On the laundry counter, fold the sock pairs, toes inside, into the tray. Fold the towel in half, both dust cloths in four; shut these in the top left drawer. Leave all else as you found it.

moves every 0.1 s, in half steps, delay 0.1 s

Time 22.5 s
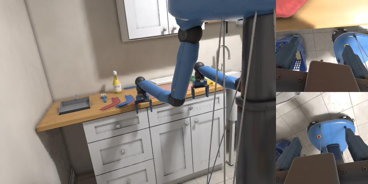C515 R608613562500600500600500501094e652579499 L499623548500600500600500501094e548583488

hold
E490503
E465510
E432520
E401528
E384533
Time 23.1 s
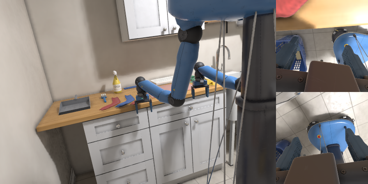C515 R608613562500600500600500501094e652579499 L499623548500600500600500501094e548583488

E385533
E404528
E437518
hold
hold
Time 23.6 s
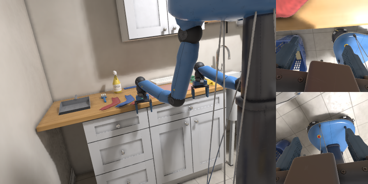C515 R608613562500600500600500501094e652579499 L499623548500600500600500501094e548583488

hold
hold
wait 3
R500494500 L500494500
R500482500e500484500 L500482500e500484500
R500468500e500466500 L500468500e500466500
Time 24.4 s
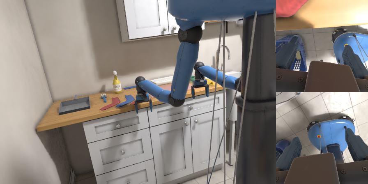C515 R608612562500600500600500501094e651578500 L499621548500600500600500501094e548582488

R500458500e500458500 L500458500e500458500
R502450498e498458502 L500450498e498458502
R500448498e498458502 L500448498e498458502
R500456500e500458500 L500456500e500458500
R500462500e500460500 L500462500e500460500
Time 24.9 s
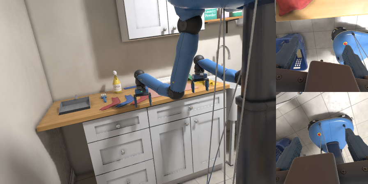C515 R608599562500600500600500501094e651566500 L499608548500600500600500501094e548570489

R500462500e500460500 L500460500e500460500
R500460500e500460500 L500460500e500460500
R500458500e500460500 L500458500e500460500
R500460500e500460500 L502460500e500460500
R500460500e500460500 L500460500e500460500
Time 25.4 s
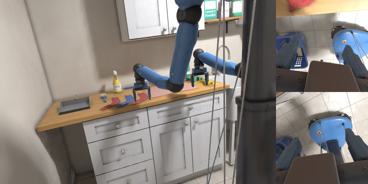C515 R608588562500600500600500501094e651555500 L499597548500600500600500501094e548559489

R500462500e500460500 L500462500e500460500
R500464500e502460498 L500464500e500460498
R500470498e502462496 L500472500e502460498
R500482498e502476496 L500484498e502474498
hold
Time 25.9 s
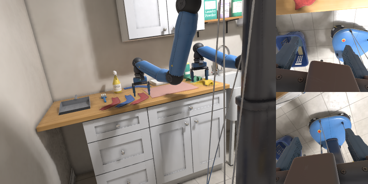C515 R608579562500600500600500501094e652545499 L499589548500600500600500501094e548549488

R502500500
hold
hold
hold
R522502496500494500500 L502498494
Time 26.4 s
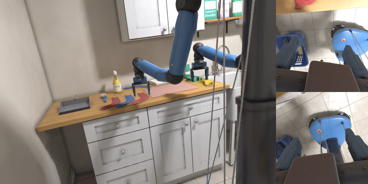C515 R608580562500600500600500501094e652545499 L499589548500600500600500501094e548549488

R546506493500488500500 L504498486
R568512489500484500500 L506498476
R584516486500480500500 L509498470
R590516484500478500500 L509498470
R590516482500478500500 L509498470
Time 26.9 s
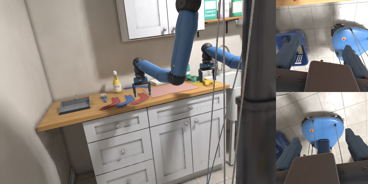C515 R629583558499600500598501519094e662550491 L500589541500600500600500501094e551551484

R588514478500478500500 L507500470
R584512476500480498500 L507500470
R583512474500480498500 L507500470
R585512472500478498500 L509500470
R583512470500478498500 L509500470
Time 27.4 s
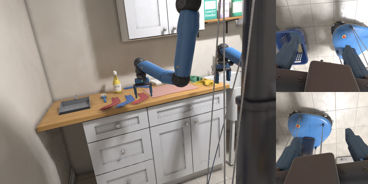C515 R651587551500600500593501537094e671553478 L502589534500600500600500501094e555552478

R581510468500478498500 L509500470
R579508465500478498500 L509500470
R577508463500478500500 L509500470
R575508463500478500500 L509500470
R573506461500476498500 L511500470
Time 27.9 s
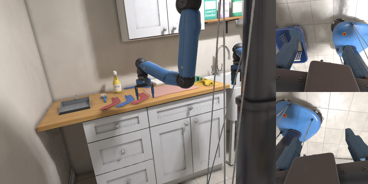C515 R672589541499600500583501556094e674554465 L504589525500600500600500501094e560553473

R571504457500476498500 L511500470
R571504455500476498500 L509502468
R571504453500474498500 L509502468
R571504449500474498500 L511502470
R571506447500474498500 L511500470
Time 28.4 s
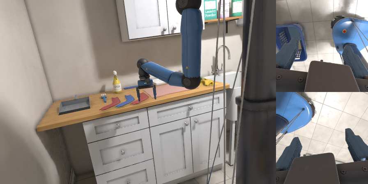C515 R694591527499600500565500576094e670553454 L507590516500600500600500501094e566554467

R571504445500474498500 L511500468
R559502451498476498500 L509500468
R533502471 L511502472
R512500492500496498500 L506502484
hold
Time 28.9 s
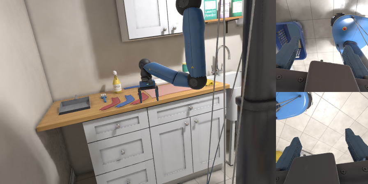C515 R704591518500600500553500584094e664552451 L510590509500600500600500501094e571553463

hold
hold
hold
B503503503
B507507509
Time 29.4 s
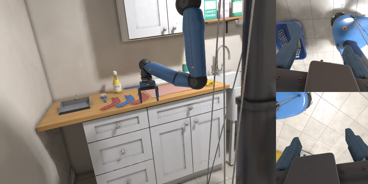C515 R703591519500600500553500585094e664552452 L509590509500600500600500501094e570553464

B512512515
R494500504 B517517521
L494504504 B522523527
B526527532
B530531536
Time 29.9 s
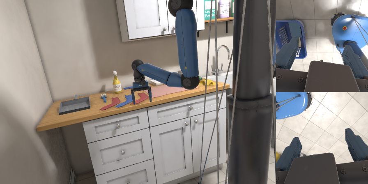C515 R686591536500600500545500589094e653552466 L493590509500600500600500510094e559553469

B533534541
B535537545
B537540547
B538542549
B539542550
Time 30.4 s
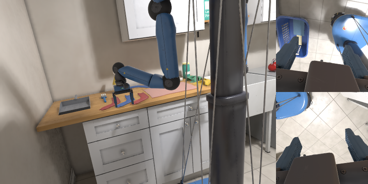C515 R647591565500600500529500596094e627552490 L463590505500600500596500527094e534553477

B540542550
B540542550
B538542549
B537540547
B535537544
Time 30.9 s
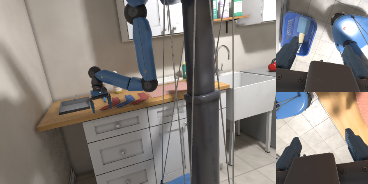C515 R600591588500600500511500599094e595552510 L430590494500600500589500545094e506553480

B532534541
B529531537
B526527532
B522522526
B517517521
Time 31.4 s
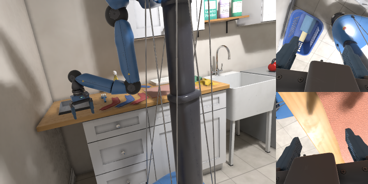C515 R562591599500600500497500600094e570552521 L407590482500600500582500557094e485553479

B512512515
B507507509
L506496499
hold
hold
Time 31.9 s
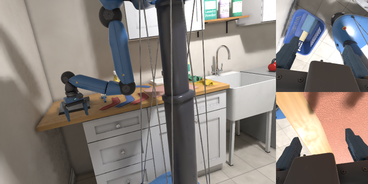C515 R556591600500600500494500600094e564552523 L404590480500600500581500559094e481553479

hold
hold
hold
E496498
E477490
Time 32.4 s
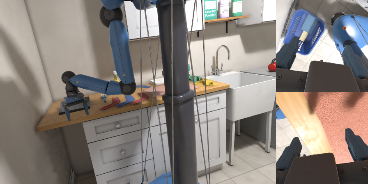C515 R556591600500600500494500600094e564552523 L404590480500600500581500559094e481553479

E449477
E426466
E422464
E440473
hold
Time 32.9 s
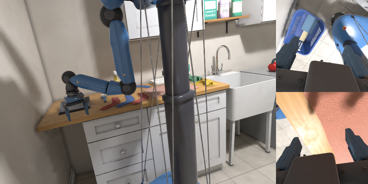C515 R557591600500600500494500600094e564552523 L404590480500600500581500559094e481553479

hold
hold
hold
hold
hold
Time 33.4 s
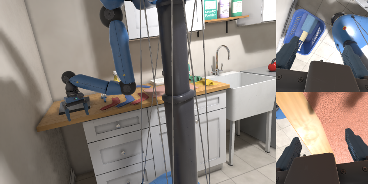C515 R557591600500600500494500600094e564552523 L404590480500600500581500559094e481553479

R498500499500500500460 L499500504500500500460
R491500502500500500460 L500500523500500500460
R484498506500498500460 L500500548500498500460
R477498510500496500461 L500500572500496500500
R469498515500496500500 L503500590500496500471
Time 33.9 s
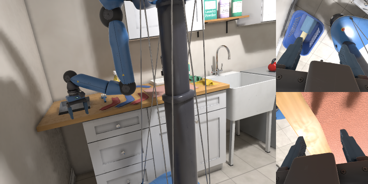C515 R553591602500600500493500600060e565552525 L404590490500600499580500560064e480553478

R467498516500496500500 L508500595502496501500
R467500514 L511500594502496499500
R465498514500496500500 L514500590502496499500
R465498514 L518500588502496501500
R465498514499496502500 L522500580502496501500
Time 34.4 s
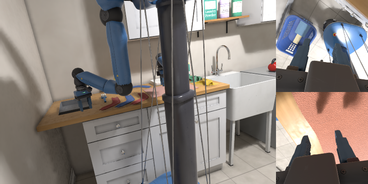C515 R544591606501600500489500599050e565553532 L408590515500600499578501563050e475554478

R465498514499496502500 L526498575502496501500
R463498515500496500500 L531500570501496498500
R463500515500496500500 L535500563501496498500
R463500515499496502500 L537500555502496501500
R463498515499496502500 L543500550502496501500
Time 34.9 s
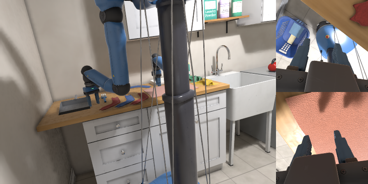C515 R534591610500600500485500599050e563554539 L417590534499600499575501566050e473554481

R463498515500496500500 L548500546501496498500
R461498515500496500500 L550498544501496498500
R461498515500496500500 L554500545
R461498515500496500500 L556500546502498499500
R459500516499496502500 L563500545502496499500
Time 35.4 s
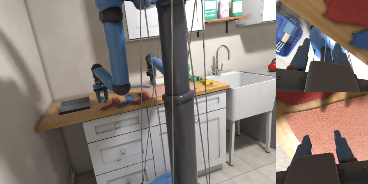C515 R523590614501600500482500598050e559553547 L432590546500600500573500568050e473554482

R459498516501496502500 L567500544500496500500
R461498517502496501500 L569500543500496500500
R461498517500496500500 L573498544
R459498516499496502500 L578498543501498498500
R457500516499496502500 L580500542501496498500
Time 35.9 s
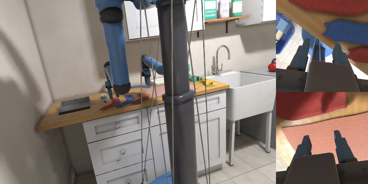C515 R512590619500600500478500598050e554552555 L452590558499600499571501571050e473553485

R456500517500496500500 L583500538
R456498517500496500500 L587498537502496499500
R459498516500496500500 L590498536
R459498514 L590500534501498498500
R466498512500498500500 L574500526501498498500
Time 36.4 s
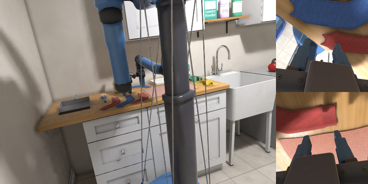C515 R500590624501600500475500597050e547550562 L476590568499600500568500573050e475553491

R477498510 L552500516501498498500
R488500505501498502500 L525498509
L508498502
R501498498500500500500
L501500498500500500500
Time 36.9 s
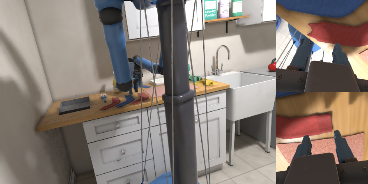C515 R496590625500600500473500596050e545549564 L483590570500600500568500574050e476552493

hold
R500502500
R500510500e500510500 L499510502e500510500
R500526500e500526500 L500526500e500526500
R500540500e501538498 L500540500e500538500
R500548500e502542499 L500548500e501542498
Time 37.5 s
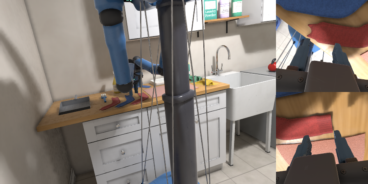C515 R496594625500600500473500596050e545554564 L483594570500600500568500574050e476557493

R500548500e502542499 L500548500e501542498
R500542500e501542498 L500542500e500540500
R500530500e499540502 L500528500e499540502
Re499526502 L501512498e499526502
hold
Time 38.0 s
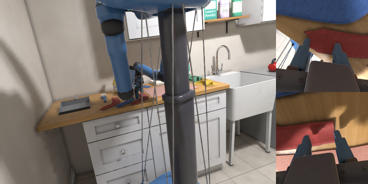C515 R496605625500600500473500596050e545564564 L483605570500600500568500574050e476568493

hold
L500500500
hold
hold
R501504498 L500504500
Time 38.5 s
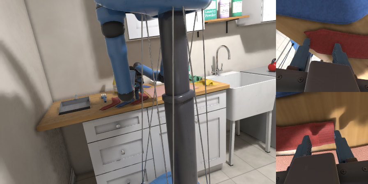C515 R496605625500600500473500596050e545564564 L483605570500600500568500574050e476567494

R501508498 L500508500
R502512499 L500512500
R503514497 L501514498
R501516496 L501516498
R501516498 L502516501
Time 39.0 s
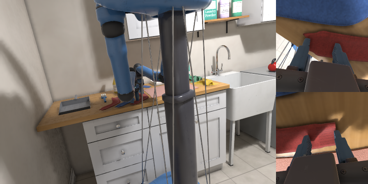C515 R497608625500600500473500596050e545565563 L483608570500600500568500574050e476568493

R502512499 L502512501
R502508499 L500508500
R500504500
hold
hold
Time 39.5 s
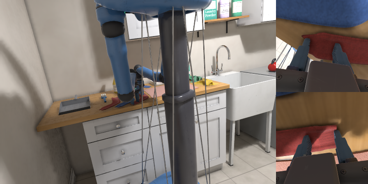C515 R497610625500600500473500596050e546565563 L483610570500600500568500574050e476568492

R500504500 L500504500
R500508500 L500506500
L500506500
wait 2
R502506494500500500496 L503504503498500499496
R503504490 L506504508
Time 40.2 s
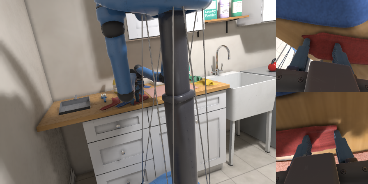C515 R497610625500600501474499596050e546565562 L483610570500600500568500574050e476568493

R505504489498500499500 L508504510
R505504489498500499496 L508504508
R504504486 L508504508500500500496
R504504486500500500496 L508504510
R503504488 L508504508500500500496
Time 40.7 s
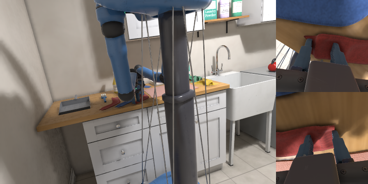C515 R498610622500600500474499596038e547566560 L485610573500600500568500574042e477567495

R503504488498500499496 L508504508
L505504505500500500496
R501504496500500500496
L502504501500500500496
R500504500498498499496
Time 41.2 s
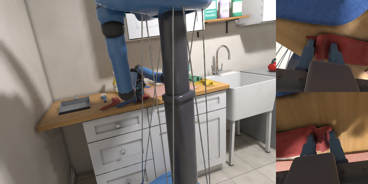C515 R498610620500600501474499597030e548566559 L486610574500600501568499574029e477567496

L500504500498500499496
R500504500500500500496
L500504500499500502496
R500504500500500500496
L498504499500500500496
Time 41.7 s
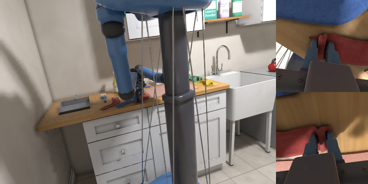C515 R498610620499600501474499596019e548566559 L487610574500600500568500574022e477567496

R500504500498500499496
L498504499498500499496
R500504500501500498496
L500504500500500500496
R500504500500500500497
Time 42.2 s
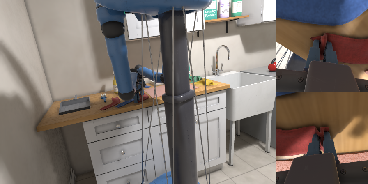C515 R498610620500600501474499596012e548566559 L487610574500600500568499574010e477567496

L501504498500500500497
R500498500498500499497e500494500 L501498498e500494500
R500484500e500480500 L500484500498500501497e500480500
R500466500e500466500 L500466500e499464502
R500454500e500458500 L500454500500500500500e500458500
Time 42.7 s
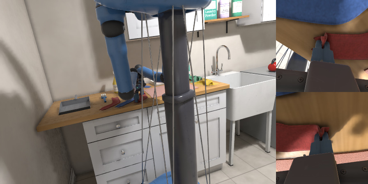C515 R498608620500600500474500597004e548562559 L487608574500600500568500574004e477563496

R501450498e500458500 L501450498e500458500
R501454498e500460500 L501454498e500460500
R500466500e501462498 L500466500500500500506e500460500
R500484500e503472497 L500484500e501472498
hold
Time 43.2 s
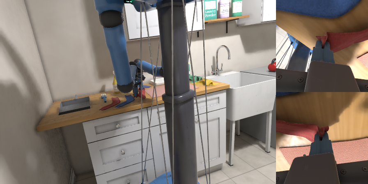C515 R498596620500600500474500596004e548551559 L487596574500600500568500574004e477552496

R500500500
hold
hold
hold
hold
R500486500 L500486500
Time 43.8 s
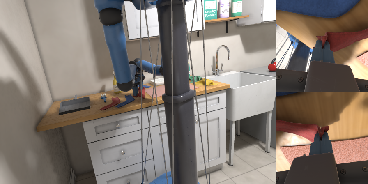C515 R498596620500600500474500596004e548551559 L487596574500600500568500574004e477552496

R500474500 L500472500
R498470499 L500468500
R498472499 L498472499
R500482500 L500482500
L500494500
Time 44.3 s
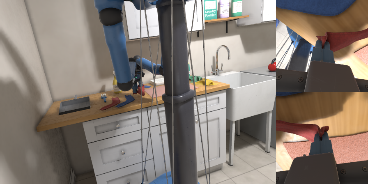C515 R498590620500600500474500596004e547551560 L486589574500600500568500574004e477552498

hold
hold
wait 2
R486492498 L487492495
R472484497 L470484490
R456484493 L454486486
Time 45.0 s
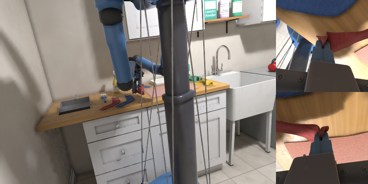C515 R495588620500600500474500597004e545550561 L483588573500600500568500574004e476552497

R445490490 L442490483
R439494488 L437494481
R437498488 L437498481
R437498488 L439500482
R437498488 L438500484
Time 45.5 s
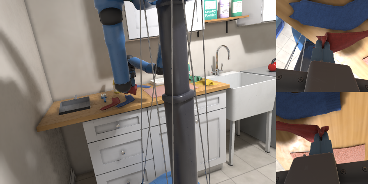C515 R479587617501600500474500597004e536547565 L466586569501600500568499574004e473553493

R437498488 L436500485
R436500485 L434500485
R434500485 L434500485
R434498485 L434500485
R432498482 L433498487
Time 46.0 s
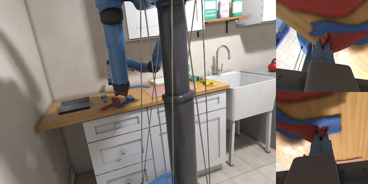C515 R460587613501600500474500596004e525542568 L448587565501600500568499574004e471553492

R434498483 L435498489
R448500486 L447500490
R464500488 L465500493
R483498493 L482498497
R496496499 L496498499
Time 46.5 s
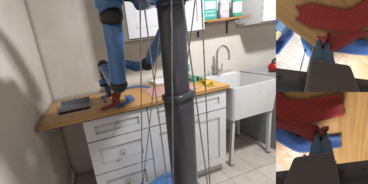C515 R448587610500600500474500596004e516537569 L435587563500600500568500574004e468553494

hold
hold
R500500500
hold
hold
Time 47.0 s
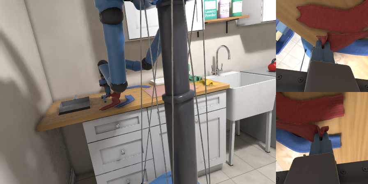C515 R448586610500600500474500596004e516537569 L436586563500600500568500574004e468553494

hold
R498508499 L499508502
R496518499 L495518503
R490524499 L489524503
R484528500 L484528506
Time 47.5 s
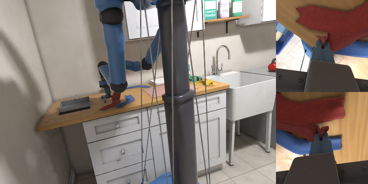C515 R447590610500600500474500596004e515536570 L434590563500600500568500574004e468553494

R479530503 L481530508
R476528504 L480528507
R478528505 L480528505
R482530504 L482532504
R487532503 L486532505
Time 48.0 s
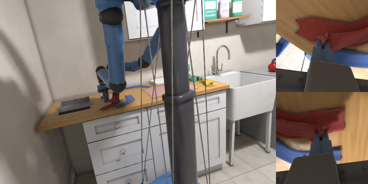C515 R441599611501600500474501597004e510532572 L429599565500600500568500574004e466552495

R487532503 L487532503
R491534502 L489534501
R493532502 L494534500
R496526501 L498526501
R498518499 L500518500
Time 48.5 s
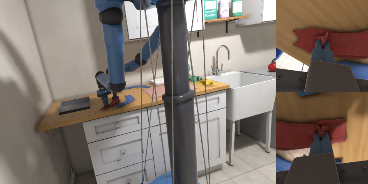C515 R438608611500600500474500597004e505527574 L427608566500600500568500574004e465552496

L500508500
hold
hold
R500500500
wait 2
R498500508500500500540 L495500495500500500540
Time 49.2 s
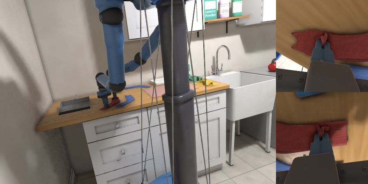C515 R438609611500600500474500596004e505526574 L427609566500600500568500574004e465552496

R496500515 L491500487
R495500517 L488500484
R495500517 L487500486
R495498517 L487500486
R495498517 L489500487
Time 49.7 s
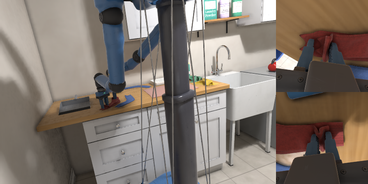C515 R437609615500600500474500596031e501520578 L424609563500600500568500574044e465552494

R497500510 L494500490
hold
hold
hold
hold
hold
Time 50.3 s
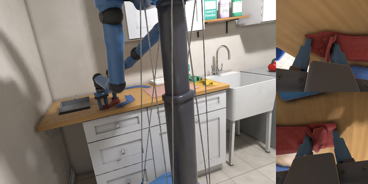C515 R437609617500600500474500596044e499517580 L423609561500600500568500574044e465552493

hold
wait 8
R501492498500500500496
R502486494
R504488491
R505494489
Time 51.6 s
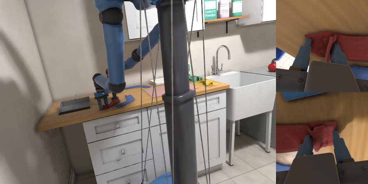C515 R437607616500600500474500596040e502521578 L423609561500600500568500574044e465552493

R506500485500500500496
R504502485
R503502490500500500496
hold
R502500501500500500496
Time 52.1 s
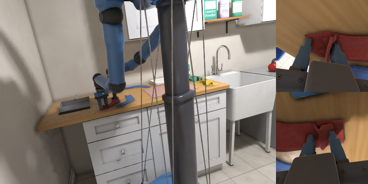C515 R438607613500600500474500596032e504525575 L423609561500600500568500574044e465552493

hold
R500500500500500500496
R501498498
R501498498500500500496
hold
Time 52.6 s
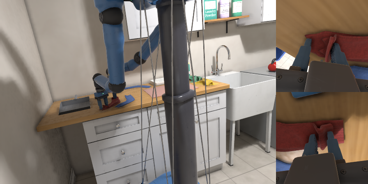C515 R438607613500600500474500596020e504525575 L423609561500600500568500574044e465552493

R500500500500500500496
R500502500
R500506500500500500497
R500510500
R500510500
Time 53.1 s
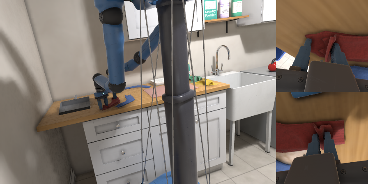C515 R438609613500600500474500596013e504524576 L423609561500600500568500574044e465552493

R500508500
R500506500
hold
R500502500500500500503
hold
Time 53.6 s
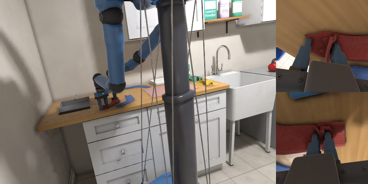C515 R438610613500600500474500596013e503523576 L423609561500600500568500574044e465552493

hold
hold
R502502501500500500497
hold
hold
R498502506500500500530
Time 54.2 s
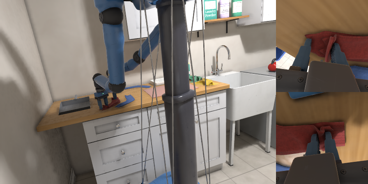C515 R438610614500600500474500596013e503523576 L423609561500600500568500574044e465552493

R497504512
R496504515
R496502515
R499502510
hold
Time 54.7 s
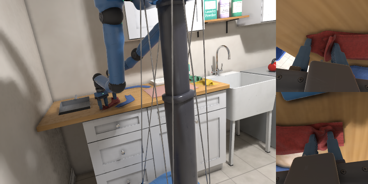C515 R437610617500600500474500596038e499517580 L423609561500600500568500574044e465552493

hold
hold
R501488498500500500496 L500502500
R502472501 L499504502
R505466503 L500504500
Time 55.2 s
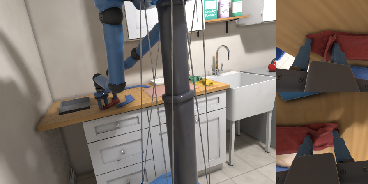C515 R437608617500600500474500597044e502521578 L423609561500600500568500574044e465552494

R508468508 L500504500
R514478516500500500496
R522486526
R532490537
R536494545 L500502500
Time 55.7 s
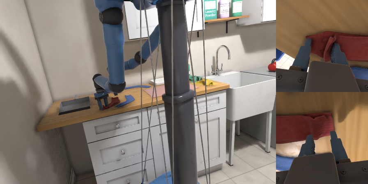C515 R441601622499600500474500597035e507526579 L422610561500600500568500574044e465552494

R533498540
R525498529
R512498516
hold
R500500500
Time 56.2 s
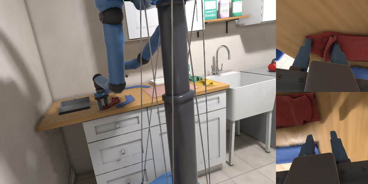C515 R448601629499600500474500596035e510527582 L423610561500600500568500574044e465552494

hold
L500502500500500500497
L501502502
L505502503
L505502505499500502497
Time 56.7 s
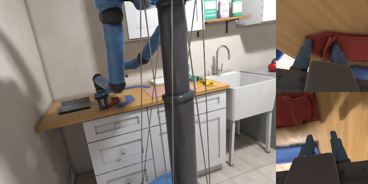C515 R448601629500600500474500596035e510527582 L423610561500600500568499574041e465552494

L505502505
L505502505500500500497
L507502506
L507502506498500499497
L506502508
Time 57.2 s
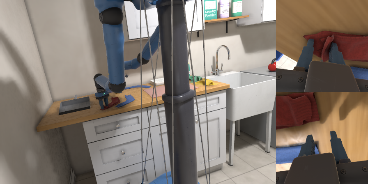C515 R448601629500600500474500596035e510527582 L424610563500600500568500574032e465552494

L506502508500500500497
L505502505
L503502503500500500497
hold
L500502500500500500497
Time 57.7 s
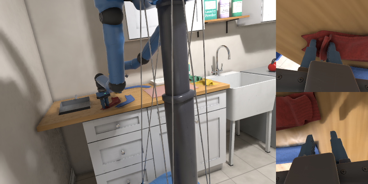C515 R448601629500600500474500596035e510527582 L425610564500600500568500574026e465552495

hold
L501502498500500500497
hold
L498502499500500500497
hold
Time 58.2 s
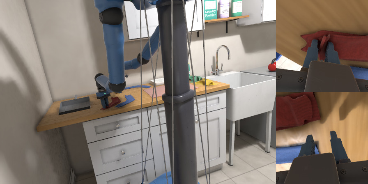C515 R448601629500600500474500597035e510527582 L425610564500600500568499573017e465552495

L500502500500500500497
hold
L501502498498500501497
hold
L498502499500498500497
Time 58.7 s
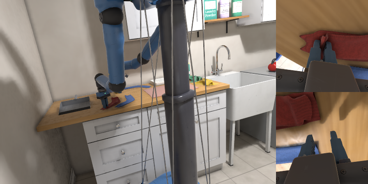C515 R448601629500600500474500596035e510527582 L425610564500600500568500573011e465552495

hold
L501502498500500500497
hold
L501494502500498500500
L505484505500496500500
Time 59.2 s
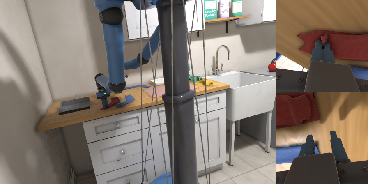C515 R448601629500600500474500596035e510527582 L426610564500600500568500574005e465552495

L509472513500492500500
L513464520500488500507
L520464526500484500500
L523468531500480500500
L524476533500476500500
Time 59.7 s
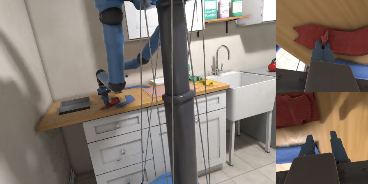C515 R448601629500600500474500596035e510527582 L430601570500600500557500582005e465551499

L523484537500474500500
L525492540501474498500
L524498543501472498500
L520506542500472500500
L516516541500472500500
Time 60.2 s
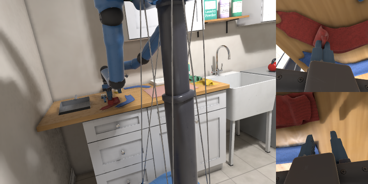C515 R448601629500600500474500596035e510527582 L436599580500600500536500593005e464549507

L514526535500476500500
L509534529502480501500
L505532522502484501500
L503524511500490500500
L503514505
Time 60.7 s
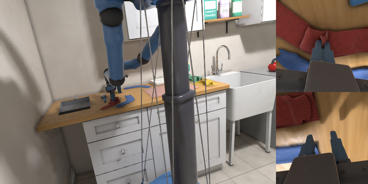C515 R448601629500600500474500596035e510527582 L439607588500600500518500598005e464547513

hold
hold
L500500506502500501531
L501502513
L504502518
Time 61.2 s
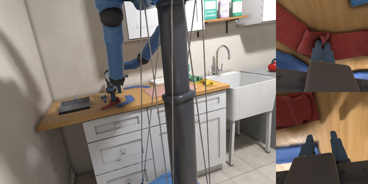C515 R448601629500600500474500596035e510527582 L439608590500600500517500599008e464546514

L503500519
L503498519
L503498519
L503500519
L503498519
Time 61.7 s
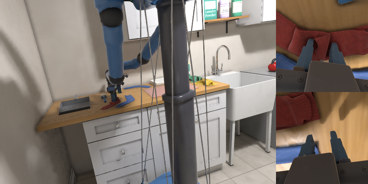C515 R448601629500600500474500597035e510527582 L440608595500600500517500599036e463544519

L503500519
L504500518
L501498511
hold
hold
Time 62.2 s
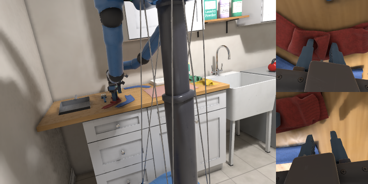C515 R448601630500600500474500596035e510527582 L440608599500600500517500599036e462542522

hold
L501482498
L501464496
L500462492500504500500
L497470487498508499500
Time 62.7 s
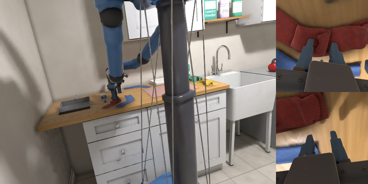C515 R448601629500600500474500596035e510527582 L440602598500600500519500598036e463543521

L492484481498516499500
L486494474500524500500
L481500462500528500500
L477500455500528500500
L472500449500528500500
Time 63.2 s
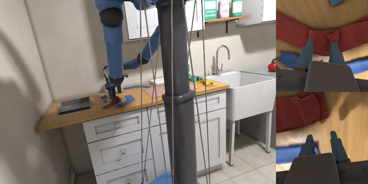C515 R448601629500600500474500596035e510527582 L436600590500600500539500592036e462546514

L466502439500526500500
L462502432500526500500
L459502429498526499500
L466502439498522499500
L476502457500514500500
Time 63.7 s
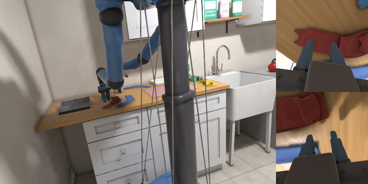C515 R448601629500600500474500596035e510527582 L425601571501600500561499579036e462550502

L487500478499506502500
hold
hold
hold
hold
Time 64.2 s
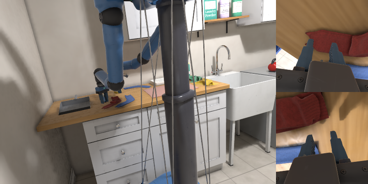C515 R448601630500600500474500597035e510527582 L424601570500600500562500578036e463551500

L502506494500500500497
L503514490
L505520489500498500500
L505526487
L504528491500498500500
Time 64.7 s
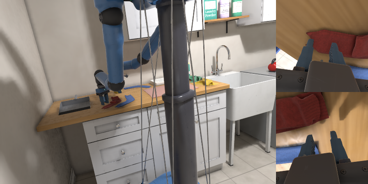C515 R448601629500600500474500596035e510527582 L425605567500600500562500579036e464551498

L502528494
L499522496
L499516498
L501508498500500500497
hold
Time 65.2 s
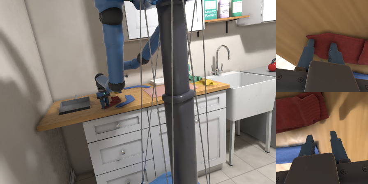C515 R448601629500600500474500597035e510527582 L425610567500600500561500579030e464552497

hold
hold
L502502501500500500497
L503502503
L505502505500500500497
L505502505
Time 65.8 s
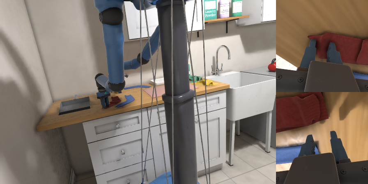C515 R448601629500600500474500596035e510527582 L425610567500600500561500579024e464552497

L505502505500500500497
L504502507
L505502505498500499497
L505502505
L503502503500500500497
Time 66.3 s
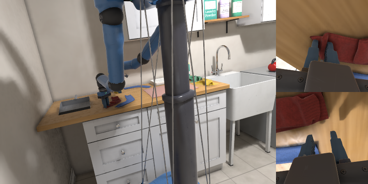C515 R448601629500600500474500596035e510527582 L426610569500600500561500579018e464551498

hold
L500502500500500500497
hold
L500502500500500500497
hold
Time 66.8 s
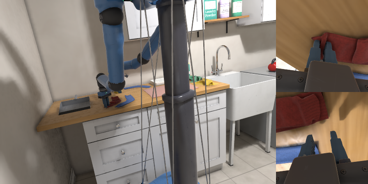C515 R448601629500600500474500597035e510527582 L427610569500600500561500579008e464551498

L500502500500500500497
hold
hold
L501490502500498500500
L504478507500496500500
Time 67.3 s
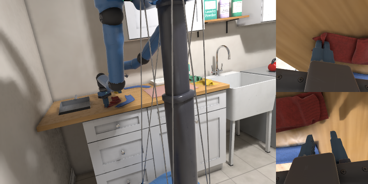C515 R448601629500600500474500596035e510527582 L427610569500600500561500579004e464551498

L508468517500492500508
L513464522498488499500
L516464527500486500500
L519470532500484500500
L521476537500480500500
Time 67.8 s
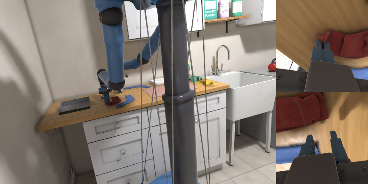C515 R448601629500600500474500596035e510527582 L430601575500600500552500585004e464550503

L520482541500478500500
L518488542501478498500
L517496544501476498500
L517506544500476500500
L516514543500478500500
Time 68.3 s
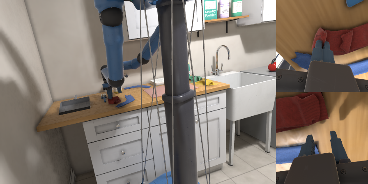C515 R448601629500600500474500596035e510527582 L435598586500600500533500595004e463547513

L513522538502480501500
L508528531502482501500
L505526522502488501500
L501520511502494501500
L501512504500496500500
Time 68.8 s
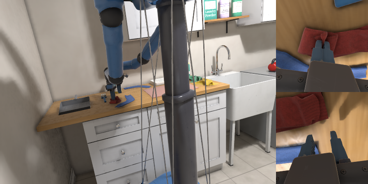C515 R448601629500600500474500596035e510527582 L438605595500600500518500598004e462544519

hold
hold
hold
L501500504500500500524
L502498509
L503498513
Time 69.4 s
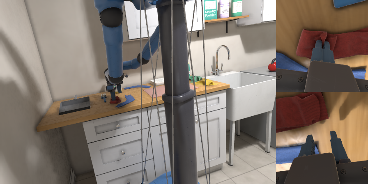C515 R448601629500600500474500596035e510527582 L438606596500600500516500599004e462543520

L502498515
L502494517
L502492515
L503482511
L502474507
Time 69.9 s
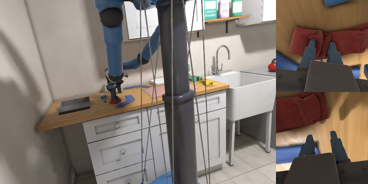C515 R448601629500600500474500596035e510527582 L439605600500600500516500599028e462541524

L501482502
L500494500
hold
hold
L499478496
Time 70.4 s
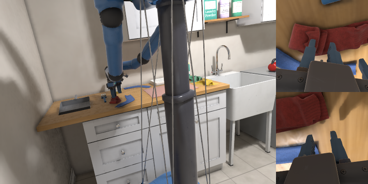C515 R448601629500600500474500596035e510527582 L439601601500600500516500599028e461541524

L496460491500502500500
L491464481500506500500
L483478471500508500500
L477486463500510500500
L472490456500512500500
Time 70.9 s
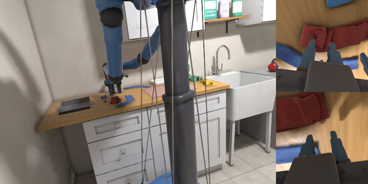C515 R448601629500600500474500596035e510527582 L435594594500600500522500598028e461544519

L466492448500514500500
L462494440498514499500
L455496434498512499500
L451496427500512500500
L445496417500512500500
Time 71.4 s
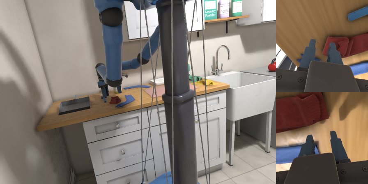C515 R448601629500600500474500596035e510527582 L423592578500600500534499594028e460548508

L442498414499512502500
L450500429499510502500
L466500448498506499500
L484500473
L496500493
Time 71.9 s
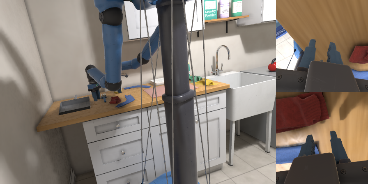C515 R448601629500600500474500596035e510527582 L412592561501600500541499591028e459551499

L499500502499500502500
hold
hold
R491494494500500500496 L501498498
R481488487
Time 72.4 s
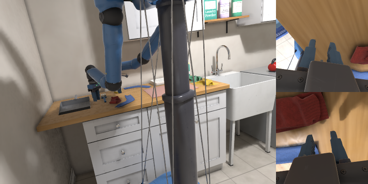C515 R447600629500600500474500597035e510526582 L412592561500600500541500591028e459551499

R472484482
R466480481
R462480478
R464480478500500500496
R474484483
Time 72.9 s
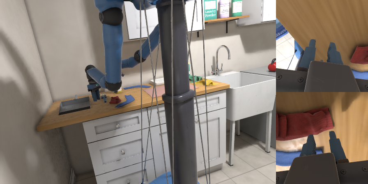C515 R438596624500600500474500596027e504521580 L412592561500600500541500591028e459551499

R482488489
R491494494
hold
hold
hold
R500504500 L500504500
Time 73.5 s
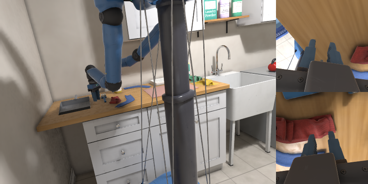C515 R435594622500600500474500597027e502520580 L412592561500600500541500591028e459551499

R500518500e498516499 L500518500e500516500
R500532500e498534499 L501534498e500534500
R500542500e500542500 L500542500e500542500
R498542499e498540499 L499540502e499540502
R500534500e501540498 L500532500e499538502
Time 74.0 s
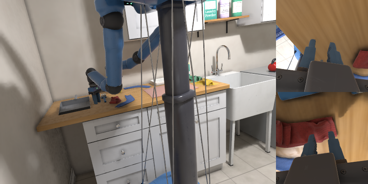C515 R435603622500600500474500597027e501527580 L412601561500600500541500591028e459559499

R500516500e501526498 L501516498e499524502
hold
hold
hold
hold
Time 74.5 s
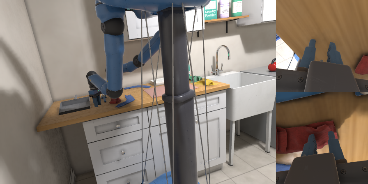C515 R435605622500600500474500597027e502531580 L412603561500600500541500591028e459562499

R500504500500500500507
R501508498
R501510498
R503512497
R502514499
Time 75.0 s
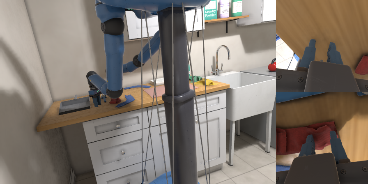C515 R435607622500600500474500597034e501530580 L412603561500600500541500591028e459562499

R501514498
R501510498
R501508498
hold
hold
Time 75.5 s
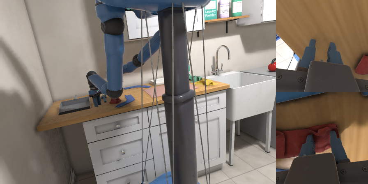C515 R435610622500600500474500597034e501529581 L412603561500600500541500591028e459562499

R503504497500500500497
R504504493
R502502492
R502502492500500500497
R504504491
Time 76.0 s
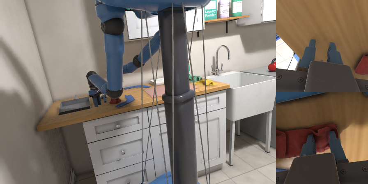C515 R436610621500600500474500596028e502531579 L412603561500600500541500591028e459562499

R504504493500500500497
R504502493
R504502493501500498497
hold
R501504498500498500497
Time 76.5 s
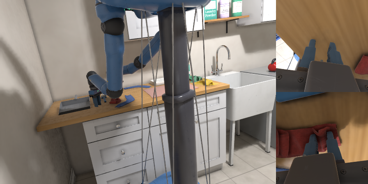C515 R436610619500600500474500597022e503533578 L412603561500600500541500591028e459562499

hold
R502502499500500500497
hold
R500504500500500500497
hold
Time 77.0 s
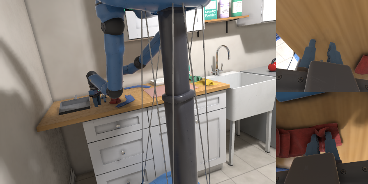C515 R436610619500600500473500596014e503534578 L412603561500600500541500591028e459562499

R502502501500500500497
hold
R502504501500500500497 L499500502
hold
R502504501500500500497
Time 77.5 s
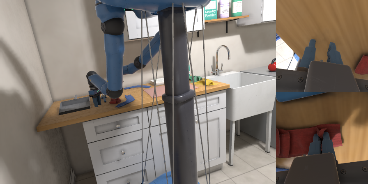C515 R436610619500600500473499596008e503534578 L412603561500600500541500591028e459562499

hold
R503496497499502498500
R502484492499504498500
R504472486500506500500
R506466479500508500507
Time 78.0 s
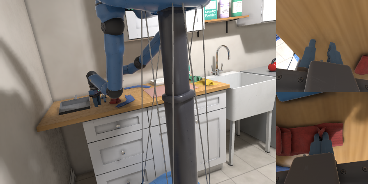C515 R436607618500600500475500597005e505536576 L412603561500600500541500591028e459562499

R508464471500510500500
R509466467500514500500
R510474463500518500500
R507480458500518500500
R505486456498520499500
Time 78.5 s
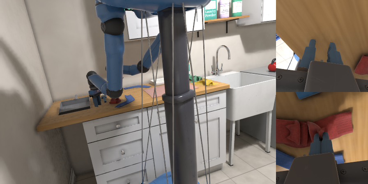C515 R438599609500600500488499599005e509543570 L412603561500600500541500591028e459562499

R504492453499522498500
R502500453501520498500
R501508455500520500500
R499516456500520500500
R498526462500516500500
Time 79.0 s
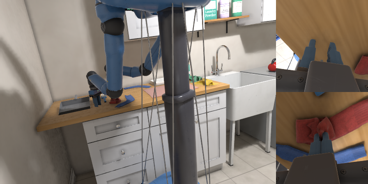C515 R439599596500600500508500600005e512547563 L412603561500600500541500591028e459562499

R497526472499512502500
R498522483498508501500
R500514492498504499500
hold
hold
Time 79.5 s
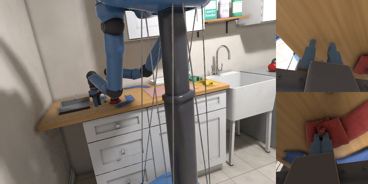C515 R438604591500600500516500599005e512548562 L412603561500600500541500591028e459562499

hold
hold
R499500496500500500523
R499500489
R498498485
R498496485
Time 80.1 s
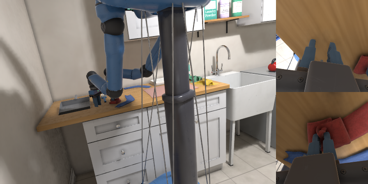C515 R438604589500600500516500599025e512548561 L412603561500600500541500591028e459562499

R498494485
R498492485
R499482487
R500476492
R499482496
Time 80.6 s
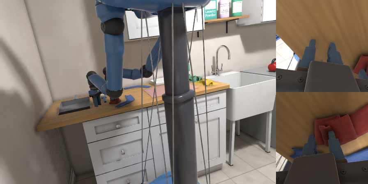C515 R437600586500600500516500599028e513549559 L412603561500600500541500591028e459562499

hold
hold
hold
hold
R502486509
R503476521
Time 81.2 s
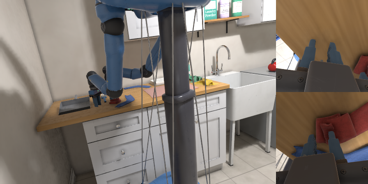C515 R437598587500600500516500599028e512548560 L412603561500600500541500591028e459562499

R502482533500490500500
R501494544500480500500
R501500552500478500500
R498502555500478500500
R496504561502476501500
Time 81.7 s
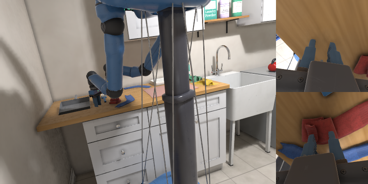C515 R438596599500600499500501600028e510545566 L412603561500600500541500591028e459562499

R495506565502476501500
R494508569500476500500
R492510570500478500500
R493510560502482501500
R495508542502488501500
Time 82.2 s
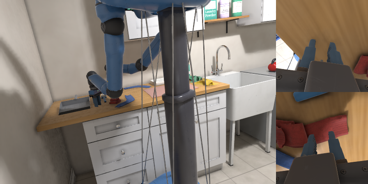C515 R436599617501600500479500598028e504536576 L412603561500600500541500591028e459562499

R497502520
R499498504
hold
hold
R498506508500498500500
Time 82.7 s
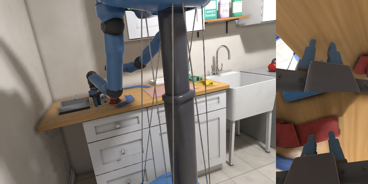C515 R436599619500600500477500597028e504534578 L412603561500600500541500591028e459562499

R498514516
R499522520500496500500
R496528522
R498532516500496500500
R497530510
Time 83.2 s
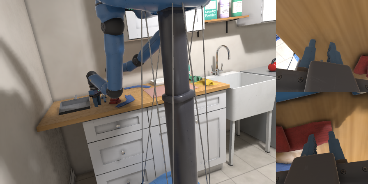C515 R435607624501600500473500596028e500527582 L412603561500600500541500591028e459562499

R499526504
R499518502
hold
hold
R501504498
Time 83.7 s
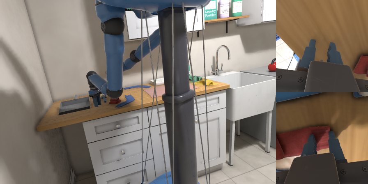C515 R435610625500600500473500596028e497521584 L412603561500600500541500591028e459562499

hold
hold
R503504497500500500497
R503504495
R504504491 L500500500
R503504490498500499497
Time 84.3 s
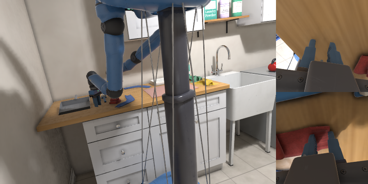C515 R435610624500600501473499596025e498525583 L412603561500600500541500591028e459562499

R504504491
R504504491500500500497
R503504490
R504504491498500499497
R504504493
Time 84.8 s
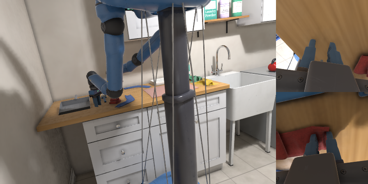C515 R435610623500600500473500596017e500528581 L412603561500600500541500591028e459562499

R503504497500500500497
hold
R503504497499500498497
hold
R501504498500500500497
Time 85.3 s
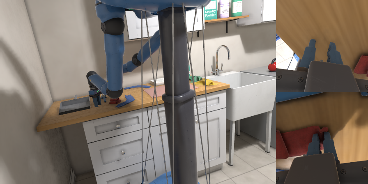C515 R435610622500600500473500596012e500528581 L412603561500600500541500591028e459562499

hold
R502504499500500500497
hold
hold
R502492494
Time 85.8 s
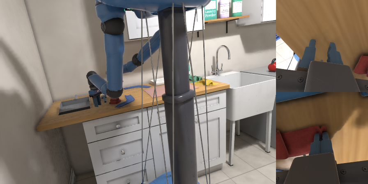C515 R435610622500600500473499596004e500528581 L412603561500600500541500591028e459562499

R503480490498502499500
R504470486500504500508
R507464481500506500500
R510462471500506500500
R511466468500508500500
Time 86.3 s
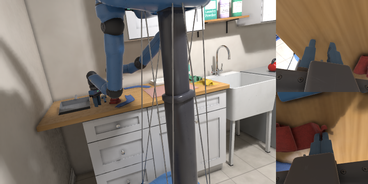C515 R437602618499600500477499597005e505537576 L412603561500600500541500591028e459562499

R510472463499508498500
R508476461499510498500
R509482459500510500500
R509488457500510500500
R510492455498512499500
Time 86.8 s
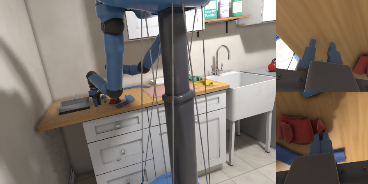C515 R439596607500600500486500599005e510544569 L412603561500600500541500591028e459562499

R508498454498512499500
R506510454500512500500
R505516458500512500500
R503524464500510500500
R501530471500508500500
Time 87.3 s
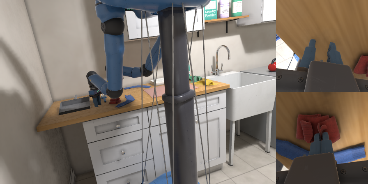C515 R440599595500600500497500600005e513548563 L412603561500600500541500591028e459562499

R501528480500506500500
R501522488500504500500
hold
hold
R500500500
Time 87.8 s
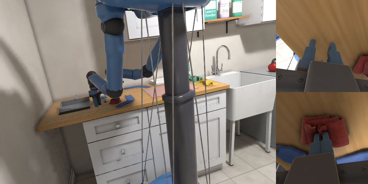C515 R440604592500600500500500600005e514549562 L412603561500600500541500591028e459562499

hold
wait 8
R501498496500502500521
R500498492
R501498488
R502496486
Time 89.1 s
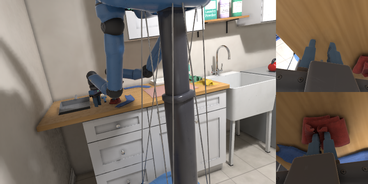C515 R440604591500600500501500600026e514550561 L412603561500600500541500591028e459562499

R502492486
R499486487
R499476489
R500470492
R501480496
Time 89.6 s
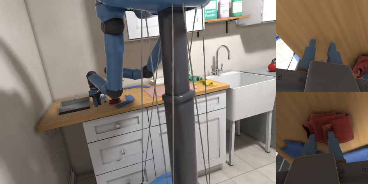C515 R440599588500600500501500600026e515550560 L412603561500600500541500591028e459562499

hold
hold
hold
R501498502500506500540
R504496507500512500540
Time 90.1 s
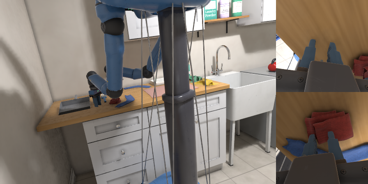C515 R441598588500600500503500600026e515550560 L412603561500600500541500591028e459562499

R508496510500520500540
R509496513500526500540
R510494515500526500540
R510494515500526500534
R510494515500526500500
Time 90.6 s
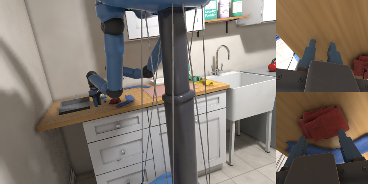C515 R443597591500600500525500597081e516551561 L412603561500600500541500591028e459562499

R509496513500526500500
R508496510500522500500
R504496507500514500500
R503498503500506500500
R502500501500502500500
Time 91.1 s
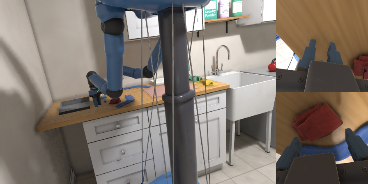C515 R445596594500600500541500591094e517551562 L412603561500600500541500591028e459562499

R500500500
hold
hold
R498500499500508500500 L497498497500502500500
R498500499500518500500 L492498492
R496498501500526500500 L488496489500502500500
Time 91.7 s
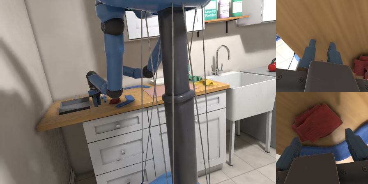C515 R444596594500600500547500588094e516551562 L411603560500600500542500591028e459562499

R496498501500532500500 L488496484
R496500501500536500500 L486496484500502500500
R496500501500536500500 L484496481500504500500
R496500501500536500500 L483494479500504500500
R496500501500536500500 L485496479
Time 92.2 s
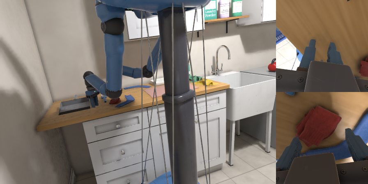C515 R443596594500600500574500568094e515550563 L407602556500600500544500590028e458562497

R498500501500536500500 L485498479500502500500
R498500499500536500500 L483498477500504500500
R498502499500536500500 L484496475
R498502499500536500500 L484496475500502500500
R498500499500536500500 L484498475498504499500
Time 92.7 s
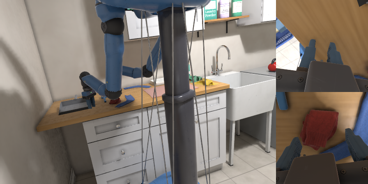C515 R442596594500600500593500538094e515549563 L402601549500600501547499588028e458562495

R498500501500534500500 L484500473
R499502502500534500500 L484498473500502500500
R500504500500536500500 L484498473500502500500
R501510498500534500500 L482500473499502502500
R500518500502530501500 L482500473499502502500
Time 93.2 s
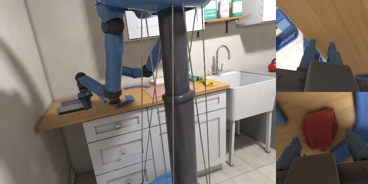C515 R442598595500600500600500505094e514549563 L397601542500600500549500587028e457563493

R500528500502522501500 L487498478500502500500
R500532500499514502500 L492498483
R500520500499508502500 L496500491
hold
hold
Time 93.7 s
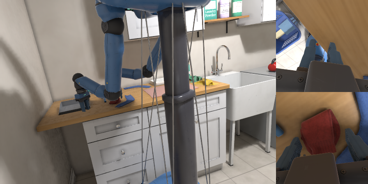C515 R442603595500600500600500492094e515550563 L395601538500600500550500587028e457563492

hold
hold
R501508498
R500516500
R500524500
R500528500
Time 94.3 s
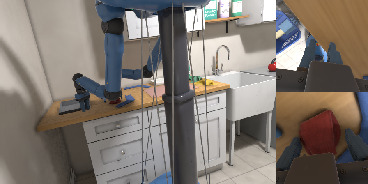C515 R442608595500600500600500492094e515550562 L395601538500600500550500587028e457563492

R500524500
R498516499
R498508499500500500500
hold
hold
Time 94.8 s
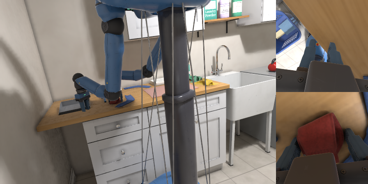C515 R442611595500600500600500492094e515550563 L395601538500600500550500587028e457563492

R502500501500500500497
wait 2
R501500498500500500497
hold
R500500500500500500497
hold
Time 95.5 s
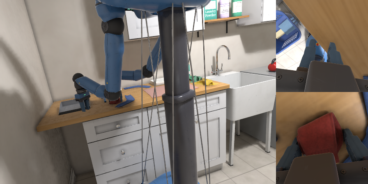C515 R442611594500600500600500492085e515550563 L395601538500600500550500587028e457563492

R500500500500500500497
hold
R500500500500500500497
hold
R500498500500500500497
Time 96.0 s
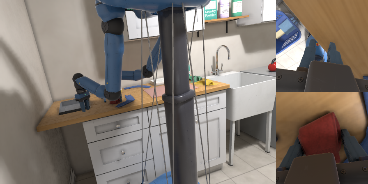C515 R442611595500600500600500492079e515549563 L395601538500600500550500587028e457563492

hold
R500500500500500500497
hold
R500500500500500500497
hold
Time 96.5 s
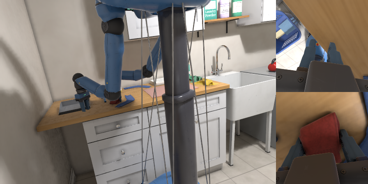C515 R442611595500600500600500492070e515549563 L395601538500600500550500587028e457563492

R500500500500500500497
hold
R501500498500500500497
hold
R502498501500500500497
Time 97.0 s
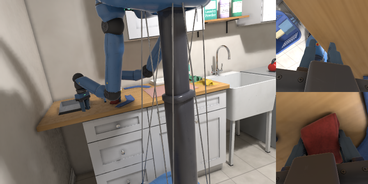C515 R442611594500600500600500492064e515549562 L395601538500600500550500587028e457563492

hold
R500500500500500500497
hold
R500500500500500500497
hold
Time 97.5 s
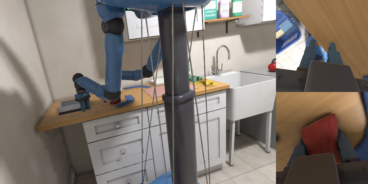C515 R442611595500600500600500492055e515549563 L395601538500600500550500587028e457563492

R500500500500500500497
hold
R500500500500500500497
hold
R500500500500500500497
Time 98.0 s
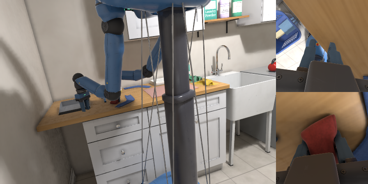C515 R442611595500600500600500492049e515549563 L395601538500600500550500587028e457563492

hold
R500500500500500500497
hold
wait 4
R500500500500500500503
hold
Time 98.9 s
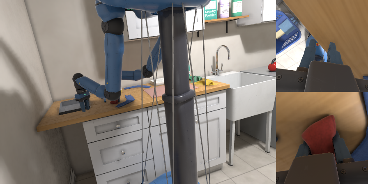C515 R442611595500600500600500492044e515549563 L395601538500600500550500587028e457563492

hold
hold
R501500498500500500497
hold
R500500500500500500509
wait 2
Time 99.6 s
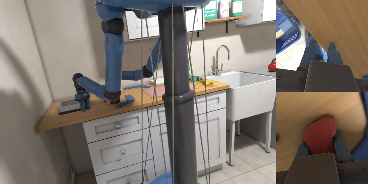C515 R442611594500600500600500492044e515549563 L395601538500600500550500587028e457563492

hold
R502488501
R502476501
R501466502
R504458501
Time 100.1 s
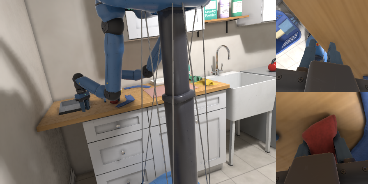C515 R442607595500600500600500492046e515550563 L395601538500600500550500587028e457563492

R504454501
R501458502
R501466502
R502476501
R500488500
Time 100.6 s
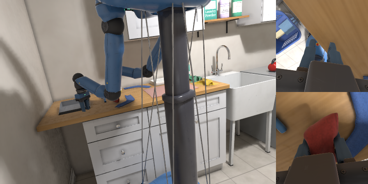C515 R443597595500600500600500492046e515549563 L395601538500600500550500587028e457563492

hold
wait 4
R502500501500500500497
hold
hold
hold
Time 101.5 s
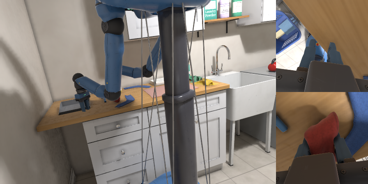C515 R443596595500600500600500492043e515549563 L395601538500600500550500587028e457563492

R500500500500500500497
hold
R500498500500500500497
hold
R501500498500500500497
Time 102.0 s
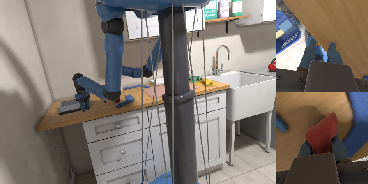C515 R443596595500600500600500492037e515549563 L395601538500600500550500587028e457563492

R501500498
R500500500500500500497
hold
hold
hold
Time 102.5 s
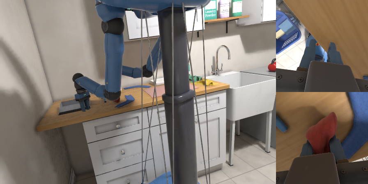C515 R443596595500600500600500492031e515549563 L395601538500600500550500587028e457563492

hold
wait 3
R504480507506500500500
R508462517513500499500
R514454524516500500500
R521456530519500499500
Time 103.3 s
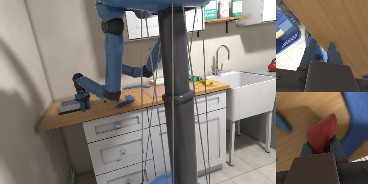C515 R444589599500600508600500492031e515550563 L395601538500600500550500587028e457563492

R526470536515498498500
R526486536509498498500
R517494523
R506498508
hold
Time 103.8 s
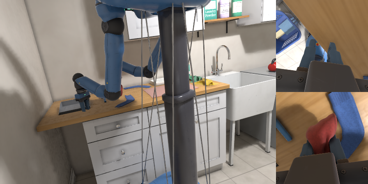C515 R449585605501599515600500493031e517551563 L395601538500600500550500587028e457563492

hold
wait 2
R500500500
hold
hold
R516496519502498501500
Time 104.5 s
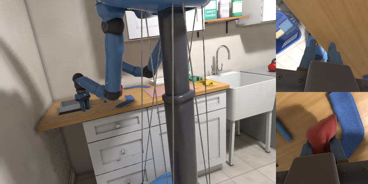C515 R449585605501599515600500493031e517551563 L395601538500600500550500587028e457563492

R534494538504496501500
R546496547504498501500
R547496550504498499500
R549496550504498499500
R551496551504498499500
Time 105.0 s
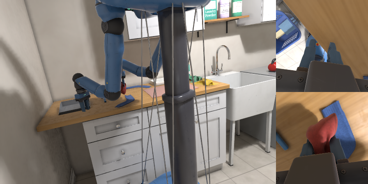C515 R459584616501598519600500496031e524553566 L395601538500600500550500587028e457563492

R555496552504498499500
R555498552504498499500
R556498554504498499500
R556496554504496499500
R558498555504496499500
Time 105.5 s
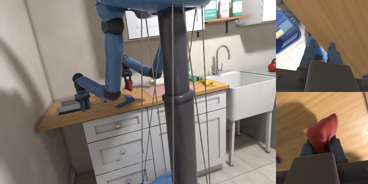C515 R475583631500597522600500498031e531556569 L395601538500600500550500587028e457563492

R557498552506498500500
R555498552506498500500
R553498551
R553498551504498501500
R551500549504498499500
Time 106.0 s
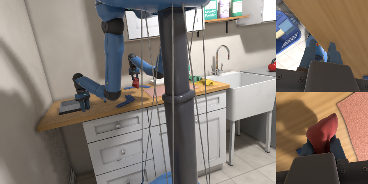C515 R490583645500597526600500501031e538557573 L395601538500600500550500587028e457563492

R549500548504498499500
R547498548
R547498548502498501500
R549500548502496501500
R549498548
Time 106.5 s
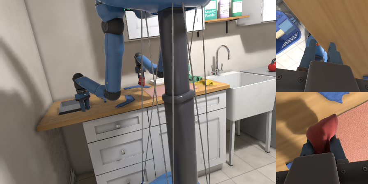C515 R504583658499596528600500503031e542556578 L395601538500600500550500587028e457563492

R549498548502498499500
R550500546502498499500
R550500546
R549498548504498501500
R549498548
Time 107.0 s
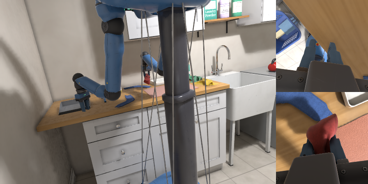C515 R518583672499595530600500505031e546553584 L395601538500600500550500587028e457563492

R550500546502498501500
R550498546502498499500
R550500546502498499500
R547500548502498501500
R547500548502498501500
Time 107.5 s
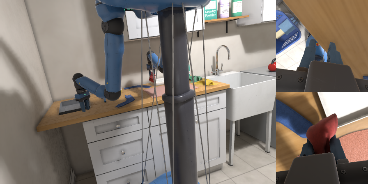C515 R532583685498595532600500507031e551550592 L395601538500600500550500587028e457563492

R549498548504498501500
R552500547
R548500544502498499500
R538498535
R525498523502498501500
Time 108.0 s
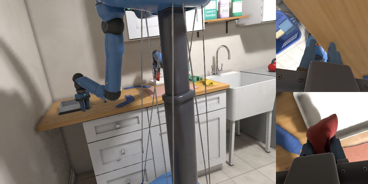C515 R545584697497594533600500509031e556544600 L395601538500600500550500587028e457563492

R512500511
R503500503
hold
hold
hold
hold
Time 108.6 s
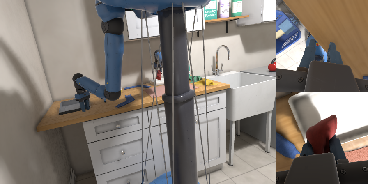C515 R548584700496594534600500510031e557543601 L395601538500600500550500587028e457563492

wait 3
R501508498
R502518501
R504528501
R506534502
R506538502
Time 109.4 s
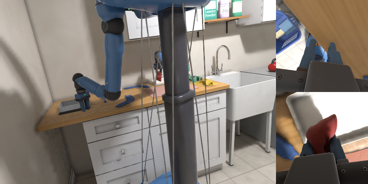C515 R548589700496594534600500510031e557544601 L395601538500600500550500587028e457563492

R504536501
R503534503
R502532507
R500530516
R498528524
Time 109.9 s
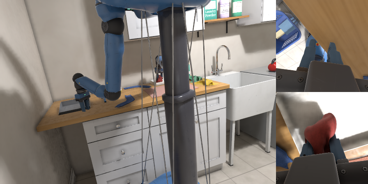C515 R549599701496594534600500510031e557542602 L395601538500600500550500587028e457563492

R497526528
R497524528
R497524528
R497522528
R497516520
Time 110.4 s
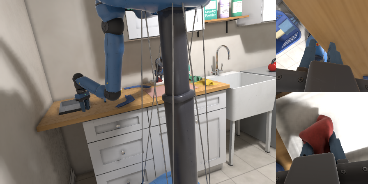C515 R548607710496594534600500510031e556531613 L395601538500600500550500587028e457563492

R499512512
hold
hold
hold
hold
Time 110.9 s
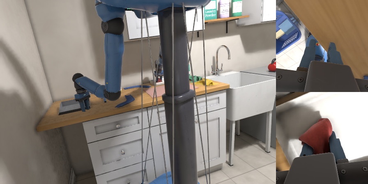C515 R548607711496594534600500510031e556527616 L395601538500600500550500587028e457563492

R500506500501500498540
R500506500501500498540
R502506501500500500540
R502508501500500500540
R500508500500500500540
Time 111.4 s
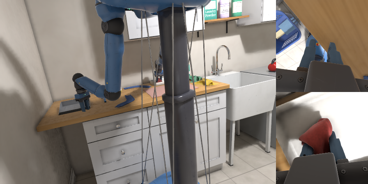C515 R548607712496594534600500510039e556527616 L395601538500600500550500587028e457563492

R498506499498500499532
hold
hold
hold
hold
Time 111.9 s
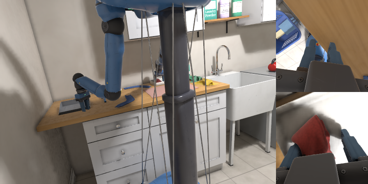C515 R548608712496594534599500510078e556525617 L395601538500600500550500587028e457563492

hold
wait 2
R500490494
R499472489
R501456482500504500500
R503448474500506500500
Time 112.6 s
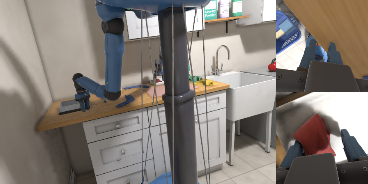C515 R548604711497594534600500510078e556533611 L395601538500600500550500587028e457563492

R497450464498514501500
R490456458497522505500
R483464448497524505500
R478470442497524505500
R480480449497520505500
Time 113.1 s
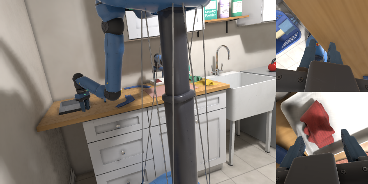C515 R545591699499595532600504493078e555544600 L395601538500600500550500587028e457563492

R483488462497512503500
R491494479498506501500
hold
hold
hold
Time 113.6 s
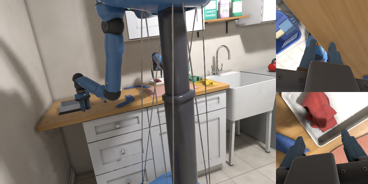C515 R543589693500595531599505484078e554547596 L395601538500600500550500587028e457563492

R487502495496506501497
R473504487493512502500
R461506482491518502500
R454510478489522503500
R452516479486524505497
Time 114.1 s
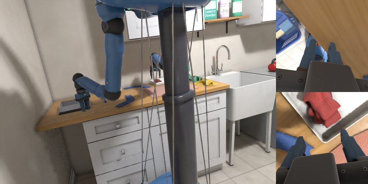C515 R535591689501597524596506471075e550546597 L395601538500600500550500587028e457563492

R456520480486524505500
R459520483486522505497
R461524482486524505500
R463526482486524505497
R465526485486524505500
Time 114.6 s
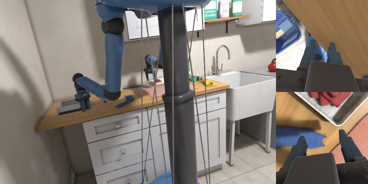C515 R524597685501599512587505451066e545541601 L395601538500600500550500587028e457563492

R466528487487522503497
R468532488489520503500
R475538491491516504497
R485542494491512502500
R493534496496508501497
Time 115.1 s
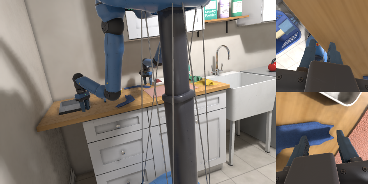C515 R516606682500600501576501435060e541535607 L395601538500600500550500587028e457563492

R498522499
R500512500500500500497
hold
R502502499500500500497
hold
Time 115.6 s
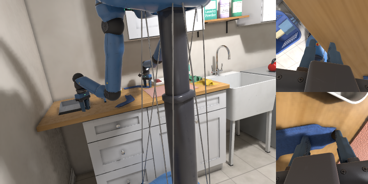C515 R515610681499600500575500434051e540533608 L395601538500600500550500587028e457563492

R502502499500500500497
hold
R502502499501500498497
hold
R501502498498498499497
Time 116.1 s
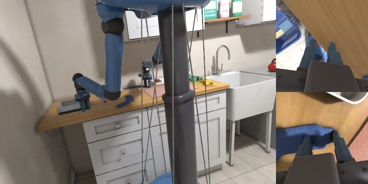C515 R515610682500600501575501433045e540534607 L395601538500600500550500587028e457563492

hold
R502502499500500500497
hold
R501502498498500499497
hold
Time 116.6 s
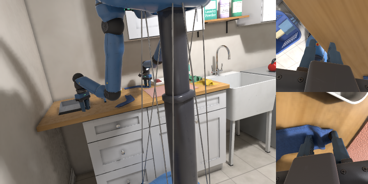C515 R515610681499600500575500434037e540534608 L395601538500600500550500587028e457563492

R502502499501500498497
hold
R501502498500500500497
hold
hold
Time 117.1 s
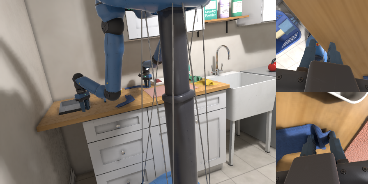C515 R515610681500600501575501434031e540534607 L395601538500600500550500587028e457563492

R499502502498500499497
R497502503
R495502503500500500497
R495502505
R495502505500500500497
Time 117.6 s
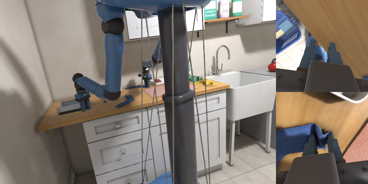C515 R514610682500600500575500433025e539532609 L395601538500600500550500587028e457563492

R495502505
R495502505500500500497
hold
R498502501500500500497
hold
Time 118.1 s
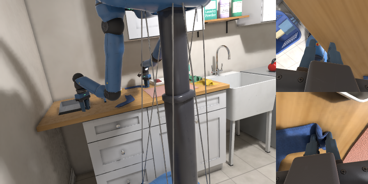C515 R513610683499600500575501433015e538529611 L395601538500600500550500587028e457563492

R500502500498498499497
hold
R500502500500500500497
hold
R501502498500500500497
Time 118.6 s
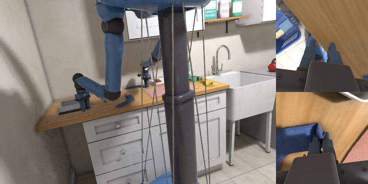C515 R513610684500600500575500434009e538529611 L395601538500600500550500587028e457563492

hold
hold
R495490495500504500500
R489474487500510500500
R480464480500514500500
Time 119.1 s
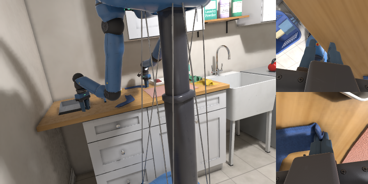C515 R512609683499600500573501432004e538532608 L395601538500600500550500587028e457563492

R472458474500518500500
R465462468504522501500
R462468463505524503500
R459474460505524505500
R455476459505526505500
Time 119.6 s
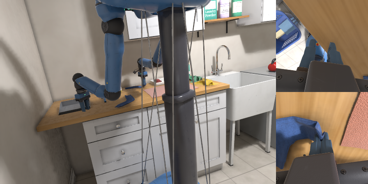C515 R503599675498600504559504419004e537541598 L395601538500600500550500587028e457563492

R459480458505526503500
R462480455505526503500
R465480453505526503500
R467480452508524502500
R468480448508524502500
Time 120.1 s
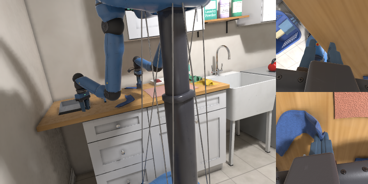C515 R492593663496599510537511408004e534548587 L395601538500600500550500587028e457563492

R472482443508526502500
R477484444510526503500
R484486444508524502500
R492490444506522502500
R500494446506518502500
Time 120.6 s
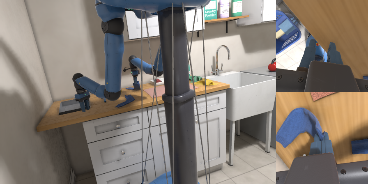C515 R485588646498598520512520403004e535555575 L395601538500600500550500587028e457563492

R504498445506512502500
R506498444504510501500
R509498440504510501500
R512498439504508499500
R514498438504508499500
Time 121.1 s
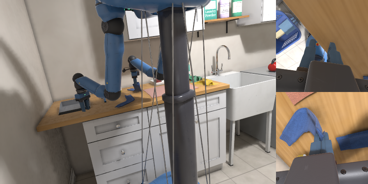C515 R487587630500597525501525403004e541560563 L395601538500600500550500587028e457563492

R514498440504510501500
R513500452502508501500
R511500468501504498500
R507500483501502498500
hold
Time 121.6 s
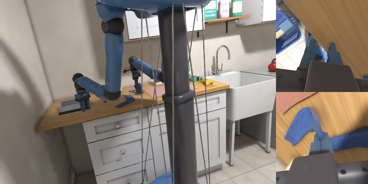C515 R490587618501596528496528404004e546563555 L395601538500600500550500587028e457563492

hold
hold
R503502488501500502500
R507502473501502504500
R509504459503504505500
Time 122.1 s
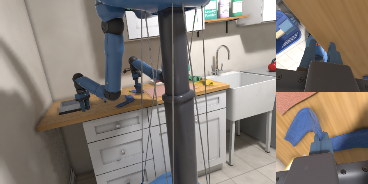C515 R490588616500596528496528404004e548564553 L395601538500600500550500587028e457563492

R511506451503504505500
R512508447503502505500
R510510447501504504500
R510514447496506501500
R508516446492506500500
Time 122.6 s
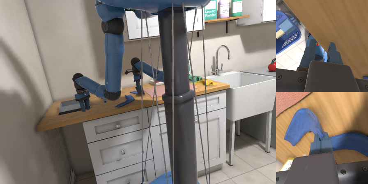C515 R493590603498595530491530405004e557565545 L395601538500600500550500587028e457563492

R506520446490506497500
R505524450490506497500
R500530454486508498500
R491534454482508499500
R486538457482508499500
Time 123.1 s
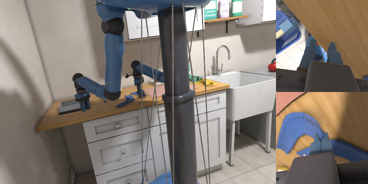C515 R494597589501598520485519403004e560565543 L395601538500600500550500587028e457563492

R485542461482508499500
R484544465481508501500
R485542469482508504500
R490534477487506503500
R491524485491502502500
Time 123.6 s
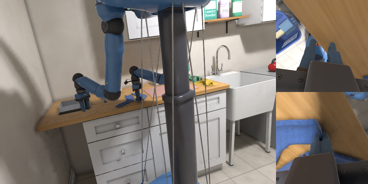C515 R489608579501600503477503403004e560565543 L395601538500600500550500587028e457563492

R496510493
R499502498498500501500
hold
hold
R500502494500500500526
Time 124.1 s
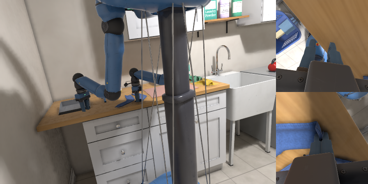C515 R489610577500600500477500403004e559565543 L395601538500600500550500587028e457563492

R497502489
R496502484
R495502486
R498502491
hold
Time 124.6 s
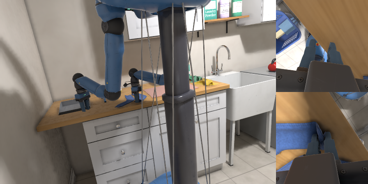C515 R487610574500600500477500403030e560565543 L395601538500600500550500587028e457563492

hold
hold
R501480502500498500497 L510500509500500500504
R502458507500496500500 L523500516
R502454517500492500500 L539498525
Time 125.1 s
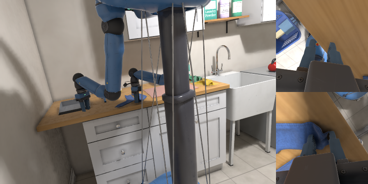C515 R488606575500600500478500402030e559565543 L398601540500600500550500587028e458563492

R502462525500488500500 L552498532500498500500
R500476539500482500500 L559500534
R499488551500476500500 L564500533500498500500
R498496564501474498500 L566500534500496500500
R495498573501474498500 L568500534
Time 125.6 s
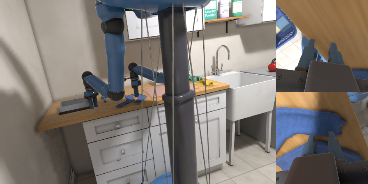C515 R488600585500600500494500400027e553565548 L412601548500600500548501588032e464564491

R494498577500476500500 L569500535501498498500
R494498579502476501500 L572500533501496498500
R493498575502474501500 L572500531
R492498568500476500500 L573500529501498498500
R492498562500478500500 L573500528501496498500
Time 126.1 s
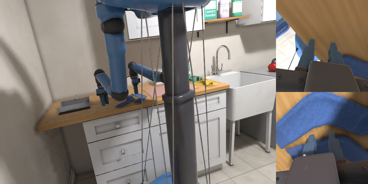C515 R486600606500600500519500402027e544562558 L432601557500600499546501589032e469565490

R489500557502480501500 L571500527
R487502557502482501500 L570502527500498500500
R489502557502482501500 L570502525500498500500
R490504555502482501500 L572502525502496499500
R489506551500482500500 L572502525
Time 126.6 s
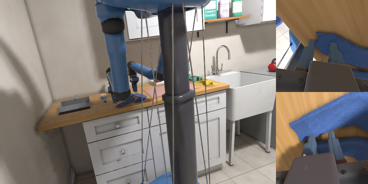C515 R483600622500600500537500407027e537558567 L452601564500600499543501590032e472565490

R491506543500482500500 L572502523501498498500
R493508535500482500500 L572502523500496500500
R493508525502484501500 L573504521
R496508515502488501500 L573506521
R498512508 L571508521501500498500
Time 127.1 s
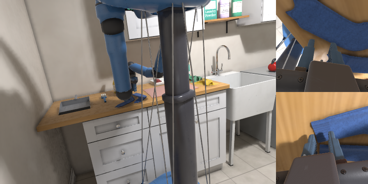C515 R481603632500600500551500414027e534555574 L472603570499600500541501591032e475564494

R497514503500496500500 L570510518
R498512501 L554508514
R498508501 L537506510
L519504505
hold
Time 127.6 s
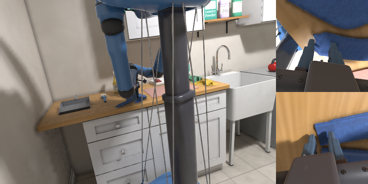C515 R481606634500600500554500416027e533555574 L487605574500600500541500591032e477564497

hold
hold
R501502498 L500504500
R503506497 L500508500
R503512495 L502512501
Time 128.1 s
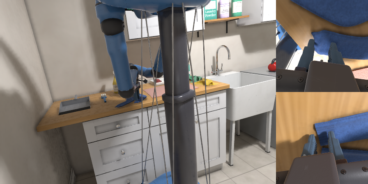C515 R481606633500600500554500416027e534555574 L487606574500600500541500591032e477564497

R503514495 L502516501
R505514495 L502518501
R505512495 L502518501
R503510495 L504514501
R503508497 L502508501
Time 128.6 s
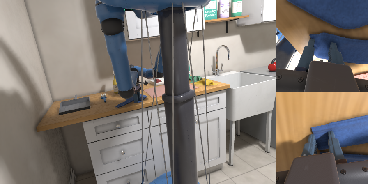C515 R482610632500600500554500416027e535556572 L488610575500600500541500591032e477564497

hold
L500504500
hold
hold
R502504499500500500497 L501504502500500500497
R503504495 L503504505
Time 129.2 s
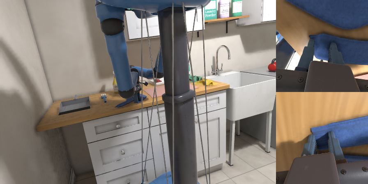C515 R482610632500600500554501416027e535556572 L488610575500600500540500591032e477564497

R506504493 L502504507
R505504495 L502504507
R505504495498500499497 L504504507
R505504495 L504504507498500499497
R503504495500500500497 L502504507
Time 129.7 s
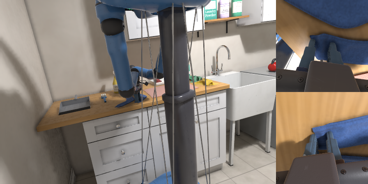C515 R483610630500600500554500416021e536557571 L489610577500600500540500591026e478563499

R504504493 L502504507500500500497
R503504495498500499497
R502504499 L499504502500500500497
R502504501500500500497
L500504500500500500497
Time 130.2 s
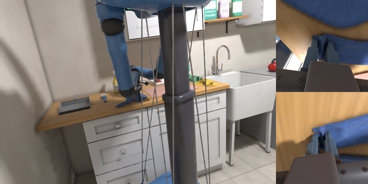C515 R484610629499600500554501416013e537557570 L489610577500600500540500592020e478563499

R500504500499500498497
L500504500500500500497
R500504500500500500497
L500504500498500499497
hold
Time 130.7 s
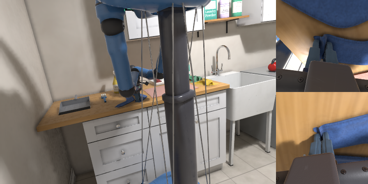C515 R484610629500600500554500416005e537557570 L489610578500600500540500592012e478563499

L500504500500500500497
hold
L499504498500500500497
hold
hold
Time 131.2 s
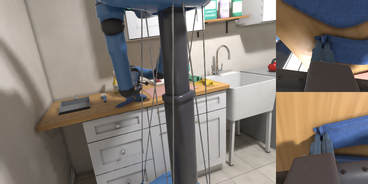C515 R484610629500600500554500416005e537557570 L489610578500600501540499592004e478563499

hold
R500498500e500492500 L500498500e499492502
R500482500e500478500 L500482500498500499508e499478502
R499464502e500464500 L500464500e499464502
R500454500500500500497e499458502 L500456500e500458500
R501458498e500458500 L501458498e500458500
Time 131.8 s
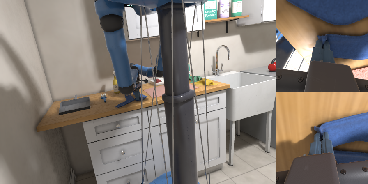C515 R483603630500600500554500416005e537551570 L489604578501600500540500592004e478556499

R500468500e500462500 L501468498e501462498
R500484500500500500508 L500484500
R500496500500500500508
hold
R499500502500500500508
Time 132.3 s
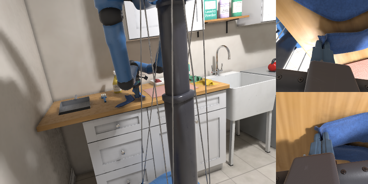C515 R484599629500600500554500416005e537546570 L489599578501600500540500592004e478552499

R500500500
hold
L501500498
hold
hold
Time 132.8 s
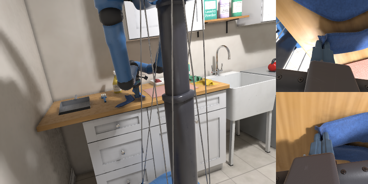C515 R484599629500600500554500416005e537546570 L489599577501600500540500592004e478552499

hold
hold
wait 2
R500482500500502500500 L499482498499502502500
R501464498 L495464497499504502500
R499452498500504500500 L489452493500504500500
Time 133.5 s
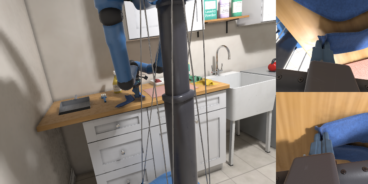C515 R484597629500600500553500415005e537546570 L489597577500600500541500591004e478552499

R497450495500506500500 L482448489500506500500
R498460493500508500500 L478460488499508502500
R496478491498510499500 L475478485499510502500
R493490486498514499500 L470490482500514500500
R492494481500516500500 L464494480500518500500
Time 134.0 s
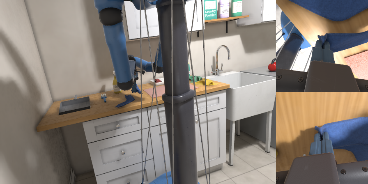C515 R483587628500600500546500411005e536545570 L483587574500600500548500588004e476552497

R492496477501516498500 L460496477500520500500
R489496472500516500500 L454498471499518502500
R488498468500516500500 L448498470499518502500
R486498465500516500500 L447500467500518500500
R489500472500512500500 L455500474500514500500
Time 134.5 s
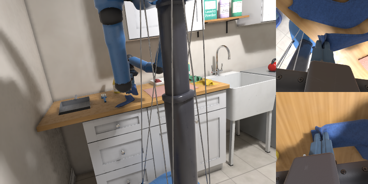C515 R480586620500600500532500405005e536547566 L471586567500600501563500578004e474553490

R491500479500508500500 L468502481499510502500
L484500492
R501500498500502500500
L500500500
hold
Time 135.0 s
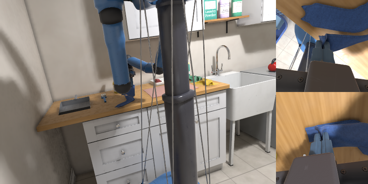C515 R478586617500600500526500404005e536547565 L465586564499600500568500574004e474553488

hold
hold
hold
hold
hold
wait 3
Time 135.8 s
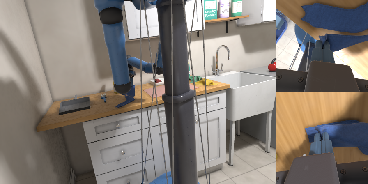C515 R478586617500600500527500404005e536547565 L465586564499600500568500574004e474553488

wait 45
R498506499 L498504499
R494516500 L496512501
R489524501 L491520502
R487528503 L487524503
R482528504 L482526504
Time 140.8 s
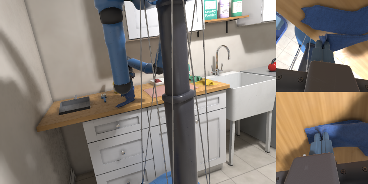C515 R476591617500600500527500404005e535547565 L463590564499600500568500574004e473554488

R480528505 L481528503
R480526505 L480526505
R480526505 L480526505500502500500
R480526505 L480526505
R482528506499500502508 L480528505500500500500
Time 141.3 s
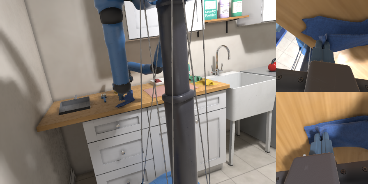C515 R471599619500600500527500404005e532545567 L457598566500600500568500573004e473553488

R484530504 L484530504
R485530502 L487530503
R487530501 L489530501
R491530502 L491530502
R495524503 L494524500
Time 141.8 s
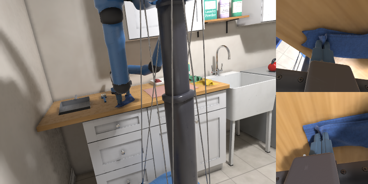C515 R467608620500600500527500404004e529543569 L453607567500600500568500573004e472553489

R498516501 L498516501
R500508500 L500508500
L500502500
hold
hold
R498504506501500498526
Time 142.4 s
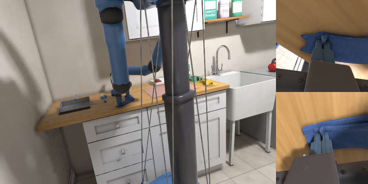C515 R466609620499600500527500404004e528543570 L453609567499600500568500573004e472553489

R497504512
R496504514
R498504514
R499504510
hold
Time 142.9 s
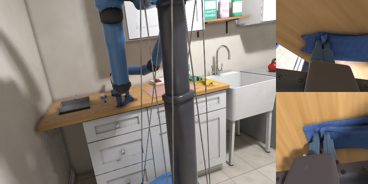C515 R466610623500600500526500404024e526541572 L453609567500600500568500573004e472553489

hold
hold
R502486499
R504472501
R505466505
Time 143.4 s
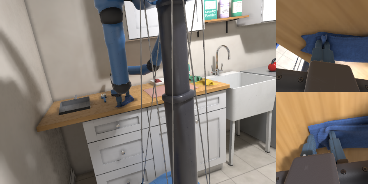C515 R466607623500600500526500404030e527542572 L453609567500600500568500573004e472553489

R508468508
R515474514
R524482521
R534488528
R541492533
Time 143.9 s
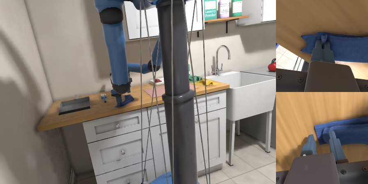C515 R470601627500600500527500404030e529542573 L453609567500600500568500573004e472553489

R550496540
R555496543
R548496537
R534498528
R517500515
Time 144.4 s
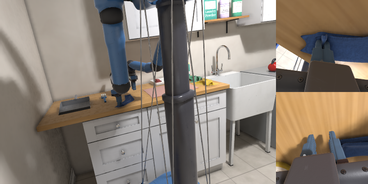C515 R483599637500600500527500404030e534543576 L453609567500600500568500573004e472553489

hold
hold
hold
L503490503500498500500
L506480508500496500500
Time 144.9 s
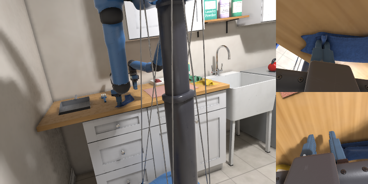C515 R484600638500600500527500404030e535543576 L453609567500600500568500574004e472553489

L510472515500494500500
L515468521500492500500
L518470525500488500500
L520474528500486500500
L521478530500486500500
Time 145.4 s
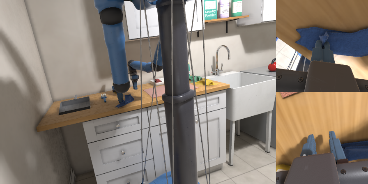C515 R484600638500600500527500404030e535543576 L457601572499600500561500579004e472553495

L522484533500486500500
L523490537501484498500
L521496537501484498500
L521500537500484500500
L521504539500482500500
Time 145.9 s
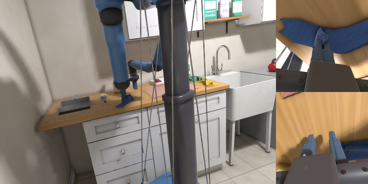C515 R484600638500600500527500404030e535543576 L464599583500600500548501588004e472550504

L519512538500482500500
L516518533500484500500
L513524530502486501500
L512528526502490501500
L508526517500492500500
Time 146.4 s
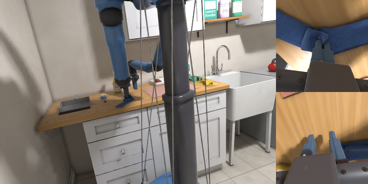C515 R484600638500600500527500404030e535543576 L468603591499600500535501594004e473548512

L504518509
L501510502502498499500
hold
hold
hold
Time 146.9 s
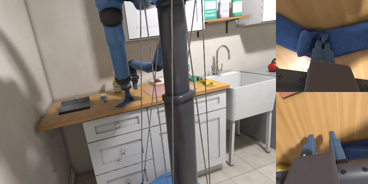C515 R484600638500600500527500404030e535543576 L469607593500600500532500595004e473547513

L501500504500500500526
L503500511
L505498514
L505498514
L504494516
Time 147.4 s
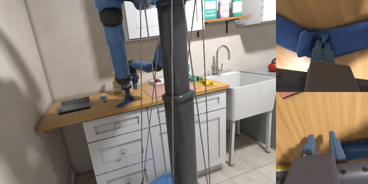C515 R484600638500600500527500404030e535543576 L469607596500600500532500595017e473546515

L505490514
L506482510
L504476507
L501482504
hold
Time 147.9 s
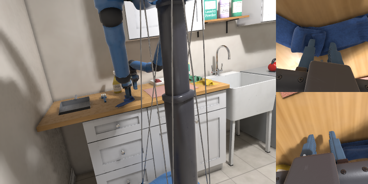C515 R484600638500600500527500404030e535543576 L470603598500600500532500595030e473545518

hold
hold
L495488488500500500503
L490480475
L485484461498508501500
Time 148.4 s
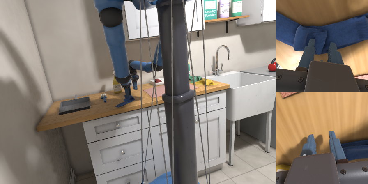C515 R484600638500600500527500404030e535543576 L469600596500600500532500595030e473546516

L478494451498518501500
L473500445500522500500
L472504441500522500500
L471504439500522500500
L471504439500524500500
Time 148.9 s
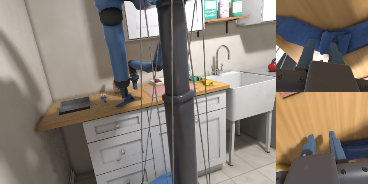C515 R484600638500600500527500404030e535543576 L462600581500600500550500587033e472551502

L470506442500524500500
L469510444498522499500
L470514451498520501500
L470518457499516502500
L475520469500510500500
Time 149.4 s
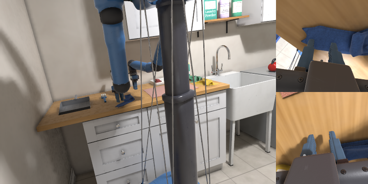C515 R484600638500600500527500404030e535543576 L453603566500600500566500575033e472553489

L482520481
L492512490
hold
hold
hold
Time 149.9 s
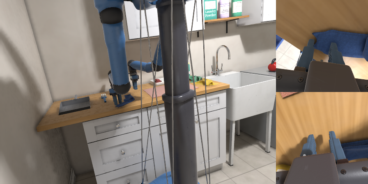C515 R484600638500600500527500404030e535543576 L451606564500600500568500574033e472554487

hold
L499504502
L501510502
L505514503
L505518503
L505516503
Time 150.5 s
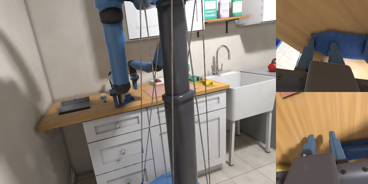C515 R484600638500600500527500404030e535543576 L451609564500600500568500574033e472554487

L503510503
L502504501500500500497
hold
hold
L500502500500502500496
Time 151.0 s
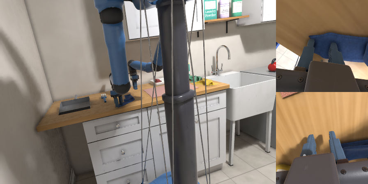C515 R484600638500600500527500404030e534543576 L452610565500600500568500574033e472554488

L500502500500502500509
hold
L501502498
hold
hold
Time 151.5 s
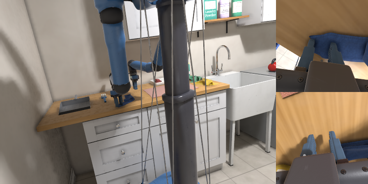C515 R484600638500600500527500404030e535543576 L452610565500600500568500573032e472554487

hold
L502502501500500500497
L505502503
L505502503
L505502503
L505502505
L505502505498500499497
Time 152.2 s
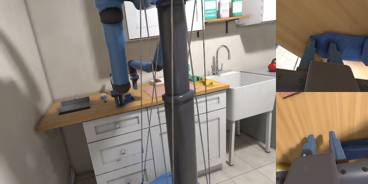C515 R484600638500600500527500404030e534543576 L453610566500600500568500573026e472553488

L505502503
L505502503500500500497
hold
L502502501500500500497
L500502500
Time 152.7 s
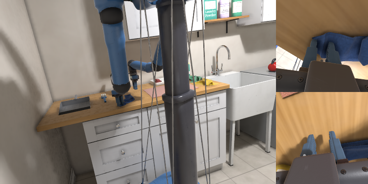C515 R484600638500600500527500404030e535543576 L454610567500600500568500573020e472553489

L500502500500500500497
hold
L501502498500500500497
hold
L500502500498500499497
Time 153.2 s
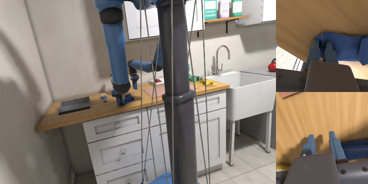C515 R484600638500600500527500404030e535543576 L454610567500600501568500573014e472553489

hold
L501502498499500502497
hold
L499502498500500500497
hold
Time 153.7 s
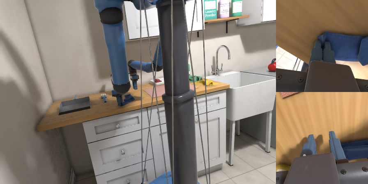C515 R484600638500600500527500404030e535543576 L454610567499600500568500573004e472553489

hold
L501492502500498500500
L507480506500496500500
L511470513500494500508
L514464518500492500500
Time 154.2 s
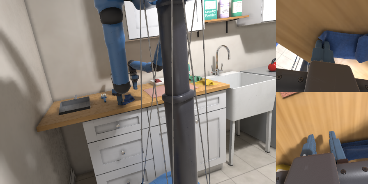C515 R484600638500600500527500404030e534543576 L455606569499600501566500575004e472553490

L517464523498490499500
L518468525498488499500
L521472530500486500500
L522478533500486500500
L522484535500484500500
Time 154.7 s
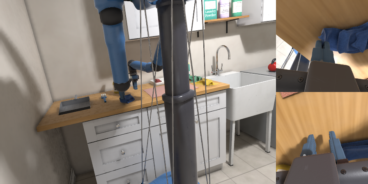C515 R484600638500600500527500404030e535543576 L461598576499600500557501582004e472552498

L521488537501482498500
L523494539501482498500
L520500541502482501500
L518508540502484501500
L517516538500484500500
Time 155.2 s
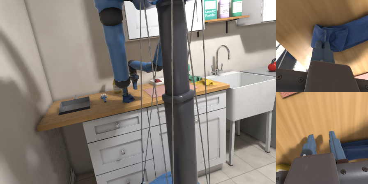C515 R484600638500600500527500404030e534543576 L466598587499600500542500591004e473549508

L514526533500484500500
L511530528500486500500
L506528516502492501500
L504520509502496499500
L501510502
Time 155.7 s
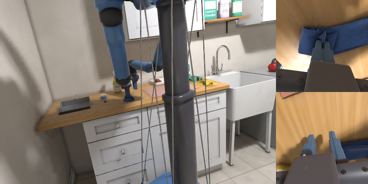C515 R484600638500600500527500404030e535543576 L469605593500600500533500594004e473547513

L500502500500498500500
hold
hold
L501500504500500500524
L504498509
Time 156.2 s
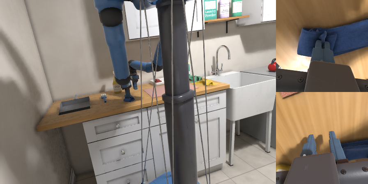C515 R484600638500600500527500404030e535543576 L469605594500600500532500595004e473547514

L505498514
L504496516
L505496514
L505492514
L505482512
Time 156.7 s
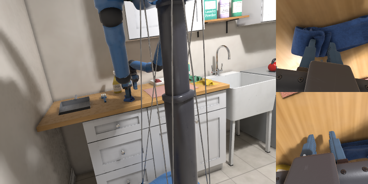C515 R484600638500600500527500404030e535543576 L471604598500600500532500595028e473545518

L502474507
L501482502
hold
hold
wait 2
L496482493
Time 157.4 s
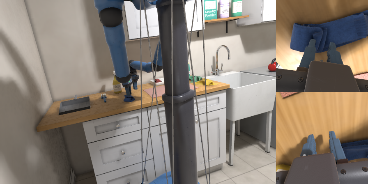C515 R484600638500600500527500404030e535543576 L471601599500600500532500595028e474545519

R498498499 L490466485
R495498497 L480468474500504500500
R491500494 L472478466500508500500
R488500491 L464486457500508500500
R485500488 L456490453500510500500
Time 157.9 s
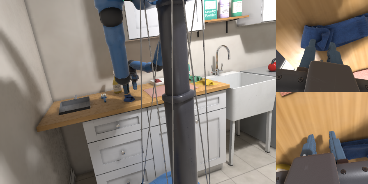C515 R483600638500600500527500404030e534543576 L466594592500600500535500594028e472548512

R481500487 L451492450499510502500
R479500484 L447494449498510501500
R478500482 L446496446498510499500
R478500482 L444496446500510500500
R480500482 L444496446500510500500
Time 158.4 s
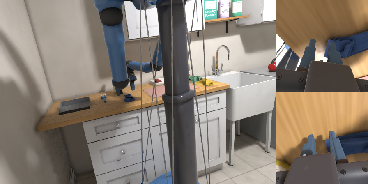C515 R477600633500600500527500404030e531542575 L450592577500600500545500589028e469551501

R480500480 L444498446499510502500
R482502481 L445500448499508502500
R482502481 L449500451500506500500
R482504481 L451500452498506499500
R484506481 L449500451498506501500
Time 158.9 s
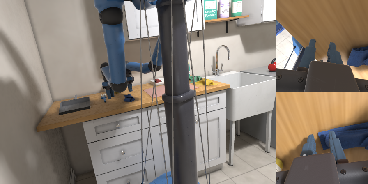C515 R472600628500600500526500404030e529542573 L436592564500600501551499586028e468553493

R484506481 L449500451499504502500
R485506479 L449500451500504500500
R483506477 L448498453500506500500
R485508478 L450498454499506502500
R488508484 L460500463
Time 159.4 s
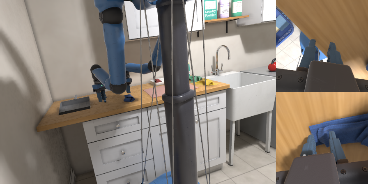C515 R467602623500600500527500404030e528542571 L421592551500600501556499583028e467553488

R490504489 L474500474
L487500488498502499500
R501500498
L500500500499500502500
hold
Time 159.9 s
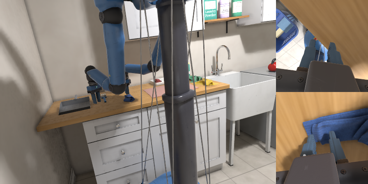C515 R466603621500600500527500404030e528542570 L416592547500600500557500582028e467553488

hold
R500506500
R500516500
R499522502
R499526502
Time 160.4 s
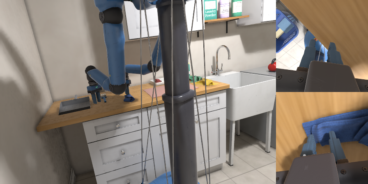C515 R466606621500600500527500404030e527542570 L416592546499600500557501582028e467553488

R501522502
R500514500
R500506500
hold
hold
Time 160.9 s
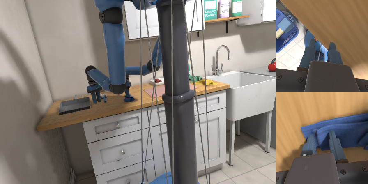C515 R466610621500600500527500404030e527542571 L416592546499600500557501582028e467553488

hold
R501502498500500500497
R502502494
R502502492
R502502492
R502502492500500500497
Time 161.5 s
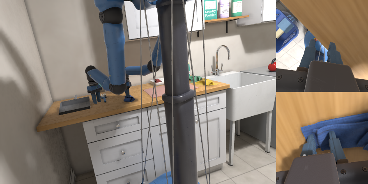C515 R466610620500600500527500404027e528542570 L416592547499600500557501582028e467553488

R504502493
R504502493500500500497
R502502492
R502502494500500500497
hold
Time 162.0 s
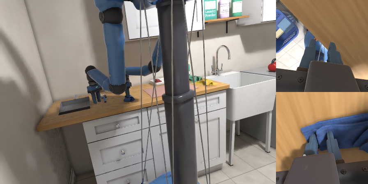C515 R466610618500600500526500404019e529543569 L416592547499600500557501582028e467553488

R501502498498500499497
hold
R500502500500500500497
hold
R500502500500500500497
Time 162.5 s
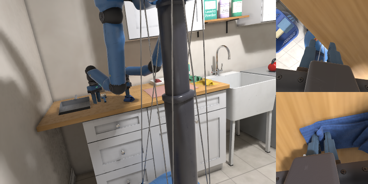C515 R466610618500600500526500403014e528543569 L416592546499600500557501582028e467553488

hold
R502502501500498500497
hold
R500502500500500500497
hold
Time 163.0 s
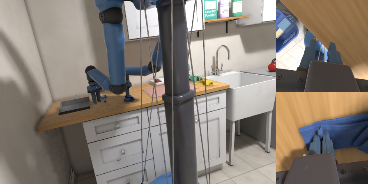C515 R466610618500600500527500404005e529543569 L416592546499600500557501582028e467553488

R500500500
R501490498500502500500
R504480493
R504470486500504500508
R506462479500506500500
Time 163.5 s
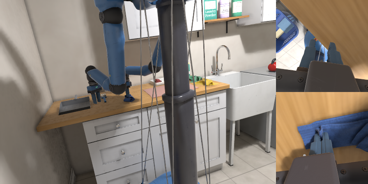C515 R467607617500600500525500403004e530544567 L416592547499600500557501582028e467553488

R507462473500508500500
R509466467500510500500
R510472463501512498500
R508478461501514498500
R507486456498516499500
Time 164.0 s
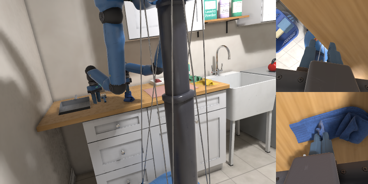C515 R469598609500600501516501401005e534547562 L416592546499600500557501582028e467553488

R505494456498516499500
R506504454500516500500
R505512456500516500500
R504522462500514500500
R502530469500512500500
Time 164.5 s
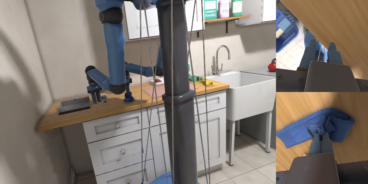C515 R470598596500600500501500400005e539550556 L416592546499600500557501582028e467553488

R501528480
R501522488499504502500
hold
hold
hold
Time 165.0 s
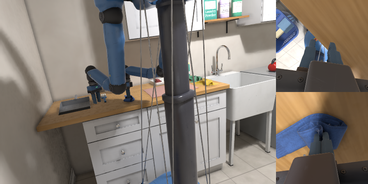C515 R470604592500600500496500400005e540551554 L416592547499600500557501582028e467553488

R500500500
R498500499500500500523
R499500496
R501500490
R500498485
R500496485
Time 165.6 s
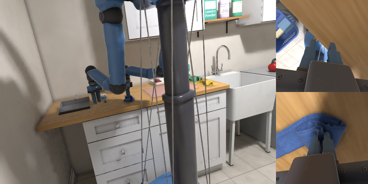C515 R470604591500600500496500400024e541551553 L416592547499600500557501582028e467553488

R500496484
R500492484
R499482487
R500476492
R501482496
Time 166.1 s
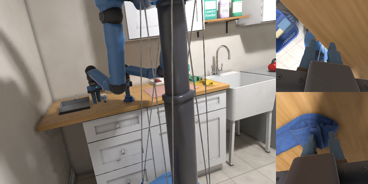C515 R470600587499600500496500400028e541551552 L416592547499600500557501582028e467553488

hold
hold
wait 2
R499486510
R500474525500498500500
R498482547500490500500
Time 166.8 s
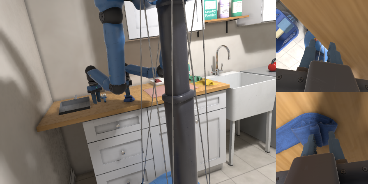C515 R470596589499600500496500400028e540551553 L416592546499600500557501582028e467553488

R494496563501482498500
R492502577500480500500
R490504584500480500500
R488508584500480500500
R488510577500480500500
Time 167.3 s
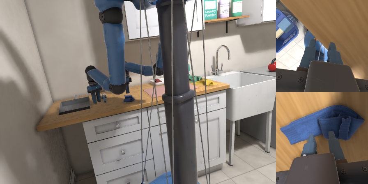C515 R468597608500600500513500401028e532546564 L416592547499600500557501582028e467553488

R489518567502482501500
R489526557502486501500
R492530539502490501500
R494528523502494501500
R496518509
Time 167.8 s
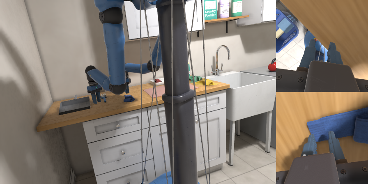C515 R466604623500600500526500403028e526541572 L416592547499600500557501582028e467553488

hold
R500500500
hold
hold
R500504500
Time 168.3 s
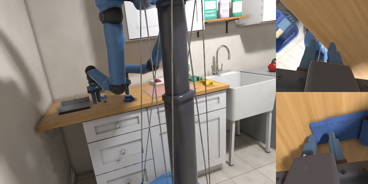C515 R465605624500600500527500404028e526541573 L416592546499600500557501582028e467553488

R500512500
R500518500
R500522500
R500518500
R500512500
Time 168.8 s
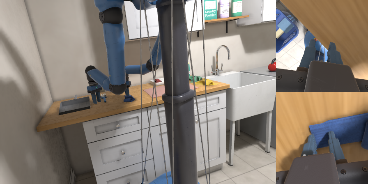C515 R465610624500600500527500404028e525540573 L416592547499600500557501582028e467553488

hold
hold
hold
R501504496500500500497
R502502494
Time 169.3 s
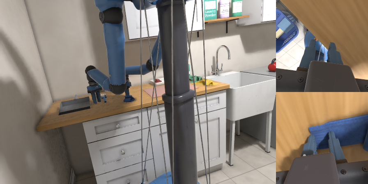C515 R465610624500600500527500404028e526540573 L416592546499600500557501582028e467553488

R504502493
R504504493
R503502490498500499497
R503502490
R504504493500500500497
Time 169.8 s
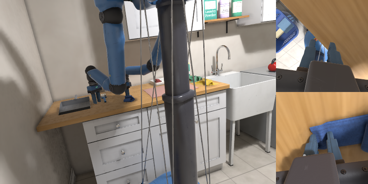C515 R465610623500600500526500404022e526541572 L416592546499600500557501582028e467553488

R504502493
R502502494498500499497
hold
R501502498500500500497
hold
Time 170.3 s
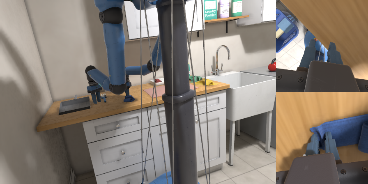C515 R466610622500600500526500404013e527542571 L416592546499600500557501582028e467553488

R501502498500500500497
hold
R502502501498500499497
hold
R500502500500500500497
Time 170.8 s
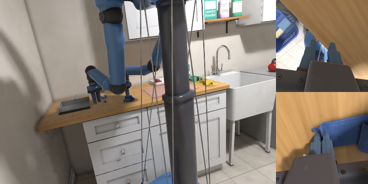C515 R466610622500600500526500404006e527542571 L416592546499600500557501582028e467553488

hold
hold
R503492495
R504480491500502500500
R504468486500504500508
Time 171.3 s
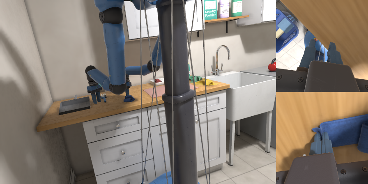C515 R466609621500600500526500404004e528543570 L416592547499600500557501582028e467553488

R505462481
R507462475501504498500
R509466473501506498500
R505480481498504499500
R502494494498502499500
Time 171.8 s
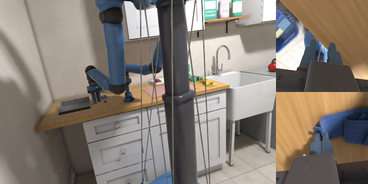C515 R468599615500600500522500403005e531545566 L416592546499600500557501582028e467553488

R500500500
hold
hold
hold
R505488483500504500500
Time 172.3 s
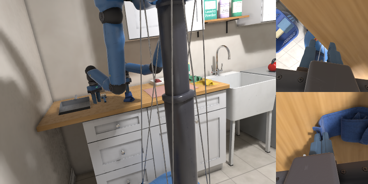C515 R468599615500600500522500402005e531545566 L416592547499600500557501582028e467553488

R509478465500508500500
R511480457500510500500
R511486457500510500500
R510494455500510500500
R510500455500510500500
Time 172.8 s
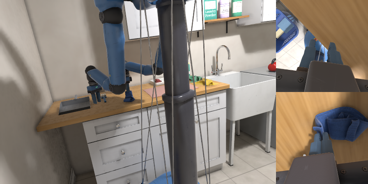C515 R470595605500600500514500401005e536548560 L416592546499600500557501582028e467553488

R507508456500510500500
R507518458498512499500
R506526462498510499500
R504532470500508500500
R503530480
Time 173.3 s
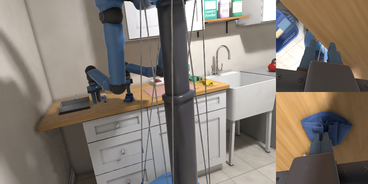C515 R471600594500600500504500400005e541551554 L416592547499600500557501582028e467553488

R501522490499502502500
R499510496
hold
R500500500
hold
R501500498500500500521
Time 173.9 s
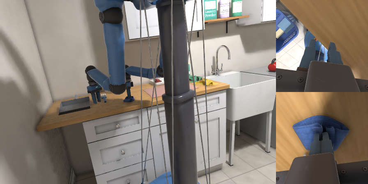C515 R472604592500600500503500400005e542551553 L416592547499600500557501582028e467553488

R501498496
R500498492
R501498490
R501496488
R502492486
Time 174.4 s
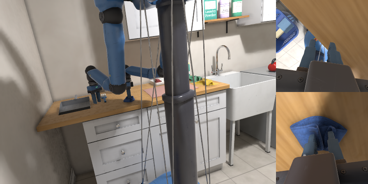C515 R472603590499600500503500400026e542551552 L416592547499600500557501582028e467553488

R502488486
R501476490
R500470492
R499480496
hold
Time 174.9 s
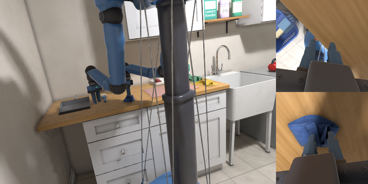C515 R472598587500600500503500400026e543551552 L416592546499600500557501582028e467553488

R500498500
hold
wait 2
R499498502500492500540
R497494505500482500540
R496492507500474500540
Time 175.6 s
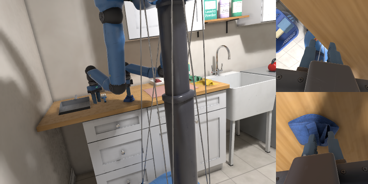C515 R471597588499600500509500400026e542551552 L416592546499600500557501582028e467553488

R496492509501468498540
R496492509501464498540
R496492507500464500540
R498494508499466502534
R498496506500466500500
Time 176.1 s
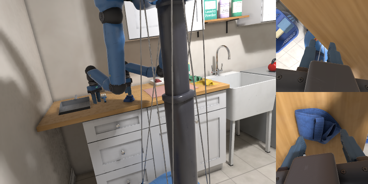C515 R470595590500600500541500409089e540551554 L416592547499600500557501582028e467553488

R499498504500464500500
R499500504500464500500
R499500504500464500500
R499500504500464500500
R499502502500466500500
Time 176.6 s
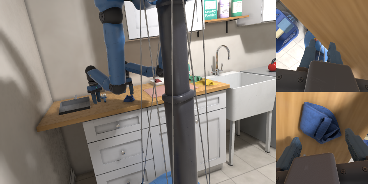C515 R470595591500600500570500428094e539550554 L416592547499600500557501582028e467553488

R499502502500466500500
R499502502500464500500
R499504502500464500500
R499506502500466500500
R499506502500466500500
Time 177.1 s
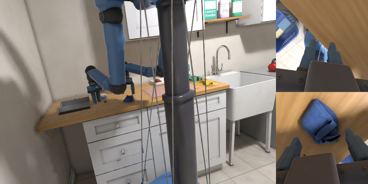C515 R470596592500600500590500456094e539550554 L416592547499600500557501582028e467553488

R500506500500464500500
R502508501500466500500
R502508501500474500500
R500504500500482500500
R500502500500490500500
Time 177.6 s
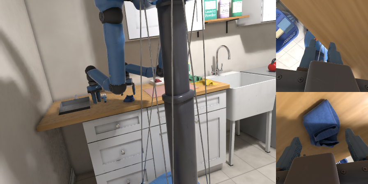C515 R470598592500600500598500482094e539550554 L416592547499600500557501582028e467553488

R500500500
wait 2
R502496507500500500497
R502492515500498500500
R505492522500496500500
R506494526500494500497
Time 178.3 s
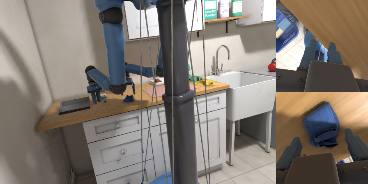C515 R470597594500600500599500485091e539550555 L416592546499600500557501582028e467553488

R505496530500494500500
R503498530500494500497
R500506531500494500500
R501512529502496501497
R501518521502496501500
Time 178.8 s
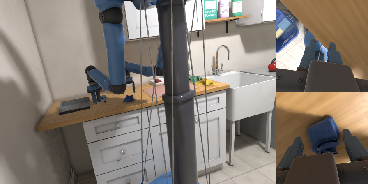C515 R471598603500600499600500490082e537549559 L416592547499600500557501582028e467553488

R499520510500496500497
R499520502
R499516496500500500497
R499508496
R501502498500500500497
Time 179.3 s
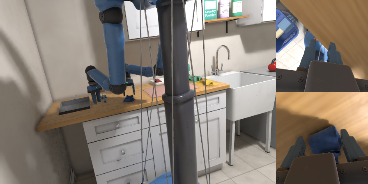C515 R471603604500600500600500492076e537549559 L416592547499600500557501582028e467553488

hold
R500500500500500500497
hold
R500498500500500500497
R501498498
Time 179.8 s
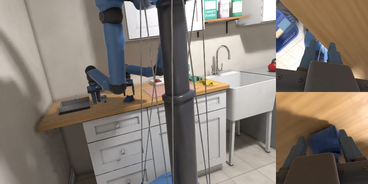C515 R471603604500600500600500492067e537549559 L416592547499600500557501582028e467553488

R501500490500500500497
R501500480
R500500469500500500497
R498500462
R498502460500500500497
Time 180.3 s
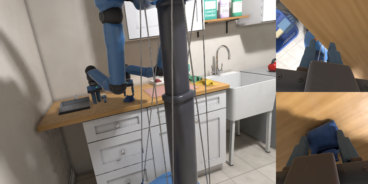C515 R471603599500600500600500492061e539550556 L416592547499600500557501582028e467553488

R498502460
R498504460500500500497
R498504460
R496502462500500500497
R496502460
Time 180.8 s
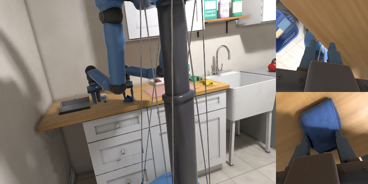C515 R470604588500600500600500492052e541551552 L416592547499600500557501582028e467553488

R496502460499500502497
R497496466
R498478483500500500497
R500468500
R501474511498504499497
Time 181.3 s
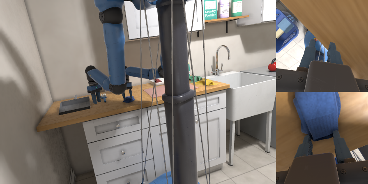C515 R469601580500600500600500492046e542551550 L416592546499600500557501582028e467553488

R503484521498508499500
R503490534500510500497
R504494538500508500500
R505498535500506500497
R506500526500506500500
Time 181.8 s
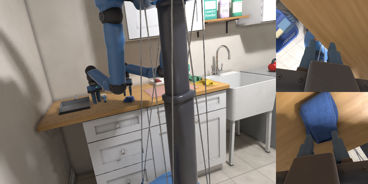C515 R470598588500600499599500485037e541551553 L416592547499600500557501582028e467553488

R502498515500504500497
hold
R500500500502500501497
R501500498
R501498498500500500497
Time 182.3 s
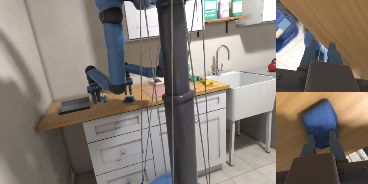C515 R471598591500600500599500483031e541551553 L416592547499600500557501582028e467553488

hold
R500500500500500500497
hold
R500500500500500500497
hold
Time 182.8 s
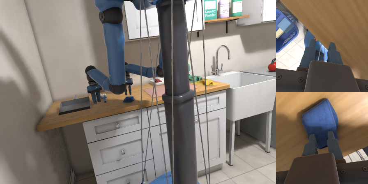C515 R471598591500600500599500483022e540551553 L416592547499600500557501582028e467553488

R500500500500500500540
R502500501500496500540
R501502502500492500540
R501506502500494500540
R499508502500496500540
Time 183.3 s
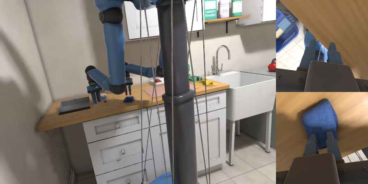C515 R471598591500600500599500487022e541551554 L416592547499600500557501582028e467553488

R499510502500496500540
R500510500500498500540
R500510500500500500540
R500510500500500500535
R500508500
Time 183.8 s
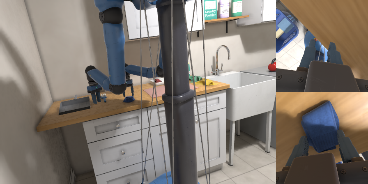C515 R471601591500600500599500488067e541551554 L416592547499600500557501582028e467553488

hold
R500502500
hold
hold
R500506500
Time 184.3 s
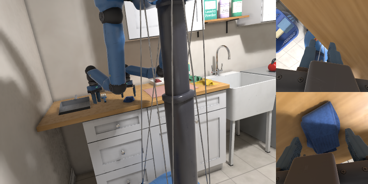C515 R471602591500600500599500488094e541551554 L416592547499600500557501582028e467553488

R501512498
R502518499
R500524500
R500526500
R500524500
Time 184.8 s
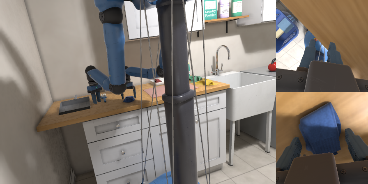C515 R471607591500600500599500488094e541551553 L416592547499600500557501582028e467553488

R502518501
R500512500
hold
hold
R500500500
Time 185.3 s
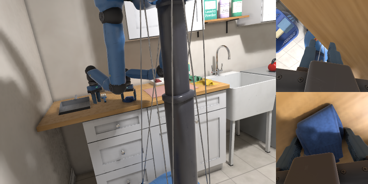C515 R471611591500600500599500488094e541551553 L416592547499600500557501582028e467553488

hold
R500500500500500500497
hold
hold
R500498500500500500497
hold
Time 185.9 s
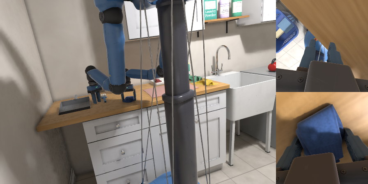C515 R471611591500600500599500488088e541551553 L416592547499600500557501582028e467553488

R500500500500500500497
hold
R500500500500500500497
hold
R500498500500500500497
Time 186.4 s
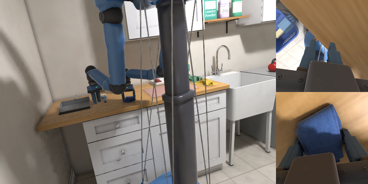C515 R470611591500600500599500488082e541551553 L416592547499600500557501582028e467553488

hold
R502500499500500500497
hold
R500500500500500500497
hold
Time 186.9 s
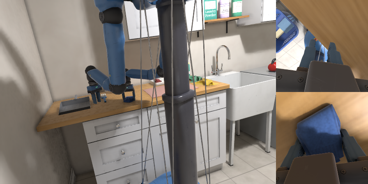C515 R471611591500600500599500488073e541551553 L416592547499600500557501582028e467553488

R500500500500500500497
hold
R500500500500500500497
hold
R500498500500500500497
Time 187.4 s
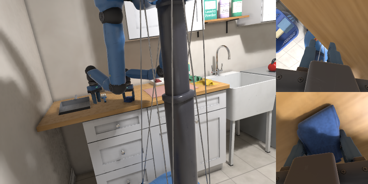C515 R471611591500600500599500488067e541551553 L416592547499600500557501582028e467553488

hold
R500500500500500500497
hold
R500500500500500500497
hold
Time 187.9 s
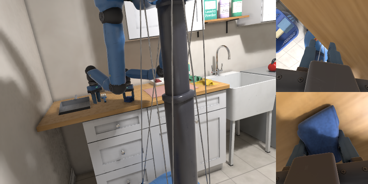C515 R471611591500600500599500488058e541551553 L416592547499600500557501582028e467553488

R501498498500500500497
hold
R500500500500500500497
hold
R500500500500500500497
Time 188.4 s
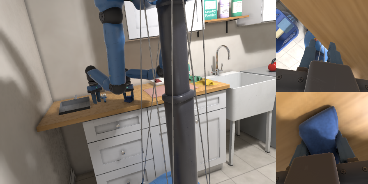C515 R471611591500600500599500488052e541551553 L416592547499600500557501582028e467553488

hold
R502500501500500500497
hold
R500498500500500500497
hold
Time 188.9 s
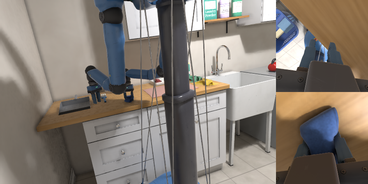C515 R471611591500600500599500488044e541551553 L416592547499600500557501582028e467553488

R500500500500500500497
hold
R500500500500500500497
hold
R500500500500500500497
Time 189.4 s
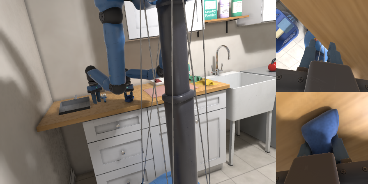C515 R471611591500600500599500489038e541551553 L416592547499600500557501582028e467553488

hold
hold
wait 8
R500488500
R502476501
R502464501
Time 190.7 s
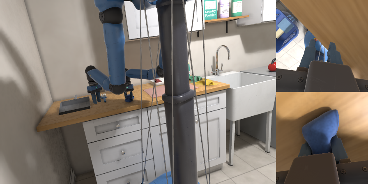C515 R471608591500600500599500489036e541551553 L416592547499600500557501582028e467553488

R502456501
R502452501
R501452502
R499452502
R500454500
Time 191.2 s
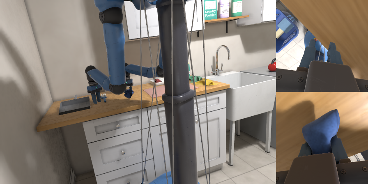C515 R471597592500600500599500488036e540550554 L416592546499600500557501582028e467553488

R502464501
R502476501
R500488500
hold
hold
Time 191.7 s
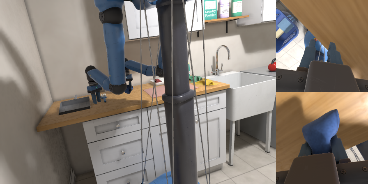C515 R471589592500600500599500488036e539550555 L416592547499600500557501582028e467553488

hold
B500499500
B499498500
L502498501 B498497500
B498495500
B498494500
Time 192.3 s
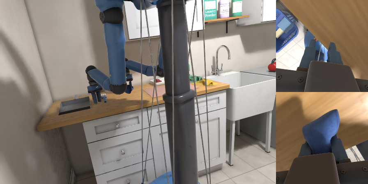C515 R472590592500600500599500489036e540550555 L418592547499600500557500582028e468553488

B498493500
B497492500
B497491500
L500500500 B497491500
B496491500
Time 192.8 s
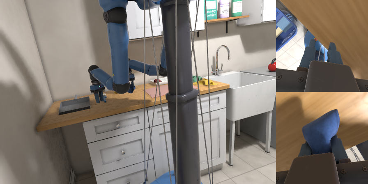C515 R477590594500600500599500488036e545550556 L422592548499600500557501582028e473553490

B496491500
B497491500
B497491500
B496491500
B497492500
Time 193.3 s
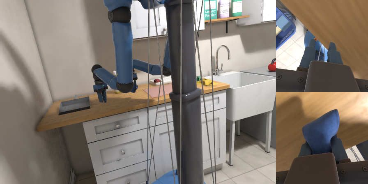C515 R482590595500600500599500489036e550550558 L427592550499600500557501582028e478553491

B498493500
B498494500
B498495500
B498496500
hold
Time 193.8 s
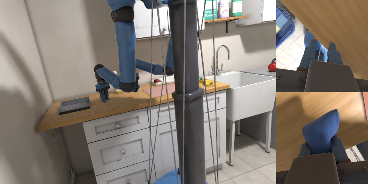C515 R486590596500600499599500489036e553550559 L431592551499600500557501582028e481553492

hold
B500499500
B499498500
B499497500
B499496500
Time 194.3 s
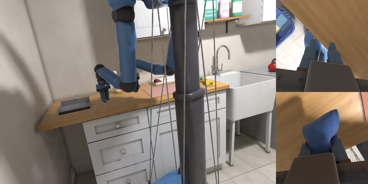C515 R486590596500600500599500489036e554550559 L431592551499600500557500582028e482553492

B498494500
B497493500
B497492500
B497491500
B497491500
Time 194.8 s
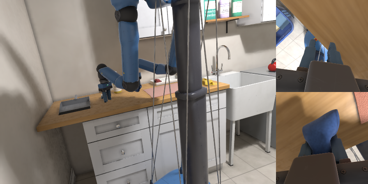C515 R491590597500600500599500489036e558550560 L436592552499600500557501582028e486553493

B496491500
B496491500
B496490500
B497491500
B497491500
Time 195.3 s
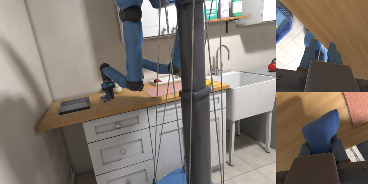C515 R496590599500600500599500489036e564550561 L441592553499600500557501582028e492553495

B497492500
B497493500
B498494500
B498495500
B498496500
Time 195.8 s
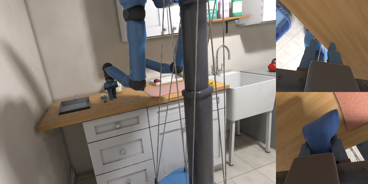C515 R500590600500600500599500489036e568550563 L445592554499600500557501582028e496553496

hold
B500499500
B500499500
B500498500
B499497500
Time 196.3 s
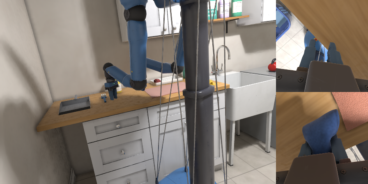C515 R501590600500600500599500489036e569550563 L446592555499600500557500582028e497553496

B498496500
B498494500
B498493500
B497492500
B496492500
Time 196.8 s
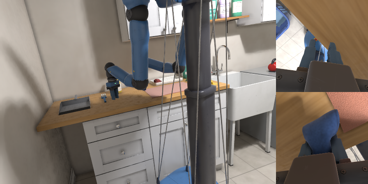C515 R504590601500600500599500488036e572550564 L449592556499600500557501582028e500553497

B497491500
B497491500
B496491500
B496491500
B497490500
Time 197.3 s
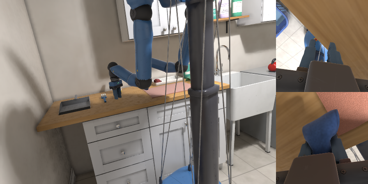C515 R509590602500600500599500489036e577550565 L454592557499600500557501582028e505553498

B497491500
B497492500
B497493500
B498494500
B498495500
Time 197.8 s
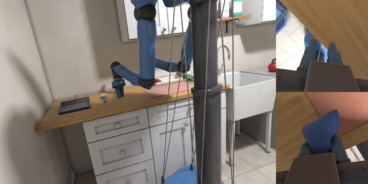C515 R514590604500600499599500489036e582550566 L459592558499600500557501582028e510553500

B498496500
B499497500
hold
hold
B499499500
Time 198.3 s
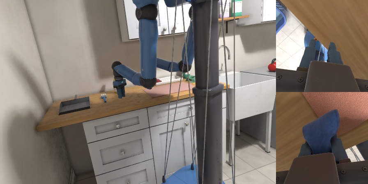C515 R515590604500600499599500488036e583550567 L460592559499600500557501582028e511553500

B499497500
B498495500
B498494500
B497493500
B497493500
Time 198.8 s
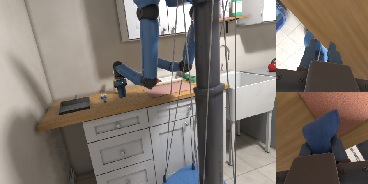C515 R519590605500600500599500489036e586550568 L464592560499600500557501582028e514553501

B497492500
B497491500
B497491500
B496491500
B496490500
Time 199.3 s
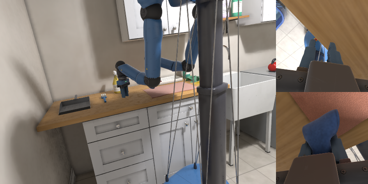C515 R523590606500600500599500489036e591550569 L468592561499600500557501582028e519553502

B497490500
B497491500
B497492500
B497493500
B498494500
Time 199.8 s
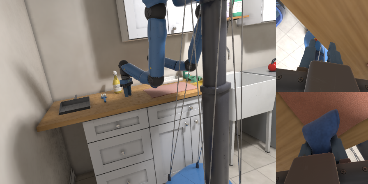C515 R528590608500600499599500488036e596550570 L473592562499600500557501582028e524553503

B498495500
B498496500
B499497500
hold
B500499500
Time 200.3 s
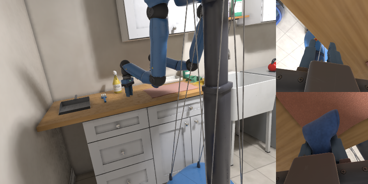C515 R530589608500600500599500489036e598550571 L475592563499600500557501582028e526553504

B499499500
B499498500
B499496500
B498495500
B497494500
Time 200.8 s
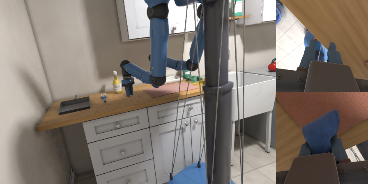C515 R531590608500600500599500489036e599550571 L476592563499600500557500582028e527553504

B497493500
B497492500
B497492500
B497492500
B497491500
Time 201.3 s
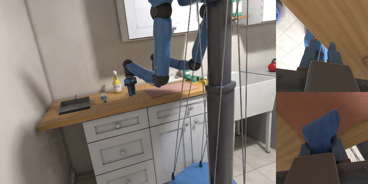C515 R536590610500600500599500489036e604550572 L481592564499600500557501582028e532553506

B497490500
B496490500
B496491500
B497491500
B497491500
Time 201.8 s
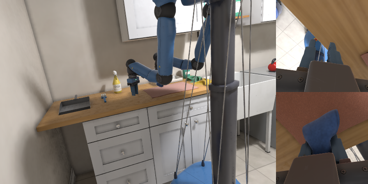C515 R542590611500600500599500488036e609550574 L487592566499600500557501582028e537553507

B497491500
B497492500
B497493500
B497494500
B498495500
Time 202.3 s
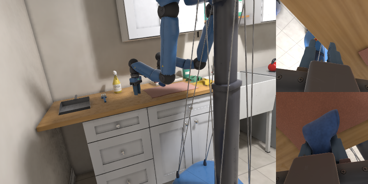C515 R546590612500600499599500489036e614550575 L491592567499600500557501582028e542553508

B499497500
B499498500
hold
hold
B500498500
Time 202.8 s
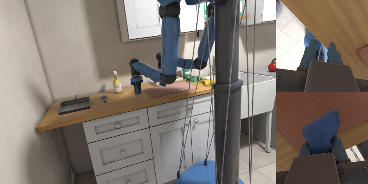C515 R547590613500600500599500489036e615550575 L492592567499600500557501582028e543553508

B499496500
B498494500
B497493500
B497492500
B497491500
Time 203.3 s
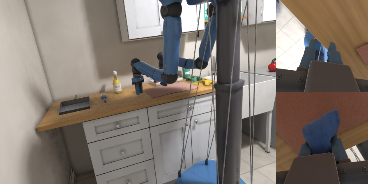C515 R550590614500600500599500489036e618550576 L495592568499600500557501582028e546553510

B496491500
B496491500
B497492500
B498493500
B498495500
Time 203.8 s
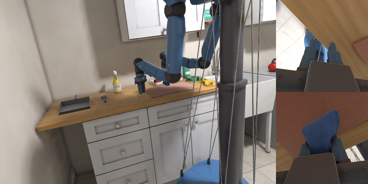C515 R555589615500600500599500489036e623550578 L500592570499600500557501582028e551553511

B499496500
hold
hold
R502494517502498501500
R505488536506496500500
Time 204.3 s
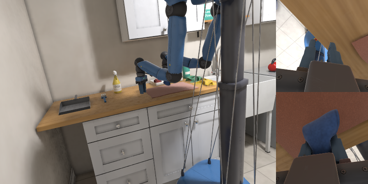C515 R556589617500600500599500489036e624550578 L501592570499600500557501582028e552553511

R511482554508494500500
R513480570510494501500
R514480574512492501500
R514480574512492501500
R512478573512492501500
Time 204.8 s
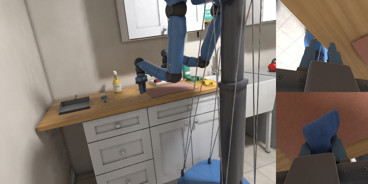C515 R560583637499599511600501496036e622549584 L501592570499600500557501582028e552553511

R514480574512492501500
R516482572512492501500
R516484572512492501500
R518486573512492501500
R518486573512494501500
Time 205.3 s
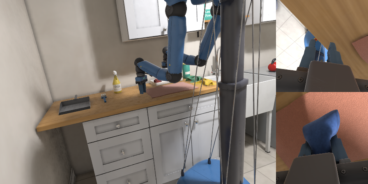C515 R565579657497598521600502504036e621546591 L501592570499600500557501582028e552553511

R518486573510492501500
R517488571508492500500
R519488571506492500500
R521488572504492499500
R521488572504492501500
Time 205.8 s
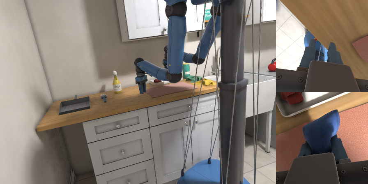C515 R570576675495596526599502512036e620543600 L501592570499600500557501582028e552553511

R521490570506492502500
R521492570506492500500
R523490570504492499500
R523490570504492499500
R523492570506492500500
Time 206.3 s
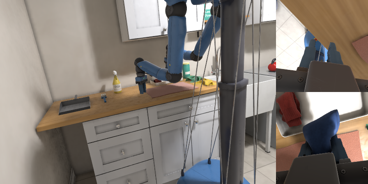C515 R576574695493595529598501519036e620537611 L501592570499600500557501582028e552553511

R525494571506490502500
R523494568506492502500
R519494555504494499500
R514496535502496499500
R508498517502498501500
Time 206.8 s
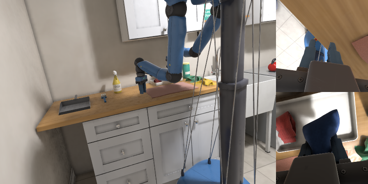C515 R582573711491594532597500526036e621530621 L501592570499600500557501582028e552553511

hold
hold
hold
R500500500 L500500500
R500510500e500510500 L500510500e500510500
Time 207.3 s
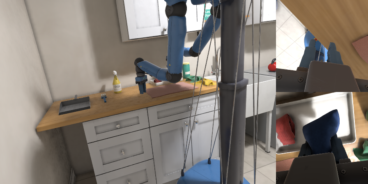C515 R582573712491594533596500526036e621530621 L501592570499600500557501582028e552553511

R500526500e500528500 L500526500e500528500
R500540500e500540500 L500540500e500540500
R500546500e500542500 L500546500e501542498
R500544500e500540500 L500544500e501540498
R500534500e500540500 L500534500e500540500
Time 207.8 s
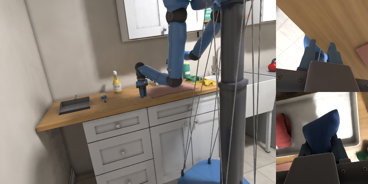C515 R582584712491594533596500526036e621540621 L501603570499600500557501582028e552563511

R500516500e500526500 L500518500e499528502
hold
L501498498
R501500498
hold
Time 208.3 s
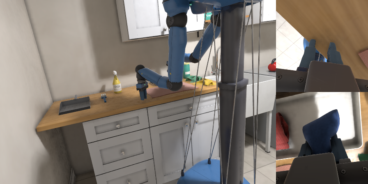C515 R582586712491594533596500526036e621543621 L501605570499600500557501582028e552566511

hold
R501506498
R499516498
R499526496
R499532496
R499536498
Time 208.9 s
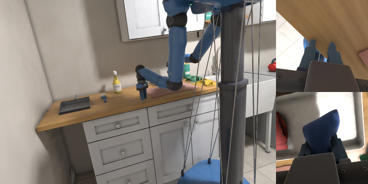C515 R582590711491594533596500526036e621544620 L501605570499600500557501582028e552566511

R500534500
R499532502
R498532506
R496530514
R495528519
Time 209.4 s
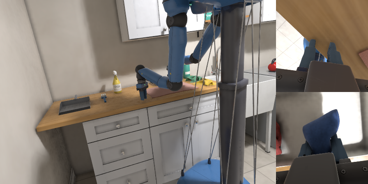C515 R581600712491594533596500526036e620543621 L501605570499600500557501582028e552566511

R494526523
R491526525
R493520519
R497514512
R498508506
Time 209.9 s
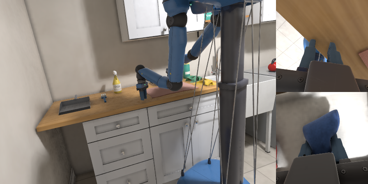C515 R579607718491594533596500526036e618536628 L501605570499600500557501582028e552566511

hold
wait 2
R500500500500500500540
R500500500500500500540
R500500500500500500540
R500498500500500500540
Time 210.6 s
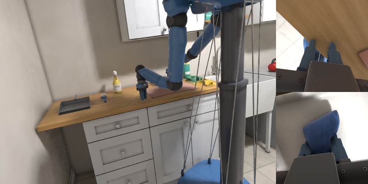C515 R579607718491594533596500526036e618535628 L501605570499600500557501582028e552566511

R500498500500500500540
R500500500500500500534
hold
hold
hold
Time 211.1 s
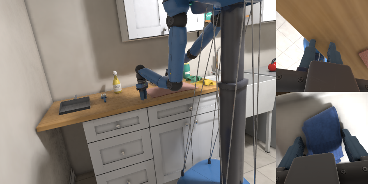C515 R579608719491594533596500526082e617535628 L501605570499600500557501582028e552566511

hold
R502498499
hold
hold
R501488498
R501474496
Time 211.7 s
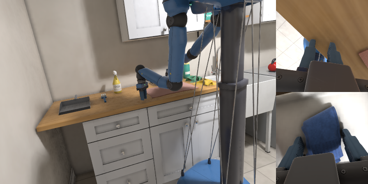C515 R580606718491594533596500526082e618536628 L501605570499600500557501582028e552566511

R503462490
R505456483
R504456476498500499500
R505460472496500499500
R505462466495500497500
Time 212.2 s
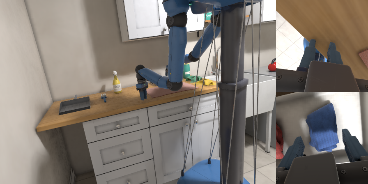C515 R581595713491594532596500526082e620542622 L501605570499600500557501582028e552566511

R503466464495500497500
R502476468496500499500
R502486476496500499500
R502494486
hold
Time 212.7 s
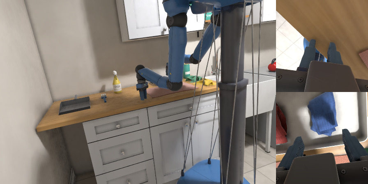C515 R581589706492596529596500526082e621545618 L501605570499600500557501582028e552566511

hold
hold
R497500495498500499497 L488500484504504501528
R493500488496500499500 L474500466507510504500
R489500479496500499500 L461500451511514505500
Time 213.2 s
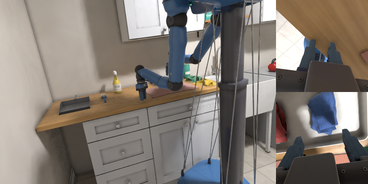C515 R580590705493596527596500526082e620545618 L498605567498600503560499580028e553567509

R486500474494500498500 L453500442513518505500
R485502471494500498497 L448502439513520505500
R484504473494500498500 L449502441513520505500
R484506473492500498497 L450502448514518508500
R482504475492500498500 L449504451514518508500
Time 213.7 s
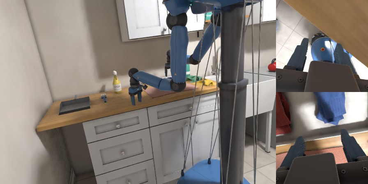C515 R576591697494597522596500526073e618546616 L484605551495598517574492567056e555567504

R480504474494500498497 L448510453516520510500
R480504474494500498500 L448514455519520513500
R480502474492498498497 L448522455519518515500
R478502474492500498500 L448530455519518515500
R478504474492500498497 L449538460521518516500
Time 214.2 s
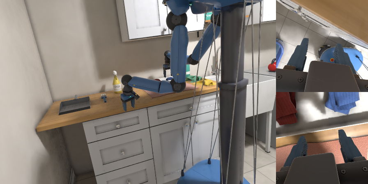C515 R570591690496599515596500527067e615546615 L469611539489593536586490551056e554567503

R476506473492500498500 L450542462521518516500
R474506473492500498497 L454546469519518515500
R473506470492500498500 L458548479519518515500
R470508465492500498497 L462550488519516515500
R466510462492500498500 L463552499519512515500
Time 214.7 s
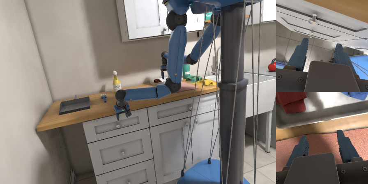C515 R563594682498600508596500527058e611545613 L457624532485582556594495534056e545566502

R464512457490500497497 L466560512517508513500
R462514455490500497500 L470564521515508512500
R468512463492500498497 L478554521512506509500
R478510474494500498500 L485538517509504506500
R490504485496500499497 L493518511
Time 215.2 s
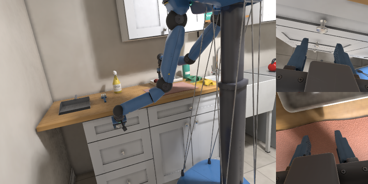C515 R554597672500600501596499527052e606543612 L449639536482571568596500527056e532563500

L499504504
R502498501499500502497
hold
R500500500500500500497
hold
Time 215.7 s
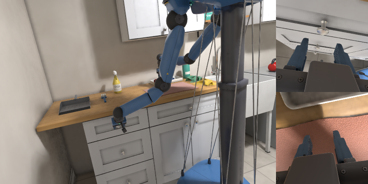C515 R553597671500600500596500527043e606543611 L449639536481571568596500527056e532563501

R500498500500500500497
hold
R502500501500500500497
hold
R500500500500500500497
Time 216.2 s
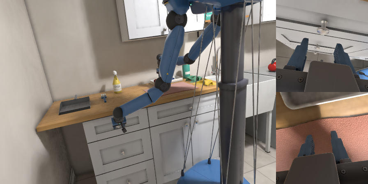C515 R553597671500600500596500527037e606543612 L449639536481571568596500527056e532563501

hold
R498498499500500500497 L500500500
R500498500 L498504508
L496508515
L494510523
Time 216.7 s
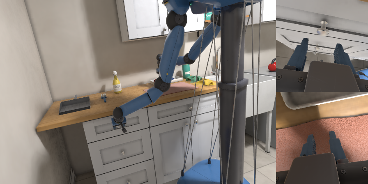C515 R553597671500600500596500527031e606543612 L448640538481571568596500526056e531562501

L492514529
L492518531
L490518530
L490520530
L490518529
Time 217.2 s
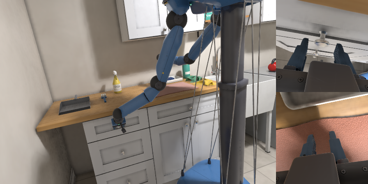C515 R553597671500600500596500527031e606543612 L446646547482571568596500526056e524560504

L494514521
L498510516
L498504508
hold
hold
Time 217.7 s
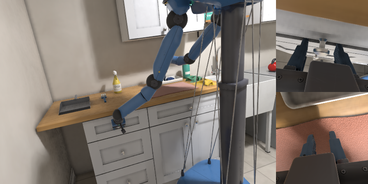C515 R553597671500600500596500527031e606543612 L445648550481571568596500527056e520558505

L498502506
L498502506500500500493
hold
hold
hold
L498502506500500500493
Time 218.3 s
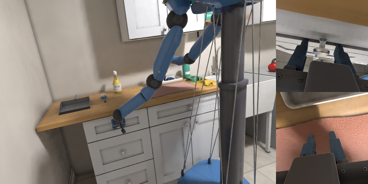C515 R553597671500600500596500527031e606543612 L445648550481571568596500527049e520558505

L498502506500500500493
L498502506500500500493
L498502506500500500493
L498500506500500500493
L498500506500500500493
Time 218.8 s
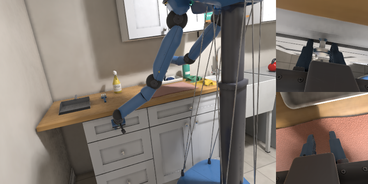C515 R553597671500600500596500527031e606543612 L445648550481571568596500527033e520558505

L498500506500500500493
hold
hold
L500500506500500500493
L500500506500500500504
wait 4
L504502493
L508502477
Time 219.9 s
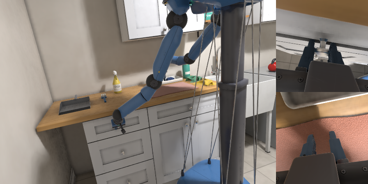C515 R553597671500600500596500527031e606543612 L445648550481571568596500527031e520558505

L515502457
L519502441
L521502435
L521502435
L521502437
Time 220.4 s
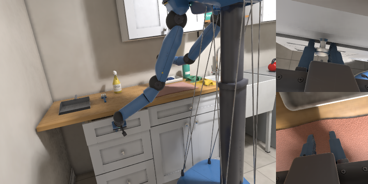C515 R553597672500600500596500527031e606543612 L449648537481571568596500527031e526560500

L521502437
R500500500 L520502439
L520502439
L521502437
L521502437
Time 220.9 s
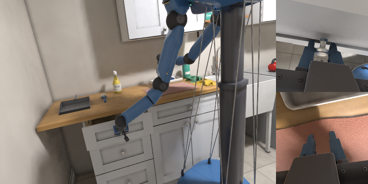C515 R553597672500600500596500527031e606543612 L453648520481571568596500526031e529561494

L521502437500500500500
L521502437
L521502437
L520502439
L517502451
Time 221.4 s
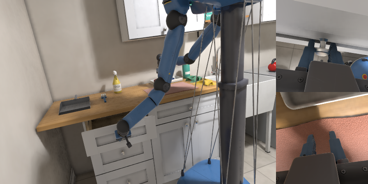C515 R553597671500600500596500527031e606543612 L458648504481571568596500526031e529561489

L513502466
L507502483
hold
hold
hold
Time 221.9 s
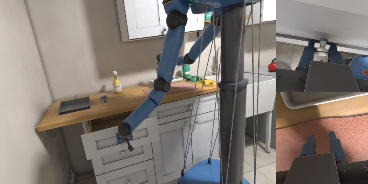C515 R553597671500600500596500527031e606543612 L459648498481571568596500526031e529560487

E508500
E530503
E561506
E594510
E620513
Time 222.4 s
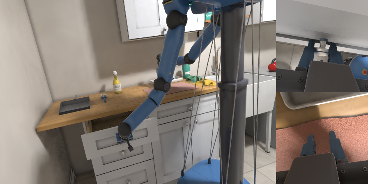C515 R553597671500600500596500527031e606543612 L459648498481571568596500526031e529560487

L504502497 E635514
E635514
E620513
E593510
E557506
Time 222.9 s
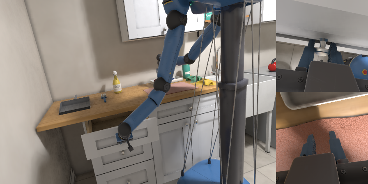C515 R553597671500600500596500527031e606543612 L459648498481571568596500526031e529560487

hold
hold
hold
hold
hold
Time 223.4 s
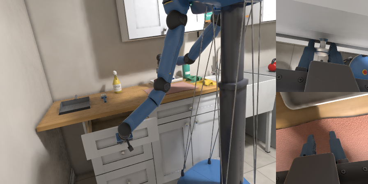C515 R553597671500600500596500527031e606543612 L459648498481571568596500526031e529560487

hold
L505502490
L508502480
L511502471
L512502467
L513502464
L513502462
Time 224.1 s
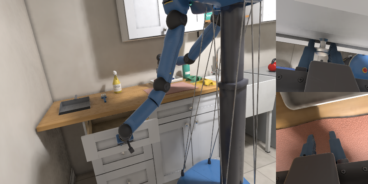C515 R553597671500600500596500527031e606543612 L461648491481570568596500526031e528559483

L515502461
L513502462
L513502464
L513502464
L511502471
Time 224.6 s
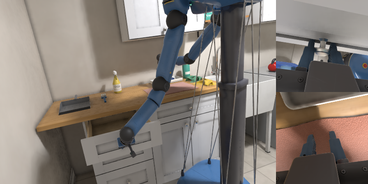C515 R553597671500600500596500527031e606543612 L464648482481570568596500526031e526557478

L510502478
hold
hold
hold
L507502489
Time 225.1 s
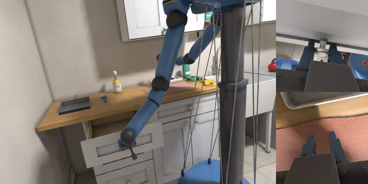C515 R553597671500600500596500527031e606543612 L465648478481571568596500526031e526556476

L510502478
L510502473
L511502475
L509502482
hold
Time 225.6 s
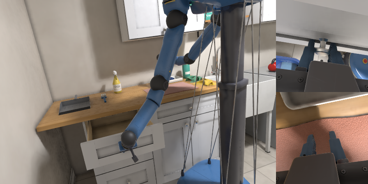C515 R553597671500600500596500527031e606543612 L466648473481571568596500527031e524554472

hold
hold
L505502490
L510502480
L510502473
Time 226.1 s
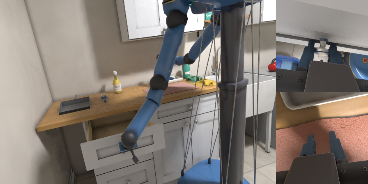C515 R553597672500600500596500527031e606543612 L467648471481571568596500527031e523553470

L511502475
L507502483
hold
L504502499
hold
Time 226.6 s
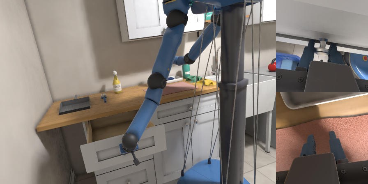C515 R553597671500600500596500527031e606543612 L468648468481571568596500527031e521550466

hold
L504502499500500500529
hold
hold
hold
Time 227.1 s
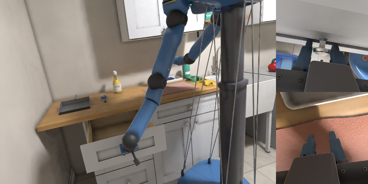C515 R553597671500600500596500527031e606543612 L468648468481571568596500527054e521550466

L500498500
hold
hold
hold
hold
L505484484500500500474
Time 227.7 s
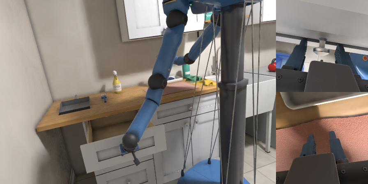C515 R553597671500600500596500527031e606543612 L468648468481571568596500527060e521551467

L509466470
L509450470498500501500
L508440474496498499500
L506436485490498501500
L499438498483498506500
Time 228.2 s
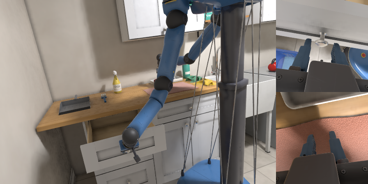C515 R553597671500600500596500527031e606543612 L470634460480574564596502528034e533559475

L498440507480496504500
L498432513477494506500
L496424518475494506500
L495432523475496506500
L496446527478496503500
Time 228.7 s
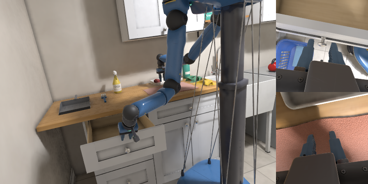C515 R553597671500600500596500527031e606543612 L469618463473584547594513530034e546565490

L497458537483498499500
L499462549488500496500
L500466563490500495500
L501468573490500495500
L504470583490500495500
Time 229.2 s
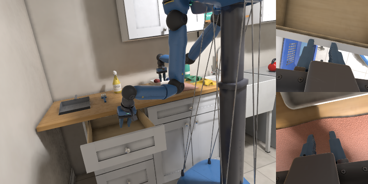C515 R553597671500600500596500527031e606543612 L469607477475591533594516529034e553567498

L505474587492500494500
L504484558494500496500
L500494519
hold
hold
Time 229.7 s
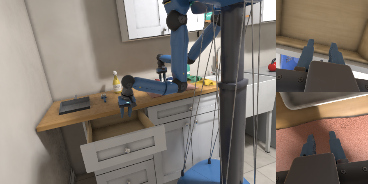C515 R553597671500600500596500527031e606543612 L470602491478594527595514529034e556567501

hold
hold
L504490543497500497500
L509480585492500494500
L512480599490500495500
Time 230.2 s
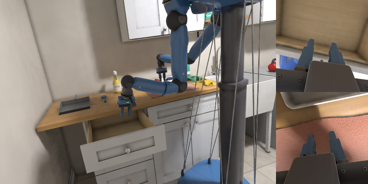C515 R553597671500600500596500527031e606543612 L470601498479594526595513528034e558567502

L513484597490500495500
L516488594489500493500
L518492587489500493500
L522494579492500494500
L526498573496500495500
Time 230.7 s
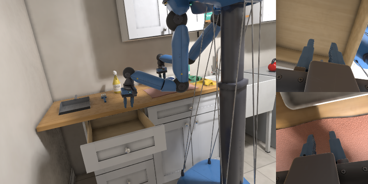C515 R553597671500600500596500527031e606543612 L475597523485598515596511527034e558567502

L531500574498500494500
L537500574498500494500
L543500574499500496500
L547502573499500496500
L552502573500500494500
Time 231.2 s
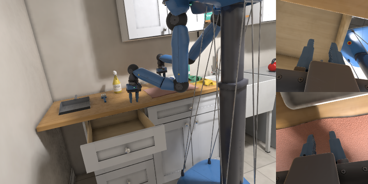C515 R553597671500600500596500527031e606543612 L485597543488599512596508527034e559567502

L556502574500502494500
L559502571498502494500
L561502570498500494500
L565502569500500494500
L566500565
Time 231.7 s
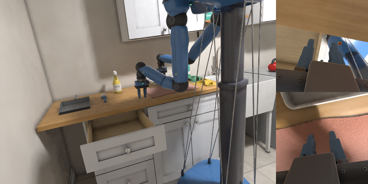C515 R553597671500600500596500527031e606543612 L502598563493599509596504527034e558567504

L565500563501500496500
L566502560498500494500
L566502554498500494500
L568502551498500494500
L568502551
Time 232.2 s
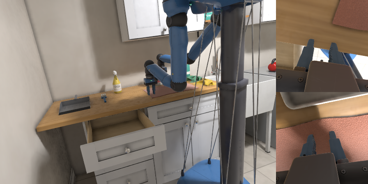C515 R553597671500600500596500527031e606543612 L520599579497600508596501527034e557567508

L569502549497502497500
L571502548
L573502548497500499500
L574502545497500499500
L574504545497500497500
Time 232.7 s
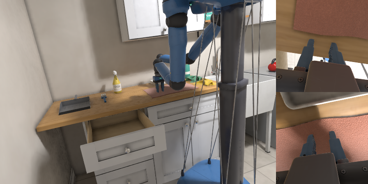C515 R553597671500600500596500527031e606543612 L540599592498600504596501527034e557566516

L576504544497500497500
L579502541497500497500
L580502539497500499500
L577504536497500499500
L564502527
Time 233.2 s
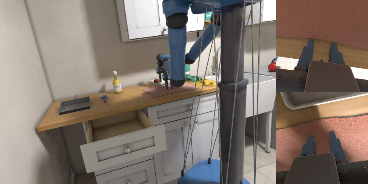C515 R553597671500600500596500527031e606543612 L562601604499600501596501527034e561564527

L544500517499500498500
L521500508
hold
hold
hold
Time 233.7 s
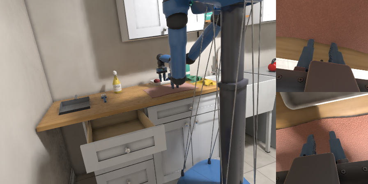C515 R553597671500600500596500527031e606543612 L570601607500600500596500527034e562563530

E498500
E482499
E453498
L500500500 E420496
E395495
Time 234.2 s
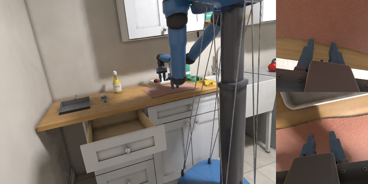C515 R553597671500600500596500527031e606543612 L570601607500600500596500527034e562563530

E385494
E394495
E420496
hold
hold
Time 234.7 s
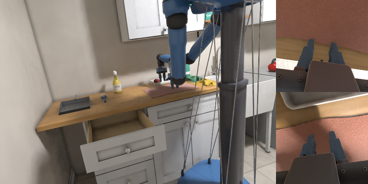C515 R553597671500600500596500527031e606543612 L570601607500600500596500527034e562563530

hold
hold
hold
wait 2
R500506500500500500509 L500504500500500500506
R501516503 L500510500500502500500
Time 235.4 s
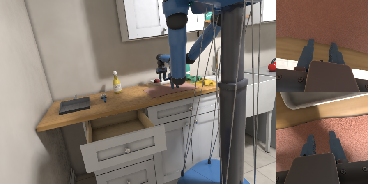C515 R553597671500600500596500527031e606543612 L570601607500600500596500527034e562563530

R501522506500502500500 L500516500
R500526507 L499520502500502500500
R500530507502502501500 L499522502
R501530506 L499522502500502500500
R501530506500502500500 L500522500
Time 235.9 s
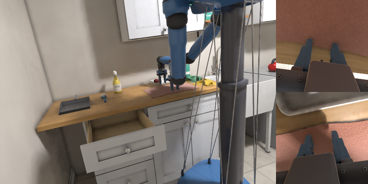C515 R553604673500600500597500525040e606542613 L570606607500600500597500525040e562563529

R500528504500504500500 L500520500500502500500
R500522504 L500516500
R501514503 L500510500500502500500
R501508503 L500508500
hold
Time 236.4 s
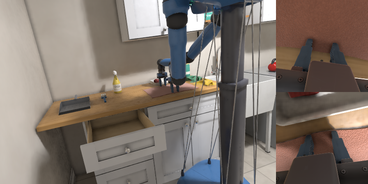C515 R553610674500600500597500523040e605540614 L570610607500600500597500523040e562563529

hold
R501508503500500500497 L500508500498500499497
hold
hold
hold
R502506501500500500497 L500508500500500500497
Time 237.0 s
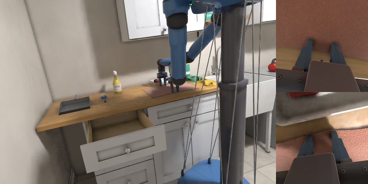C515 R553610674500600500597500523038e605540614 L570610607500600500597500524037e562563529

hold
R502508501498500499497 L498508499497500501497
hold
R502508501500500500497 L498508499500500500497
hold
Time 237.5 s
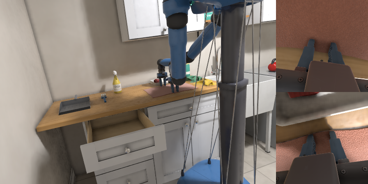C515 R553610674500600500597500523030e605541614 L570610607500600500597500523030e562563529

R500506500501500498497 L498508499498500499497
hold
R499508502498500499497 L498508499499500502497
hold
R502506501500500500497 L500508500498500499497
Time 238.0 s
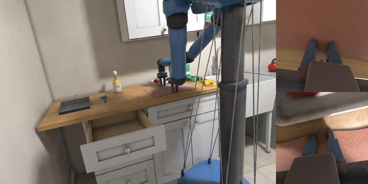C515 R553610674500600500597500523025e605540614 L570610607500600501597500523026e562563529

hold
R500508500500500500497 L498508499498500499497
hold
R500506500500500500497 L500508500499500502497
hold
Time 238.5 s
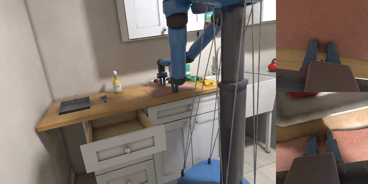C515 R553610674500600500597500523019e605541614 L570610608500600500597500524020e562563529

R502508501498500499497 L500508500500500500497
hold
R502508501500500500497 L498506499498500499497
hold
R502508501500498500497 L501508498500500500497
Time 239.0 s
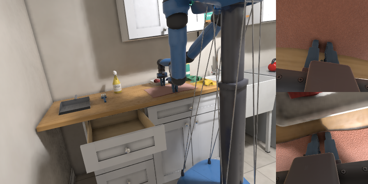C515 R553610674500600500597500523015e605540614 L570610608500600500597500523016e562563529

hold
R501506498500500500497 L500506500498500499497
hold
R502508501498500499497 L500508500497500501497
hold
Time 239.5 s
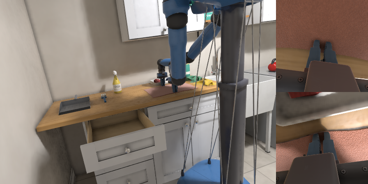C515 R553610674500600500597500523006e605540614 L570610608500600500597500524010e562563529

R500506500501500498497 L501506498500500500497
hold
L498508499498500499497
hold
hold
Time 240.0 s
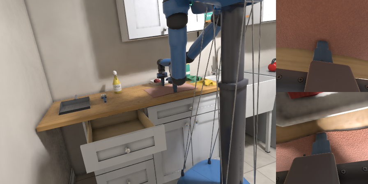C515 R553610674500600501597500523000e605540614 L570610608500600500597500524000e562563529

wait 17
R500500500 L498500499
R500494500 L498494499
hold
hold
R501498498 L501498498
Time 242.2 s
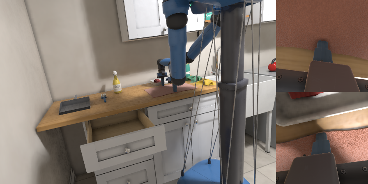C515 R553609674500600500597499524000e605541614 L570609608500600500597500524000e562563529

hold
hold
hold
R500500500500500500540 L500500500500500500540
R500500500500500500540 L500500500500500500540
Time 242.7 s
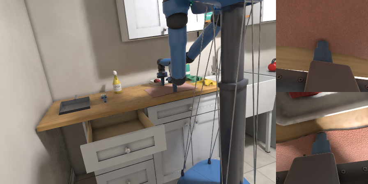C515 R554609674500600501597499523000e605541614 L570609607500600500597500524000e562563529

R500500500500500500540 L500500500500500500540
R501500498500500500540 L500500500500500500540
R501498498500500500540 L500500500502500501540
R500500500500500500540 L500498500502500501540
R498500499500500500540 L501500498500500500540
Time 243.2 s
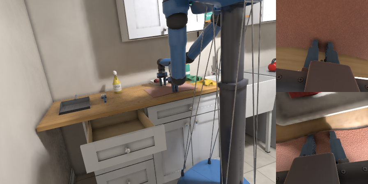C515 R554609674500600500597499523054e605541614 L570609608500600500597500524039e562563529

R498500499500500500540 L501500498500500500540
L500500500500500500540
hold
hold
hold
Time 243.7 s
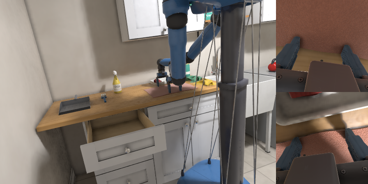C515 R553609674500600500597499523094e605541614 L570609608500600500597500524094e562563529

hold
hold
R500504500 L500504500
R500508500 L500510500
hold
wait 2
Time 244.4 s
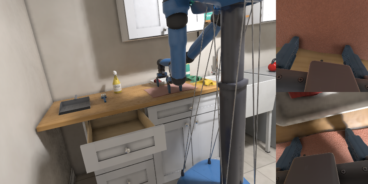C515 R553610674500600501597500523094e605540614 L570610608500600500597500524094e562563529

R502504501500500500497 L501504498498500499497
hold
hold
L500504500500500500508
R500504500500500500497 L500504500500500500497
hold
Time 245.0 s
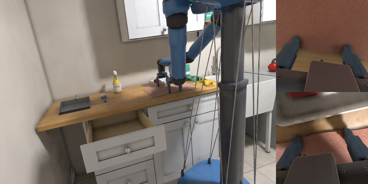C515 R553610674500600501597500524088e605541614 L570610608500600500597500524091e562563529

R500504500498500499497
L498504499500500500497
R501504498500500500497
L500504500500500500497
R503504499500500500497
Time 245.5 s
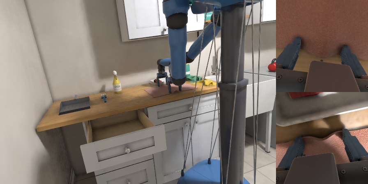C515 R553610674500600500597500524082e605541614 L570610608500600500597500524083e562563529

L501504498498500499497
R500504500500500500497
L500504500500500500497
R500504500500500500497
L498504499500500500497
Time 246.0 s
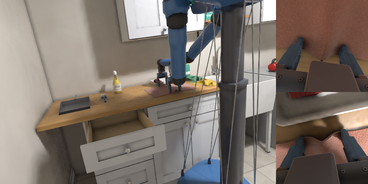C515 R553610674500600500597500524074e605541614 L570610608500600500597500524074e562563529

R500504500500500500497
L500504500500500500497
R500504500500500500497
L501504498498502499497
R502504501500500500497
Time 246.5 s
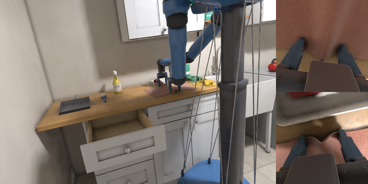C515 R553610674500600500597500524068e605541614 L570610607500600500597500523069e562563529

L500504500499500502497
R500504500500500500497
L500504500500500500497
R500504500498500499497
L498504499500500500497
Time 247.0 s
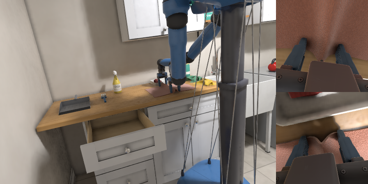C515 R553610674500600500597500524060e605540614 L570610608500600500597500523060e562563529

R500504500500500500497
L498504499498500499497
R503504499500500500497
L500504500500500500497
R500504500500502500497
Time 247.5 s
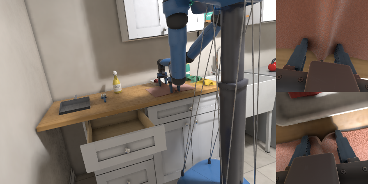C515 R553610674500600500597500524054e605541614 L570610608500600500597500523055e562563529

L501504498500500500497
R500504500500500500497
L500504500500500500497
R500504500500500500497
L500504500500500500497
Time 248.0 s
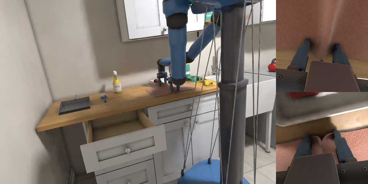C515 R553610674500600500597500523046e605541614 L570610608500600501597500523046e562563529

R502504501500500500497
L498504499498500499497
R500504500500500500497
L500504500499500502497
R500504500500500500497
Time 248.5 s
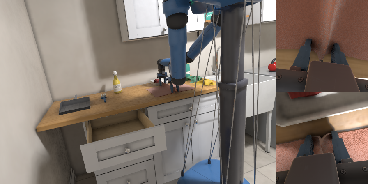C515 R553610674500600500597500523040e605541614 L570610608500600500597500523041e562563529

L501504498500500500497
R500504500500500500497
L500504500498500499497
R503504499500500500497
L498504499500500500497
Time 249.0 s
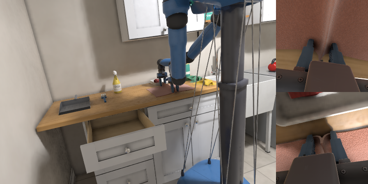C515 R553610674500600500597500523032e605541614 L570610608500600500597500523035e562563529

R500504500500500500497
L500504500500500500497
R500504500500500500497
L500504500500500500497
R500504500498500499497
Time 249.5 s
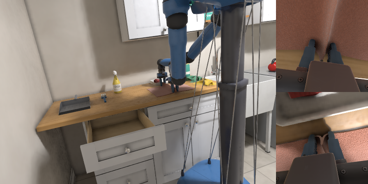C515 R553610674500600500597500523027e605541614 L570610608500600500597500523027e562563529

L501504498500500500497
R500504500500500500497
L498504499498500499497
R503504499500500500497
L500504500499500502497
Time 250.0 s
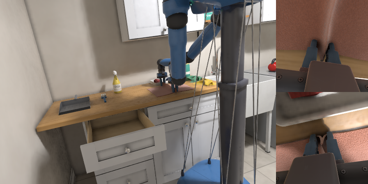C515 R553610674500600500597500523019e605541614 L570610608501600500597499524022e562563529

R500504500500500500497
L501504498500500500497
R500504500500500500497
L500504500500500500497
R500504500500500500497
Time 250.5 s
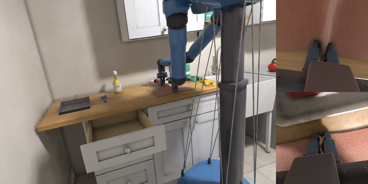C515 R553610674500600500597500523014e605541614 L570610608500600500597500524015e562563529

L500504500498500499497
R500504500500500500497
L498504499500500500497
R500504500500500500497 L498504499500500500496
R500502500 L498504499500500500497
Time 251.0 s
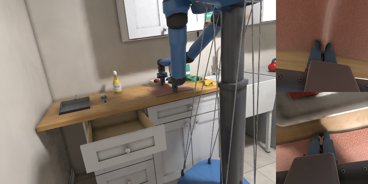C515 R553610674500600500597500523009e605541614 L570610608500600500597500524010e562563529

R500500500 L498500499
R500500500
L498502499500500500497
hold
hold
R500498500 L500498500
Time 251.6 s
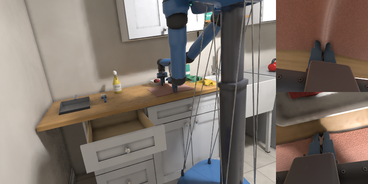C515 R553610674500600500597500523009e605541614 L570610608500600500597500524008e562563529

R500486500e500486500 L500488500e502486501
R500470500e499468502 L500470500e500468500
R500456500e499456502 L501456498e500458500
R501452498e500456500 L501452498e501456503
R501456498e500458500 L501456498e501458503
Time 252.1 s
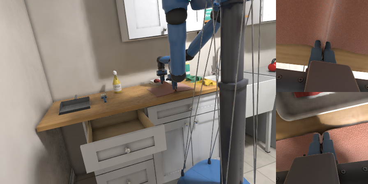C515 R553601674500600500597500524009e605533614 L570601607500600500597500524008e562555529

R500466500e499460502 L500466500e500460500
R500484500e499476502 L500484500e500478500
hold
hold
hold
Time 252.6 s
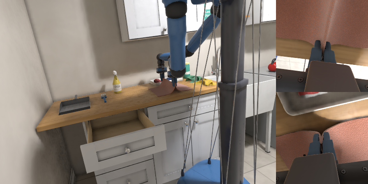C515 R553597674500600500597500523009e605527614 L570597607500600500597500524008e562550529

hold
hold
R500482500 L500482500
R500466500 L500466500502502501500
R500454500 L500454500504502500500
R501450498498502499500 L500450500506502501500
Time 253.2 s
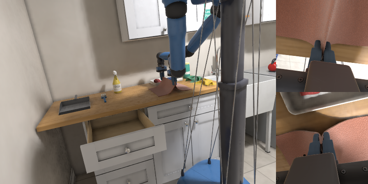C515 R553592674500600500597500523009e606528613 L570592608500600501597500523008e562550529

R503454499499506502500 L496456500508506503500
R506464499501512503500 L489466498509512505500
R512474496500518504500 L475474494509516508500
R519480495499520506500 L466478491509520508500
R522482495499522506500 L460482489509522508500
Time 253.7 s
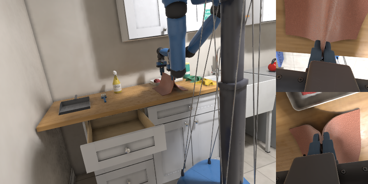C515 R555581674497600500599503513009e609531612 L566581607496599510599503513008e561551526

R520484494499524506500 L460484489509524508500
R519484493499524509500 L461484490508524510500
R518484490502524513500 L460482492504522512500
R518484490503522514500 L462482493504522512500
R518484490503522511500 L464484494504522512500
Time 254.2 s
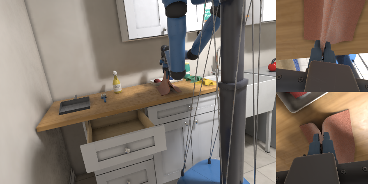C515 R561577672488599502599512491008e616537607 L555577605491598518599511492008e559552520

R517484487503524511500 L463486496503522514500
R518486486503524511500 L463484498503522514500
R518486483502522513500 L462484497504522512500
R516484482503522514500 L462484497504522512500
R514484481504524512500 L463484498503522514500
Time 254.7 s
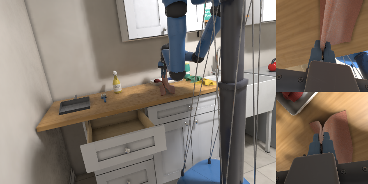C515 R566572668477597509592524470008e623543600 L544573604484596525593523471008e558552518

R513486480503524511500 L466484498503522514500
R511486479503524511500 L466486498503522514500
R510484476503524511500 L465484500504522512500
R510484473504524509500 L463482498502522513500
R509482470505524508500 L464482497500522512500
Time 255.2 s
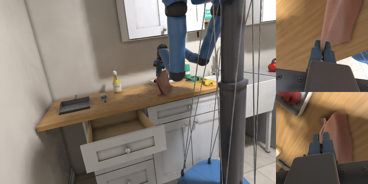C515 R569568661470594518580535451008e628548591 L534568604479592532582534454008e557553516

R509482466506524506500 L463482498502522513500
R509482463506524506500 L463482498502522513500
R510482461506526506500 L465482500499524513500
R513482461506526506500 L467480501499524513500
R512484458506524506500 L467482501502522513500
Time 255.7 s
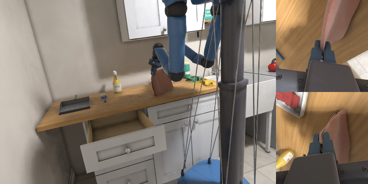C515 R571563652471591530564542436008e634551580 L524564604476590537565543437008e556553516

R512484458506524506500 L468484502502522513500
R512486458506526506500 L471486501500522512500
R510488457506526506500 L473488502500522512500
R511492455504526505500 L475492503501524510500
R511496455503526502500 L478494505501526506500
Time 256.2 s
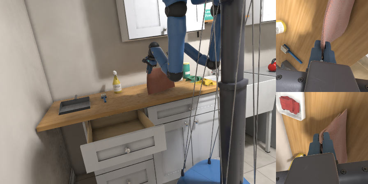C515 R574560640475587542545549425008e640553571 L516560604475587543545550426008e554552516

R510496454503526502500 L481494505502526504500
R506496452502526501500 L481496505503526502500
R506496449500526500500 L482496506502526501500
R504496448502526501500 L483496508502526501500
R502498447503526499500 L485496509502526501500
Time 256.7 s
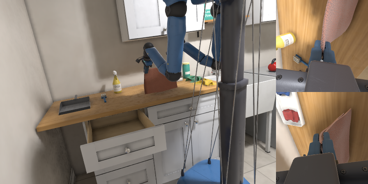C515 R576558626485586549524552418008e644554567 L511559606485586550524552418008e551552518

R502498447502524501500 L489498507502524501500
R502498459500520500500 L491498506502520501500
R502500471500514500500 L495498504502514501500
R500500486500508500500 L497498501
R500500496 L500498500500502500500
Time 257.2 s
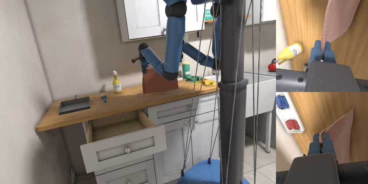C515 R576558615494585553509553416008e643554566 L508558608494585553508553416008e548551520

hold
L500500500
hold
hold
hold
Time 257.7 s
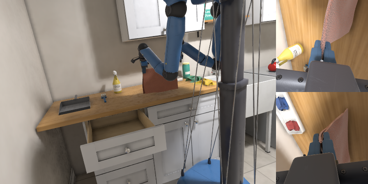C515 R576558615495585553509553416008e643554566 L508558608494585553508553416008e548551520

hold
hold
hold
hold
hold
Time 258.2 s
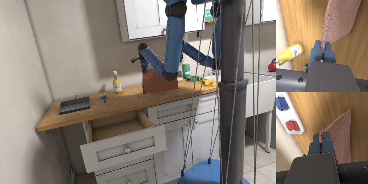C515 R576558615495585553509553416008e643554566 L508558608494585553508553416008e548551520

hold
hold
hold
hold
hold
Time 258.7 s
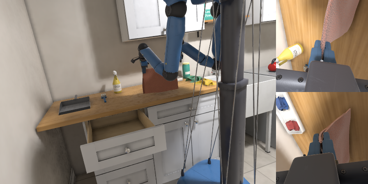C515 R576558615495585553509553416008e643554566 L508558608494585553508553416008e548551520

hold
hold
hold
hold
hold
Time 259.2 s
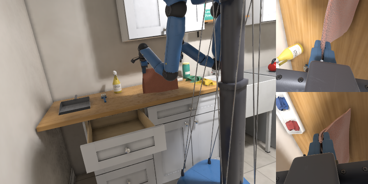C515 R576558615495585553509553416008e643554566 L508558608494585553508553416008e548551520

hold
hold
hold
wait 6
E502499
E515497
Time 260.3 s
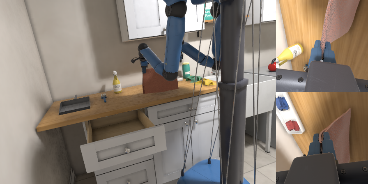C515 R576558615495585553509553416008e643554566 L508558608494585553508553416008e548551520

E539492
E569486
E599480
E625476
E644472
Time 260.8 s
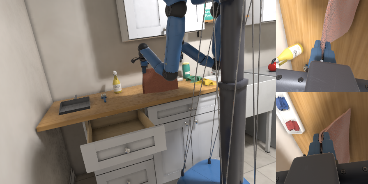C515 R576558615495585553509553416008e643554566 L508558608494585553508553416008e548551520

E656469
E659468
E654470
E641472
E620476
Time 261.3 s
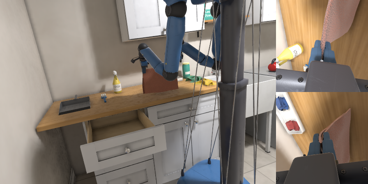C515 R576558615495585553509553416008e643554566 L508558608494585553508553416008e548551520

E593482
E561488
hold
hold
hold
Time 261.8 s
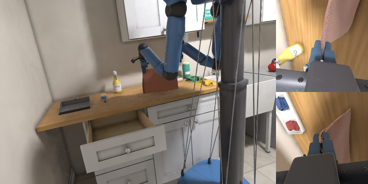C515 R576558615495585553509553416008e643554566 L508558608494585553508553416008e548551520

hold
hold
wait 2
E494501
E476505
E449510
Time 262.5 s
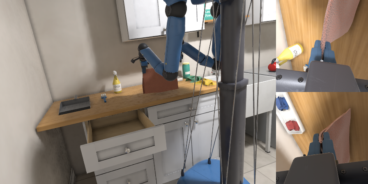C515 R576558615495585553509553416008e643554566 L508558608494585553508553416008e548551520

E419516
E391521
E368525
E350529
E340531
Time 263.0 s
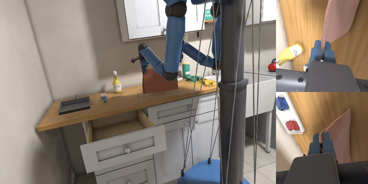C515 R576558615495585553509553416008e643554566 L508558608494585553508553416008e548551520

E339531
E347529
E361526
E383522
E411517
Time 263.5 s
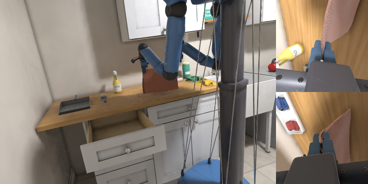C515 R576558615495585553509553416008e643554566 L508558608494585553508553416008e548551520

E443511
hold
hold
hold
hold
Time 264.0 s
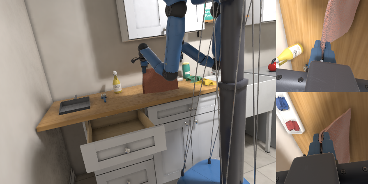C515 R576558615495585553509553416008e643554566 L508558608494585553508553416008e548551520

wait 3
B498501500
B494504500
B487509501
B481514501
B475518501
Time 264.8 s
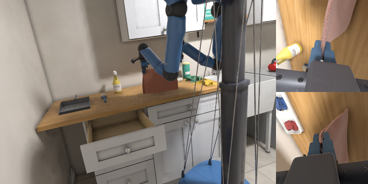C515 R576559610494585552509552415008e643554560 L508559603494585552508553415008e548551514

B470522502
B465525502
B462527502
B460529502
B459530502
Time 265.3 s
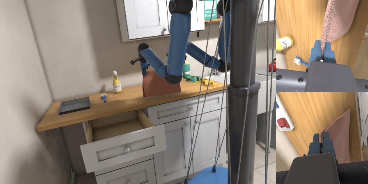C515 R576558584494585553510553416008e643554536 L507558577494585553509553416008e548551489

B458531502
B458530502
B459529502
B461528503
B464526502
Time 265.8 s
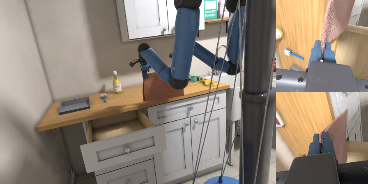C515 R575558555494585553510553416008e643554508 L507558547493585553510553416008e549551460

B468523501
B474519501
B479515502
B485511501
B491507500
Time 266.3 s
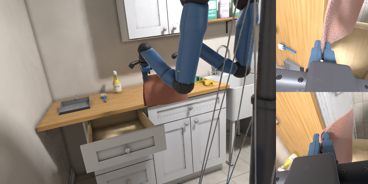C515 R575558538493585553511553416008e643554492 L507558529493585553510553416008e549551443

B497504501
B503507503
B508517505
B513530508
R489500496 B517540512
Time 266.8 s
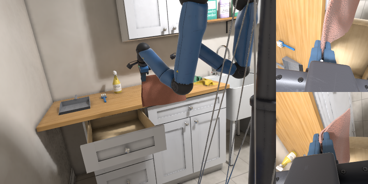C515 R568558536492585552512553416008e634554489 L500558526491585552511553416008e541551439

B520548515
B522553516
B524556516
B525557517
B524556517
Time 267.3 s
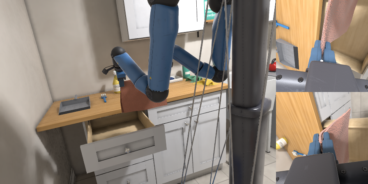C515 R529558523489585552517553417008e601554482 L462558509489585552516553417008e511551426

B522553516
B520546514
B517539512
B512529509
B508519506
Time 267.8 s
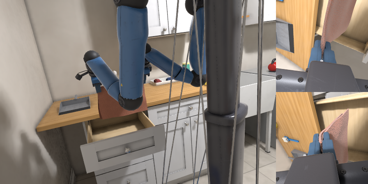C515 R499558512487585551521553418008e573554474 L432559495487585552521553418008e487551414

hold
hold
hold
hold
hold
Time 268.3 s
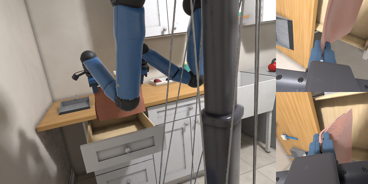C515 R499558512486585551521553418008e572554474 L433558495486585551520553418008e485551413

hold
hold
hold
hold
hold
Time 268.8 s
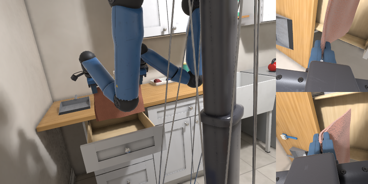C515 R498558512487585551521553418008e571554474 L431558494486585551521553418008e485551413

hold
hold
hold
hold
hold
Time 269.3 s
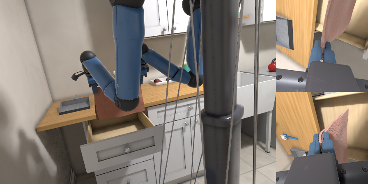C515 R498558512487585551521553418008e571554474 L432558494486585551521553418008e485551413

hold
hold
hold
hold
hold
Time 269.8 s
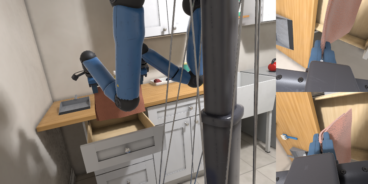C515 R498558512486585551521553418008e571554474 L432558494486585551521553418008e485551413

hold
hold
hold
hold
hold
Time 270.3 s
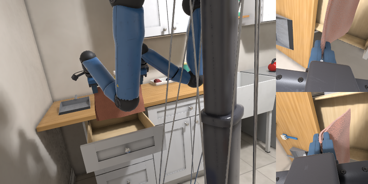C515 R498558512486585551521553418008e571554474 L432558494486585551521553418008e485551413

hold
hold
hold
hold
hold
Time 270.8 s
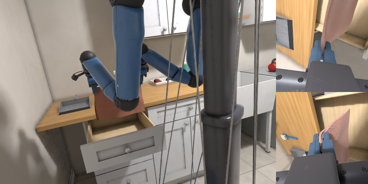C515 R498558512487585551521553418008e571554474 L432558494486585551521553418008e485551413

hold
hold
hold
hold
hold
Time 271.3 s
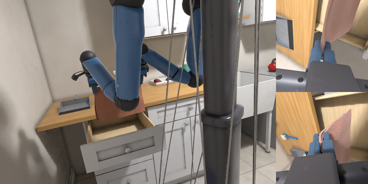C515 R498558512487585551521553418008e571554474 L432558494486585551521553418008e485551413

hold
hold
hold
hold
hold
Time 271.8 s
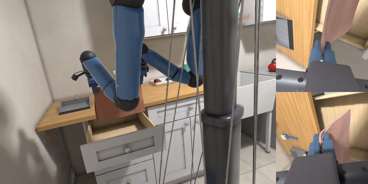C515 R498558512487585551521553418008e571554474 L432558494486585551521553418008e485551413

hold
hold
hold
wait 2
R493500512 L493500512
R485504529498500499500 L485502526498500499500
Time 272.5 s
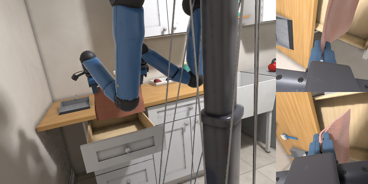C515 R498558513487585551521553418008e571554474 L431558495486585551521553418008e484551414

R477508543 L477508540
R473512552497498500500 L472512549498498499500
R473516552 L473516552496498499500
R475518549498498499500 L475518549
R477520546498498499500 L479520544498498499500
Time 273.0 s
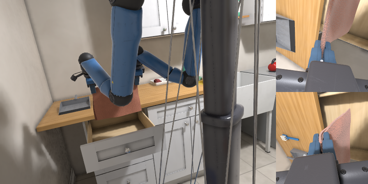C515 R491562526487586549522551417008e564553477 L424562508487586549522550416008e477547424

R480522543497500500500 L481522541498498499500
R484526541497500500500 L484524538497498500500
R485528539498498499500 L486528537497498500500
R488532539497498498500 L488530539497498498500
R489536537496500499500 L488536536496500499500
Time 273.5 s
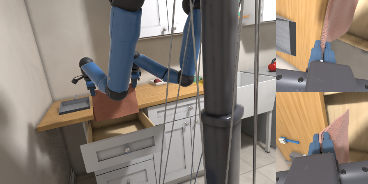C515 R486570538488588546524548415008e560552481 L420570519487588546524548415008e473543432

R492542534496500499500 L489542534496500499500
R491548531494500498500 L491546531496500499500
R492550527494500498500 L492550527496500499500
R494552521494498501500 L494552521494500498500
R497554513494500501500 L497554513494498498500
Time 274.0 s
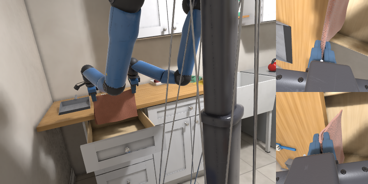C515 R484584546489590541524543413008e558551483 L418584528489590541524543413008e470539438

R500554507494500498500 L498554509496498499500
R499554504494500498500 L499554504496500499500
R500554503496500499500 L499552502493500500500
R500544500496500499500 L500542500
R500530500 L500528500497500500500
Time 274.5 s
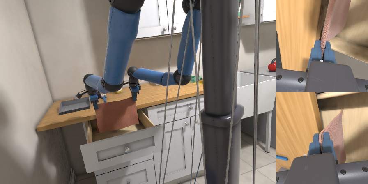C515 R484598547490592537524538411008e557551484 L417598529489592537525538411008e469536442

R500514500 L500514500498500499500
hold
hold
hold
hold
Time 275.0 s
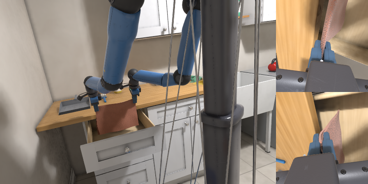C515 R483600548490593537524538411008e557551484 L417600529490593536525538411008e468536442

hold
R501506498e500506500 L501506498e500506500
R501520498498500499500e499522502 L501520498e500522500
R500534500e499536502 L500536500e500536500
R500538500e500542500 L500540500e500542500
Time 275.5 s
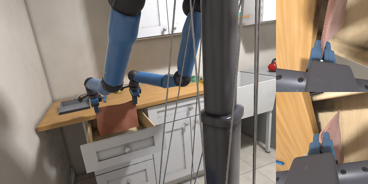C515 R484605547490593536524537411008e557556485 L417605529490593536525538411008e468540442

R500534500e500536500 L500532500e500536500
R500520500e500522500 L500520500e500522500
hold
hold
hold
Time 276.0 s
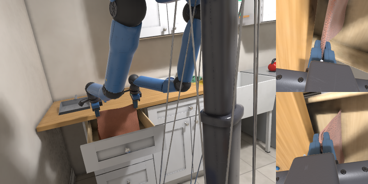C515 R483610547490593536524537410008e557561485 L417610529490593536525538411008e468545442

hold
hold
hold
hold
hold
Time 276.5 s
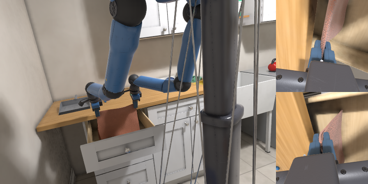C515 R483610547490593536524537410008e557561485 L417610529490593536525538411008e468545442

hold
hold
hold
hold
hold
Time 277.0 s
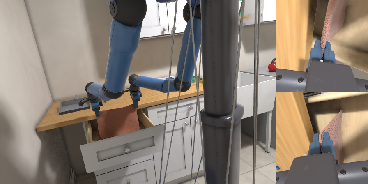C515 R483610547490593536524537410008e557561485 L417610529490593536525538411008e468545442

hold
hold
hold
hold
hold
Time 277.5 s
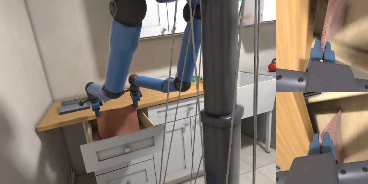C515 R484610547490593536524537410008e557561485 L417610529490593536525538411008e468545442

hold
hold
hold
hold
hold
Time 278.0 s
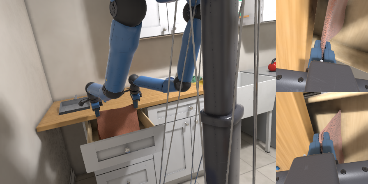C515 R483610547490593536524537410008e557561485 L417610529490593536525538411008e468545442

hold
hold
hold
hold
hold
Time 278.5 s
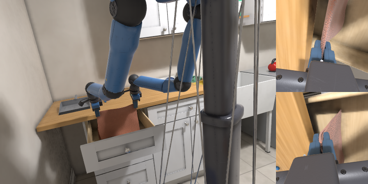C515 R483610547490593536524537410008e557561485 L417610529490593536525538411008e468545442

hold
hold
hold
hold
R500506497 L501504496
R500512493 L500512493
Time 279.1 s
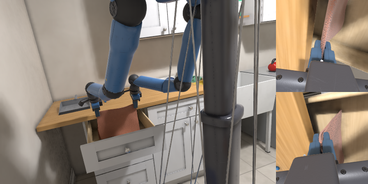C515 R483610547490593536524537410008e557561484 L417610529490593536525538411008e468545442

R501518488500498500500 L500518487
R504522485 L501522486500502500500
R505524481 L503522482497502500500
R505522481497500500500 L505520481
R506522482 L506522479
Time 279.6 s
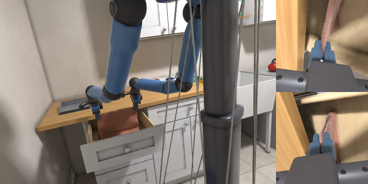C515 R484616544490593536525537411008e559561483 L418615525490593535524537410008e469547440

R507522480 L506522479498500499500
R506520479498500499500 L505520481
R506520479 L505520481497500500500
R506520482497500500500 L506522479
R507522480 L506520479498500499500
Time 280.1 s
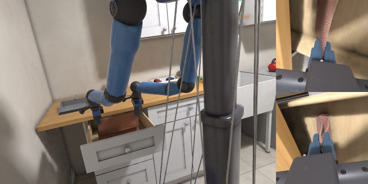C515 R486622538490593534525536410008e562562480 L419622519490594534524535410008e471550436

R506522479 L506520479
R506520479498500499500 L506520482497500500500
R505514484 L504516485
R505510491 L503510490
L502504494
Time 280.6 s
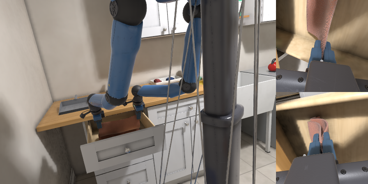C515 R487627533491594533525535410008e564562479 L420627515491594533524534409008e472551433

R501502498
hold
hold
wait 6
R501492496498500499500 L501492496
R502482494 L502484491498500499500
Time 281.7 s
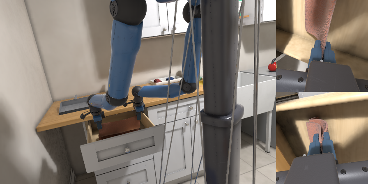C515 R487627533491594533525534410008e564562479 L421627515491594533524534409008e473552433

R503474492497500500500 L503476490
R502470491497500500500 L500470493498500499500
R502468494 L501468496496500499500
R501468498497500498500 L501466498
R500468503 L499466504496500499500
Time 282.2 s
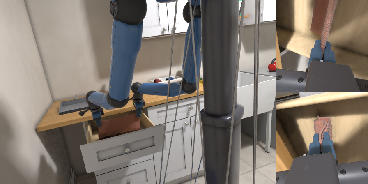C515 R487619531491595531525532409008e565562479 L421618513491595531525532409008e474553431

R498466506496500499500 L498468506
R498468509496500499500 L497468508
R497470510496500499500 L497468510496500499500
R496472512 L496470512
R495474516497500498500 L495474516497500498500
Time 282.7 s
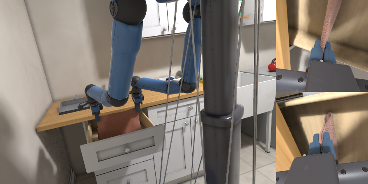C515 R487611533491596528526529408008e562562480 L420610515492596528525529408008e472551434

R496478522497500498500 L494478521497500498500
R493478525 L492478527496500499500
R492484530496500499500 L492484527
R492488530 L491488528497500500500
R492494530 L492494530497500500500
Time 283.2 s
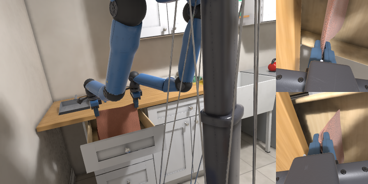C515 R485605541493597525526526407008e556560485 L418605522493597525525526407008e468545442

R492496530498500499500 L492496530498500499500
R492498530 L492498530498500499500
R490498530498500499500 L490498530497500500500
R493500525 L492498524
R497500518 L495498516
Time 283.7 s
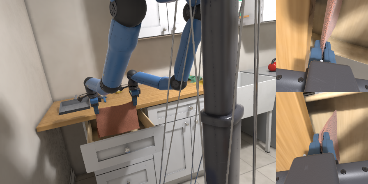C515 R483605549494597524526525407008e551558490 L416605530493597523525524406008e464537451

hold
R500498500
hold
hold
L500500500
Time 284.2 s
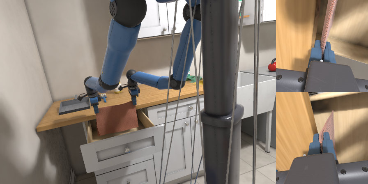C515 R482605550493597524526525407008e551558491 L416605531493597523525524406008e463536451

hold
hold
hold
hold
hold
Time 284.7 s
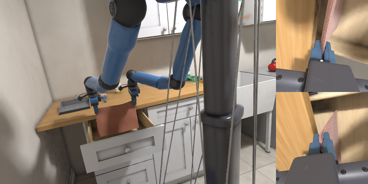C515 R482605550493597524526525407008e551558490 L416605532493597523525524406008e463536452

hold
hold
hold
hold
hold
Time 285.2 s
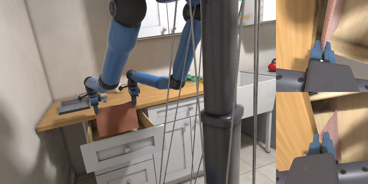C515 R482605550493597524526525407008e551558490 L416605532493597523525524406008e463536452

hold
hold
hold
hold
hold
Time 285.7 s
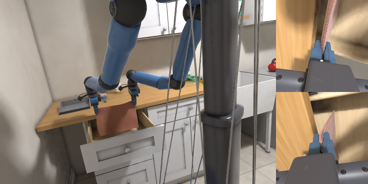C515 R482605550493597524526525407008e551558490 L416605531493597523525524406008e463536451

hold
hold
hold
hold
hold
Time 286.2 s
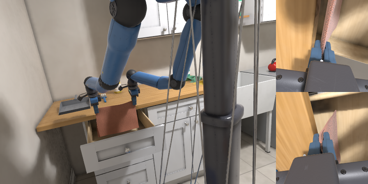C515 R482605550493597524526525407008e551558490 L416605531493597523525524406008e463536451

hold
hold
hold
hold
hold
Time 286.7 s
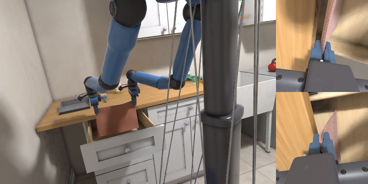C515 R482605550493597524526525407008e551558490 L416605532493597523525524406008e463536451

R501508498 L500508500
R501518498 L500518497
R501522496 L501522496
R503524492 L502524494
R505520486 L504520485
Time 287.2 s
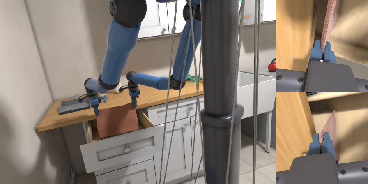C515 R482609549494597524526525407008e552559490 L416609531493597523525524406008e463536452

R506514479499500502500 L507514478
R508510473 L508510473
R510508470 L509510469
R510510467 L509508469
R509510469 L509508469
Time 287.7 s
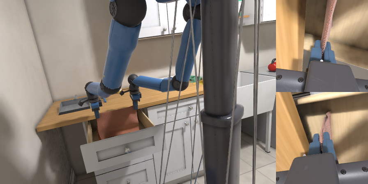C515 R484613543493597523526525407008e556560486 L418613524493597523525524406008e467543445

R509510472 L508510470
R508510473 L509512472498500499500
R508512473 L508512473
R510512475 L507512475
R510516475 L507516475
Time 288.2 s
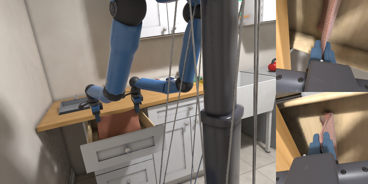C515 R486616535493597523526525407008e561562482 L420616517494597523525524406008e470549438

R507518475 L507518475
R507520478 L507520478
R507522480 L506522479
R506524479 L505522481
R506522482 L506522482
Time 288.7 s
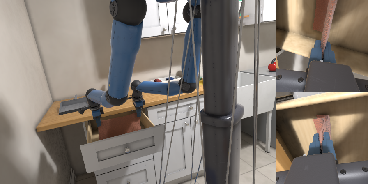C515 R488622529493597523526525407008e564562479 L422621510494597523525524406008e473552433

R505518486 L505518486
R503512490 L502514491
R501506496
L501502498
hold
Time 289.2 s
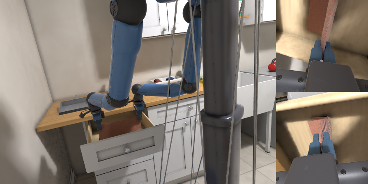C515 R489626526493597523526524407008e565562478 L422625508494597523525524406008e473553431

hold
hold
hold
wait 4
R502504494 L502504494
R504510488498500499500 L503510490
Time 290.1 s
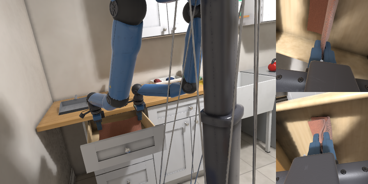C515 R489626526493597523526524407008e565562478 L423626507494597523525524406008e474553431

R505518484 L505518484
R505522481 L505522481498500499500
R505524481 L505524481
R506524482497500500500 L505524481
R506524482 L506526482497500500500
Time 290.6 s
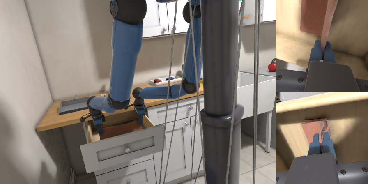C515 R490632521493597522526523406008e567563477 L424632503494597523526523406008e475554428

R506524482498500499500 L506524482
R506526482497500498500 L506524482497500500500
R506526482 L506526482
R506526482497500500500 L505526484497500498500
R506526482497500500500 L503526482496500499500
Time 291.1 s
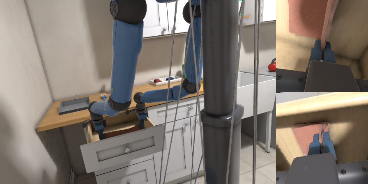C515 R492639516494598520526521406008e568563476 L425639498495598520526521406008e475555427

R505524484496500499500 L503524482497500500500
R505524484 L506526482497500500500
R504526485 L505526484
R505526484497500500500 L505526484498500499500
R504526485 L505526484497500498500
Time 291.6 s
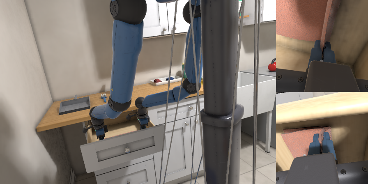C515 R493647512495598518526519405008e567563476 L427647493495598518526519405008e475555426

R504526485 L504524485
R504520488498500499500 L503520490
R505514491 L503514492
L501510496
L501508498497500500500
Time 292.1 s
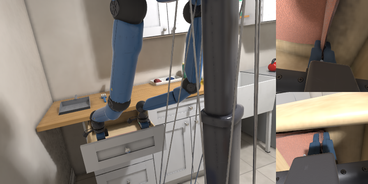C515 R494651509495598517526518405008e567563476 L427650490495598517526518405008e475555426

L500506500
R500504503498500499500
R500504503
hold
hold
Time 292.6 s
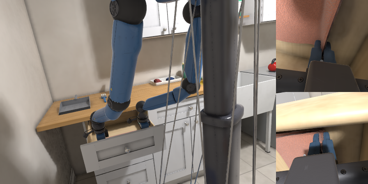C515 R493651509495599516526517405008e567563476 L427651490495599516526517405008e475555427

R504504501500500500526 L502498501500500500526
hold
hold
hold
hold
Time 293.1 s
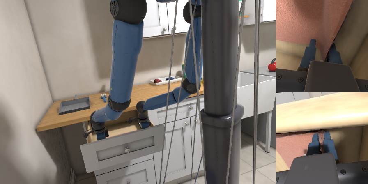C515 R494652509495599516526517405026e567563476 L427651490495599516526517405034e475555427

hold
hold
hold
hold
R498490499498500499500 L498492499
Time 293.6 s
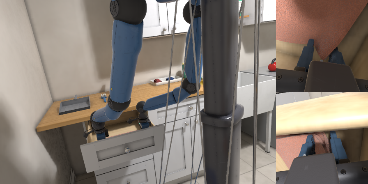C515 R494652509495599516526517405034e567563476 L427651490495599516526517405034e475555427

R500480497 L500482497498500499500
R501472496496500499500 L502472494496500499500
R503466492496500499500 L503466492494500498500
R504464488 L506464489
R505466486498500499500 L505464486
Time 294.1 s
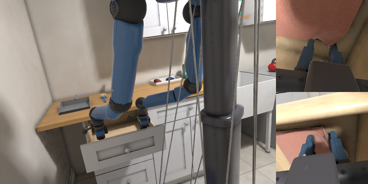C515 R494644507495599514526515405034e570563475 L428643489496599513526514404034e477557423

R505466486 L504466485
R504464488500500500500 L501466488
R502464491503500500500 L502464491502500501500
R502464494503500500500 L503464492504500501500
R502462494502500501500 L502464494
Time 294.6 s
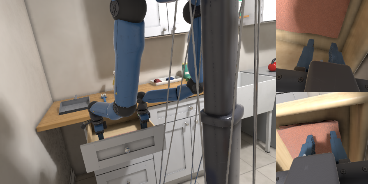C515 R495634504496599515526515405034e573563474 L428633486496599515526516405034e482559417

R501464496503500502500 L501464496503500500500
R500472497 L501470498
R501480498503500500500 L501480498502500501500
hold
R500498500 L500498500
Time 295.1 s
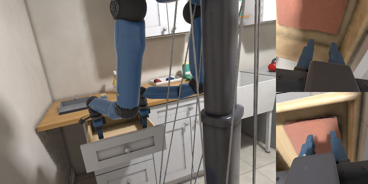C515 R495627504495598517526518405034e575563473 L429627485495598517526517405034e484560415

hold
hold
R503472502500492497500 L502472501500496500503
R508442506500482497500 L503442502501494498500
R513418510501476496500 L505418504500490497500
R516408512502470494500 L506408505500488497500
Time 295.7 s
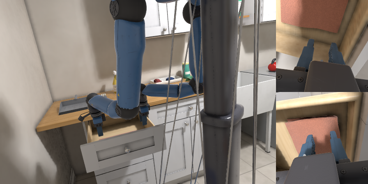C515 R496619504495599516535517408034e576563473 L429618485496598517529518406034e484560415

R516424515502466494500 L508424506501486498503
R518452516502466494500 L510452507501486498503
R517468518505466494500 L510470507500486497503
R518474519505466494500 L510476507500486497503
R518478519505466494500 L510478507501484498500
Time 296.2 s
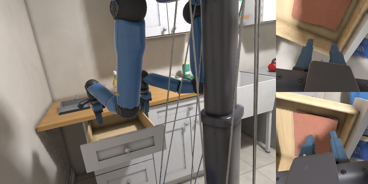C515 R501602509494598518566517427034e578563473 L432602487495598517543518411037e484560416

R518480519504466495500 L511478506501484498500
R517480521504466495500 L511478506501486498500
R517480523506466495500 L511480509500486500500
R517480523506466495500 L511482509500486500500
R517482523504466495500 L512484507501486498500
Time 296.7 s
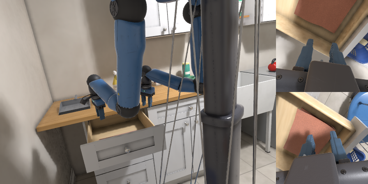C515 R506597515493598520585516450034e580563471 L434597489493598517554518418037e484560417

R516484525504466495500 L512484507503484500500
R516484525505466494500 L512484507503484500500
R518484526505466494500 L514484508501486498500
R518486526504466495500 L515486509501486498500
R516488528504466495500 L515486509501486498500
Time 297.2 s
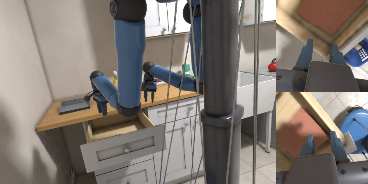C515 R511592522491597521597513481034e580563471 L438592491491598517566519427037e485560418

R518488529506464495500 L514488508500486500500
R517488531506464495500 L515488509500486500500
R517488531504466495500 L517488508501484498500
R517488533504466495500 L517490508501484498500
R517490533505466494500 L518492509501486498500
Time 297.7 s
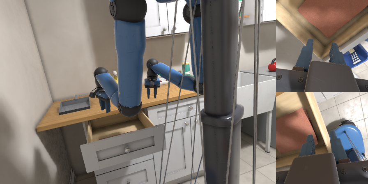C515 R515589530488597521598509515034e579563470 L442589494490598517576519438037e486560419

R517492533506466495500 L517492511501486498500
R519492535506466495500 L517492511501486498500
R518492536504466495500 L520492510501486498500
R518494536504466495500 L521492509501484498500
R519494537505466494500 L521494509502484501500
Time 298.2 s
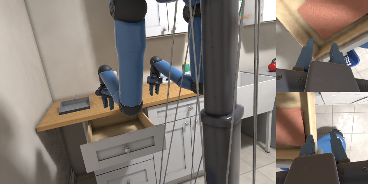C515 R521587540486597521588503547034e576563472 L448587496489598516584518449037e488560421

R518494539505466494500 L520496510502486501500
R517496541505466494500 L521496511501486498500
R519496540504466495500 L521496511501486498500
R518496542505466496500 L524496511501486498500
R518498542506466495500 L524496511501486498500
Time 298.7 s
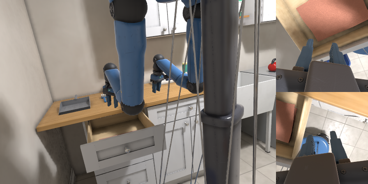C515 R526586551484597519568497573034e573563478 L454586499486598516591519462037e489559422

R519498545505466494500 L524498511501486498500
R520498543504466495500 L523500510501486498500
R516498535504474495500 L518500509501488498500
R510498523502484497500 L514498505500492500500
R504498511501492498500 L508498503500496500500
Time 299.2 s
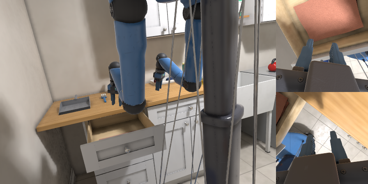C515 R531586561482597518544491589034e570562485 L459586502486598515595518474037e491559423

hold
hold
hold
R500500500 B499497499
B496491497
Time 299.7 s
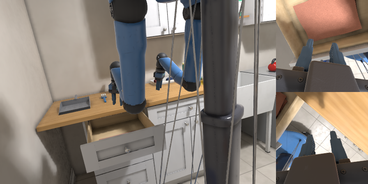C515 R531585562482597518542491590034e571562485 L460585502485598515595518475037e491559424

B493484496
B490478494
L509498502 B487473492
B485468490
B483464489
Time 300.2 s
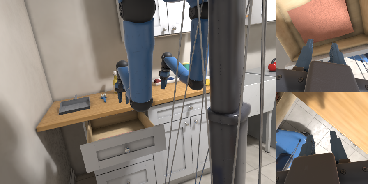C515 R546586567483597518544491589034e586562490 L474586509486598515594518473037e505559430

B482461489
B481459488
B480457488
B479457488
B480458488
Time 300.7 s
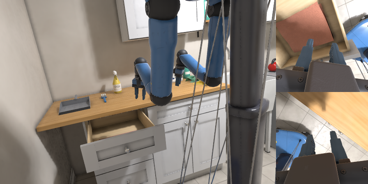C515 R576586575484597519548491587034e613562496 L501586520487598516593518468037e529559440

B482460488
B483463489
B484466490
B486471491
B489476493
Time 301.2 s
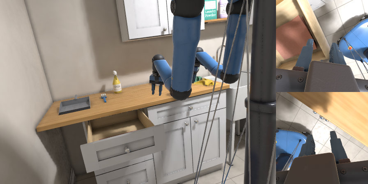C515 R605586582484597520552491585034e636562501 L527586530487598516592518464037e550559448

B492482495
B495488497
B498495498
B501498498
B506496495
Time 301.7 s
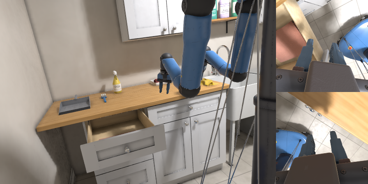C515 R615586584485597520553491584034e643562502 L537585533487598516591518463037e557559451

B511491491
B515486487
B519482483
B523478480
B527475477
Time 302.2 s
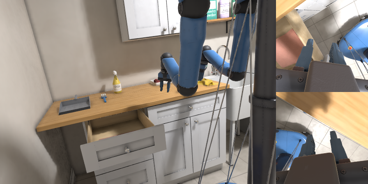C515 R622585593486597521557491582034e648562513 L541585547488598517589518459037e558559466

B530473474
B532471472
B534469470
B535467469
B536466468
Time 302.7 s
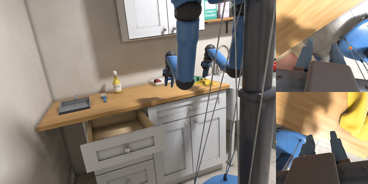C515 R640585616488597522566491575034e658562533 L555586578490598518584518449037e564559497

B536466468
B536466468
B535467469
B533469471
B531471472
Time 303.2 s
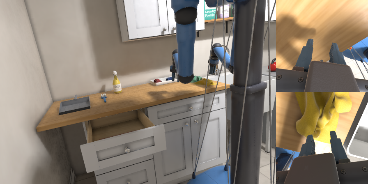C515 R665586639491597523574491566034e673562554 L577586611492598519578518439037e575559529

B528474475
B526477478
B522480481
B518484484
B513488488
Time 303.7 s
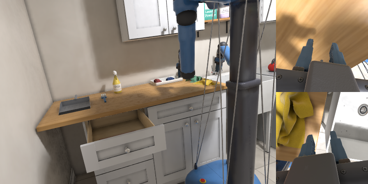C515 R685586653493597524580491560034e684562567 L594586634494598520572518433037e584559550

B509492492
B504496496
hold
hold
hold
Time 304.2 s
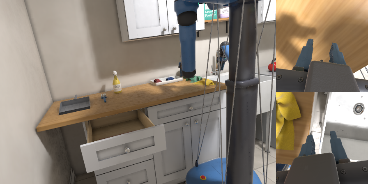C515 R689586656493597524581491558034e686562569 L598586638494598520571518431037e586559554

hold
hold
hold
hold
hold
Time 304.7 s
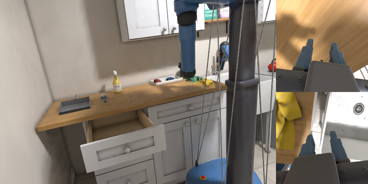C515 R689586656493597524581491558034e686562569 L598586638494598520571518431037e586559554

hold
E495500
E486500
E481500
hold
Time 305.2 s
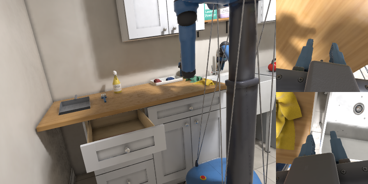C515 R689586656493597524581491558034e686562569 L598586638494598520571518431037e586559554

hold
hold
hold
hold
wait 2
R496502502498508500506 L502502502
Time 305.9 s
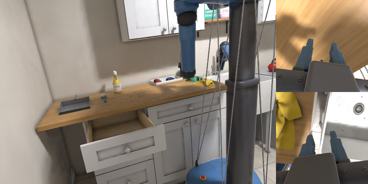C515 R689586656493597524581491558034e686562569 L598586638494598520571518431037e586559554

R492506501498516502500 L506504502498500500500
R486508503496524502500 L510504505496500500500
R484510505496530502500 L512506507496500498500
R482510505496534504500 L512506507496500498500
R482510505494534504500 L512508507496500498500
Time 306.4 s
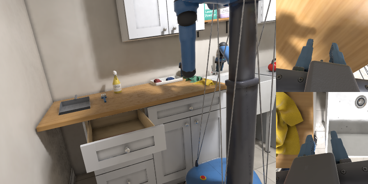C515 R686588657497597522591494540040e685562570 L600587639495598517571516431037e587558557

R482510505494532504500 L514506507496500498500
R482512503496532504500 L514506507496498500500
R484512503496534504500 L512506507496498500500
R482510505494534504500 L512508505494500498500
R482510505494532502500 L512506507
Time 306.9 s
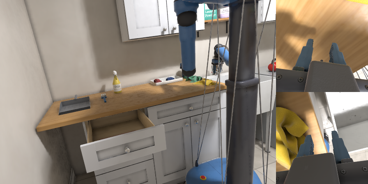C515 R681591658500598518600498509040e684562574 L604589641496599513572512431037e588557560

R482510505496532502500 L512506507496500500500
R482510505496532504500 L512508507496500500500
R482510505496532504500 L512508507496500498500
R482510505496534504500 L512506507496500498500
R482512503494534504500 L512506507496500498500
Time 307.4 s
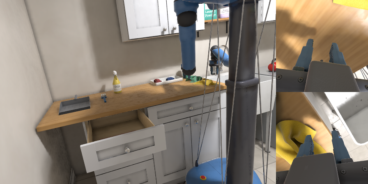C515 R676594659502599512597500478040e682561577 L607591643498600509572508431037e590555564

R482512503494532504500 L512508507496498500500
R482510505496532504500 L512506507496498500500
R480510504496532504500 L512506507496500498500
R480510504494532504500 L512506507496500498500
R482510503494534504500 L514506507496500498500
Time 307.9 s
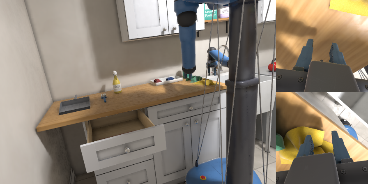C515 R671597661502600506585501448040e681560581 L610593645499600505572504431037e591553567

R482510505496534502500 L514506507496500500500
R480510504496532502500 L512506507496500500500
R482510503496530504500 L510506507496500498500
R486508503496526504500 L508506505496500498500
R490504503498518502500 L506504502
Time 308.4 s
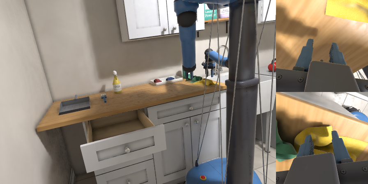C515 R665600662501600501565500424040e679559585 L613595647500600501572501431037e593551571

R494502500
R498500498500502500500
hold
hold
hold
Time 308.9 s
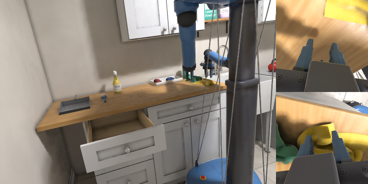C515 R664601662500600500561500421040e679558585 L614596647500600500572500431037e593551571

hold
R502500500 L502500500
hold
hold
R500500500
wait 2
R502510498500500500513
R506520496
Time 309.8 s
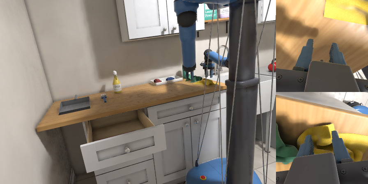C515 R665601662500600500561500421040e679558585 L614596647500600500572500431037e593551571

R506524494
R504522494
R502520498
R500520500
R498518500
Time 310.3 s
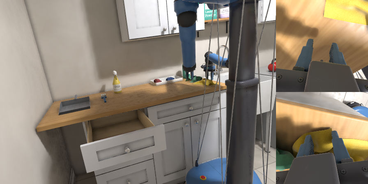C515 R666608661500600500561500421040e680559583 L614596647500600500572500431037e593551571

R498514500
R500508500
R500506500
hold
hold
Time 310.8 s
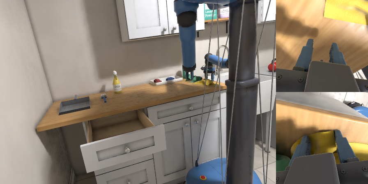C515 R666610661500600500561500421053e680559583 L614596647500600500572500431037e593551571

L500500502
hold
R500502498500500500497
hold
hold
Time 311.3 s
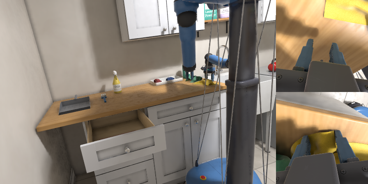C515 R666610661500600501561500421053e680559583 L614596647500600500572500431037e593551571

R500502500498500500500
hold
R502502498498500500497
hold
R500502498500500500497
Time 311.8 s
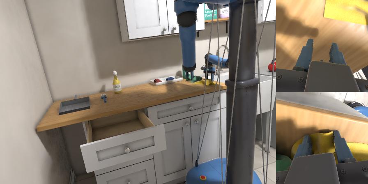C515 R666610661500600500561500421047e680559583 L614596647500600500572500431037e593551571

hold
R500502500500500500497
hold
R500502498498500498497
hold
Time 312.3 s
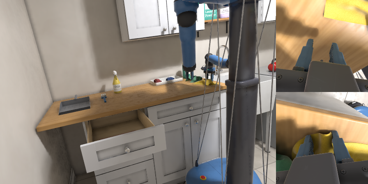C515 R666610661500600501561501421039e680559583 L614596647500600500572500431037e593551571

R500502500498500500497
hold
R502502498500500500497
hold
R500502498500500500497
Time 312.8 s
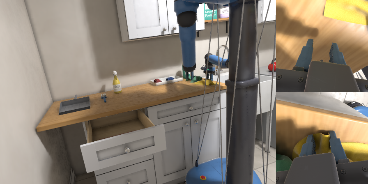C515 R666610661500600500561500421033e680559583 L614596647500600500572500431037e593551571

hold
R500502500498500500497
hold
R500502498500500500497
hold
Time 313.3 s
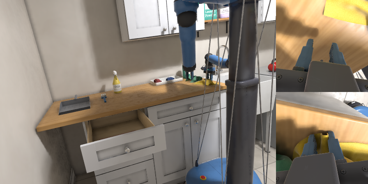C515 R666610661500600500561500421024e680559583 L614596647500600500572500431037e593551571

R500502498498500498497
hold
R500502500500500500497
hold
R502502498500500500497
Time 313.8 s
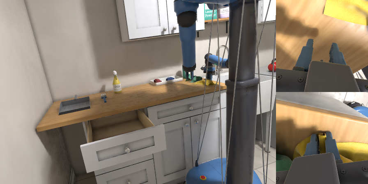C515 R665610661500600500561500421018e680559583 L614596647500600500572500431037e593551571

hold
R500502500498500500497
R500502500
R500502498500500500497
hold
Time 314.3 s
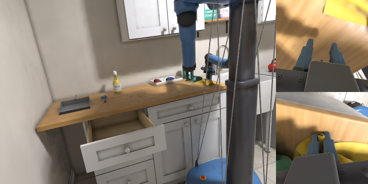C515 R666610661500600500561500421009e680559583 L614596647500600500572500431037e593551571

R500502498500500500497
hold
hold
hold
hold
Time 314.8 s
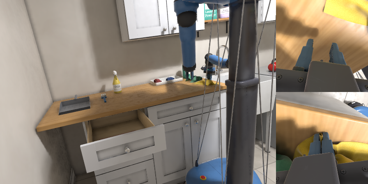C515 R666610661500600501561501421006e680559583 L614596647500600500572500431037e593551571

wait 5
R500498500498492500500 L504502500
R500494500498484500500 L506504502
R500488500500476500500 L510506505
R500484500500470500500 L512508507
R500484500500470500500 L514508507
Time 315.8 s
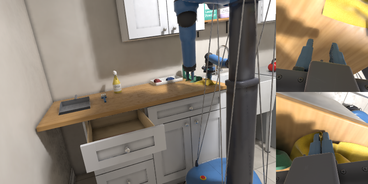C515 R666608661500600500574500432006e680559583 L616597648500600500572500431037e594550572

R500486500500470500500 L516510505
R500488500500468500500 L516510505
R500490500500468500500 L514512507
R500490500500468500500 L516512507
R500490500500468500500 L518512507
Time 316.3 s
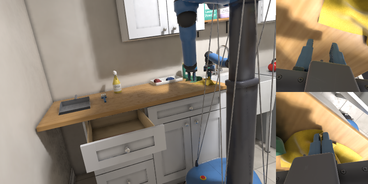C515 R666605661500600500591500457006e680559584 L620600650500600500572500431037e596549574

R500492500500470500500 L518512507
R502494500500470500500 L517512509
R502494502500468500500 L517514509
R500494502500468500500 L517514509
R500494500500468500500 L519514507
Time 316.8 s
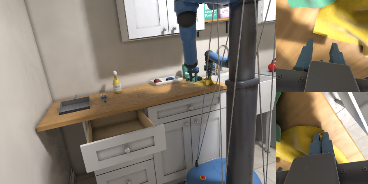C515 R666603662500600500599500487006e680559584 L625604653500600500572500431037e598546577

R500496500500470500500 L519514507
R502498500500476500500 L516512507
R502498500500484500500 L510508505
L506502502
R500500500500498500500
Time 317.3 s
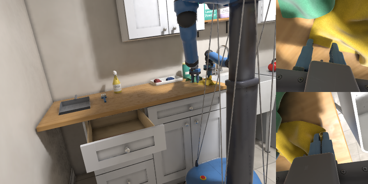C515 R666603662500600500600500506006e680559584 L629607654500600500572500431037e600544579

hold
L498500500
hold
hold
hold
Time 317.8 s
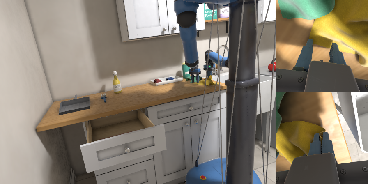C515 R666603662500600500600500506006e680559585 L629607654500600500572500431037e600544579

hold
hold
hold
hold
hold
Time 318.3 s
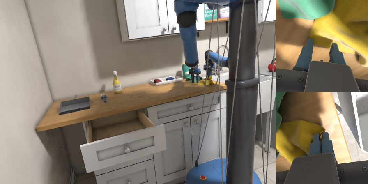C515 R666603662500600500600500506006e680559585 L629607654500600500572500431037e600544579

hold
hold
hold
L506506502500510500500
L510512505500522500500
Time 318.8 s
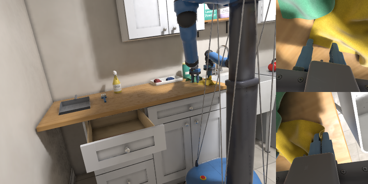C515 R666603662500600500600500506006e680559585 L630608655500600500568500427037e601544580

L508512505500522500500
L504510502500516500500
L502508500
L502506500500502500497
hold
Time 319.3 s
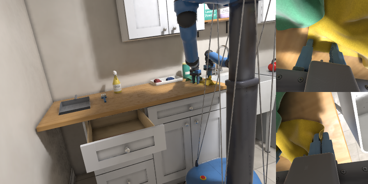C515 R666603662500600500600500506006e680559585 L630610655500600500561500421037e602543581

hold
hold
hold
hold
L500502500500500500497
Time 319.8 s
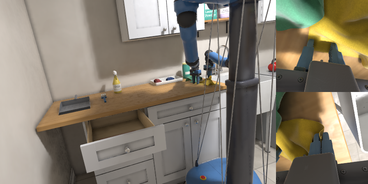C515 R666603662500600500600500506006e680559585 L631610655500600500561500420034e602543581

L500502500500500500508
L500502500500500500497
hold
hold
L500502500500500500496
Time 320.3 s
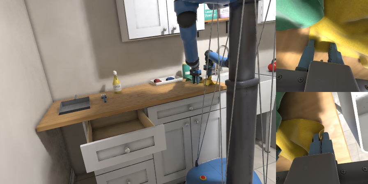C515 R666603662500600500600500506006e680559585 L631610656500600500561500420029e602543581

L500502500500500500497
hold
L500502498500500500497
hold
L500502498500500500497
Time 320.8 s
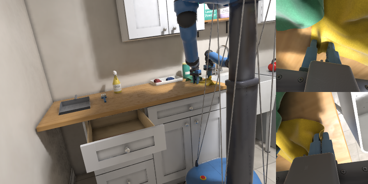C515 R666603662500600500600500506006e680559585 L631610656500600500560500420023e602543581

hold
L498502500498500500497
hold
L500502500500498500497
hold
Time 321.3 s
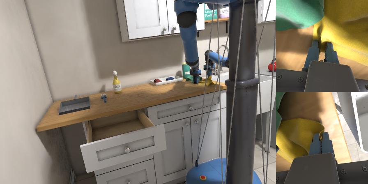C515 R666603662500600500600500506006e680559585 L631610656500600500561500421014e602542582

L500502498500500500497
hold
L500502498500500500497
hold
L500502500500500500497
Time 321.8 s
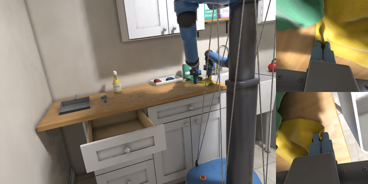C515 R666603662500600500600500506006e680559585 L631610656500600500561500421007e602543581

hold
hold
hold
hold
L500502498500500500508
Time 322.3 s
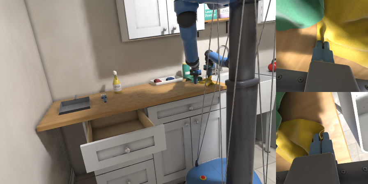C515 R666603662500600500600500506006e680559585 L631610656500600500561500421003e602542581

hold
hold
hold
hold
hold
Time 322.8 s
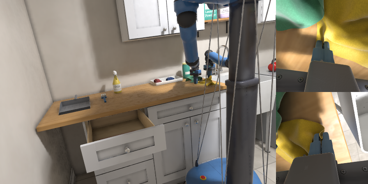C515 R666603662500600500600500506006e680559585 L631610655500600500561500420003e602543581

hold
R500494496500494500497 L496488494500508500505
R500488494500488500505 L491472487500516500500
R501478492504484500500 L485456481502520502500
R499468492508484501500 L482444479506524502500
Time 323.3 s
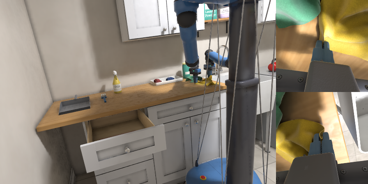C515 R666600661500600501599500514006e680559583 L629605653500600501552501415003e600546578

R492460493512486503500 L476438478512522505500
R486454495516486503500 L471438480516520507500
R480452495518488503500 L467438484516520507500
R476450496518490505500 L465440487517518509500
R472450498518494505500 L461442491517512509500
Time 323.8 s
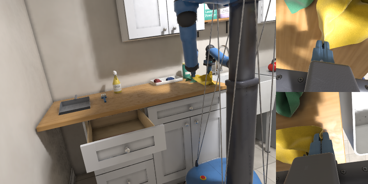C515 R662588660496599516597500526006e680560578 L621588648496599516534517407003e596553567

R466448499520498505500 L456444495519506507500
R460448499522500506500 L452446498519504507500
R454446499522500506500 L448446498519504509500
R450446498520500505500 L446448498519504507500
R448448500519500507500 L446450500519504507500
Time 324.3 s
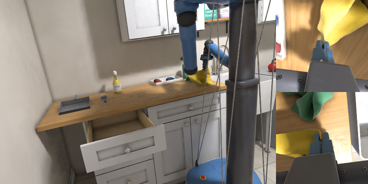C515 R651573659491593535596499526006e678561575 L607572648491593535527536411003e591556561

R446448500519498507500 L446450502521502508500
R446448502520500505500 L444450500521502508500
R446450502520500505500 L446450500519502507500
R448452502520500505500 L446452502518502507500
R448452502518500505500 L444454504518500507500
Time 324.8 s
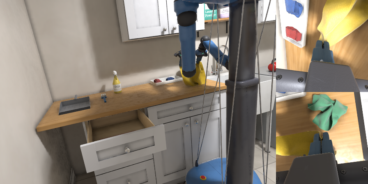C515 R636559660486584552596500526006e674560576 L592559648486584552523554419003e587558556

R445452506518498505500 L444454504518500505500
R445454506518500505500 L443454506518500505500
R443456508518500505500 L441454508518500505500
R443456508518500505500 L441454508518500505500
R445458508518500505500 L443458508518500505500
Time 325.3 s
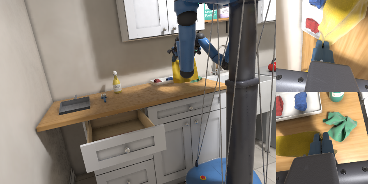C515 R620546662483574565596500526006e666558579 L576546650483574565519567429003e582559555

R455466507514500505500 L453466507514498505500
R469476506510498505500 L467476506510498503500
R486488503 L484488503506500502500
hold
hold
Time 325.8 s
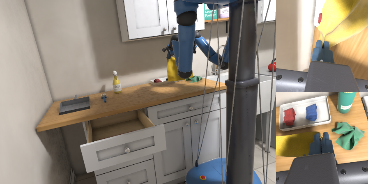C515 R613541663480568570596500527006e663557580 L568541651481568571518573434003e580559555

hold
hold
hold
hold
hold
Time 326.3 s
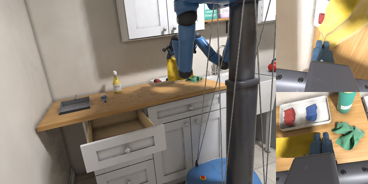C515 R613541663480568570596500527006e663557580 L568541651481568571518573434003e580559555

hold
hold
hold
hold
hold
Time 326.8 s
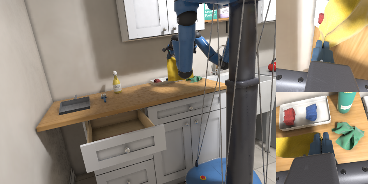C515 R613541663480568570596500527006e663557580 L568541651480568570518573434003e580559555

hold
hold
hold
hold
hold
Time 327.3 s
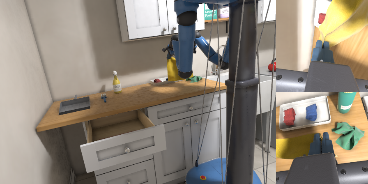C515 R613541663480568570596500527006e663557580 L568541651481568570518573434003e580559555

hold
hold
hold
hold
hold
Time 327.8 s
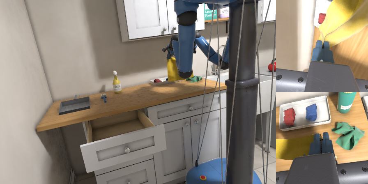C515 R613541663480568570596500527006e663557580 L568541651481568570518573434003e580559555

hold
hold
hold
hold
hold
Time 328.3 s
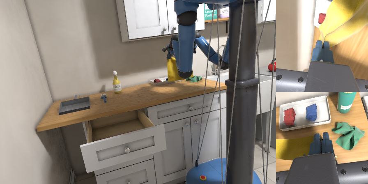C515 R613541663480568570596500527006e663557580 L568541651481568571518573434003e580559555

hold
hold
hold
hold
hold
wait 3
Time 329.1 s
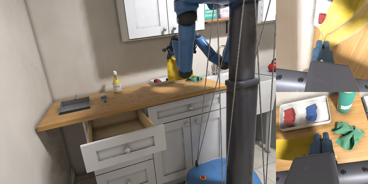C515 R613541663480568570596500527006e663557580 L568541651481568570518573434003e580559555

hold
hold
hold
hold
hold
hold
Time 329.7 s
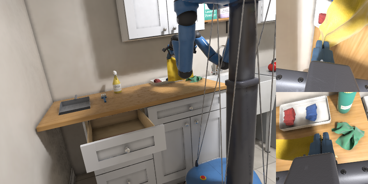C515 R613541663480568570596500527006e663557580 L568541651481568570518573434003e580559555

hold
hold
hold
hold
hold
hold
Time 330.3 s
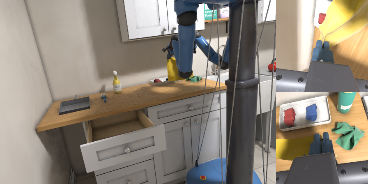C515 R613541663480568570596500527006e663557580 L568541651481568571518573434003e580559555

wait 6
R489500507 L489498507
R477500514 L475498514
R464500523 L460500523
R456500529 L452502528
R454498531 L450500528
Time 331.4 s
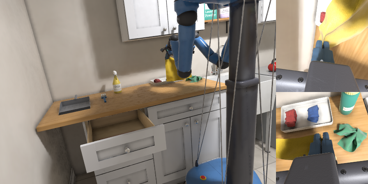C515 R607541667480568570596500527006e658555584 L562541655481568570518573434003e578558559

R454500531 L452500528
R456500531 L452500530
R456498531 L452500530
R453502535 L449500534
R449504538 L445504538
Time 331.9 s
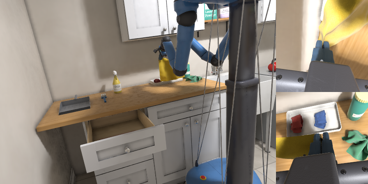C515 R594541677480568570596500527006e650549591 L548541664481568570518573434003e572554566

R455508535 L453508533
R468512522500500500500 L466512520
R487522491 L487522491500500500500
R505532462498500500500 L505532464498500500500
R514530449496500500500 L514530449496500500500
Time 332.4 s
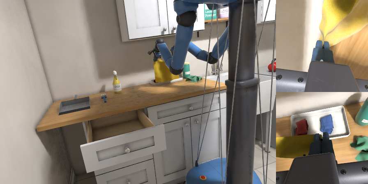C515 R586546681481569570596500527006e648548591 L539546668481569570518573434003e569555565

R516522447494500498500 L516522445494500498500
R516522447494500498500 L516520445494500498500
R516522447494500498500 L514522447494500500500
R516522447492500497500 L514524449492500499500
R514524447492500497500 L516524449492500497500
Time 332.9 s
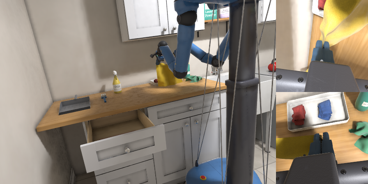C515 R590553666482572566596500527006e653553583 L543552653482572567519569430003e573559553

R516526449492500497500 L516524447492500497500
R516526449492500497500 L514526447492500497500
R516528449492500497500 L514528449492500497500
R516530451492502497500 L516530451492500497500
R514532451490500497500 L516532453490500497500
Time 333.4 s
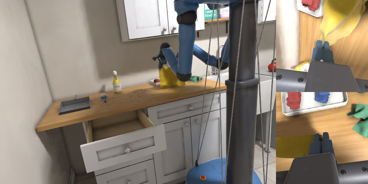C515 R594560652483577561596500527006e659558575 L547560639483577561520563425003e577562540

R512534453490500497500 L514534453490500497500
R514536453488500497500 L514536453490500497500
R514536453488500497500 L513536455490500497500
R513538455490500497500 L513538455488500497500
R513540457490500497500 L513540455488500497500
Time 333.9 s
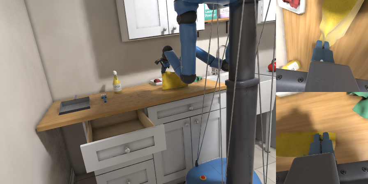C515 R598570639485583553596500527006e665560569 L551570626485583554522556420003e580563529

R513540459490500497500 L513540457488500497500
R511540459490500497500 L511542459490500497500
R511542459488500497500 L511544461490500497500
R511544461488500497500 L511544461488500495500
R511544461488500497500 L513544461488500495500
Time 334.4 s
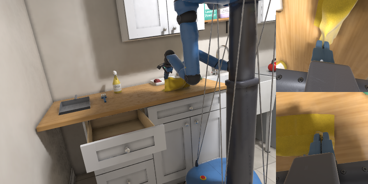C515 R601582627488589545596500527006e672562564 L554582614488589545523546415003e584563518

R513546461488500497500 L513544461488500497500
R513544461488500497500 L511542461488500497500
R511542461488500497500 L511542461488500497500
R508532469490500497500 L508534469490500497500
R508522479494500498500 L505522480494500498500
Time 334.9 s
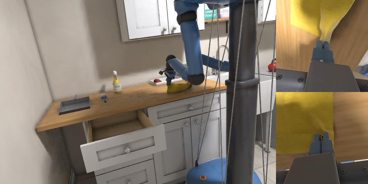C515 R604594616490593535596500526006e677563560 L557594604490593535524536410003e586561510

R503510490 L503510490
hold
R500500502
hold
hold
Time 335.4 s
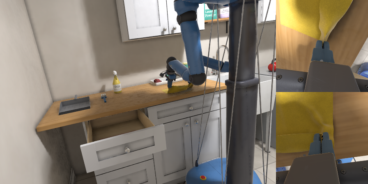C515 R604596614491594533596500526006e678563560 L558596602491594533525534409003e587561509

hold
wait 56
R497494508496500500500 L497496508496500500500
R495488516492502497500 L495492518492500497500
R490484525488504497500 L492490525488500497500
R487486533486504497500 L489492533486500497500
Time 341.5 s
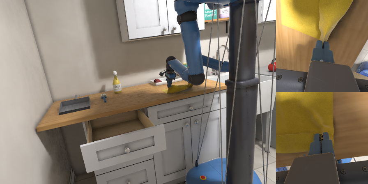C515 R604594617492595530597500525006e673562563 L557594604492595530525531408003e584562516

R487494537486504497500 L489496537486500497500
R487500537486504497500 L489500537486502495500
R487504537486504497500 L491506537486504495500
R489508535488506497500 L489510537486504497500
R489512535488506497500 L489512535488504499500
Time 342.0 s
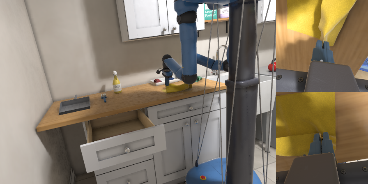C515 R600594627496598517598501521006e663559573 L554595615496598517524517405003e579563534

R487516533488504499500 L489514535490504497500
R488522531490504499500 L491520533490502497500
R490526531492504497500 L492524531490502497500
R490526529492504497500 L492526529490502497500
R490528525490504497500 L492526527492502497500
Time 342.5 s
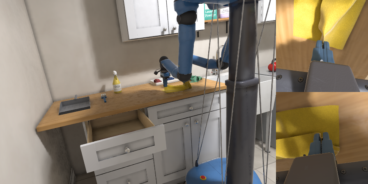C515 R597600636499600507599500517006e656555581 L552600624498600506522507403003e575561547

R490532523490506497500 L492528525492502497500
R490532521492506499500 L494530524492504497500
R495526516 L495524518
R497518510 L497516510
R498508502
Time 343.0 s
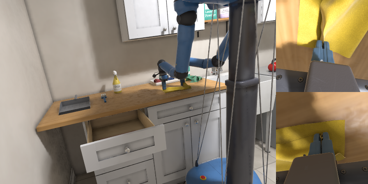C515 R595608642500600500599500513006e653552587 L550608630500600500519500402003e573559554

hold
R500500498
L500500500
hold
hold
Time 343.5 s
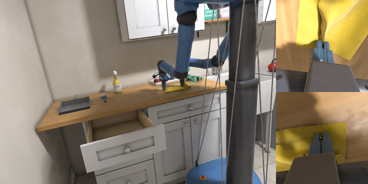C515 R595608642500600500599500513006e653552587 L550608630500600500520500402003e573559554

hold
hold
hold
hold
L500500500
hold
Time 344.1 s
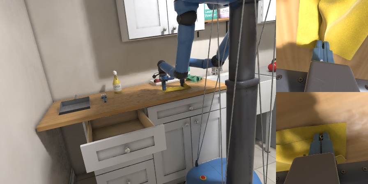C515 R595609642500600500599500513006e653552587 L550608630500600500520500402003e573559554

hold
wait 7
R500502500 L500504500
R500504502 L500506502
R500504502 L500506502
R500504500 L500504500
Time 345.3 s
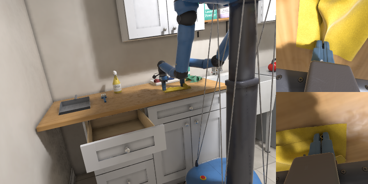C515 R595609642500600500599500513006e652552587 L550610631500600500520500402003e573559554

hold
hold
L500500500
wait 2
R508500503500500500538 L497500508500500500534
R518500503 L497500516
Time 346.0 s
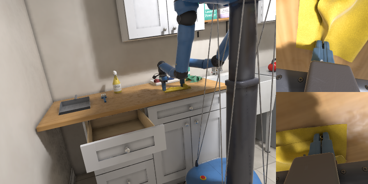C515 R595610642500600500599500513006e653552587 L550610631500600500520500402003e572559555

R522500502 L497500518
R520500501 L497500516
R514498503 L497500512
hold
hold
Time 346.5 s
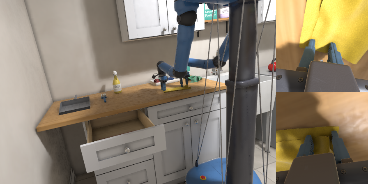C515 R599610643500600500599500513044e656553586 L549610635500600500520500402037e571557558

R498500498
hold
hold
hold
R500474500 L500484498
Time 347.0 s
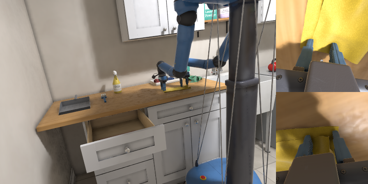C515 R599609643500600500599500513044e655553586 L549610635500600500520500402037e571557558

R502450500500498500500 L500468498500498500500
R504454502500486500500 L502468500500490500500
R508470505500476500500 L504478500500484500500
R506484504500482500500 L502488500498488500500
R502494500
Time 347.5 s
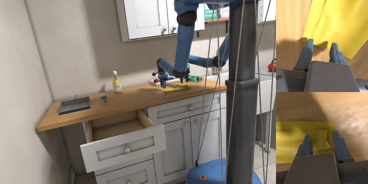C515 R600600644500600500597500525044e655553587 L549604635500600500528500404037e571557559

hold
hold
hold
hold
R514492507500486500492 L506492498500490500525
R527484516500470500500 L512486497500480500500
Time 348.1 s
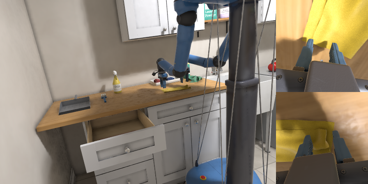C515 R601599644500600500596500530044e656553587 L549603635500600500531499405037e571557559

R536482523500464500500 L514488497502476500500
R540484525500464500500 L516490497500476500500
R544488525500466498500 L518490497500476500500
R544490527500466498500 L518492497500476500500
R544492529500466500500 L518494497500476500500
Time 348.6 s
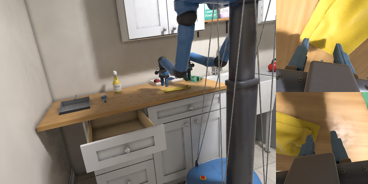C515 R611596650500600500582500557036e660554589 L553600634500600500550500413062e573558558

R544492527500464500500 L516494497500478500500
R542496525500464500500 L516496497500478500500
R536498525500466498500 L514498497500478500500
R534498523502466498500 L514498497500480500500
R534496523502464498500 L514498499500480500500
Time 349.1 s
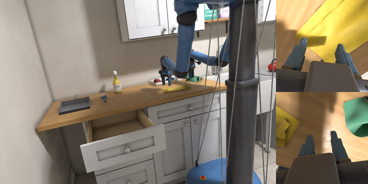C515 R623594657500600500559500581036e664554591 L558599633500600500568500426062e574558557

R532498522502464498500 L514498499500480500500
R532498522502466498500 L512498497500480500500
R532498522504466498500 L512498497500482500500
R532498522504466498500 L514498497500482500500
R532498522502466498500 L514498497500482498500
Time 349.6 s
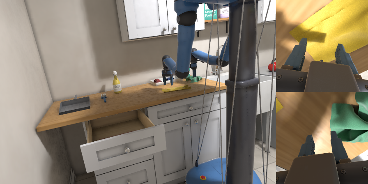C515 R632594664501600503528497596036e667554593 L562599633500600500580501440062e576559556

R532498522502466498500 L514498499500480498500
R532498522502464498500 L514498499500480500500
R530498522502464498500 L514498499500482500500
R530498524502466498500 L514498499500482500500
R532498522502466498500 L512500497500480500500
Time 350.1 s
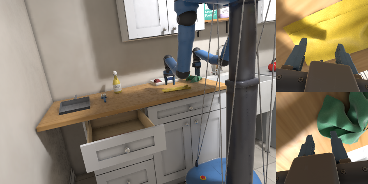C515 R641594670501600505494495600036e669553595 L565599632500600500590500456062e577559555

R532498522502466498500 L512500497500480500500
R530498522502464498500 L514498499500482500500
R530498522502464498500 L514498499500482500500
R530500522502466500500 L514498497500480500500
R530500522502466500500 L514498497500480500500
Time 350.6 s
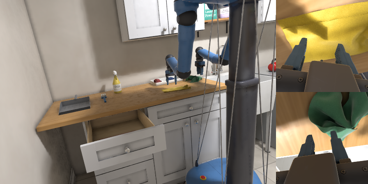C515 R650593676500600507461494592036e672552598 L569598632500600500596500474062e578559554

R530498522504466498500 L512500499500482500500
R528498524504466498500 L512500499500482500500
R528498524502466498500 L514498497500480498500
R530498522502464498500 L514498497500480498500
R530498522502464498500 L512500499498482500500
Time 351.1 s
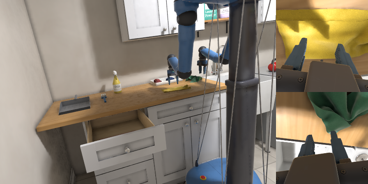C515 R659593683499600509430493571036e675551601 L573598631500600500600500494062e579559554

R528500522502466498500 L514500499498482500500
R526500522502468498500 L514500499500482500500
R521500518502474498500 L510500499502486500500
R515498513502482500500 L506500498500490500500
R508498505502490500500 L504498498500494500500
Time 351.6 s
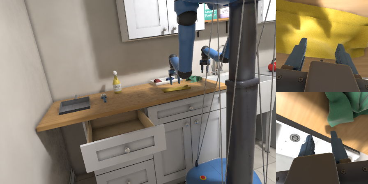C515 R665593688497599510414493551036e678549605 L576598631500600500600500508062e580559554

hold
hold
hold
L500512498500502500500
L502526498500504500500
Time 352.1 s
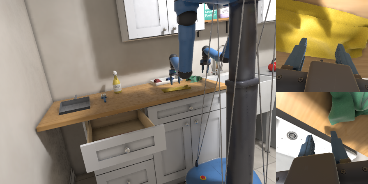C515 R666593689497599510413492549036e678549605 L577598631500600500600500509062e580560553

L502532498
L500532500
L500530500
L500526500
L500520500
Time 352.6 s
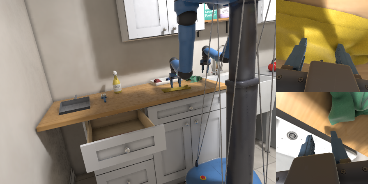C515 R666593689497599510413492549036e678549605 L577608631500600500600500508062e580560552

L500514498
L500508498
L500506500
hold
hold
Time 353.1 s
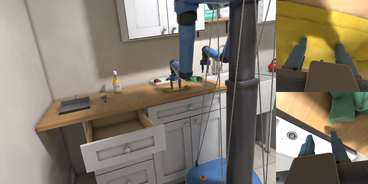C515 R666593689497599510413492549036e678549605 L577610631500600500600500508062e580560551

hold
L500500500500500500497
L500500500500500500508
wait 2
L500500500500500500497
hold
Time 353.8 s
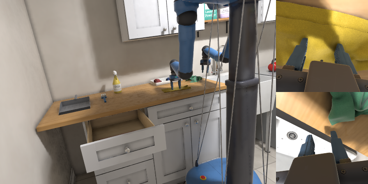C515 R666593689497599510413492549036e678549605 L577610631500600500600500508060e580560551

hold
L500500500500500500497
hold
L500500498500500500497
hold
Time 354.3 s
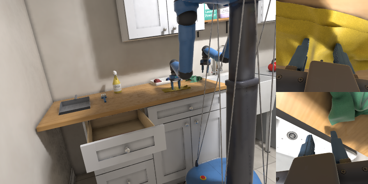C515 R666593689497599510413492549036e678549605 L577610631500600500600500508050e580560551

L500500500500500500497
hold
L500500500500500500497
hold
L500500500500500500497
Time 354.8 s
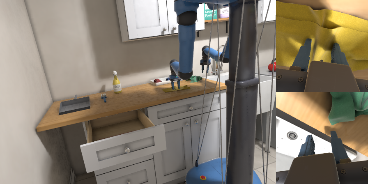C515 R666593689497599510413492549036e678549605 L577610631500600500600500508041e580560551

hold
L500500500500500500497
hold
L500500500500500500497
hold
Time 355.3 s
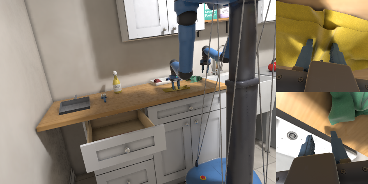C515 R666593689497599510413492549036e678549605 L577610631500600500600500508035e580560551

L500500498500500500497
hold
L500500500500500500497
hold
L500500500500500500497
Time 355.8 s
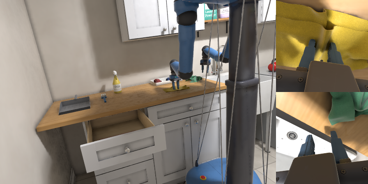C515 R666593689497599510413492549036e678549605 L577610631500600500600500508029e580560551

hold
L500500500500500500497
hold
L500500500500500500497
hold
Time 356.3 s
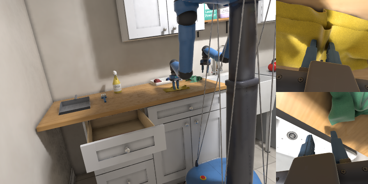C515 R666593689497599510413492549036e678549605 L577610631500600500600500508021e580560551

L500500500500500500497
hold
L500500498500500500497
hold
L500500500500500500497
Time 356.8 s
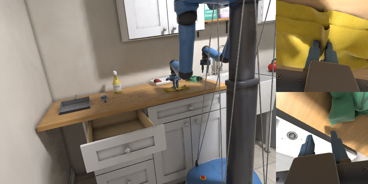C515 R666593689497599510413492549036e678549605 L577610631500600500600500508015e580560551

hold
L500500500500500500497
hold
L500500500500500500497
hold
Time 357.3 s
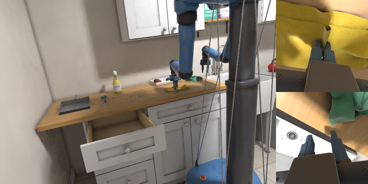C515 R666593689497599510413492549036e678549605 L577610631500600500600500508004e580560551

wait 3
L500500500500500500496
hold
hold
L500500500500500500504
hold
L500498500
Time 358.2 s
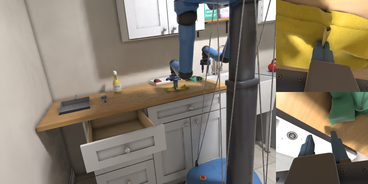C515 R666593689497599510413492549036e678549605 L577610631500600500600500508003e580560552

L500494498
L500488498
L500482500
L500476500
L500474500
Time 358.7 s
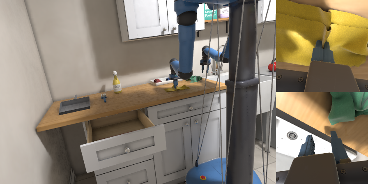C515 R666593689497599510413492549036e678549605 L577606631500600500600500508003e580560552

L500474500
L500476500
L500484500
hold
hold
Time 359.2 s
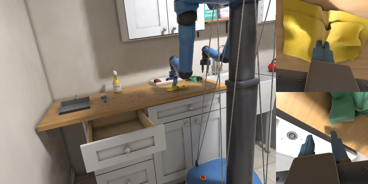C515 R666593689497599510413492549036e678549605 L577602631500600500600500508003e580560553

hold
L500488500502500500500
L500474498504500500500
L500460496506500500500
R500498500 L498452496508500501500
L498448496510500501500
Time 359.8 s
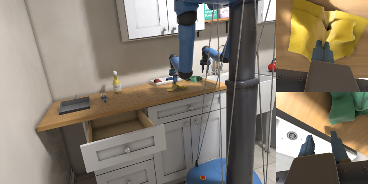C515 R666593689497599510413492549036e678549605 L577595631500600504600500508003e580560552

L498450496512500501500
L496450496514500501500
L494452494514500501500
L494462494512500501500
L496474496508500501500
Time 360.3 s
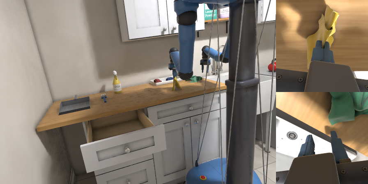C515 R666593689497599510413492549036e678549605 L576581629499599516600500508003e580561549

L498488498504500502500
hold
hold
R500500500
L500498500
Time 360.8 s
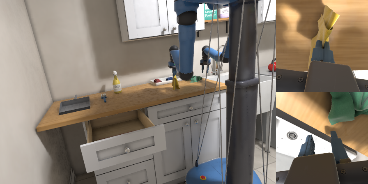C515 R666593689497599510413492549036e678549605 L575579629498598519600500508003e580561548

hold
hold
hold
hold
hold
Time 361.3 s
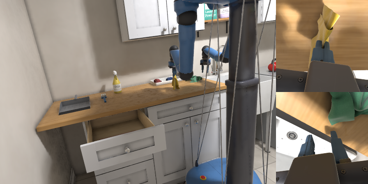C515 R666593689497599510413492549036e678549605 L575579629498598519600500508003e580561548

hold
hold
hold
hold
hold
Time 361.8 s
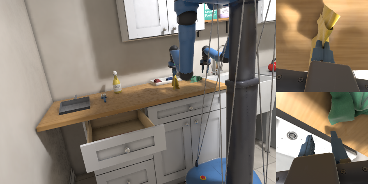C515 R666593689497599510413492549036e678549605 L575579629498598519600500508003e580561548

hold
hold
hold
hold
hold
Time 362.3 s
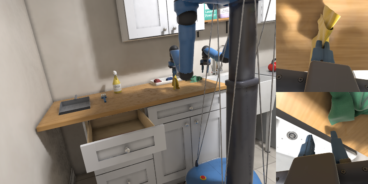C515 R666593689497599510413492549036e678549605 L575579629498598519600500508003e580561548

hold
hold
L481498489502500502500
L458496477506498504500
L436494467508496507500
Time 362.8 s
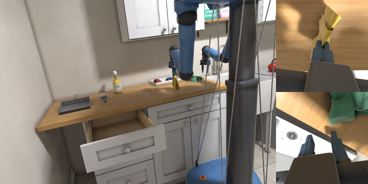C515 R666593689497599510413492549036e678549605 L572579627497598520600501508003e579561545

L421492458507496509500
L415494454509496509500
L415494454509494509500
L417496454509494511500
L419496452507496511500
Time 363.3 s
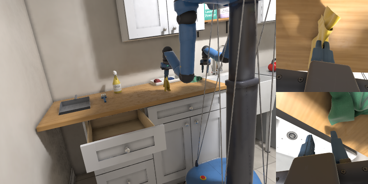C515 R665593689497599510413492549036e678549605 L550577616490595528599507513003e578563534

L420498450501496510500
L420500448497494508500
L420500446495494508500
L420500444493496508500
L420500442493496508500
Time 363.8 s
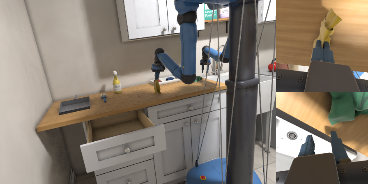C515 R666593689497599510413492549036e678549605 L528577602482594528598514517003e579563530

L422500442493494508500
L422500440491494507500
L422500440491494507500
L424498440493494508500
L424498438493494508500
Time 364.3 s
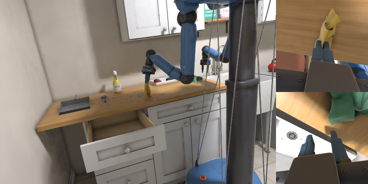C515 R666593689497599510413492549036e678549605 L506577586475594521596521520003e575563532

L427500436493496508500
L429500437494496506500
L431500435492496501500
L431500431492494499500
L431502429492494499500
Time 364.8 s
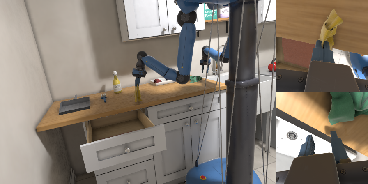C515 R666593689497599510413492549036e678549605 L486577568471595515594525523003e566562533

L433504429494496500500
L435504427494496500500
L437504425492496499500
L437504425492496499500
L437506427494496500500
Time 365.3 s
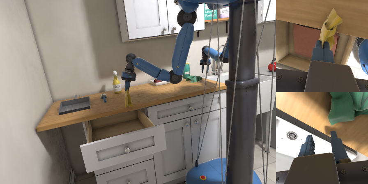C515 R666593689497599510413492549036e678549605 L468579548472596508593525525003e553559532

L439508429494496500500
L439508431492496499500
L439510435492496499500
L439514437494496500500
L440522439494498500500
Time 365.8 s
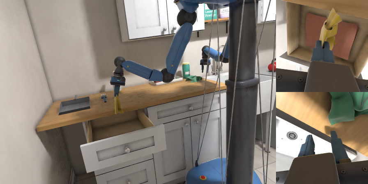C515 R666593689497599510413492549036e678549605 L449582528473596501593526527003e540553527

L440532441494500500500
L440542443494500500500
L440548443494498500500
L442554446494498500500
L444556448
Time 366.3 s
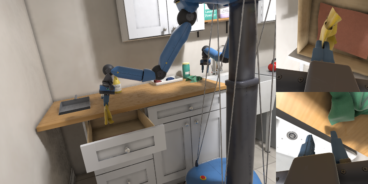C515 R666593689497599510413492549036e678549605 L434592513475597496593525526003e526545522

L455546461496500502500
L470532476496500502500
L485516489
hold
hold
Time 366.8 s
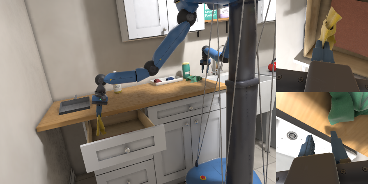C515 R665593689497599510413492549036e678549605 L425602505475597493593526525003e519539520

hold
hold
L500504500
R500498500e500506504 L500510500e498508500
R500498500e500516506 L500516500e498518500
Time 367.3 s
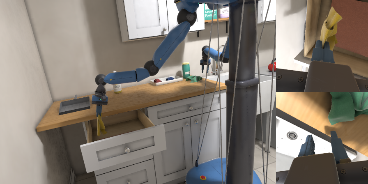C515 R666593689497599510413492549036e678550605 L425603505475597493593526525003e519539520

Re500522506 L500522500e500526500
Re499526508 L500526500e500530500
Re499530510 L500532500e500534500
Re499532510 L500536500e500538500
Re499532512 L500538500e500540500
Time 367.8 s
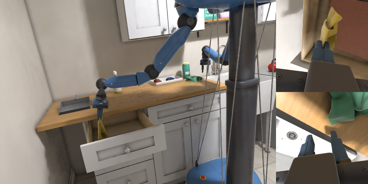C515 R666593689497599510413492549036e678557607 L425610505475597493593526525003e519548520

Re499530512 L500536500e500538500
Re499528512 L500534500e500536500
Re499524510 L500528500e500532500
Re499520510 L502524500e500526500
R500500500e499514508 L502518500e500518500
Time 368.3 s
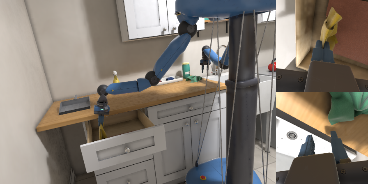C515 R665593689497599510413492549036e677565609 L425620505475597493593526525003e519557520

Re500508504 L500510500e498510500
hold
hold
hold
E508499
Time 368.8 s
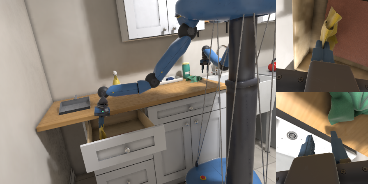C515 R665593689497599510413492549036e677566610 L425622505475597493593526525003e519559520

E529497
E560494
E592490
E619487
E639485
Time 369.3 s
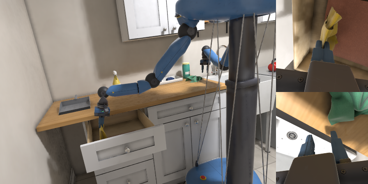C515 R665593689497599510413492549036e677566610 L425622506475597493593526525003e519559520

E649484
E648484
E636486
E614488
E584491
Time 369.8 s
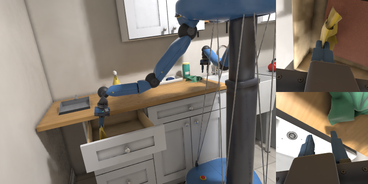C515 R665593689497599510413492549036e677566610 L425622505475597493593526525003e519559520

E549495
hold
hold
hold
hold
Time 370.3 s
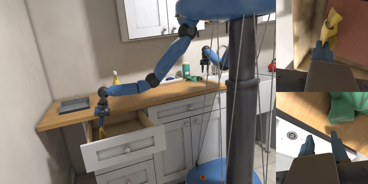C515 R665593689497599510413492549036e677566610 L425622505475597493593526525003e519559520

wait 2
E499500
E485501
E460504
E427508
E396511
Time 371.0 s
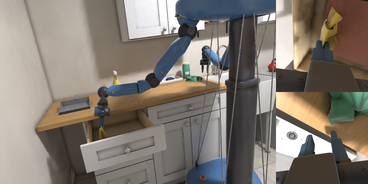C515 R665593689497599510413492549036e677566610 L425622506475597493593526525003e519559520

E371514
E356516
E350516
E356515
E372514
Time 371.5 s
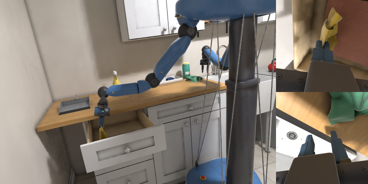C515 R665593689497599510413492549036e677566610 L425622505475597493593526525003e519559520

E397511
E429508
hold
hold
hold
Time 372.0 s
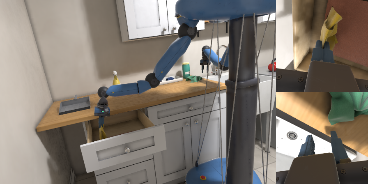C515 R665593689497599510413492549036e677566610 L425622506475597493593526525003e519559520

hold
hold
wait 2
L486506495498500504500
L473512490497500510500
L471516488495498516500
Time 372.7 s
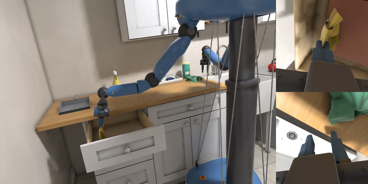C515 R666593689497599510413492549036e677566610 L422623505472596492592529525003e517557519

L481522491495498520500
L502526500494500522500
L522526506494500522500
L531520508495500520500
R502500500 L535516511495500518500
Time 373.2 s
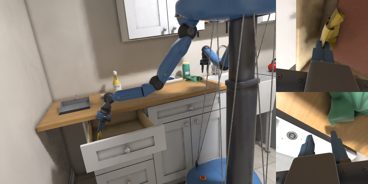C515 R665593689497599510413492549036e677566610 L424630504455588487585547524003e529567521

L537514511495500514500
L537512511495500512500
L537514511497500514500
L537518511497500514500
L535518509497500512500
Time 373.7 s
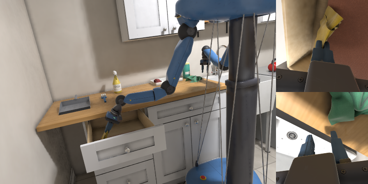C515 R665593689497599510413492549036e677566610 L434634507444581484578559522003e546576524

L533520508497500512500
L531524510495500512500
L529526510495500512500
L527528508497500512500
L526532506497500512500
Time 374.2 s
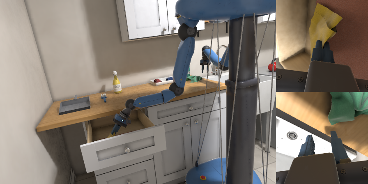C515 R666593689497599510413492549036e677566610 L443640510435574482571567520003e559580526

L524534506497500510500
L522534506497500508500
L520538505498500506500
L518538505500500506500
L512530503
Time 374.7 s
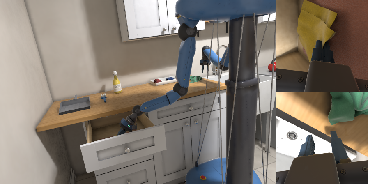C515 R666593689497599510413492549036e677566610 L449652511430568480566573519003e564582527

L508520503
L504510500
hold
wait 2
L500498500500500500513
L504498500
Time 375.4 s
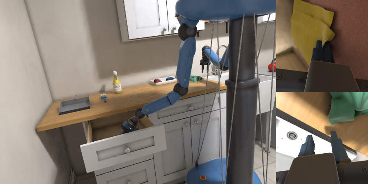C515 R666593689497599510413492549036e677566610 L449653512430568480566573519003e564582527

L510500503
L518500505
L525502508500500498500
L531504508500500496500
L531502508503500492500
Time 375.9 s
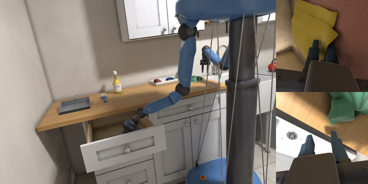C515 R666593689497599510413492549036e677566610 L453653513430569481566573518016e569582527

L529498508503500490500
L524490506503500486500
L518484503505500484500
L508486503503500490500
hold
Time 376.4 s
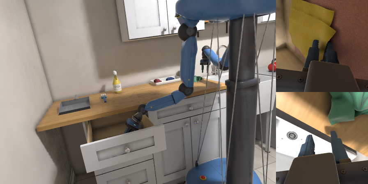C515 R666593689497599510413492549036e677566610 L460651515438577483574564521016e573583527

hold
hold
L500490498502500494500
L500478498505500486500
L496466496505500480500
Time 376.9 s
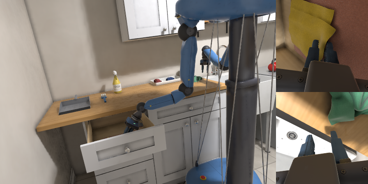C515 R666593689497599510413492549036e677566610 L460648514442580484577560521016e572583527

L494462494506500476500
L492462493508500475500
L491466491508500473500
L485468489508500473500
L479470486508500475500
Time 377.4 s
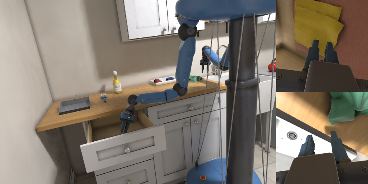C515 R666593689497599510413492549036e677566610 L458638512463592490589539525016e559580526

L473472484508500475500
L471472482508500475500
L475478484506500478500
L481486489503500486500
L490494493503500492500
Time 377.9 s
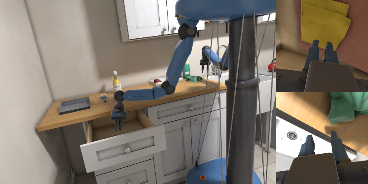C515 R665593689497599510413492549036e677566610 L450632508483598495595518526016e540574522

hold
hold
hold
L508486501500502502500
L516472503500506504500
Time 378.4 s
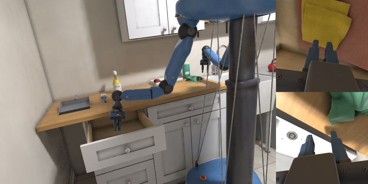C515 R665593689497599510413492549036e677566610 L452630508483598496595518525016e540573522

L526460506500508506500
L532452506500512506500
L534448506498512506500
L532450506500512504500
L526462506500510504500
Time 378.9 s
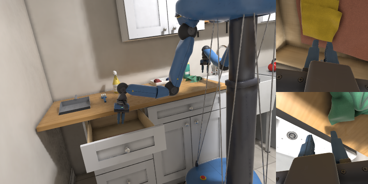C515 R666593689497599510413492549036e677566610 L459618510477597497596523516016e550578523

L516474503500506502500
L508488503
hold
L500500500
hold
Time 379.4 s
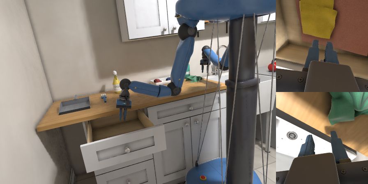C515 R666593689497599510413492549036e677566610 L461615510476597497596524513016e552578523

R500500500500500500493 L502496504500502500517
L509484521500506502500
L515470539500512506500
L526456562499520508500
L532446579499526508500
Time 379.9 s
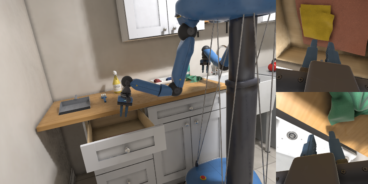C515 R665593689497599510413492549029e677566610 L465608519472596500596528504033e556580526

R502500500498500500500 L538450583499528510500
L542460583499528510500
L546476584502528506500
L548490582502528502500
L554496582502528502500
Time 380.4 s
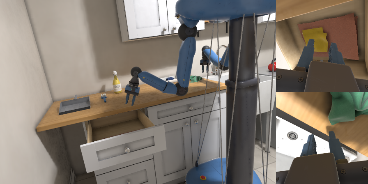C515 R666593689497600509413493549029e677565610 L477599542467594507592534479033e567582529

L558496584502530500500
L562496583500530500500
L566498583500530500500
L568498583502530500500
L570498583502530500500
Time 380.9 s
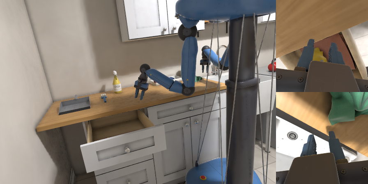C515 R666593689497600509413493549029e677565610 L495598564469594516582535454033e578583529

L570498581502528500500
L572500582502528498500
L572500582502530498500
L572500582502530500500
L572500580500530500500
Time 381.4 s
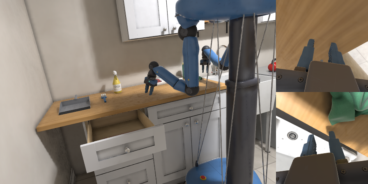C515 R666593689497600509413493549029e677565610 L515598587474593525566536434033e582583526

L573500578498532498500
R498500500498498500500 L573500576496534498500
R496502500 L575500576496534498500
R494502502498498500500 L575502576494534498500
R494504502 L577502576494534498500
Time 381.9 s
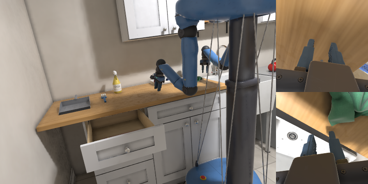C515 R665594689497600508412494548029e677565611 L536598607483595527542532415033e579583531

R494504504498498500500 L577500576494532498500
R492506503 L577500574494532498500
R492506503500498498500 L577500574496534498500
R492506503498498498500 L577500572496534498500
R490506503498498500500 L577500572494534498500
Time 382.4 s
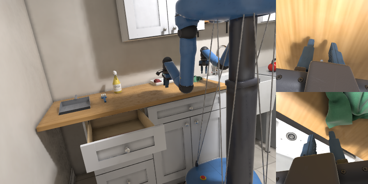C515 R663595690498600507412495546029e676564612 L557598627492596526514526405033e577582544

R490506503498498500500 L575500572494534500500
R490508503498496500500 L575500570492534499500
R490506505498496500500 L573500570490534499500
R488508505498496500500 L571500567488532499500
R486508505496496498500 L569500565488532501500
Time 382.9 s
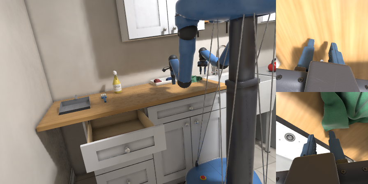C515 R660598691498600505410496544029e674562613 L578599646499598517483517403033e580576563

R484510505496496498500 L569502565486532503500
R481512507496496500500 L569502565486532503500
R481514507496494500500 L570500563486532501500
R481512509496494500500 L566500561486532501500
R484510505 L551500548490526501500
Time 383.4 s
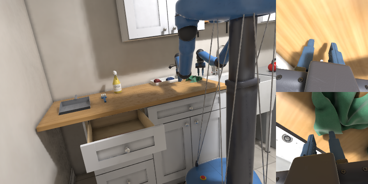C515 R655601693499600500408499539029e671559617 L597600663500600503453503412033e588562585

R490506503498498498500 L534500533494516500500
R494502502 L517498515498508500500
hold
hold
hold
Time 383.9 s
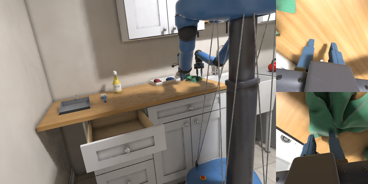C515 R653602694500600499408501538029e670558618 L602599667500600500446500416033e590558590

R502512500
R504522500
R502526498
R500524500 L500500500
R500520500
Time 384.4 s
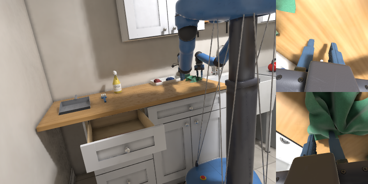C515 R653608694500600499408501539029e671559617 L602600667500600500446500416033e590558590

R500514500
R500512498
R500510500
R500508500
hold
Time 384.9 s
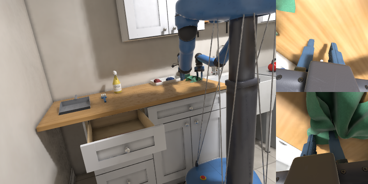C515 R653610694500600499408500538029e671559617 L602599667500600500446500416033e590558590

R500508500500500500500
hold
hold
hold
R502508500500500500497
hold
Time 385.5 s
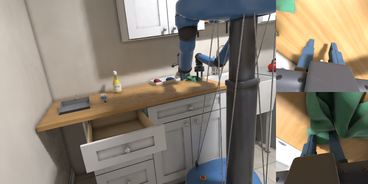C515 R653610694499600500408499538029e671559617 L602600667500600500446500416033e590558590

R502508500500500498500
R502508500500500498497
hold
R502508498498500498497
hold
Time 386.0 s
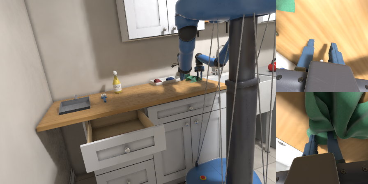C515 R653610694499600500408499538021e671559617 L602600667500600500446500416033e590558590

R502508498500500498497
hold
R504508498500500498497
hold
R504508498498500498497
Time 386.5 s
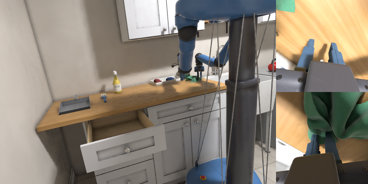C515 R653610694499600500408499538016e671559616 L602600667500600500446500416033e590558590

hold
R502508498498500498497
hold
R504508498500500500497
hold
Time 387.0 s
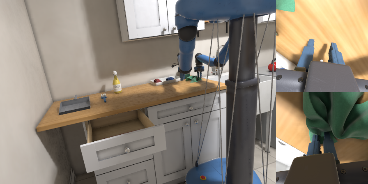C515 R653610694499600500408499538007e671559617 L602600667500600500446500416033e590558590

R502508498500500498497
R502508498
hold
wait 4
R500506498498500500497
R500504498
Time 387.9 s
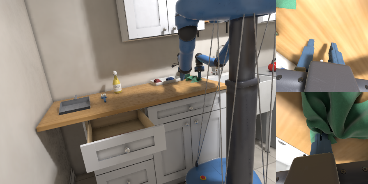C515 R653610694500600500408500538002e671559617 L602599667500600500446500416033e590558590

R500502498
R500498498500502500504
R502490498500506500500
R504484500500512500500
R506480500500520498500
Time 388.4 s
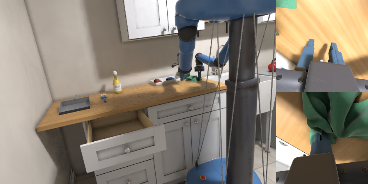C515 R654609694499600499409500541002e671559617 L602600667500600500446500416033e590558590

R508480499500528498500
R512482499500534500500
R516486499500536500500
R516488499500534500500
R516492499500532500500
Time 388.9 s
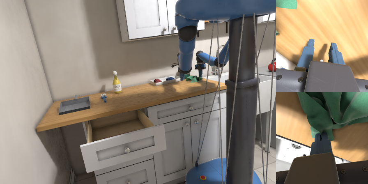C515 R657604694500600500425500566002e673559617 L602600667500600500446500416033e590558590

R516494499500528500500
R514496499500522500500
R508498499500512500500
hold
hold
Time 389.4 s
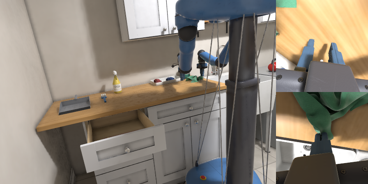C515 R660603694500600500439500579002e674560616 L602600667500600500446500416033e590558590

R500500500496502506500 L516500505500498500494
R500500500493504514500 L533500512500494500500
R502500500491506519500 L549502518500492500500
R504500502486506525500 L557504520500490500500
R502500500486506525500 L561506520500490500500
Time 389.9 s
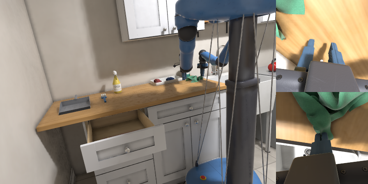C515 R660603694488599494442498581002e677557620 L610600670500600500450500413027e595553594

R498498498488508523500 L559508520500490500500
R498498498493504514500 L555516518502490500500
L551524514502492500500
L539524511500494498500
R498498500 L527518508500496498500
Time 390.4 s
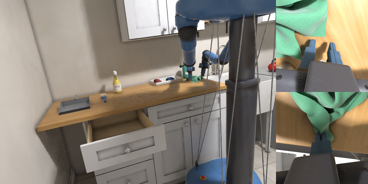C515 R660603694475596488445496584002e680556622 L626605675499600500458499409027e603544599

L514510503
hold
L500500500
hold
hold
L504506498500496500500
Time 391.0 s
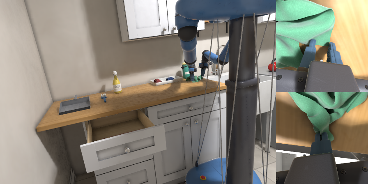C515 R660603694475596488445496584002e680555622 L628607676500600500460500409027e604542600

L510514497500492500500
L512514495500494500500
L508512497
L504510498
L500506498
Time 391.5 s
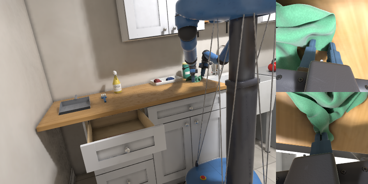C515 R660603694475596488445496584002e680555622 L630610675500600500463500407027e605541600

L500504498
hold
hold
L500504498500500500497
L500504498500500500496
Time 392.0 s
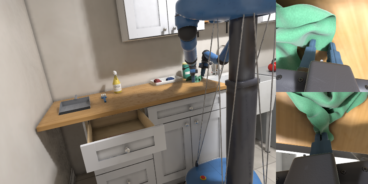C515 R660603694475596488445496583002e680555622 L630610675500600500463500407027e605542600

L500504498500500500508
L498504498500500500497
hold
hold
hold
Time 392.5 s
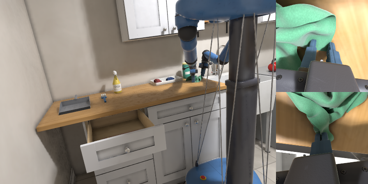C515 R660603694475596488445496584002e680555622 L630610675500600500463500407022e605542600

L500504500500500500497
hold
L498504498498500500497
hold
L498504500500500500497
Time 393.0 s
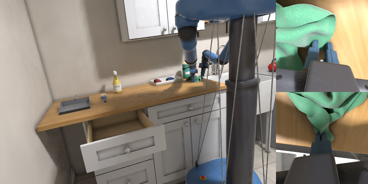C515 R660603694475596488445496584002e680555622 L630610675500600500463500407017e605542600

hold
L498504498500500502497
hold
L500504498500500500497
hold
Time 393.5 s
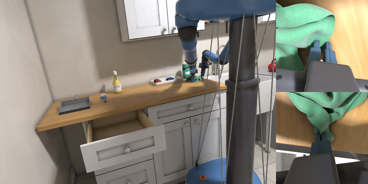C515 R660603694475596488445496583002e680555622 L630610675500600500463500407007e605542600

L498504498498500500497
hold
L500504500500500500500
hold
hold
hold
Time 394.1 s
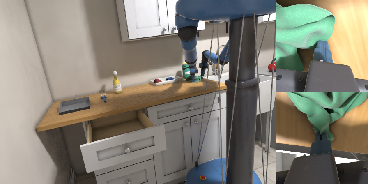C515 R660603694475596488445496584002e680555622 L630610675500600500463500407000e605542600

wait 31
L498498498500502500500
L498492498500504500500
L500492500
hold
hold
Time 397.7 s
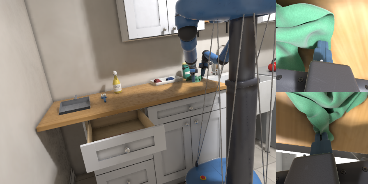C515 R660603694475596488445496584002e680555622 L630609675500600500462500408000e605542599

hold
L502498504500500500536
L505496510
L509496513
L509500511
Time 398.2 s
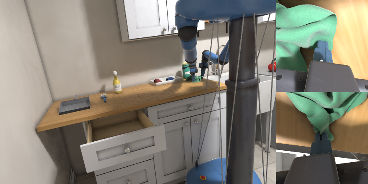C515 R660603694475596488445496584002e680555622 L631609677500600500462500408000e606538602

L504506506
L500508500
L500508500
L500506500
L500504498
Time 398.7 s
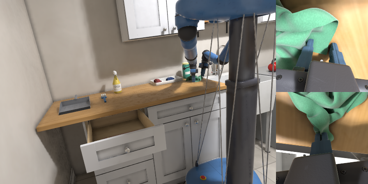C515 R660603694475596488445496583002e680555622 L632610678500600500462500408036e607535604

hold
hold
L497504492
L493502485
L491502479
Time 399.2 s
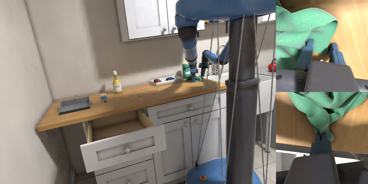C515 R660603694475596488445496584002e680555622 L632610676500600501462501408036e606539601

L491502481
L495494488
L498486496
L502480504
L505480510
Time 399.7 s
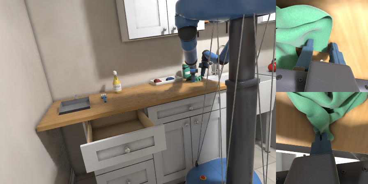C515 R660603694475596488445496584002e680555622 L631608674500600500462500408036e605544599

L507486515
L507496515
L503508510
L502516502
L500516500
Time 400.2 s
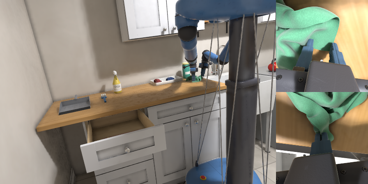C515 R660603694475596488445496584002e680555622 L632608677500600500462500408036e606537603

L500514500
L500510500
L500506500
hold
hold
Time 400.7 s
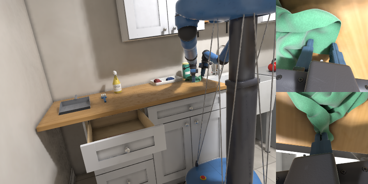C515 R660603694475596488445496583002e680555622 L632610677500600500462500408036e607536603

hold
L500504498500500500497
L500504498500500500508
hold
hold
L498504500500500500497
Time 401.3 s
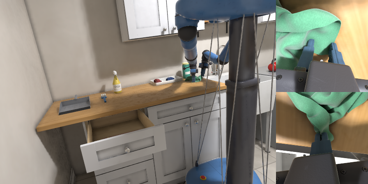C515 R660603694475596488445496583002e680555622 L632610677500600500462500408034e607536603

hold
hold
L500504498500500500508
L500504498500500500497
hold
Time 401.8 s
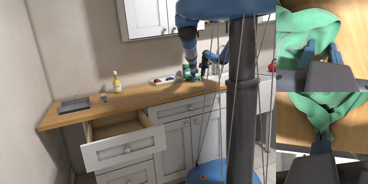C515 R660603694475596488445496584002e680555622 L632610677500600500462500408032e607536603

hold
hold
L498504498498500500497
hold
L500504500500500500497
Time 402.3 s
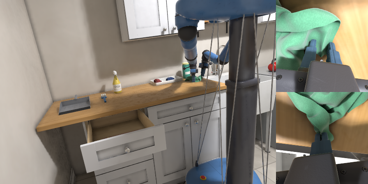C515 R660603694475596488445496584002e680555622 L632610677500600500462500408025e607535604

hold
L500504498500500500497
hold
L498504498500500500497
hold
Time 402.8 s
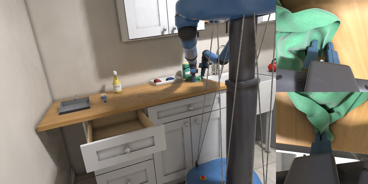C515 R660603694475596488445496583002e680555622 L632610677500600500462500408017e607536603

L498504498500500500497
hold
R500500500 L500504498500500500497
hold
L500504498498500500497
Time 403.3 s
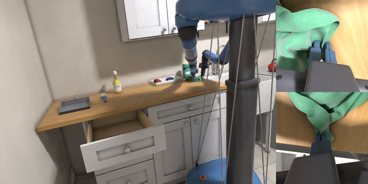C515 R660603694475596488445496583002e680555622 L632610677500600501462501408011e606536603

hold
L500504500500500500497
hold
hold
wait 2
L500504498500500500508
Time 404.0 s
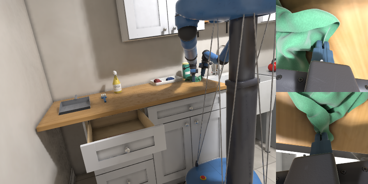C515 R660603694475596488445496584002e680556622 L632610677500600500462500408003e607536603

hold
hold
hold
hold
hold
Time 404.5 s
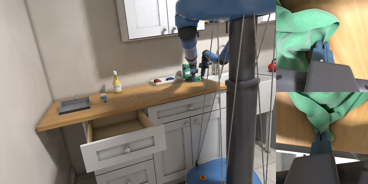C515 R660603694475596488445496583002e680555622 L632610677500600500462500408003e607536603

hold
L498504498500500500504
L498502498
R500498498 L496496496
R502496494500502498500 L494488494498498500500
R503494486503508490500 L489478487498486500500
R503492482505514484500 L483472483500476500500
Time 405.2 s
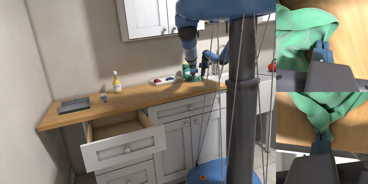C515 R660603693476596488446497584002e680557620 L631609677500600500464500407003e605541601

R501494488503510488500 L487482485500482500500
hold
hold
L502500502
hold
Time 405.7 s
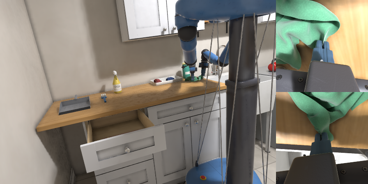C515 R660602691483598491451499587002e678559618 L629606674500600500473500404003e604544599

R500498498
hold
L500498498
L500498498
hold
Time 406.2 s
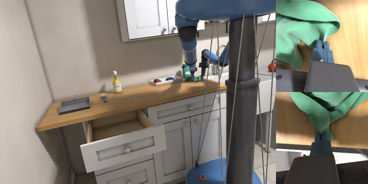C515 R661602691482598491451499587002e678559618 L629605674500600500473500404003e604544598

hold
hold
R500494500 L500496500
R500482500e500486498 L500482500e502484500
R500466500e500470498 L500466498e500468500
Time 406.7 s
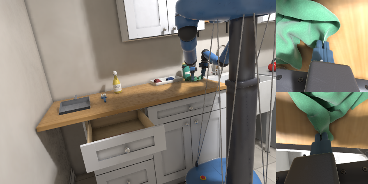C515 R661601691482598491451499587002e679558618 L629605674500600500473500404003e604543599

R500454498e500460498 L500454498e500460498
R500450498e500460500 L500450498e500460498
R500454498e500462500 L500454498e500460500
R500460500e500462500 L500460500e500460500
R500462500e500462498 L500462500e500460500
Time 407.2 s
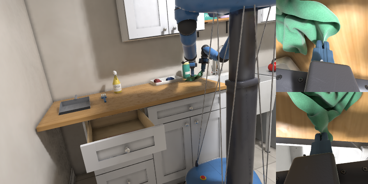C515 R661589691482598491451499587002e679547618 L629592674500600500473500404003e604532598

R500464500e500462498 L500462500e500460500
R500472500e500464496 L500472500e500460500
R500486500e500476496 L500486498e500474500
hold
hold
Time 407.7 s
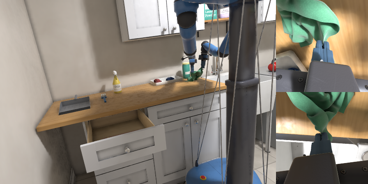C515 R661582691482598491451499587002e679539618 L629585674500600500473500404003e604524598

R500498500
hold
R500498498502500500500
R499496492506504498500 L492494495504494502500
R497494482510506497500 L483488491508488503500
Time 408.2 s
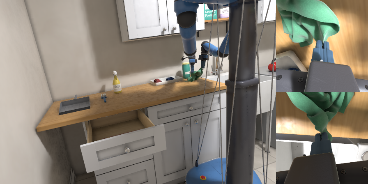C515 R661582691483598492451498587002e678541616 L629585674500600500474500403003e604526597

R494490469515508493500 L471482486512484501500
R491484463519512491500 L463474483516478501500
R487480463523514492500 L459472479518476503500
R484480467523512492500 L457472479516476503500
R482478473521512493500 L457470481516478503500
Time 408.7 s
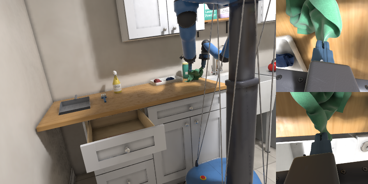C515 R658578682490599511460485591002e676551601 L620579670497599514492514401003e598540586

R480476478518512497500 L457468483518478503500
R473472480518510501500 L457466481518482501500
R467468480518506505500 L457464481518484499500
R463462481518506507500 L455462481520484499500
R461458481518506507500 L455460479520486501500
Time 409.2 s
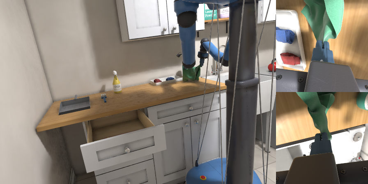C515 R651570676491595530468469590002e674555592 L608570665493595530510531405003e593548576

R459456481518506507500 L455458479520486501500
R457458483518506507500 L453458481520486501500
R457458485520504507500 L453460483518486501500
R457460485518504507500 L453462483518488501500
R457462485516504507500 L451462482518494503500
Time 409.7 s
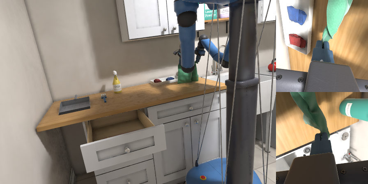C515 R639558672487588547476452584002e671557587 L595558660487588546521548415003e589553568

R455462485516502505500 L451464482518498505500
R455462485518500505500 L451464482516498505500
R455464485518498505500 L451464484516500503500
R453464485516498505500 L451464484516500505500
R453464485516500505500 L449464484516500505500
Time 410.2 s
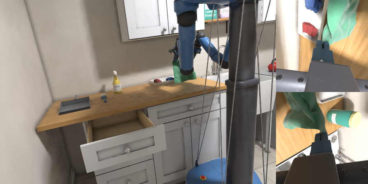C515 R627548668484578560479438576002e667557584 L581548655484579559521561424003e584557562

R453464485516500505500 L447466484516500505500
R453466485516500505500 L449466484516500505500
R461474489514500505500 L461472487514500505500
R473482492510500503500 L473482492510498503500
R486490495 L486490497
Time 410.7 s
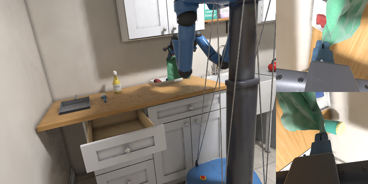C515 R615540664481569570482427566002e662557581 L569540651481569569518572433003e580558557

L496496500502500500500
hold
hold
hold
hold
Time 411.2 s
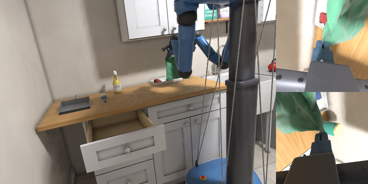C515 R614539664481568571482427566002e662557581 L567539651480568570518573434003e580559557

hold
hold
hold
hold
hold
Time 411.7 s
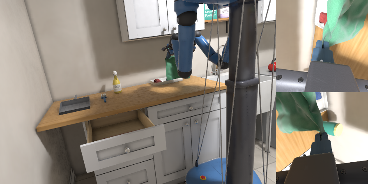C515 R614539664481568571482427566002e662557581 L567539651480568570518573434003e580559557

hold
hold
hold
hold
hold
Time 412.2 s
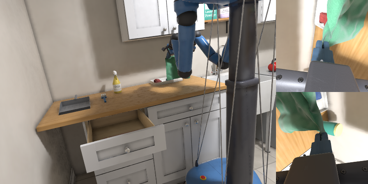C515 R614539664481568571482427566002e662557581 L567539651480568570518573434003e580559557

hold
hold
hold
hold
R489498507 L487500507
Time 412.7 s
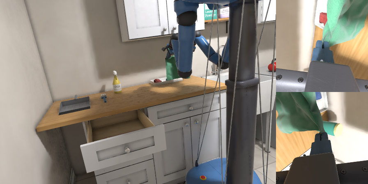C515 R614539664481568571482427566002e662557581 L567539651480568570518573434003e580559557

R477498514 L475498514
R466500524 L460498521
R460500529 L452500527
R458498531 L448500528
R458498531 L450498528
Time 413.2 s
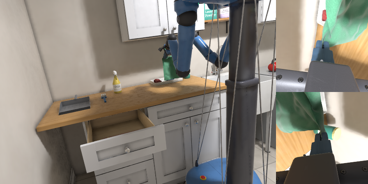C515 R605539671481568571482427566002e656553587 L557539657481568570518573434003e576557561

R458498529 L452498527
R458498531 L452500529
R455502535 L447502534
R453506539 L443504536
R457508535 L449508532
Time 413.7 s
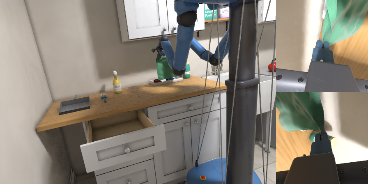C515 R594539679481568571482427566002e648547593 L544539666481568570519573434003e569553568

R466512526 L460514523
R484524499 L482524499
R500532472498500500500 L500530472498500500500
R511532455496500500500 L511530455496500500500
R516526449496500500500 L516526449496500500500
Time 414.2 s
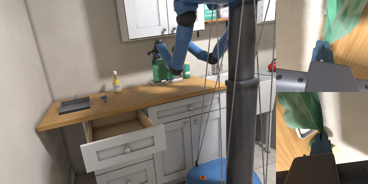C515 R588546680481569570482428567002e648549591 L537546666481569569519572433003e569555564

R516524447494500498500 L516524447494500500500
R516522447494500498500 L516522447494500498500
R516522447494500498500 L516524447494500498500
R516524447492500497500 L516524447492500497500
R516526447490500497500 L516524447490500497500
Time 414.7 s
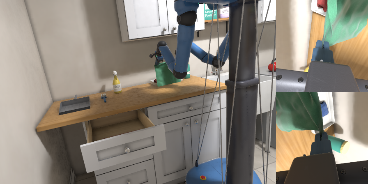C515 R592552665482573566481432570002e654554582 L542553651482573566519568429003e573560552

R516526449490500497500 L516526447490500497500
R516528449490500497500 L514530449490500497500
R514530449490500497500 L514530451490500497500
R514532451490500497500 L514532451490500497500
R513534453488500497500 L513534453488500497500
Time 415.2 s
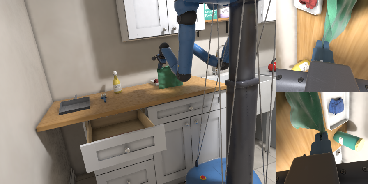C515 R596560651484579559479439576002e660558575 L546561637484579559521561424003e576562541

R513534453486500495500 L513534453486500497500
R513536453486500495500 L513536453486500495500
R513538455486500497500 L513538453486500495500
R513540455486500497500 L513540455486500497500
R513542457484500495500 L513542457484500497500
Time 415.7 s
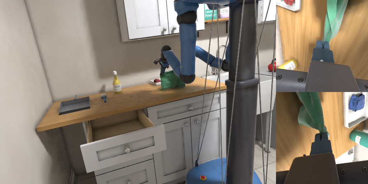C515 R600571638486586549477449583002e665560569 L549571624486586549523550417003e580563531

R513544457482500495500 L513544459480500495500
R511544459480500495500 L511544459480500495500
R511546461478500494500 L511546461480500495500
R511548463478500494500 L511548463478500494500
R511548463477500492500 L511548463477500492500
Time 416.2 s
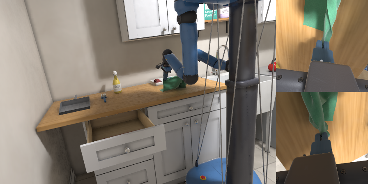C515 R603583626491594533475466591002e669561567 L552583612491594533525534409003e581563525

R511548463475500492500 L511548463475500492500
R511548465475500492500 L511548463475500492500
R513550465473500492500 L511550465475500492500
R510548467474500494500 L510548467475500492500
R508538473480500495500 L508536475478500494500
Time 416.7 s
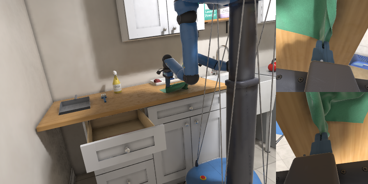C515 R606597616498600509474490596002e670562567 L555597602497600509526510404003e581563525

R505524480486500495500 L505524482486500497500
R503510490492500497500 L503512490492500497500
hold
R500500500
hold
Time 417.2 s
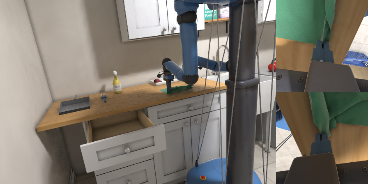C515 R607602613500600501474500596002e670561567 L556602599500600500526500404003e581563526

hold
hold
L500500500
L500502500
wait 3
R502502496 L500504496
R503506492 L503508492
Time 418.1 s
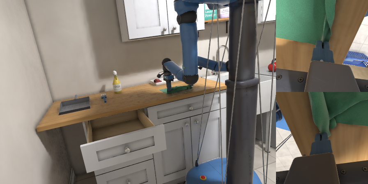C515 R607602612500600501474500596002e670562567 L556603599500600500526500404003e581563525

R503510488 L503512490
R505514484 L503516488
R505516486 L505518488
R503516488 L505518488
R503518488 L503518490
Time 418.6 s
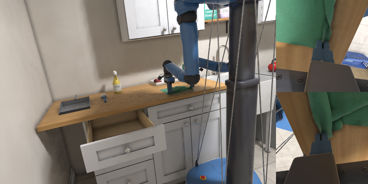C515 R608606609500600501474499596002e673562565 L557607596500600500526500404003e583563521

R503518490 L503518490
R502514494 L503516492
R500510496 L500510496
L500504498
L500502500
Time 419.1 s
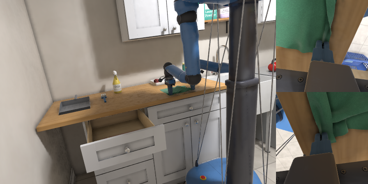C515 R608609607500600501474499596002e674562563 L558610594500600500526500404003e583563519

hold
hold
R502500496500500500522 L503502492500500500535
R503500490 L505502484
R503500488 L505502480
R505500490 L505502480
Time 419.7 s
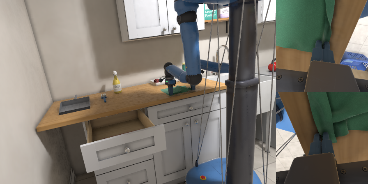C515 R609609606500600501474499596020e675563563 L558610592500600500526500404018e584563517

R502498494 L503502488
hold
hold
hold
R500500500
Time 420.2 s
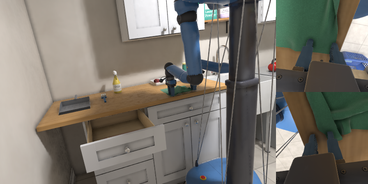C515 R609609605500600501474499596024e675563562 L559610590500600500526500404037e585562515

hold
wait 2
R500486500500500500512
R500470500
R502464502
R506462506
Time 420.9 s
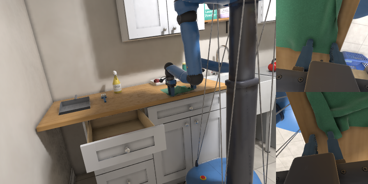C515 R609604605500600501474499596036e675563563 L559610590500600500526500404037e585562515

R515464517
R524470528
R535476539
R543480545
R539488539
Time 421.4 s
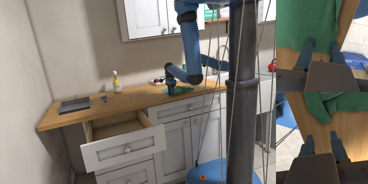C515 R617596613500600500474499596036e675562564 L559610590500600500526500404037e585562515

R530496530500500500500
R515500515
R504500504
hold
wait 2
R493500510500502500500 L500486500500500500497
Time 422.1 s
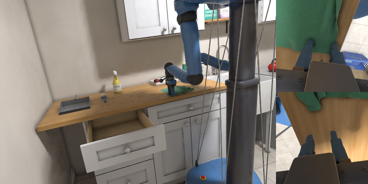C515 R621595617500600500474499596036e676563565 L559610590500600500526500404037e585562515

R487500519500504500500 L500472504
R480500527500508500500 L494470522
R476500532500510500500 L489474541
R471502536500510500500 L481480563500502500500
R469506538500510500500 L478484579
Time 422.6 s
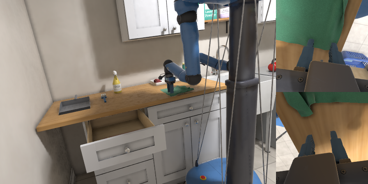C515 R616596624500600500480500598036e670561571 L557604596500600500526500404034e581563525

R469506538500510500500 L478490583500502500500
R467504536500510500500 L478494579500502500500
R465504536500510500500 L479496573500502500500
R465506538502508500500 L481498571500504500500
R467510540502508500500 L483500569
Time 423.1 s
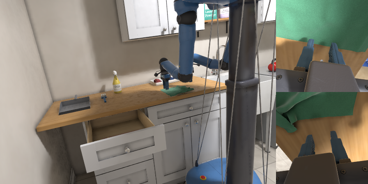C515 R607597634500600500489500599036e661557580 L551602618500600499524499403034e575561546

R467514538500510502500 L483502569502502500500
R469518534500508502500 L483506567502502500500
R472524528500506500500 L483510561
R481528519500506500500 L487516543500502502500
R489528511 L492518527
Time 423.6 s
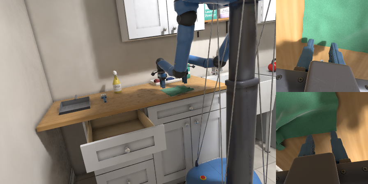C515 R599604644500600500497500600036e654552587 L546605637500600499522499402034e570556562

R496516506 L497510512502500500500
hold
L500500498
hold
R500502498 L500502500
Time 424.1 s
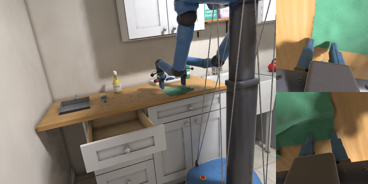C515 R598606645500600500497500600036e654552588 L546606639500600500522500402034e570556563

R500510498 L500508500
R500518500 L500516498
R500516500 L500516498
R500512500 L500514500
R502510498 L500510500
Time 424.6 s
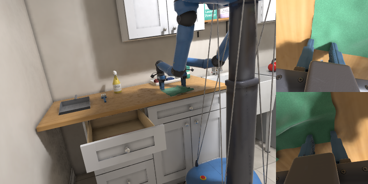C515 R598609645500600500497500600036e654552588 L546610639500600500522500402034e570556562

R502508500 L500506500
hold
R500502500 L500504500
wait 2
R500502500500500500497 L500504500500500500497
L500504500500500500496
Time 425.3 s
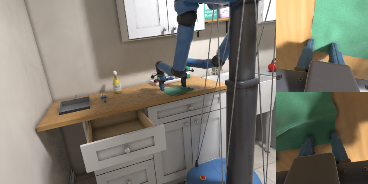C515 R598610645500600500497500600036e654552588 L546610639500600500522500402035e570556562

L500504500500500500508
hold
R500502500500500500497 L500504500500500500497
hold
R500502500500500500497
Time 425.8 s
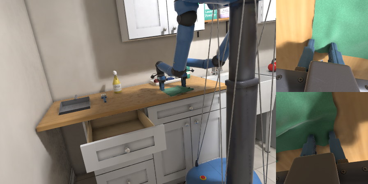C515 R598610645500600500497500600030e654552588 L546610639499600500522500402032e570556562

hold
R500502500500500500497 L500504498500500500497
hold
R500502500500500500497 L500504500500500500497
hold
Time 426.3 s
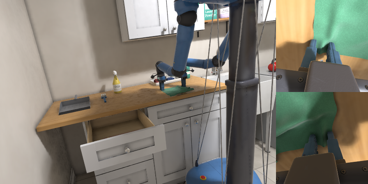C515 R598610645499600500497500600021e654552587 L546610639499600500522500402022e570556562

R500502500500500498497 L500504500498500500497
hold
R500502502500500500497 L500504500500500500497
hold
R500502500500500500497 L500504498500500500497
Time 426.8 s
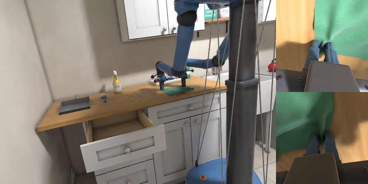C515 R598610645500600500497500600015e654552588 L546610639499600500522500402016e570556562

hold
R500502500500500500497 L500504500500500500497
hold
R500502500500500500497 L500504500500500500497
hold
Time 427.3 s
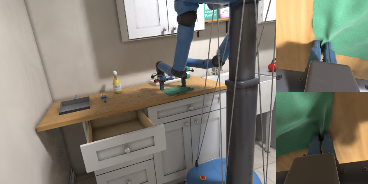C515 R598610645500600501497499600003e654552587 L546610639499600500522500402006e570556562

R500502500500500500497 L500504500500500500497
hold
L500504498
R500502500500500500508
hold
L500504498498500500508
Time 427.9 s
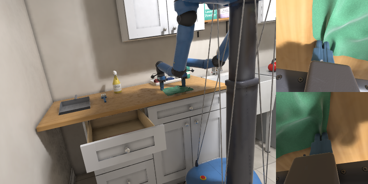C515 R598610645500600501497499600003e654552587 L546610639499600501522501402003e570556562

hold
hold
hold
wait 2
R500484504500498500504 L498486500500500500504
R501466508502494500500 L496466500502500500500
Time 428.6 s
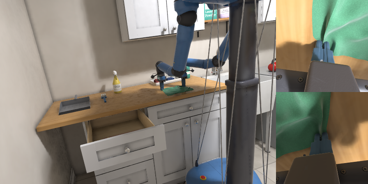C515 R598610645500600501497499600003e654552587 L546610639499600500522500402003e570556562

R501446514508488501500 L494446500508498501500
R501432520512482503500 L494434498512496503500
R498426522518482503500 L496428502518498505500
R496426524524486504500 L496428506522498506500
R496428526526490504500 L493428508526496506500
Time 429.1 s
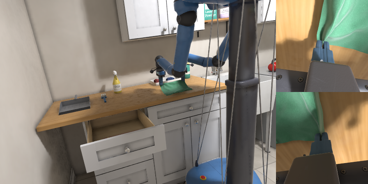C515 R598591651496599515483485597003e654553587 L544592639496599514524515404003e570557559

R496428526528490506500 L493426512527496508500
R494426526530490506500 L493428514527498508500
R492426525530490504500 L493426518527498508500
R492426527528494506500 L493426520527498508500
R492426529527496508500 L491426519527498508500
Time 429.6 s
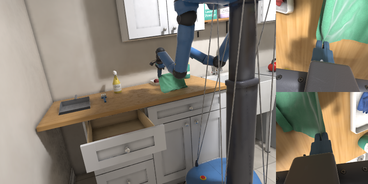C515 R596573657490592537477461589003e654553585 L543573643489592537524538411003e571558556

R492426529529498508500 L490426525529500508500
R492426531530500506500 L488424531529500508500
R491426535530500506500 L487426535527500508500
R489430537527500508500 L487430539527500508500
R487436543523500508500 L487436545526500506500
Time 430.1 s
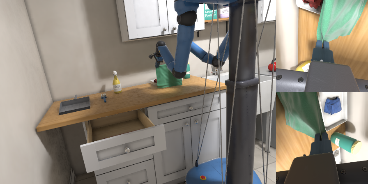C515 R594552666483578560479437575003e652552586 L540552651483578560521562424003e570557558

R487444547520500505500 L486444549520500505500
R489458541514500503500 L487458541514500505500
R492472531508500503500 L490472529508500503500
R497486516 L495486516504500500500
R500496502502500500500
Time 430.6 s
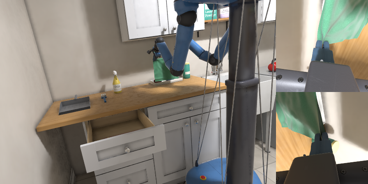C515 R591540677480569570482427566003e648548591 L537541662481569570518573434003e567554565

hold
hold
hold
hold
hold
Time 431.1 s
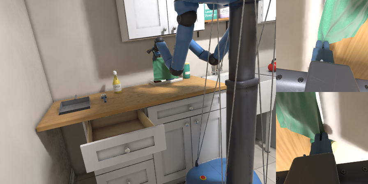C515 R591540676480568571482427566003e649548591 L537540662481568570518573434003e568554565

hold
hold
R502498500
hold
hold
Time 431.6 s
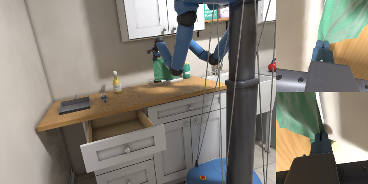C515 R591540677480568570482427566003e649548591 L537541662481569570518573434003e568554565

hold
hold
hold
hold
hold
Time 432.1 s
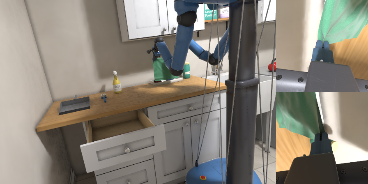C515 R591540677480568570482427566003e649548591 L537541662481569570518573434003e568554565

hold
hold
hold
hold
hold
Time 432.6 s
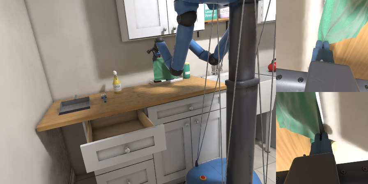C515 R591540677480568570482427566003e649548591 L537541662481569570518573434003e568554565

R497506514 L495506514
R492516527 L492514527
R492524531 L492524529
R494532526 L492532523
R500540504498500500500 L498540504498500500500
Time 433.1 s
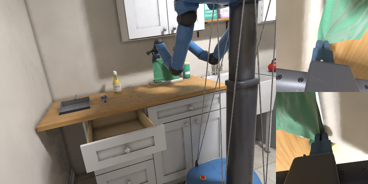C515 R589545683480568570482427566003e649548593 L535546668481569570518573434003e567554566

R505542482496500500500 L505542482496500500500
R510534467496500500500 L510534467496500500500
R513524457494502498500 L513522459496500500500
R513516453494502498500 L513518453494500498500
R514514451494500498500 L514516451494500498500
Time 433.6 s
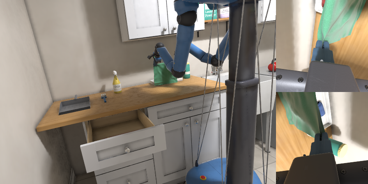C515 R592554674482572567481430569003e653552587 L538554659482572567519570431003e570558558

R516514451494500498500 L514514451494500500500
R515514453494500498500 L513512453494500500500
R514514451494500498500 L514512451492500497500
R516512451492500497500 L514512451492498497500
R515512453492500497500 L514514451492498497500
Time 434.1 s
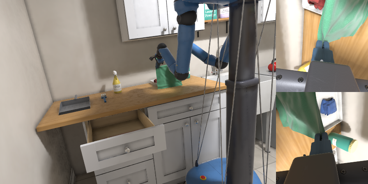C515 R596558660483576563480435573003e657556580 L541558645482576562521565427003e573561548

R513516453492500497500 L513516453492500497500
R513520453492500497500 L513520453492500497500
R513522455492500497500 L513522455490500497500
R513524455490500497500 L511522455490500497500
R513526457490500497500 L511524455492500497500
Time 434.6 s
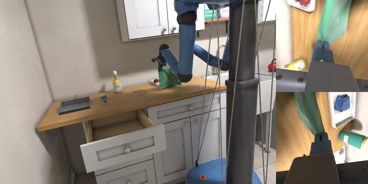C515 R599563647484581557478441578003e662559573 L545564633484581556522558422003e576563539

R513528457490500497500 L513528457490500497500
R513528457490500497500 L513530459490500497500
R513532459488500497500 L511532459490500497500
R513534461488500495500 L511534459488500497500
R511536461488500495500 L511536461488500497500
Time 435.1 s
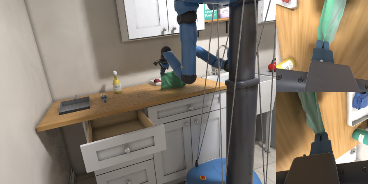C515 R602572636486586548477450583003e668561568 L548572621487587548523550417003e580563529

R511538463488500497500 L511536463488500497500
R510538467488500497500 L511538465488500497500
R510538467488500497500 L510540467486500497500
R510540467488500495500 L508542469486500497500
R508542471488500495500 L508542471488500497500
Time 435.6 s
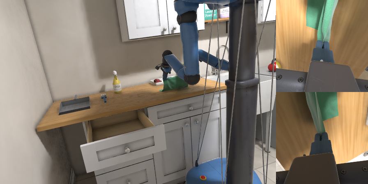C515 R605583626489592539475460588003e673562564 L551583611489592538525539411003e583563521

R506534478490500497500 L506532478490500497500
R505522486492500499500 L503522484492500497500
R503512492 L503512492
R502504498
hold
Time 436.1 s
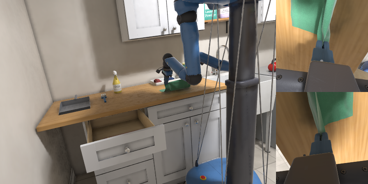C515 R606588622490594533475465590003e675563563 L552589607491594533525534409003e584563519

hold
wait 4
R497500510498500498500 L495498510498500500500
R492500522494500498500 L493498520494500498500
R490502531492500497500 L490498531492500497500
R487504537490500497500 L487500537490500497500
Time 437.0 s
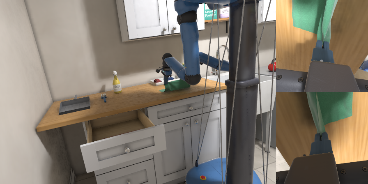C515 R605588625491595531475468591003e671562566 L551588610492595530525531409003e582563525

R487506537488500497500 L487504539488500497500
R487508535488500497500 L487506539488500497500
R489512535490500495500 L487510537488500497500
R490516533490500495500 L487516535490500497500
R490520529488500497500 L490520533490500497500
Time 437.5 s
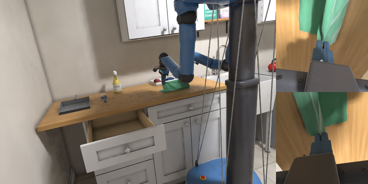C515 R602591636495598521474479594003e662559575 L547591621494598520526521406003e576562541

R490524527488500497500 L490522531488500497500
R492526527488500497500 L490526529488500497500
R492528525488500497500 L492530527488500497500
R494530522490500497500 L492532525488500497500
R495532518490500497500 L492534522490500497500
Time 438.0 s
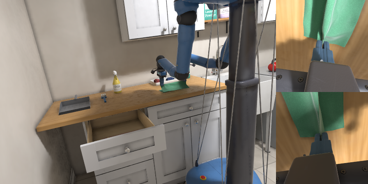C515 R599599643498600509473491596003e657555584 L545598630497600508526509404003e572559553

R497534514490500497500 L495536518490500497500
R497534512490500497500 L497536514492500497500
R497528508494500498500 L497530508494500498500
R500520504496500500500 L498522504496500500500
L500510500498500500500
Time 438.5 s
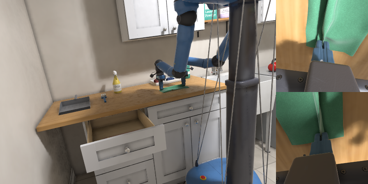C515 R598608647500600501473499596003e654552589 L544608634500600500526500404003e570557558

R502504498
hold
hold
hold
hold
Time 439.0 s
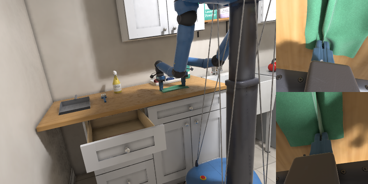C515 R598608647499600501473499596003e654552589 L544608634500600500526500404003e570557558

hold
hold
R500506498 L498504500
L496508502
R500508500 L496508502
R502510500 L498506500
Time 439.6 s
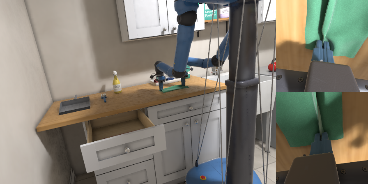C515 R598608647499600501473499596003e654551589 L543610634500600500526500404003e570557559

hold
L500502500
hold
hold
R502510506500500498533 L497502508500500500527
R499512512 L495502514
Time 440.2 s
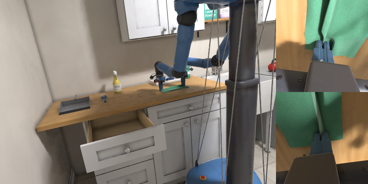C515 R598608647499600501473499596003e653551589 L543610634500600500526500404003e570557559

R497510518 L495502516
R495502520 L495502514
R497500512 L497500508
hold
hold
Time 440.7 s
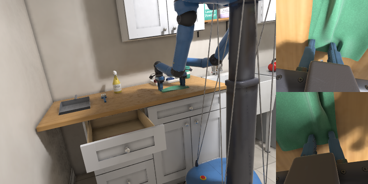C515 R597610651500600501473499596035e652549592 L542610637500600500526500404030e569556561

hold
hold
hold
R500478500 L500484500
R500456500 L502466500500496500500
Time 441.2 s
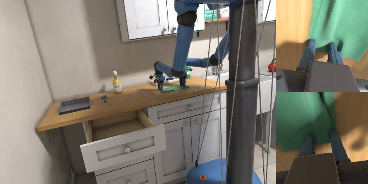C515 R597610651500600501473499596036e652550592 L542610637500600500526500404030e569556561

R508452501502502500500 L504464500500486500500
R514460501506504502500 L506474498500478500500
R512478501504504502500 L506486498500482500500
hold
hold
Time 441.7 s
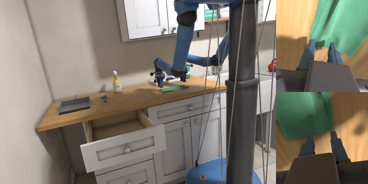C515 R600600651499600503475497597036e654551591 L543603637500600500539500408030e569556562

hold
L498500500
hold
hold
L500498498
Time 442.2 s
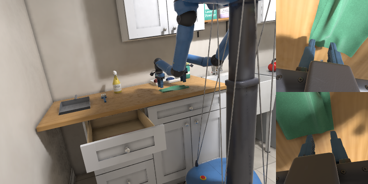C515 R599600651499600503475497597036e653551591 L543603637500600500539500408030e569556562

hold
hold
R522488502504502500500 L510494499500484500536
R548478504508504503500 L520486497500470500500
R562476503510506503500 L528484496500466500500
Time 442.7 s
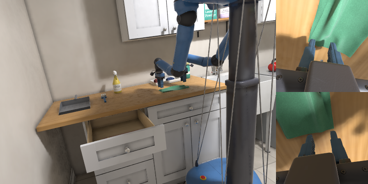C515 R603598652498600505477495597036e657553588 L544602636500600500546500411030e570556561

R568480503508506503500 L532488494500464500500
R566482503508506503500 L532492494500464500500
R562484503508506503500 L531494494498464500500
R554484502508506503500 L526496496500464500500
R548484502508506503500 L524498498500464500500
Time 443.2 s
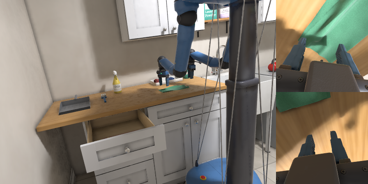C515 R620593652496599513482486597036e668558581 L553599635499600500573500432066e573557559

R546482499506506502500 L524498496500464498500
R546482497506506502500 L524498496500464498500
R546482497508506503500 L526498496500466500500
R544484497508506503500 L526498496500466500500
R544486499506506502500 L524498496500464500500
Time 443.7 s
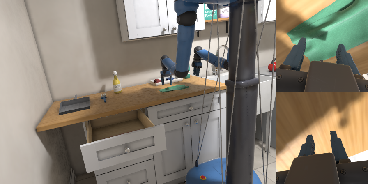C515 R633588652494598521489479597036e674561575 L560599634500600500592500461066e575558557

R542486499506506502500 L524498498500464500500
R542486497506506502500 L524500498500466500500
R542486495506506502500 L524500496500466500500
R540486495508506503500 L524500496500464500500
R540488495508506503500 L524498496500464498500
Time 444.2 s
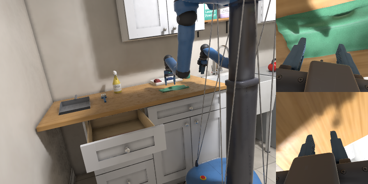C515 R645584651492596527495473596036e679562568 L566599633500600500600500494066e577559556

R540488495506506504500 L524498496500464498500
R537490493506506504500 L524500496500466500500
R529492494506504502500 L520500497500474500500
R520496497504504500500 L514500499500482500500
R510498499 L506500498500490500500
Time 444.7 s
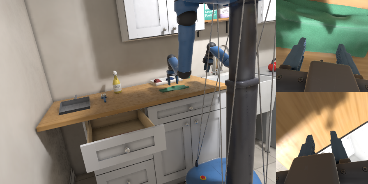C515 R654581649490594533500467594036e683563562 L573599632500600500597500524066e579559555

L500500500
hold
hold
L500512502
L500524506
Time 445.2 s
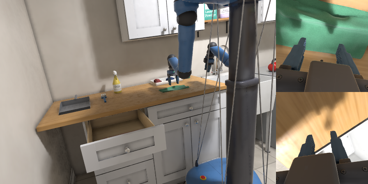C515 R655581649491594533501467594036e683563562 L573599632500600500596500527066e579559555

L500530506
L498530506
L498528506
L498524506
L500518504
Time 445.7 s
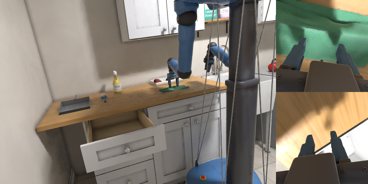C515 R655581649491594533501467594036e683563562 L573607634500600500596500527066e579559555

L500512502
L500510500
L500506500
L500502502
hold
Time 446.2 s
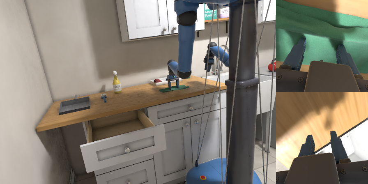C515 R655581649491594533501467594036e683563562 L572610635500600500596500527066e578559555

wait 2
L500502500500500500497
L500502500500500500496
L500502500500500500508
hold
L500502500500500500497
hold
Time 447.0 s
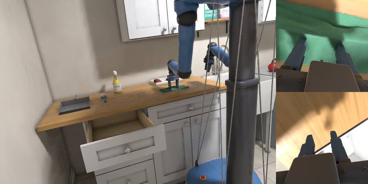C515 R655581649491594533501467594036e683563562 L573610635500600500596500527064e578559555

hold
hold
L500502498500500500508
L500502498500500500497
hold
hold
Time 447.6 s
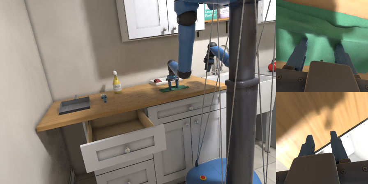C515 R655581649491594533501467594036e683563562 L573610635500600500596500527059e579559555

L500502500498500500497
hold
L500502500500500500497
hold
hold
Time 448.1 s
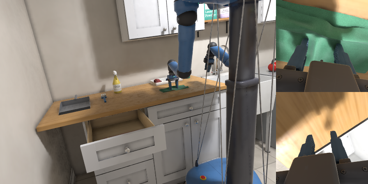C515 R655581649491594533501467594036e683563562 L573610635500600500596500527056e578559555

L498502498500500500496
hold
L500502500500500500497
hold
L500502500500500500497
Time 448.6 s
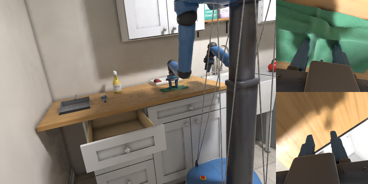C515 R655581649491594533501467594036e683563562 L572610635500600500596500527049e578559555

hold
L500502500500500500497
hold
L500502498500500500497
hold
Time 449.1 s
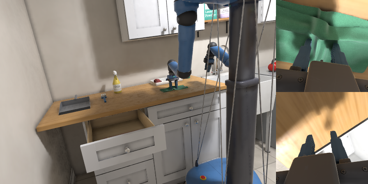C515 R655581649491594533501467594036e683563562 L572610635500600500596500527041e578559555

L500502500500500500497
hold
L500502500498500500497
hold
L500502500500500500497
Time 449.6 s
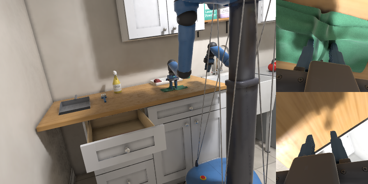C515 R655581649491594533501467594036e683563562 L572610635500600499596500527035e578559556

hold
L500502498500500500497
hold
L500502500500500500497
hold
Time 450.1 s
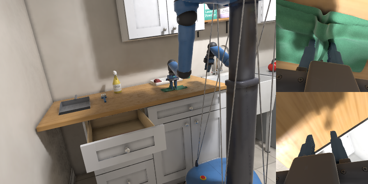C515 R655581649491594533501467594036e683563562 L572610635500600500596500527027e578559555

L500502500500500500497
hold
L500502500500500500497
hold
L500502498500500500497
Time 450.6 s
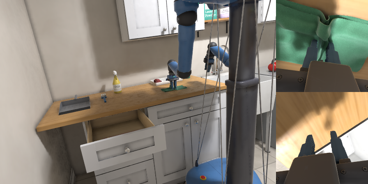C515 R655581649491594533501467594036e683563562 L572610635500600500596500527021e578559555

hold
L500502500500500500497
hold
L500502500500500500497
hold
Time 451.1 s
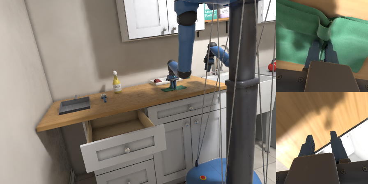C515 R655581649491594533501467594036e683563562 L572610635500600500596500527014e579559555

L500502500500500500497
hold
L500502498498500500497
hold
L500502500500500500497
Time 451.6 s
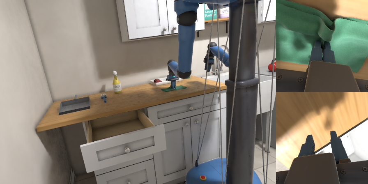C515 R655581649491594533501467594036e683563562 L572610635500600499596500527007e578559556

hold
hold
L500488498
L500474498
L500458498504500500504
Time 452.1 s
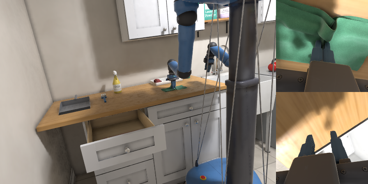C515 R655581649491594533501467594036e683563562 L572608634500600500596500527005e579559555

L500448498506500500500
L500444498504500500500
L500444498504500502500
L500444498510500503500
L498444498514500505500
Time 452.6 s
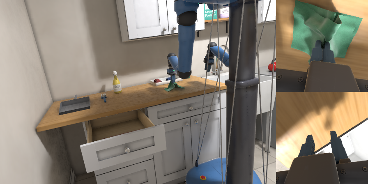C515 R655581649491594533501467594036e683563562 L572592634499600507596500527005e579559554

L496446496516500505500
L496448494516500505500
L497458492512500503500
L496470494508500503500
L498486498
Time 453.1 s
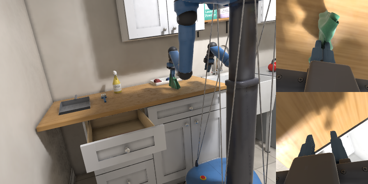C515 R655581649491594533501467594036e683563562 L571580632495598519596500527005e579560551

hold
hold
hold
hold
hold
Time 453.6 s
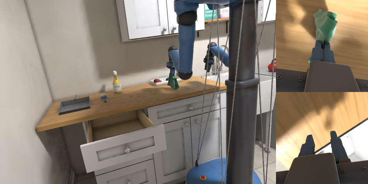C515 R655581649491594533501467594036e683563562 L571580632495598519596500527005e579560551

hold
hold
hold
hold
hold
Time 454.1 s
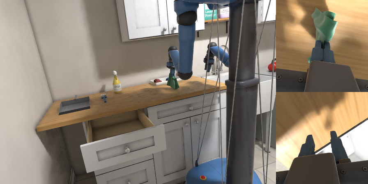C515 R655581649491594533501467594036e683563562 L571580632495598519596500527005e579560551

hold
hold
B501504508
B502510523
B503517539
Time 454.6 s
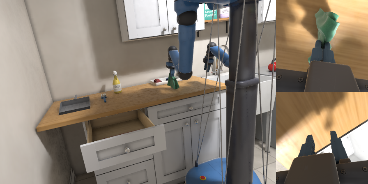C515 R650581650489594533498467594036e679563563 L567579630493598519595501530005e576560549

B503524552
B503529561
B504530565
L497498495502500500500 B504529564
B503526558
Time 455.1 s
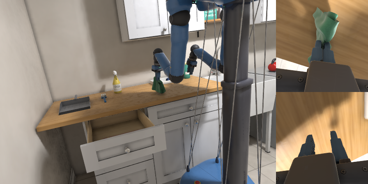C515 R605581646483594530477467591036e654563569 L528580608490598518586500551005e557560531

B502521548
B502514534
B501507517
hold
hold
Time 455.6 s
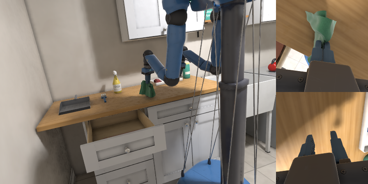C515 R586581640480594528467467588036e643563569 L513580595488598517580500560005e550560521

hold
hold
hold
hold
hold
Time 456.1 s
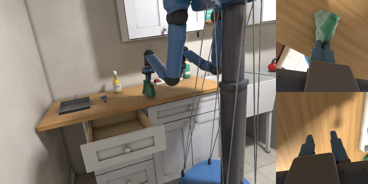C515 R586581640480594528467467588036e643563569 L513579595488598517580500559005e550560521

hold
L486498491502492501500
L466498478504486500500
L451498464508478497500
L440498454508472497500
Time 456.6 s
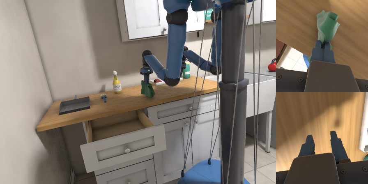C515 R586581641480594528467467588036e643563569 L507579591487597519574497567005e549561519

L438498449508472497500
L442498449507472499500
L449498449509470500500
L453498449509470500500
L456498448508470497500
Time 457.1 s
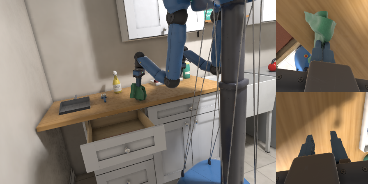C515 R586581641480594528467467588036e643563569 L491579577483596523553489584005e549562512

L458500447509472495500
L461502442508472493500
L464502436508472493500
L469502435509472491500
L472504434507472490500
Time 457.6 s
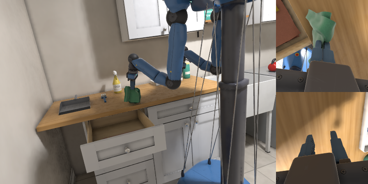C515 R586581640480594528467467588036e643563569 L481579560484595527527478594005e549562507

L475506435506472492500
L480508440506472492500
L483510446509472491500
L485516453509474491500
L489536457507474490500
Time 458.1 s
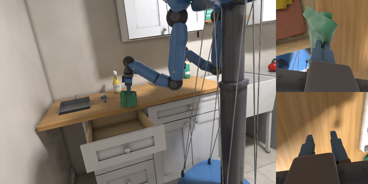C515 R586581640480594528467467588036e643563569 L475582544485594530500470595005e551563504

L493556459506476487500
L495570469508478488500
L496580480508480488500
L500580491508486493500
L498574499509492500500
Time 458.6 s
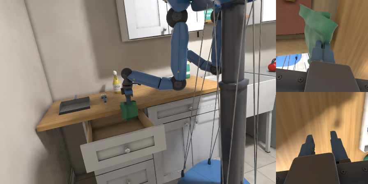C515 R586581640480594528467467588036e643563569 L473602537490593534478464591005e556563501

L499574506509496500500
L499572511509498500500
L497558512508498502500
L496540509
L499518506502498501500
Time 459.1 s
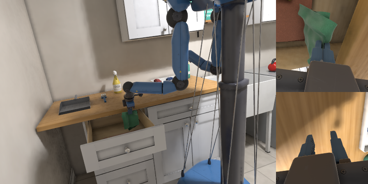C515 R586581640480594528467467588036e643563569 L472620540489591540476458588005e558563501

hold
hold
hold
hold
hold
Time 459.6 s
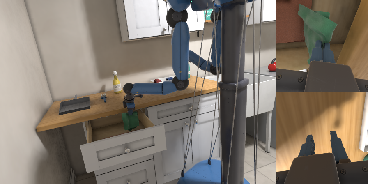C515 R586581640480594528467467588036e643563569 L473620540488591541476458587005e558563501

hold
hold
hold
hold
hold
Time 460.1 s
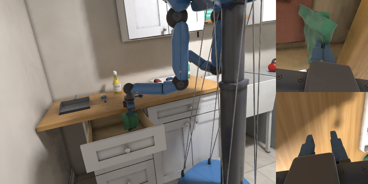C515 R586581640480594528467467588036e643563569 L473620540488591541476458587005e558563501

L498504510503500499500
L496508522504500500500
L496514531504500502500
L496520531505500503500
L498526523508500502500
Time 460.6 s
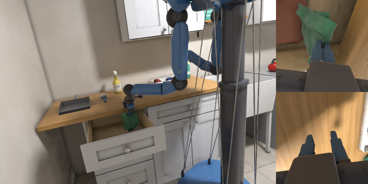C515 R586581640480594528467467588036e643563569 L472623546488589543476455586005e556563501

L501530512510500502500
L503528499508500502500
L505522489507500503500
L507514475505500503500
L511510463506498501500
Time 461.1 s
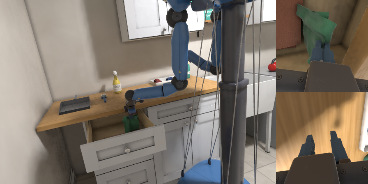C515 R586581640480594528467467588036e643563569 L473630545486586550477448583005e558563501

L512510461
L513512462504500502500
L512512466504500502500
L509514467504500502500
L508516468504500502500
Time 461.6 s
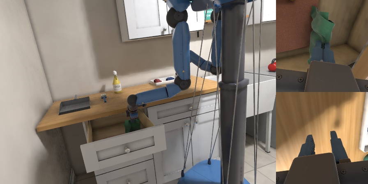C515 R586581640480594528467467588036e643563569 L476633535485583554478444580005e562563500

L509520471504500500500
L508524473504500500500
L507528475504500502500
L506530478
L505532480502500501500
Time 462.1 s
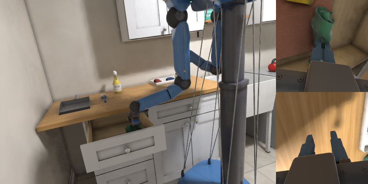C515 R586581640480594528467467588036e643563569 L478640527484581557478441578005e561563501

L504532482
L505534485502500501500
L503536488
L502534490
L503526495
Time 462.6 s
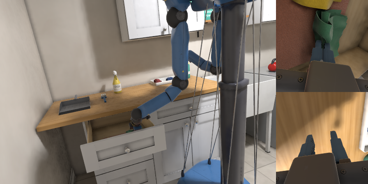C515 R586581640480594528467467588036e643563569 L479650524484580558479440577005e557563500

L502520496
hold
L500502500
hold
hold
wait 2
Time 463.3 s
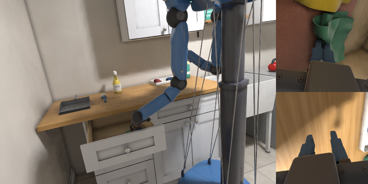C515 R586581640480594528467467588036e643563569 L479652523484580558479440577005e555563500

hold
hold
L502500501
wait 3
L501498498500500500513
L502498496
L502498492
L502498486496500498500
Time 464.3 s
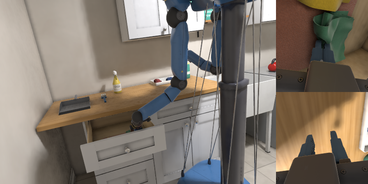C515 R586581640480594528467467588036e643563569 L479652522484580558479440577012e556563500

L505498480495500497500
L508498479492500498500
L508498477486500496500
L507494477485500495500
L505486480480500495500
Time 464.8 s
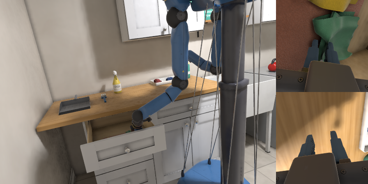C515 R586581640480594528467467588036e643563569 L481651517486585551477447582018e558563500

L504482486480500495500
L501488494488500497500
L499496497
L500498500
hold
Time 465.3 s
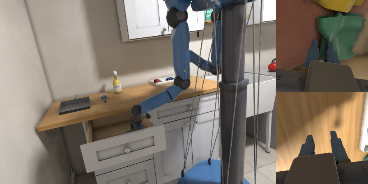C515 R586581641480594528467467588036e643563569 L481649515488590541476457587018e560563501

L500498500498500499500
L500488500496500498500
L500476500492500498500
L499464502488500497500
L498456504485500495500
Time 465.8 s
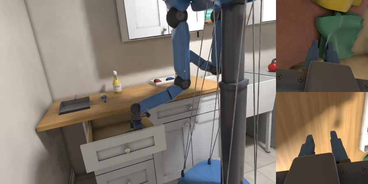C515 R586581640480594528467467588036e643563569 L481645515490592537476462589018e562563501

L496452503485500495500
L494452504485500495500
L493452506485500495500
L492454507485500495500
L495464506488500497500
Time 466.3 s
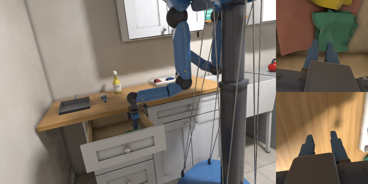C515 R586581640480594528467467588036e643563569 L480632516494597522474477594018e562563500

L497476505492500498500
L499488502496500498500
hold
hold
hold
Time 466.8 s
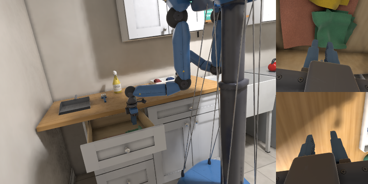C515 R586581640480594528467467588036e643563569 L479627517495598517474482595018e562563500

L498500504501508503518
L498502508502516505500
L496504514504524506500
L495504515505530509500
L494506517506532510500
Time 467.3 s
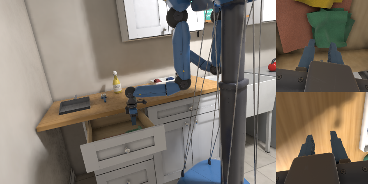C515 R586581640480594528467467588036e643563569 L478628520493597522495478597036e562563500

L496508518506532510500
L496508518506532511500
L495508520506532511500
L495508520505532509500
L493508519504530511500
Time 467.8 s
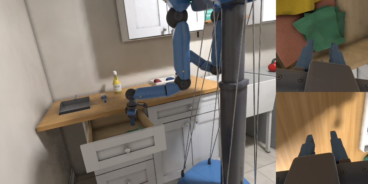C515 R586581640480594528467467588036e643563569 L477630524492596528524474594036e561563500

L492510521505530513500
L494512522505530513500
L492512523505530513500
L493514523506530516500
L493516523506530516500
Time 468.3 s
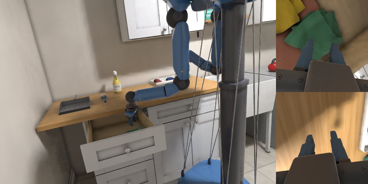C515 R586581640480594528467467588036e643563569 L475634531489593536553475581036e559563500

L493518523504530515500
L493516525504530515500
L493518525504530515500
L492520527504530515500
L492520527505530513500
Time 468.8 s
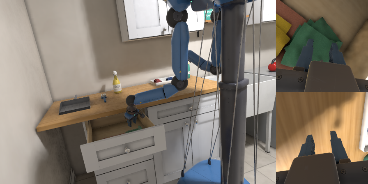C515 R586581640480594528467467588036e643563569 L473640539487589544579482558036e556563501

L492522527505530513500
L492524527504530515500
L492526527504530515500
L491528529504530515500
L490530531504530515500
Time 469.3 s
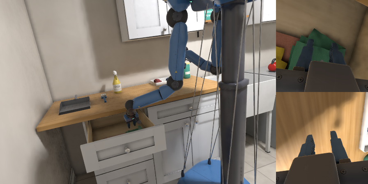C515 R586581640480594528467467588036e643563569 L471647546489586550593492535036e548563503

L491530529502530514500
L493524523501524512500
L495516515501516507500
L499508506
hold
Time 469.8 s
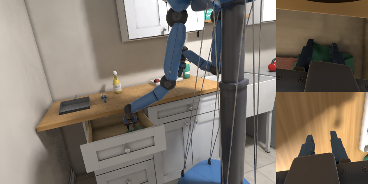C515 R586581641480594528467467588036e643563569 L469653551492584554599499516036e540561505

hold
hold
L499508502
L497516505
L498516504
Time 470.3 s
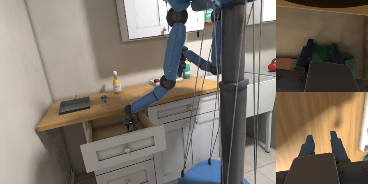C515 R586581640480594528467467588036e643563569 L469654552491584554599499517036e539561505

L500514500
L500510500
L500508500
hold
L503506499500500500500
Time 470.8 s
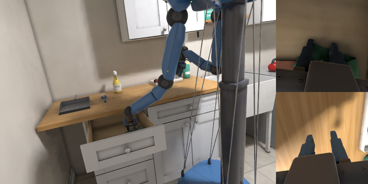C515 R586581640480594528467467588036e643563569 L469656552491584554599500517036e537560506

hold
hold
L503506499500500500497
L503504499
hold
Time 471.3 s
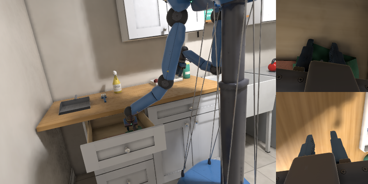C515 R586581640480594528467467588036e643563569 L469656552491583554599500517036e537560506

L502504501498500499496
L502504501498500499508
L503504499500500500497
hold
hold
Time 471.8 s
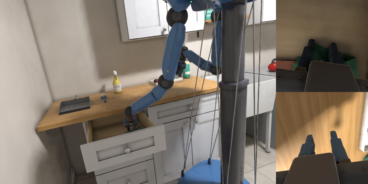C515 R586581640480594528467467588036e643563569 L469656552491584554599500517031e537560506

hold
L502504501498502499497
hold
L503504499500500500497
hold
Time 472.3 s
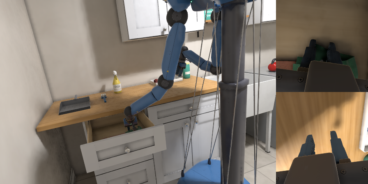C515 R586581640480594528467467588036e643563569 L469656552491584554599500516024e537560506

L503504499500500500497
hold
L503504499498500499497
hold
L500504500501500498497
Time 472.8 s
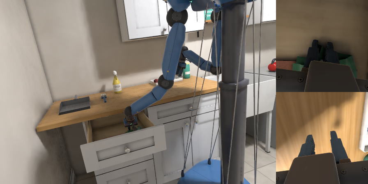C515 R586581640480594528467467588036e643563569 L469656552491584554599500516018e537560506

hold
L503504499500500500497
hold
L503504499498500499497
hold
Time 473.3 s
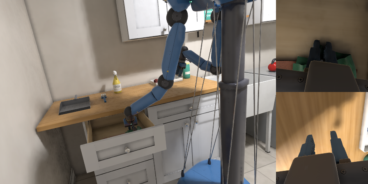C515 R586581640480594528467467588036e643563569 L469656552491584554599500516009e537560506

L502504501500500500497
hold
L503504499498500499497
L503502499
hold
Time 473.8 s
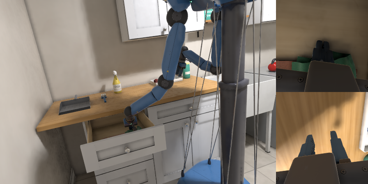C515 R586581640480594528467467588036e643563569 L469656552491584554599500516002e537560506

L503502499500500500504
hold
hold
hold
hold
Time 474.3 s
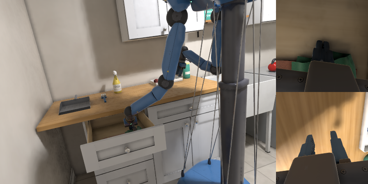C515 R586581640480594528467467588036e643563569 L469656552491584554599500516003e537560506

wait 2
L501494498503500499500
L499486497504498500500
L495478496506498501500
L498472495508498502500
L499468493512498503500
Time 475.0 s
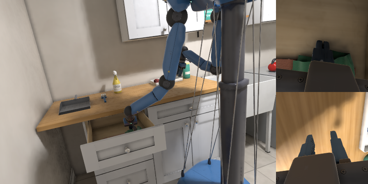C515 R586581640480594528467467588036e643563569 L468653551490582557598500518003e541561504

L499470493512498503500
L500470491513498501500
L500470491513498501500
L501470489512498503500
L501472487512498503500
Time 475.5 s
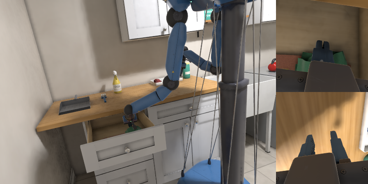C515 R586581640480594528467467588036e643563569 L468644549487575565598500519003e546562502

L501472487512498503500
L501474487512498503500
L501480489510498502500
L500486491506498501500
L500494496
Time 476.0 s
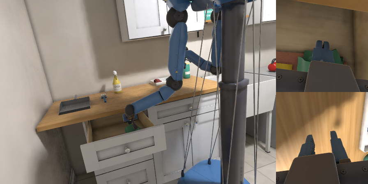C515 R586581640480594528467467588036e643563569 L469638546484567572598500521003e550563501

hold
hold
L500494496502500501500
L501486489506500501500
L504480482510498502500
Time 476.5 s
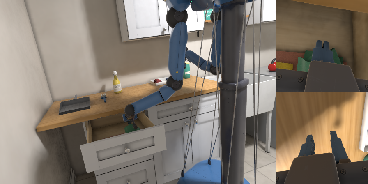C515 R586581641480594528467467588036e643563569 L468636544484566573598500522003e550563500

L504476478512498503500
L504476478512498503500
L503478475510498502500
L504480473510496502500
L504482473512496503500
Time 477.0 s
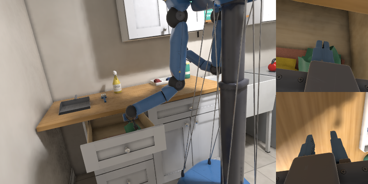C515 R586581640480594528467467588036e643563569 L469630538481558579597500524003e553563500

L505484471512496503500
L503486470510498502500
L503492470510498502500
L503498470508498502500
L505502476506500501500
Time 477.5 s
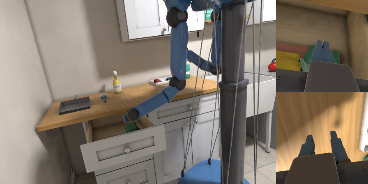C515 R586581640480594528467467588036e643563569 L470627530477549584596500527003e553563499

L503502484
L500500491
L499500497
hold
hold
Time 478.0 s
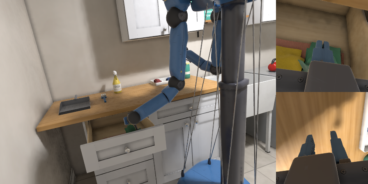C515 R586581640480594528467467588036e643563569 L471627527477547585597499526003e552563498

hold
L499502506498500499500
L498506514496500500500
L497510521492500498500
L495512524488498497500
L494512526488498497500
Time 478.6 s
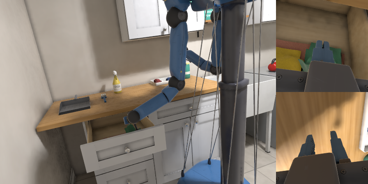C515 R586581640480594528467467588036e643563569 L470629530478551583597500526003e553563499

L495516524488500497500
L496518522488500497500
L494520522486500496500
L494520522486500496500
L495522520486500496500
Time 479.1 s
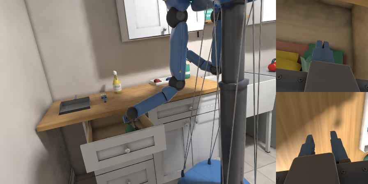C515 R586581640480594528467467588036e643563569 L468635538480563575596500526003e552563500

L496524518486500496500
L494524517486500496500
L495524515486500498500
L498526514486500498500
L498528514486498496500
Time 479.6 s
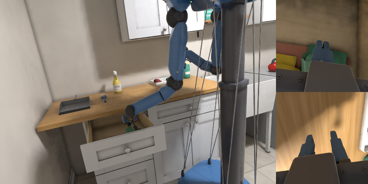C515 R586581640480594528467467588036e643563569 L467642542482573566597500526003e549563501

L497526512485498495500
L498528510486500496500
L498528510488500497500
L499522506490500498500
L498514504492500498500
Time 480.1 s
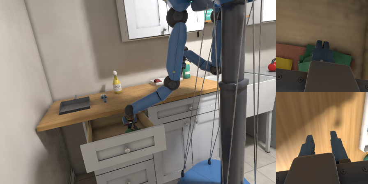C515 R586581640480594528467467588036e643563569 L467649545484580557596500527003e545562503

L499508502
hold
hold
hold
L501502498
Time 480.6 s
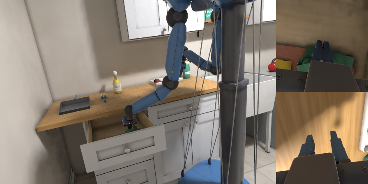C515 R586581640480594528467467588036e643563569 L466650545485582555596500527003e544562503

L500506500498500499500
L500510500496500498500
L500514500496500498500
L500512500496500498500
L500508500
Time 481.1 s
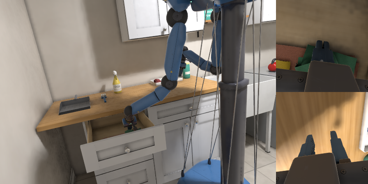C515 R586581640480594528467467588036e643563569 L466653546486583553596500526003e542561503

hold
hold
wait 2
L500502500
L500504500
hold
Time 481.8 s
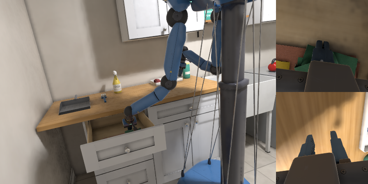C515 R586581640480594528467467588036e643563569 L466654545486584553596500526003e541561504

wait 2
L502500501500500500540
L502500501500500500540
L500500500500500500540
L500500500500500500540
L500500500500500500536
hold
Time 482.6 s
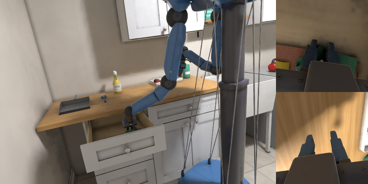C515 R586581640480594528467467588036e643563569 L467654546486584553596500526037e541561504

hold
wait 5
L503500499500500500540
L506500501500500500540
L508500502500500500540
L507500503500500500540
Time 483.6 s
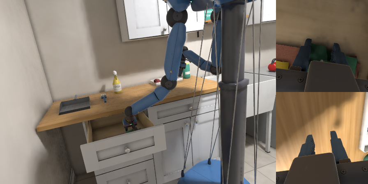C515 R586581640480594528467467588036e643563569 L467654546486584553596500526044e542562503

L505500503500500500540
L504500500500500500535
hold
hold
hold
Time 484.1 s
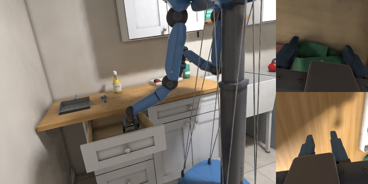C515 R586581640480594528467467588036e643563569 L468654546486584553596500526094e543562503

hold
L500484500
L501470498
L499458493498500499500
L496452485496500498500
L488452474494500499500
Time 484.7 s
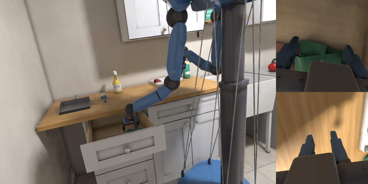C515 R586581640480594528467467588036e643563569 L468647545486584552596500526094e548563502

L483456466492500498500
L480458462493500497500
L481458460491500496500
L479462459488500497500
L479464459486500496500
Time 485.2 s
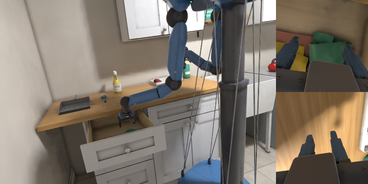C515 R586581640480594528467467588036e643563569 L463635535488588545596500527094e547562502

L478466457485500495500
L478466457486500496500
L481474465488500497500
L487484476492500498500
L493492488
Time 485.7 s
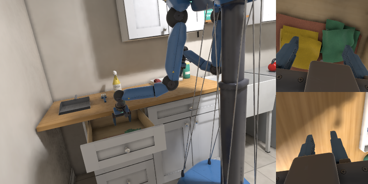C515 R586581640480594528467467588036e643563569 L458627524491594534596500527094e542562501

hold
hold
hold
L506510507500500500460
L509520513500500500460
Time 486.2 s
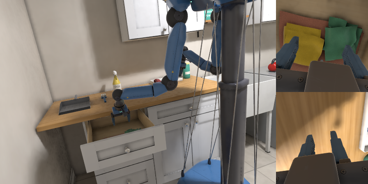C515 R586581640480594528467467588036e643563569 L458627524491594533596500527094e542562501

L511528519502500501460
L511532523
L513536524502500501460
L514538522504500502466
L514538522
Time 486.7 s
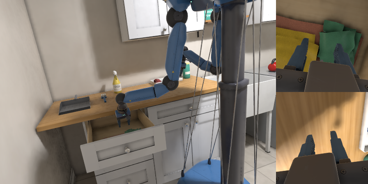C515 R586581640480594528467467588036e643563569 L461636530490593535596500527041e544562502

L512538521502500501500
L512538521
L514540522
L512542517
L506540510
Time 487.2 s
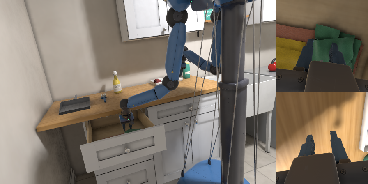C515 R586581640480594528467467588036e643563569 L465648535490593536596500527036e543562503

L502530505
L502522501
L501512498
hold
hold
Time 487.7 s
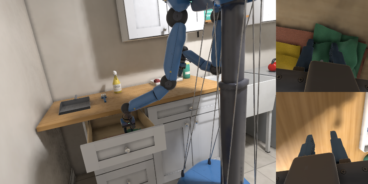C515 R586581640480594528467467588036e643563569 L465653536490593536596500527036e541561504

hold
L500504500
L500508500
hold
L500502500
hold
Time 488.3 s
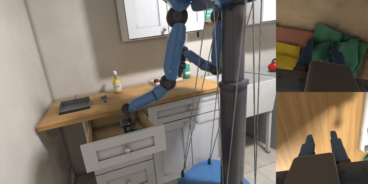C515 R586581640480594528467467588036e643563569 L465654536490593536596500527036e540561504

hold
L500502500500500500497
L500502500500500500508
hold
hold
L500502500500500500497
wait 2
L500502500500500500508
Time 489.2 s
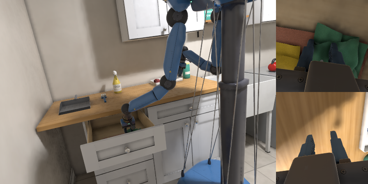C515 R586581640480594528467467588036e643563569 L465654536490593536596500527031e540561504

L500502500500500500497
hold
hold
hold
L500502500501500498497
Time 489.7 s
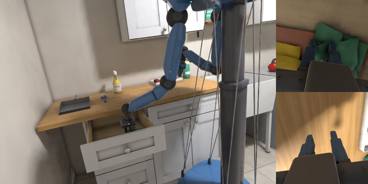C515 R586581640480594528467467588036e643563569 L465654536490593536596500527028e540561504

hold
L502502501500500500497
hold
L502502501500500500497
hold
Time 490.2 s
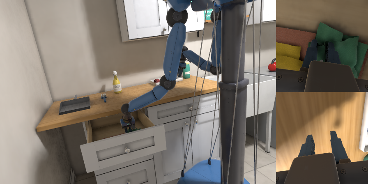C515 R586581640480594528467467588036e643563569 L465654536490593536596500527019e540561504

L502500501500500500497
hold
L501502498500500500497
hold
L500500500500500500497
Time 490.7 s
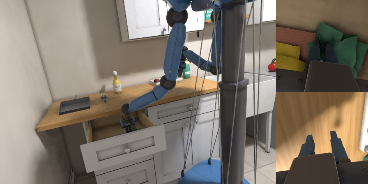C515 R586581640480594528467467588036e643563569 L465654536490593536596500527014e540561504

hold
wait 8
L500500500501500498497
hold
L500500500500500500500
hold
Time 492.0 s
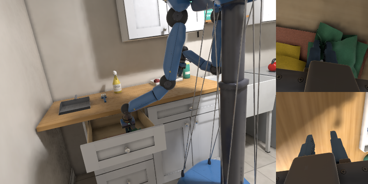C515 R586581640480594528467467588036e643563569 L465654536490593536596500527012e540561504

L500500500500500500497
hold
hold
hold
L500500500500500500529
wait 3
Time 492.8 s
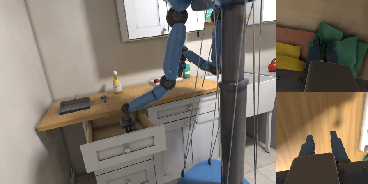C515 R586581640480594528467467588036e643563569 L465654536490593536596500527030e540561504

L500502500
hold
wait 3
L502498501
hold
L499498502
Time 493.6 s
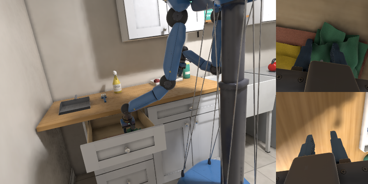C515 R586581640480594528467467588036e643563569 L465654536490593536596499527040e540561504

L497500505
L497500507
L497500507
L498500508
L499500506
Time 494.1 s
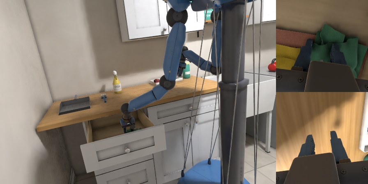C515 R586581640480594528467467588036e643563569 L464654537490593536596500527040e539561504

hold
hold
L498500504
L497500505
L497500507
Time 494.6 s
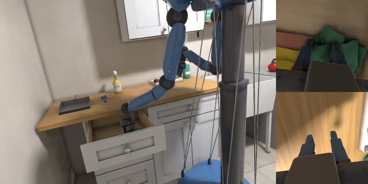C515 R586581640480594528467467588036e643563569 L464654539490593536596500527040e539561504

L497500507
L497500507
L497500505
L497500505
L498498504
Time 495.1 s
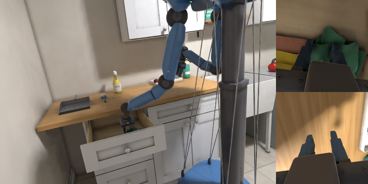C515 R586581640480594528467467588036e643563569 L463654540490593536596500527040e538560505

L499494502
L502488501
L500478500504500502500
L498470499508500502500
L496466498512500503500
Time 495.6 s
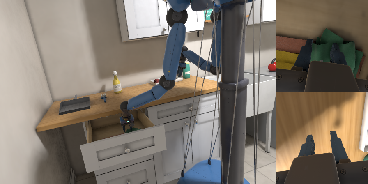C515 R586581641480594528467467588036e643563569 L463649541490592539596500527040e540561504

L496466498512500503500
L498478499
L500492500502500501500
hold
hold
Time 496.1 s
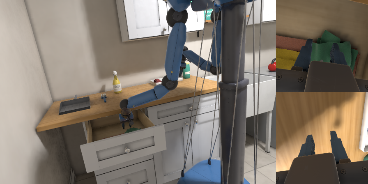C515 R586581640480594528467467588036e643563569 L463644540488589544596500527040e543562503

L505494498495500496540
L513486495491502491540
L519482491488502488540
L521482488483502483540
L523486484482502483540
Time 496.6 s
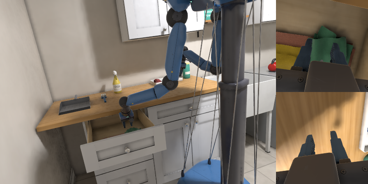C515 R586581640480594528467467588036e643563569 L467641539497594535596494526056e543562504

L522488482482504483538
L521492479483504481500
L519496478483502481500
L518500475482502483500
L515500472483504483500
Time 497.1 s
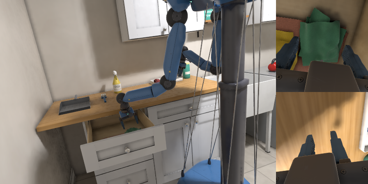C515 R586581640480594528467467588036e643563569 L472639533514597518595482525094e539561505

L515510467
L513522464497500496500
L512534466498500499500
L508540473
L506534487
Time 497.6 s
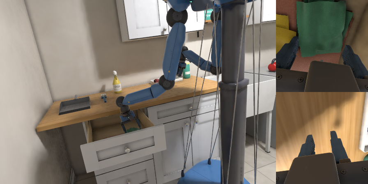C515 R586581640480594528467467588036e643563569 L475647524519597514594478525094e538561504

L502524496
L498512499
hold
hold
hold
L503502493
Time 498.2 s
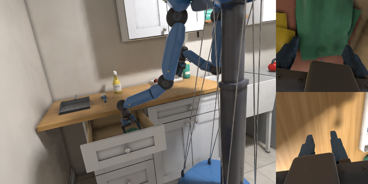C515 R586581641480594528467467588036e643563569 L475650523518597514594479525094e537560504

L503504488
L502508490
L501510494
L501510498
L500510500
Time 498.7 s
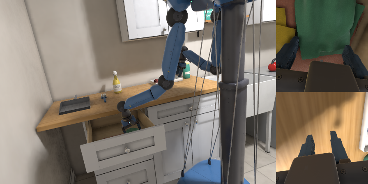C515 R586581640480594528467467588036e643563569 L476651521518597514594479525094e537560504

hold
hold
hold
L501500498
L502502496
L503502495
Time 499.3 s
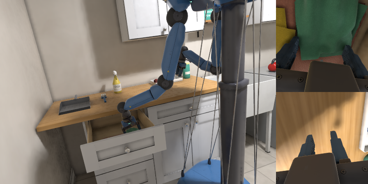C515 R586581640480594528467467588036e643563569 L476653521518597514594479525094e536560504

L503500493
L504500491
L504500491
hold
hold
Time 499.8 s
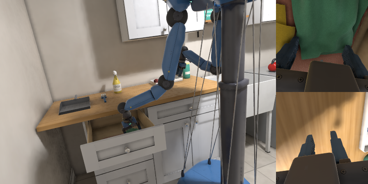C515 R586581640480594528467467588036e643563569 L477653519518597514594479525094e537560503

hold
L501500498495500497500
L503500495490500498500
L502500492490502498500
L503502493490502498500
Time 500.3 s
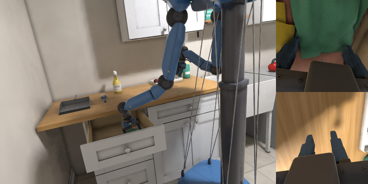C515 R586581640480594528467467588036e643563569 L477653518520598508594479526094e537560504

L504502491
L504500491
hold
hold
hold
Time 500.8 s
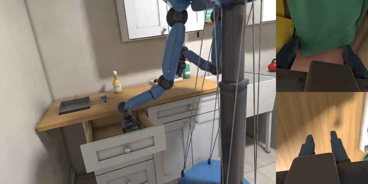C515 R586581640480594528467467588036e643563569 L477653517520598506594479526094e537560504

L500492500
L500484500
L501472503
L498466504
L499476502
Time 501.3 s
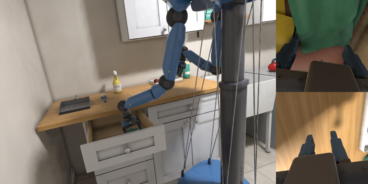C515 R586581640480594528467467588036e643563569 L477647517520598506594479526094e540561503

hold
hold
hold
L493496510502500505460
L488490521506498511460
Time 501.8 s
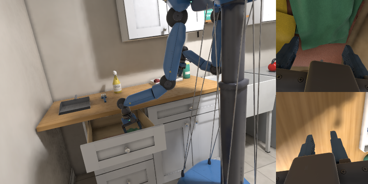C515 R586581640480594528467467588036e643563569 L477646517520598506594480526094e540561503

L483486532510498516460
L478486538512498521500
L477488540512498521460
L479492541514498522460
L481496540516500518471
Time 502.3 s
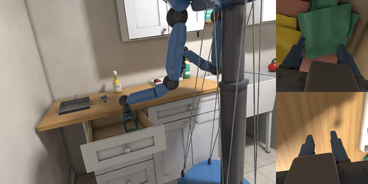C515 R586581640480594528467467588036e643563569 L471643528500598517596495526054e546562503

L485498542517504515500
L487502542522506510500
L489508541523508507500
L489510541523508507500
L489512541523508507500
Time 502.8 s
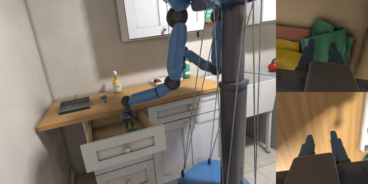C515 R586581640480594528467467588036e643563569 L468644539493594534598499521032e545562503

L490518540522510504500
L493522539519510502500
L493522530514506504500
L495520520508504502500
L499512511
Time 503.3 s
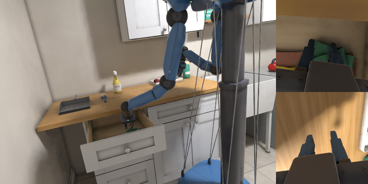C515 R586581640480594528467467588036e643563569 L466650549493586550599500514032e538560505

hold
hold
L501498498
hold
hold
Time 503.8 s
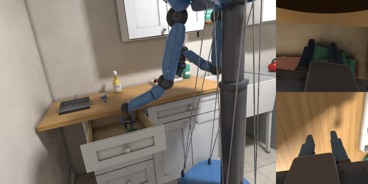C515 R586581640480594528467467588036e643563569 L466650549494586551599499513032e537560505

L500510500
L500518500
L500520500
L498518499
L498514499
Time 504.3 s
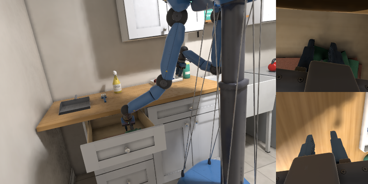C515 R586581640480594528467467588036e643563569 L465655549494586551599499513032e534559506

L500510500
hold
hold
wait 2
L500504500
L500506500
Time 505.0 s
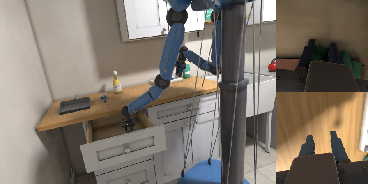C515 R586581640480594528467467588036e643563569 L465656549494586551599499513032e532559506

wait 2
L503504499500500500497
hold
L501502498
L501502498500500500508
L502502501500500500497
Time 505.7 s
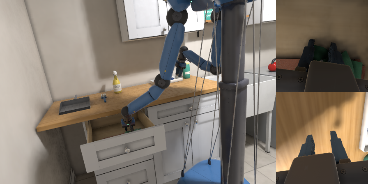C515 R586581640480594528467467588036e643563569 L465656549493586551599500513029e532559506

hold
hold
hold
L500502500500500500497
hold
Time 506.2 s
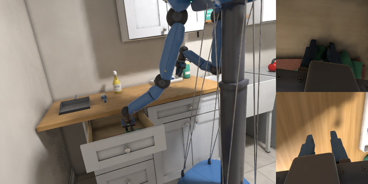C515 R586581640480594528467467588036e643563569 L465656549493586551599500513023e533559506

L503502499500500500497
hold
L500502500500500500497
hold
L500502500499500497497
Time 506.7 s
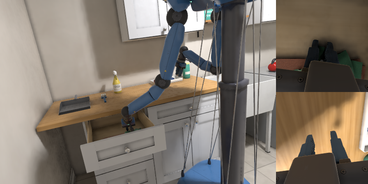C515 R586581640480594528467467588036e643563569 L465656549493585551599500513017e533559506

hold
L502502501500500500497
hold
L503502499500500500497
hold
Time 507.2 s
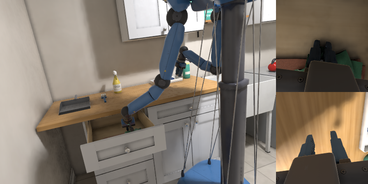C515 R586581640480594528467467588036e643563569 L465656549493586551599500513007e533559506

L500502500500500500497
hold
L500502500
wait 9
L500500500
hold
hold
L500496500
L500490500
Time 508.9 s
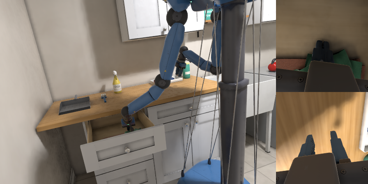C515 R586581640480594528467467588036e643563569 L466656549493586551599500513003e533559506

L499486497500498500500
L499486497
L498488495500496500500
L496488494500494500500
L496490489500492500500
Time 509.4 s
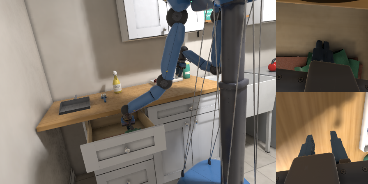C515 R586581640480594528467467588036e643563569 L465653548492586551599500516003e536560505

L493494486500492500500
L494496484500492500500
L494498484500492500500
L494500484500492500500
L494500484500492500500
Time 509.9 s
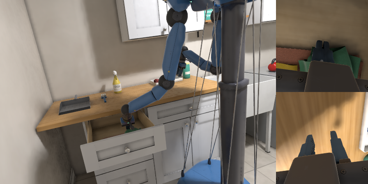C515 R586581640480594528467467588036e643563569 L463652545488586550597500523003e538561504

L497502488500494500500
L499506493
L499508497
L498508499
hold
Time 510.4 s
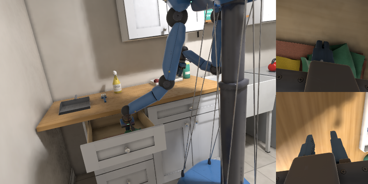C515 R586581640480594528467467588036e643563569 L463653542487586550596500526003e538561504

hold
hold
L502500501
hold
hold
L499502502
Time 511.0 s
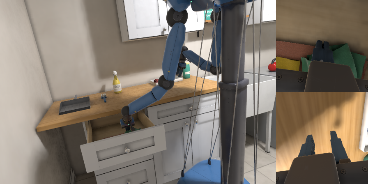C515 R586581640480594528467467588036e643563569 L463653542487586550597500526003e538561504

L499504502
hold
L500502500
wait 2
L500500500500498500534
hold
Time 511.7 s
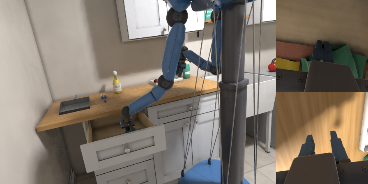C515 R586581640480594528467467588036e643563569 L463654543487586550596500526003e537560504

L500500500500500500500
hold
hold
hold
hold
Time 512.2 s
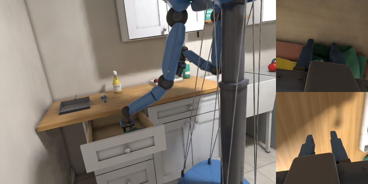C515 R586581640480594528467467588036e643563569 L462654543486586550596500527036e537560504

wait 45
L502490501
L500478500
L499468497495500497500
L496462494490500498500
L494462489486500496500
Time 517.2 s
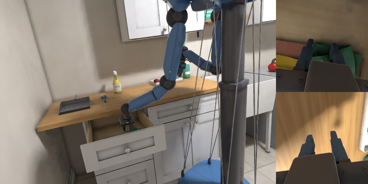C515 R586581640480594528467467588036e643563569 L462648542487588546596500527037e541561503

L491466482485500495500
L489472477483500494500
L485478471483500494500
L481480465482500496500
L478484461482500496500
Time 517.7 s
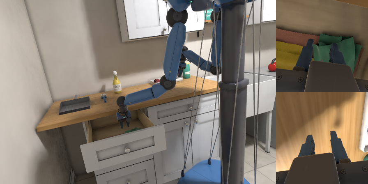C515 R586581640480594528467467588036e643563569 L459640535491594532596500527037e539561504

L483490466485500495500
L487494476489500495500
L494498489
hold
L501500498
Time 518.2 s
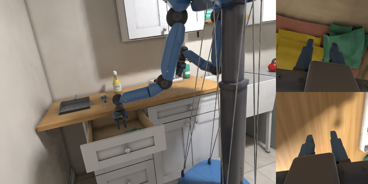C515 R586581640480594528467467588036e643563569 L456639529494597524596499527037e535560504

hold
L500500500499500502464
L507502499504500502500
L516504494510500502500
L522508491514500504500
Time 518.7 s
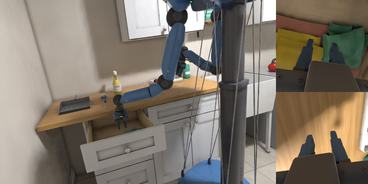C515 R586581641480594528467467588036e643563569 L457639529493596527596500527036e538561503

L525510490517500506500
L525512490517500506500
L523516489517500506500
L520518490518500504500
L518520491516500503500
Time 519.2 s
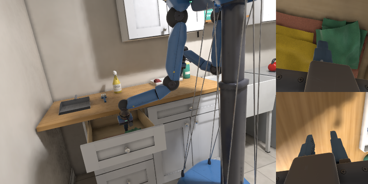C515 R586581640480594528467467588036e643563569 L464643526489590542596500527000e545562501

L516524490514500504500
L515526492512500503500
L510528494507500503500
L504528495505500503500
L501524498
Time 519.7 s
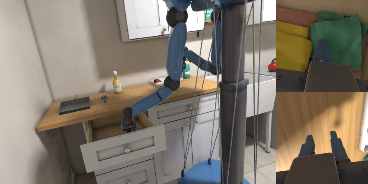C515 R586581640480594528467467588036e643563569 L467651524486585551596500527000e545562499

L500518500
hold
hold
hold
L502500501
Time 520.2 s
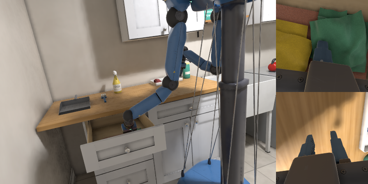C515 R586581640480594528467467588036e643563569 L467653524486585551596500527000e543562499

hold
hold
L499500502
L499500506
L500500509
L500500509
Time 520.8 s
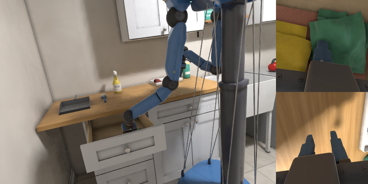C515 R586581640480594528467467588036e643563569 L467653525486585551596500527000e543562499

L500500509
L498500508
L500500504
hold
hold
hold
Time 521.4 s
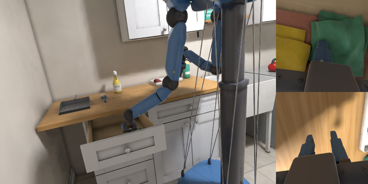C515 R586581640480594528467467588036e643563569 L467653526486585551596500527000e543562500

L500484500
L500468500
L497454496495500497500
L494444493488500497500
L491440487486500496500
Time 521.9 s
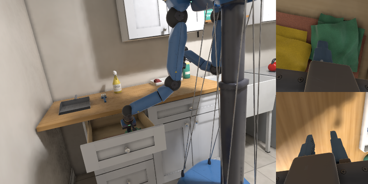C515 R586581640480594528467467588036e643563569 L466643526487587547596500527000e548563500

L491442482486500496500
L487442481486500496500
L488444479486500496500
L490446475488500497500
L493448472491500496500
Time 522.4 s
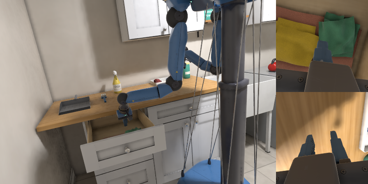C515 R586581640480594528467467588036e643563569 L463628520490593536596500527000e548563500

L493448468489502495500
L495448464488502497500
L495450458488500497500
L495452458491500496500
L496462465493500497500
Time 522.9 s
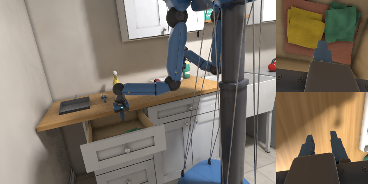C515 R586581640480594528467467588036e643563569 L461612509493596526596500527000e545562499

L498476475495500497500
L499488488496500498500
hold
hold
L502500501
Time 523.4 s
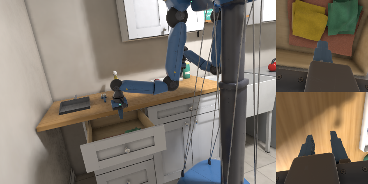C515 R586581640480594528467467588036e643563569 L461610506494597523596499527000e544562499

L502498496
L508492484504500502500
L514486465509500504500
L523484447514500504500
L530486437516500503500
L529488434517500506500
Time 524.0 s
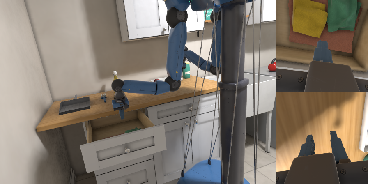C515 R586581641480594528467467588036e643563569 L465607497492595531596500527000e547562497

L531494435517500506500
L531500435520500505500
L532506436520500505500
L533518434520500505500
L535532435522500506500
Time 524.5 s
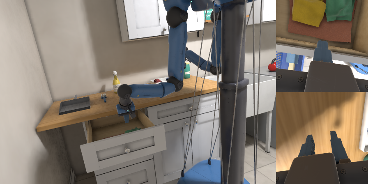C515 R586581641480594528467467588036e643563569 L473607479487587548596500527000e548562493

L531542444522500506500
L527548457520500505500
L520554472515500505500
L517562483512500503500
L512572493510500502500
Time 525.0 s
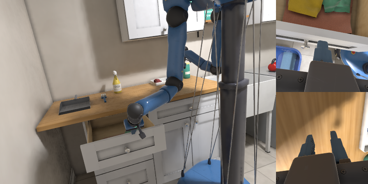C515 R586581640480594528467467588036e643563569 L481621467483575564596500527000e545561485

L508578497508500502500
L503578504505500503500
L498574510
L498558514
L498538514
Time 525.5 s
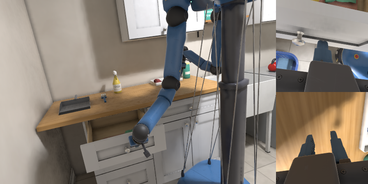C515 R586581640480594528467467588036e643563569 L482641468481570569596500526000e538558477

L498518508
hold
hold
L502500501
hold
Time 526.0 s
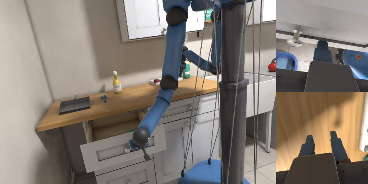C515 R586581641480594528467467588036e643563569 L481645469481571568596500526000e537557477

hold
L498500504
L497500507
L497498512
L498498514
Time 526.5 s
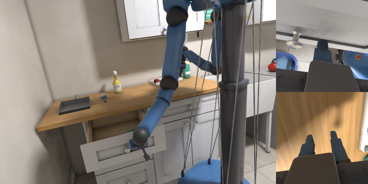C515 R586581640480594528467467588036e643563569 L481645471481571568596500526000e538558478

L497500516
L493500519
L491500529
L489500537
L486500544
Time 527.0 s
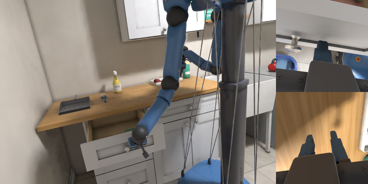C515 R586581640480594528467467588036e643563569 L479645477481571568596500527000e540559482

L486500549
L483500556
L482500562
L481500564
L482500567
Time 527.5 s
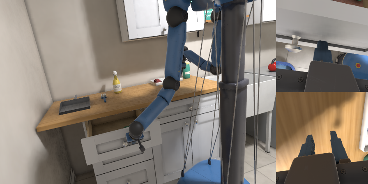C515 R586581640480594528467467588036e643563569 L475645492482571568596500526000e543561489

L482500567
L482498567
L482498567
L482500567
L480500566
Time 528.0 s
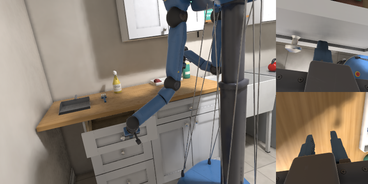C515 R586581640480594528467467588036e643563569 L470645510482571568596500527000e545562495

L480498566
L480498566
L481498564
L482500562
L483500560
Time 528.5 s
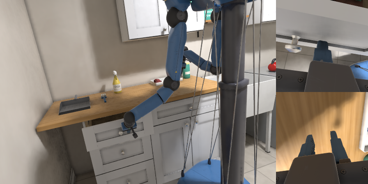C515 R586581640480594528467467588036e643563569 L465645528482571568596500527000e544562498

L484498559
L485498555
L486498549
L486500544
L489500537
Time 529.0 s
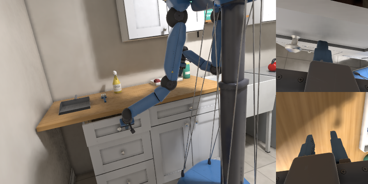C515 R586581640480594528467467588036e643563569 L461645543482571568596500527000e540561501

L492498532
L492498527
L493500523
L495500520
L495500515
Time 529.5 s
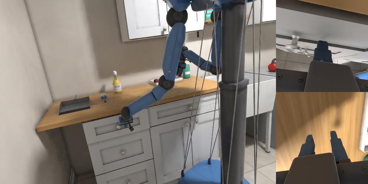C515 R586581640480594528467467588036e643563569 L459645550481571568596500527000e537561503

L497498512
L497498507
hold
L499500502
hold
hold
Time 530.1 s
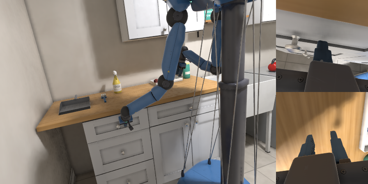C515 R586581640480594528467467588036e643563569 L459645551481571568596500526000e537560503

L498500504
L498500508
L498500508
L498500508
L498500508
L497500505
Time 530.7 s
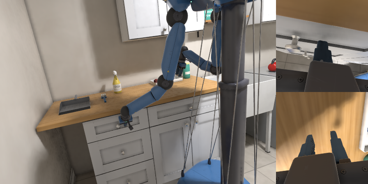C515 R586581640480594528467467588036e643563569 L458645553481571568596500527000e536560504

L498500504
hold
hold
R502498496 L504500486
R504496491 L510500469
R508492484 L517500450
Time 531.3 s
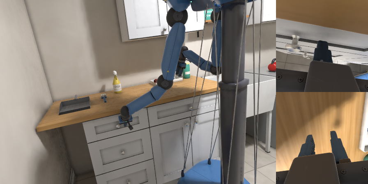C515 R586581640480594528467467588036e643563568 L459645551481571568596500526000e537560503

R511490481 L518496442
R509494486 L513498462
hold
R498500499
hold
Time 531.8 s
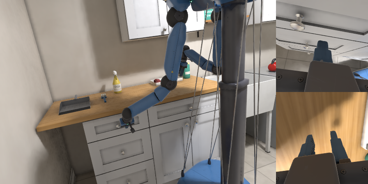C515 R588580636480594528467467588036e645563567 L462644542481571568596500526000e541561501

R499500502
hold
R504498495500500500540 L505496489500500500540
R508496488500500500540 L513490473500500500540
R510494483500500500540 L520484457498500499540
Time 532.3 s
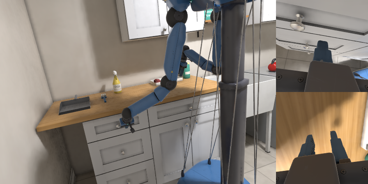C515 R588579636480594528467467588036e645563566 L463644540481571568596500526000e543562500

R515494478500500500540 L528478445496500498540
R517494477500500500540 L533470445495500497540
R517492477500500500531 L533466449494500499540
R516492479 L530462459494500499540
R518494480 L530460470495500497540
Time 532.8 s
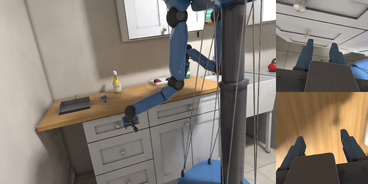C515 R592578630480594528467467588085e649563561 L470636526482574565596500527051e555563500

R517494482 L531454477493500497536
R516496481 L532448480493500497500
R515496483 L534442485493500497500
R517494483 L534436489492502498500
R515496487 L529440494494502499500
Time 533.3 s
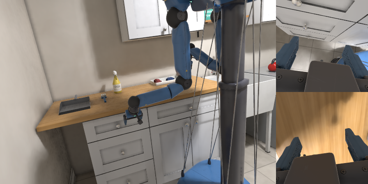C515 R597576625480594528467467588094e653563556 L479622520484579559596500527094e567563502

R509498491 L522454501496500498500
R504498495 L512472503
L504488502
hold
hold
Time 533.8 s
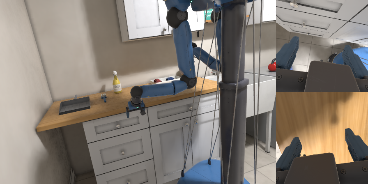C515 R599576623480594528467467588094e655562555 L483613520484581557596500527094e570563503

L500500500498500499500
hold
hold
hold
hold
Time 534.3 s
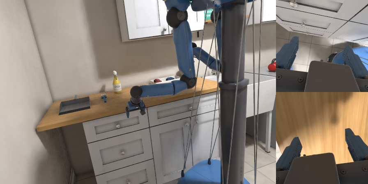C515 R599576623480594528467467588094e654562555 L483613520485581556596500527094e570563503

hold
hold
hold
hold
hold
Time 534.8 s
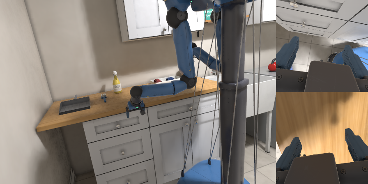C515 R598576623480594528467467588094e654562555 L483613520485581556596500527094e570563503

hold
hold
hold
hold
hold
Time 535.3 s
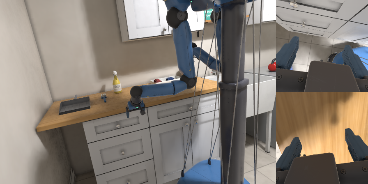C515 R599576623480594528467467588094e654562555 L483613520485581556596500527094e570563503

done
